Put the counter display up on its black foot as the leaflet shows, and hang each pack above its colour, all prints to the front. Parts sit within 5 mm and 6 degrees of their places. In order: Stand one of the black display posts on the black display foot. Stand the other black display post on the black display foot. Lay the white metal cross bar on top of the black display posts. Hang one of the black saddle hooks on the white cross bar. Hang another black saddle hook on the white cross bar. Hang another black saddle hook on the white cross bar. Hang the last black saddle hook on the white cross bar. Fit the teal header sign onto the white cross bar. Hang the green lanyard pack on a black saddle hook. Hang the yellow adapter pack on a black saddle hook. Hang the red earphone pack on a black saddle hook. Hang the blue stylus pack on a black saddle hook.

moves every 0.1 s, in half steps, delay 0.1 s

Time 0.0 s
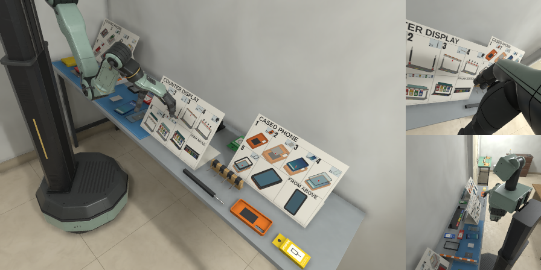C538 R470649478500600500599500514115t519487648i527625649m505626650r484626645e401653514

hold
E510494
E534479
E567458
E598438
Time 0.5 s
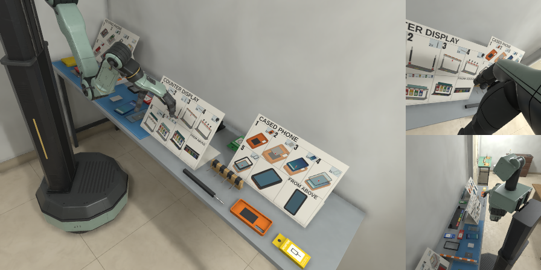C538 R470649478500600500599500514115t519487648i527625649m505626650r484626645e401653514

E617427
E619425
E603435
E573454
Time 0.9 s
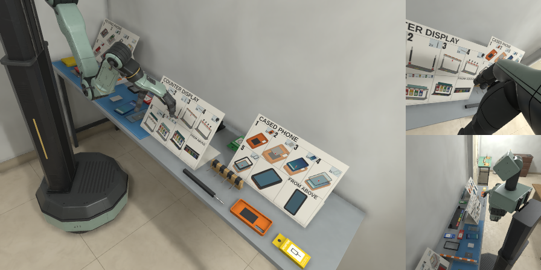C538 R470649478500600500599500514115t519487648i527625649m505626650r484626645e401653514

hold
hold
hold
hold
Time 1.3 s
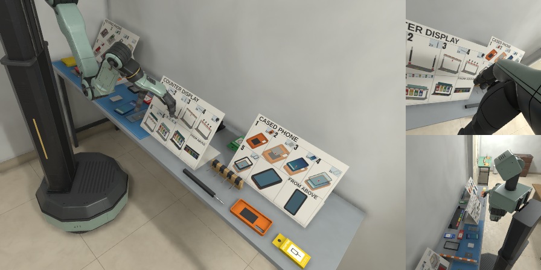C538 R470649478500600500599500514115t519487648i527625649m505626650r484626645e401653514

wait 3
Rm500499500
Ri497500500m500482499r500490501
Ri495500500m500452485r500456495
Ri493500499m502436458r502427464
Rm503449445r503438441
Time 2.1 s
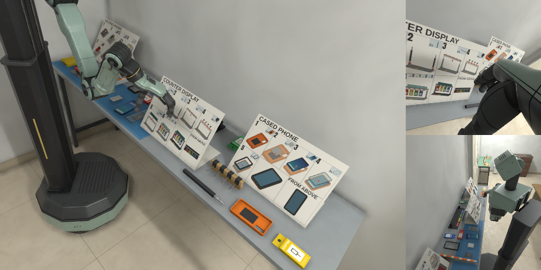C538 R470649478500600500599500514108t519487648i525625649m505603647r484610646e401653514

Rm503476457r503469447
Rr501494472
Rm500499494r500498491
Rr500500494
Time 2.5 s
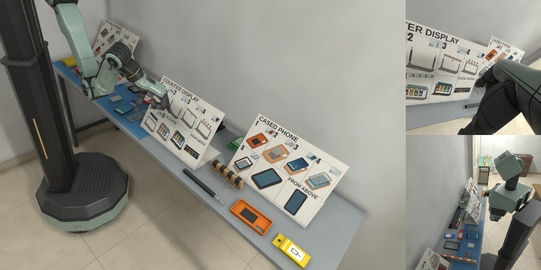C538 R470649478500600500599500514081t520487647i520621650m508553591r487548586e401653514

R506500501500504500500t500503501i500497500
R515498503503508500500t500507501i500494500r500501497
R529496507506516501500t500510501i500492500
R543494509507526499500t500511500i500494499
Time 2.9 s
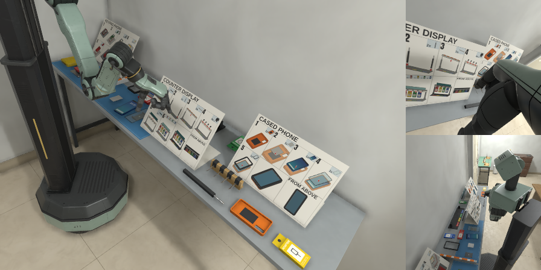C538 R472649478500600501599500511075t520490648i520616651m508553590r486548580e401653514

R548490512509532498500t500510500i500493499
R547486516510534500500t500510500i500492500
R545484520509534498500t500510500i500490500
R544484526510534497500t500511500i500489500
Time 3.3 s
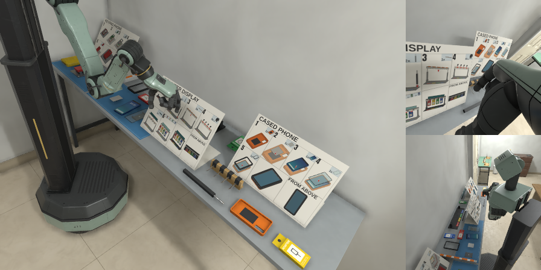C538 R482647481501600508599500488057t520503649i520606650m508553590r486548580e406651516

R542482533509534495500t500511500i500489500
R540482537509534495500t500510500i500489500
R540484543509534495500t500510500i500489500
R539486545508534494500t500509500i500489500
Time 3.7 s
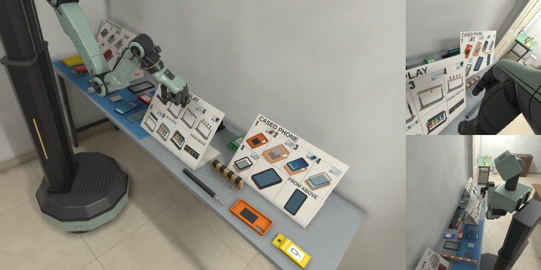C538 R491643488506599515593500462037t520517649i520593650m508553590r486548580e411651521

R537488549508534494500t500510500i501489500
R534490555508534494500t500510500i500495500
R535492559508534494500t500502500
R533494560507534492500t501507499i501490498m500500498r500500499
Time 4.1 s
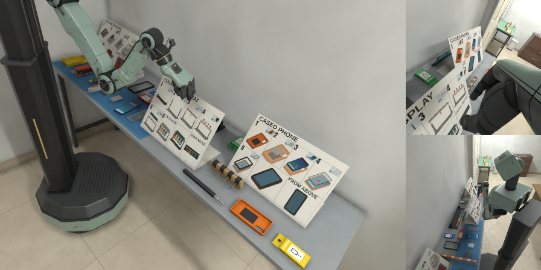C538 R500641499515597519579500439019t520528649i521580650m508553590r486548580e415652529

R532496562507534492500t500501500i500498500m500500499r500501500
R530498563507534492500t500504500m500500501
R529500564505532493500t500507499i500495499m500500499r500500499
R527504565504532492500t501517495i502483495m500500496r500500496
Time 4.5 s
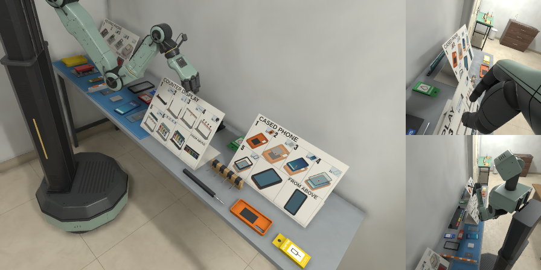C538 R508639513526595519560499420014t520532649i521577650m508553589r486549580e418652540

R526506564504534492500t499500500i500502500m500500501r500499500
R525510562504534492500m500500502r500500502
R521512560504534489500t499491503
R519516559502534490500i499504501
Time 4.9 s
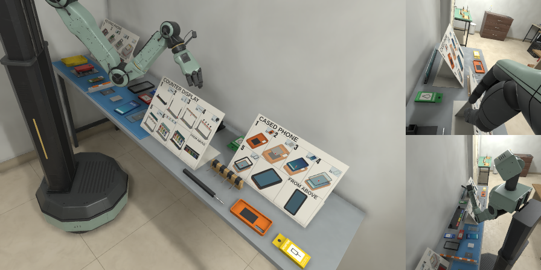C538 R514641527536592513537499407007t519538648i521574649m508552589r486548579e420653551

R518520557502534490500
R516526554502534490500
R513530551501534492500
R511532548501534492500
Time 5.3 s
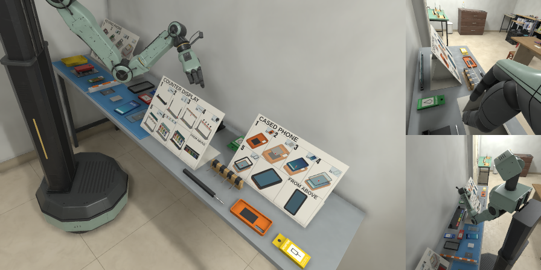C538 R519645539546589504511499401012t519534649i520578650m508553590r486549580e420653562

R507536543501534492500
R503542536500532490500
R501548530500532490500
R499552524498534491500
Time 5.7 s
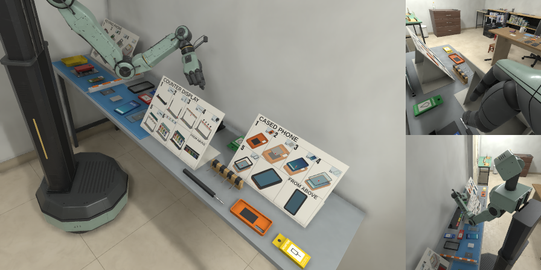C538 R521653548552585491484499401012t519534649i520578650m508553590r486549580e420652569

R497556518498534491500
R492564512498534491500
R488570504498534491500
R486574496495534491500
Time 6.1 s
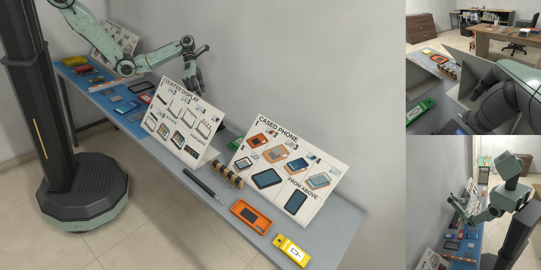C538 R520666552553581476459500409012t519534649i520578650m508553590r486549580e421651573

R484578490495534491500
R485584484497534493500
R485576484496528495500
R487556487497520497500
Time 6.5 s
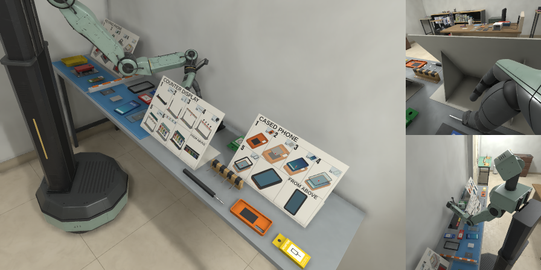C538 R516683549550576458436500423012t519534649i520578650m508553590r486549580e423649575

R494532492499512498500
R497512497
hold
hold
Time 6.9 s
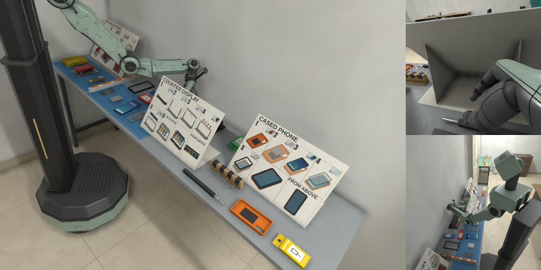C538 R515692547547574452429499430012t519534649i520578650m508553590r486549580e425647575

hold
R499504498
R500518500e499520498
R500534500e499538498
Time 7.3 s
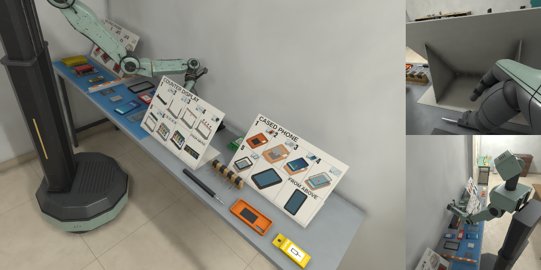C538 R514692547547574452429500430012t519534649i520578650m508553590r486549580e425647575

R500542500e497546500
R500538500e499540498
R500526500e500528500
hold
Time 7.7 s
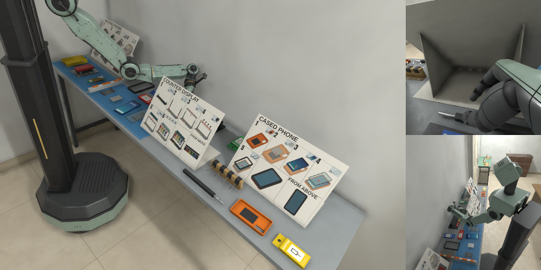C538 R514701547547574452429500430012t519534649i520578650m508553590r486549580e425656575

hold
hold
hold
R507510489t500503500i500499500
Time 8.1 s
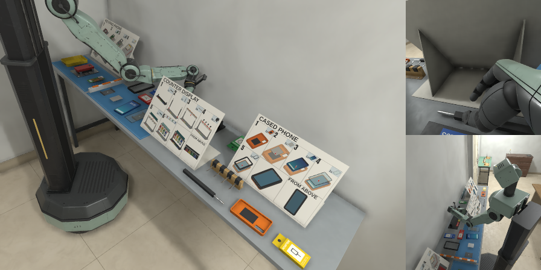C538 R514702547547574452429500430012t519534649i520578650m508553590r486549580e425658575

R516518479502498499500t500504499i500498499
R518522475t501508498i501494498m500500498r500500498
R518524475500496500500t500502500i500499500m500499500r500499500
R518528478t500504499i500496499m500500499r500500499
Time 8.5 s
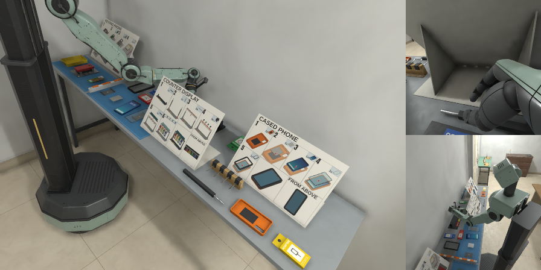C538 R517705543547574453429500429007t520538648i521576649m508553589r486549580e427656573

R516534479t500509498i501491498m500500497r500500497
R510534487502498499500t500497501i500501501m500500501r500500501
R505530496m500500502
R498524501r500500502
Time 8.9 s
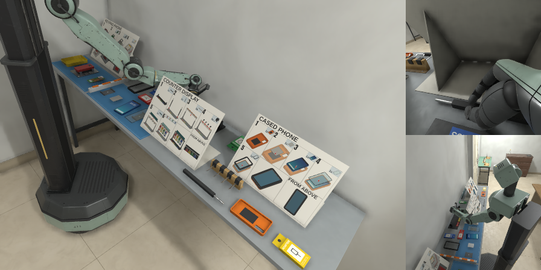C538 R521712539548574454431500428000t520544647i522569648m508552587r486548577e430654572

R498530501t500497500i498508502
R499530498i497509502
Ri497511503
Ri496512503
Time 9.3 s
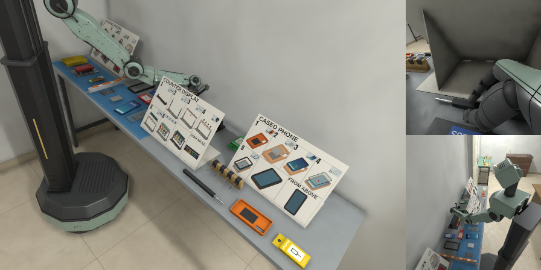C538 R521712539549573453431500428005t520537649i523569648m508552590r486548580e431652572

Ri496514503
R499526498t500498500i495517503
R499506498i494518503
R501488494503500503500i494519503
R513484472499500498500i495517502
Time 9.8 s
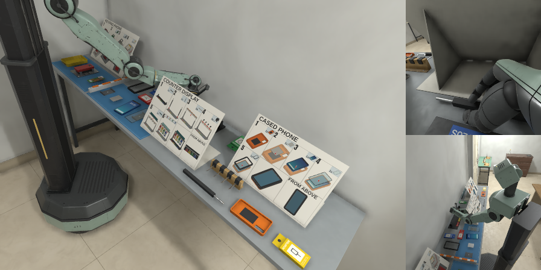C538 R521712539549574453431500428009t519535648i521574649m508552590r486548580e431653572

R525488451497500493500i499499500
R522500457495502494500i501491499
R515512475i502489498
R510520490499500498500i501493499
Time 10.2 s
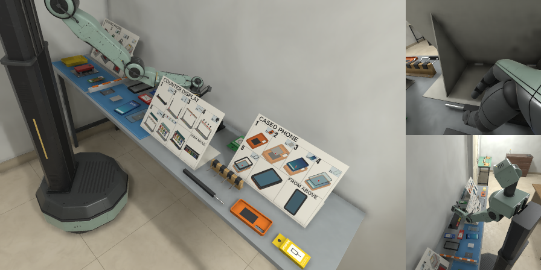C538 R525710531551571451431500428015t519535648i519585651m508552590r486548580e433651569

R502524499
R498522501
R498516501
R498516501r500500501
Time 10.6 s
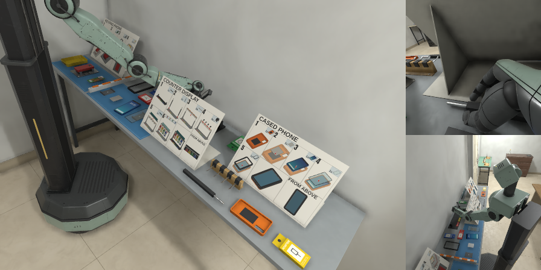C538 R526714530551570451430500428012t519535648i521578650m508552590r486548579e437648569

hold
hold
Ri500497500
R498514501499502496500t500504500i501494500
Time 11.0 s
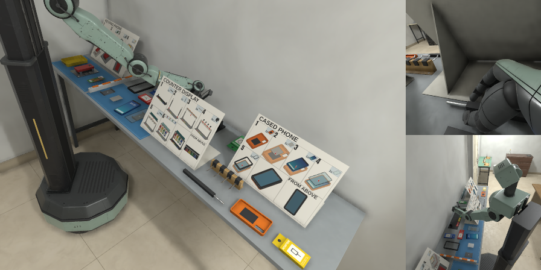C538 R526714530550572452431500428011t519535648i521578650m508552590r486548578e437647569

Ri501494500
R498514501497500497500t500504500i500499499
Rt500504500i500500499
hold
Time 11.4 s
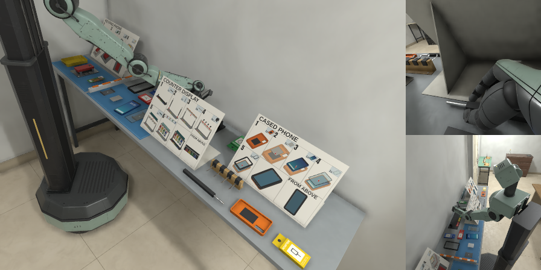C538 R526714529550572452431500428006t520539648i521575651m508552590r486548578e437647569

Rt500504500
Rt500504500
hold
Rt500501500
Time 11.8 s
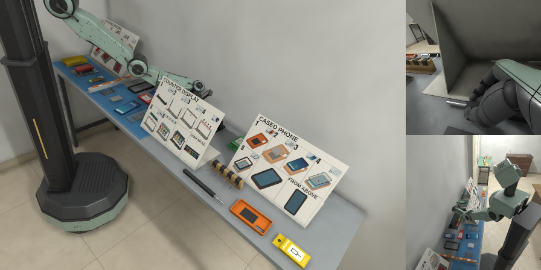C538 R526714529550572452431500428003t520543649i521576650m508552590r486548578e437647569

Rt500503499i500495499m500500499r500500501
Rt500508497i501490497m500500496r500501498
Rt501511496i502487496r500500497
Rm500500496r501500497
Rt501511496m500500496r501501497
Rm500500496r500501497
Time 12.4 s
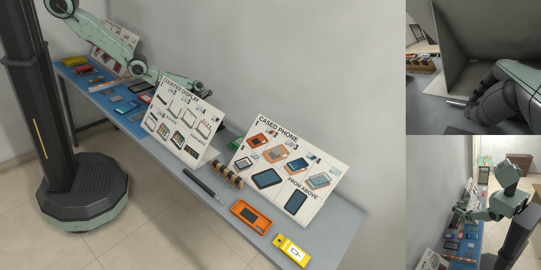C538 R526715529550572452431500428000t520544648i521574649m508553586r486549575e437647569

Rm500500496r500501497
Rm500500496r500501497
hold
Rm500500497r500500498
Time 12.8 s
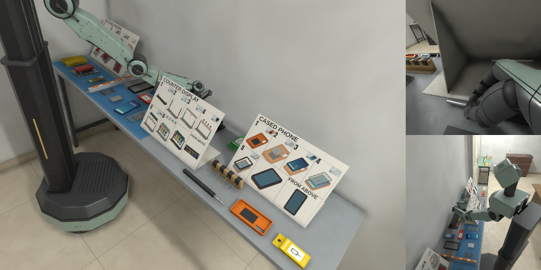C538 R526715530551571452431500428000t521544648i521574649m508553581r486551571e437647569

Rt500511497i501494499
hold
Rt499511497
Rt498511496
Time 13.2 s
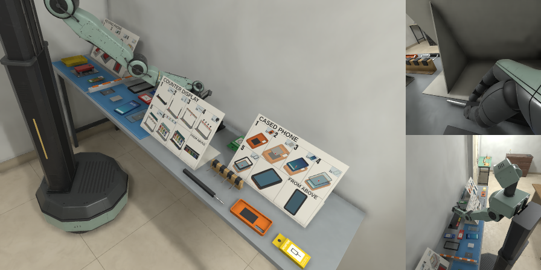C538 R526715530551571451431500428001t521544648i521574650m508553578r486551570e437648569

Ri501493498
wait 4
R493508508501502502500
R485508517507500505500
R471506531513500513500t500510496
R459504541517502517500t499510497
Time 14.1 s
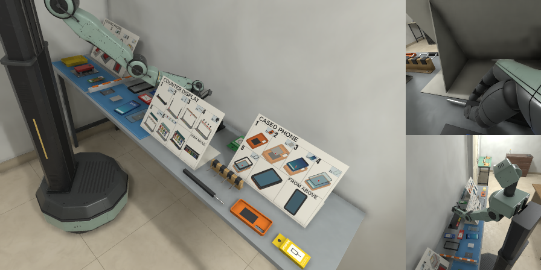C538 R525715531550573453431501428000t521544648i522575650m508553578r486551569e435649569

R454502545519502521500i501492498
R456502544519500521500
R468504534514500517500t499509497
R479504522510500512500
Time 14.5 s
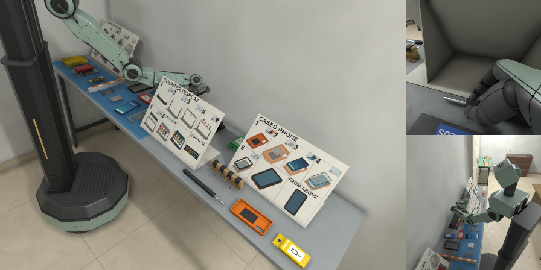C538 R516715541539584463430501428000t521545647i522575650m508553578r486551569e429655570

R489504512
hold
hold
hold
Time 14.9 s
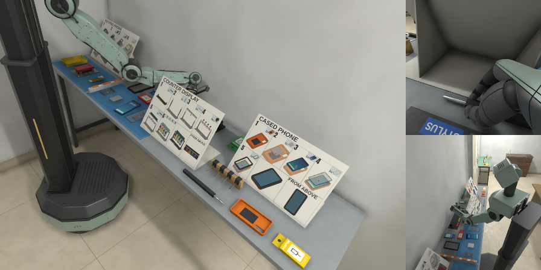C538 R513715544535588467430501428000t521545647i522575650m508553578r486551569e428655571

R497506500t500504499i500496499
Rt500499500i500499500
R496506498501498502500i500501500
R497508497501496502500
R497508497501494502500t499500500i500502500
R496508495t500499500i500503500
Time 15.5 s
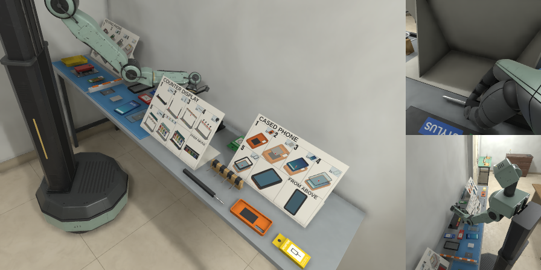C538 R513715544535588468431501427002t521543648i522575650m508553578r486551569e428656570

R497508497500498500500t499498500i499505501
hold
Ri499505501
Rt498498500i499506501
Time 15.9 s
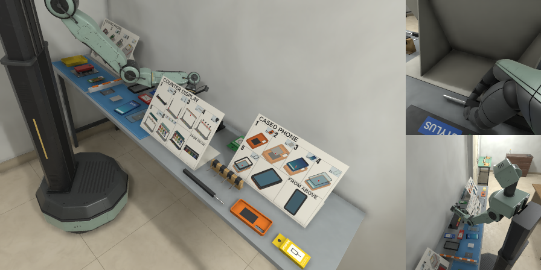C538 R512715544536588468433501426003t521542648i522576650m508553578r486551569e426657570

Rt498497501i498504501m500500512r500497510
R497506497t498500501i498503501
R497504497
R499504498t499502501
Rt499503500
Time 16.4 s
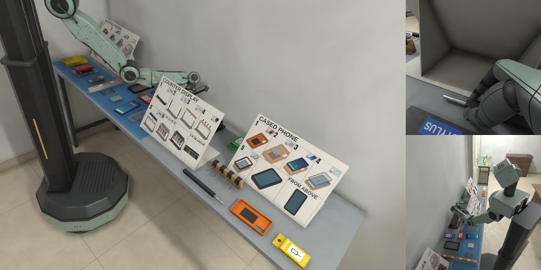C538 R512715544536588468433501426004t520541648i521576650m508553589r486548579e426657570

Rt499504500i500502500
Rt499505500
hold
Rt499502499i500498500
Rt500506497i501493498m500499498r500501499
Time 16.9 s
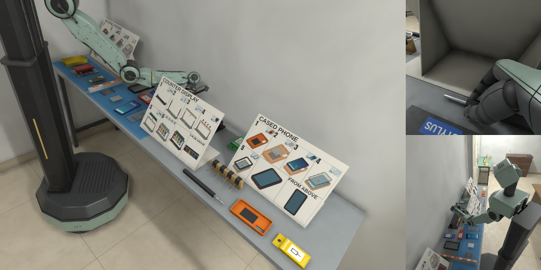C538 R513715544536588469433501426002t521545649i521578650m508553590r486548579e426657570

Rt500510496i502488497m500499496r500500496
Rt500512496i502488497
Rm500500496r500500496
Ri501490497m500500497
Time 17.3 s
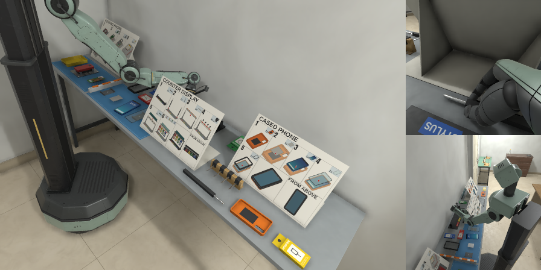C538 R512715544536588469433501426000t521545648i521575650m508552586r486548576e426657570

Rt499509497
Rr500500499
Rt499510497
Rt498510497
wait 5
R497502500
R497494500e500488500
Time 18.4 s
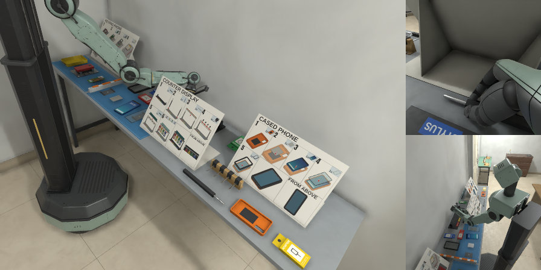C538 R512715544536588469433501426000t521545648i521575649m508552584r486549573e426657570

R499480498e501474502
R500466500t502510497e503462500
R498456501e500458500
R498446501t503510497e500458500
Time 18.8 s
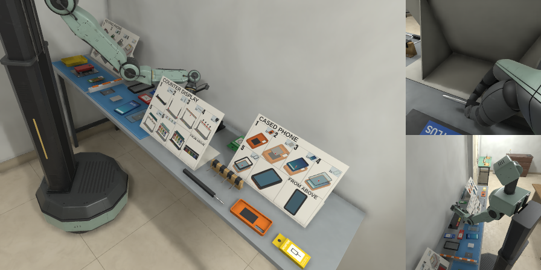C538 R512711543536588468433501426000t519545648i521575649m508552584r486549573e426653570

R500446500e500460500
R500454500e500460500
R500460500t501510497e501458502
R500460500e501458502
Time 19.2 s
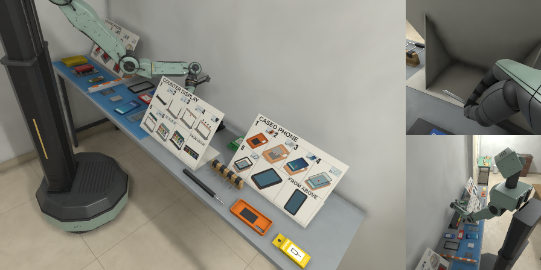C538 R512700544536588469433501426000t521544649i521574649m508552583r486549573e426643570

R500458500e500458500
R500460500e500458500
R499460498e500458500
R499460498e500458500
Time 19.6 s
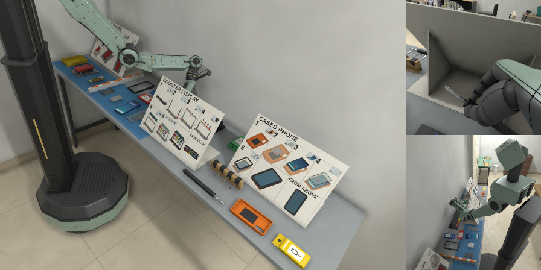C538 R512690544536588469433501426000t521545648i521574649m508552583r486549573e426634570

R500458500e500458500
R500458500e501458502
R500458500e501458502
R498460501e501458502
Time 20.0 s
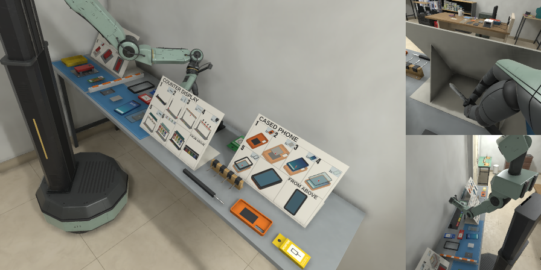C538 R512681543536588469433501426000t521545648i521574649m508552583r486549573e426625570

R498462501e501458502
R500468500e503456500
R500480500e503468500
R500492500
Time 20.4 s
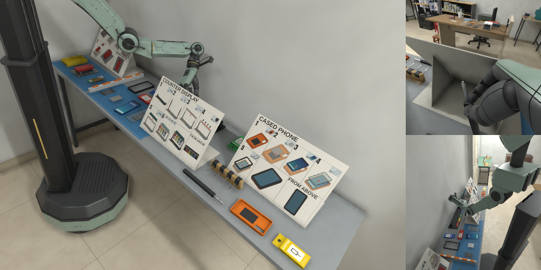C538 R512673543535588469433501426000t521546648i521574649m508552583r486549573e426615570

R500498500
hold
hold
hold
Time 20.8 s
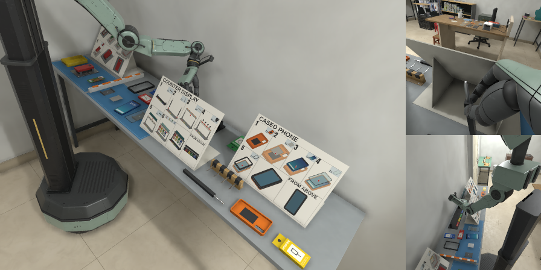C538 R512672543535588469433501426000t521546648i521573649m508552583r486549573e426614570

R500480500
R500462503500498500500
R494456512497486500500
R486458524496472498500
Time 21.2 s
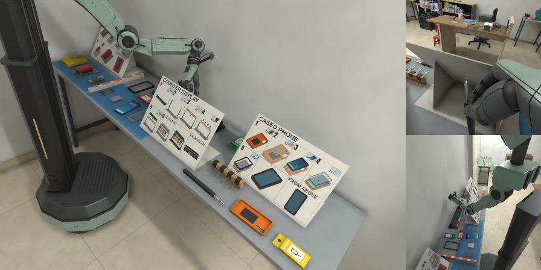C538 R512668544536588469433501425000t521547648i521573649m508552583r486549573e425614570

R477460539497466497500
R475462551497466497500
R476468556496466495500
R477472557496464495500
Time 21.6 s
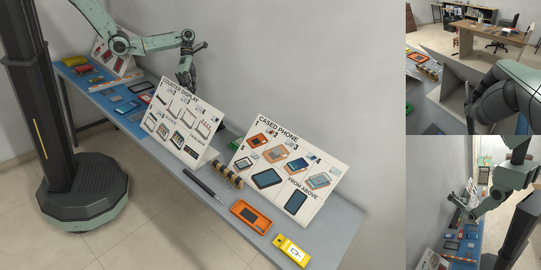C538 R508659552544587477453500412000t521548648i521572649m508552583r486549573e413623571

R475476559497464497500
R475480559497466497500
R478484559497466497500
R480486558499464496500
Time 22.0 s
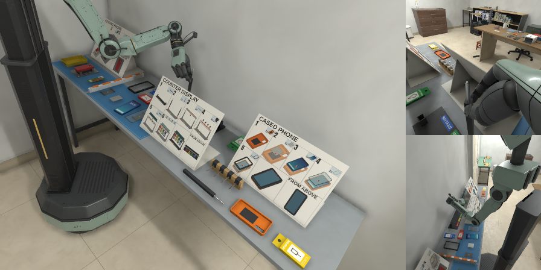C538 R503654566551585488478499402000t521547648i521573649m508552583r486549573e400629572

R483488555499464496500
R483492555499464496500
R483496555501464494500
R484496554501466494500
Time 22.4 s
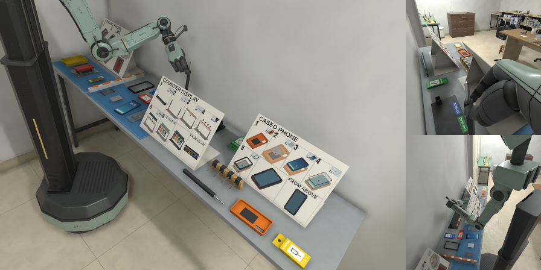C538 R499651579555584502506498400000t520545648i521574649m508552583r486549573e390632571

R487498554502466496500
R488500556502464496500
R488502556502464496500
R488504558503464495500
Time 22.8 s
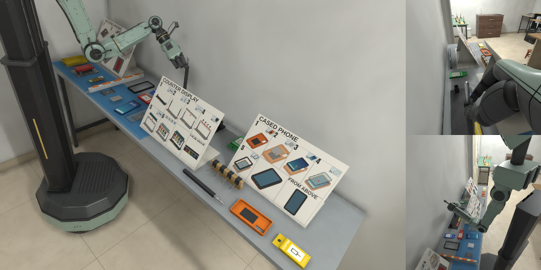C538 R496651592555582517532498405000t520545649i521575649m508552583r486549573e382635569

R491506562503464495500
R492506563502464496500
R492506566502466496500
R492506566505468496500
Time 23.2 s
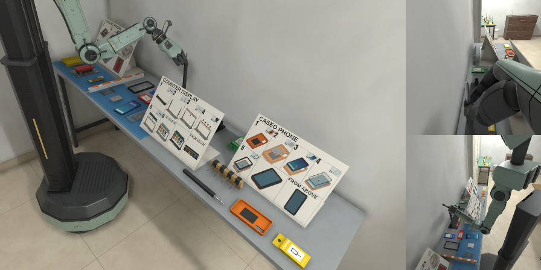C538 R494652607550580532557497418000t520545649i521575649m508552583r486549573e377636566

R494504553503474497500
R496500537503482497500
R498500520
hold
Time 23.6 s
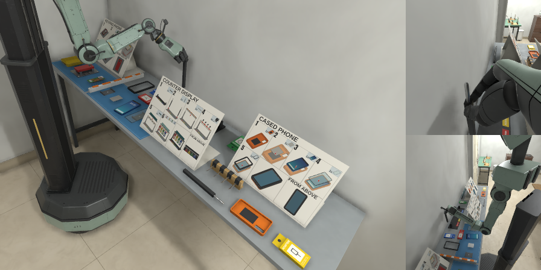C538 R493652619545578543572497430000t520545649i521575649m508552583r486549573e375636566

R500500500500498500500
hold
hold
R488500492501502502500
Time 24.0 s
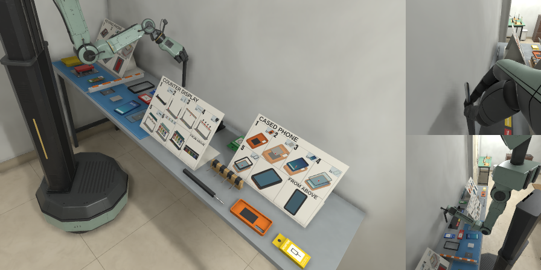C538 R492652620544578544573497432000t520545649i521575649m508552583r486549573e375636566

R475500482500502503500
R462504472498506504500
R456510468499508506500
R470520478
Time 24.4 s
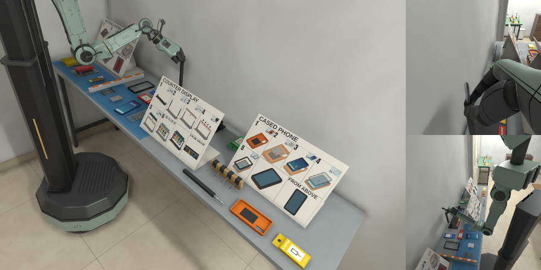C538 R487653616544579543571498430000t520545649i521575649m508552583r486549573e371637563

R490526490498502501500
R499524498
R501518502
R500508500
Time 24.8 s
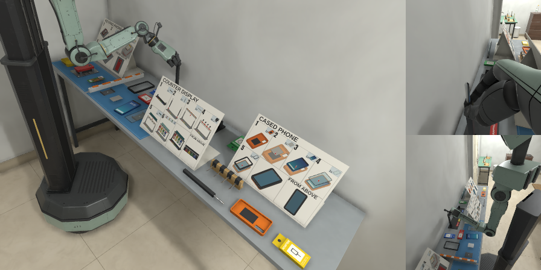C538 R483658613543580541569499428000t520545649i521575649m508552583r486549573e367637561

hold
hold
hold
R501506502
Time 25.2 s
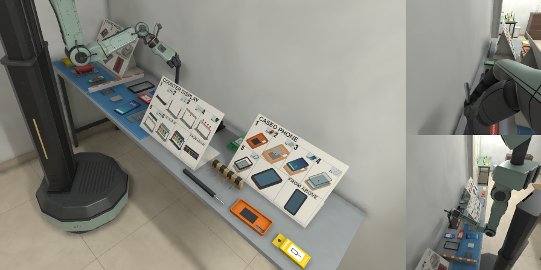C538 R483659613543580541569499428000t520545649i521575649m508552583r486549573e367637560

R500512503
R500514503
R500512500
hold
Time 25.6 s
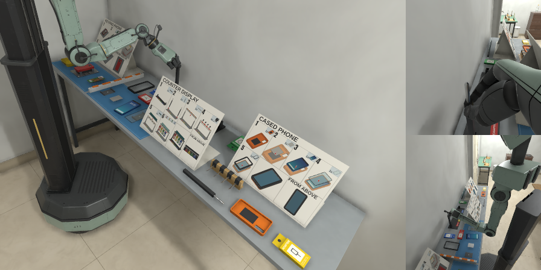C538 R483661614543580541569499428000t520545649i521575649m508552583r486549573e367637560

hold
R500500500
hold
R500502500
R499512498
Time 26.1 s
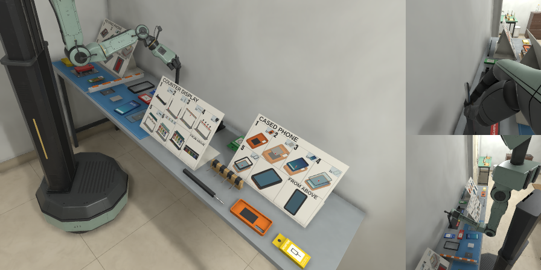C538 R483662613543580541569499428000t520545649i521575649m508552583r486549573e367637560

R500526497503500500500
R500534497
R500536500500500500500
R500528500
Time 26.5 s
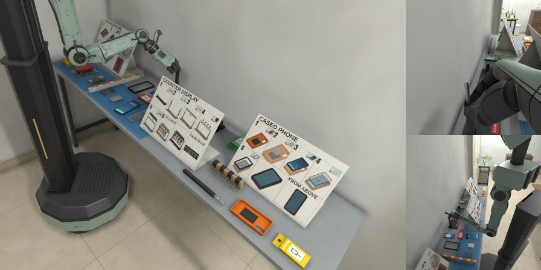C538 R483668613543580542570500428000t520545649i521575649m508552583r486549573e366637559

R500516500
R499506498
hold
hold
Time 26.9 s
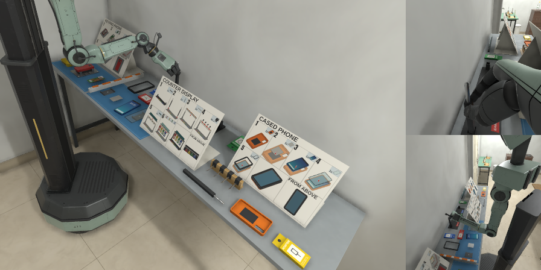C538 R483671613543580542569500428000t521545649i521575649m508552583r486549573e365637559

hold
Rt501507498i501493498
R500500500500502500500t500502499i500498499
Rt500499500i500501500
R501502502500500500500
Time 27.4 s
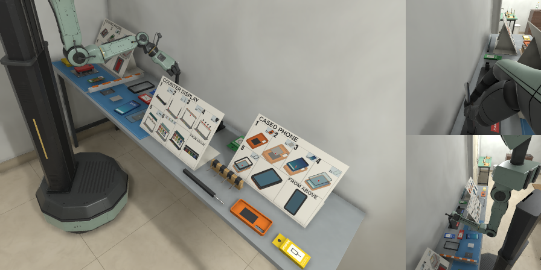C538 R483671613544580541569500427001t521544649i521575649m508552583r486549573e365637559

R501500502500498500500t500499500i500501500
R499498498
R494488492t500497500i499503500
R487474484t500492500i499507500m500500502r500500502
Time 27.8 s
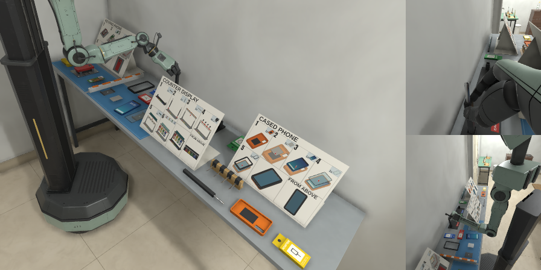C538 R483671613543580542569500428003t520542649i521577649m508552583r486549573e365637559

R483452473498496501500t499490500m500500503r500500504
R484434461497490503500r500500505
R497428451495484504500i500501501m499500503
R510430446494478505500i500499501m499500503r500500502
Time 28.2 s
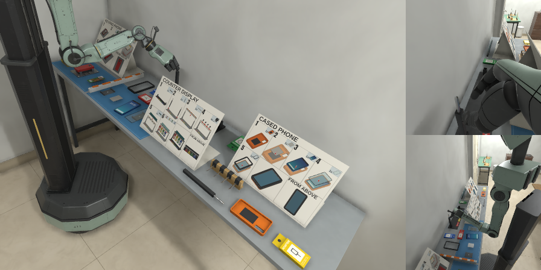C538 R480659606540581543573500432016t520533649i520584649m509552586r486548578e362637556

R516430443492476506500t500499500i500498500r500500501
R516430443492476506500i500497500m500501502r500500501
R517432445491474505500
R517436448491476505500
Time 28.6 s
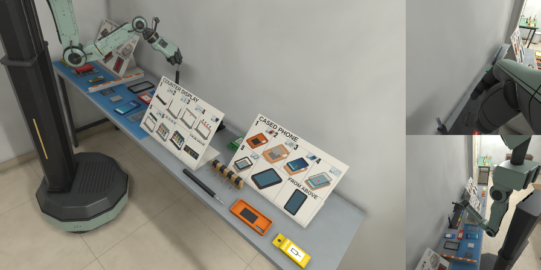C538 R482644593528585545585500447016t519532649i520582650m508552589r486548579e365637558

R513450459493482503500
R509468472496488501500
R504484486498494501500
hold
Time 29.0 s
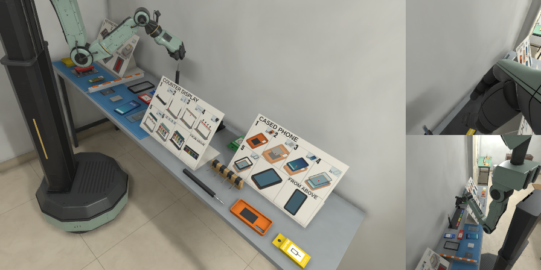C538 R485634585521587544591500458016t519532649i520581650m508553589r486548579e374637559

hold
hold
hold
B499500496
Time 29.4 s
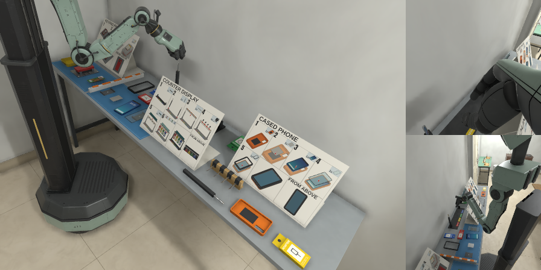C538 R485634585520587544591500458016t519532649i520581650m508553589r486548579e375637559

B497500489
B495500482
B493500475
B490500467
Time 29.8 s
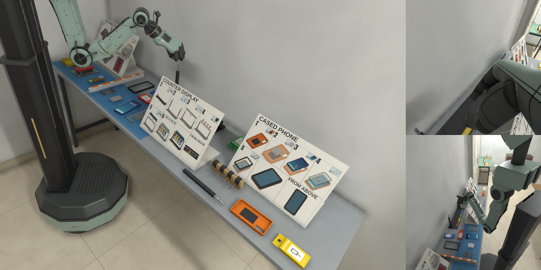C538 R484634580522587543589500454016t519532649i520581650m508553589r486548579e374637558

R500500497 B488500461
B487501455
B486501450
B484501446
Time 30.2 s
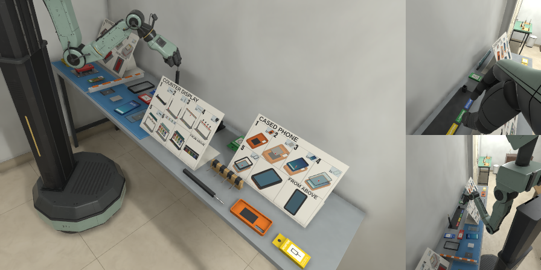C538 R481634560528587540582500443016t519532649i520581650m508553589r486548579e369637553

R498500499 B483501442
R498498499 B482501438
B482501436
B481501435
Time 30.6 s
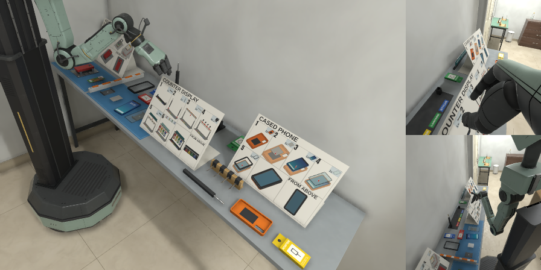C538 R472634534534587534571500429016t519532649i520581650m508553589r486548579e361637548

B481501434
B481501434
B481501435
B482501437
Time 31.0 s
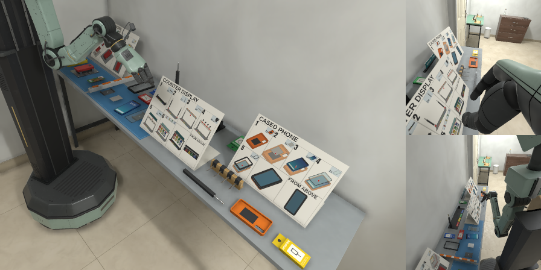C538 R457634508541587527555500416016t519532649i520581650m508553589r486548579e351637544

B483501439
B483501443
B484501448
B486501453
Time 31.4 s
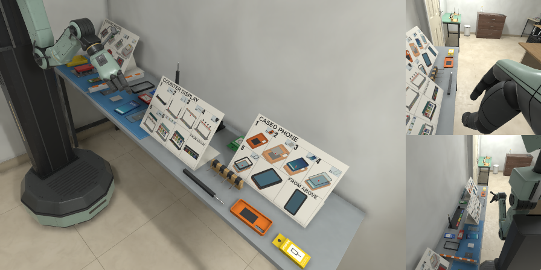C538 R439634487545587519539500408016t519532649i520581650m508553589r486548579e341637542

B488501459
B490501465
R502502500 B492501471
B494501478
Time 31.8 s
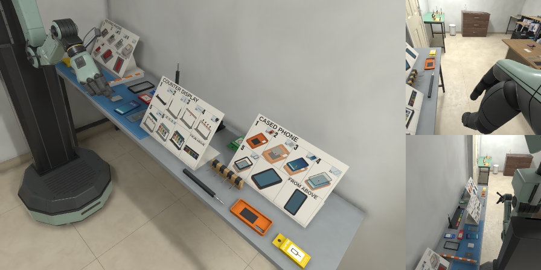C538 R425634475547587513527500404016t519532649i520581650m508553589r486548579e334637542

R502500502 B496501485
B498500493
B501500498
B507500500
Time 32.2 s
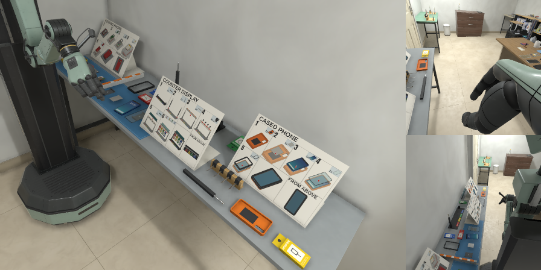C538 R420634472547587511523500403016t519532649i520581650m508553589r486548579e331637542

B515500500
B523500499
B531500499
B537500498
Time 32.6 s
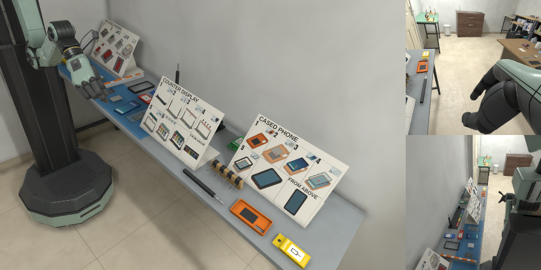C538 R426634468548587511523500403016t519532649i520581650m508553589r486548579e336637538

B543500498
B548500499
B552500500
B556500500
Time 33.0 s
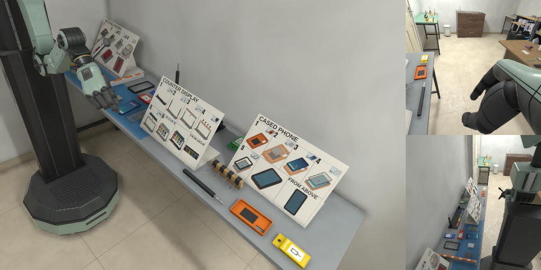C538 R440634454547587511523500403016t519532649i520581650m508553589r486548579e349637525

B559500500
B561500500
B562500500
B562500500
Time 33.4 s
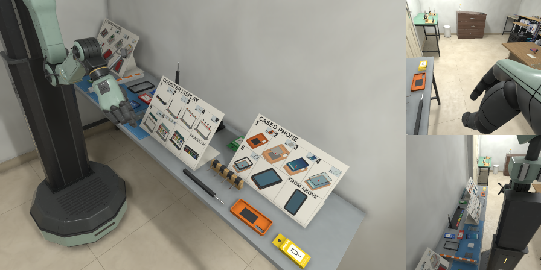C538 R460634435547587511523500403016t519532649i520581650m508553589r486548579e368637507

B561500500
B559500500
R500500502 B556500500
B551500500
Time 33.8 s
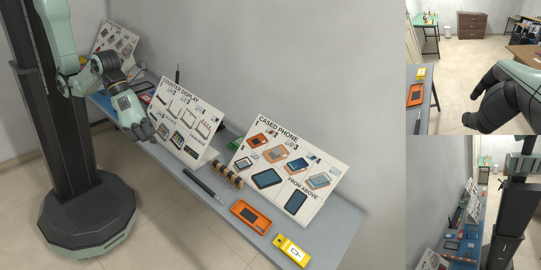C538 R479634416547587511523500403016t519532649i520581650m508553589r486548579e388637488

B547500500
B542500500
B536500500
B529500500
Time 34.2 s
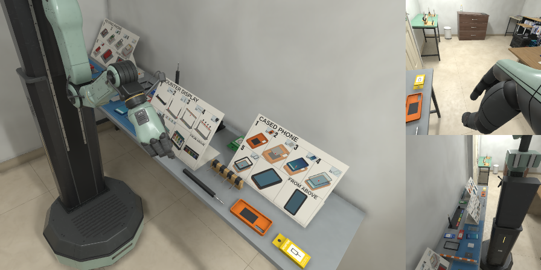C538 R494635403547587512523500403016t519532649i520581650m508553589r486548579e403637474

B522500500
B514500500
B507500501
B502500504
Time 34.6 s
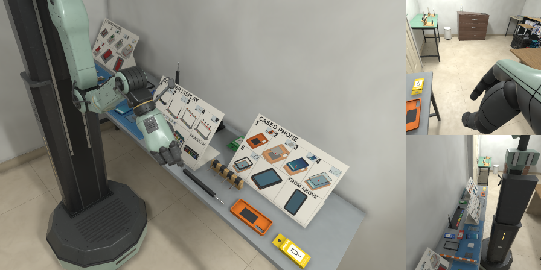C538 R500635396547587512523500403016t519532649i520581650m508553589r486548579e411637467

B500500511
B501500519
B503500527
B504500534
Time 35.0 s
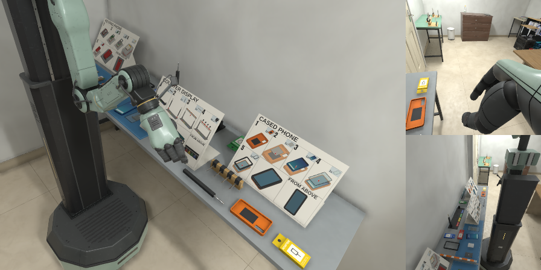C538 R504634401547587513527500404016t519532649i520581650m508553589r486548579e412637467

R504500500 B504500541
B504500547
B505501553
R500500502 B506501557
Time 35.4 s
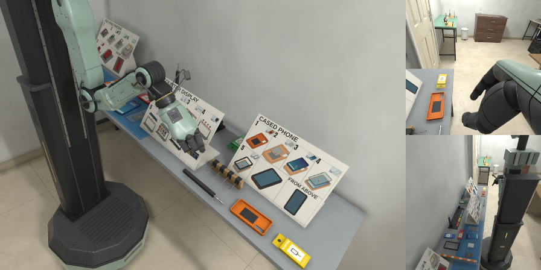C538 R516634416545587519540500408016t519532649i520581650m508553589r486548579e416637469

B506501560
B506501563
B507501565
B507501565
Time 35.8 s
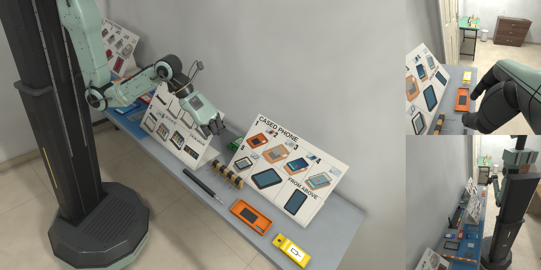C538 R530634440540587528556500417016t519532649i520581650m508553589r486548579e421637473

B506501564
B506501562
B506501559
B505501555
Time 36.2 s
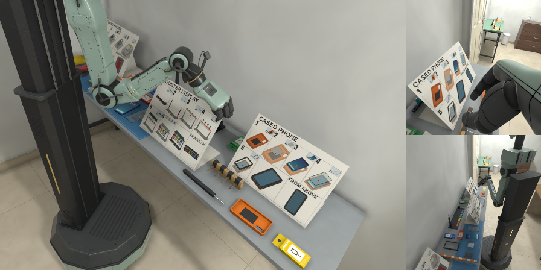C538 R539634468534587535571500430016t519532649i520581650m508553589r486548579e426637478

B505501550
B504501545
B503501538
R498500499 B503501531
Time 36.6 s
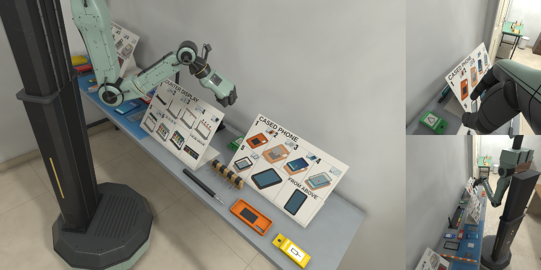C538 R542634489528587539581500442016t519532649i520581650m508553589r486548579e429637483

B503501523
R500500497 B501501515
hold
hold
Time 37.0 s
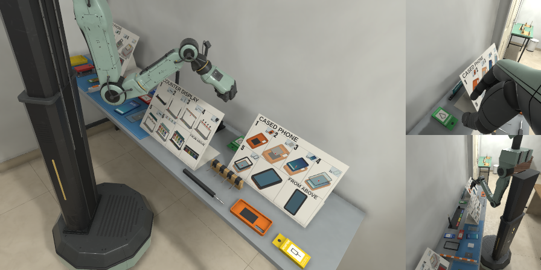C538 R543634498526587541585500447016t519532649i520581650m508553589r486548579e430637485

hold
hold
hold
R501510487499494501500t500501500i500498500 B500500500
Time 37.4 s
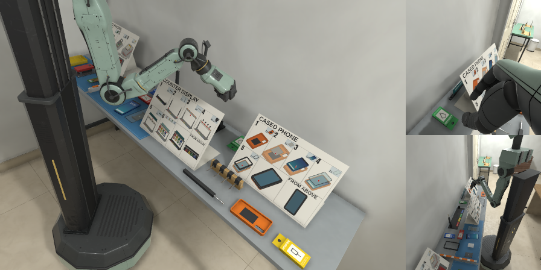C538 R542634498526587541585500447016t519532649i520581650m508553589r486548579e430637485

R502520472496488502500t500505499i500494499m500500499r500500499
R503532453493480504500t500501500i500498500m500500501r500500501
R506542439490472504500m500500501
R507548435489468503500m500500501r500500501
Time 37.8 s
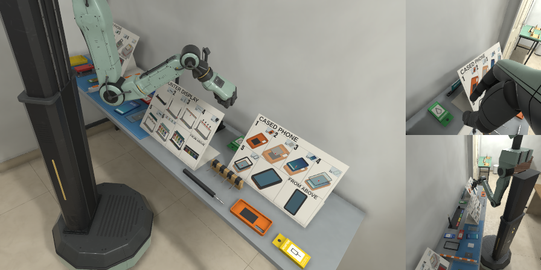C538 R543640490519590540591500458012t520534648i520578650m508552589r486548580e430637484

R508548436489468503500
R508548436489468503500
R507550438487468502500
R509552439487468502500
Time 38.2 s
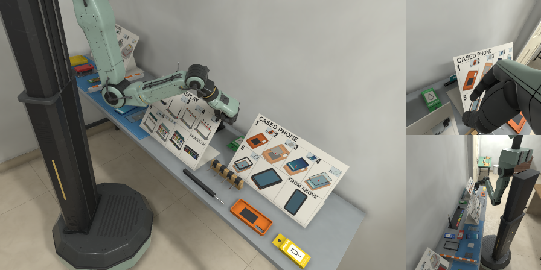C538 R544651476507593536598500482014t519533649i520579650m508552590r486548580e434636480

R507552440487468502500
R507552440486468500500
R504554440486468497500
R504556440486468497500
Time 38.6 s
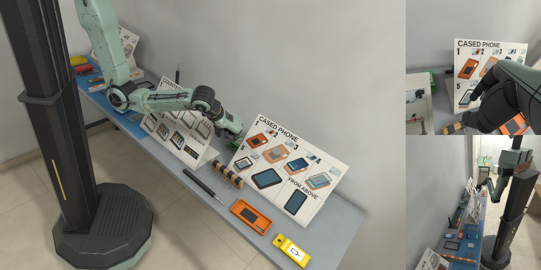C538 R545663462498596527600500508014t519533649i520579650m508552590r486548580e441634475

R504556440486468497500
R504556440489468497500
R503558439487468496500
R501558438487470496500
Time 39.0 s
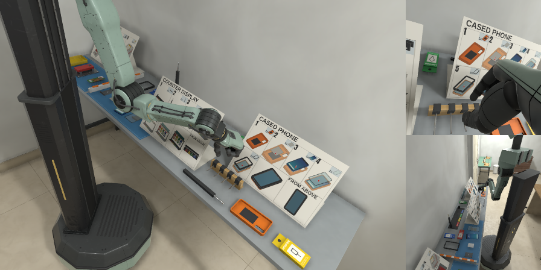C538 R546676448494598518595500532014t519533649i520579650m508552590r486548580e448631468

R500558439489468495500
R500556439487468493500
R499556438487468493500
R499554441490470493500
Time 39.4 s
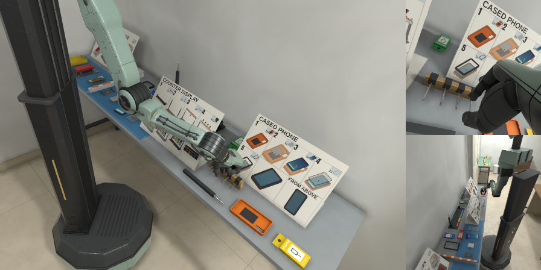C538 R546690434495600508584500555014t519533649i520579650m508552590r486548580e455626459

R497550445490472493500
R496538455490478493500
R498526468494484494500
R500514483497490497500
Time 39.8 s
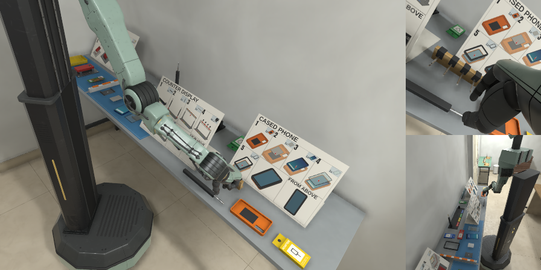C538 R546700422499600501571500570014t519533649i520579650m508552590r486548580e463619449

R500504494
hold
hold
R493508513
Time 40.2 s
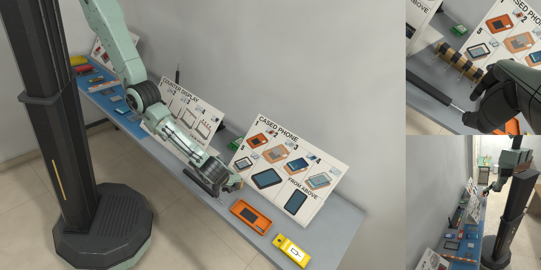C538 R546701421500600501569500572014t519533649i520579650m508552590r486548580e465617446

R485518524
R481522529
R479524527
R479530527
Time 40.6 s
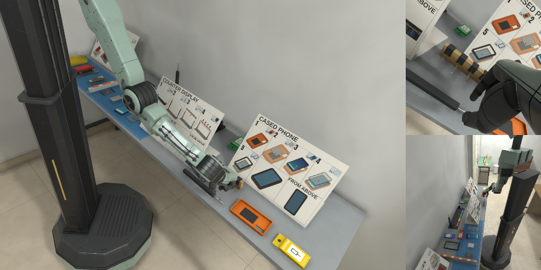C538 R542705426500600500569500572014t519533649i520579650m508552590r486548580e462620450

R484534526
R490534516
R496532504
R500524500
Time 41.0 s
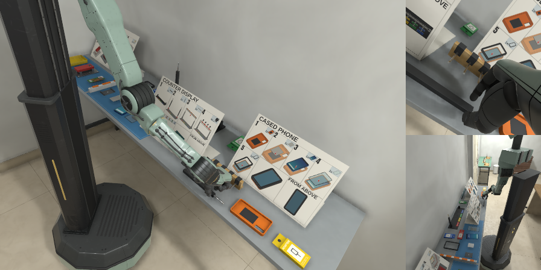C538 R539712430500600500569500572014t519533649i520579650m508552590r486548580e459623453

R500516500
R500508500
hold
hold
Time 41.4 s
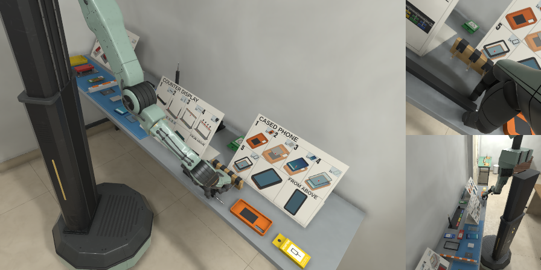C538 R540715430500600501569500572014t519533649i521579650m508552590r486548580e461621452

Rt500502500i500498500
R500502500499502501500t500505500i500495500
Rt500505500
R499502501500498500500t500505500i501494500
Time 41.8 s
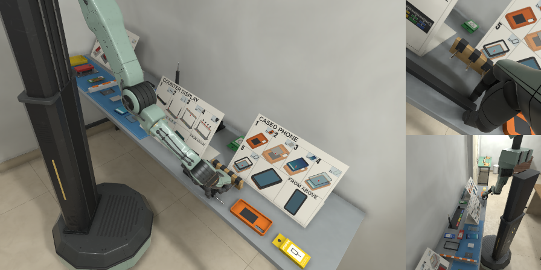C538 R540715430500600500570500571010t520536649i521577650m508552590r486548580e460622452

R497502500500498500500t500504500i501494500
Rt500504500i501494500
Rt500504500
Rt500502499i501495498m500500499r500500499
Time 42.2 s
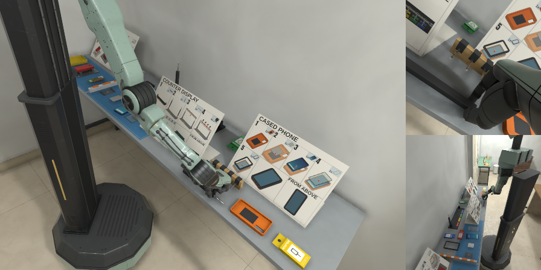C538 R540715430500600500569500572004t520540649i521572651m508552590r486548580e460622452

Rt500507498i501491497m500500497r500500497
Rt501512496i502487495m500499496r500500496
Rt501513496i502487496m500500496
Rt501513496i502487496m500500496r500500496
Rt502512496m500500497
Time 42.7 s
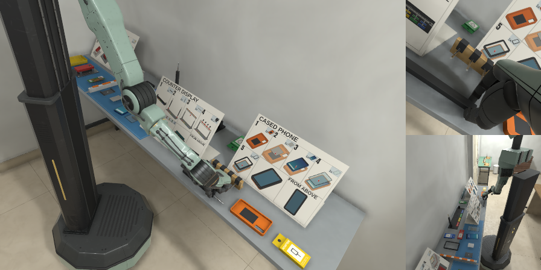C538 R540715430500600500569500572002t520541648i521571650m508552586r486548576e460622452

Ri502489497
hold
hold
Rt501512497
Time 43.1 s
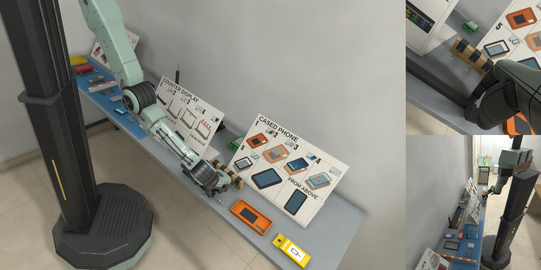C538 R540715430500600500569500572002t520541648i522571650m508552583r486549574e460622452

hold
hold
hold
hold
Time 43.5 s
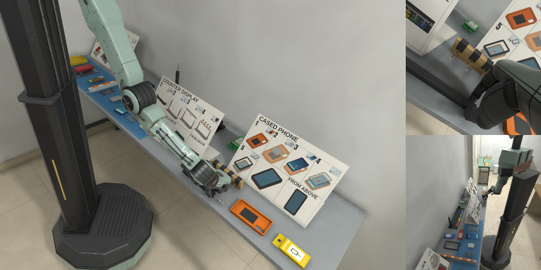C538 R539715430500600500569500572001t520541648i522571651m508552583r486548574e460622452

hold
R499484501
R499462501
R497440503
R493428507
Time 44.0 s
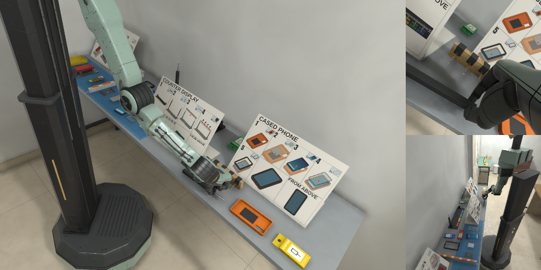C538 R539709430500600500569500572001t520541648i522571651m508552583r486548574e458623454

R488422513
R482420519
R479416522
R479408522
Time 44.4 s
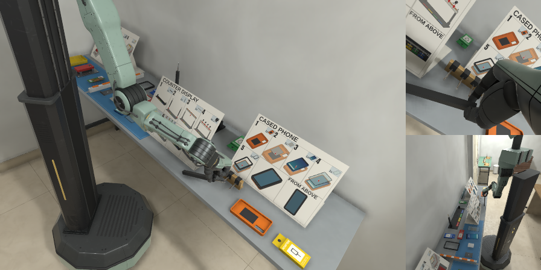C538 R536692433501600499569500572001t520542648i522571651m508552583r486548574e451628459

R481402520500500500500
R491400519497500494500
R498400520494500492500
R505400527491500489500
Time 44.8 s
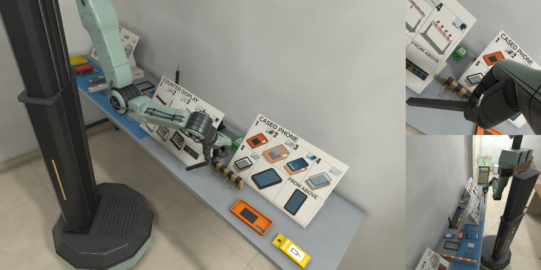C538 R533670438504600497570499572001t520542648i522571651m508552583r486549574e446631464

R509402537490500487500
R514406546487500485500
R518410553487500482500
R520416560485500481500
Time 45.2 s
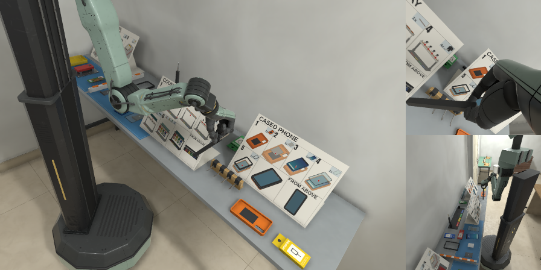C538 R536648446516598487570498572001t520542648i522571651m508552583r486549574e445632467

R524422565483500478500
R528428569482500475500
R531434571482500475500
R534438577480500475500
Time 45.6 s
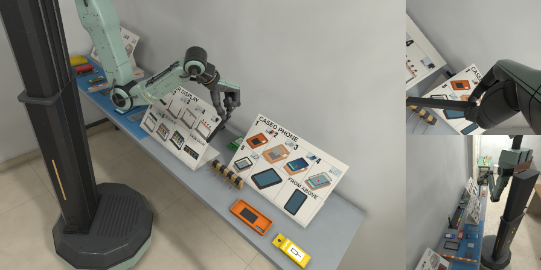C538 R542631460532591474570496572001t520542648i522571651m508552583r486549574e444633473

R536444581478500474500
R534454586480500472500
R533464590481500474500
R525478596487500482500
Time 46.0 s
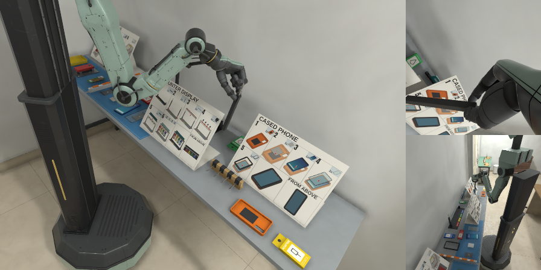C538 R551619478548578460569494572001t520542648i522571651m508552583r486549574e444634481

R515494600493500490500
R501518598496500496500
R485536594
R474548588
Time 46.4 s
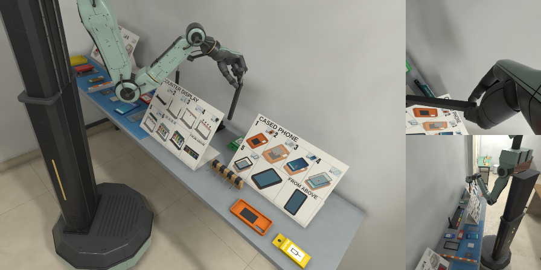C538 R553620499552572454570494572001t520542648i522571651m508552583r486549574e442634489

R468554583
R465560577500498500500
R465562574
R463564573
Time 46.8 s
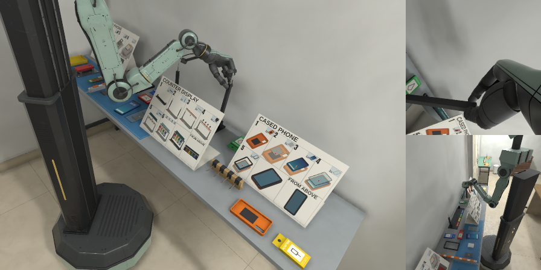C538 R546632517553572454569495572001t520542648i522571651m508552583r486549574e432636491

R463566573
R463566570
R465562563
R473548549
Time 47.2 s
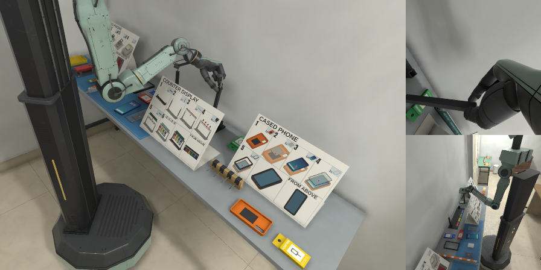C538 R538647533553572454569495572001t520542648i522571651m508552583r486549574e424637490

R484530531
R493514513
hold
hold
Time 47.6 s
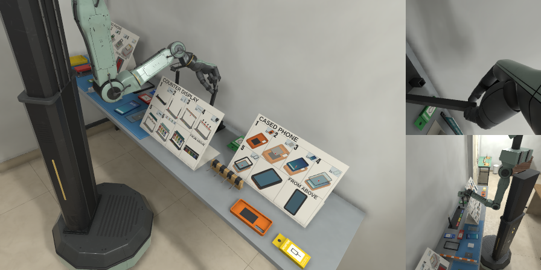C538 R535652539553572455569495572001t520542648i522571651m508552583r486549574e422637490

R500500500
hold
R512500508
R527500521499498499500
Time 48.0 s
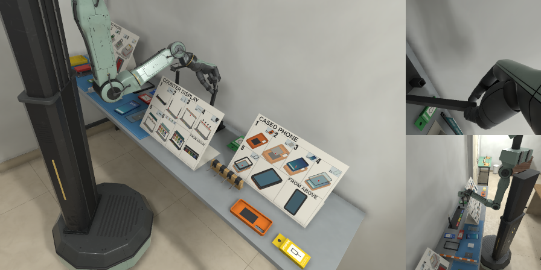C538 R535653539553572455569495572001t520542648i522571651m508552583r486549574e422637489

R549502539498496496500
R566506552498492493500
R559514548498492493500
R537528530498494496500
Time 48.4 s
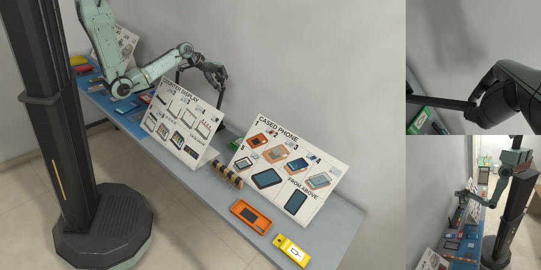C538 R547654548557569456566493575001t520542648i522571651m508552583r486549574e431636496

R516528512
R503518503
R500510500
hold
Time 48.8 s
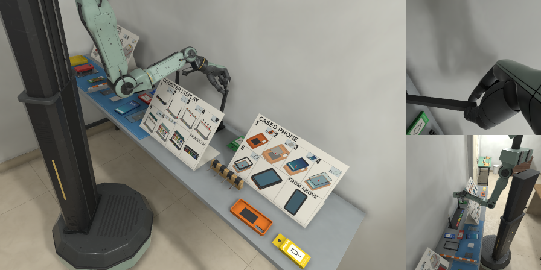C538 R550659551558568456565493576001t520542648i522571651m508552583r486549574e434635498

hold
hold
hold
R499500499
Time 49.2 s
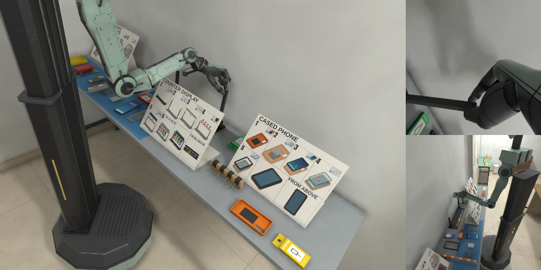C538 R550659551559568456565493576001t520542648i522571651m508552583r486549574e434635498

R501502499
R501506499
R500508500
R500510500
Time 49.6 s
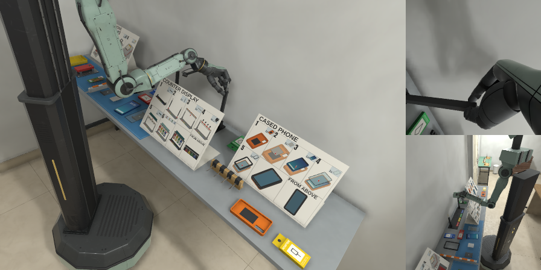C538 R550660551558568456565493576001t520542648i522571651m508552583r486549574e433635498

R500510500
R499510499
R499508499500500500500
hold
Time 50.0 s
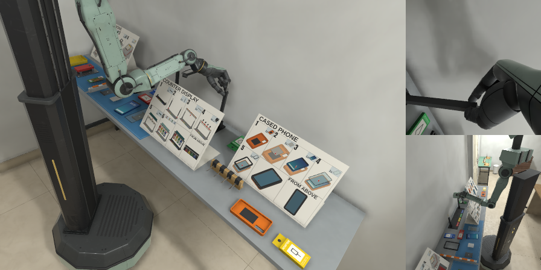C538 R550661551559568457565492576001t519542648i522571651m508552583r486549574e433635498

hold
R499498499499504501500
R497490500497506500500
R500492500499504499500
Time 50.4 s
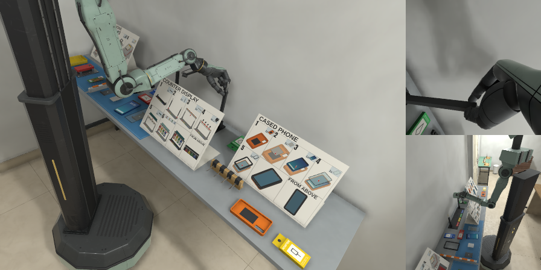C538 R550660551558568455566493575001t519542648i522571651m508552583r486549574e433635498

hold
R500498500
hold
hold
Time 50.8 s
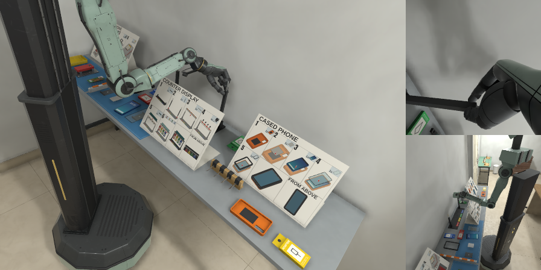C538 R550659551558568455567492574001t519542648i522571651m508552583r486549574e434635499

R501502501
R504504501
R504506501
R501508499
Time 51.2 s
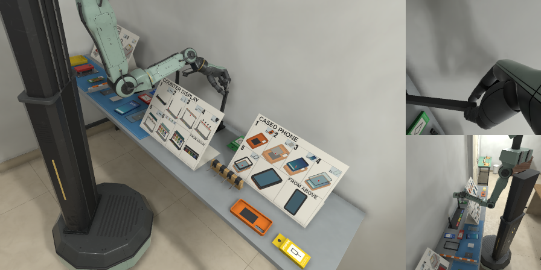C538 R551660552558568455567492574001t519542648i522571651m508552583r486549574e434635499

R500510500
R500510500
R500506500
hold
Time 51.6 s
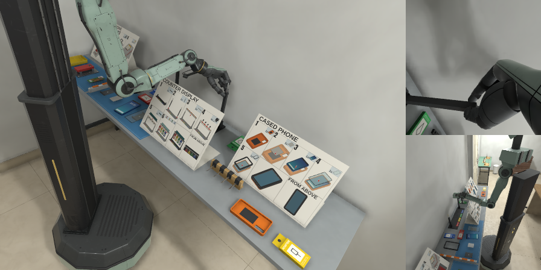C538 R551662552558567455567492574001t519542648i522571651m508552583r486549574e434635499

hold
hold
R496514499501500499500
R493528499500500497500
R496536499
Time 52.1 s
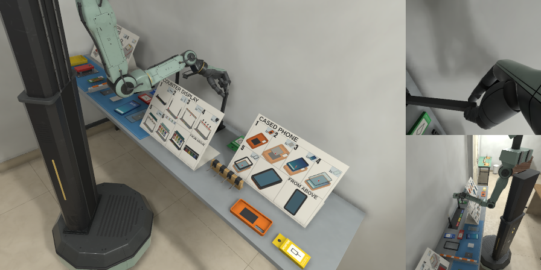C538 R551664551558568455567492574001t519542648i522571651m508552583r486549574e433635498

R499536501
R500528500
R500518500
hold
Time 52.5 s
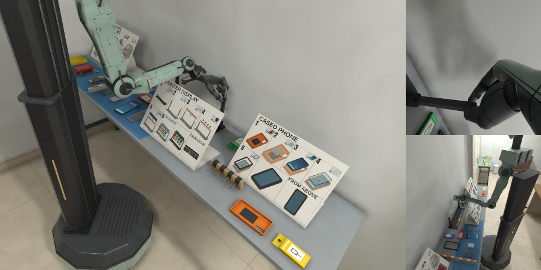C538 R550671551559567454567492574001t520542648i522571651m508552583r486549574e432635498

hold
hold
hold
R499500499501500499500t501506498i501494498
Rt501500500i500499500
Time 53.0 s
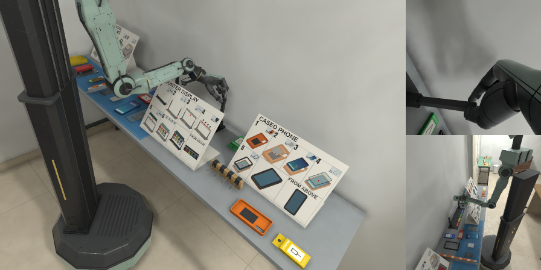C538 R550672551559567455567492574001t519542648i522571651m508552583r486549574e432635498

R500500500t500499500i500501500
Rt500499500
Rt500499500i500501500
R499500501t500499500
R489496509t500495500i499505500
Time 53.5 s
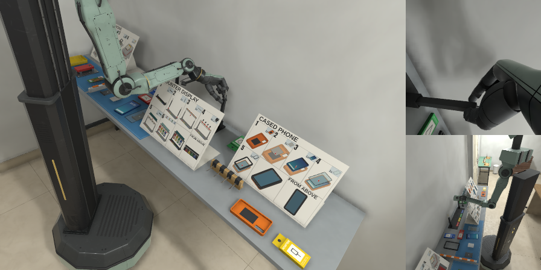C538 R550672551559567455567491574004t519540649i522573651m508552583r486549574e432636497

R476492519t500492500i499508499m500500503r500500503
R460484533r500500505
R446474542i499504499m500499504
R440462540499500501500m500500503r500500503
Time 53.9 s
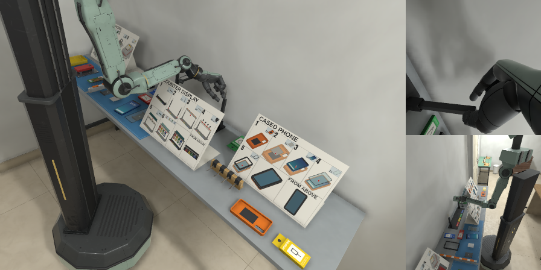C538 R545670556560567455566491574014t519533649i521580650m508552586r486548576e430636498

R444456532m500500503
R458462521m500501502
R472474509i500499500r500500501
R487488502
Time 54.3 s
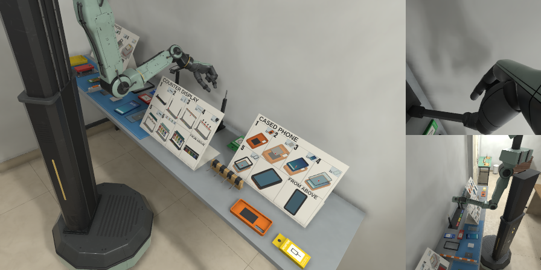C538 R533662563560567455566491574016t519532648i520582650m508552589r486548579e427636498

R497496500
hold
hold
hold
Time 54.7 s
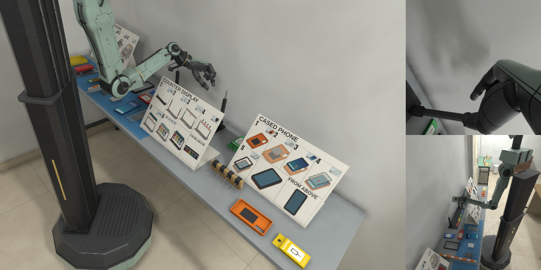C538 R531660563559567455566491574016t519532649i520581650m508552590r486548580e427636498

Rt500495501i500507502m499500505
Rt500482503i499521503m498505525
Rt500468502i506534501m497531550
Rt501466499i507534497m499560552
Rt501473496i508522497m502560533
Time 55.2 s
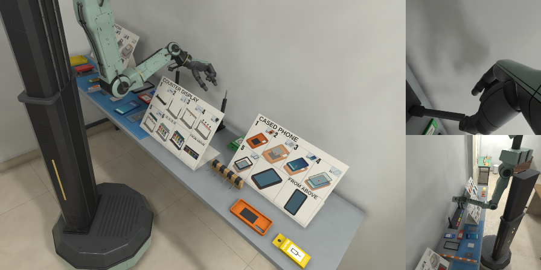C538 R531660563559567455566491574047t519514652i521602653m506558618r486548580e427636498

R500500500i506511498m502540511
Ri504504499m502521500
hold
R499498501t500502500i500499500m500499499
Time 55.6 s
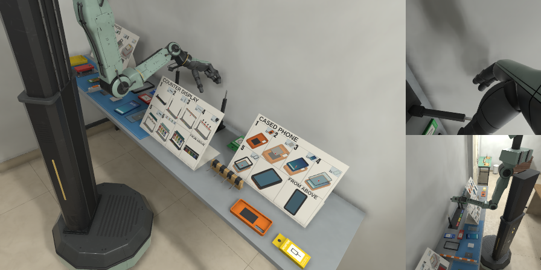C538 R531660563559567455566491574115t520488648i530624650m508620651r486548580e427636498

R485492507501496501500t500505501i500498500m500492500
R466486515503490506500t499508501i500495500m500488500
R443478525506482508500t499510501i500494499m500489500
R422470536507474513500t500511500i501496498m500489500
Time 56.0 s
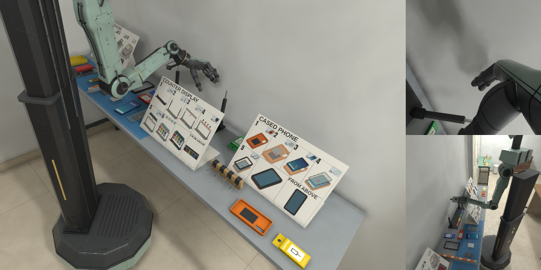C538 R528658565559568458564492577105t520492649i530616652m508616650r486548580e426636497

R410472539506470514500t500511500m500489500
R406478540507470515500t500510500i500497499m500489500
R408488542506470517500t500510500i500494500m500489500
R409494543505468518500t500510500i500490500m500489500
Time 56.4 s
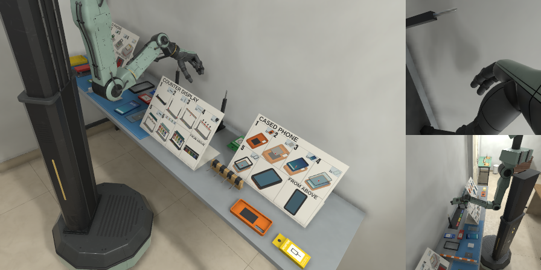C538 R509653574560576475547493588082t519506649i531611650m508602650r486548580e421637491

R408500545505468518500t500510500i500489500m500489500
R408504545503468520500t500509500i500490500m500489500
R410512544502468518500t500509500i500490500m500489500
R411516547502468518500t500509500i500490500m500495500
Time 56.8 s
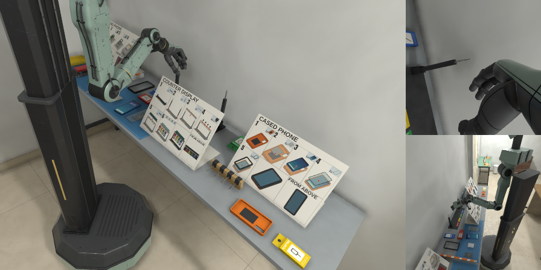C538 R488653585554584491525495597056t519518649i531598650m508588650r486548580e419637488

R411520547500468520500t500509500i500489500m500496500
R413524547499468521500t500509500i500489500m500498500
R415528549498468520500t500503499i500497499m500496499r500500499
R415530551499468518500t501513496i499493498m500492497r500500497
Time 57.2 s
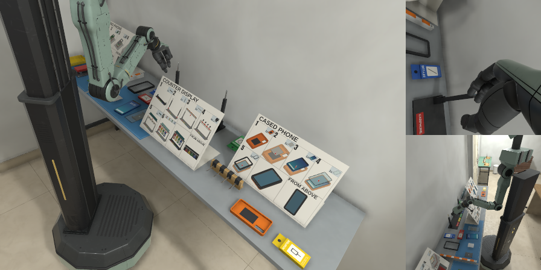C538 R468657595543590503501497600035t519529649i531585650m508581650r486548580e419637489

R418532551499468518500t500501500i500497500m501500500r501500500
R418536549496468518500t500506499i500496500m500498500r501500500
R419540550495468517500t501512497i499493499m500495499r500501497
R421542551495468517500t500497501i500501500m500502501r500500501
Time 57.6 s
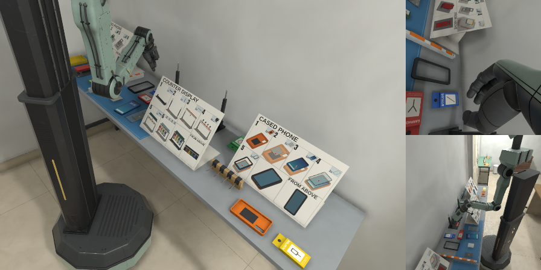C538 R448665607530595509477498597025t520535648i531580650m508578649r487548579e420637495

R421544551495470517500
R421546551493472516500i501504501
R422548550493472516500
R423548551493474516500t500499500
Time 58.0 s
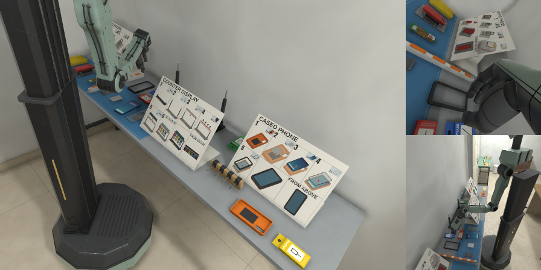C538 R430675618517598509456499590028t520533649i530580650m508579650r487548580e421635505

R423550551493476513500
R423550551493476510500
R425550550495480509500
R426550548495482509500
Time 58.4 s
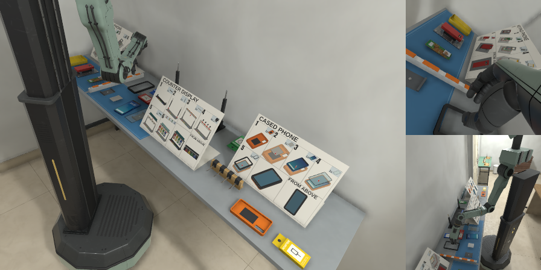C538 R413686629507600505440500580029t520532649i531580650m508580650r487548580e421631520

R432546543496486507500
R436540541497488506500
R446536537497490506500
R460528528499494504500
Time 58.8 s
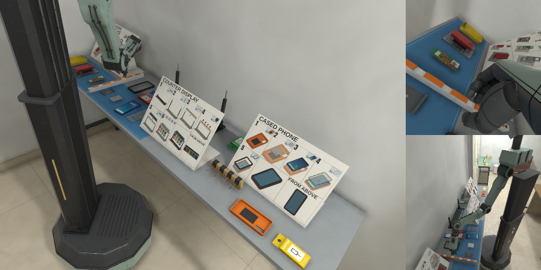C538 R397696639502600501431501572029t520532649i531580650m508580650r487548580e418624535

R473518516500496503500
R487508507
hold
hold
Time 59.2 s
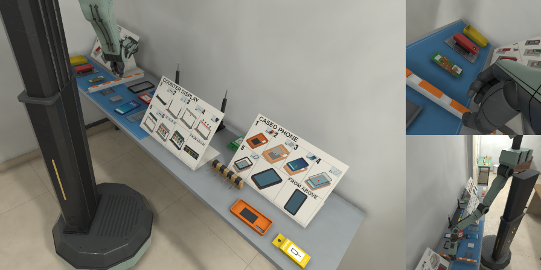C538 R391700643500600500428500569029t520532649i531580650m508580650r487548580e417619543

hold
R496510499
R493520499
R491526497
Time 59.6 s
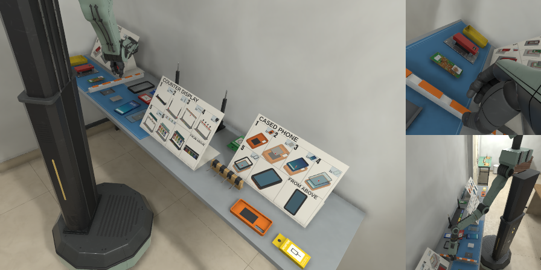C538 R390701643500600500428500569029t520532649i531580650m508580650r487548580e417619543

R491530497
R496536499
R500536500
R500530500
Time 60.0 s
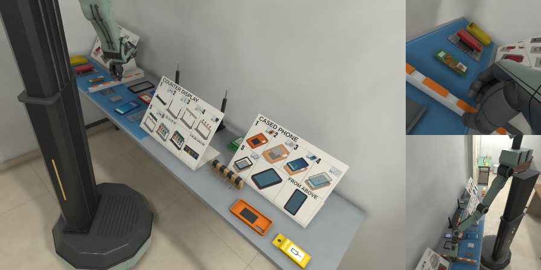C538 R388708642500600500428500569029t520532649i531580650m508580650r487548580e416617546

R500522500
R500512500
hold
hold
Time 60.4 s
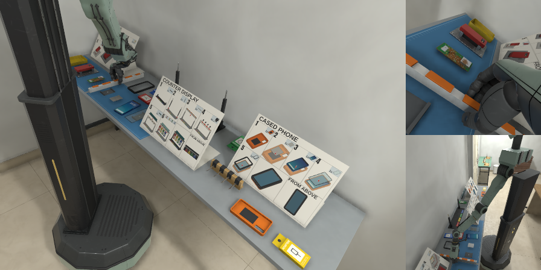C538 R388713642500600500428500569029t520532649i531580650m508580650r487548580e416614550

hold
Rt500503500i500497500m500496500
R501500499500502500500t500505500i500496500m500495500
Ri500496500m500495500
R499500499500500500500t500504500i500495500m500494500
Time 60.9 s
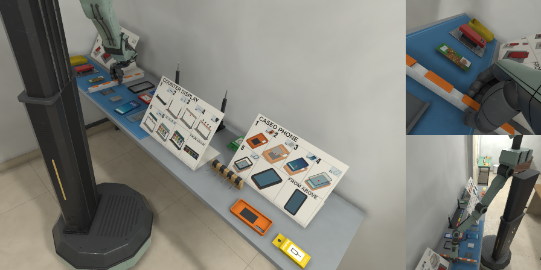C538 R389713643500600500428500570024t520534649i531578650m508577650r487548580e416614550

R499500501500498500500t500504500i500496500m500495500
Ri500495500m500494500
Rt500499500i500495500m500494500
Ri500495500m500500499
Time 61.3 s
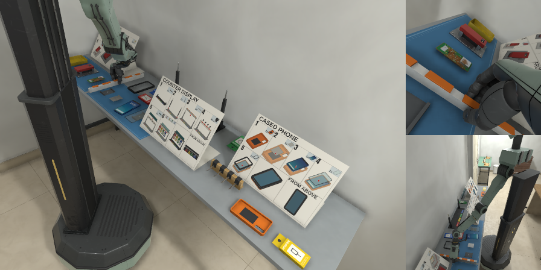C538 R388713643500600500428500569015t520538649i531573650m509571650r487548580e416614550

R501500499i500495500
Rt500501500i500499500m499498499
Rt501514497i499495498m499491498r500500498
Rt502526491i497489495m499486495r500500496
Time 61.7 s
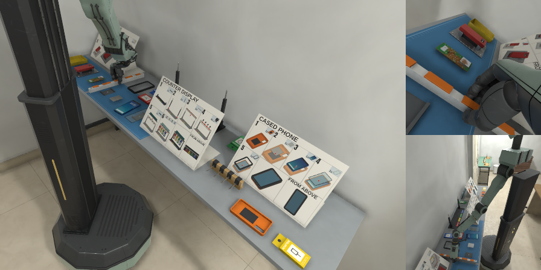C538 R389713643500600500428500569015t520536649i531569651m508570650r487548580e416614550

Rt503535486i497484493m499483492
Rr500500496
Rm498483491r500500497
Rr500500497
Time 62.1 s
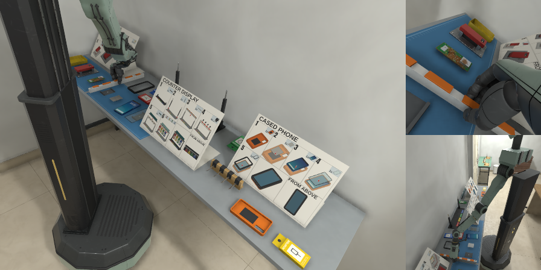C538 R389713643500600500428500569010t520539648i531568650m509568650r487548576e416614550

Rr500500497
Rr500501497
Rr500501497
R500498500
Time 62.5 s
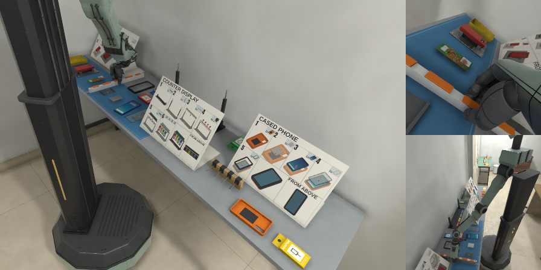C538 R389713642500600500428500569010t520539648i531568650m507568650r487549571e416614550

R500486500r499501498
R501472499
R504464493500506500500
R508462486500514500500i496484494r500502498
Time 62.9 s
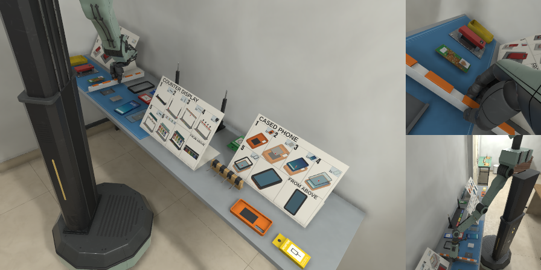C538 R389711643500600500428500569010t520539648i531568650m507568650r486550569e416616547

R509462481500516500500
R516464474500516500500
R525466465500520500500
R529466458500522500500
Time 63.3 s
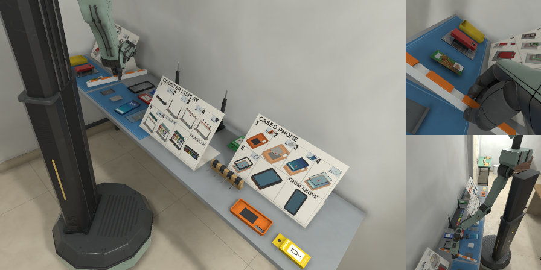C538 R391702638500600501436499577010t520539648i530568650m507568650r486552567e416625534

R534462453500522500500
R544460445500524500500
R551458441500528500500
R561456436497532500500
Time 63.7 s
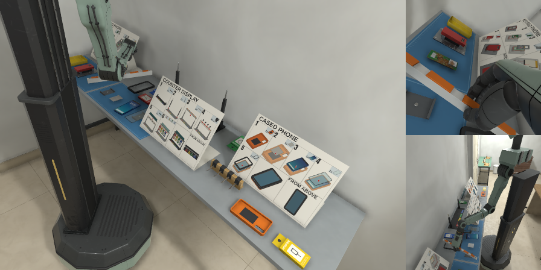C538 R399694628499600501451498587010t520539648i530568650m507568650r486552567e418632517

R568454438497534500500
R572452439499534499500
R575452442499534499500
R579454446499536499500
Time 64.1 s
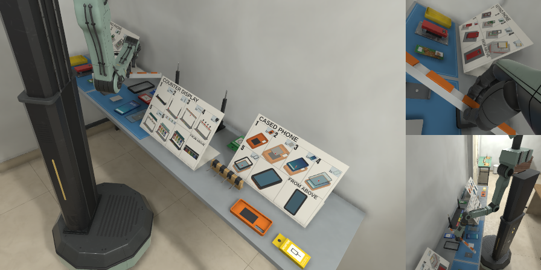C538 R414683614499600502475498597010t520539648i530568650m507568650r486552567e419636500

R581454450499536499500
R585454454499536499500
R587454458499536499500
R588456463499536499500t502532487i498483493m500482491
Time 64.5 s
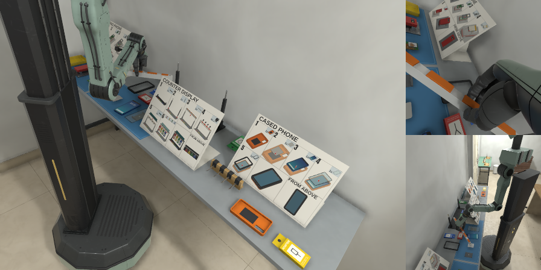C538 R432673602499600502503498600010t520539648i530568650m507568650r486552567e418637489

R593458467499536499500
R594458471499536499500
R597458474499536499500
R597462477499534499500
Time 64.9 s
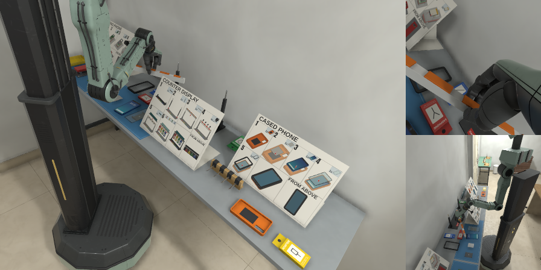C538 R452663594500600502530498595010t520539648i531568650m509568650r486552567e418637488

R599464478499532499500
R601464481499532499500
R603468482499530499500
R603470482499528499500
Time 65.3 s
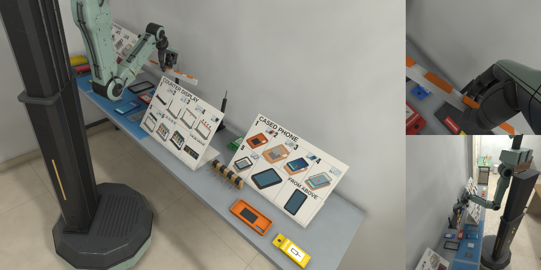C538 R473655589500600503554498584010t520539648i531568650m509568650r486552567e422637494

R604472484497524497500
R606476482497516497500
R606480485499510499500
R604482486
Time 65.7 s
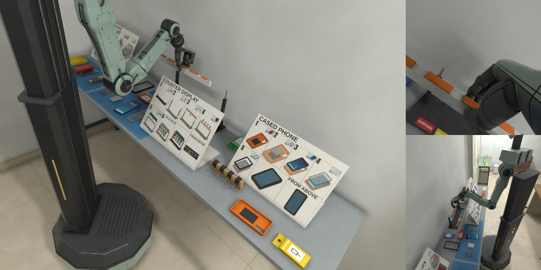C538 R496649585500600502567499574010t520539648i531568650m509568650r486552567e431635502

R596486489
R573492493
R545496496
R520496500
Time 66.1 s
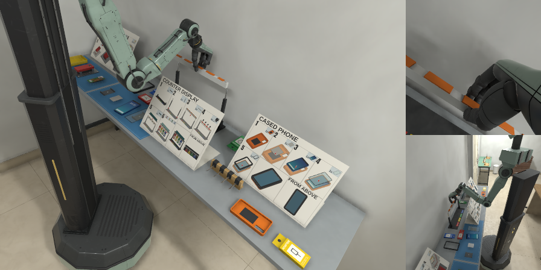C538 R517646582500600501569499573010t520539648i531568650m509568650r486552567e443632507

hold
hold
hold
R501508501501502496500
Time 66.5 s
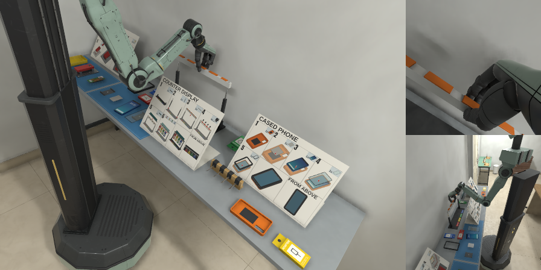C538 R519646582501600501569499573010t520539648i531568650m509568650r486552567e444631508

R501516501501504496500
R500518500
R500514500501502499500t503532487i497485493m498481489
R501512499
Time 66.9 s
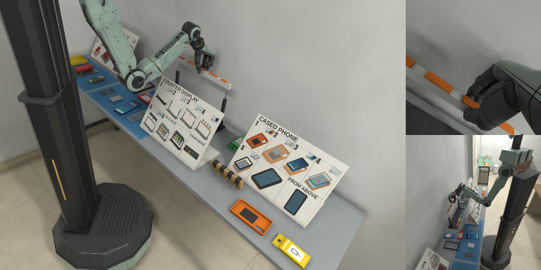C538 R519649583503600502570497571010t520539648i531568650m509568650r486552567e442632507

R501510499
R500510500
R500510500
R499506499
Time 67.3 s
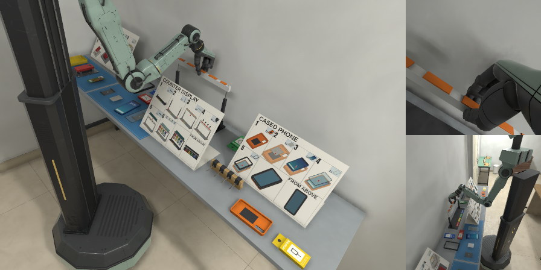C538 R520651583503600502570496571010t520538649i531567649m512567650r486552567e441632506

R499502499
hold
Rt504533487i496487495
R500498500
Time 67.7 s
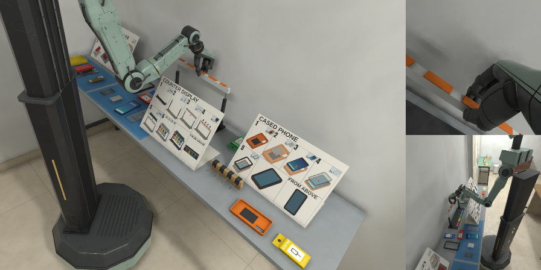C538 R520652583503600503570496571010t520538649i531567649m512567650r486552567e441633505

R500486500
R500474500
R500470500
R500472500
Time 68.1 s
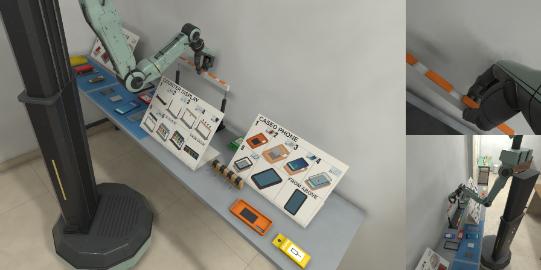C538 R520649583503600503570496571010t521539649i530568650m512567649r486552567e442632506

R500482500
R500492500
hold
Rm495481489
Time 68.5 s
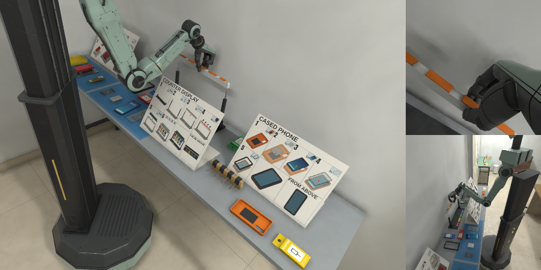C538 R520646583503600502570496571010t521539649i530568650m512567649r486552567e443632507

R500500500
R500504500499498501500
R500508500497494503500i499484494m503486493
R503508500497492503500
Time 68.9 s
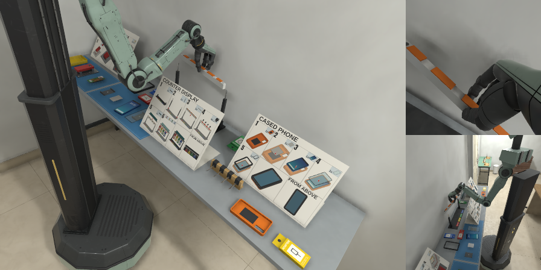C538 R520647583502600502570497572009t523538649i529569650m502564648r486552567e443631508

R503510500497494503500t500534486
R500510500t499533487i496485494m500485492
R500512500499498501500
R499512499
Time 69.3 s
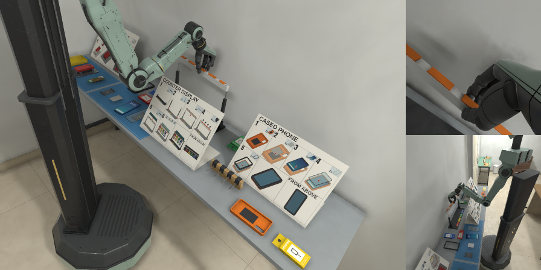C538 R520649583501600500567500574010t523538649i531568650m508566649r486552567e444631508

R500510500
R500510500t498533486m499484491
R500510500
R499506499
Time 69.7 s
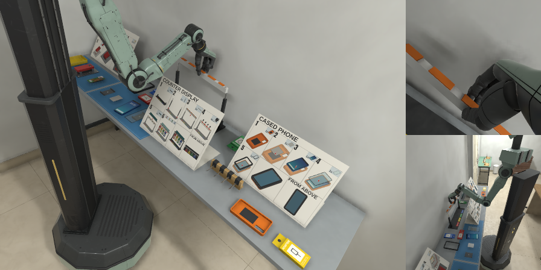C538 R520652583500600500566500575010t523538649i530568650m510565649r486552567e444631507

hold
hold
Rt497533487i498486494
R500502500
R500514500
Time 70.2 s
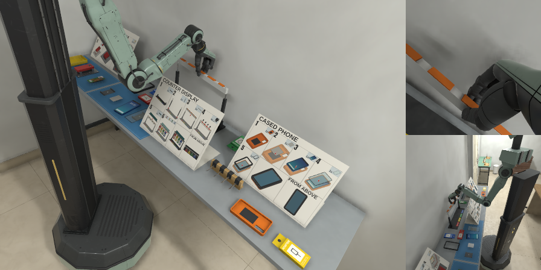C538 R520652583500600500567500575010t523538649i530568650m511565649r486552567e443632507

R499526499
R496536496
R497538497
R497532497
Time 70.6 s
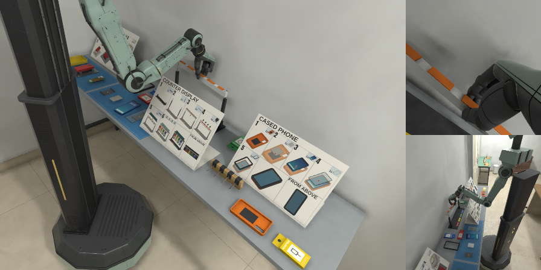C538 R520658582500600500567500575010t523538649i531568650m511565649r486552567e442632506

R499522499
R500512500
R500508500t496533486i498487495
hold
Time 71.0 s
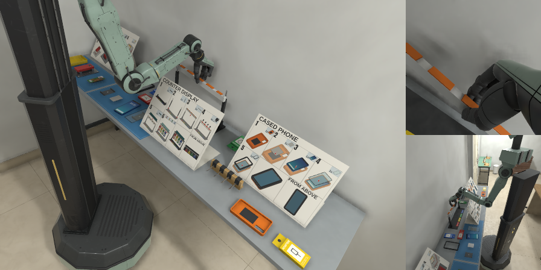C538 R519663582500600500567500575010t523538649i531568650m511565649r486552567e440633504

hold
hold
Rt499533487i497488495
Rt498533487
Rt496533487
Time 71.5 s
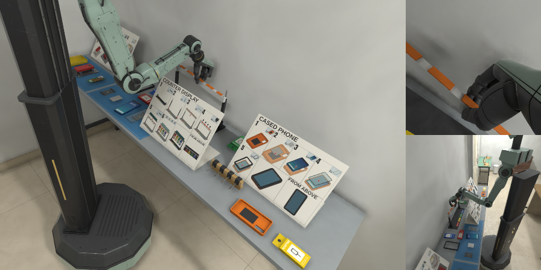C538 R519664582500600500567500574010t523538649i531568650m511565649r486552567e440633504

Rt495533486
Rt493534486
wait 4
R500492500500500500500
R500480500500502500500
R500454500
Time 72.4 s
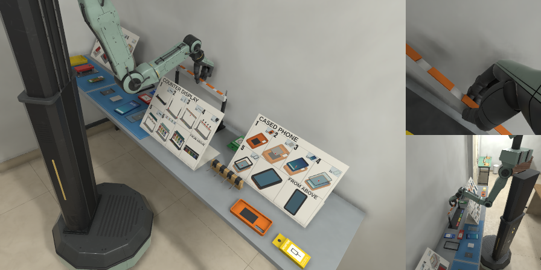C538 R520663582500600500567500574010t522538649i531568650m511566649r486552567e440633504

R500432500
R500426500
R499434499
R500456500499494499500
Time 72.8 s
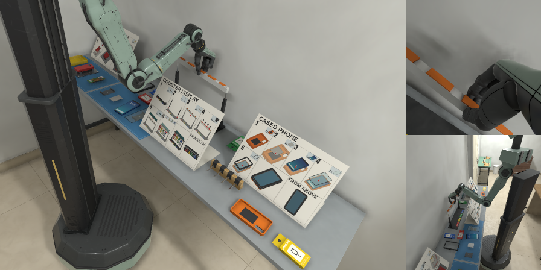C538 R519649582501600500568500574010t521538649i531567649m511566649r486552567e443632507

R501482501497490497500
R503498503496490496500
R502506504497490497500
R500506503499494499500
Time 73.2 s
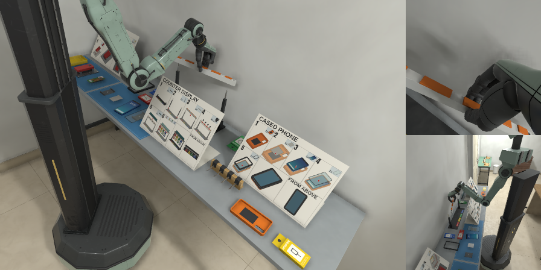C538 R520645583503600498563500578009t516539648i530566649m512569650r486552567e445630509

hold
hold
R499500499501502499500
R499500499501506499500
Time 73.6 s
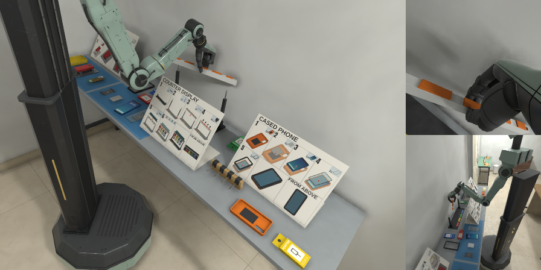C538 R520646583504600498561500579009t514539648i530565649m512569650r486552567e446630509

R500498500501510499500t511531488
R500498500500512497500t514530489
R497500500500510497500t514530489
R499500499501506499500t512531488
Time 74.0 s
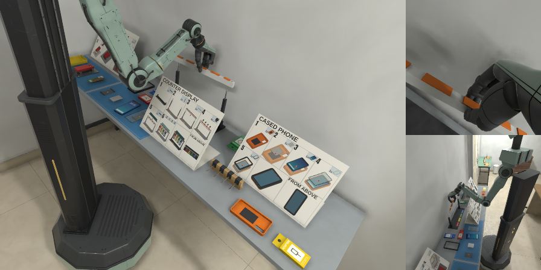C538 R520646583505600498567498574010t520538649i531567649m512567650r486552567e444631509

R500500500500502500500t506531488i497487495m496485492
Rt500531488m496488493
R500498500
hold
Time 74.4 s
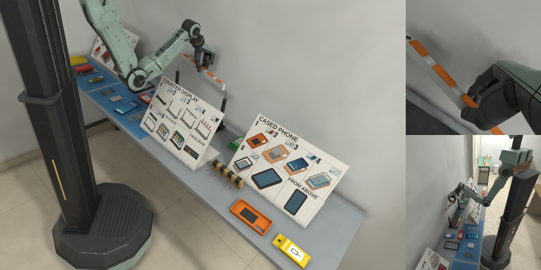C538 R520646583505600498568498573010t524538649i530569650m511565649r486552567e443631508

Rt502531488
Rt502519494i499492497m498492496
hold
hold
R500500500500502500500t497508499i500498500m498498500r500496512
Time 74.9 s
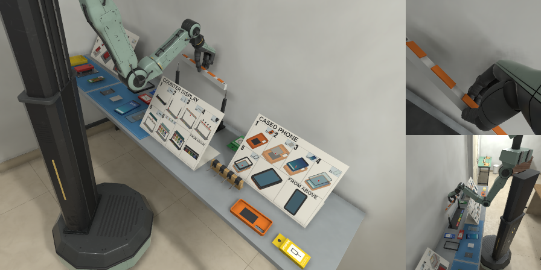C538 R520646583505600498568498573011t523538649i530569650m510566649r486552567e443631508

Rt498514497i500495499m498495499r500497509
Rt499519495i499493498m498493497r500499503
Ri499492497m499491496
Rm499490495
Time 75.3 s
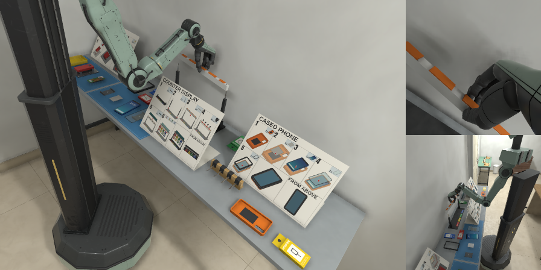C538 R520646583505600498569498572011t521538649i531569650m508568651r486549575e443631509

Rr500501497
hold
Rr500501497
hold
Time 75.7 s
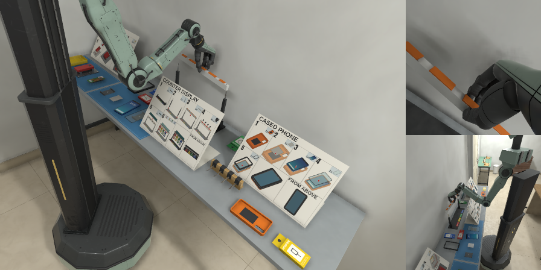C538 R520646583505600498569498572011t521538649i531569650m508567650r486550571e443631509

Rt502518494r500501497
hold
R499500499500498500500
R499500499500496497500
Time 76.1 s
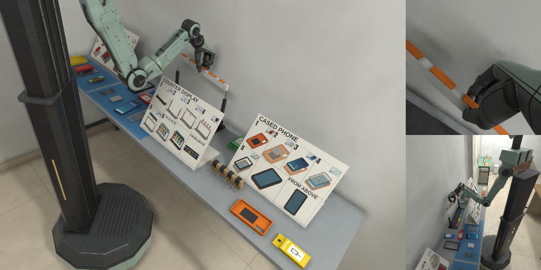C538 R520646583505600498569498573011t521538649i531569650m508567650r486552567e443631508

R499500499501494496500
R499502499501494496500
R499504499498494496500
R499502499498492496500
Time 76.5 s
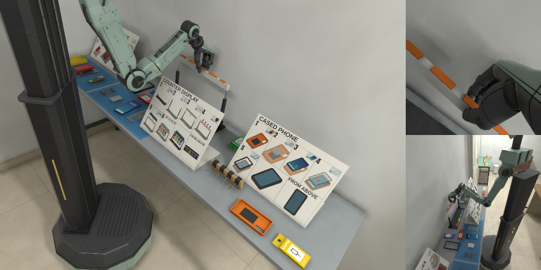C538 R520647582508600498566496575011t521538649i531569650m508567650r486552567e442632507

R499502501501494496500
hold
R499500499500498500500
hold
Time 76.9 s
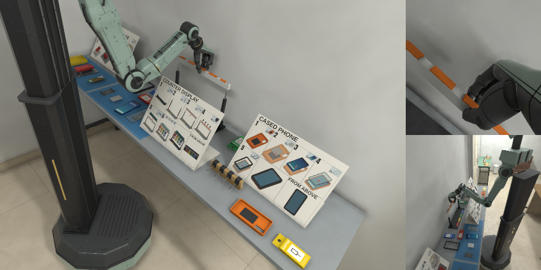C538 R520648583511599499563494578011t521538649i531569650m508567650r486552567e441632506

hold
hold
R500502500
R500504500501498499500t502518495i498492497m500490495
R499508499
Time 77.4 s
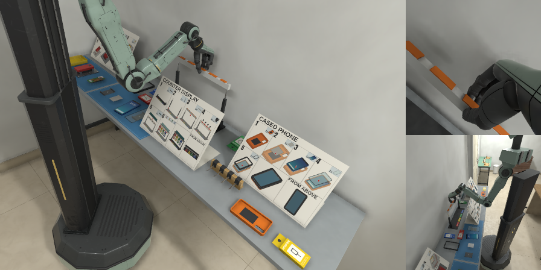C538 R520648583510599499562494578011t521538649i531569650m508567650r486552567e441632506

R500510497
R501510499
R500510500
R500512500
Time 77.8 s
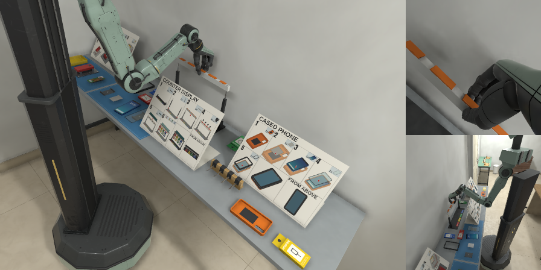C538 R520650582511599500562494579011t522538649i530569650m509567650r486552567e440633505

R500510500
R500506500
hold
hold
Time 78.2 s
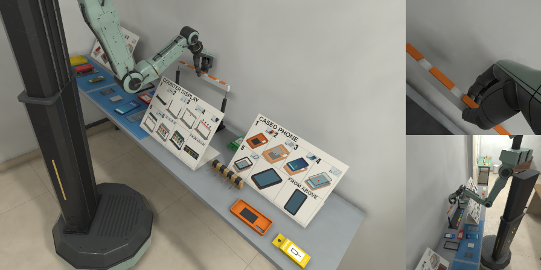C538 R520652583511599499562494579011t522538649i530569650m509566650r486552567e440633505

hold
R501498501500498500500
R503498503
R503498503500498500500
R503498503501496501500
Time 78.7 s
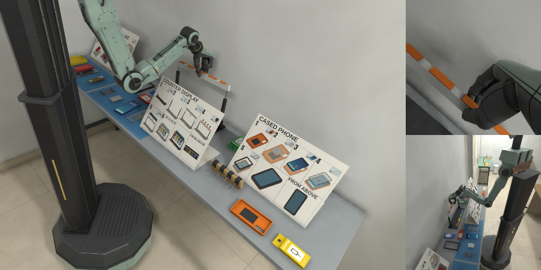C538 R520652583511599499561494579011t522538649i530569650m509566650r486552567e440633505

R501500501
R503502500503500503500
R501504499503500503500
R499504499503500503500
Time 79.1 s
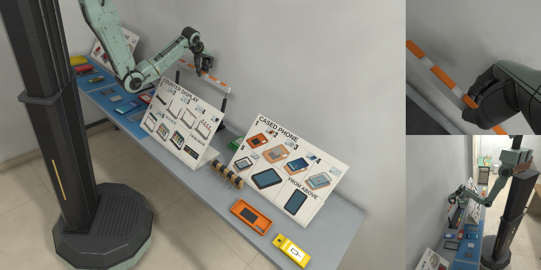C538 R520653583510599501560493580011t522538649i530569650m509566650r486552567e441633505

hold
hold
hold
R499506499496500502500
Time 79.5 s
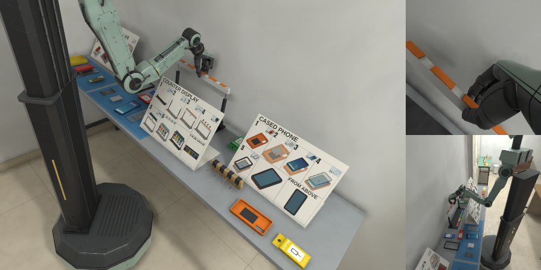C538 R520654583509600502560493580011t522538649i530569650m509566650r486552567e440633505

R497512497492498503500t502519494
R497518497
R496522496497500500500
R496524496
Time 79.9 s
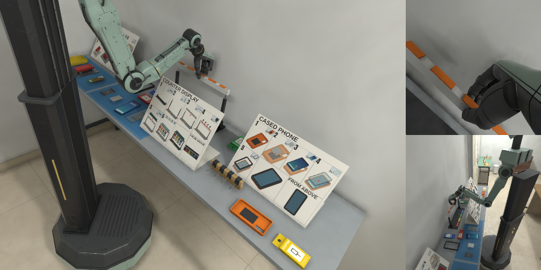C538 R520657583508600498559497581011t522538649i530569650m509566650r486552567e441633505

R497522497
R499520499
R499518499
R499512499
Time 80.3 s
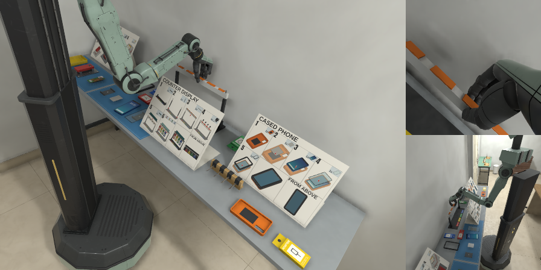C538 R519662582508600497559497581011t522538649i530569650m509566650r486552567e439633504

R499508499
hold
hold
hold
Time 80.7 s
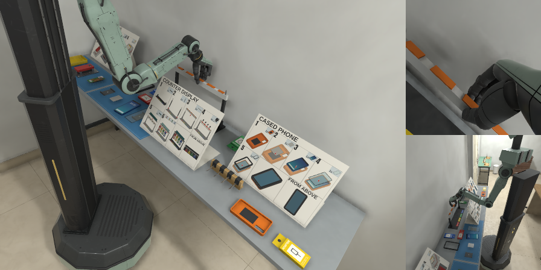C538 R519664582508600498559497581011t522538649i530569650m509566650r486552567e438634503

Rt501510498i499496499m500496498
R500500500500502500500t500501500i500499500m500499500
Rt500499500i500501500m500501500
R500500500500498500500
Rt500500499i500501500m500501500
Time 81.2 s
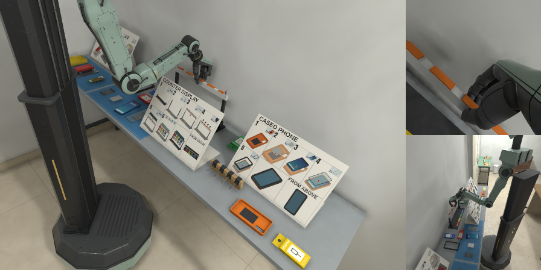C538 R519663582508600498560497580014t522536650i530571650m509568650r486552567e438633503

Rt500499500i500501500m500501500
Rt500496500i500505500m500506500r500500501
R499496499t499493499i500509499m500512499r500498506
R499484499t498493500i500509500m500512500r500497508
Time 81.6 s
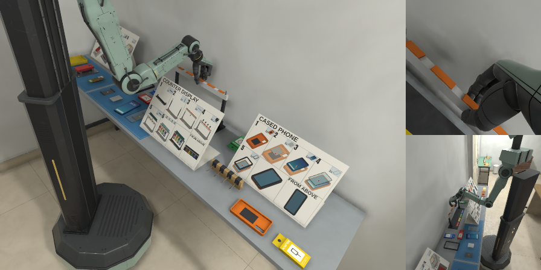C538 R519664582508600498559497581020t522534649i530574650m509572650r486551568e438633503

R499470499t498497499r500497508
R500450489t499500500i501503500r500499506
R502438474m499501500r500500504
R509446453r500500503
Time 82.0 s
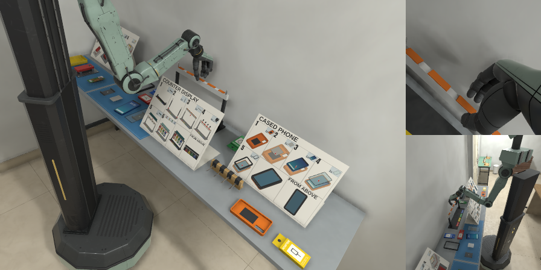C538 R519655580508600498559497581033t520530649i531581650m509582650r486548577e439633504

R516462437t499501500
R514476445
R510486463
R504496482
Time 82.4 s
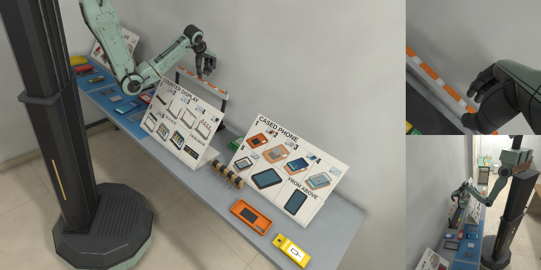C538 R522647569508600498559497581032t519530649i531582650m508582650r486548579e441633501

hold
hold
hold
hold
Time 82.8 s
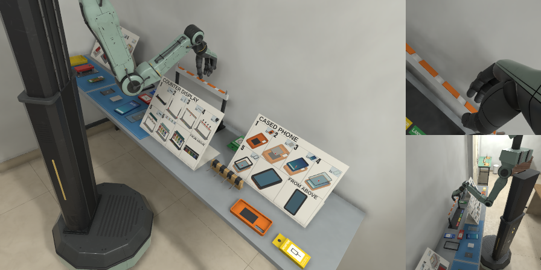C538 R522647567508600498559497581032t519530649i531582650m508582650r486548579e441633501

Rt500495501i499506502m500496497
Rt500482502i496521503m499481483
Rt500471501i493532501m499471461
Rt501467499i492531498m500477449
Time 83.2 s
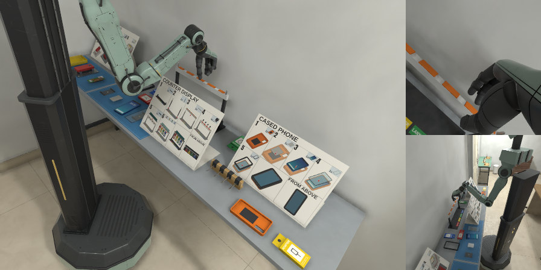C538 R522647567508600498559497581043t519520651i529596653m507568639r486548579e441633501

Rt501474497i493522496m501493464
Rt500484497i495512497m501499483
Rm501499493
Rm500499495
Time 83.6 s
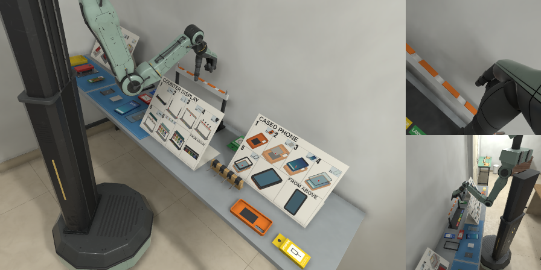C538 R522647567508600498559497581081t520489648i520625649m508553594r486548579e441633501

R500500497t500505501i500498501
R504496482t500509501i500496501
R508494463500502500500t500511501i500493501
R513490435501504501500t500511500i500491500
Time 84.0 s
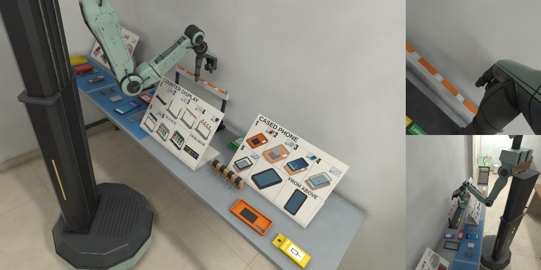C538 R523646565508600498559497581073t520494649i520620650m508552590r486548579e441633500

R518484412t500511500i500490500
R523484400500504503500t500511500i500490500
R525486399t500511500i500490500
R526488400499504501500t500511500i500489500
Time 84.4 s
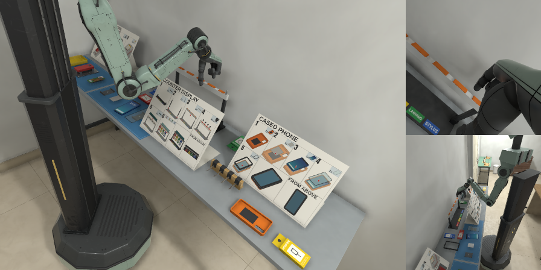C538 R527643545507600499561497579053t520508649i520607650m508552590r486548579e441634495

R530490402499506501500t500510500i500489500
R533496402500506503500t500509500i500489500
R533500402499504504500t500509500i500489500
R536506402499504504500t500509500i500489500
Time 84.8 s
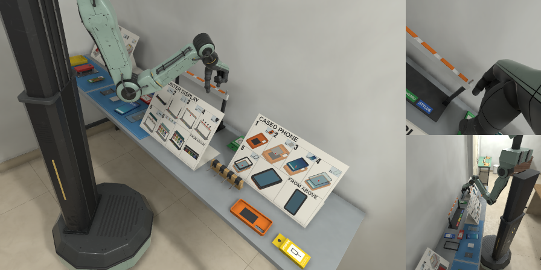C538 R533642524505600499564497577034t520520649i520593650m508552590r486548579e443634489

R537512403499504501500t500499500i500499500
R536522407499504501500t501507499i501491499m500500498r500500499
R535530409500504503500t500500499i500498500m501500500r500500501
R532540412500506503500t500504500i500496500m500500501
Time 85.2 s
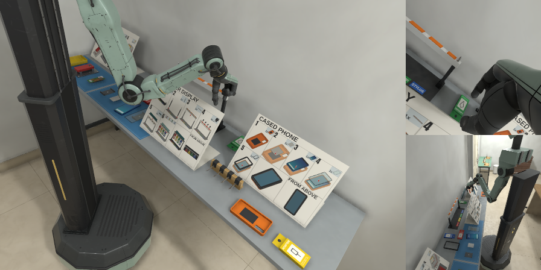C538 R541646502503600500566498575023t520526649i521585650m508552589r486548579e449632483

R528548416t500504499i500496499m500500501r500501500
R524558420499504501500t501517497i502483496m500500497r500500497
R518568426t499500500i499500500m500501500r500500499
R511576433t500501500i499500500
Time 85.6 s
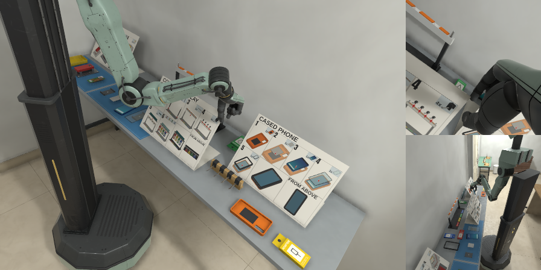C538 R547657484501600500569499573008t520536647i521574648m508552588r486548578e451631477

R509580439497502500500t499493502i498509502m500500502r500500502
R503586445499504501500
R498590453t500497501
R493592461
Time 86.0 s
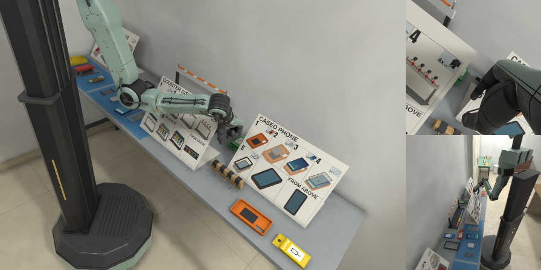C538 R548676470500600501570500572018t519530649i520582650m508553590r486548580e451631474

R491588466
R491570478499502499500
R493546487
R496522496
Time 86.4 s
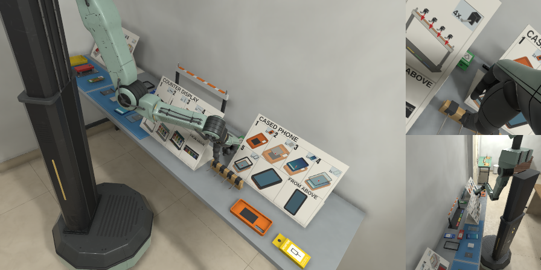C538 R546693464500600501570500571019t520529649i520582650m508552590r486548580e450631471

hold
R500500500
hold
R499502501
R495508511
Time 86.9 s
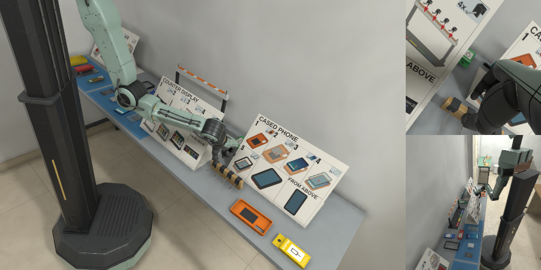C538 R546695463500600500570500571019t520529649i520582650m508552590r486548580e449631471

R492518520
R489526523
R488532521
R493532513
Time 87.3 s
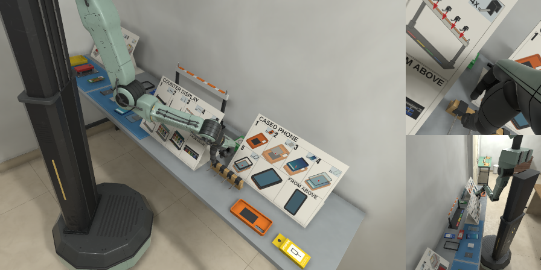C538 R544699467500600500570500571019t520529649i520582650m508552590r486548580e447632473

R499530504
R500524500500498500500
R500518500
R500508500
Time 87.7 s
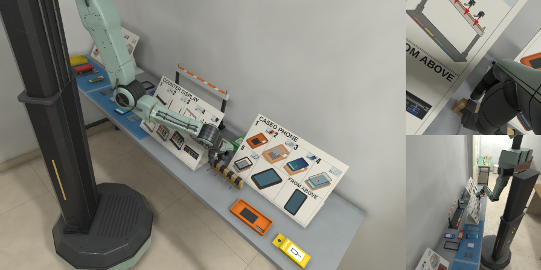C538 R544706468500600500570500572019t520529649i520582650m508552590r486548580e447632474

hold
hold
R500500500500502500500t500505500i500497500
Rt500506500i501496500
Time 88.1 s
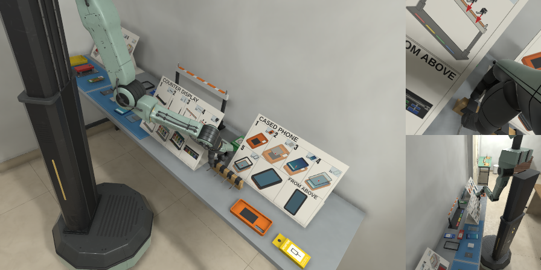C538 R544706469500600500570500571019t520530649i520582650m508552590r486548580e448632473

Rt500506500i501496500
Rt500505500i501496500
Rt500504500i500496500
Rt500505500i500496500
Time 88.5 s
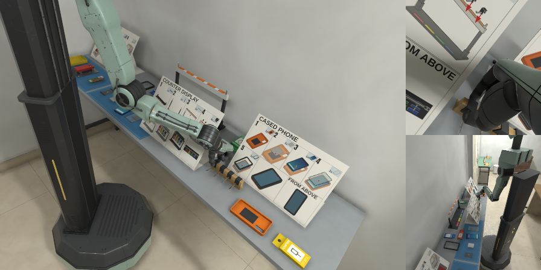C538 R544706469500600500570500571010t520536649i521578650m508552590r486548580e447632474

Rt500501500i499500500
Rt500506498i500495498m500500499r500500499
Rt501511496i502489497m500499496r500500496
Rt501515495i502485496
R500496500m500500496r500500496
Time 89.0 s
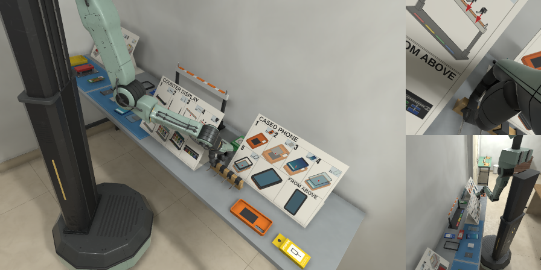C538 R544706469500600500570500571006t520538648i521576650m508552587r486548577e447632474

R500482500t501515496m500500496r500500497
R500462500m500500496r500500497
R499432501m500500496r500501497
R497408500m500500496r500501497
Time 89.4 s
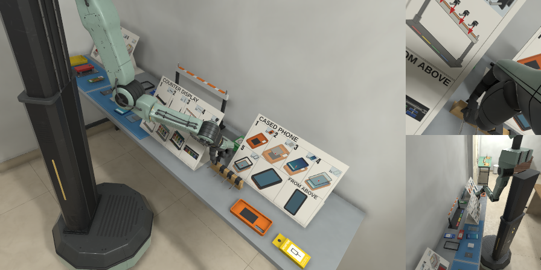C538 R544700468500600500570500571006t519539648i521575650m508552583r486548573e446632474

R496398502
R494396503m500500496r500501497
R493398507
R490398510
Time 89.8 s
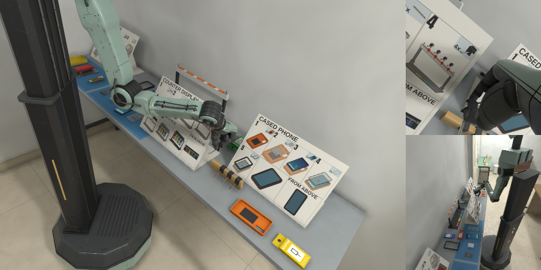C538 R542677469501600500571500571006t519539648i521575650m508552578r486550570e445633474

R483398517m500502499r500501498
R478400526
R474408539
R470418552
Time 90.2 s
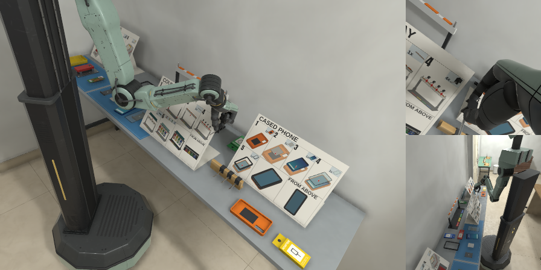C538 R538655474501600500571500571007t519539648i521576650m509554576r486551568e446633475

R466434570
R467450584
R467464593
R468476597
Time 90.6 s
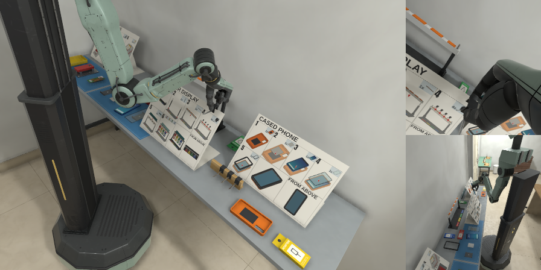C538 R531642490500600499571500571007t519539648i521576650m509554576r486551568e445633479

R471484600
R474490600
R475496601
R475500601
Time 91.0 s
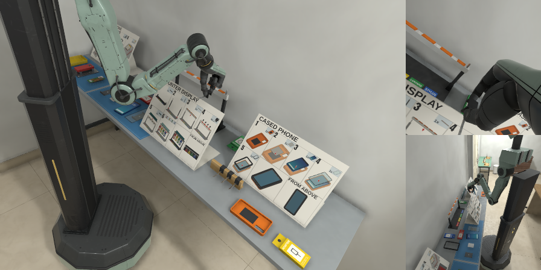C538 R525639512500600499571501571007t519539648i521576650m509554576r486551568e440635485

R473502601
R473504601
R474506600
R474508600
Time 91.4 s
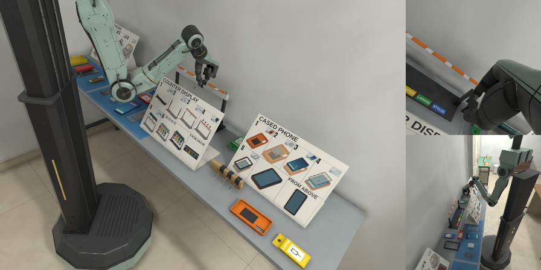C538 R519639535500600499571501571007t519539648i521576650m509554576r486551568e437635490

R474510600
R474510600501500501500
R473510601
R470514598
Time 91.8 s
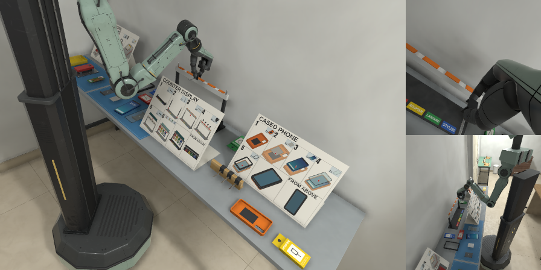C538 R513641557499600499571502571007t519539648i521576650m509554576r486551568e436635496

R468516597
R468516597
R465518597
R464520596
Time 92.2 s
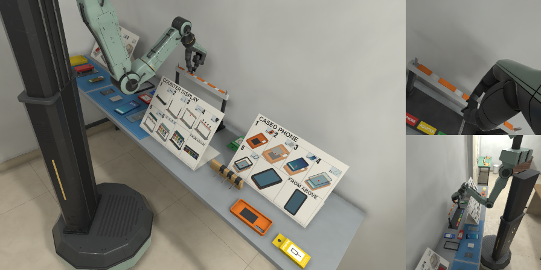C538 R506645579499600499571502571007t519539648i521576650m509554576r486551568e437634503

R465522594
R468524588
R476518568
R485512544
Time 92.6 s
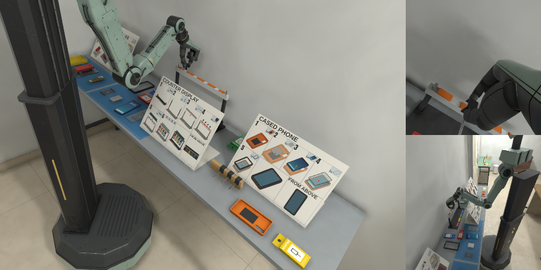C538 R498650599499600499571502571007t519539648i521576650m509554576r486551568e437632512

R495504523
R499502504
hold
hold
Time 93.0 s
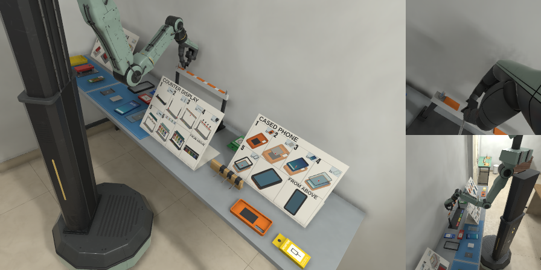C538 R497651603499600499571501571007t519539648i521576650m509554576r486551568e437631515

R501510499501502499500
R500520497504504498500
R499522499503504500500
R500518500
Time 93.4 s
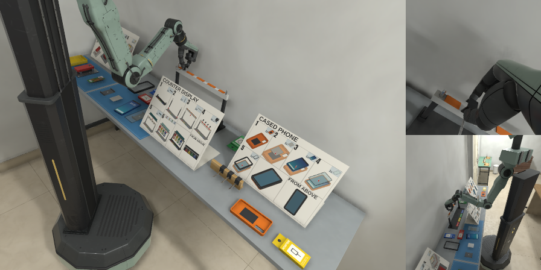C538 R497654603500600501572500569007t519539648i521576650m509554576r486551568e435632513

R501516501
R503512503
R501510501
R501512499
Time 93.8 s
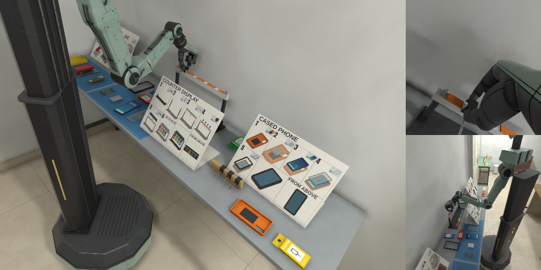C538 R497657604500600501572500569007t519539648i521576650m509554576r486551568e435632512

R500518497
R499522499
R499518499t502513496i502485495m500500499r500501500
R500510500
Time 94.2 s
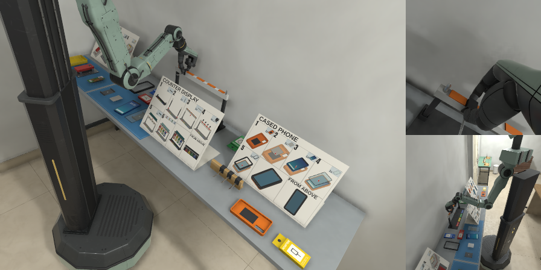C538 R497661603499600501572500569007t519539648i521576650m509554576r486551568e434633511

R500504500
R500502500
hold
hold
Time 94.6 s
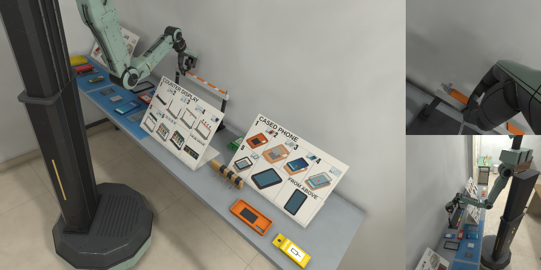C538 R497662603500600501572499569007t519538648i521575650m509554575r486552567e434633510

Rt502511497i502490497
R500500500500502500500t501504499i501497499
Rt500499500i500501500
R500500500500498500500
Rt500499500
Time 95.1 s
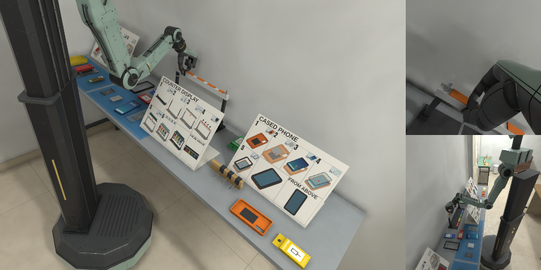C538 R497662603500600501573499569009t519537649i521577650m509554575r486552567e434633510

Rt500499500i500501500
Rt500497500i499503500
R500496500t500492500i499507500m500499504r500498503
R500482500t500493500m500498508r500497507
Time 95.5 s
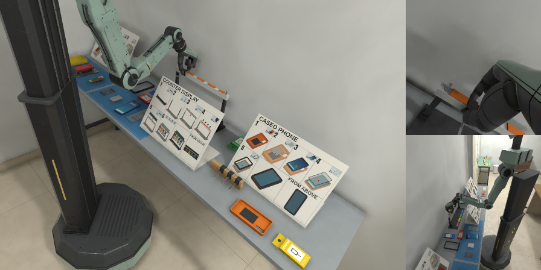C538 R497662603500600501572500569013t519535649i520579650m509554575r486552568e434633510

R500464494t500496500i499503500m499499510r500497508
R508452469m499499508r500498507
R516450437i500499500m500500503r500500505
R521458415m500500503
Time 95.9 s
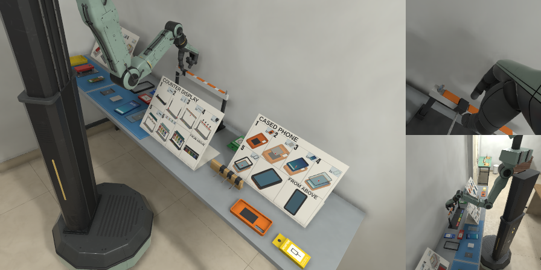C538 R498654599500600501572499569019t519529649i520584650m508552586r486548577e434633510

R522468405m500500503r500500502
R523476400
R523480398497500500500m500501502
R522484399
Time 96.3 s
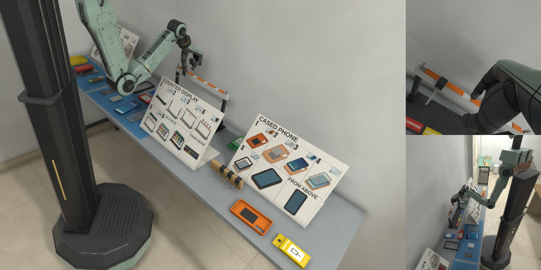C538 R503647578500600502572499569019t519529649i520583650m508551589r486548579e433635502

R522486399
R523486398
R525486396
R523488395
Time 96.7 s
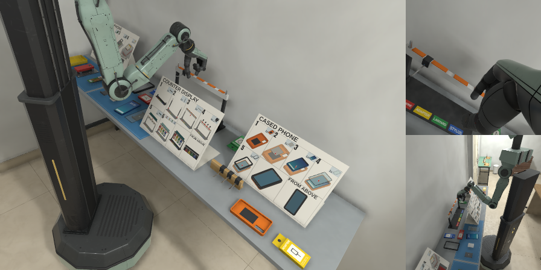C538 R508643555500600502572499569019t519529649i520583650m508552589r486548579e430636494

R522490396497500500500
R522494399
R523496398
R523498395497498500500
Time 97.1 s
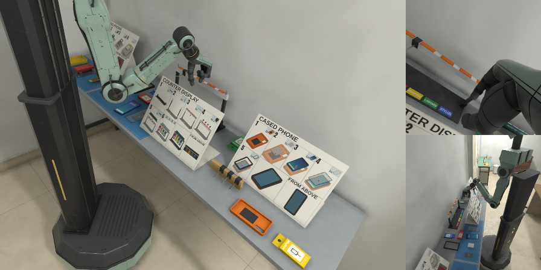C538 R513641533500600502572499570019t519529649i520583650m508552589r486548579e429637489

R523500395
R525504396
R523508398
R525512399
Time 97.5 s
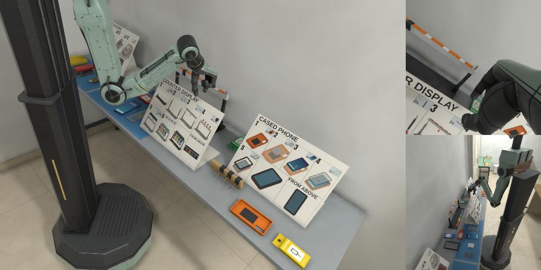C538 R518642510501600501571499570019t519529649i520583650m508552589r486548579e430636485

R529518400
R533528402497500500500
R535536406
R539546416497498500500
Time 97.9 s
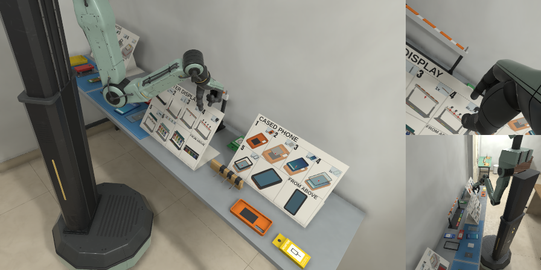C538 R524646488501600501571499571019t519529649i520583650m508552589r486548579e435636481

R544556423
R545564433
R548570441
R550576448
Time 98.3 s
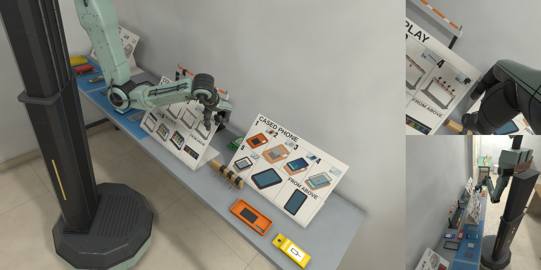C538 R534659471500600501570499571019t519529649i520583650m508552589r486548579e441634476

R550580454
R549584461
R549584464
R547584468
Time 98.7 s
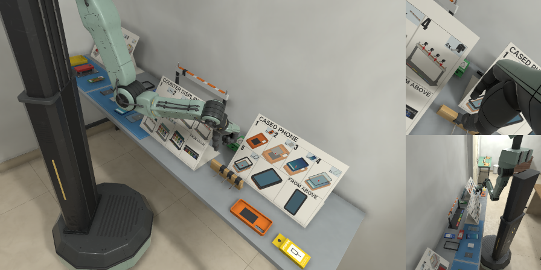C538 R545677461500600501570500571019t519529649i520583650m508552589r486548579e448631471

R545580474499500499500
R535564481
R524544487
R511522494
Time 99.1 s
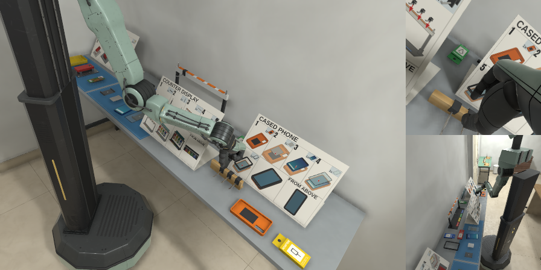C538 R553693456499600501570500572019t519529649i520583650m508552589r486548579e458627466

R503506500
hold
hold
R497510511
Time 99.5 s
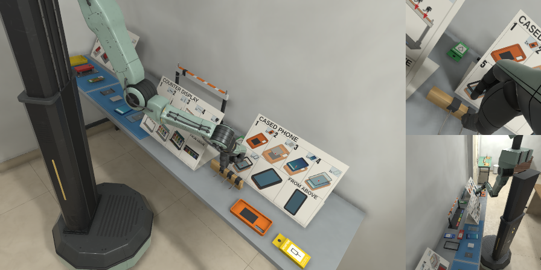C538 R554695455500600500570500571019t519529649i520583650m508552589r486548579e459626466

R492520520
R488528524
R489530523
R493532516
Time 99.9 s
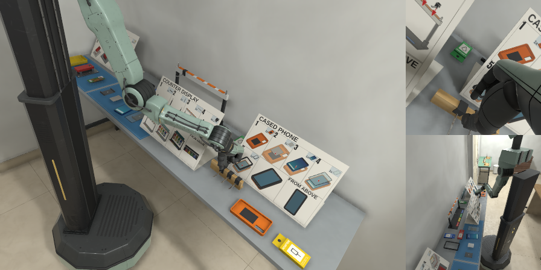C538 R552699459500600500570500571019t519529649i520583650m508552589r486548579e457627467

R499530504
R500524500
R500518500
R500510500
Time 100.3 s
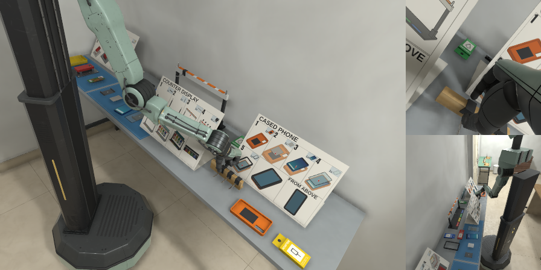C538 R552706461500600500570500571019t519529649i520583650m508552589r486548579e457628468

hold
hold
Rt500502500i500499500
Rt500505500i500495500
hold
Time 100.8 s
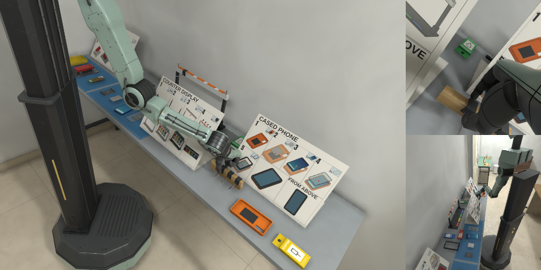C538 R552706461500600500570500571019t519530649i520583650m508552589r486548579e458627468

Rt500505500i500495500
Rt500504500i500495500
Rt500504500i500495500
Rt500504500i501495500
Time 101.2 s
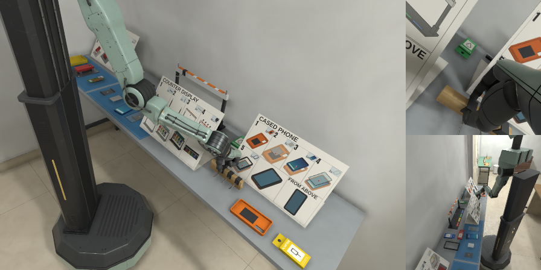C538 R552706461500600500570500571010t519536649i521577650m508552590r486548579e458627468

Rt500502499i500497499
Rt501508497i501492497m500500497r500500498
Rt501513496i502486496m500499496r500500496
R500496500t501515496i502486496m500500496
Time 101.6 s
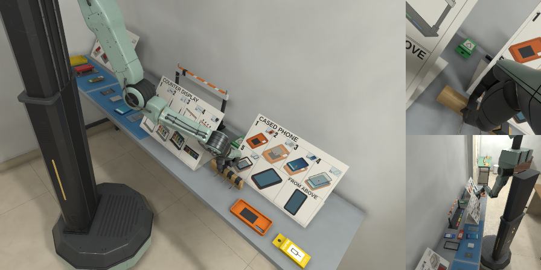C538 R552706461500600500570500571008t519537648i521575650m508553589r486548579e458627468

R500482500m500500496r500500496
R500462500m500500496r500500497
R494434503t502514496i502486495m500500496r500500497
R487410505m500500496r500501497
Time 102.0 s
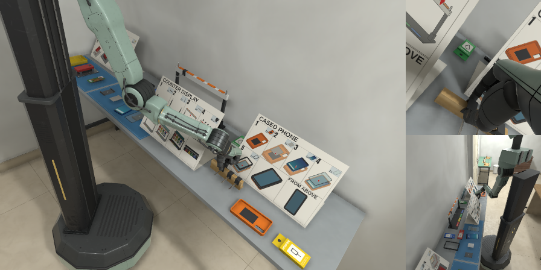C538 R552702461500600500570500571007t519538648i521574650m508552584r486548574e457628468

R476404508
R463408512i502486496m500500496r500501497
R458410521
R455412526m500501497r500501497
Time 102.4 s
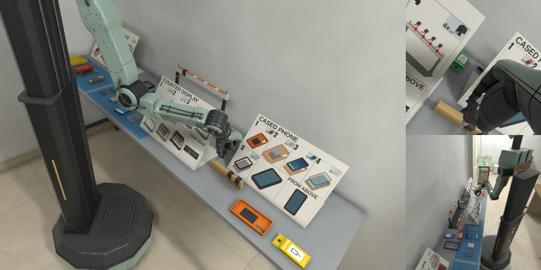C538 R547682462501600500570500571007t519537648i521574650m508553579r486549571e450631471

R453418535
R451420542
R453424552m500501499r500502499
R456430560
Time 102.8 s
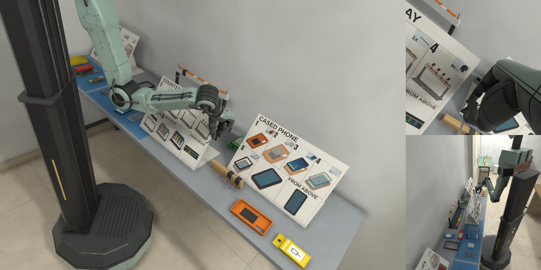C538 R536663470501600500570499571007t519538648i521574650m508554576r486550568e443634475

R462436569
R465442577
R471448586
R475456590
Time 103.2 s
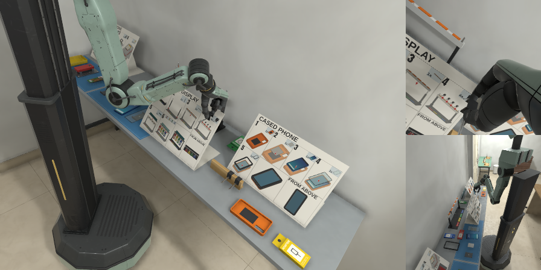C538 R527648485501600499570500571008t519538648i521574650m508554576r486552567e438635479

R479464594
R484472598
R488478599501500501500
R490484601
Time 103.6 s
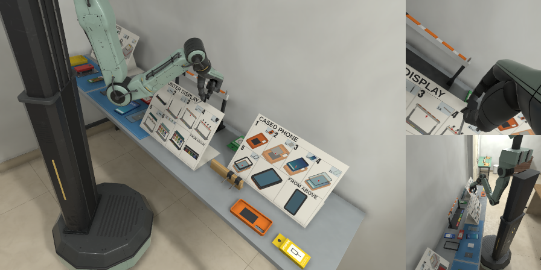C538 R523640505500600499570500571008t519538648i521574650m508554576r486552567e437635484

R491492602
R491498602
R492502603
R491508602
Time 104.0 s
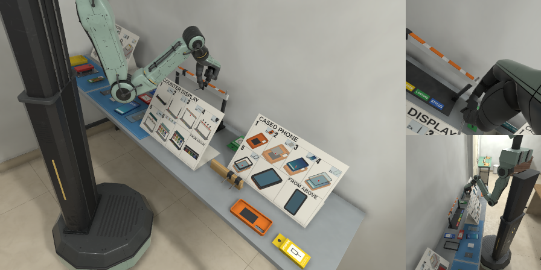C538 R520638528500600499570501571008t519538648i521574650m508554576r486552567e438635490

R490514601
R487518601
R485520599501500501500
R484524598
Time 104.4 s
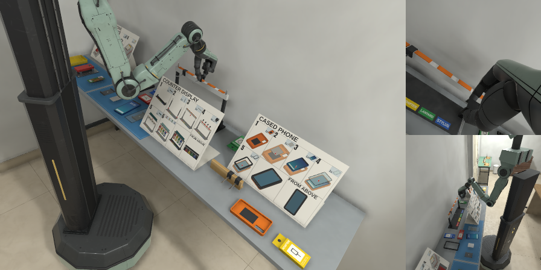C538 R518641551499600499570501571008t519538648i521574650m508554576r486552567e439634496

R484528598
R482530597501498499500
R481528595
R484528589
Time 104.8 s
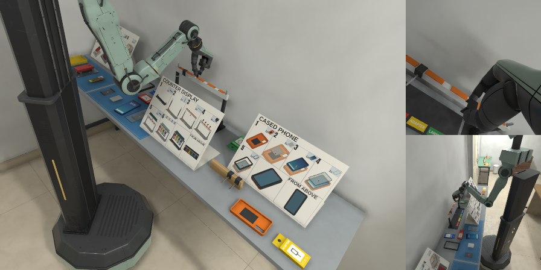C538 R514646573499600499570502571008t519538648i521574650m508554576r486552567e440633503

R492522570
R500514547
R502506521
R500500506
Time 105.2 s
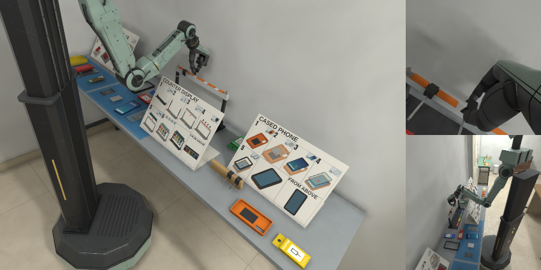C538 R512651588499600498570502572008t519538648i521574650m508554576r486552567e441632509

hold
hold
R500506500501502499500
R500510500501504499500
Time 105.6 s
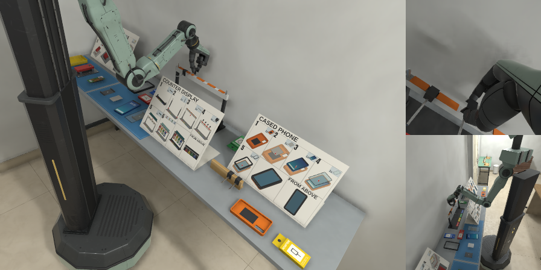C538 R512651589499600499570501572008t519538648i521574650m508554576r486552567e441632509

R497512497501504499500
R498512496501504499500
R500514497
R500518500
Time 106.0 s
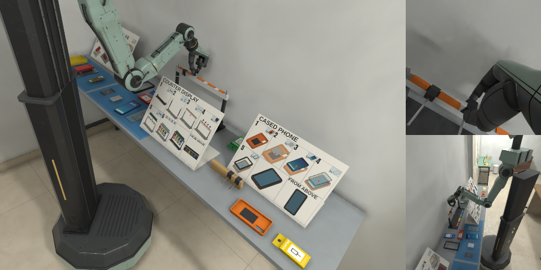C538 R512654589500600500572500569008t519538648i521574650m508554576r486552567e439632508

R503516503
R503512503
R501510501
R500512500
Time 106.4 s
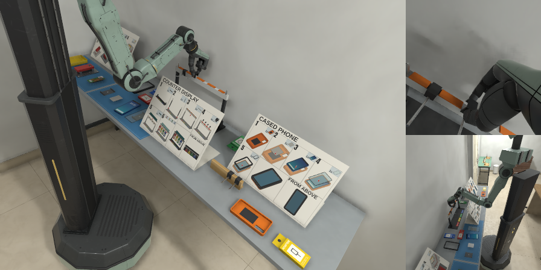C538 R512657589500600500572500569008t519538648i521574650m508554576r486552567e438633507

R500516500
R499520499t503514496
R499518499
R500512500
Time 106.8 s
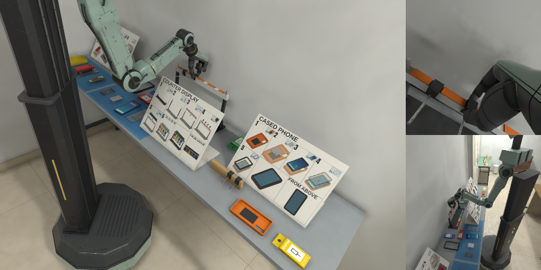C538 R512661589500600500572500569008t519538648i521574650m508554576r486552567e438633506

R500506500
hold
hold
Rt502511497i502490497
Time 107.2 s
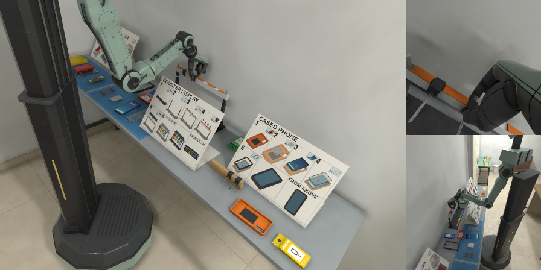C538 R512663589500600500572500569008t520537648i521574650m508554576r486552567e437633506

R500500500500502500500t500504499i500496499
Rt500499500i500501500
R499500499500498500500
Rt500499500i500501500
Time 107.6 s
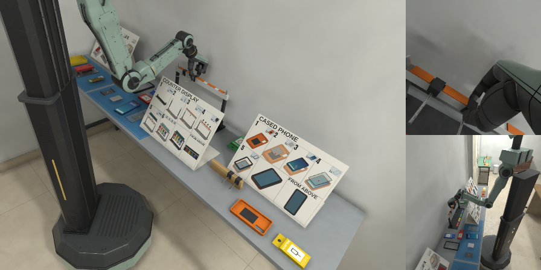C538 R512662589500600500572500569010t520536648i521576650m508554576r486552567e437633506

Rt500499500
Rt500497500i499503500
R500496500t500493500i499507500m500498503r500498504
R500482500m500499504r500497507
R503464494t500497500i500504500m500499509r500497508
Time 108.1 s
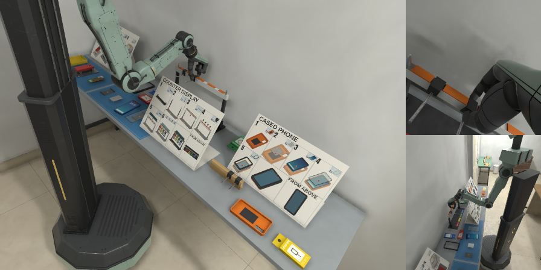C538 R512662589500600500572500570015t520533648i520579650m508554576r486552568e437633506

R518454470r500498507
R531452441m500500504r500499506
R543462420i500499500m500500503r500500504
R550476410
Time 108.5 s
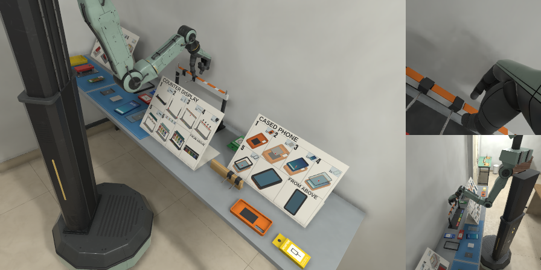C538 R515653583501600501572499570019t520530648i520583650m508553585r486548577e439633505

R553484407m499500503
R553488407m499500503
R555492408499498499500
R556496410m500500502
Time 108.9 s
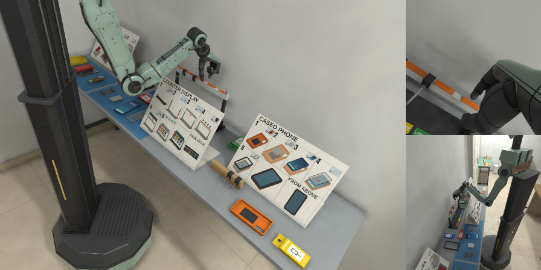C538 R527649562500600501572499570019t520530648i520583650m508552588r486548579e443633500

R556498410
R557500408499500501500
R559504410
R557506411
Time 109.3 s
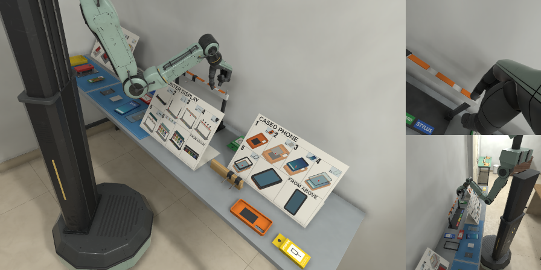C538 R539648542500600501571499571019t520530648i520583650m508552589r486548579e449632495

R553510410
R552514408
R550518407499498499500
R546522406
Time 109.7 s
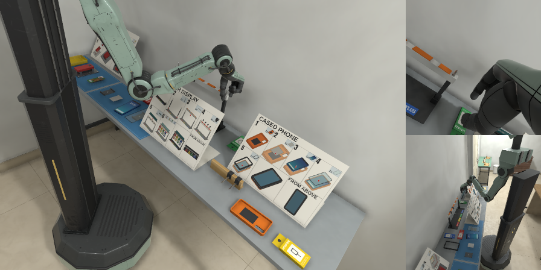C538 R552651522500600501571499571019t520530648i520583650m508552589r486548579e456630489

R540528406
R538534406
R529540406
R523544406
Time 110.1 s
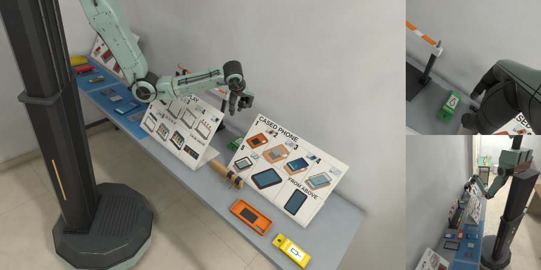C538 R561657500500600501570499571019t520530648i520583650m508552589r486548579e462627481

R518548406
R512552409
R507556412
R501562412497500500500
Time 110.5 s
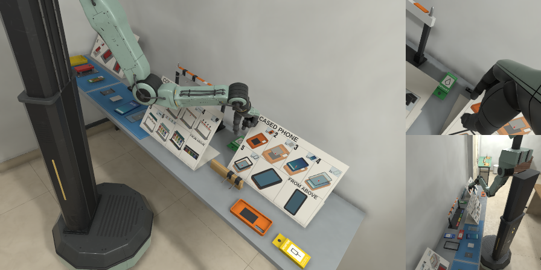C538 R565668480500600501570499571019t520530648i520583650m508552589r486548579e465625474

R497564417
R495566418
R490570421
R487568427
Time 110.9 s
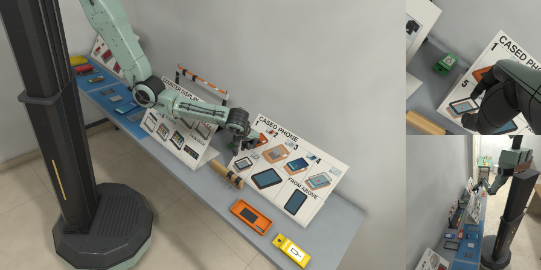C538 R565682461500600500570500572019t520530648i520583650m508552589r486548579e467622466

R486554445
R492532465
R495516485
hold
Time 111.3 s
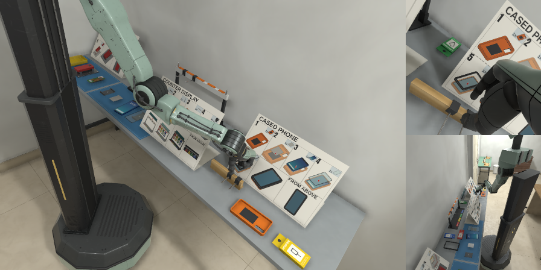C538 R563694448500600501570500571019t520530648i520583650m508552589r486548579e469619459

hold
R501498501
hold
hold
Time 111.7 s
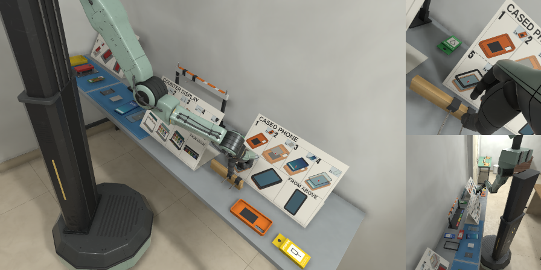C538 R562695448500600500570500571019t520530648i520583650m508552589r486548579e469619459

R496510510
R491520521
R486528526
R489530523
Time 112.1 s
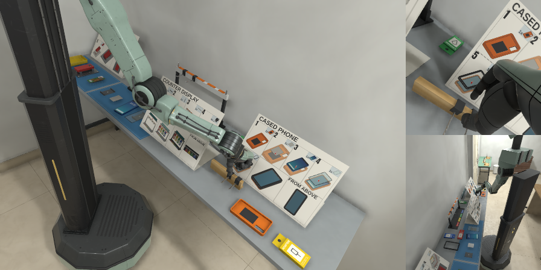C538 R561698450500600500570500571019t520530648i520583650m508552589r486548579e468620461

R495532514
R499530504
R500524500
R499516499
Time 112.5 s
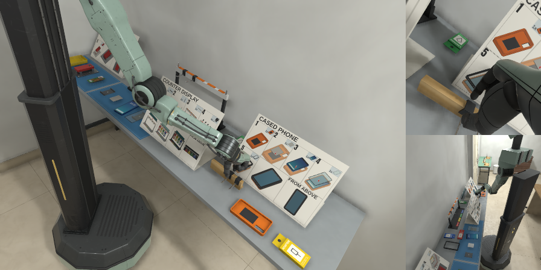C538 R560705453500600500570500571019t520530648i520583650m508552589r486548579e468621462

R500508500
R500502500
hold
hold
Rt500503500i500495500
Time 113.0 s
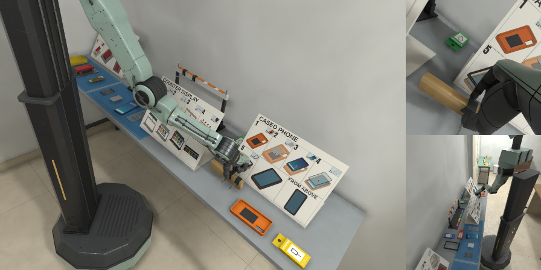C538 R560706453500600500570500571019t520530648i520583650m508552589r486548579e469620461

Rt500504500i500494500
Rt500504500i501494500
Rt500504500i501494500
Ri501494500
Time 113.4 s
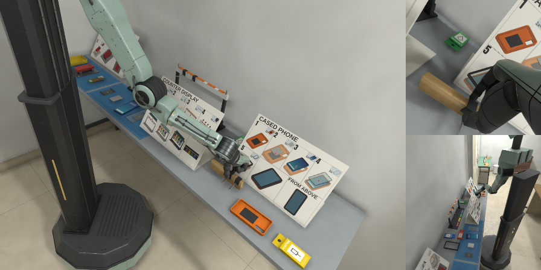C538 R560706453500600500570500571012t520534648i521577650m508552589r486548579e468620461

Rt500503500i500499499
Rt500503500
Rt499501500i500495499
Rt500506499i501488498m500500498r500500498
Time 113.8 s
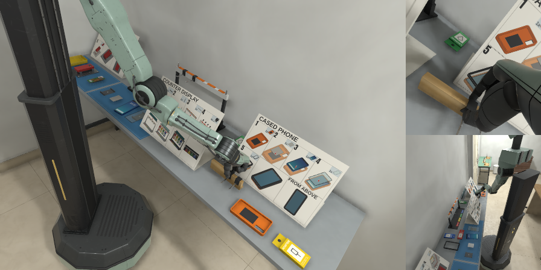C538 R560706453500600500570500571009t520536649i521576650m508552590r486548579e469620461

Rt501511497i503483496m500500496r500500496
Rt501514496i503482494
Rt501515495i503482494m500500496r500500496
Rm500500496r500500497
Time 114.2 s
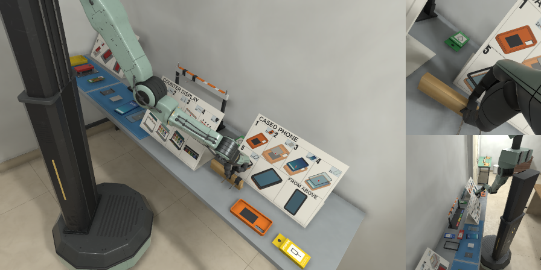C538 R560706453500600500570500571007t520537648i522573650m508553586r486548576e469620462

Rt501514496m500500496r500500497
Rm500500496r500501497
hold
Rm500500496r500501497
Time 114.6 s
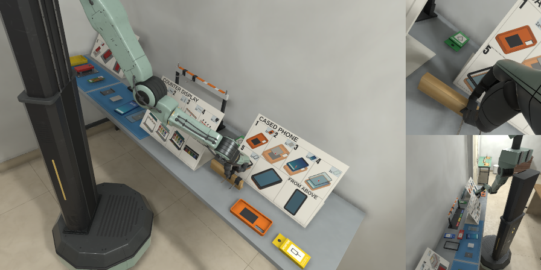C538 R560706453500600500570500571007t520537648i521573650m508553581r486549572e469620462

R499496499
R500482500m500500497r500501497
R501462501m500501498
R506434514
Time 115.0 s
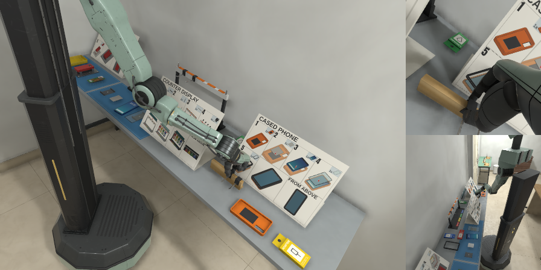C538 R560704453500600500570500571007t520537648i522573650m508553577r486550569e468621462

R511416529i502483495m500501499r500501499
R514412546
R518416559
R519420567
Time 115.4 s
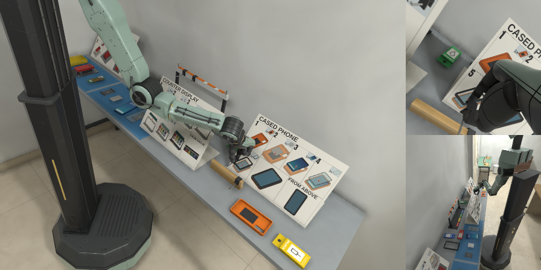C538 R562686460501600499570500571008t519536648i521573651m508554576r486551567e465624466

R517422572499498501500
R514428575
R513432579
R510436585
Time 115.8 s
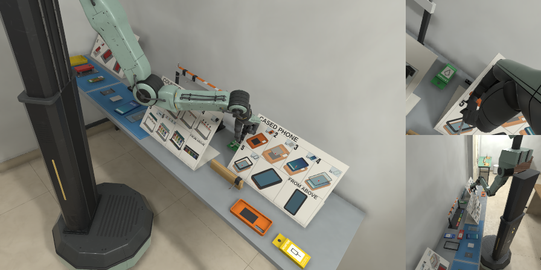C538 R566669477500600498570501572008t519536648i521573651m508554576r486551567e466624472

R505440588501498501500
R501446589
R495452592
R485458594
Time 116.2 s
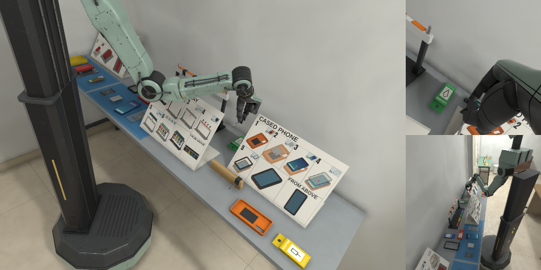C538 R567656496500600498569501572008t519536648i521573651m508554576r486551567e468624479

R475464595
R470470595
R463474594
R455482590
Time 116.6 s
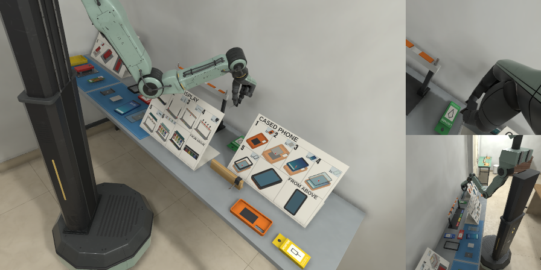C538 R561648518500600498569501572008t519536648i521573651m508554576r486551567e466625487

R450486590
R447490590
R445494589
R443500586501502501500
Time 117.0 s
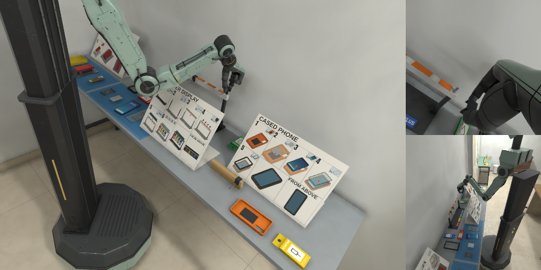C538 R550645538500600498569501572008t519536648i521573651m508554576r486551567e460628495

R441504588
R444508588
R444512588t503515496
R447518587
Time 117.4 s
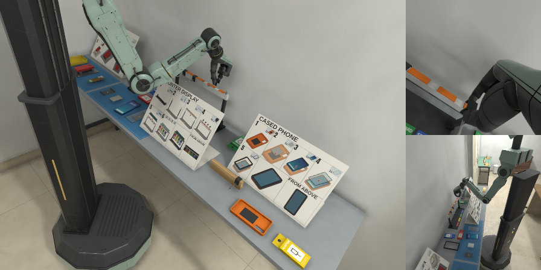C538 R537647557500600498570501571008t519536648i521573651m508554576r486551567e452630501

R451520583
R462518563
R477512542
R489506520
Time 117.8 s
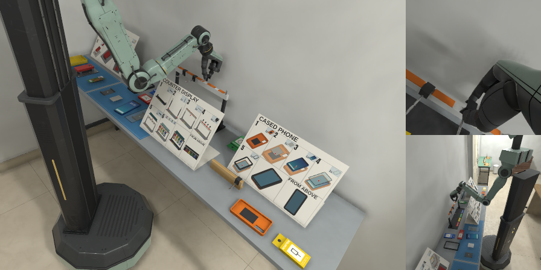C538 R528651574499600498570502572008t520536648i521573651m508554576r486551567e447631505

hold
hold
hold
hold
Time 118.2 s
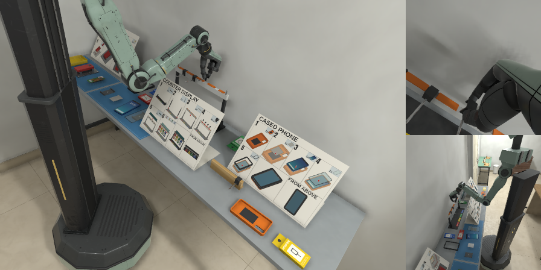C538 R527651575499600499570501572008t520536648i521573651m508554576r486551567e446631506

R499510499501500499500
R499518499
R499522499
R501520499
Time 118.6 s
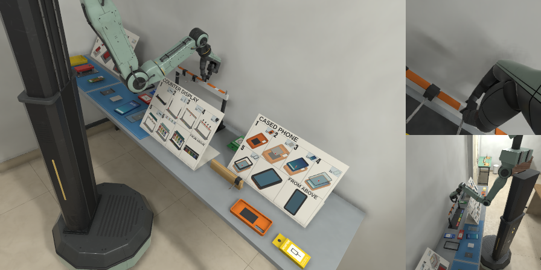C538 R527654575500600499570500572008t520536648i521573651m508554576r486551567e445631505

R501516501t501515496
R503510503501500499500
R501510501
R500512500
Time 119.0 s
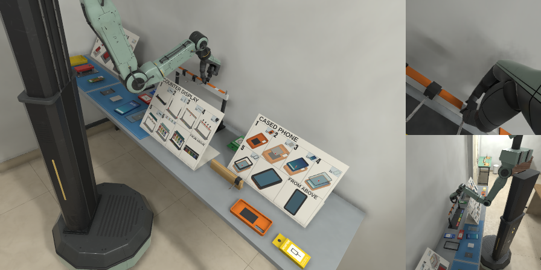C538 R527657575500600500570500572008t520536648i521572651m508554576r486551567e444632504

R500516500
R499520499
R499518499
R499512499
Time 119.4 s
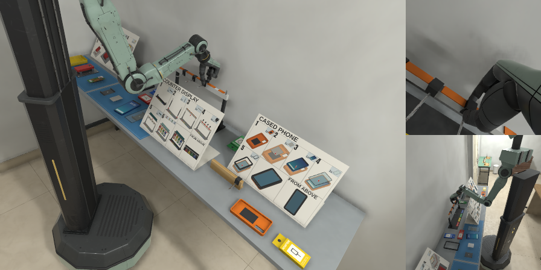C538 R527661575500600500570500572008t520536648i521572651m508554576r486551567e443632504

R500506500
R500502500
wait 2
Rt500508498i501492498
Rt500501500i500499500
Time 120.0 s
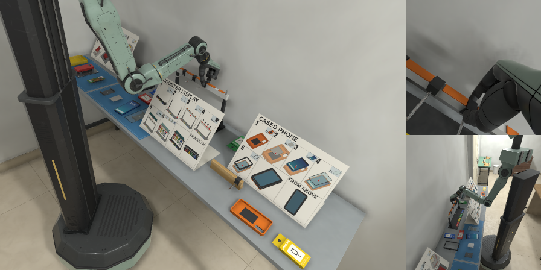C538 R527662575500600500570500572008t520536648i521572651m508554576r486551567e443633503

Rt500499500i500501500
hold
Rt500499500
Ri500501500
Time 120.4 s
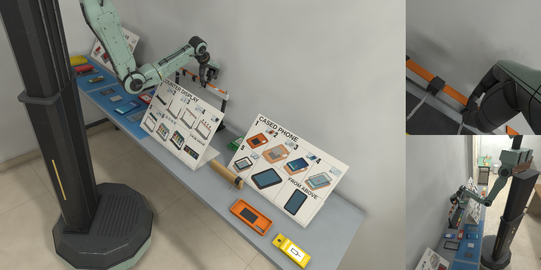C538 R527662575500600500570500572011t519534649i521574651m508554576r486551567e443633503

Rt500495500i499505500m500500501r500500501
R500496500t501491500i499511499m500501504r500498506
R500482500t500493500i499508499m500499508r500497508
R501464493t500498500i499504499m500496507r500497508
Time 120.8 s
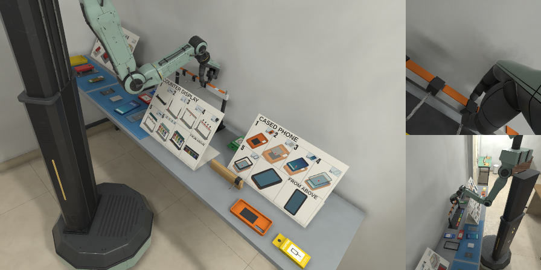C538 R527661575500600500570500572021t520528649i520581650m508554578r486550571e443632503

R511456466497500497500t500502500m500499507r500499506
R520456436496500496500t500503500i500499500m500500506r500500504
R529468414494500497500
R536480404494498497500r500500502
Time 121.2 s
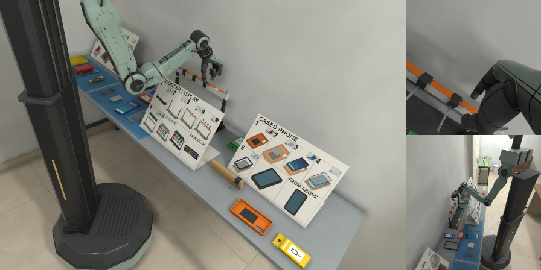C538 R530652565503600498570499572020t520529649i520583650m508552588r486548578e444632502

R539486402496498496500m500500501
R540490403496500496500
R542492404494502497500
R545494404494500497500
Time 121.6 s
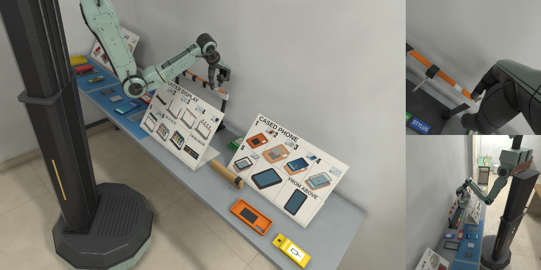C538 R539649543506600495569499572020t520529649i520583650m508552589r486548580e446633496

R546498406494500497500
R549502406494500494500
R549506406494500494500
R547512407494502494500
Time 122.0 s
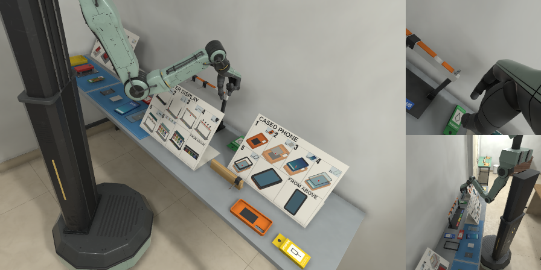C538 R550649522509599492569500572020t520529649i520583650m508552589r486548580e451631491

R546518408494502494500
R545524407494500494500
R540532409494500494500
R538540411494500494500
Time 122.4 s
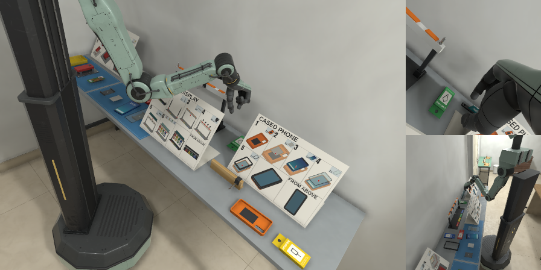C538 R560654501512599488569500572020t520529649i520583650m508552589r486548580e456630485

R532546412493500493500
R526550412493502493500
R519556413494502494500
R514560416494500494500
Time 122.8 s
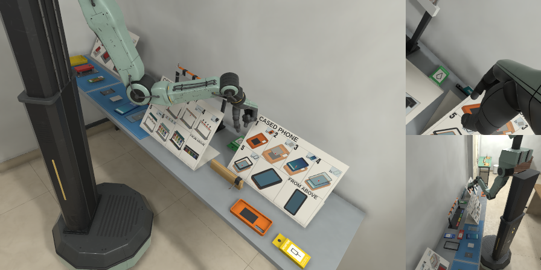C538 R567665481516597484570500572020t520529649i520583650m508552589r486548580e458629479

R509564415494500494500
R505564416496500496500
R504564418496500496500
R502564416496502496500
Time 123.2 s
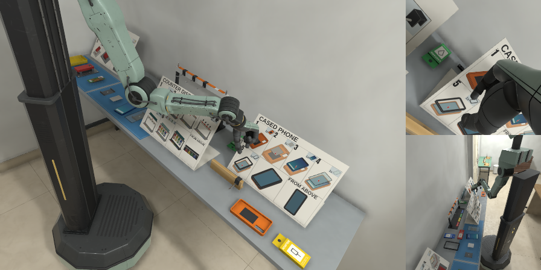C538 R569679462519596482569500572020t520529649i520583650m508552589r486548580e458628473

R502562416496502496500
R502558419496500496500
R503544439
R502528460497500497500
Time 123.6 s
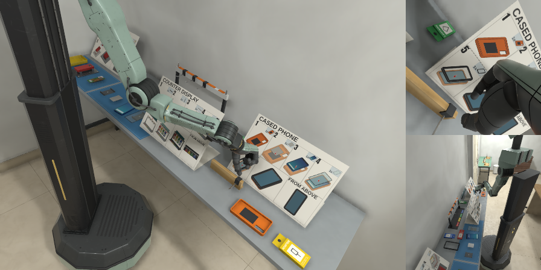C538 R570692444521596479570500572019t520529649i520583650m508552589r486548580e461625466

R501514482
hold
hold
hold
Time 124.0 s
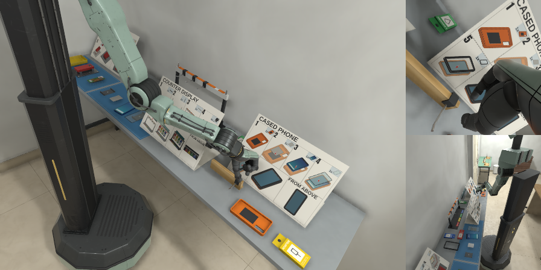C538 R570695440522595478570500572019t520529649i520583650m508552589r486548580e463624463

hold
R496510510
R491520521
R486526526
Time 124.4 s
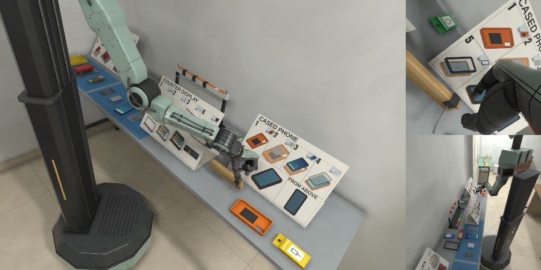C538 R569696441522595478570500572019t520529649i520583650m508552589r486548580e463624464

R488530524
R495534514
R499530504
R501524499
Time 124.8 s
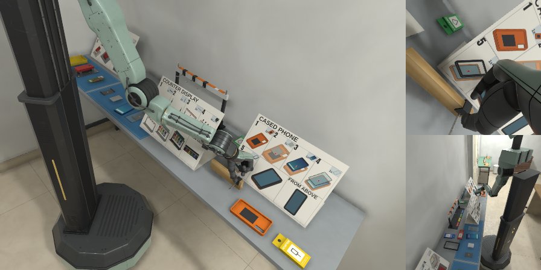C538 R567703446522595478570500572019t520529649i520583650m508552589r486548580e461626466

R500518500
hold
hold
hold
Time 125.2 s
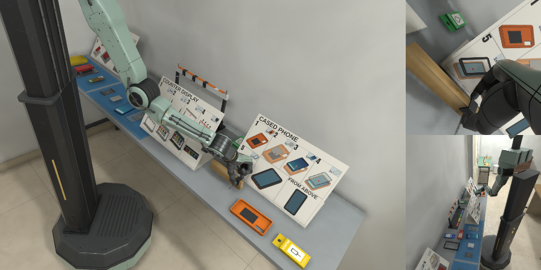C538 R568706446522595478570500572019t520529649i520583650m508552589r486548580e462625466

hold
R501500499500502500500t500502500i500498500
Rt500505500i501495500
R500500500t500505500
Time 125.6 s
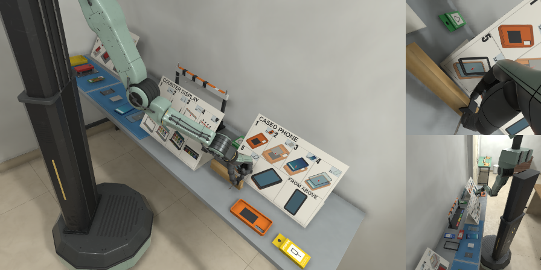C538 R568706445522595478570500571018t520530649i520582650m508552589r486548580e462625466

Rt500505500i501495500
Rt500504500i500495500
Rt500504500i500495500
Rt500504500i500495500
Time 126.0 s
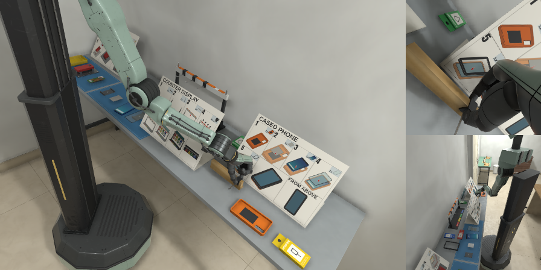C538 R568706446522595478570500571009t520536649i521576650m508552589r486548580e462625466

Rt500503499i500497499
Rt500509497i501491497m500500498r500501497
Rt501514495i502486495m500500496r500500496
R500498500t501515495i502486495
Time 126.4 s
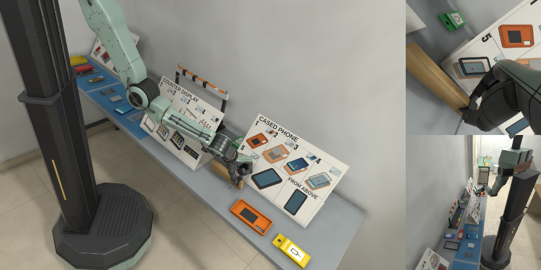C538 R568706446522595478570500571007t520537648i521575650m508552588r486549578e462625466

R500482500t501515496i502486496m500500496r500500497
R499462501m500500496r500500497
R499434510m500500496r500500497
R499414521m500500496r500501497
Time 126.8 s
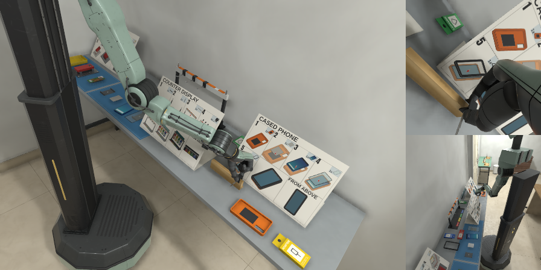C538 R567700446522595478570500571007t519538648i521574650m508552583r486549574e460626466

R498412537m500500496r500501497
R497416552
R496420562t502514496m500500497r500501497
R496422568
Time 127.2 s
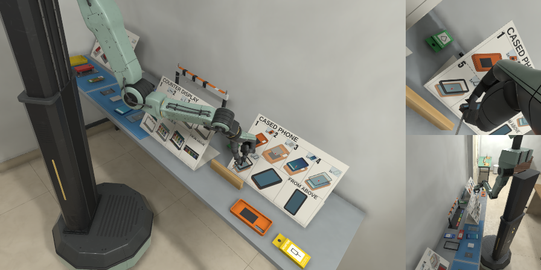C538 R567681455523595478570500571007t519538648i521574650m508553578r486549571e456629471

R493424571m500501498r500501497
R493424571
R492428572
R490430574
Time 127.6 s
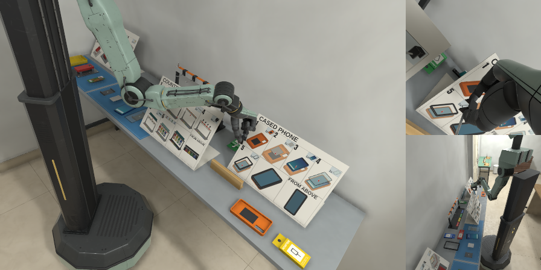C538 R565664470522595477571500571007t519538648i521574650m509553576r486551568e454630476

R489432575
R486434578500498503500
R482438580
R481442581
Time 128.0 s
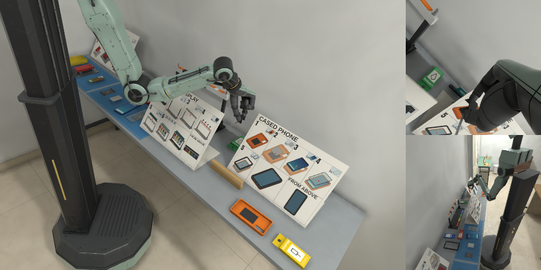C538 R562649487522595477570501571007t520538648i521574650m509554576r486551567e455630481

R478450584
R472458587
R468470591
R465482594
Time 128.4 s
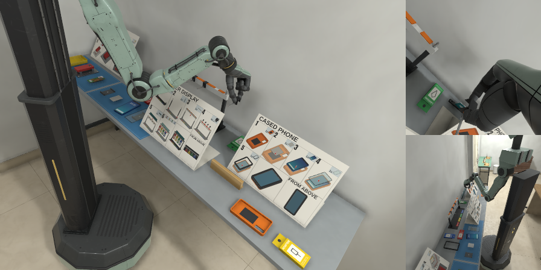C538 R557638506522595477570501571007t520538648i521574650m509554576r486551567e455630487

R464498593
R464510593
R465520591
R468528591
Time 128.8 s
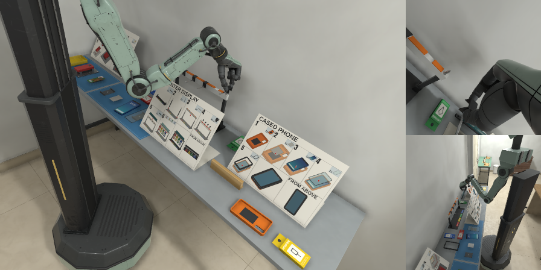C538 R549639527521595477570501571007t520538648i521574650m509554576r486551567e451631494

R471534591
R475536593500498500500
R481534592
R485532588
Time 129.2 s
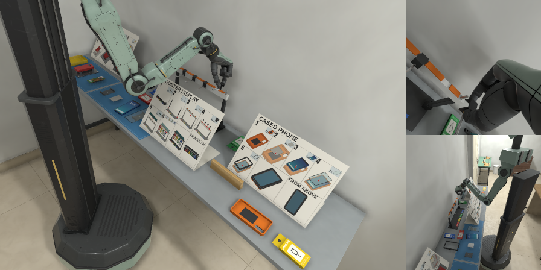C538 R543646548521595477570502572007t520538648i521574650m509554576r486551567e447632500

R493524568
R498514545
R499506521
hold
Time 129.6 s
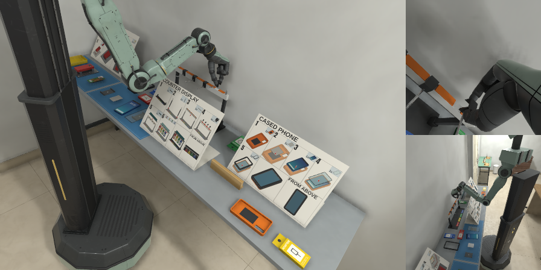C538 R541651561521595477570502572007t520538648i521574650m509554576r486551567e447631505

hold
hold
hold
R500510500501502501500
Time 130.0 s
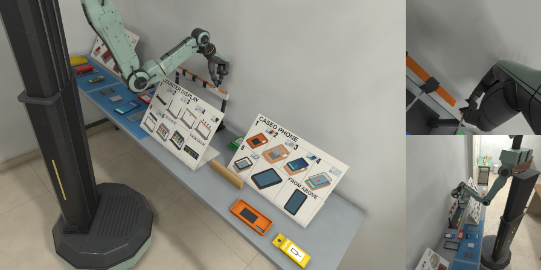C538 R541651561521595477570501572007t520538648i521574650m509554576r486551567e447631505

R499520499503502500500
R497524497503502500500
R499520499
R501514501
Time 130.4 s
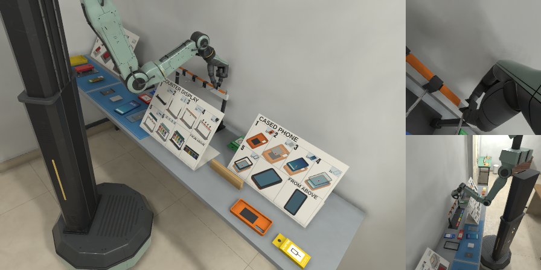C538 R541655561521595478571501571007t520538648i521574650m509554576r486551567e445632504

R504510504
R503512503
R500514500
R499518499
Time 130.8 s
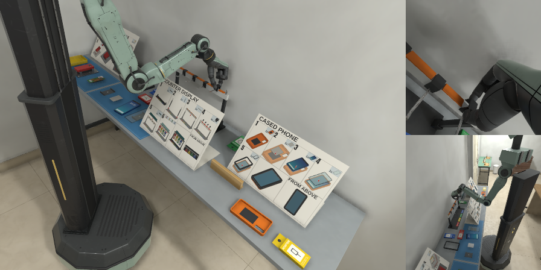C538 R541658561521595478571501571007t520538648i521574650m509554576r486551567e445632504

R499520499
R499518499
R500512500
hold
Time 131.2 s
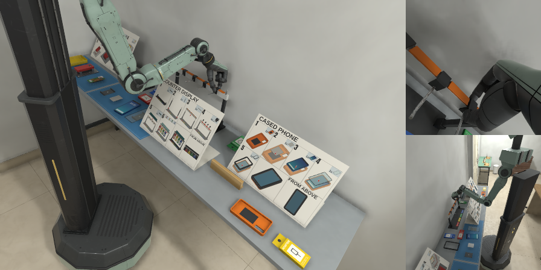C538 R541662561521595478571501571007t520538648i521574650m509554576r486551567e444632503

hold
hold
Rt501507498i501492498r500501500
R500500500500502500500t500499500i500499500r500501500
Ri500501500r500499500
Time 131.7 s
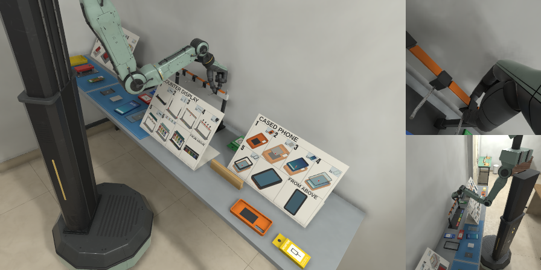C538 R541662561521595478571501571008t519537648i521575650m509554576r486551567e443632503

R500500500500498500500r500499500
Rt501500500i500501500
R499500499t500499500i500501500
Rt500495500i499505500m500500501r500500501
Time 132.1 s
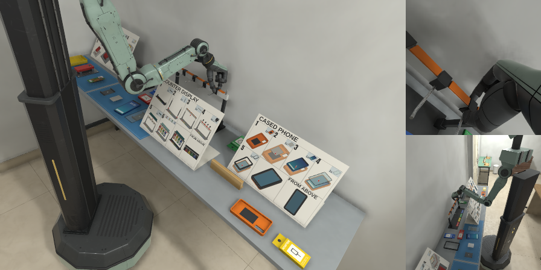C538 R541662561521595479570500571010t520536649i521576650m509554576r486550567e443632503

R499498501t500493500i499507499m500498504r500499506
R497482503t500495500i499505500m500499509
R490464507r500499507
R466450518m500500504r500499506
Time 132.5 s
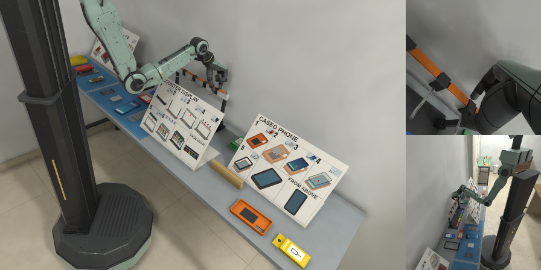C538 R541660562521595479570500571019t519530649i520583650m509552582r486549573e444632503

R440444528m499500503r500499505
R422452536r500500504
R409462540m500500503r500500502
R405466542m500500503
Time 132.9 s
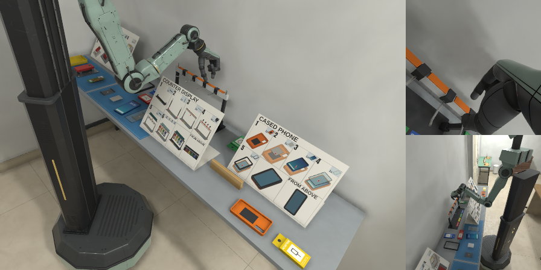C538 R526649568521595479570500571019t519529649i520583650m508552586r486548579e440633505

R408468542
R408470542m500501502
R405470542
R405468542
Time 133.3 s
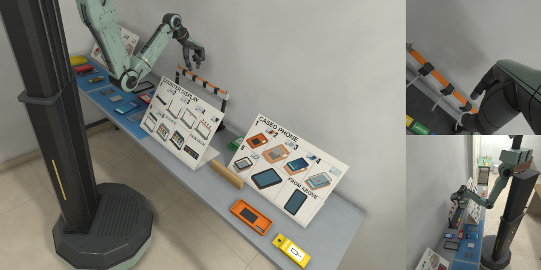C538 R506642577522595479570500571019t519529649i520583650m508552589r486548580e434634507

R405468542
R406470543
R410474542
R430480533
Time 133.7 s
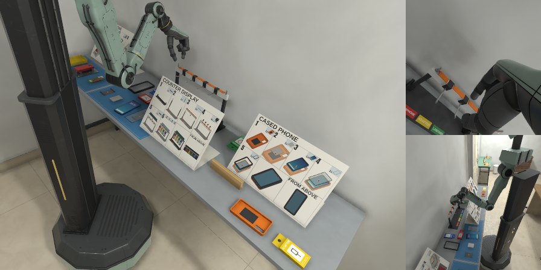C538 R485635587522595479570500571019t519529649i520583650m508552589r486548580e429633512

R457484522
R479492510
hold
R500500500
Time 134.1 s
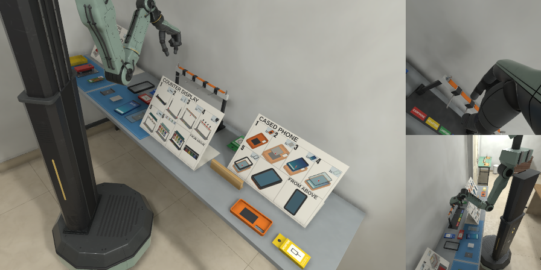C538 R476632591521595478571500571019t519529649i520583650m508552589r486548580e427632516

hold
hold
B500500496
B500500488
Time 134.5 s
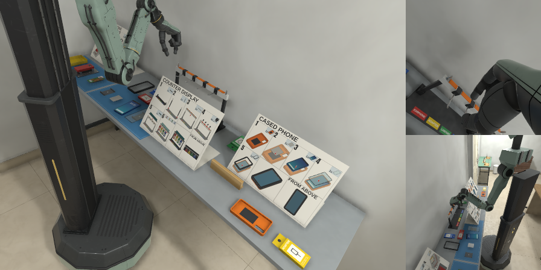C538 R476632591521595478571501571019t519529649i520583650m508552589r486548580e427632516

B500500479
R501500499 B500500471
B500500464
R501500498 B500500457
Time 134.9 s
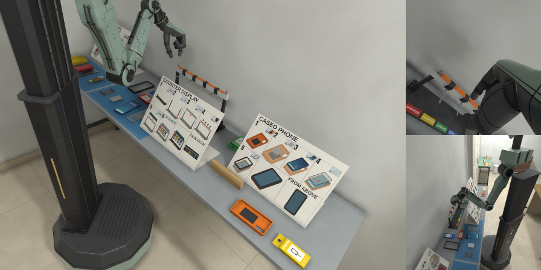C538 R484632585519595477575501566019t519529649i520583650m508552589r486548580e429632514

B500500451
B500500446
R501500498 B500500441
B500500438
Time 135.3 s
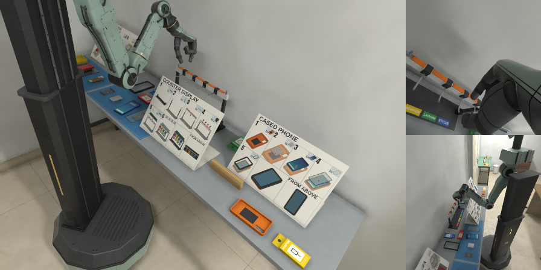C538 R499632570515595474585501553019t519529649i520583650m508552589r486548580e433632509

B500500436
B500500436
B500500435
B500500436
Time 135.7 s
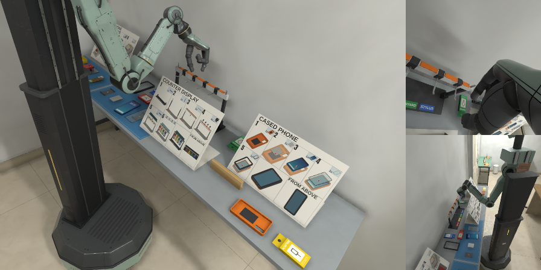C538 R513632548510595472594501535019t519529649i520583650m508552589r486548580e437632502

B500500438
B500500442
B500500446
B500500451
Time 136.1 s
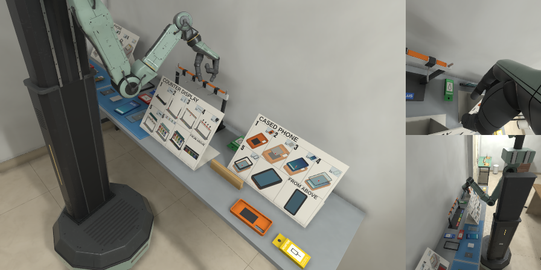C538 R523632525504595470599501517019t519529649i520583650m508552589r486548580e439632494

B500500457
B500500464
B500500471
R500500502 B500500479
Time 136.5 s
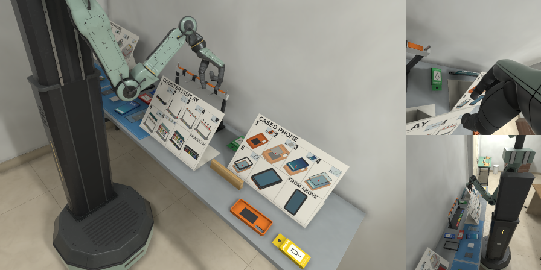C538 R527632509501595470600501504019t519529649i520583650m508552589r486548580e440632488

B500500488
R500498502
B505500500
B513500500
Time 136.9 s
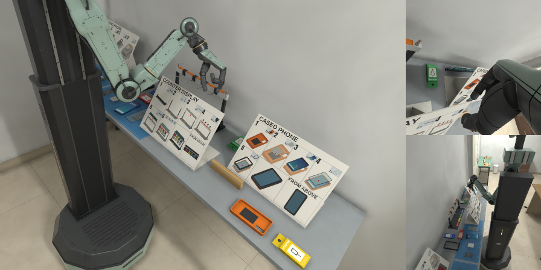C538 R528632505500595470600501501019t519529649i520583650m508552589r486548580e440632486

R502502498 B521500500
B529500501
B537500501
B544500501
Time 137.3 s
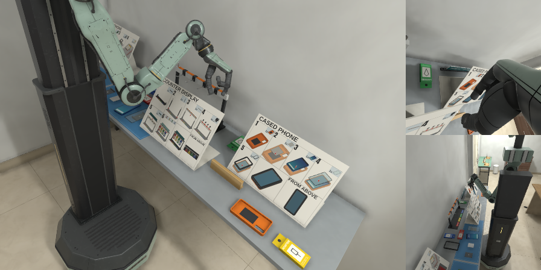C538 R535632498500595470600500501019t519529649i520583650m508552589r486548580e447632480

B549500501
B553500500
B557500500
B560500500
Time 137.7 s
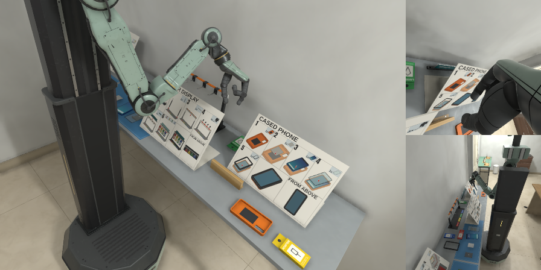C538 R552632482500595470600500501019t519529649i520583650m508552589r486548580e462632466

B560500500
B560500500
B559500501
B557500501
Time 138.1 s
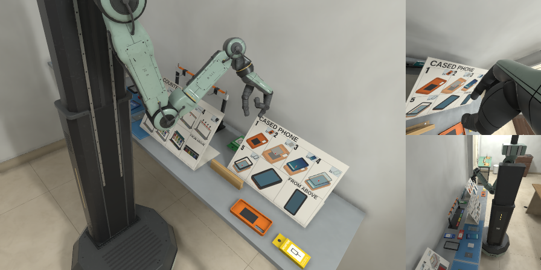C538 R571632464500595470600501501019t519529649i520583650m508552589r486548580e481632447

B553500500
B548500500
B542500500
B536500500
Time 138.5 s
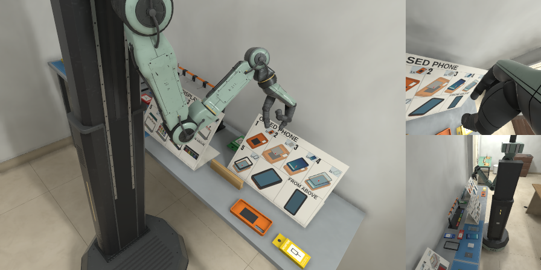C538 R588633448500595470600501502019t519529649i520583650m508552589r486548580e499632431

B528500500
B520500500
B512500500
B506500502
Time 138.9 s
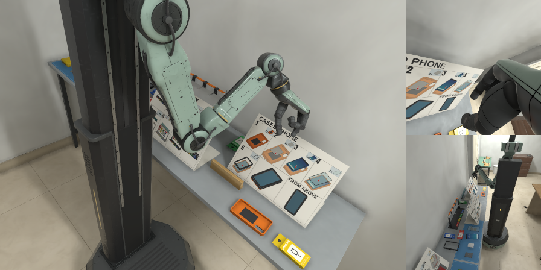C538 R596633440500595470600501502019t519529649i520583650m508552589r486548580e508632422

B508500508
B518500519
B531501530
R508502494 B541502540
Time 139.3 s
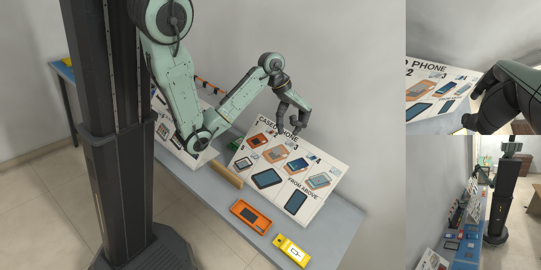C538 R598632442502595470600500506019t519529649i520583650m508552589r486548580e512632420

B548502547
R504502500 B552502550
B554503552
B553503552
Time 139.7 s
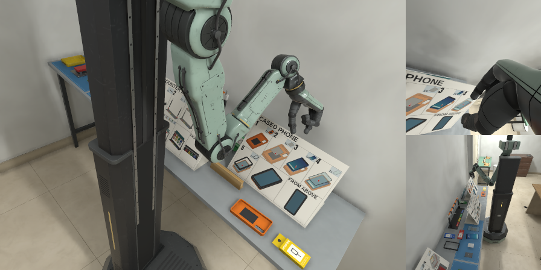C538 R612632447506595471598501520019t519529649i520583650m508552589r486548580e527632413

B548502546
B541502538
B532501531
R496498501 B521501519
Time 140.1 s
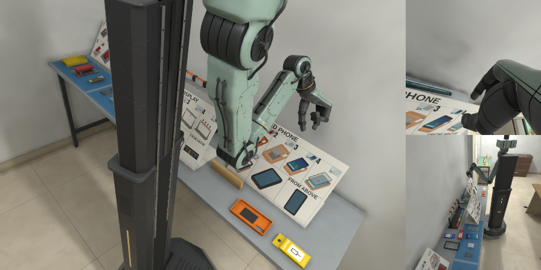C538 R623633454509595472594501534019t519529649i520583650m508552589r486548580e544632408

B509500508
hold
hold
E507501
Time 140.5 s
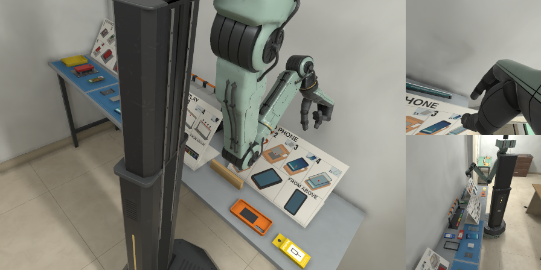C538 R624632455510595472593501536019t519529649i520583650m508552589r486548580e548632407

E529503
E561505
E592507
E609508
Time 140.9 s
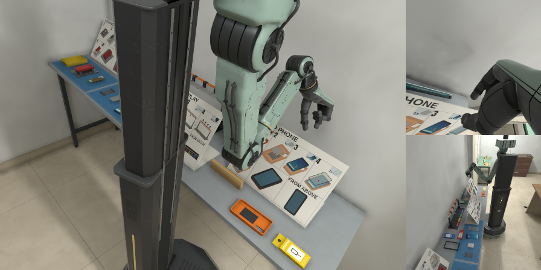C538 R624632455510595472593501536019t519529649i520583650m508552589r486548580e548632407

E607508
E586507
E553504
hold
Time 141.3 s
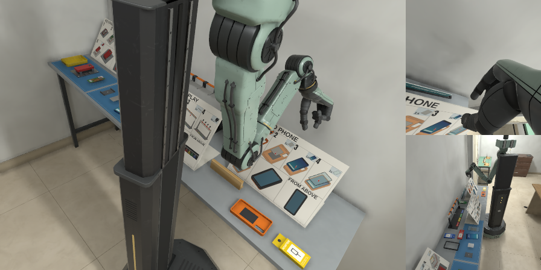C538 R624632455510595472593501536019t519529649i520583650m508552589r486548580e548632407

hold
hold
hold
hold
hold
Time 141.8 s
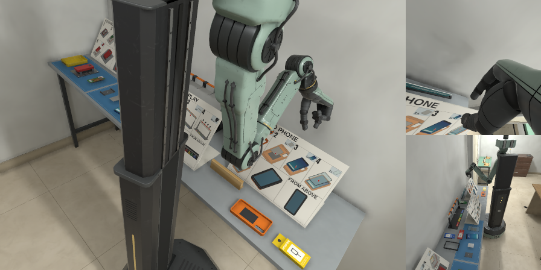C538 R624632455510595472593501536019t519529649i520583650m508552589r486548580e548632407

Rt501501500i500501500
Rt521510500i500517500m499500509r500500502
Rt550532489i499545495m498515540r500501522
Rt560554471i509572478m495568559r496536559
Rt540569453i510565470m497619529r492598552
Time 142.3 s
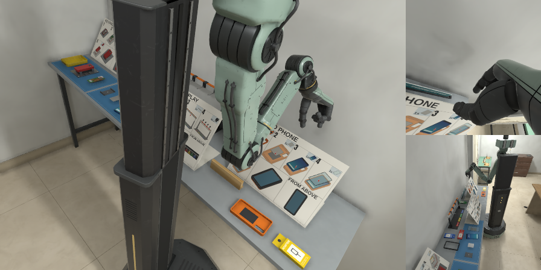C538 R624632455510595472593501536019t556547645i519614649m507557617r487547594e548632407

Rt502566449i512538476m500614490r492619513
Rt484543466i508514488m502566471r495589477
Rt495515485i505505496
Rt499500500i503497503m500490508r500506494
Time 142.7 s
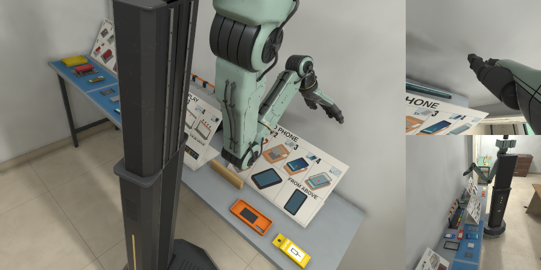C538 R624632455510595472593501536035t574621590i533667621m506682625r477669622e548632407

Rt496489514i502483514m500431528r502463522
Rt482482521i503479517m501378499r507400516
Rt471477519i503476516m501386446r509380465
Rt472486509i502484510m500438428r507417433
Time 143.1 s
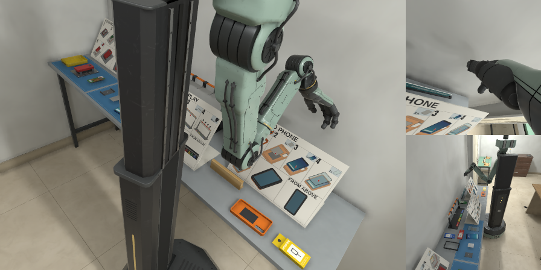C538 R624632455510595472593501536000t564607608i537650636m508582642r482599643e548632407

Rt484491502i500487506
Rt495497500i499492504
Rt500496501m500500495r500500492
R498502504m500500498r499501494
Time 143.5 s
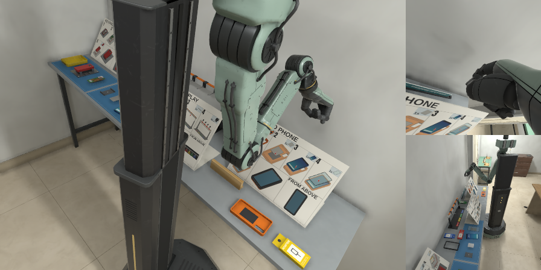C538 R624632455510595472593501536000t542595613i537633645m507548579r487544576e548632408

R488506518498496504500i500499500
R477512534497492507500t500499500r500501498
R466524558495486511500t499500500
R457534576493482514500
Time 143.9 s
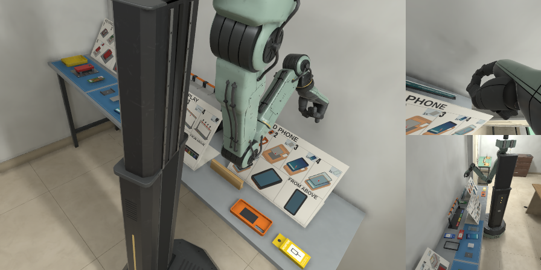C538 R620634461508595471592504540000t542593614i537632645m507548577r487545571e548632409

R452538584491482515500
R450536583490480518500
R446536581489478519500
R442536579489476519500
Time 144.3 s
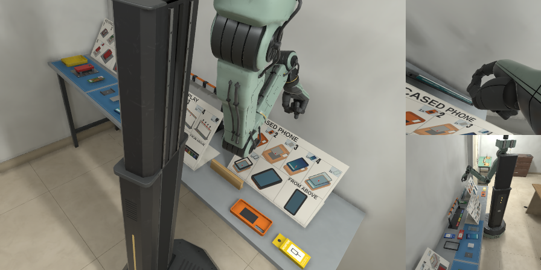C538 R609643479501593463583519552000t542593614i537632645m507548577r487545571e548629417

R440538576488476518500
R439542571488476518500
R437550565485474517500
R440558558483474518500
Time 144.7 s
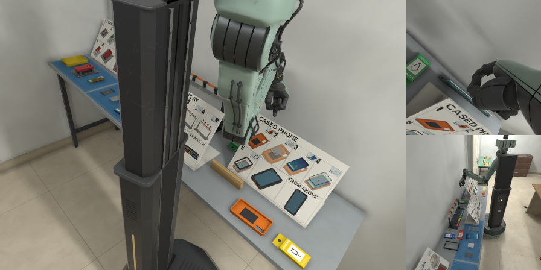C538 R595652495496588452569537563000t542593614i537632645m507548577r487545571e548625428

R443568552484474515500
R448578544485476514500
R455586534484478513500
R463588527488480510500
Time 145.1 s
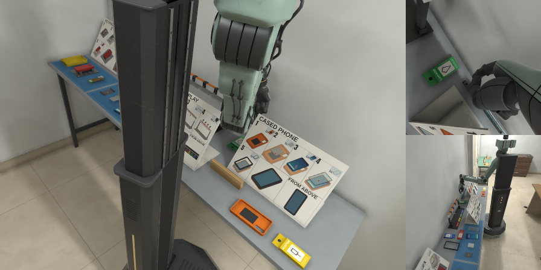C538 R583667505497579439551554568000t542593614i537632645m507548577r487545571e546620437

R470590517488482508500
R477590508490484507500
R486574500494488506500
R494554494498492504500
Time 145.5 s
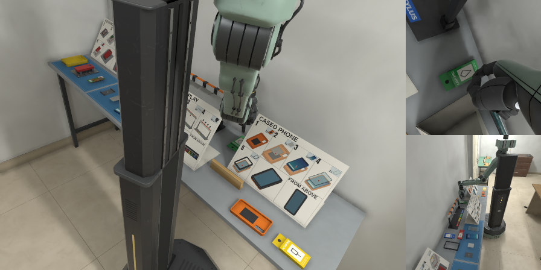C538 R577687508501572430538564567000t542593614i537632645m507548577r487545571e545615444

R499528496500496500500
hold
hold
R499502498501500502500
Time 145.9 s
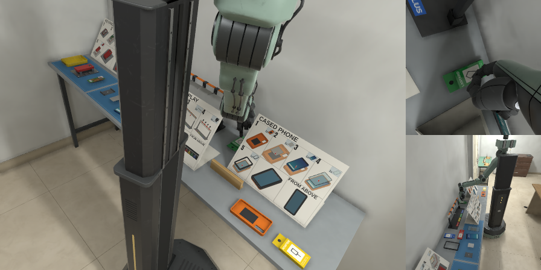C538 R577692507502571430536565567000t542593614i537632645m507548577r487545571e545614445

hold
R503504501
R504518502
R505530504499500498500
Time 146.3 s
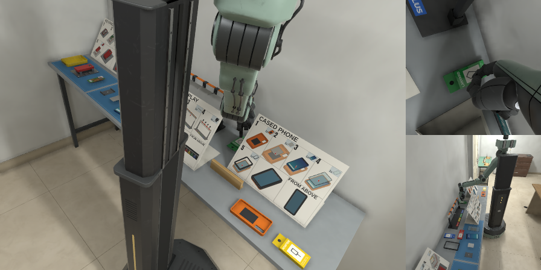C538 R577693507502571430535565567000t542593614i537632645m507548577r487545571e545614445

R505532504
R505528504
R503522501
R500512500503500501500
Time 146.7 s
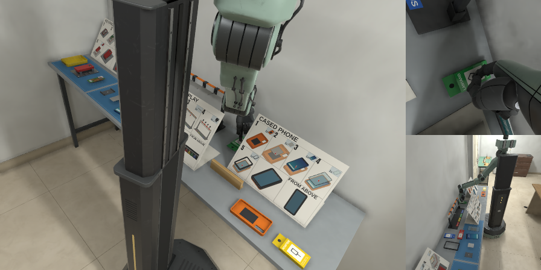C538 R578699508502570429536566566000t542593614i537631645m507548577r487545571e546611449

hold
R499506496i501504499
hold
Ri502505498
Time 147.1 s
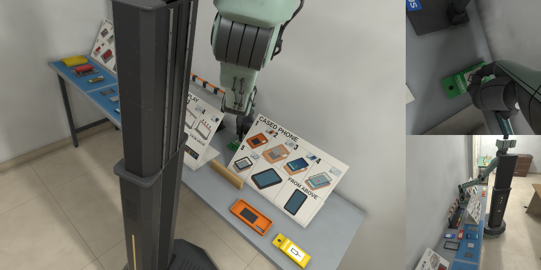C538 R578700508502572431536564568000t542593614i536628646m507548577r487545571e547611449

Ri502506498
R494504494i502507497
R484504494i502508497
R471504493i503508497
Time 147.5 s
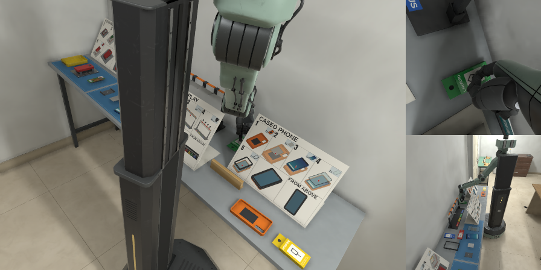C538 R577700508502572431536564568000t542593614i535630646m507548577r487545571e546611448

R461506492i504507497
R456506488
R455506486i505504498
R456508488i506502499
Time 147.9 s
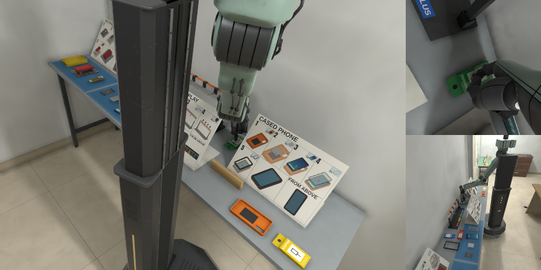C538 R570700507503573431537563568000t542593614i535635644m507548577r487545571e542615445

R460508490
R465508490i506501499
R472508490i505500499
R480508492i505500500
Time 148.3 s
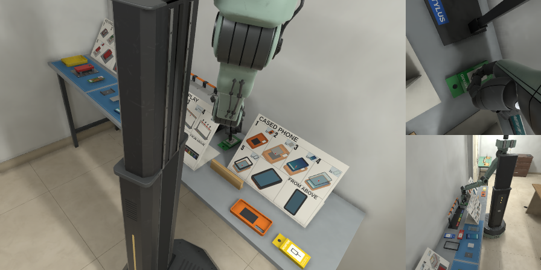C538 R562700506503573432537563568000t542593614i537634644m507548577r487545571e538618442

R487508492i505500500
Ri505500500
hold
hold
R499490496496500501500i503502500
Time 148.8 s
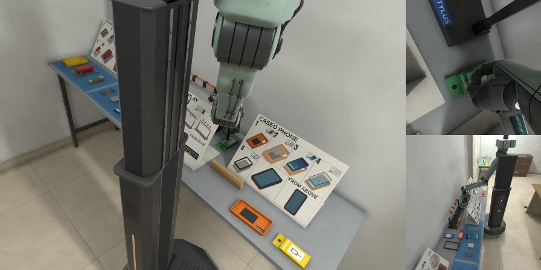C538 R560700506502573432537563569000t542593614i538632645m507548577r487545571e537619441

R505472497498500497500
R529458497498500489500i498500500
R554456491493500486500i496498500
R571464487492498484500
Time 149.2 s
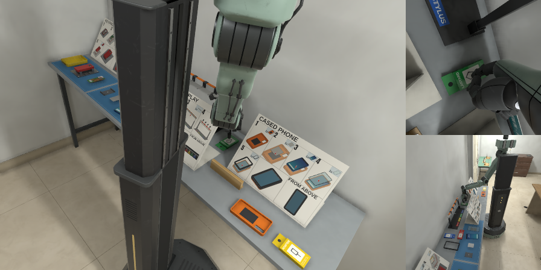C538 R563695506505573431539562568000t542593614i541633645m507548577r487545571e537620439

R578474487492498481500i498499500
R578492484492500477500
R577506483490498473500
R573522480491498475500
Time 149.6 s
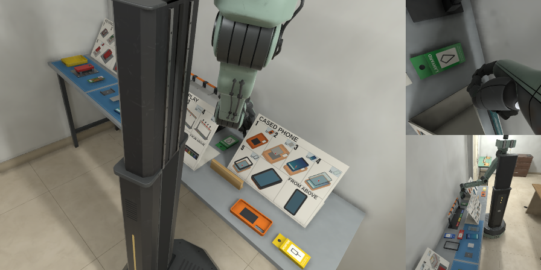C538 R580689502515567427548559565000t542593614i537632645m507548577r487545571e541619440

R567534482494498480500
R552532488498498487500
R533520492500498493500
R516510495
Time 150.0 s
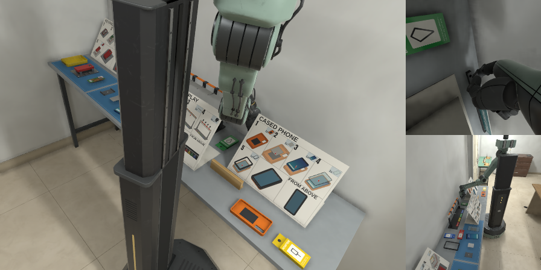C538 R595694498525560424556555562000t542593614i537632645m507548577r487545571e544616443

hold
hold
R502508496
R506516494
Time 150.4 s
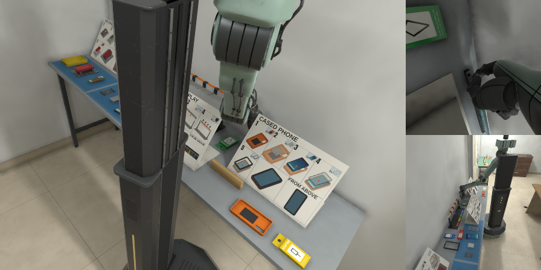C538 R597695498526560424556554562000t542593614i537632645m507548577r487545571e545616443

R507518493
R507516496502500499500
R504516495
R502514499
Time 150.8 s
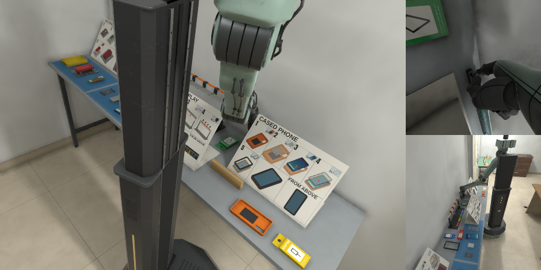C538 R599699497526560424556554562000t542593614i537632645m507548577r487545571e546615443

R500508500
hold
hold
hold
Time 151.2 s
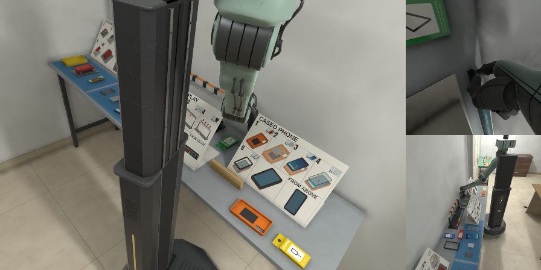C538 R599701496526560424556554563000t542593614i537632645m507548577r487545571e546615444

hold
hold
R502500499
hold
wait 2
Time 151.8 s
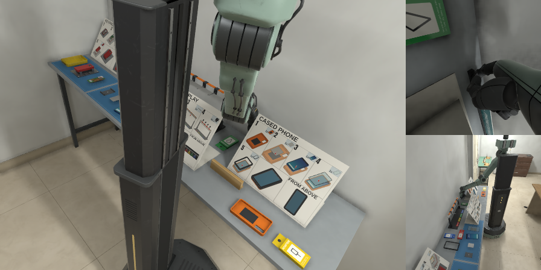C538 R599701496526560425556554563000t542593614i537632645m507548577r487545571e546615444

R500502500
R499506503
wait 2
Ri501501500
hold
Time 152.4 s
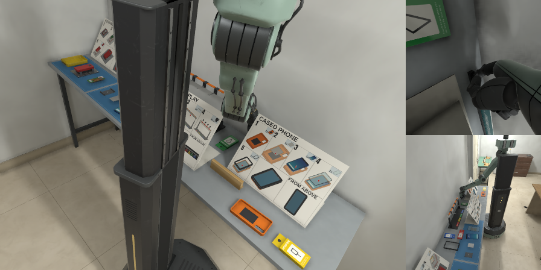C538 R599702497527560425556554563000t542593614i536630645m507548577r487545571e546614445

hold
R499502498i501502500
R496504501
R490504507502500503500
R484502513504500507500i502503499
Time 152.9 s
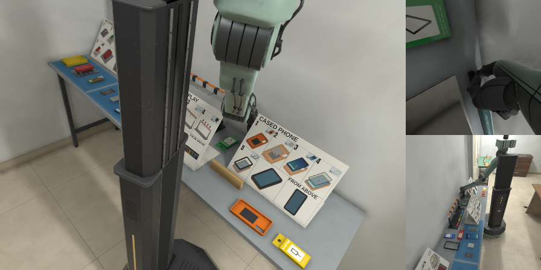C538 R598702497527561425556553563000t542593614i535630646m507548577r487545571e546614445

R478502517505500508500
R472502523507500510500i503503498
R469504525507498510500i503504498
R469504525508498512500i504504498
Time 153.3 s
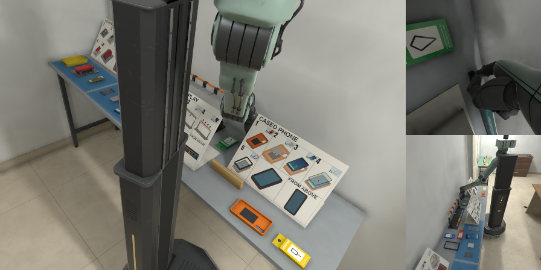C538 R593702502523566429554553566000t542593614i535631646m507548577r487545571e545614445

R472504523508500512500i504503498
R478504517505500508500
R485504510502500506500i504503499
Ri504502499
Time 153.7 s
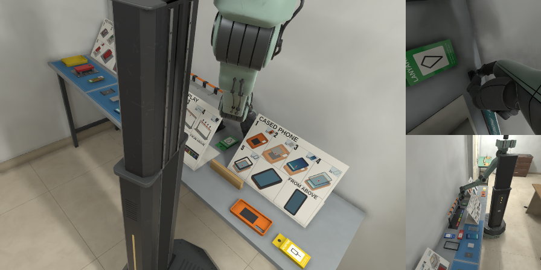C538 R588703507520571433550552569000t542593614i536632645m507548577r487545571e544614445

Ri504503499
hold
hold
R492504503501500504500
R485504510502500506500
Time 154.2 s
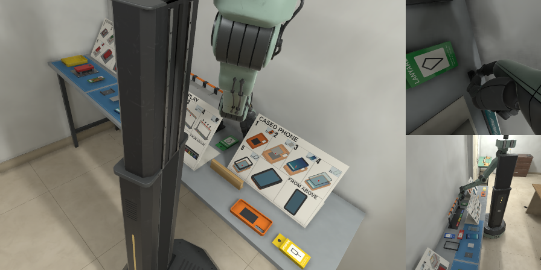C538 R588702507519572433550552569000t542593614i537632645m507548577r487545571e544614445

R474506519504498509500i504503499
R465506528508498512500
R459506532509500513500
R457506533509500513500
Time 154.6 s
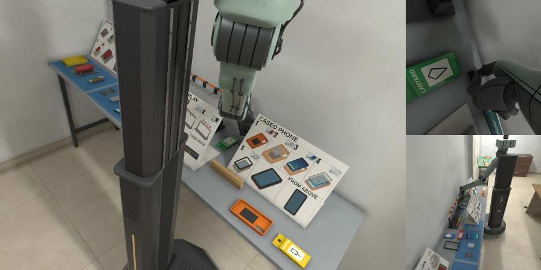C538 R583703511516576437548550572000t542593614i537632645m507548577r487545571e543614446

R457506533510498515500
R459508532510498515500
R459508532510500515500
R457508533510500515500
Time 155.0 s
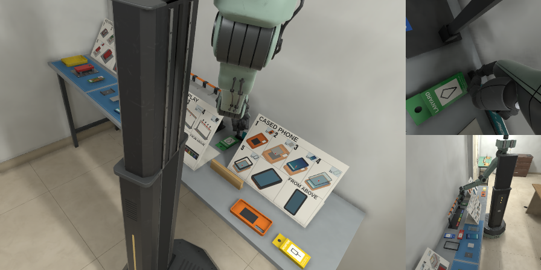C538 R574704519509582444543548576000t542593614i537632645m507548577r487545571e541613447

R457510533507498514500
R462510530506498513500i503502498
R470508520505500511500
R481508510503500508500
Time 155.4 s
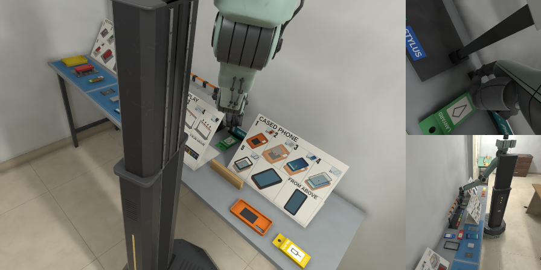C538 R565705527502587450539545580000t542593614i538633645m507548577r487545571e540611450

R489506505i501501500
hold
Ri501500500
Ri501501500
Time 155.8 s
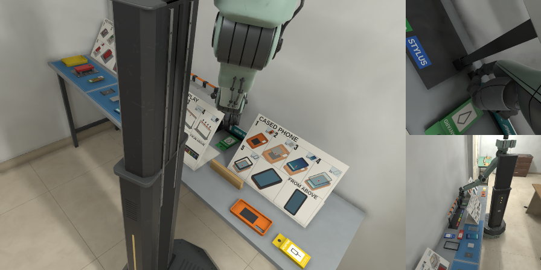C538 R563705529499588453538544581000t542593614i538632645m507548577r487545571e540611451

hold
R498504497i501502500
hold
R498502497i500502499
R499500498i500502499
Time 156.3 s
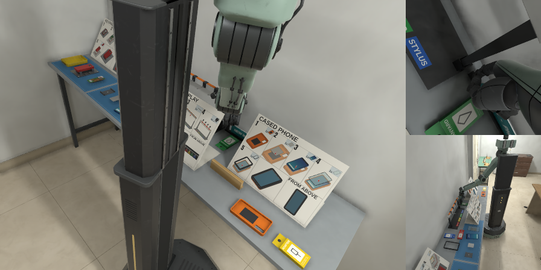C538 R562705529499588453538544581000t542593614i538632645m507548577r487545571e540611450

R499498498
R499494498
R500492500
R500488500i500499500
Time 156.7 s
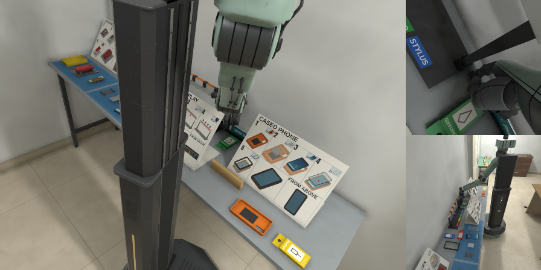C538 R562704528499588452538545581000t542593614i538634645m507548577r487545571e540611450

R500490500i499499500
Ri499499500
R500498500
hold
hold
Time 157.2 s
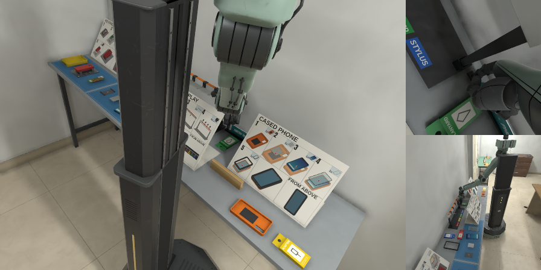C538 R562703528499587451537545581000t542593614i537632645m507548577r487545571e540611450

R497488495
R493476490
R490468485504504495500
R487462484511508491500
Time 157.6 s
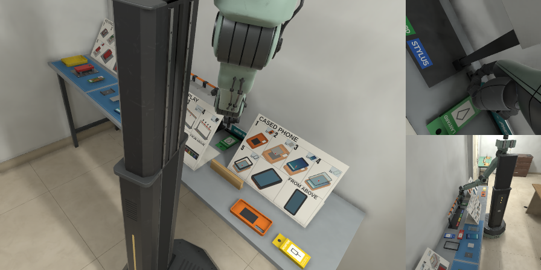C538 R562700528499588452537545581000t542593614i537632645m507548577r487545571e539614447

R490462481513510491500
R504464473517514489500
R521466467521518484500
R544474461521518481500
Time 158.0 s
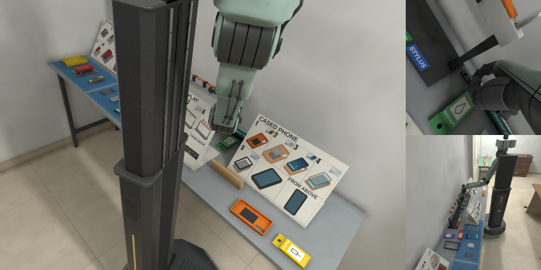C538 R561692524502592462547533582000t542593614i537632645m507548577r487545571e535623434

R561484458521518481500
R571498456520520480500
R572510457517518479500
R558514469513514484500
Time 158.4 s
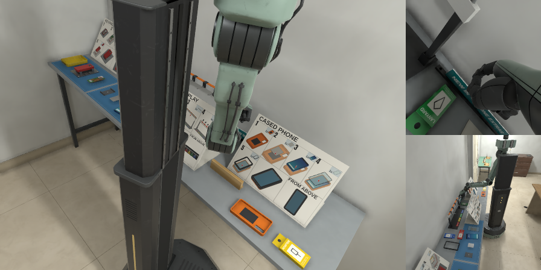C538 R573688515511597477562511578000t542593614i537632645m507548577r487545571e534631418

R539512479509508489500
R518508491
R506504498501502497500
R500500500
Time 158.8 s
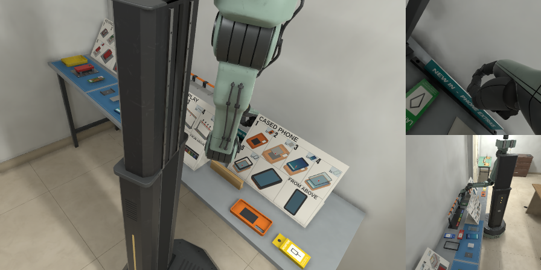C538 R582690511518597483567500574000t542593614i537632645m507548577r487545571e534633412

hold
Ri500499501
Rt499491511i499498501m500499506
Rt495461532i497496503m499503533r500500502
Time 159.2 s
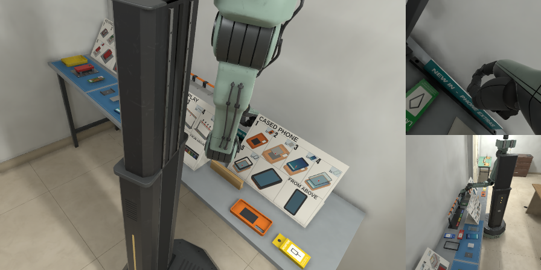C538 R582690511518597483568500573000t542593614i537632645m507548578r487545571e534633412

Rt489427537i495495504m500527561r500501505
Rt484416524i495492504m501562562r500502507
Rt483434505i497496502m502573538r500503507
Rt488460495
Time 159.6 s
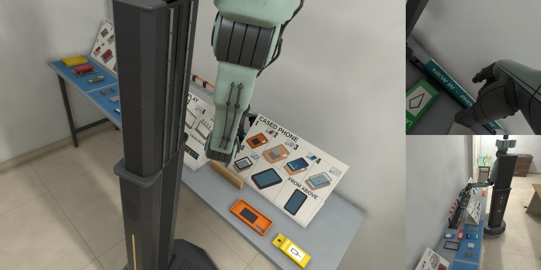C538 R582690511518597483568500573073t529515653i531625649m507588646r487547577e534633412

Rm500524500
hold
Rt499497499
R503500501t499507501i500497501m500496500
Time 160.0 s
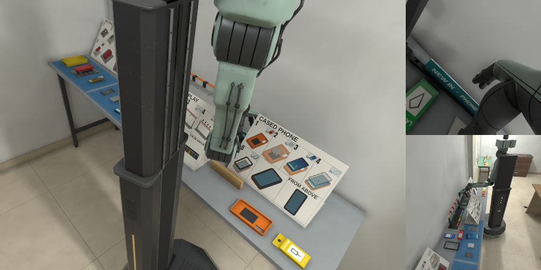C538 R582690511518597483568500573115t520488648i531625649m508625650r487548580e534633412

Rt500511501i500493501m500492500
R504502502t500513501i500490501m500489500
R504502502t500511500i500490500m500489500
R504500502t500511500i500491499m500489500
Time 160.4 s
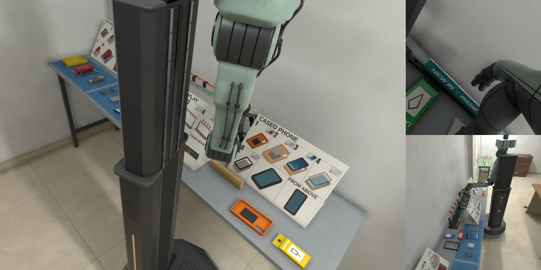C538 R583691511518597483568500573097t520500649i531616651m508616650r487548580e534633412

R505502504t500511500i500490499m500489500
R507502503t500511500i500490500m500489500
R507502503t500511500i500490500m500489500
R505502504t500510500i500490500m500489500
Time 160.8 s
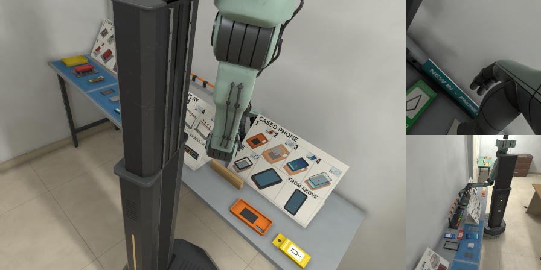C538 R584691512518597483568500573070t520513649i531603650m508602650r487548580e534633413

R505502504t500509500i500489500m500489500
R506502501t500508500i500489500m500489500
R506502501t500509500i500489500m500489500
R507502503t500509500i500489500m500489500
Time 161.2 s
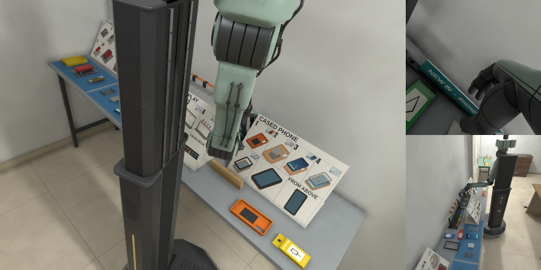C538 R586691513518597483568500573045t520524649i531589650m508588650r487548580e535632414

R508500504t500510500i500489500m500489500
R506500506t500510500i500490500m500495500
R506502506t500504500i500495500m500495500
R507502503i500499500m500499500
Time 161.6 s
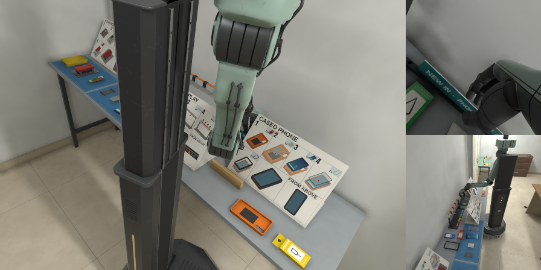C538 R587692514518597483568500573022t520536649i531576650m508577650r487548580e536632415

R507502503t500505498i500497499m500495499r500500499
R508502504t500501500i500498500m500499500r499500500
R508502504t500504499m500498499
R507502503t500508498i499497499m500497498r500500497
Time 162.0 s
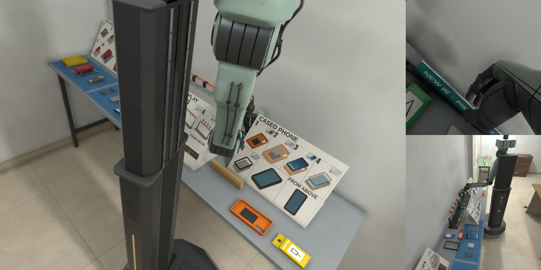C538 R589692515518597483568500573016t520538648i531574650m508573650r486548579e536631416

R507502503t500499500i500501500m500501500r501500500
R508502504t500497501i500501500
R508502504r500500502
R508502504
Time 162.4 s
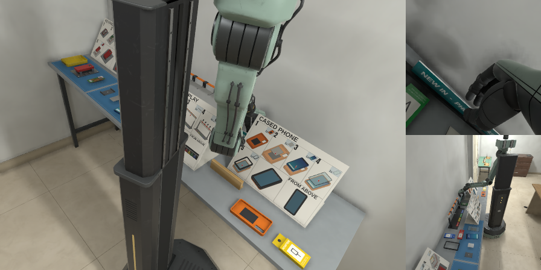C538 R590693515518597483568500573016t520539648i531574650m508574649r487548579e537631418

R508502504
R508502504
R508502504
R508502504
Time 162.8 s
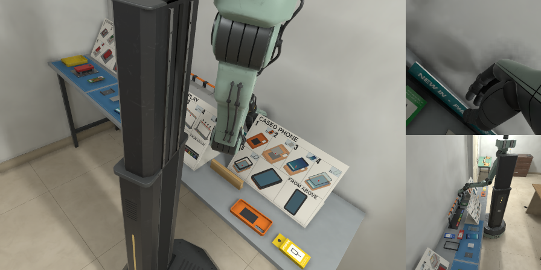C538 R592693516518597483568500573017t520538649i531574650m508574649r487549580e538630419

R508502504
R507502503
hold
hold
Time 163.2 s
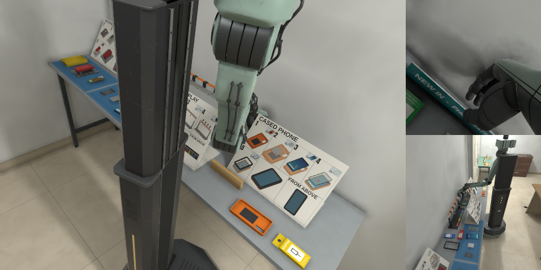C538 R594694517518597483568500573017t520538649i531574650m508574649r487549580e539629420

hold
R499506506
R498516511
R495522515
R496526512
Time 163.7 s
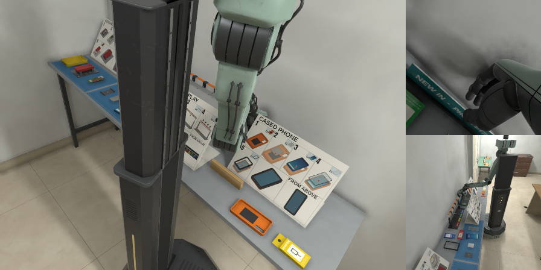C538 R594696519518597483568500573017t520538649i531574650m508574649r487549580e539629422

R498534508
R501540504m501502501
R503538501m501503501
R503528501
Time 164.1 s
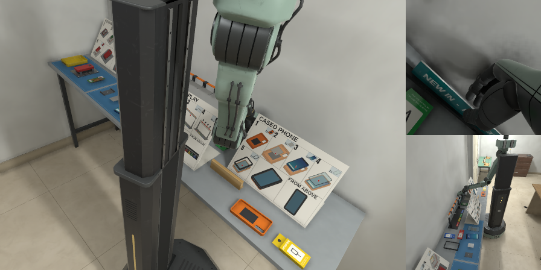C538 R593703520519597483568500573016t520538649i531574650m508572649r487549580e540628425

R503514501m500504501
R501504502
hold
Rm500504501
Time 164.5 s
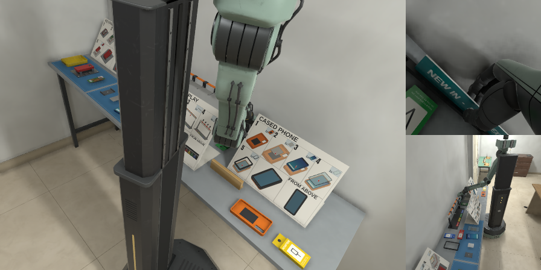C538 R593707520519597483568499573017t520538649i531574650m508573650r487549580e540627425

Rt500502500i500499500m500500501
Rt500505500i500496500m500495500
hold
R503500501t500505500i500496500m500494499
Rt500504500i500496500m500494500
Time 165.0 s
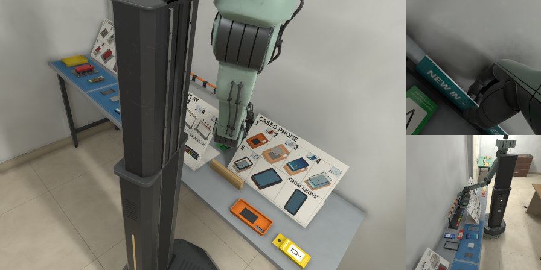C538 R593707520519597483568500573010t520542649i531571650m508570650r487549580e540627426

Rt500504500i500496500m500495500
Rt500505500i500495500m500495500
Rt499500500i500495500m500499500
Rt500501499i500497500m500498499
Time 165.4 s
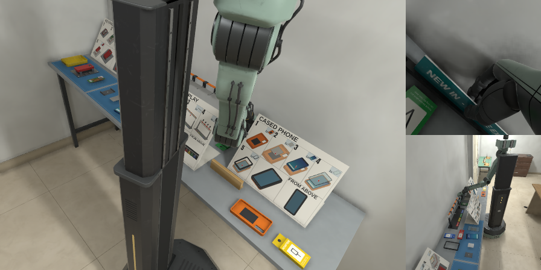C538 R593707520518597483568500573001t520545649i531566650m508565651r487549580e540627426

Rt500508497i499498499m500495497r500500499
Rt501517494i499496497m499493496r500500496
Rt502521492i498493496m499491495
Rt502519493r500500496
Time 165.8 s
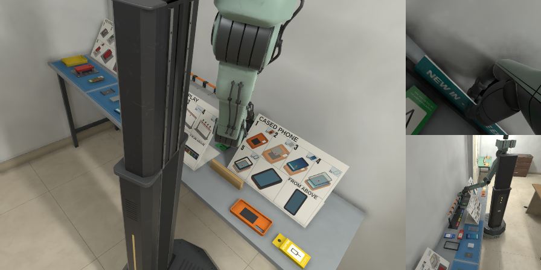C538 R593707520518597483568500573000t520546648i530564650m508564650r487549578e540627426

R500496500r500500497
R500488500m499491496r500500497
R499474498r500501497
R498452497
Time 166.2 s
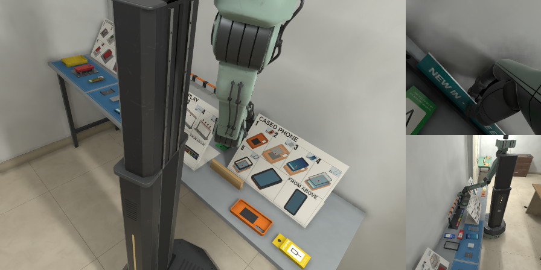C538 R593706520518597483568500573000t520547648i530565649m508564650r487549574e540627425

R498432497r500501497
R496424493
R495428492m499490495r500501497
R496448493
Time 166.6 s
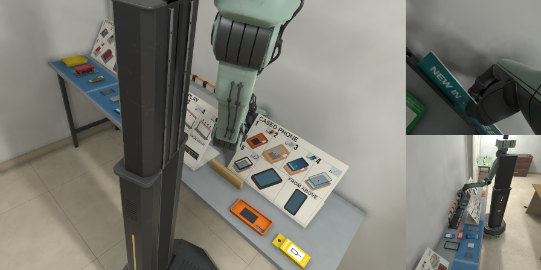C538 R592692519518597484568500573000t520547648i530565649m508564650r487550570e539629422

R497466495
R499484498r500501499
R500494500
hold
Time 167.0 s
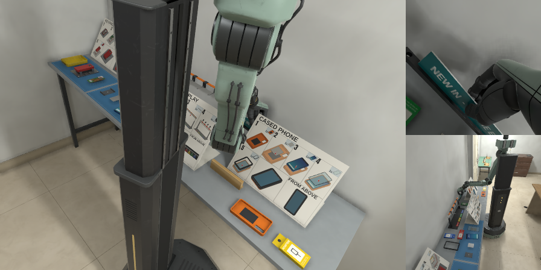C538 R592684518518597483568500573000t520547648i530565649m508564650r487551568e538630420

hold
R501482494
R501462490
R501434483500498500500
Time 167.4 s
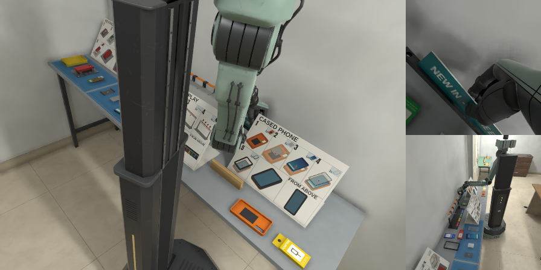C538 R592683518518597483568500573000t520547648i530565649m508564650r487551568e538630420

R500414478500496500500
R497402481500494500500
R493400486497494499500
R482402495497492499500
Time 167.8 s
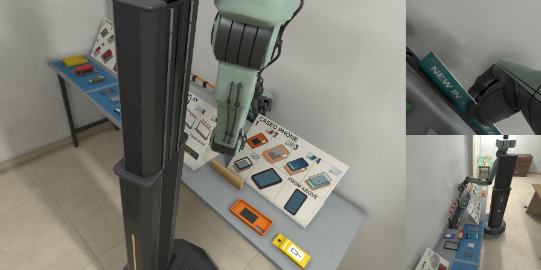C538 R592665514519597485566499575000t520547648i530565649m508564650r487551568e538631418

R468406506498488501500
R447420518498484501500
R430434529498482501500
R418452535498482501500
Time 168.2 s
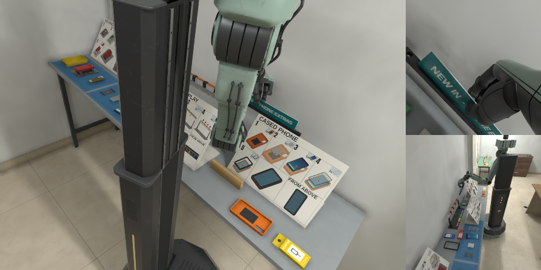C538 R585645515520597486559499581000t520547648i530565649m508564650r487551568e538629422

R411466539498482501500
R408478539498484501500
R407482537498484501500
R405484534500482500500
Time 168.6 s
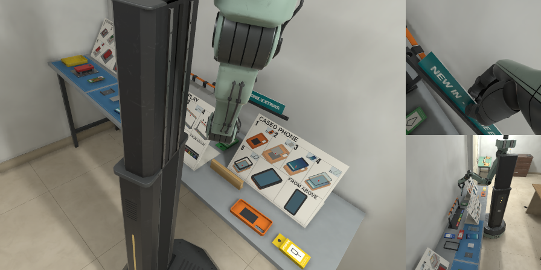C538 R566637523522597488547500588000t520547648i530565649m508564650r487551568e533626429

R404482529500482500500
R406476524500486500500
R411472521500490500500
R431476519
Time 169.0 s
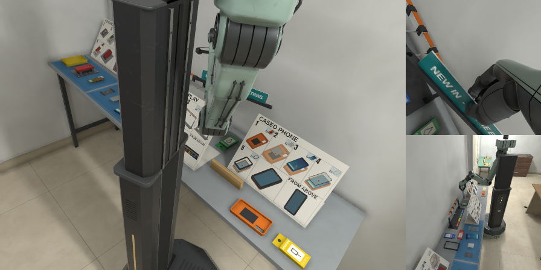C538 R545633530524597491536500593000t520547648i530565649m508564650r487551568e526624434

R456484512
R480492506
hold
R502500499501500502500
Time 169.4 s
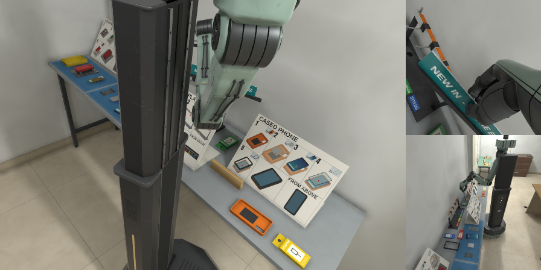C538 R534629533524597491534500594000t520547648i530565649m508564650r487551568e521621438

hold
hold
B496500498
B488500493
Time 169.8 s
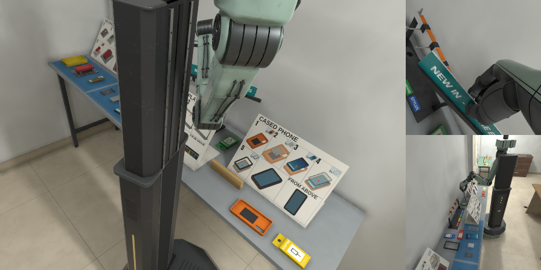C538 R534630533524597492534500594000t520547648i530565649m508563650r487551568e521622437

B479500487
B470501482
B462501477
R498498501 B455501474
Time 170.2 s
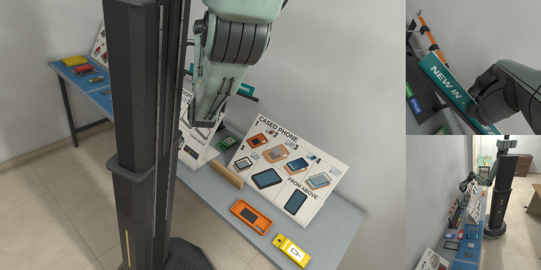C538 R531630535523597491537500593000t520547648i530565649m508564650r487551568e515622440

R500498500 B450501471
B446502469
B443502467
Rt501517494i499493498 B440502468
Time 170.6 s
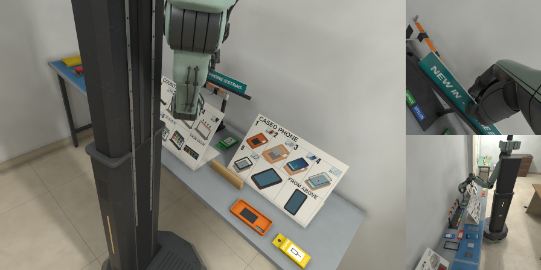C538 R524629542522597489545500589000t520547648i530565649m508564650r487551568e500622449

B439502467
B440502467
B443502468
B447502471
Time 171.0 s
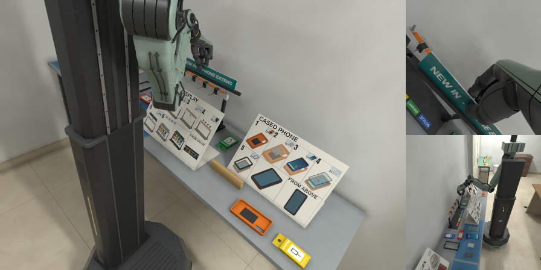C538 R516629552521597487554500584000t520547648i531565650m508564650r487551568e482622462

B452501474
B457501477
B464501479
B472501484
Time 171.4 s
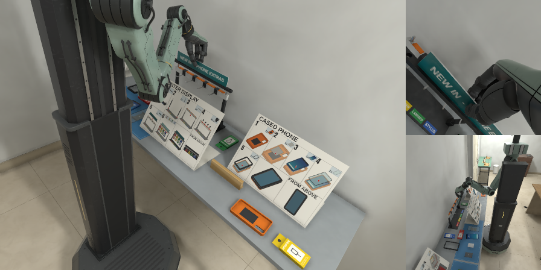C538 R510629561520597485561500579000t520547648i531565650m508564650r487551568e468622473

R501498498 B481501490
B489500495
hold
hold
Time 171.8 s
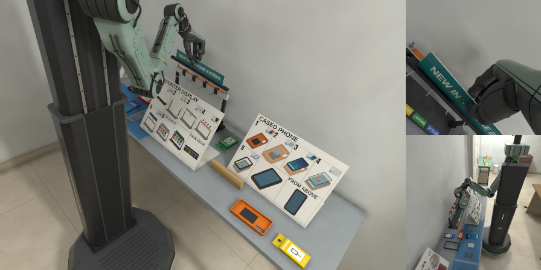C538 R507629565519597484564500577000t520547648i531565650m508564650r487551568e463622479

hold
hold
hold
R502504514
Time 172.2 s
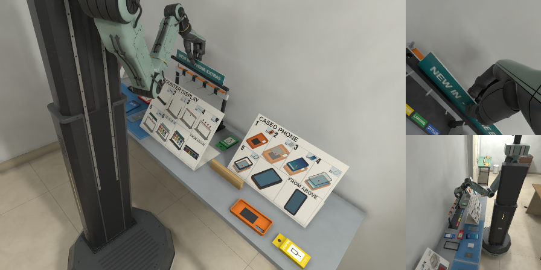C538 R508629564519597484564500577000t520547648i531565650m508564650r487551568e463622479

R506512529
R511520548501500496500
R515526566502500494500
R515530576502500494500
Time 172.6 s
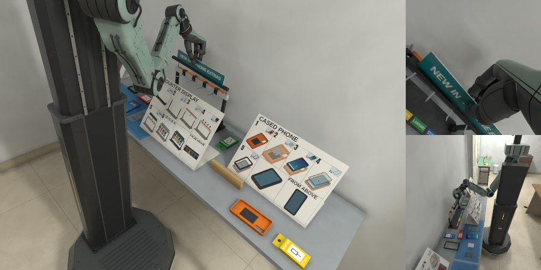C538 R509632571520597484564499577000t520547648i531565650m508563650r487551568e463619482

R514530575502500494500
R511522556
R508512536
R502504517504498498500
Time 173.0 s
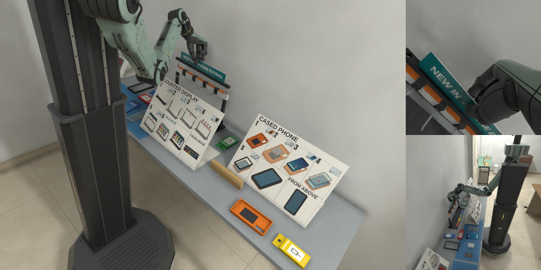C538 R513639586523596483565497576000t520547648i531565650m508563650r487551568e465613490

R499500504
hold
hold
hold
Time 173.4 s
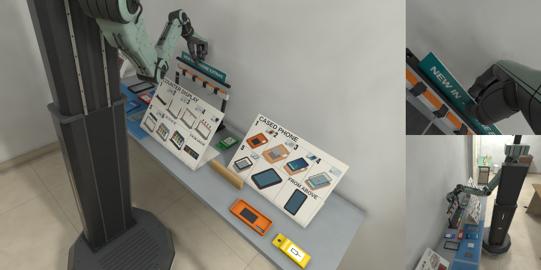C538 R513639588524596485564496577000t520547648i531565650m508563650r487551568e465612491

hold
hold
R497498500
hold
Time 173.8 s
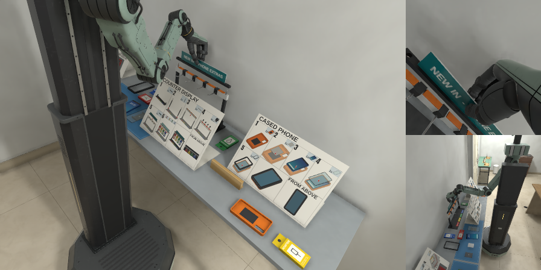C538 R513639588524596485564496577000t520547648i531565650m508563650r487551568e465612491

hold
hold
R501504498
R503510500498500499500
R503514500
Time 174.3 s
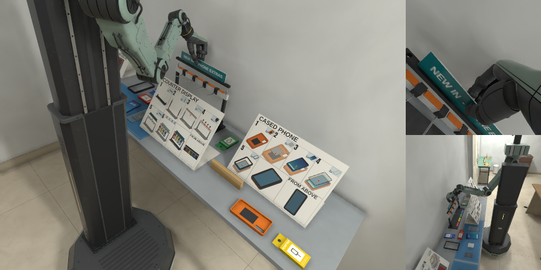C538 R513640588524596485564496577000t520547648i531565650m508563650r487551568e465612491

R500514500i498492497
R498514499
R498510499501500498500
R500508500
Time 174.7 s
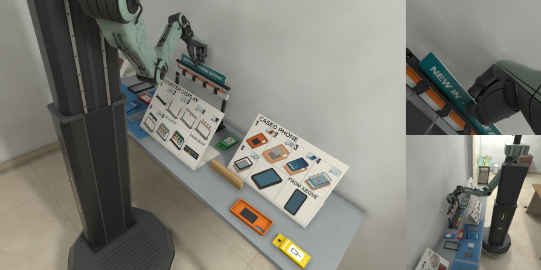C538 R513643588525596485564496577000t520547648i530565650m508563650r487551568e464613491

R500508500
R500508500
R500508500
hold
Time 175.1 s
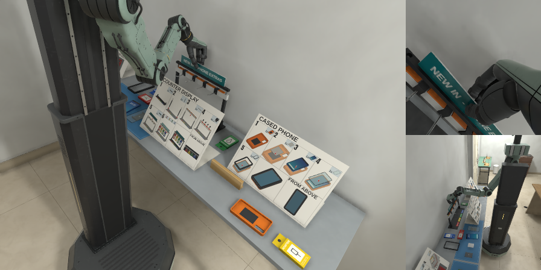C538 R513645588525596485564495577000t520547648i530565650m508563650r487551568e464613490

hold
hold
R503508500
R506516502
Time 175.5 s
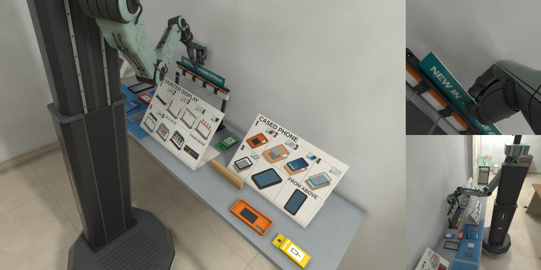C538 R513646589525596485564495577000t520547648i530565650m508563650r487551568e464614490

R505516504
R504510505
hold
R500500500
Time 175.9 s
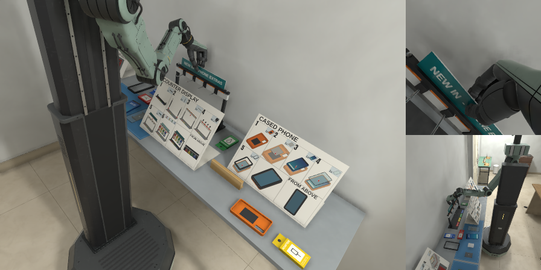C538 R514649589525596485564495577000t520547648i530565650m508564650r487551568e465613490

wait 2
Rt500508497i499496498m500495497
R500500500500502500500t499500500i500499500m500499500
Rt500499500i500501500m500501500
R500500500500500500500i500501500
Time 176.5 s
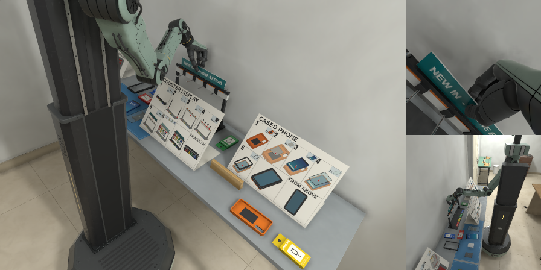C538 R514649589525596485564495576000t519546649i530565650m508564650r487551568e465613490

R500502500500498500500t500500499i500501500m500501500
Rt500499500i500502500m500501500
Rt500495500i500505500m500506500r500500501
R498498499t500491500i500509500m500510499r500498505
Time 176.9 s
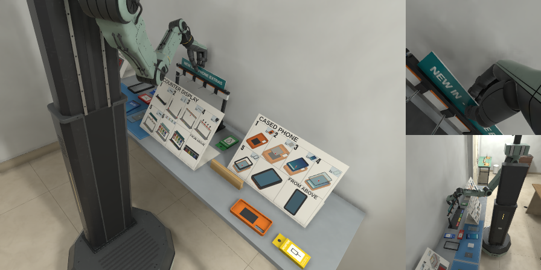C538 R514650589525596485564495577003t519544648i530567650m508566650r487551568e465613490

R497486500t500491500r500499506
R496470499t500495500r500499506
R497450490t500499500r500499506
R506436479r500499505
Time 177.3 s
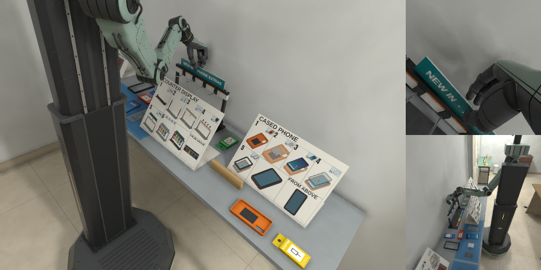C538 R514645589525596485564495577021t519536648i530575650m508575649r487550574e464613490

R521444458r500499504
R532462444
R531478451
R522486467
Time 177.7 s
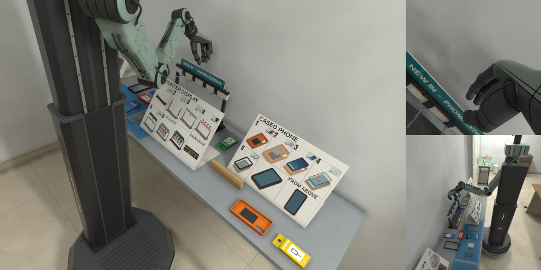C538 R518634580525596486564495577020t519536648i530575650m508575649r487549579e466615487

R510496483
hold
hold
hold
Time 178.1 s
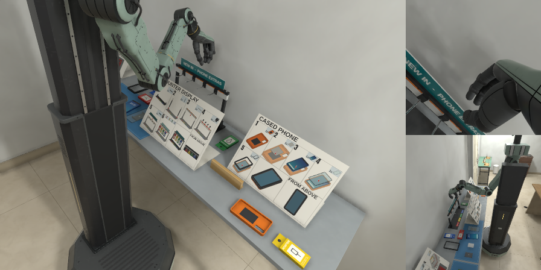C538 R520633577525596485564495577020t519536648i530575650m508575649r487549579e468617485

Ri500501500
Rt500495501i500508502m500497498
Rt500480503i498524504m499483483
Rt500464502i493538501m499479463
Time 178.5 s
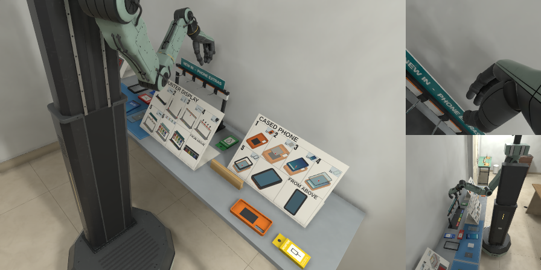C538 R520633577525596485564495577024t519534649i530580651m508573648r487549579e468616485

Rt500460498i494538497m499483451
Rt500470496i493526495m501493463
Ri495512497
Rm501499493
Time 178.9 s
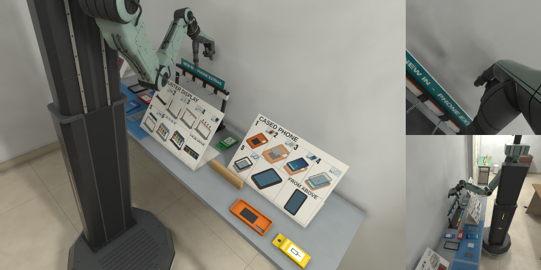C538 R520633577525596485564495577078t519491648i522623649m507552596r487549579e468616485

Rm500501495
hold
Rm500501498
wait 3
R504498488498494499500t500507501i499492501
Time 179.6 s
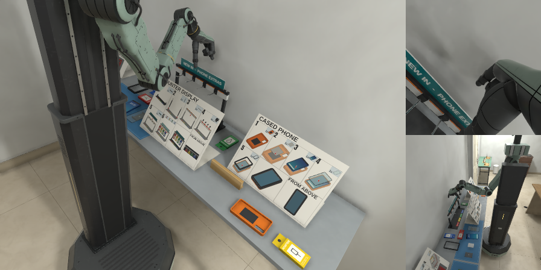C538 R520633577525596485564495577082t519487647i520625648m508553590r487549579e468616485

R507496470498488499500t500510501i499489501
R514496448497478498500t500512501i499488501
R518496429496470495500t500511500i500490500
R521498421498468496500t500511500i500490500
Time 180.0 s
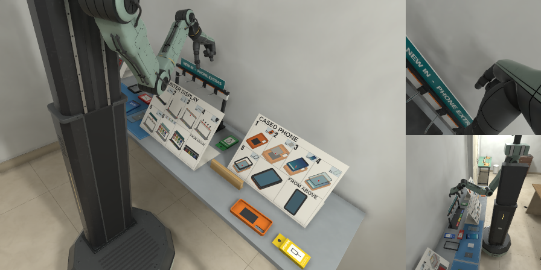C538 R522633571528595486556496583067t519497649i519614650m508553590r487549579e468620480

R524502421497466498500t500511500i500494500
R529510424495466496500t500506500i500494500
R532516427496466495500t500501500i500497500
R537524427496466495500t501507500i501490500m500500498r500500499
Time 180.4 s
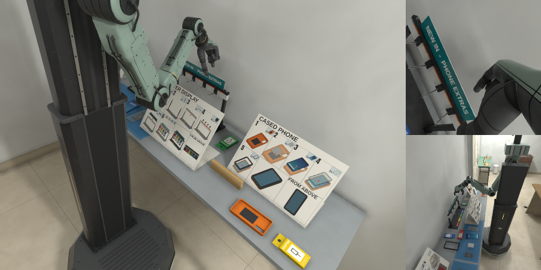C538 R528633554534594493532496595050t519510649i519604650m508553590r487549579e470627465

R540530430496466495500t500501500i500498500m500499500r500500501
R543536435498468496500t500504500i500496500m500499500r500500501
R547542437498468496500t500498500i500503500m500500501
R549550441498466496500t500499500
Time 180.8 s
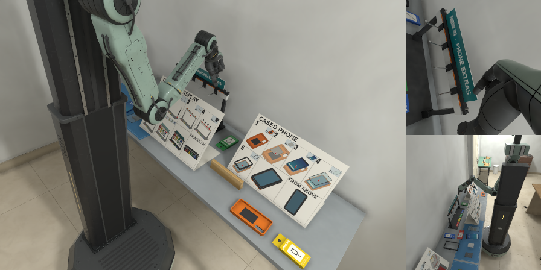C538 R536639539539592501506496600043t520513649i519598650m508552589r487549580e471632452

R549556444499466494500
R551562448499466494500
R552568454499466494500
R551574458500468493500
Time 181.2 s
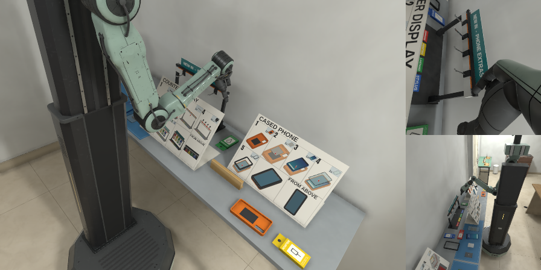C538 R548652527541591511479497598045t520512649i520600650m508552590r487549580e473633444

R551578461500468493500
R548584466500468493500
R543588472502470494500
R532590477501472496500
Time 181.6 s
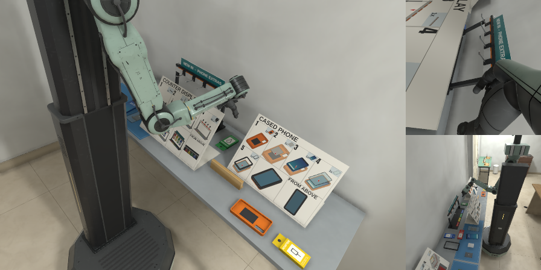C538 R559669518541588523455498589045t520512649i520600650m508552590r487549580e478632441

R524590481501472496500
R512592487502474494500
R500592490501476496500
R492574494500482497500
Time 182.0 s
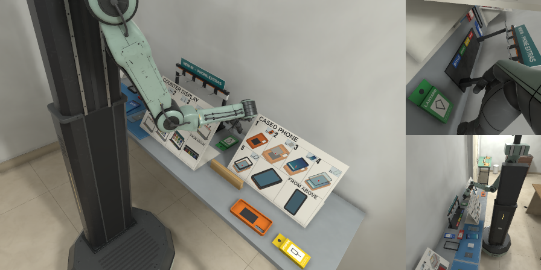C538 R564690515538587533437498577045t520512649i520600650m508552590r487549580e487629442

R490548497501490498500
R491524498
hold
R498500499498500499500
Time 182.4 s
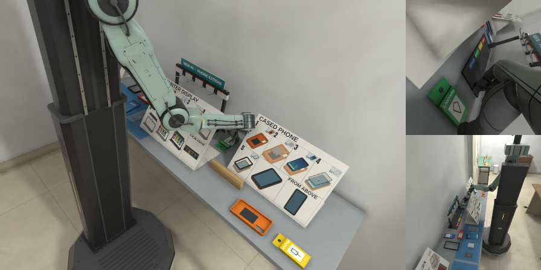C538 R563702514536586537430498571045t520512649i520600650m508552590r487549580e490627443

R498500499
hold
hold
R491512496
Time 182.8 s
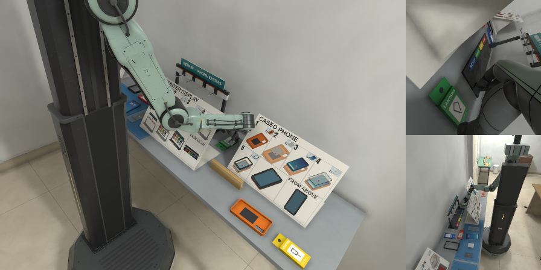C538 R563702514536586536430499571045t520512649i520600650m508552590r487549580e490627443

R480524493
R476536489
R477544490
R485542494
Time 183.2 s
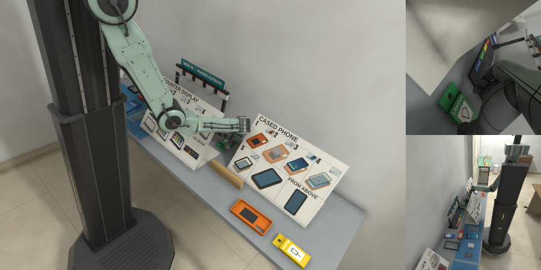C538 R558708512536586536430499571045t520512649i520600650m508552590r487549580e488629442

R494532498
R500524500
R500518500
R500508500
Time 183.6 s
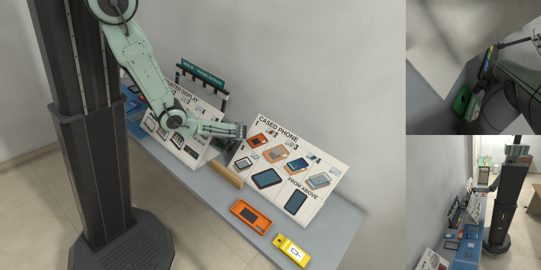C538 R557715512536586537430499571045t520512649i520600650m508552590r487549580e489628442

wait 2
Rt501502500i500498500
Rt501505500i500495500
hold
Rt501505500i500495500
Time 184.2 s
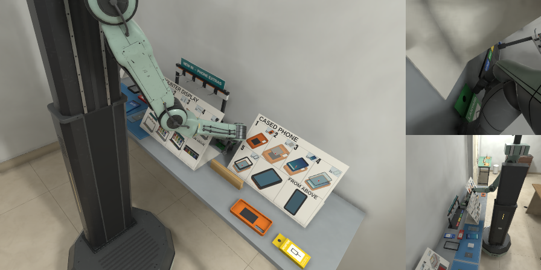C538 R557715512536586536430500571044t518513649i519599650m508552590r487549580e489628442

Rt501505500i500495500
Ri500495500
Rt501505500i500495500
Ri500495500
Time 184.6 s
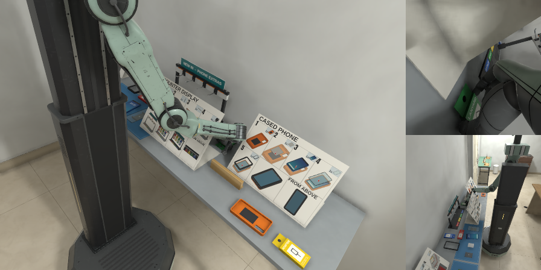C538 R557715512536586536430500571037t518517649i519593650m508552590r487549580e489628442

Rt502501500i501499500
Rt502503500i501498500m500500498r500500498
Ri501497500m500500496r500500496
hold
Rm500500497r500500497
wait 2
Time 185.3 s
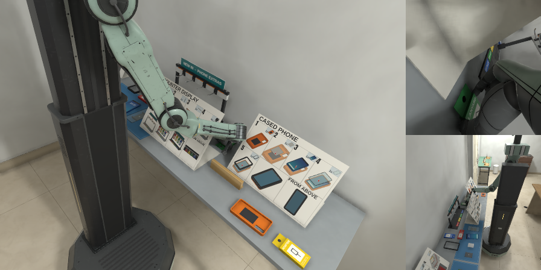C538 R557715512536586537430499571036t518518649i520592650m508553585r487549575e489628442

R500494500
R503482502502500501500
R508464509
R512454511t500504500m500500499r500501499
R517452518
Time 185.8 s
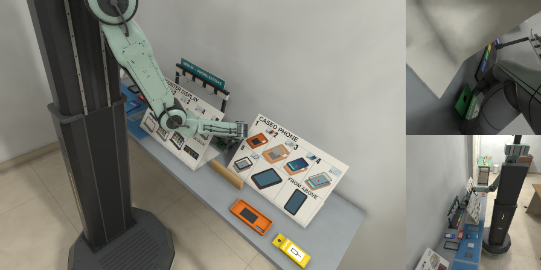C538 R558711513536586537430498571036t520518649i520592650m508552585r487549575e489628442

R520456520
R518468519
R512482511
R506492505
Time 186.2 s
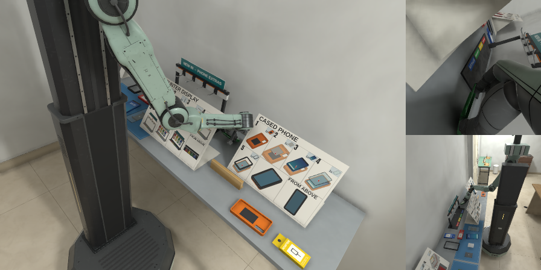C538 R562702517536586537430499571035t519519649i520592650m508552584r487550574e490627444

hold
hold
Rt499503500i500496500
Rt499504499i500494499
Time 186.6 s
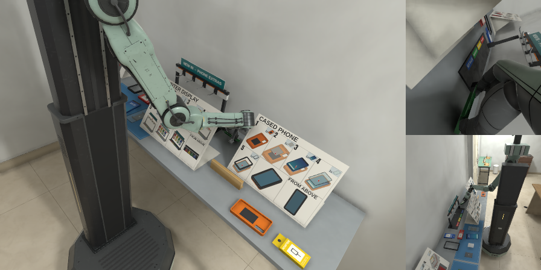C538 R563701517536586537430499571034t519519649i520592650m508552584r487550574e491627444

Rt499508499i501491499m500500498r500500498
R500496500t500511499i501490499m500500496r500501497
R500480500i501490499r500501497
R498462499500502500500m500500496r500501497
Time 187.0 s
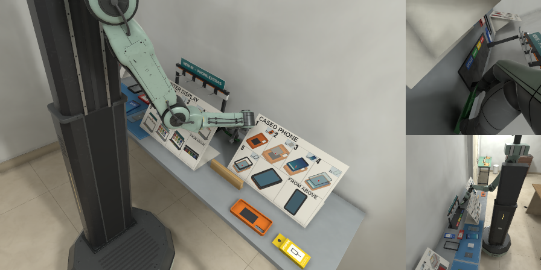C538 R563700517536586537430499571034t518519649i520591650m508553581r487550572e491627444

R497438500499508502500i501489498m500500497r500501497
R496420502496516505500m500501497r500501497
R492408504495522506500
R488404506495526506500
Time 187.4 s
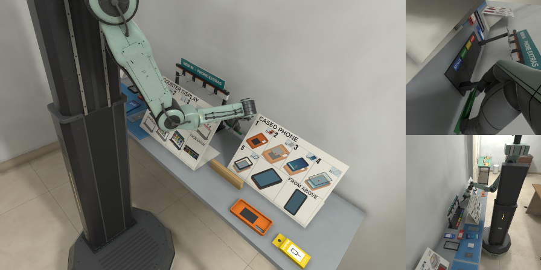C538 R562685517537587532436499577034t518519649i520590650m508553577r487552568e487629443

R482410507497530508500
R480418507497534508500
R477428508496534509500
R476438509496534509500
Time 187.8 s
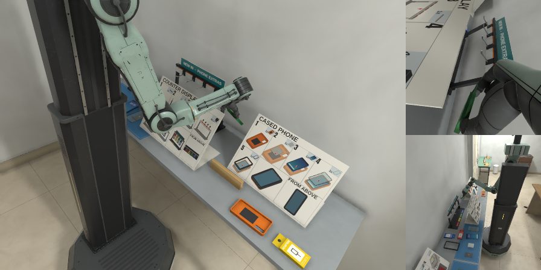C538 R558666518539590520457498590034t518519649i520590650m508554577r487552568e480631442

R474450511496534509500
R474458511497536510500
R476464509498536509500
R473470510500534510500
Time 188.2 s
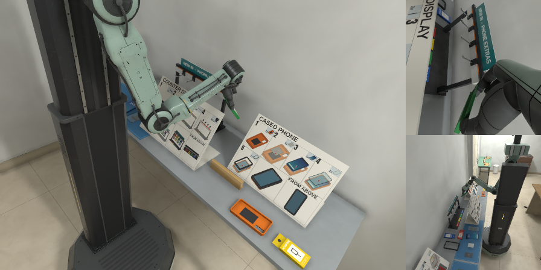C538 R553655520536593507483499599034t518519649i519590650m508554577r487552568e476632443

R473474510500534510500
R474478511500534510500
R476482512501534508500
R474484511501534508500
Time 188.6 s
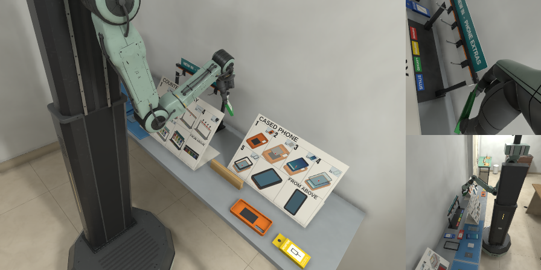C538 R547650522529596499510498599034t518519649i519590650m508554577r487552568e472633444

R474488511501534508500
R474490511503534510500
R476492512503534510500
R476492512503534510500
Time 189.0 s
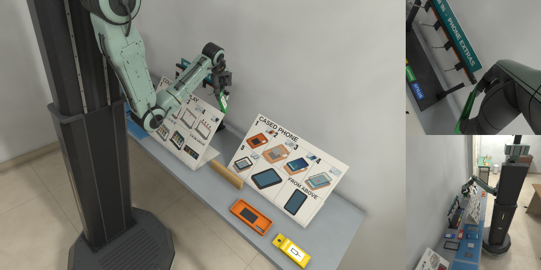C538 R541647524521598493537498593034t518519649i519590650m508554577r487552568e469634445

R476494512504534508500
R476496512504534508500
R478496513507534508500
R476496515507534508500
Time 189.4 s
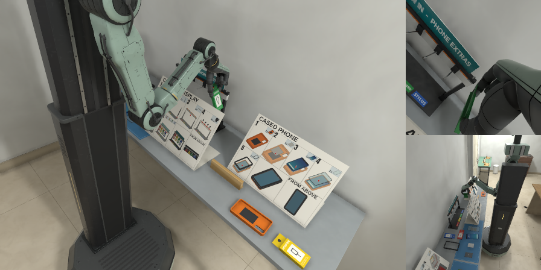C538 R535646527512599492560499580034t518519649i519590650m508554577r487552568e467634447

R478500513505534506500
R479500514505534506500
R478500513507534508500
R478502513508534506500
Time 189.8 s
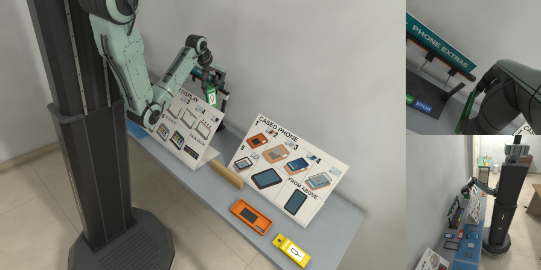C538 R530646530505600495579499561034t518519649i519590650m508554577r487552568e465633449

R479502514509534504500
R479502514509534504500
R481504516508534503500
R480506517508534503500
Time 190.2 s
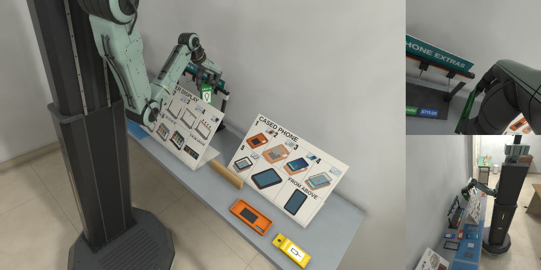C538 R525647533501600501593499537034t518519649i519590650m508554577r487552568e463633451

R480506517509532504500
R480506517508534503500
R481506518509534502500
R481508518510534500500
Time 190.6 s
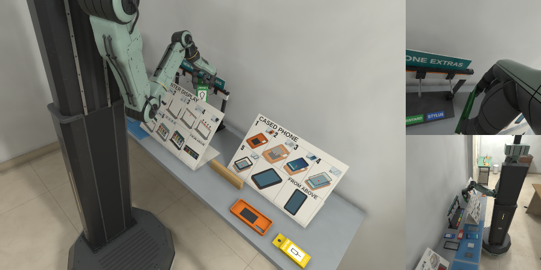C538 R520648538500600508599499512034t518519649i519590650m508554577r487552568e462632455

R483510520510534500500
R482512521509534502500
R483514522510534500500
R483516522508534499500
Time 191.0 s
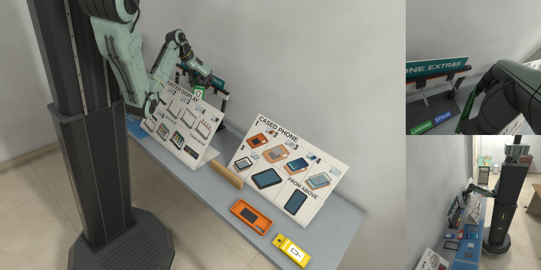C538 R517651542503599515599499485034t518519649i519590650m508554577r487552568e460631459

R484520525508534499500
R484524525510534497500
R484528525508534496500
R489524522507526498500
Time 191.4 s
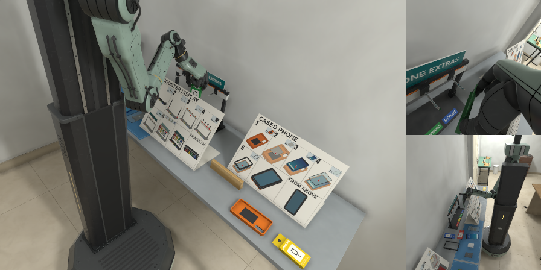C538 R513656548510597521591499459034t518519649i519590650m508554577r487552568e459629465

R493514512504512498500
hold
hold
hold
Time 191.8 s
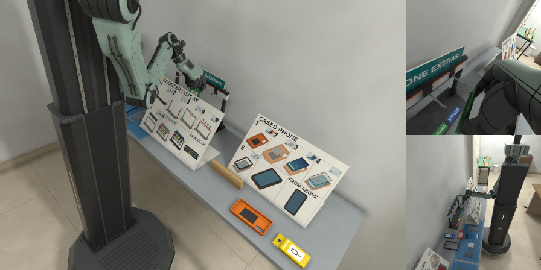C538 R512658551514597522587499451034t518519649i519590650m508554577r487552568e458628468

hold
R501500498 B500500501
R504500498500502500500 B500500503
R504498498 B500500505
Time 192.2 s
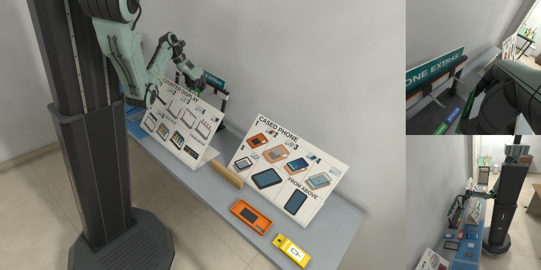C538 R512658551513597522587499451034t518519649i519590650m508554577r487552568e458628468

R505498496500502500500 B500500507
R508500493 B500500510
R510500493500502500500 B500500512
R513500490500504500500 B500500514
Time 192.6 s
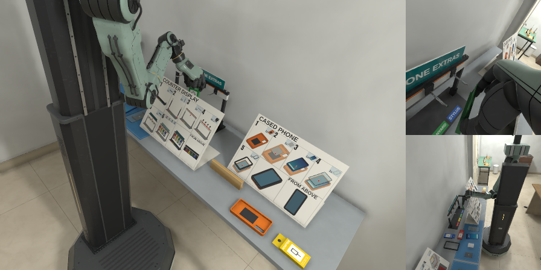C538 R511658551513597522588499452034t518519649i519590650m508554577r487552568e458628469

R517500488500506500500 B500500516
R520500485500506500500 B500500517
R524498484500506500500 B500500518
R526500482500506500500 B500500520
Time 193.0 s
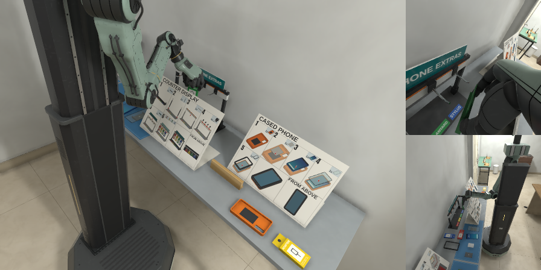C538 R510658552513597522588499453034t518519649i519590650m508554577r487552568e458628469

R527500481500506500500 B500500521
R529498480500508500500 B500500522
R531498479499510499500 B500500523
R534500477499510499500 B500500523
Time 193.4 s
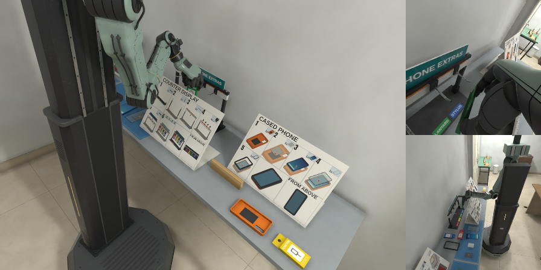C538 R509658553512597523589500454034t518519649i519590650m508554577r487552568e458628469

R534500475500508500500 B500500523
R535500475500508500500 B500500523
R535500476500510500500 B500500523
R534500475500510500500 B500500522
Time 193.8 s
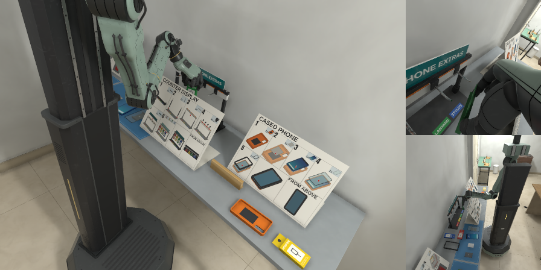C538 R508658553512597522589500454034t518519649i519590650m508554577r487552568e459629470

R533500477499508498500 B500500521
R533500478499508498500 B500500520
R531498478500510500500 B500500519
R531498478500508500500 B500500517
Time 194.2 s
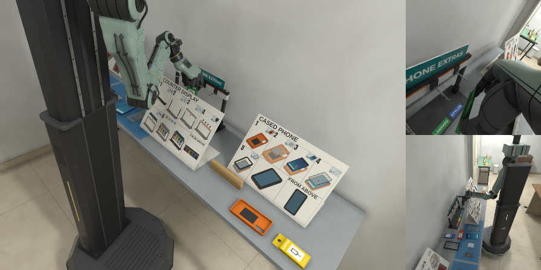C538 R509658553512597522589499454034t518519649i519590650m508554577r487552568e459629470

R528500481499508498500 B500500515
R527500483499508498500 B500500514
R523500484502506499500 B500500512
R520500486500504500500 B500500509
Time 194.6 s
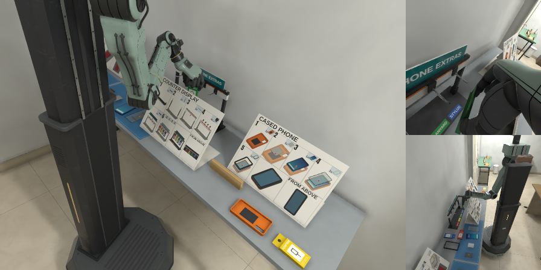C538 R510658552513597522588499452034t518519649i519590650m508554577r487552568e460630470

R518498488500504500500 B500500507
R515498490500504500500 B500500505
R512500492500504500500
R508500494
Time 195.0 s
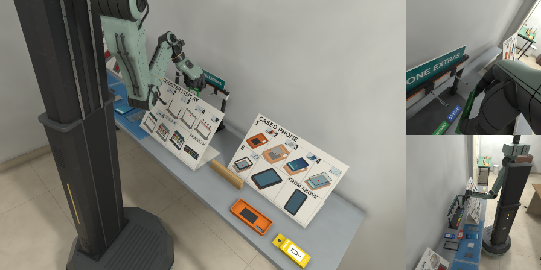C538 R511658551513597522587499451034t518519649i519590650m508554577r487552568e460630469

R506500494
R504500495500502500500
R503500498
hold
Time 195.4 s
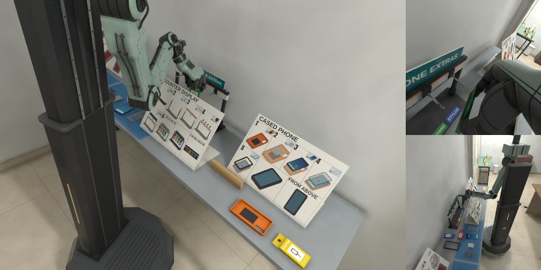C538 R513658550513597522587499450034t518519649i519590650m508554577r487552568e460630469

hold
hold
R496510505502506499500
R493522514503514498500
R489538524505522497500
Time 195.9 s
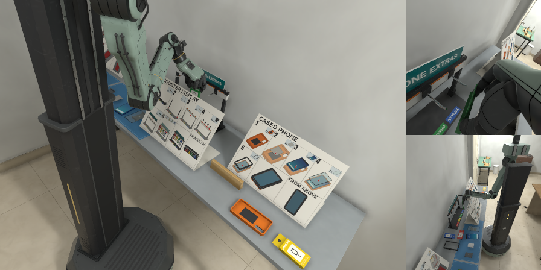C538 R513659551514597522586499448034t518519649i519590650m508554577r487552568e460630470

R487548530507528496500
R491544525507524496500
R497532517505516497500
R499518506502508499500
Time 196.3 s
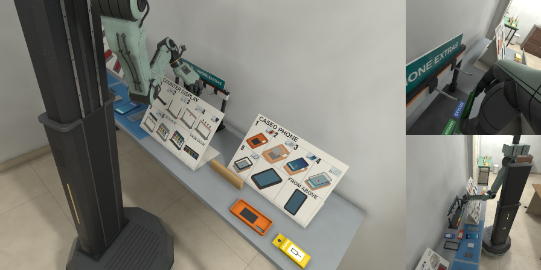C538 R511668557521595523575499434034t518519649i519590650m508554577r487552568e460627476

hold
hold
hold
R503500505502500499500
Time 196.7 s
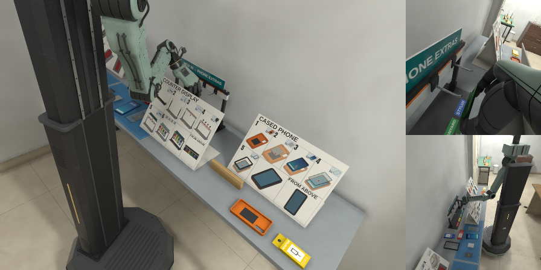C538 R511671557523595523572499431034t518519649i519590650m508554577r487552568e460626478

R507502507503502498500
R507502507503502498500
R508502509503502498500
R512500511
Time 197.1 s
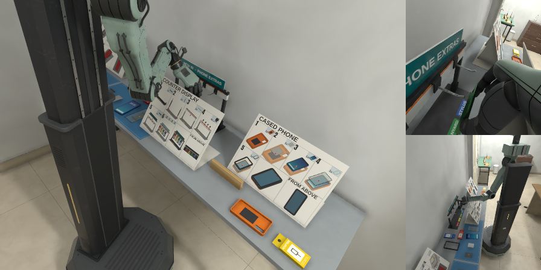C538 R512671559524594524572499430034t518519649i519590650m508554577r487552568e460626479

R513500513
R513502513
R512506511
R511504512
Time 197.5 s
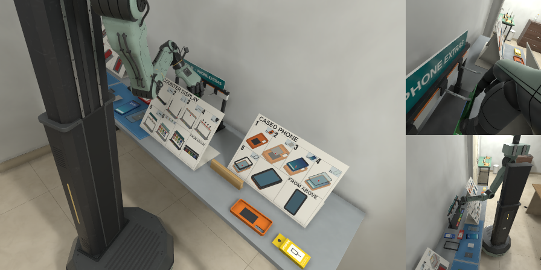C538 R515672561525594525571500430034t518519649i519590650m508554577r487552568e461624481

R511502512
R507500507
hold
hold
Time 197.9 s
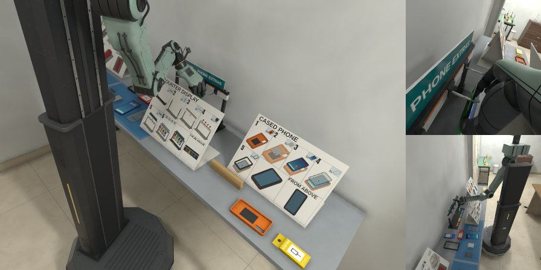C538 R517672564525594525571500430034t518519649i519590650m508554577r487552568e463623484

hold
R506500506502502499500
R511500512
R512500514
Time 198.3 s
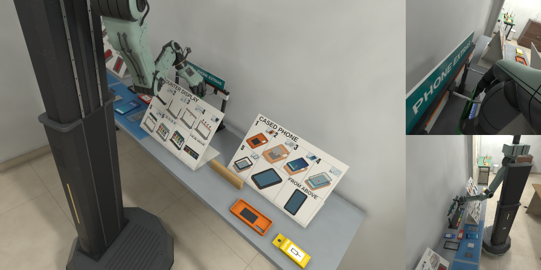C538 R518672565525593525571500429034t518519649i519590650m508554577r487552568e463622484

R512500511
R508502504
R501502502
hold
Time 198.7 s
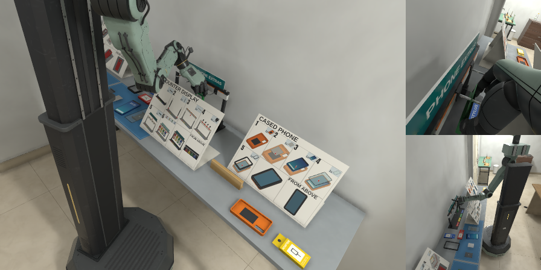C538 R520673567525593525571500429034t518519649i519590650m508554577r487552568e464621487

R499500498
hold
R500500500
Rt500509499i501492500m500500499
Rt500503500i500497500
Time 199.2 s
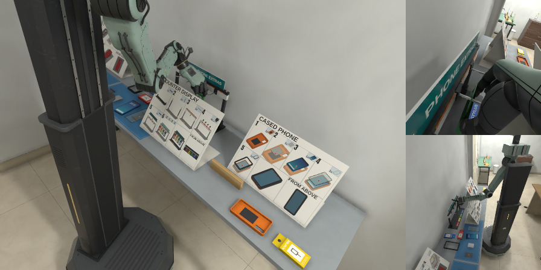C538 R520673567525593525571500429034t518519649i519590650m508554577r487552568e464621487

R500500500500502500500t500499500i500500499m500500501
Ri500500499m500500501
R500500500500498500500t500499500i500501500
Rt500499500
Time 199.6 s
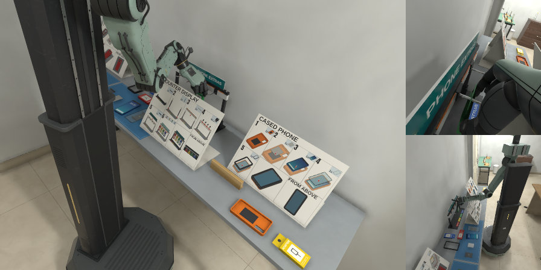C538 R520673567526593525570500429037t518517649i519592649m508554577r487552568e464620487

R497500499t500497500i500503500
Rt500497500
R497498499i500503500m500500501r500499501
R491488489t501500500m500499504r500498504
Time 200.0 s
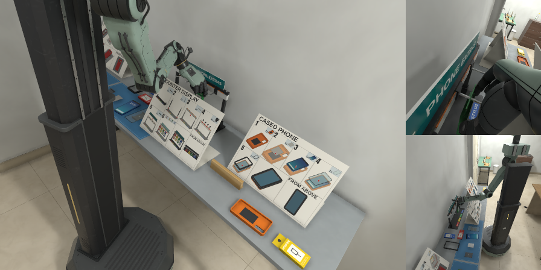C538 R519673567525593525571500429040t518515649i519595650m508554577r487552568e464621487

R480474477498500501500m500500507r500499506
R474458464497494502500t501501500m500499508r500499507
R472444454496488505500m500500507r500499506
R488438446493480507500m500500505r500498505
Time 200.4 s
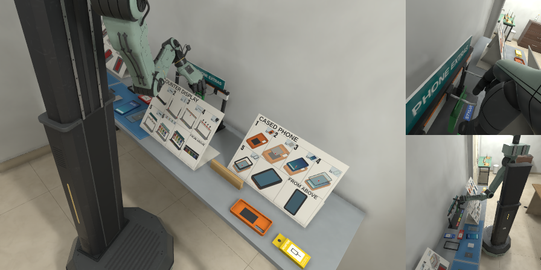C538 R516667562524594525572500431041t519515649i519596650m508553584r487550574e462624482

R513434441489474509500m500500503
R537438437487470509500m500500502r500500502
R555446430487468509500
R560456424487470509500
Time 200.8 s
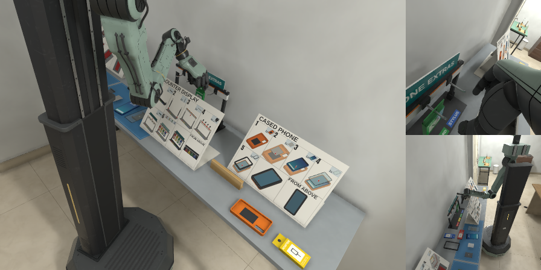C538 R517653549513597522584501446040t519515649i519596650m508552589r487548579e463629471

R561464419487472506500
R562474416488472503500
R558480414488472503500
R555484413488474503500
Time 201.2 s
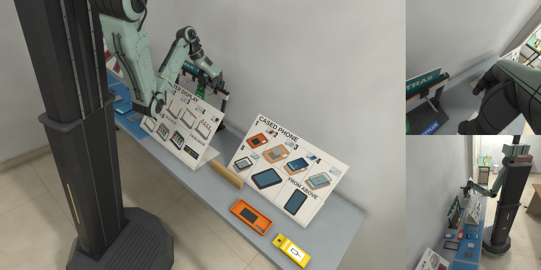C538 R530645531503599515594502466041t519515649i519596650m508553589r487549579e467632461

R553488410488476503500
R550492409487476502500
R547496409486476500500
R545500405486478500500
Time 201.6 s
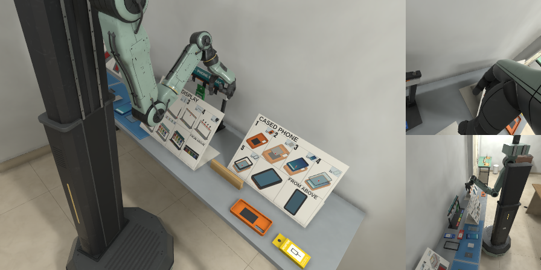C538 R542642511498600506599503486041t519515649i519596650m508553589r487549579e469634452

R545502405486478500500
R542504405486478500500
R541506406484478498500
R538510405483478497500
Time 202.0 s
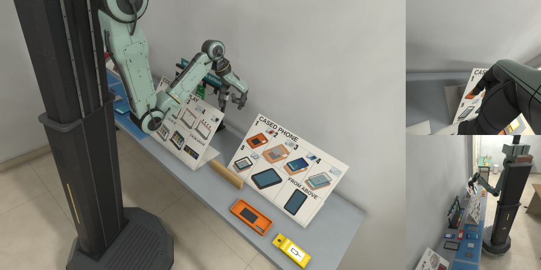C538 R552643489497600495600503504041t519515649i519596650m508553589r487549579e469635444

R538512405483480497500
R537514404483480497500
R535518405484478494500
R536522406484478494500
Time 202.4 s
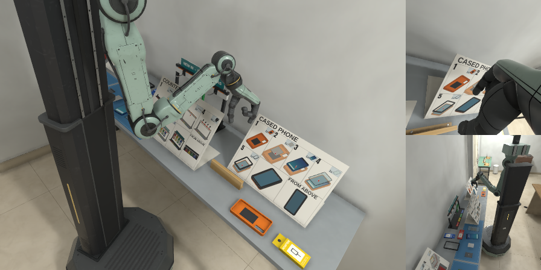C538 R560645467500599483598503520041t519515649i519596650m508553589r487549579e467636438

R537524408483480492500
R537528408483480492500
R536532409483480492500
R537534411483480489500
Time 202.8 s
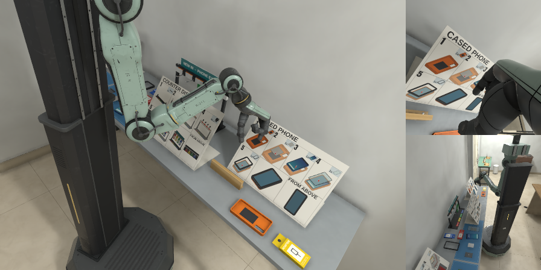C538 R569651446509596472593502536041t519515649i519596650m508553589r487549579e464637434

R539540414483480489500
R540546416486480490500
R541548417486482490500
R542552419486484490500
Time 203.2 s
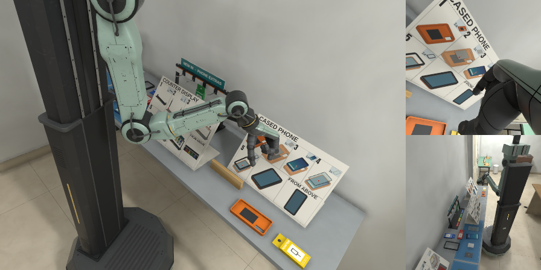C538 R578659426520591464586501550040t519515649i519596650m508553589r487549579e463637431

R543556424488484489500
R544558425491484489500
R544560425492486491500
R543564428492488491500
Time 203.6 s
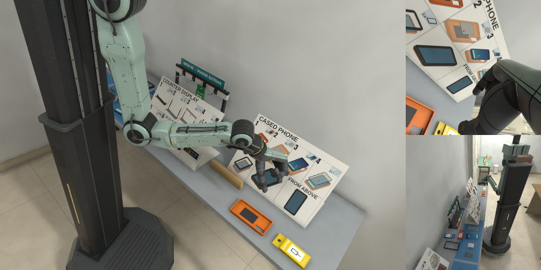C538 R588671408531586459579500561040t519515649i519596650m508553589r487549579e467636428

R545564430493490493500
R542564429494490494500
R542566429494490494500
R540564433496492493500
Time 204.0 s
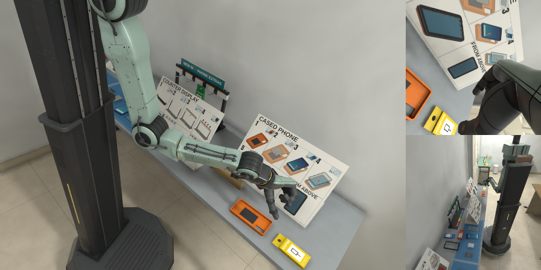C538 R598685391539582458574499567040t519515649i519596650m508553589r487549579e476634423

R536558438497494495500
R530550444498494497500
R525538457
R517528472499496498500
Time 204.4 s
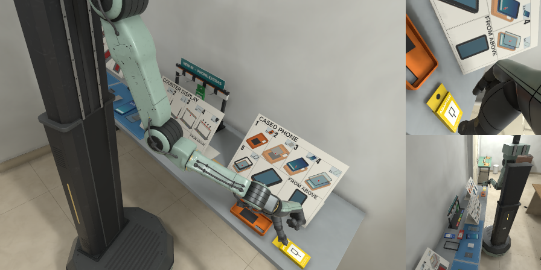C538 R606698376544579458570499571040t519515649i519596650m508553589r487549579e488630414

R507514488
R502502499
hold
hold
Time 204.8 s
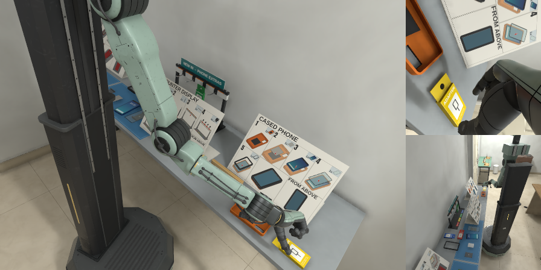C538 R608702373545579458569498572040t519515649i519596650m508553589r487549579e493627410

hold
hold
hold
R503500501
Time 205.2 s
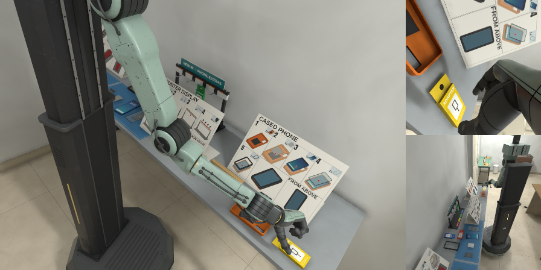C538 R608702373545579458569498572040t519515649i519596650m508553589r487549579e493627410

hold
hold
R498504501i500501500
R495514511t500497500i500504500
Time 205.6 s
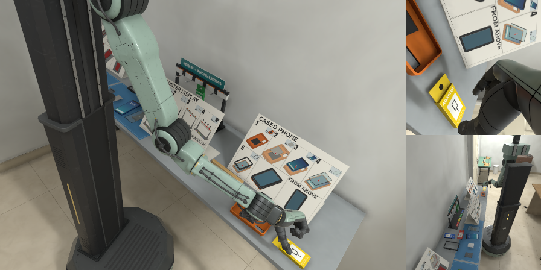C538 R609702373545579458569498572040t519515649i519596650m508553589r487549579e493627410

R490526521
R488536525i500503500
R489542524498500501500
R493542514
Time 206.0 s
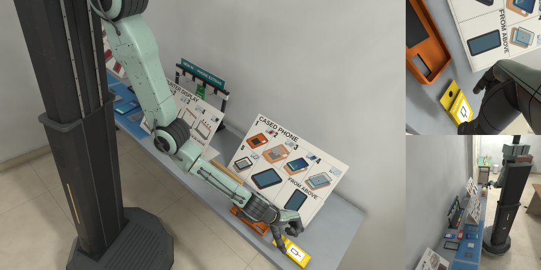C538 R607708377545579458569499572045t519512649i519600650m508553589r487549579e492628412

R498532504
R500524500
R500516500
R498508501
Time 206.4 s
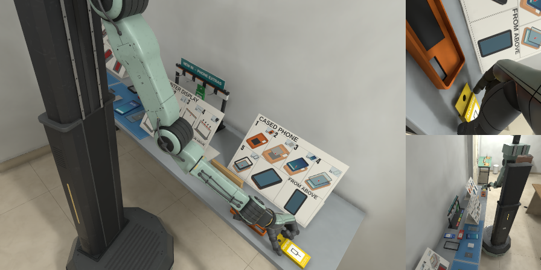C538 R606715378545579458569499572045t519512649i519600650m508553589r487549579e495626411

R498504501
Rt502499500
hold
Rt502501500i500498500
Rt502505500i500495500
R500500500
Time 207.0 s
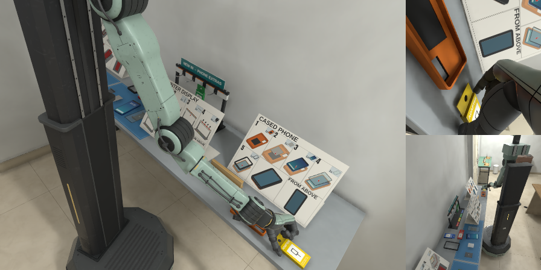C538 R606716378545579458569500572045t518512649i519600650m508553589r487549579e495626411

Ri501495500
Rt502505500i501495500
Ri500495500
Rt501505500i500495500
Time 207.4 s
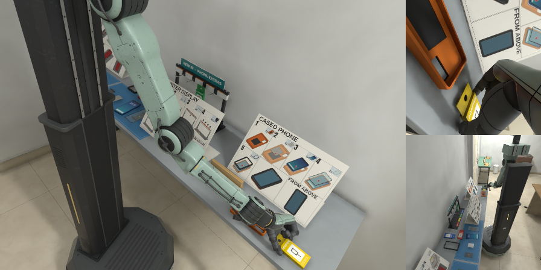C538 R606716378545579458569500572039t518515649i519594650m508553589r487549579e495626411

Rt501504500i500499500
Rt502503500i501498500m500500499r500500499
Rm500500497r500500497
R500500500t502503500i501496500m500500496
Ri500496500m500500496r500500497
hold
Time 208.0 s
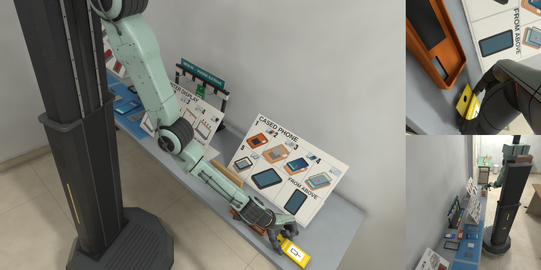C538 R606715378545579458569499572036t519518649i520592650m508553587r487549577e495626411

hold
hold
R500494500502502499500
R501486497
R506474494
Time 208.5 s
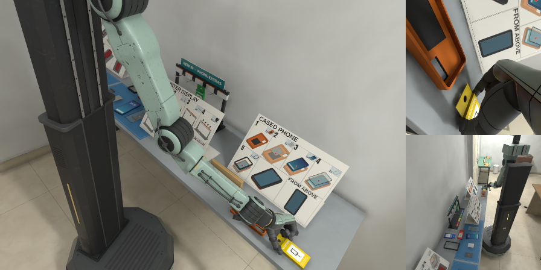C538 R606715378545579458569499572036t519517649i519591650m508553584r487549575e495626411

R511462491t499504500m500500499r500501499
R513458487
R514462486
R514472488
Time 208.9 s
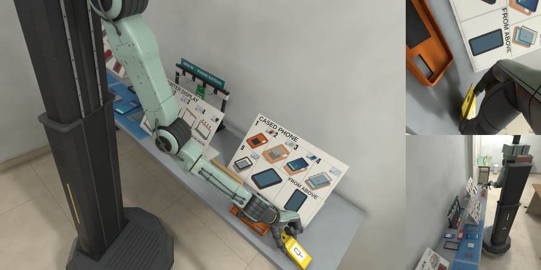C538 R608708376545579458570499572035t519518649i519591650m508553584r487550575e493627411

R511482491
hold
hold
hold
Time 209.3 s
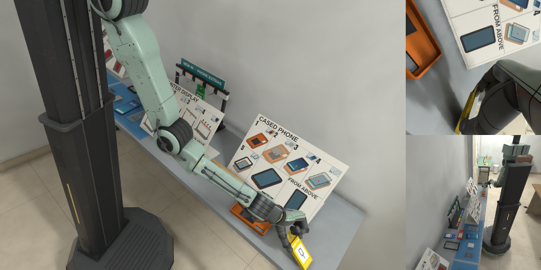C538 R610703374545579458570499572035t519518649i519591650m508553584r487550574e494626410

hold
hold
Rt500504499i501495499
R500496500t500508499i501491499m500500498r500500498
R500480500t500510499i501490499m500500496r500500497
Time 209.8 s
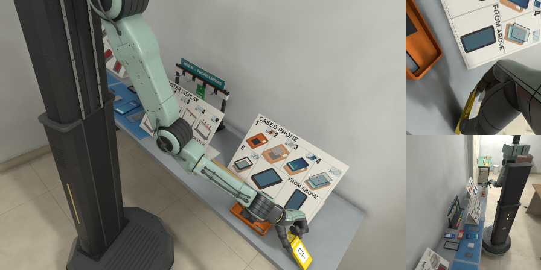C538 R610704374545579458570499572034t519519649i520590650m508553583r487550574e494626410

R498462501500502500500t500511499i501490499
R497440509504508502500t501512499i501489499m500500496r500501497
R494424521506512506500i501489498m500500497r500501497
R489422538507516507500m500501497r500501497
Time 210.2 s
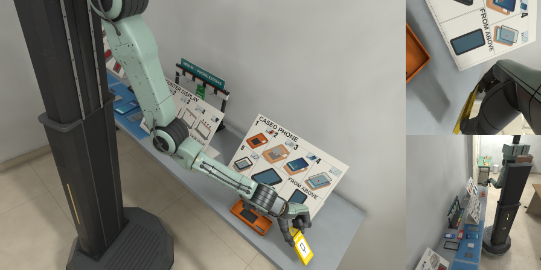C538 R609693376542580458572498569032t518520649i520589650m508553579r487550571e491628413

R482428560510520508500
R477438578512522507500
R474450587512522507500
R473458593513520508500r500501499
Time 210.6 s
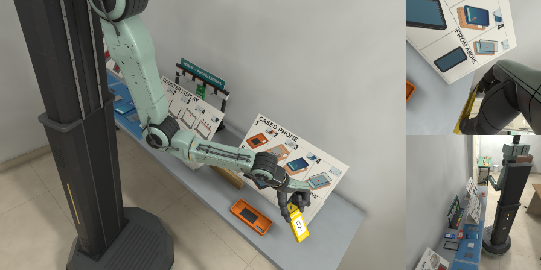C538 R604679390531586459582498557033t519520649i519589650m508554576r487551568e484632420

R472464595513520508500
R473470597512520507500
R473472597512518507500
R472474595512518507500
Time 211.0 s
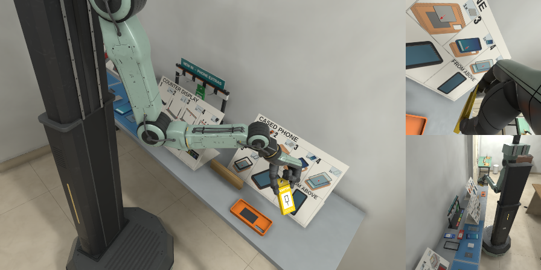C538 R598671411521590463590497544034t519519649i519590650m508554576r487552567e478634427

R472474595512518504500
R470476596512518504500
R469478598513520506500
R468478596513520506500
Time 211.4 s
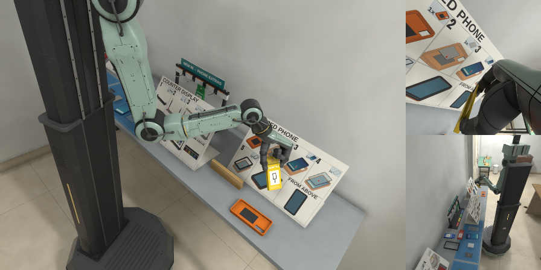C538 R591666433513594468595497530034t519519649i519590650m508554576r487552567e474635432

R468478596512518504500
R466480594514518503500
R464480594514518503500
R461480593514518503500
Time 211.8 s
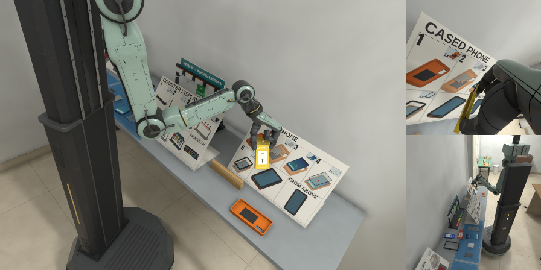C538 R583661454506597477599497515034t519519649i519590650m508554576r487552567e472635436

R461482593514518503500
R460484591513518501500
R457482591513518501500
R453484591513518501500
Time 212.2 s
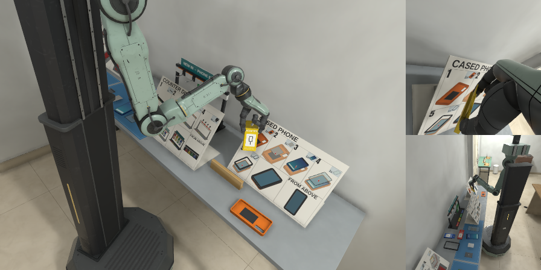C538 R574657475503599485600497500034t519519649i519590650m508554576r487552567e472635441

R450486588513520501500
R447488586513520501500
R445488587513518501500t500512498m500500499
R444490585513518498500
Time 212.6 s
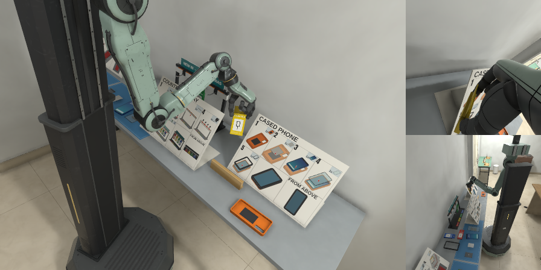C538 R562654495502600494599497484034t518519649i519590650m508554576r487552567e472635447

R440494583513518498500
R436498581512516499500
R433498580512516499500
R432500579512518499500
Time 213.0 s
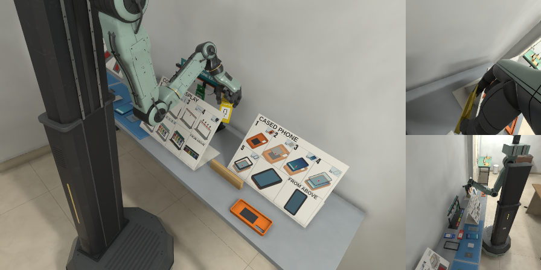C538 R548653514505600503595497470034t518519649i519590650m508554575r487552567e470634453

R431504577511518498500
R430508575511516498500
R426512573511516498500
R425514571511516498500
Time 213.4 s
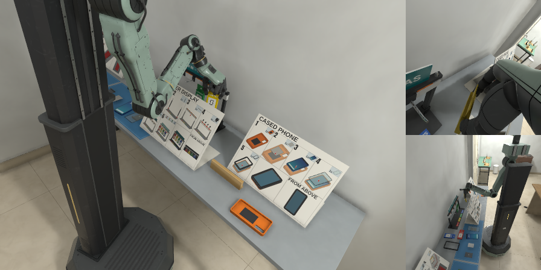C538 R533654532508599511590497457034t518519649i519590650m508554575r487552567e467632461

R424516570511516498500
R425520569509516496500
R425522569509516496500
R427528570509516496500
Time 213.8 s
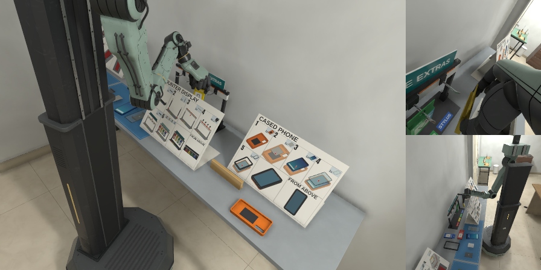C538 R516658548514598516584497445034t518519649i519590650m508554575r487552567e463629470

R428532569509516496500
R435536569509514496500
R443540569509514496500
R458536559508512497500
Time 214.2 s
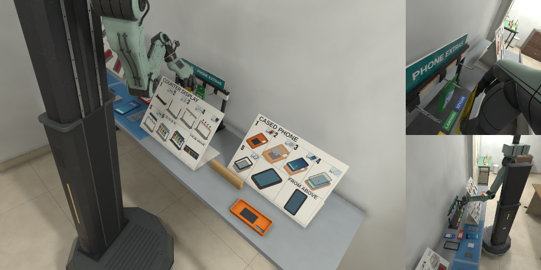C538 R501666564521596521576497435034t518519649i519590650m508554575r487552567e457624482

R477526544506508498500
R491514525504506499500
hold
R501500497
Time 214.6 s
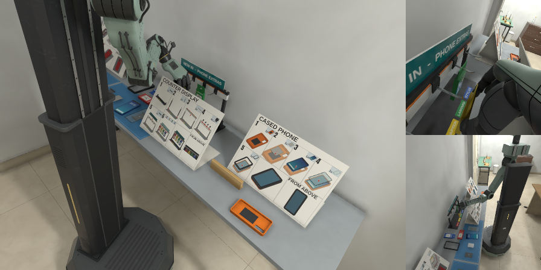C538 R496671572525594522572498430034t518519649i519590650m508554575r487552567e455618492

R501500497
hold
R503502505
R509504511500502500500
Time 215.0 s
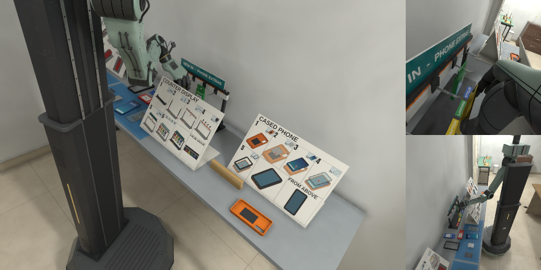C538 R496671572524594523572498430034t518519649i519590650m508554575r487552567e455618492

R513504516
R514502517
R513502513
R512504511
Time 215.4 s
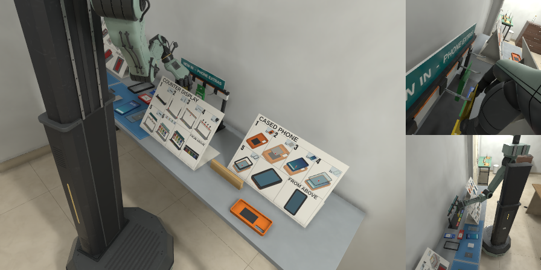C538 R499672576524594522571498430034t518519649i519590650m508554575r487552567e456615495

R512504514
R512502511
R508500509
hold
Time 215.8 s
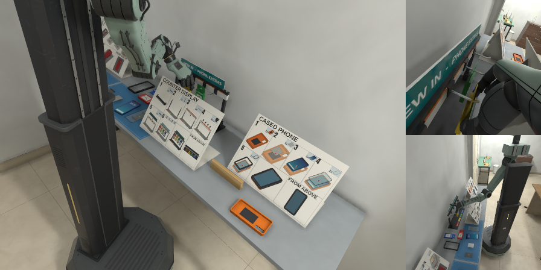C538 R502673578524594522571498430034t518519649i519590650m508554575r487552567e457612498

hold
hold
hold
hold
hold
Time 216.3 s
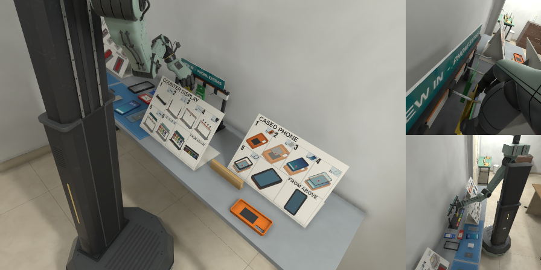C538 R502673579524594523571498430034t518519649i519590650m508554575r487552567e457612499

hold
R505498504501500502500
R511498509
R512500511
R511502512
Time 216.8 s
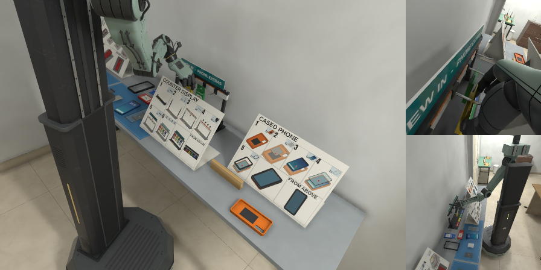C538 R504673580524594523571499430034t518519649i519590650m508554575r487552567e458611500

hold
R501502502
hold
hold
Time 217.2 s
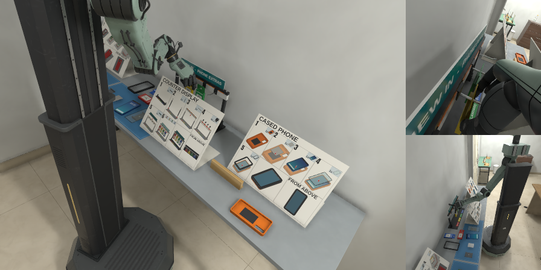C538 R505673581524594523571499430034t518519649i519590650m508554575r487552567e459609502

hold
hold
R500500500500502500500t501506499i501494499
Rt499500500i500499500
Rt500499500i500501500
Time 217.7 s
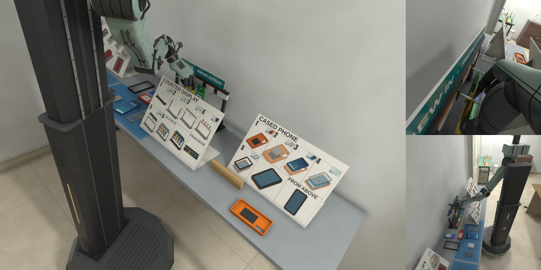C538 R505673581524594523571499429035t518518648i519590650m508554575r487552567e459609502

R497500499i500501500
Rt501500500i500501500
R498500501t500499500i500501500
Rt500496500i500504500
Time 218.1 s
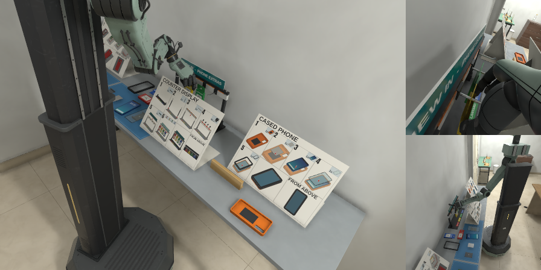C538 R504673581524594523571499429037t518517649i519592650m508554575r487552567e459609502

R497496499t500496500
R490488492t500498500m500500501r500499501
R483480482500498500500t501501500m500499507r500498506
R478468474500492500500
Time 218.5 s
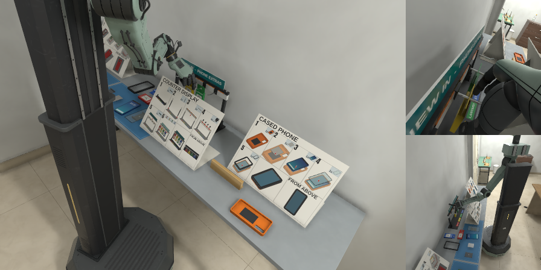C538 R503671580524594523571499429042t518513649i519596650m508554576r487551568e458610501

R476458468498486501500t501502500m500500507r500499506
R484452465497480502500t501501500m500500507r500499506
R494448466497476502500m500500507r500499506
R506446462497472502500r500499504
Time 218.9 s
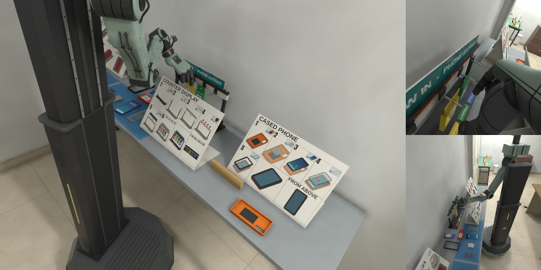C538 R498662573519595525579500439040t519515649i519596650m508553586r487549577e456618491

R517444457494470502500
R525442450494470502500
R531442446496468501500
R536442445496468501500
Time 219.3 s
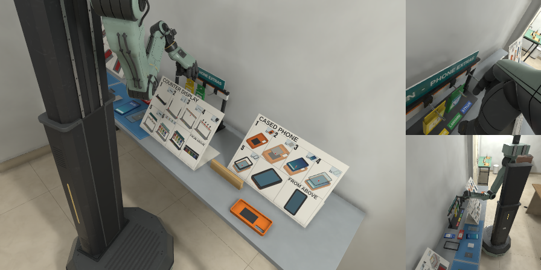C538 R502649563512596525591500459040t519515649i519596650m508553589r487548579e457625479

R538442446494468502500
R543444445493470500500
R544446447494470499500
R538454456496474501500
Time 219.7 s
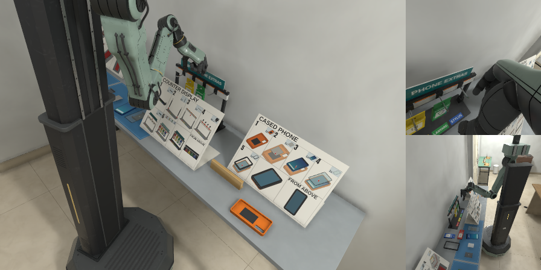C538 R510636551505597523598499482040t519515649i519596650m508553589r487548579e461630470

R528466470497480499500
R516480485499488498500
R507492496499496498500
hold
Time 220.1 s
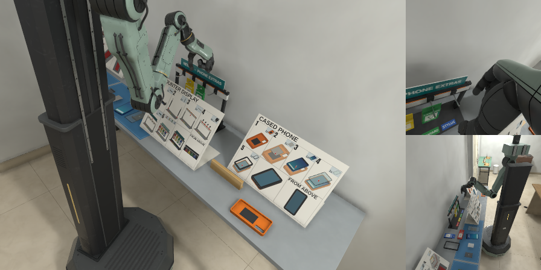C538 R515630545502597522600499496040t519515649i519596650m508553589r487548579e464631467

hold
hold
B500500498
B498500490
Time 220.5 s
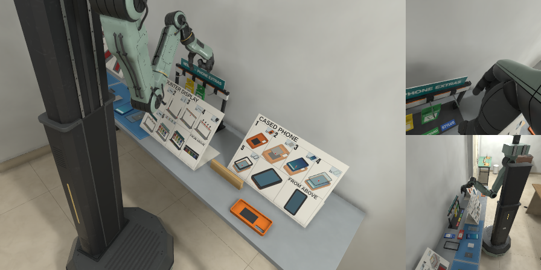C538 R516630545502598522600499495040t519515649i519596650m508553589r487548579e464630467

B496500477
R499500498 B493500464
R500500497 B492500455
B490500448
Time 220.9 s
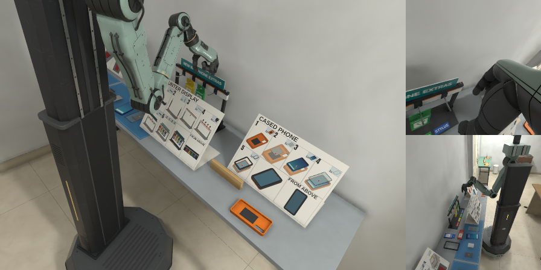C538 R522630539504598522599499487040t519515649i519596650m508553589r487548579e464630466

B489501443
B489501441
B490501443
B491501448
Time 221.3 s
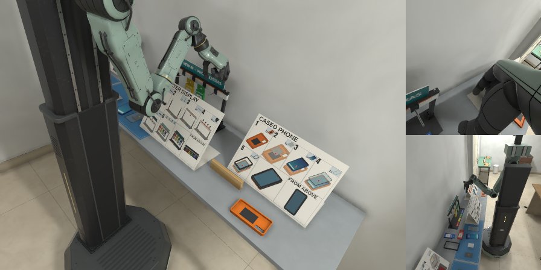C538 R534630525508598521595499470040t519515649i519596650m508553589r487548579e464631462

B492500455
B493500464
B495500474
R499500502 B497500487
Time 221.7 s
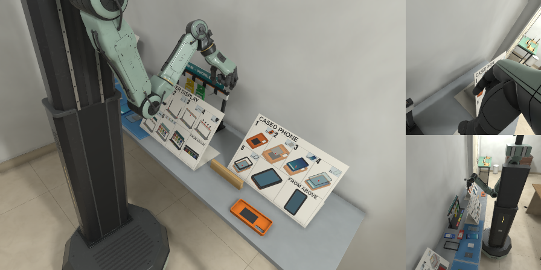C538 R541630512510598520591499458040t519515649i519596650m508553589r487548579e464631460

R499500502 B497500497
B490500501
B480500501
B471500500
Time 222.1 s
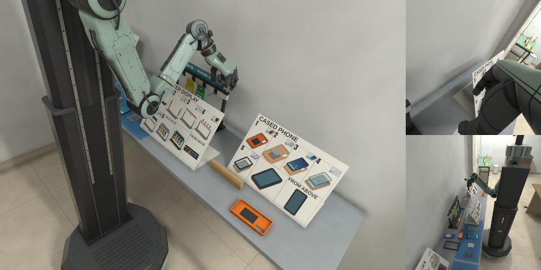C538 R540630513510597520590499457040t519515649i519596650m508553589r487548579e462631461

B463500500
B455500500
B449500500
B445500500
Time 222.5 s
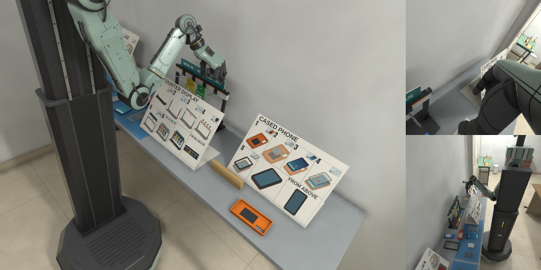C538 R528630527511598520590499457040t519515649i519596650m508553589r487548579e451631472

B443500500
B442500500
B442500500
B445500500
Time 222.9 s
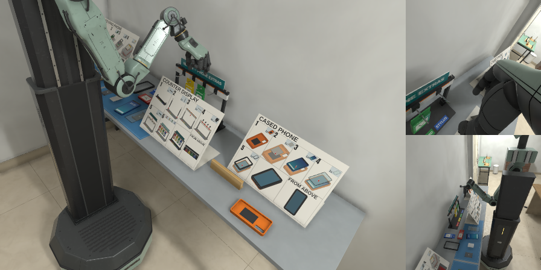C538 R510630545511598519590499457040t519515649i519596650m508553589r487548579e434631491

B450500499
B455500499
B462500500
B471500500
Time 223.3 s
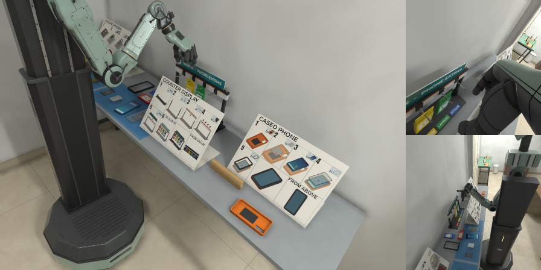C538 R495630561511598519590499457040t519515649i519596650m508553589r487548579e419631507

B480500500
B490500500
B497500503
B499500511
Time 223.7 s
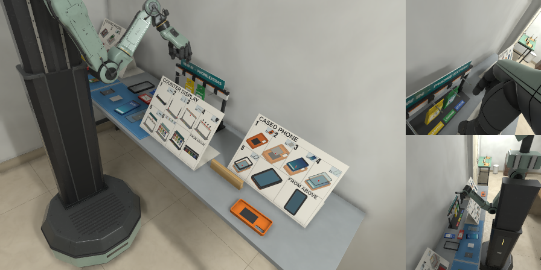C538 R490630567511598519590498457040t519515649i519596650m508553589r487548579e412631514

B498500522
B496500532
R495498507 B494500541
B492500548
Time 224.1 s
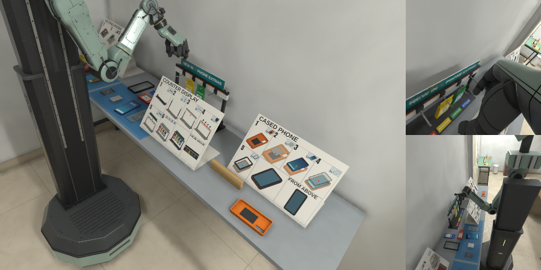C538 R484630576509598520593499464040t519515649i519596650m508553589r487548579e411631517

B491500554
B491500559
B491500562
R499500501 B491500562
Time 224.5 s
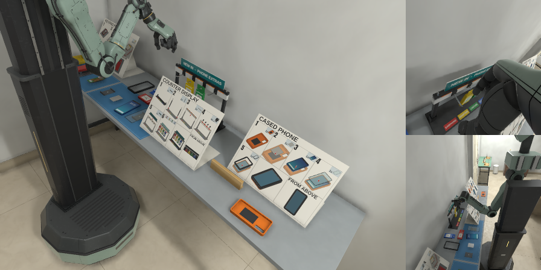C538 R467630596506598521598499480040t519515649i519596650m508553589r487548579e405630526

B491500561
B491500557
B492500552
R501500497 B493500545
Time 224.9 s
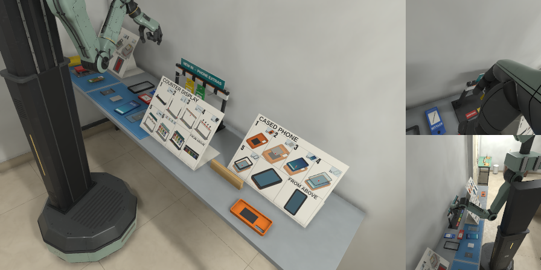C538 R444630614502598522600499498040t519515649i519596650m508553589r487548579e396630533

B494500537
B495500527
R502500499 B497500517
R504500498
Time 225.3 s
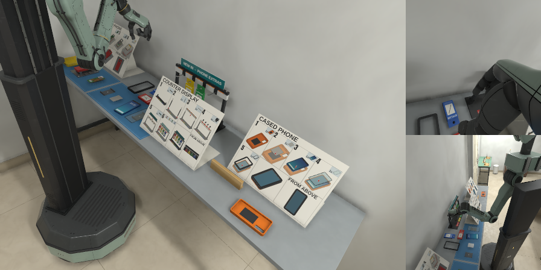C538 R430630622499598522600499509040t519515649i519596650m508553589r487548579e390630537

hold
hold
hold
hold
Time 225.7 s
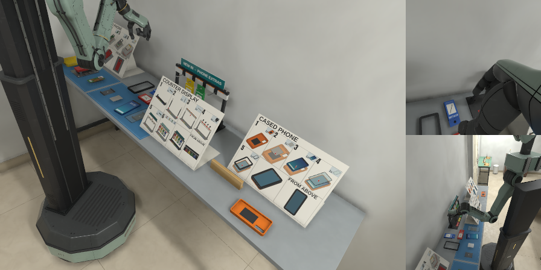C538 R430630622499598522600499509040t519515649i519596650m508553589r487548579e390630538

hold
R504516494500496500500t500497500i500504500
R510536484498492501500
R518562473497486499500t500497500
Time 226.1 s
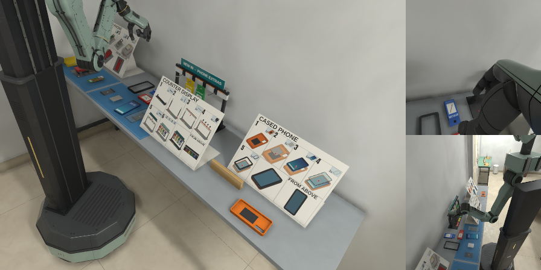C538 R431633622499598522599499511042t519514649i519598650m508553589r487548579e390631536

R524582466497480499500
R524592462497474499500
R526594461497470499500
R524594462496468497500
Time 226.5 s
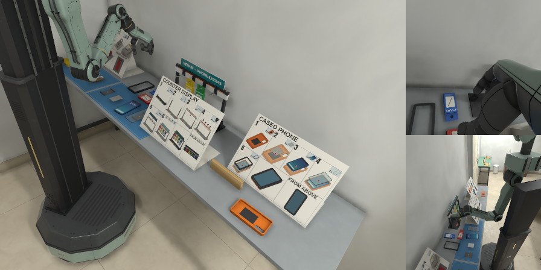C538 R436651614495598518596499528045t519512649i519600650m508553589r487548579e389635521

R524596462496466497500
R526596461496466497500
R526596461498468496500
R526594461497468495500
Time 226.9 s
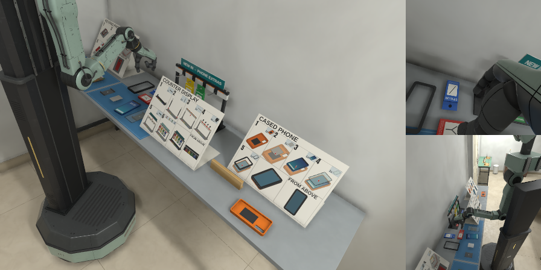C538 R441672606493599513586500552045t519512649i519600650m508553589r487548579e386637505

R526594461497470495500
R526594461498474496500
R525590464498476496500
R517570472498484496500
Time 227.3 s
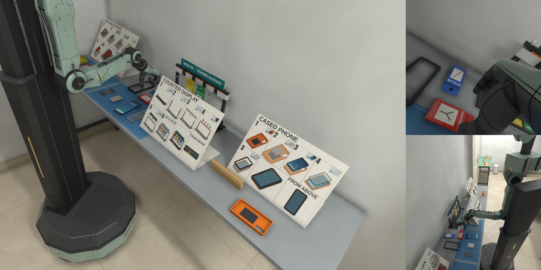C538 R447693597492599509572499569045t519512649i519600650m508553589r487548579e382637498

R511546481499490498500
R506522490
R503506496
hold
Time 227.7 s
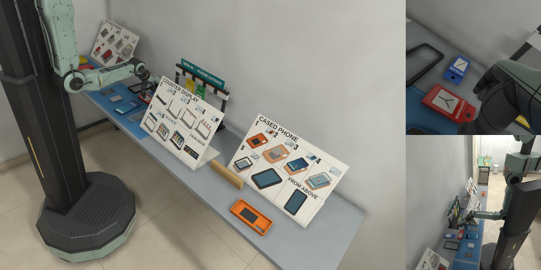C538 R449701594493599508567499574045t519512649i519600650m508553589r487548579e381637498

hold
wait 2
R501512506
R501528511
R502540513
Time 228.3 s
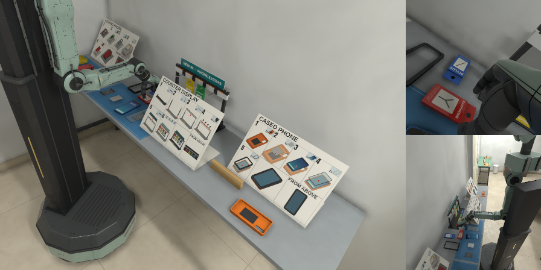C538 R449702594493599508567499574045t519512649i519600650m508553589r487548579e382637498

R502544513500502500500
R502540508
R501532502
R499524498
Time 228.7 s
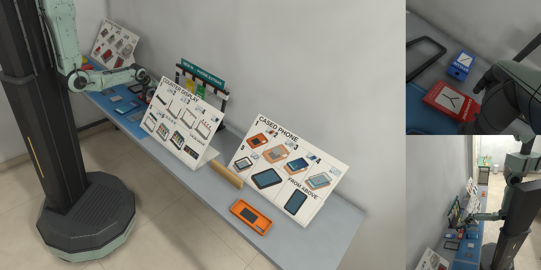C538 R449711597493599508568499574045t519512649i519600650m508553589r487548579e384637501

R499516498
R500508500
hold
hold
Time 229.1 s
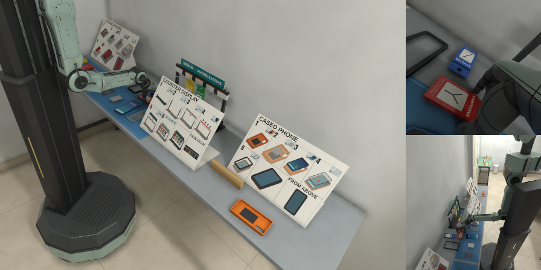C538 R449715597493599508568499574046t519512649i519600650m508553589r487548579e384637502

Rt500504500i500496500
Rt500506500i500495500
R500500500i500495500
Rt500505500i500495500
Rt500504500i500495500
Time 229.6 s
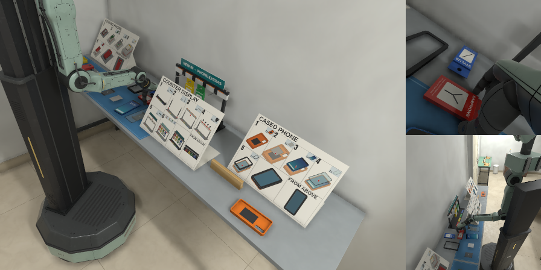C538 R449715596493599508568499574040t519516649i519595650m508553589r487548579e384637502

Rt500504500i500495500
Rt500504500i500499500
Rt501503500i501497500m500500499
Rm500500497r500500498
Rt500503500i500496500m500500496r500500497
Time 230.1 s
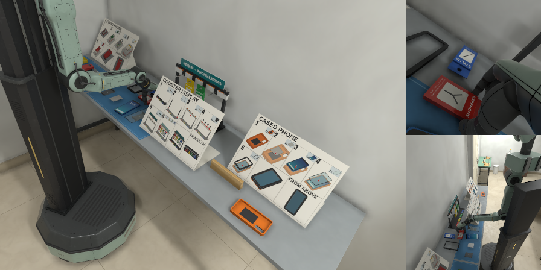C538 R449715597493599508568499574036t519518649i520592650m508553589r487548579e384637502

Rm500500496r500500497
Rr500501497
hold
R500494500
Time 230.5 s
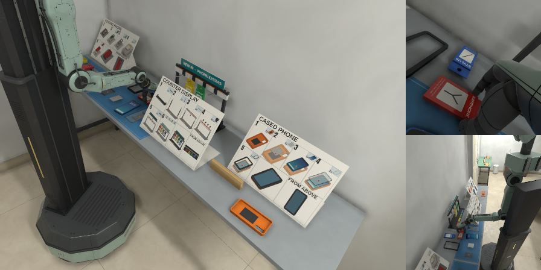C538 R449715597493599508568499574035t519518649i519592650m508553584r487549575e384637502

R498484501
R491466509
R482444518
R472436525
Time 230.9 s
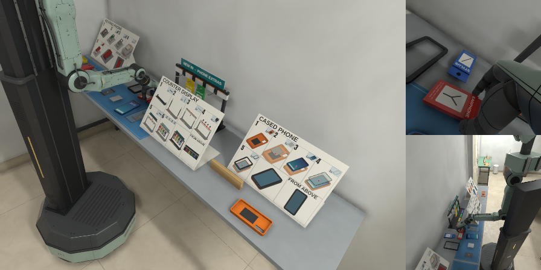C538 R448709598493599508568499574035t519518649i519592650m508553584r487549575e384637501

R465442533
R465456533
R475474526
R485490516
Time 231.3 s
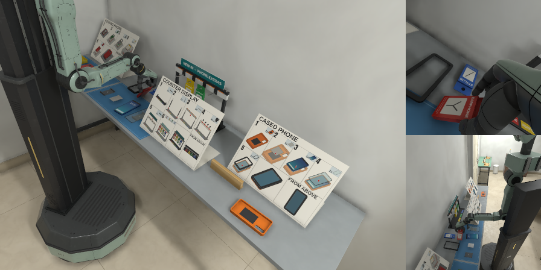C538 R441698604493599508568499573035t519518649i519591650m508553584r487549575e384637500

hold
Rt500504499i501495499m500500499
hold
R500498500502500499500
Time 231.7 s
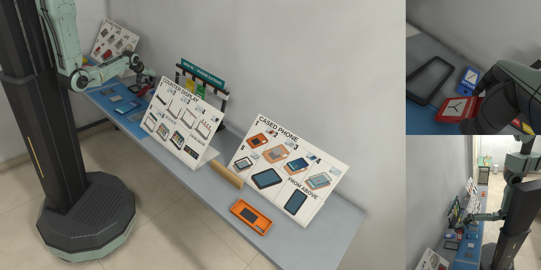C538 R440697606493599508568499574034t519518649i519590650m508553584r487549575e384637501

hold
hold
Rt501508500i501494500r500500499
R499498498t501512499i501490499m500500497r500501497
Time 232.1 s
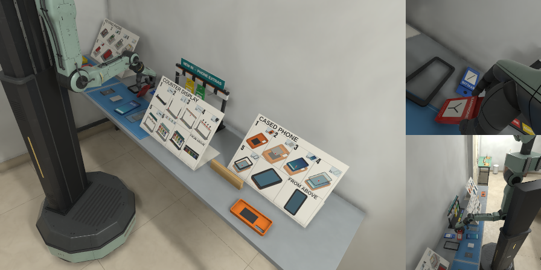C538 R440697606494599509568498574034t519518648i520590650m508553583r487549575e384637501

R499482498m500500496
R502464499t501511499i501489498r500501497
R507454501496486495500m500500496r500501497
R515452499492472493500r500501497
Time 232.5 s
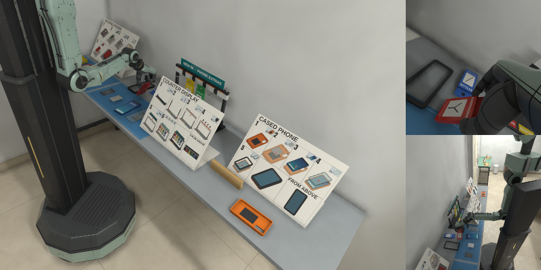C538 R440692605494599508567498575032t520520649i519589650m508553580r487551571e384637500

R522460496493466490500
R528468493493466490500m500501498r500500498
R532474493493466490500
R533476491495464489500
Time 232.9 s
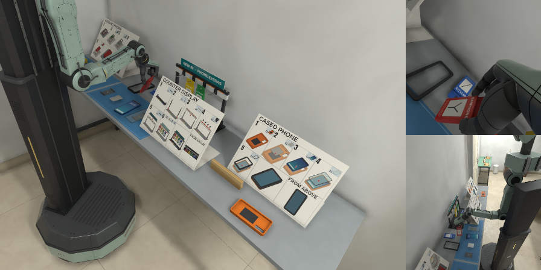C538 R445684604501600502545498589033t520519649i519589650m508553576r487551568e386637504

R534482488497464488500
R534484488497466488500
R533488486497466488500
R533488486498466487500
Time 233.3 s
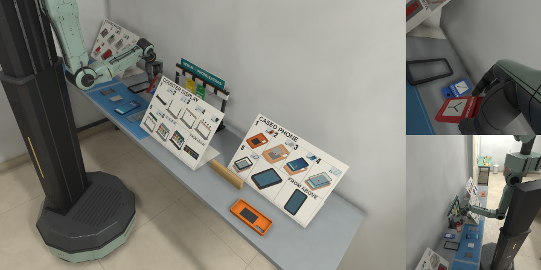C538 R453680602509600500519498598034t520519649i519590650m508554576r487551568e390637507

R532490484498466487500
R531490485498466487500
R530490483500466487500
R529492482501466488500
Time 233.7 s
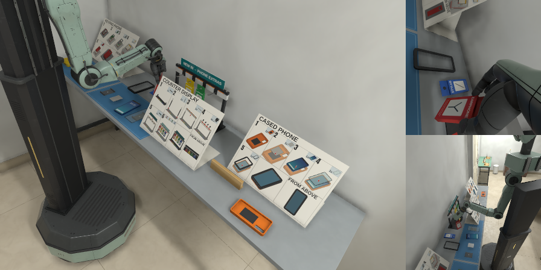C538 R461677598519598504492498600034t520519649i519590650m508554576r487551568e394637510

R529492482501466488500
R529492482503464488500
R528494480504464489500
R530492479504466489500
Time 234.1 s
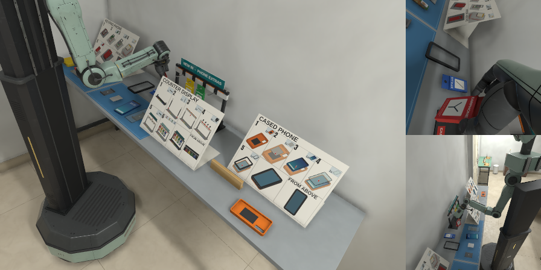C538 R467676594526596512465498594034t520519649i519590650m508554576r487551568e398636512

R530492479504466489500
R529490477506466488500
R533488475506466490500
R534488475505468493500
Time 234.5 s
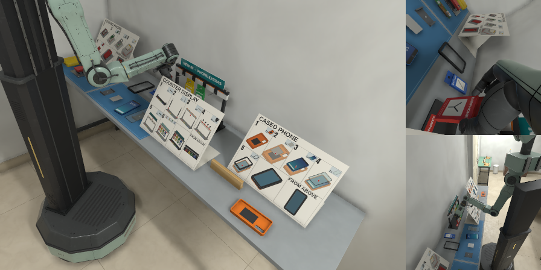C538 R474673590530592524441498581034t520519649i519590650m508554576r487551568e404635513

R531488481504476494500
R523490487503484496500
R510494493501492497500
hold
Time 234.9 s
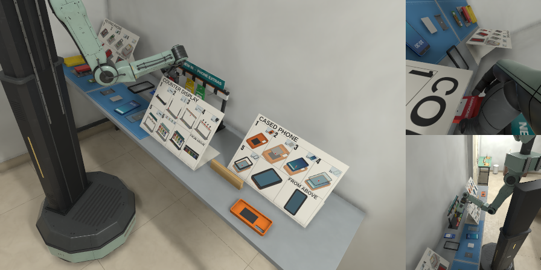C538 R480671586529590533428498570034t520519649i519590650m508554576r487551568e412633514

hold
R500500500
hold
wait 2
R501502502
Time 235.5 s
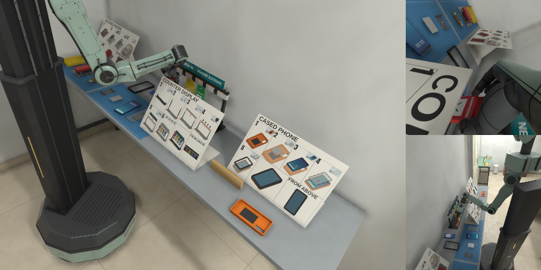C538 R480671586529590532428498570034t520519649i519590650m508554576r487551568e412633514

hold
R500500500
hold
hold
R503500505499498498500
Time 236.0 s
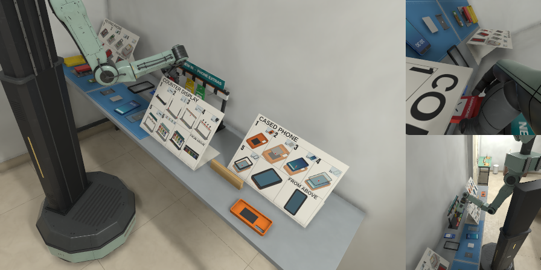C538 R480671587529590532428498570034t520519649i519590650m508554576r487551568e412632514

R506502513500496496500
R511504514
R513502514499500498500
R513502514
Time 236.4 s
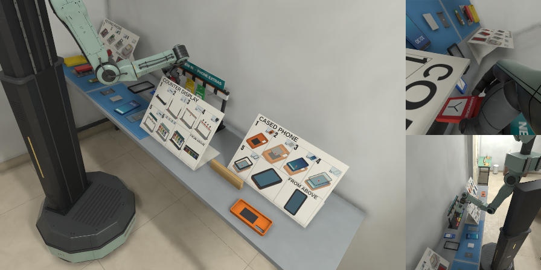C538 R482672589530590533427500568034t520519649i519590650m508554576r487551568e414632516

R512504512
R512504512
R512502512
hold
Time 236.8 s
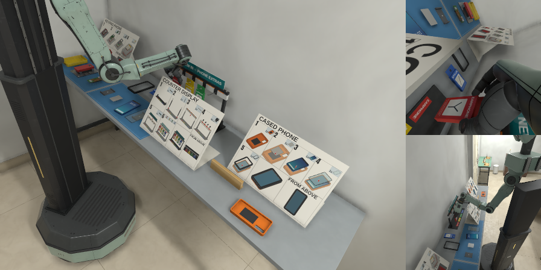C538 R485672592530590532427500569034t520519649i519590650m508554576r487551568e417631518

hold
hold
hold
hold
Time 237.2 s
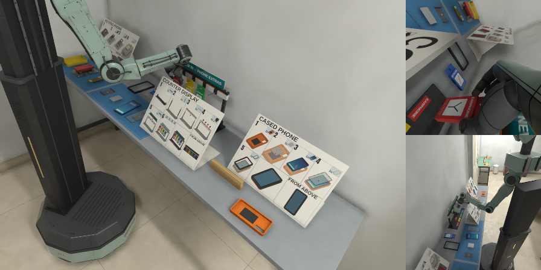C538 R485673593531590532427500569034t520519649i519590650m508554576r487551568e418630518

hold
hold
Rt499512499
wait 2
R506498508497500504500
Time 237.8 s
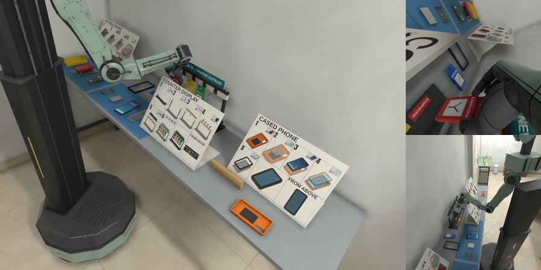C538 R485673593531590532427500569034t519519649i519590650m508554576r487551568e418630518

R511498514495500504500
R514500515
R512502512
R507502505t502512499
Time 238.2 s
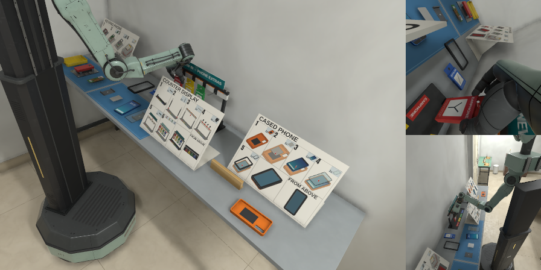C538 R487673595529591530427500568034t518519649i519590650m508554576r487551568e421629520

R501502502
hold
hold
hold
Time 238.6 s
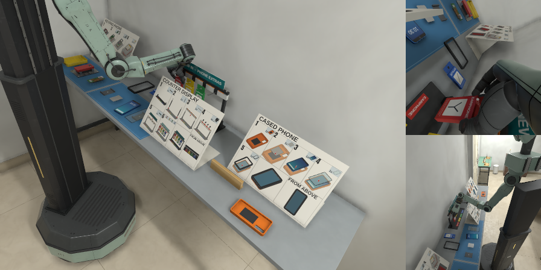C538 R488673596529591530427500568034t519519649i519590650m508554576r487551568e422628521

R502500499t500506499i501494499
R501500497500502500500t499500500i500499500
Rt500499500i500501500
R502498499500498500500
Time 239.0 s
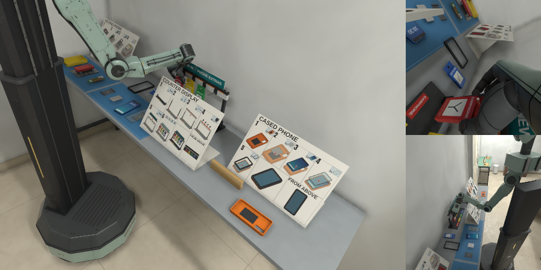C538 R488673596529591530428500569036t519517649i519591650m508554576r487551568e422628521

R502498499t500499500i500501500
R502500499t500499500i500501500
Rt500496500i500504500
R498498496
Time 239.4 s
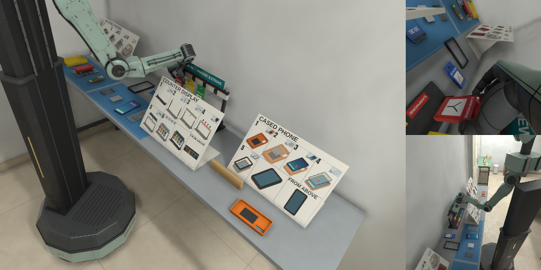C538 R489673595529591530427500568038t519516649i519593650m508554576r487551568e422628521

R490488489t500498500m500499503r500499503
R480478481498502501500t500501500m500499506r500498506
R476474478496512502500i500501500m500498509r500499506
R475478481495522504500m500499508r500499507
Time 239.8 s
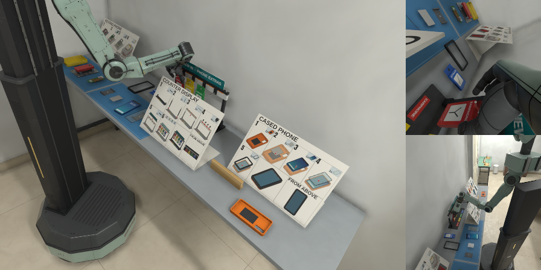C538 R486670593529591529428501570041t519514649i519596650m508553580r487550572e420629520

R477484489495528507500m500500507r500499506
R481490498495532509500r500499505
R483496502495534509500m500501503
R483498502495534509500
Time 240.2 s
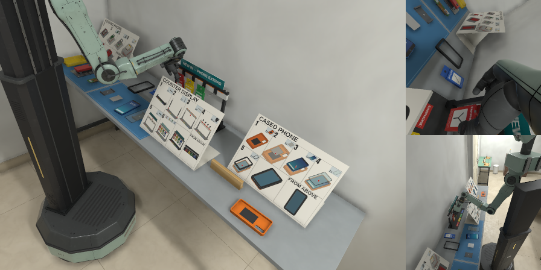C538 R481667590529594519446500584041t519515649i519597650m508552588r487548579e413632517

R481498502496534511500
R481498502496534511500
R482500504498534510500
R483500506498534510500
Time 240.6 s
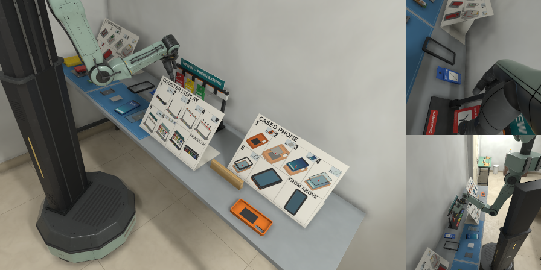C538 R477667590525596508470500596041t519515649i519597650m508553589r487548579e407634515

R485502505498532510500
R486502507500532509500
R484504508501534511500
R484504508501534511500
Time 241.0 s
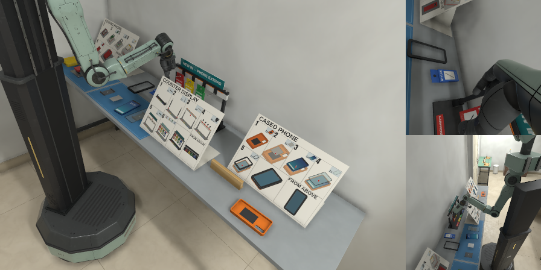C538 R473667591519598502496499600041t519515649i519597650m508553589r487548579e402635513

R486506507503534510500
R486506509503534510500
R486506509503534510500
R486506509503532510500
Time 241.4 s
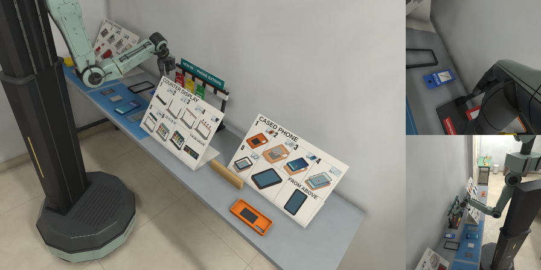C538 R470668593510599499523499597041t519515649i519597650m508553589r487548579e398636512

R487508511504534509500
R487508511504534509500
R489508510506534508500
R489510510506534508500
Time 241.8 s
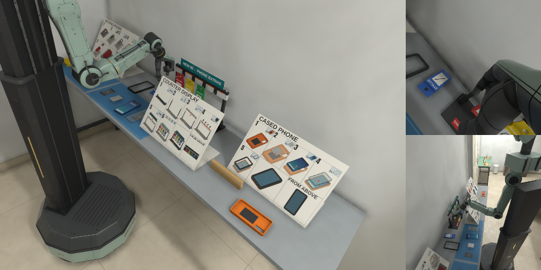C538 R467670595502600500548499588041t519515649i519597650m508553589r487548579e395636511

R489510510506534508500
R489510510506534508500
R489510510508532507500
R492512511507532505500
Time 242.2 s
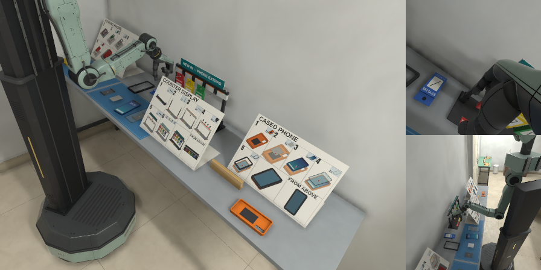C538 R464673598496600505569499572041t519515649i519597650m508553589r487548579e392637509

R490514511509534505500
R490514511510534506500
R490514511510534506500
R491514513509534505500
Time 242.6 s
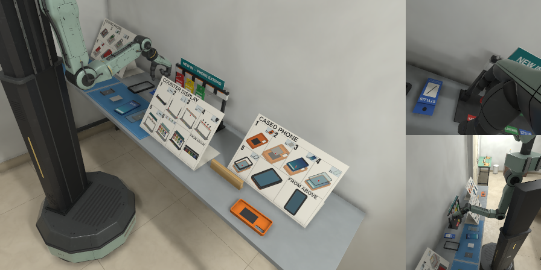C538 R462675601494599513586498551041t519515649i519597650m508553589r487548579e389637508

R491514513509534505500
R491514513511534504500
R491516513510534502500
R491518513510534502500
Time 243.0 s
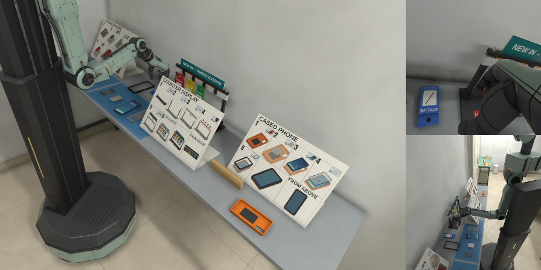C538 R460679604495597522596498527041t519515649i519597650m508553589r487548579e388637508

R490518516512534501500
R490518516512534501500
R491520518510534502500
R491522518509534500500
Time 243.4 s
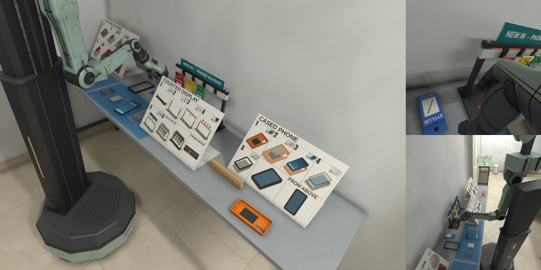C538 R458683608502595531600498500041t519515649i519597650m508553589r487548579e388637509

R489522519511534499500
R488524521511534499500
R489526523510534497500
R488528526510534497500
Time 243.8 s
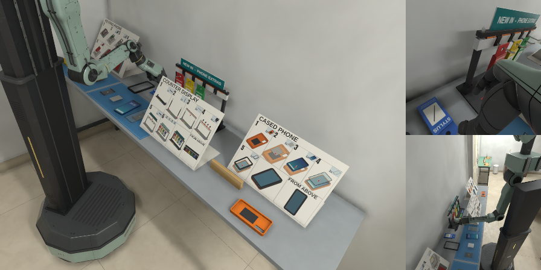C538 R456688613511592536596499474041t519515649i519597650m508553589r487548579e389636514

R487530528510532497500
R486534531509532496500
R484536536509534496500
R484538536509532496500
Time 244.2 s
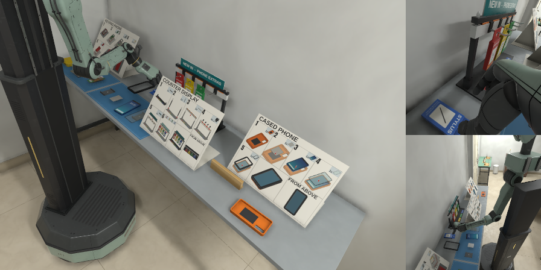C538 R454695619524589539586498450041t519515649i519597650m508553589r487548579e390634525

R486532531505524497500
R489522523504516498500
R494510512502508499500
hold
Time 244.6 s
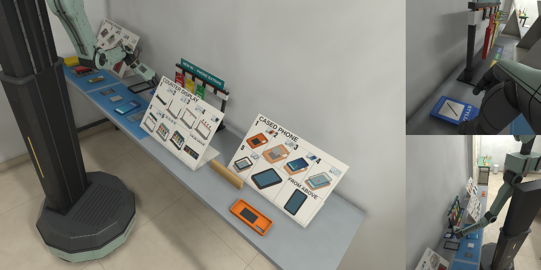C538 R452701626533586538577499436041t519515649i519597650m508553589r487548579e391630539

R500500500
hold
Rt500499499i500502500
R504512500t500497499i500504500
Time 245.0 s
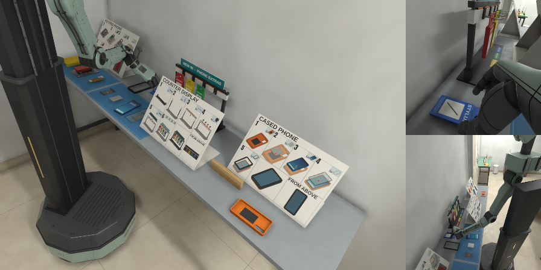C538 R451701626533587538577499436041t519515649i519597650m508553589r487548579e391629540

R511526499t500497500
R513536498
R511544499
R507540501
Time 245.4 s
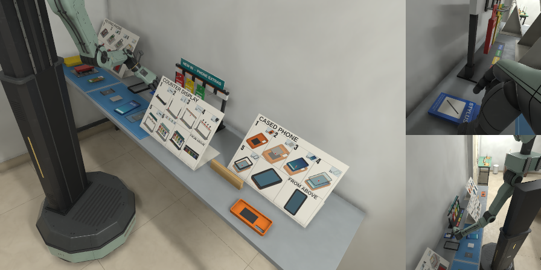C538 R454708626533587538577499436046t519512649i519600650m508553589r487548579e392628543

R502532499
R500524500
R499518498
R499510498
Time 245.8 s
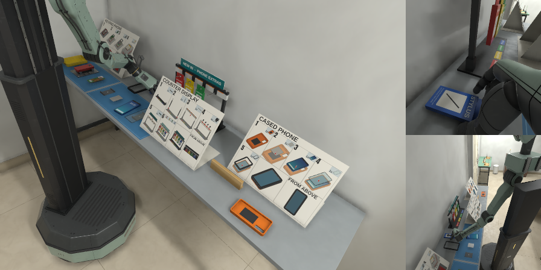C538 R454715626533586538577499436046t519512649i519600650m508553589r487548579e394626548

hold
hold
hold
R502502499t499503500i500497500
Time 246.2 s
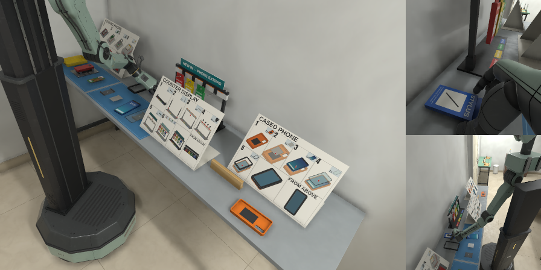C538 R454715626533586538577499436045t521512649i519600650m508553589r487548579e394626548

R500502500t499505500i500495500
Ri500495500
R502500499t499505500i500495500
Rt499505500i500495500
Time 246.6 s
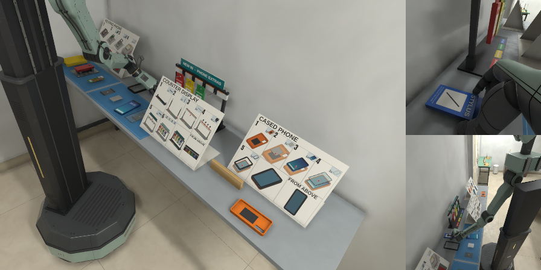C538 R454715626533586538577499436041t521514649i519596650m508553589r487548579e394626548

Ri500495500
R499502498t499504500i500495500
Rt499500500i500499500
Rt499503500i501497500m500500499r500500499
R500500500m500500497r500500497
Rt498504499m500500496
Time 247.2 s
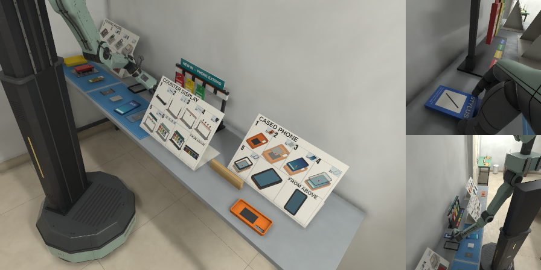C538 R454715626533586538577499436037t521517649i519592650m508553589r487548579e394626548

Rm500500496r500500497
Ri500497499r500501498
Rr500501498
R500498500i500496500m500500499
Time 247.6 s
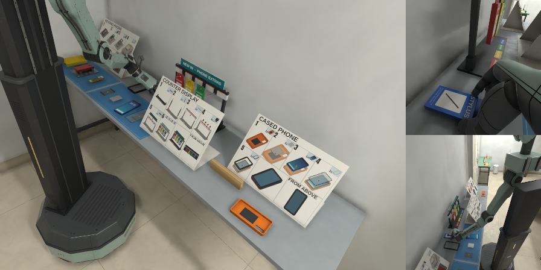C538 R454715626533587538577499436036t520517649i520591650m508553585r487549575e394626548

R500494500
R502484504
R506470508
R510458511t501504500
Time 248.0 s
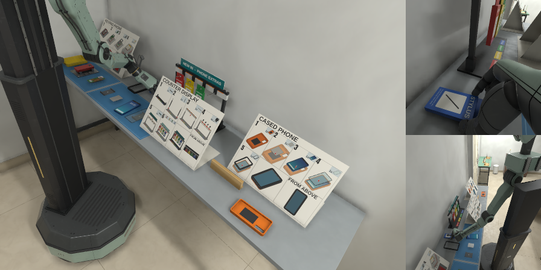C538 R454713626533587538577499436036t519517648i519591650m508553584r487550574e394626547

R511456514
R512462516
R511474514
R509484509
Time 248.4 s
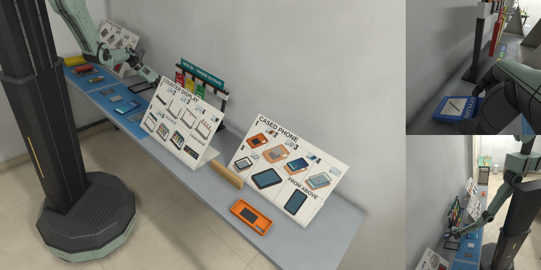C538 R457704629533587538577499436035t520517649i519591650m508553584r487550574e394626546

hold
hold
hold
R499498498505500496500
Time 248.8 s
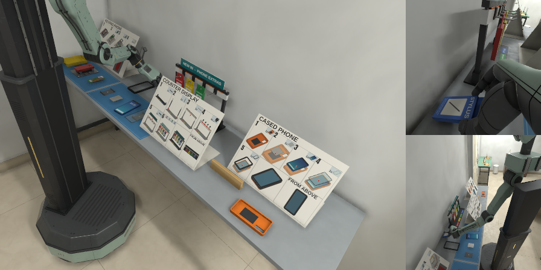C538 R458702630533587538577499436035t520517649i519591650m508553584r487550574e395626547

R499498498511500490500
R496498497516500488500
R496496495517500485500
R498494496515500486500
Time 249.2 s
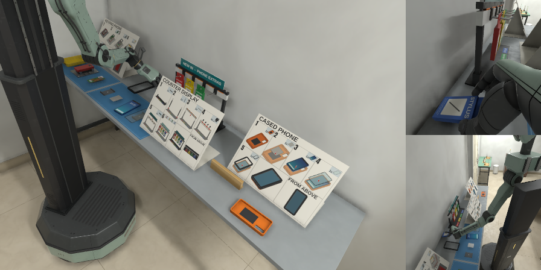C538 R458702630538582544577499436035t520517649i519591650m508553584r487550574e393628544

R499496498514500489500
hold
hold
hold
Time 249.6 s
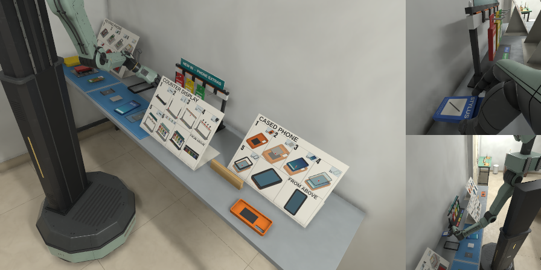C538 R458701630544574551577499436035t520517649i519591650m508553584r487550574e392629540

hold
R499476498506500495500
R498454496513500489500
R498448496514500487500
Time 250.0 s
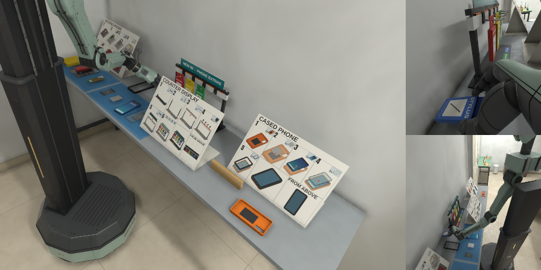C538 R458699630545572552577499436035t520517649i519591650m508553584r487550574e391630539

R498450496514500487500
R499470498510500493500
R500490500
hold
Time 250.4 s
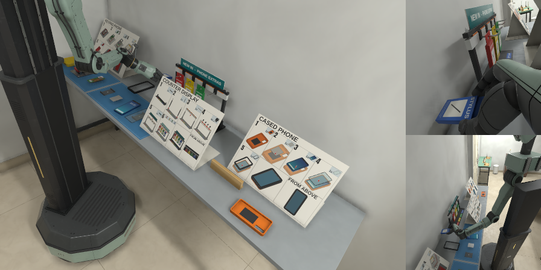C538 R457689630550564559577499436035t520517649i519591650m508553584r487550574e389632533

hold
Rt502505500i500495499
R500498500t502509499i501491498m500500498r500500498
R500482500t502511499i501490498m500500496r500500497
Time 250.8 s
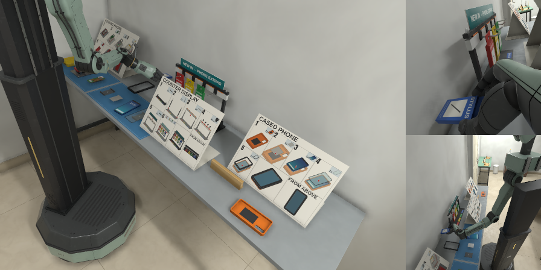C538 R458688630550563559576499436035t520517649i519591650m508553584r487550574e389632533

R500464500t501512499i501490499r500501497
R502450495497490504500i501490499m500500496r500501497
R505440487492480506500m500500497r500501497
R507434479490474507500t500511499m500501497r500501497
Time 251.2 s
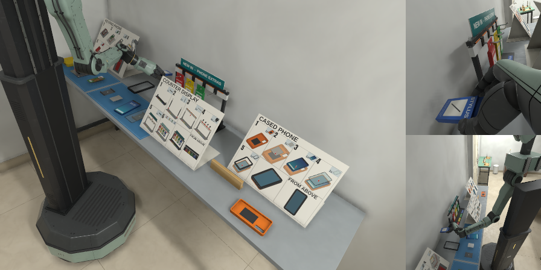C538 R458682630548565560578499438034t521518649i519590650m508553580r487550571e389633529

R508434472489470505500
R510438466489468505500
R512444461488466503500
R513448458488466503500
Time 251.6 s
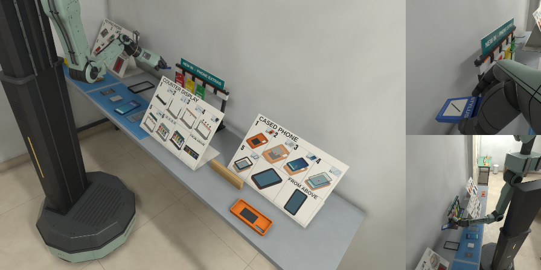C538 R459668624530572562590499457035t521519649i519590650m508554577r487551568e388636516

R516452455486466502500
R516456455485466501500
R518462454485466501500
R520466455487466500500
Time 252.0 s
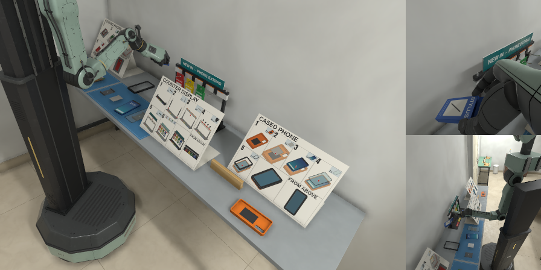C538 R461657614512579560598499483034t521519649i519590650m508554577r487551568e387637507

R521468456487466500500
R521470456486468498500
R523474456486468498500
R526478457485466496500
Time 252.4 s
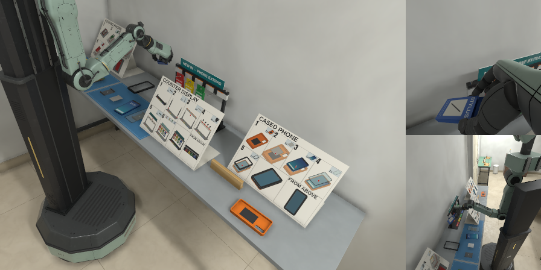C538 R465650604497585552600498509034t521519649i519590650m508554577r487551568e387637505

R526480457485466496500
R525484459485468496500
R526486461486466494500
R527488460486466494500
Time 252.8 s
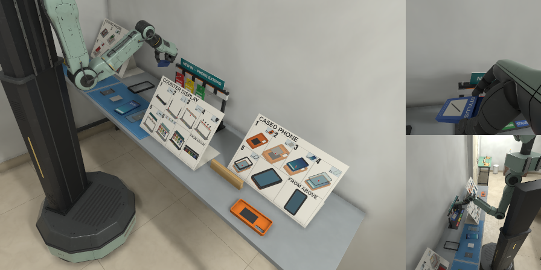C538 R470646594487591540594498534034t521519649i519590650m508554577r487551568e392637508

R527490460486468494500
R526492461488466493500
R526494463487466491500
R529496464487468491500
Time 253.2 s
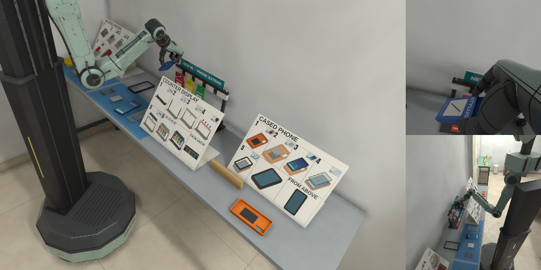C538 R475644584484595527581497558034t521519649i519590650m508554577r487551568e399636510

R527498465489466490500
R528500466490466489500
R528500466490466489500
R528502466490466489500
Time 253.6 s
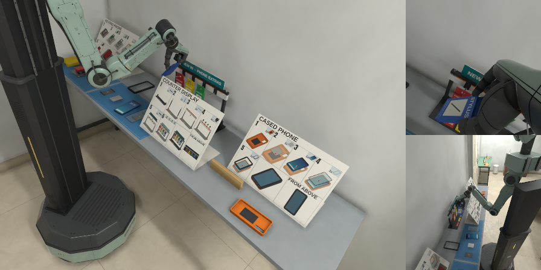C538 R482644576486598515563497577034t521519649i519590650m508554577r487551568e407634511

R528504466492468488500
R529506468494468487500
R529506468494466487500t499510499i502489499m500500499
R529508468494466487500
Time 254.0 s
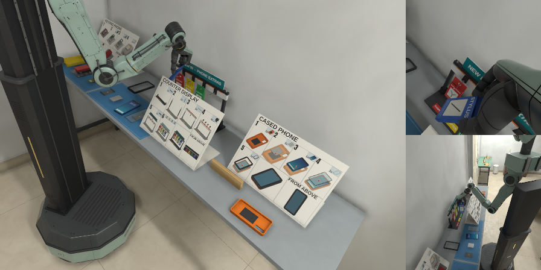C538 R489645568493600506541497591034t521519649i519590650m508554577r487551568e414632511

R530510470495468485500
R528512471496468487500
R528512471498466486500
R528512471498466486500
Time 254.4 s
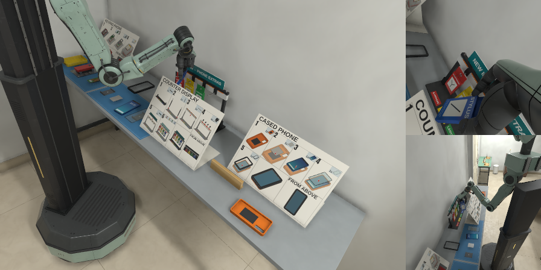C538 R495647561502600502516498599035t520518649i520590650m508554576r487551568e421630510

R528514471499468485500
R531516472500468487500
R529520473500466487500
R529520473502466486500
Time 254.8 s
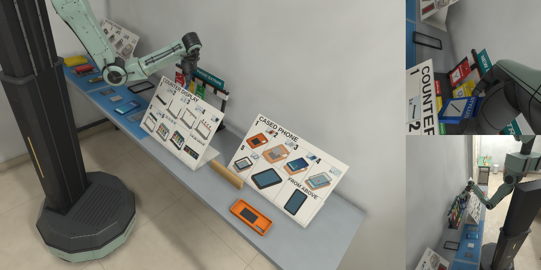C538 R502650555513599504489498599035t520518649i520590650m508554576r487551568e426628509

R529522473504466485500
R532522474504466485500
R533526475505468487500t501511499i501489498
R533530477506468488500
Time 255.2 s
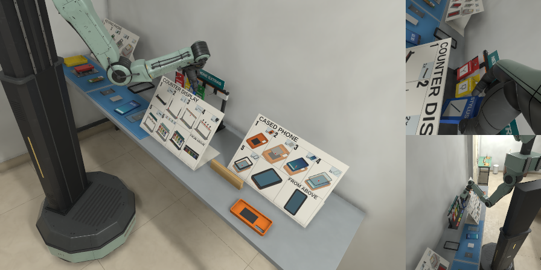C538 R510655549522597511463498593035t520518649i520590650m508554576r487551568e432625507

R534534479506466488500
R537538480507466488500
R539544484507468488500
R536544487508472489500
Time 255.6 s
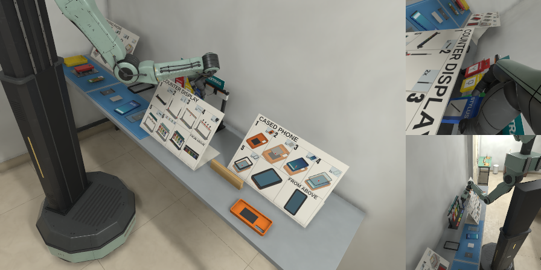C538 R518663545526594523440497580035t520518649i519590650m508554576r487551568e440621505

R530536492505480493500
R518522496502488495500
R506508499
hold
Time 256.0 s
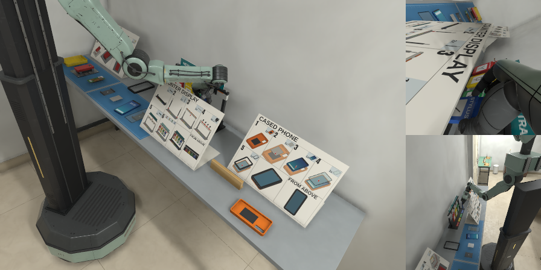C538 R524671543527591532427497569035t520518649i519590650m508554576r487551568e449614504

hold
hold
R505502506501500497500
R512504512500500496500
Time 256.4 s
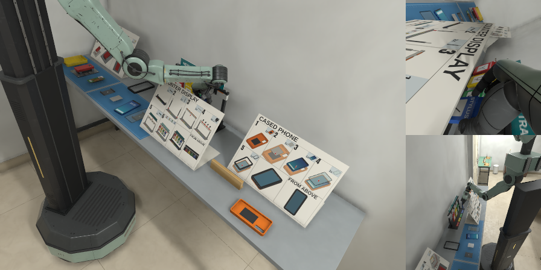C538 R524671543527591532427498569035t520518649i519590650m508554576r487551568e448615504

R514502515500500496500
R514500515
R511502514
R512504512
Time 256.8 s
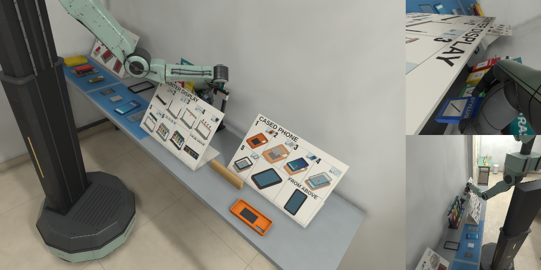C538 R527671546530590532427500569035t520518649i519590650m508554576r487551568e450613505

R512504512
R511502513
R506500508
hold
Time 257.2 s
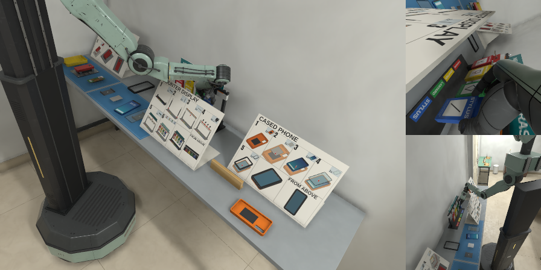C538 R530672549530590532427500568035t520518649i519590650m508554576r487551568e453610507

R499500498t502511499
hold
R500500500
R505500506
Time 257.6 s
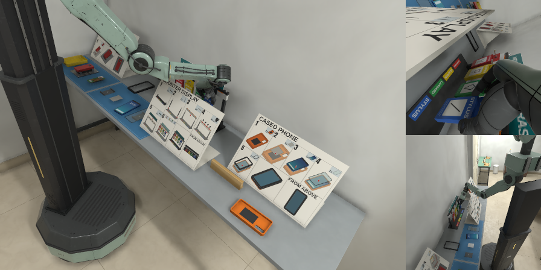C538 R530672549530590532427500569035t521518649i519590650m508554576r487551568e454610507

R510500511
R512500512
R511502510
R507502505
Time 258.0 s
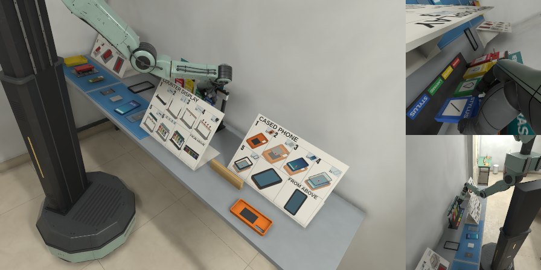C538 R532673551530590532427500569035t522518649i519590650m508554576r487551568e456608508

R501502502
hold
hold
R500500500t500506499i501495499
Rt500499500i500499500
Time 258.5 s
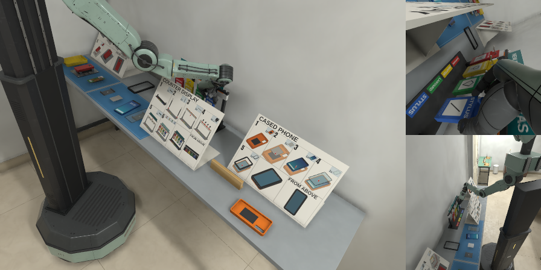C538 R533673552530590532427500569035t522518649i519590650m508554576r487551568e457607508

Ri500501500
hold
R501500497t500499500i500501500
Ri500501500
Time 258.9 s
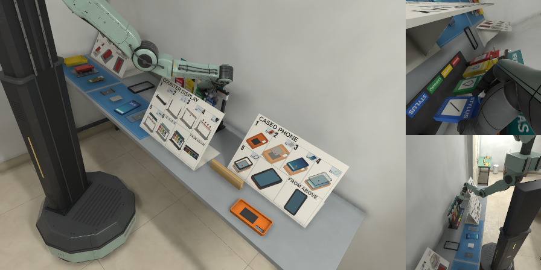C538 R533673552530590532427500569037t522516649i519591650m508554576r487551568e457607508

Rt500496500i500504500
R499498498t500497500
R492490493t499499500i500504500m500499503r500499503
R483478484t499501500m500498508r500499506
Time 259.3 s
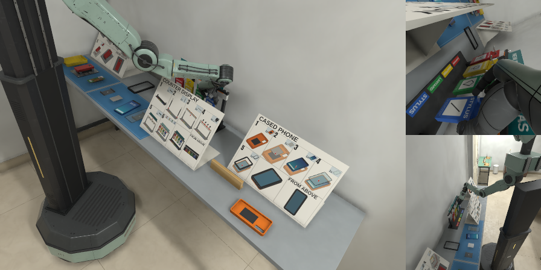C538 R533673552530590532427500569042t521513649i519595650m508554576r487551568e457607508

R476458474504504505500t498502500m500498509r500497508
R474436468511508508500m500499508r500498507
R483422479514514511500m500501506r500499505
R497414495518518514500r500500503
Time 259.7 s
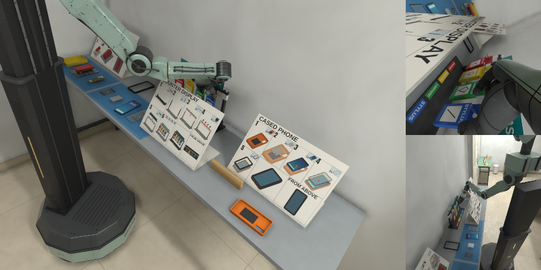C538 R528664547529589534430495571040t520515649i519597650m508551585r487548576e451612504

R506410504521518516500r500500502
R509414505520518515500m500500501
R507434505514514511500
R504456505510508506500
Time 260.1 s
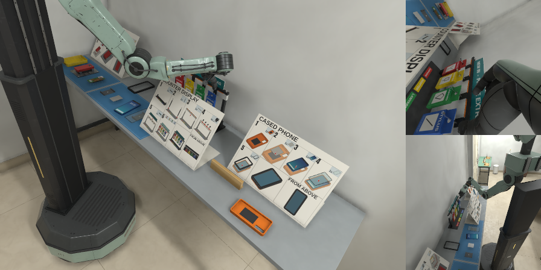C538 R528644547525587543441479578041t519515649i519597650m508553589r487548579e451612501

R504478503506504504500
hold
hold
R500500500
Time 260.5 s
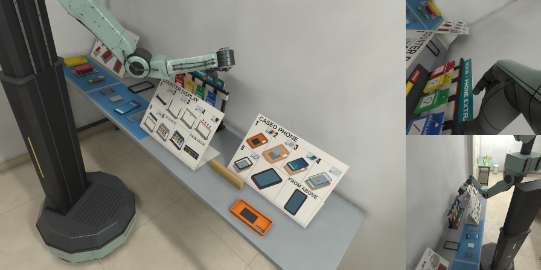C538 R529638547524586545445473579041t519515649i519597650m508552589r487548579e452612500

hold
hold
hold
hold
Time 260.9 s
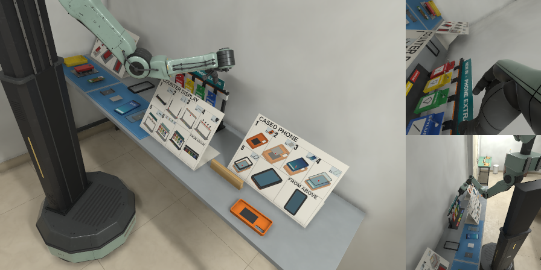C538 R529638547524586546445473579041t519515649i519597650m508552589r487548579e452612500

hold
hold
hold
hold
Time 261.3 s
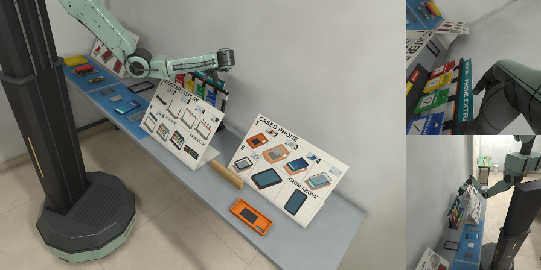C538 R529639547524586546445473579041t519515649i519597650m508552589r487548579e452612500

hold
hold
hold
hold
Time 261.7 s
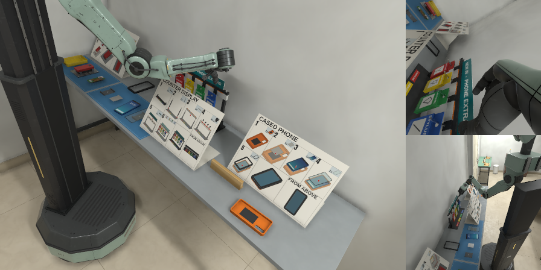C538 R529638547524586546445473579041t519515649i519597650m508552589r487548579e452612500

done
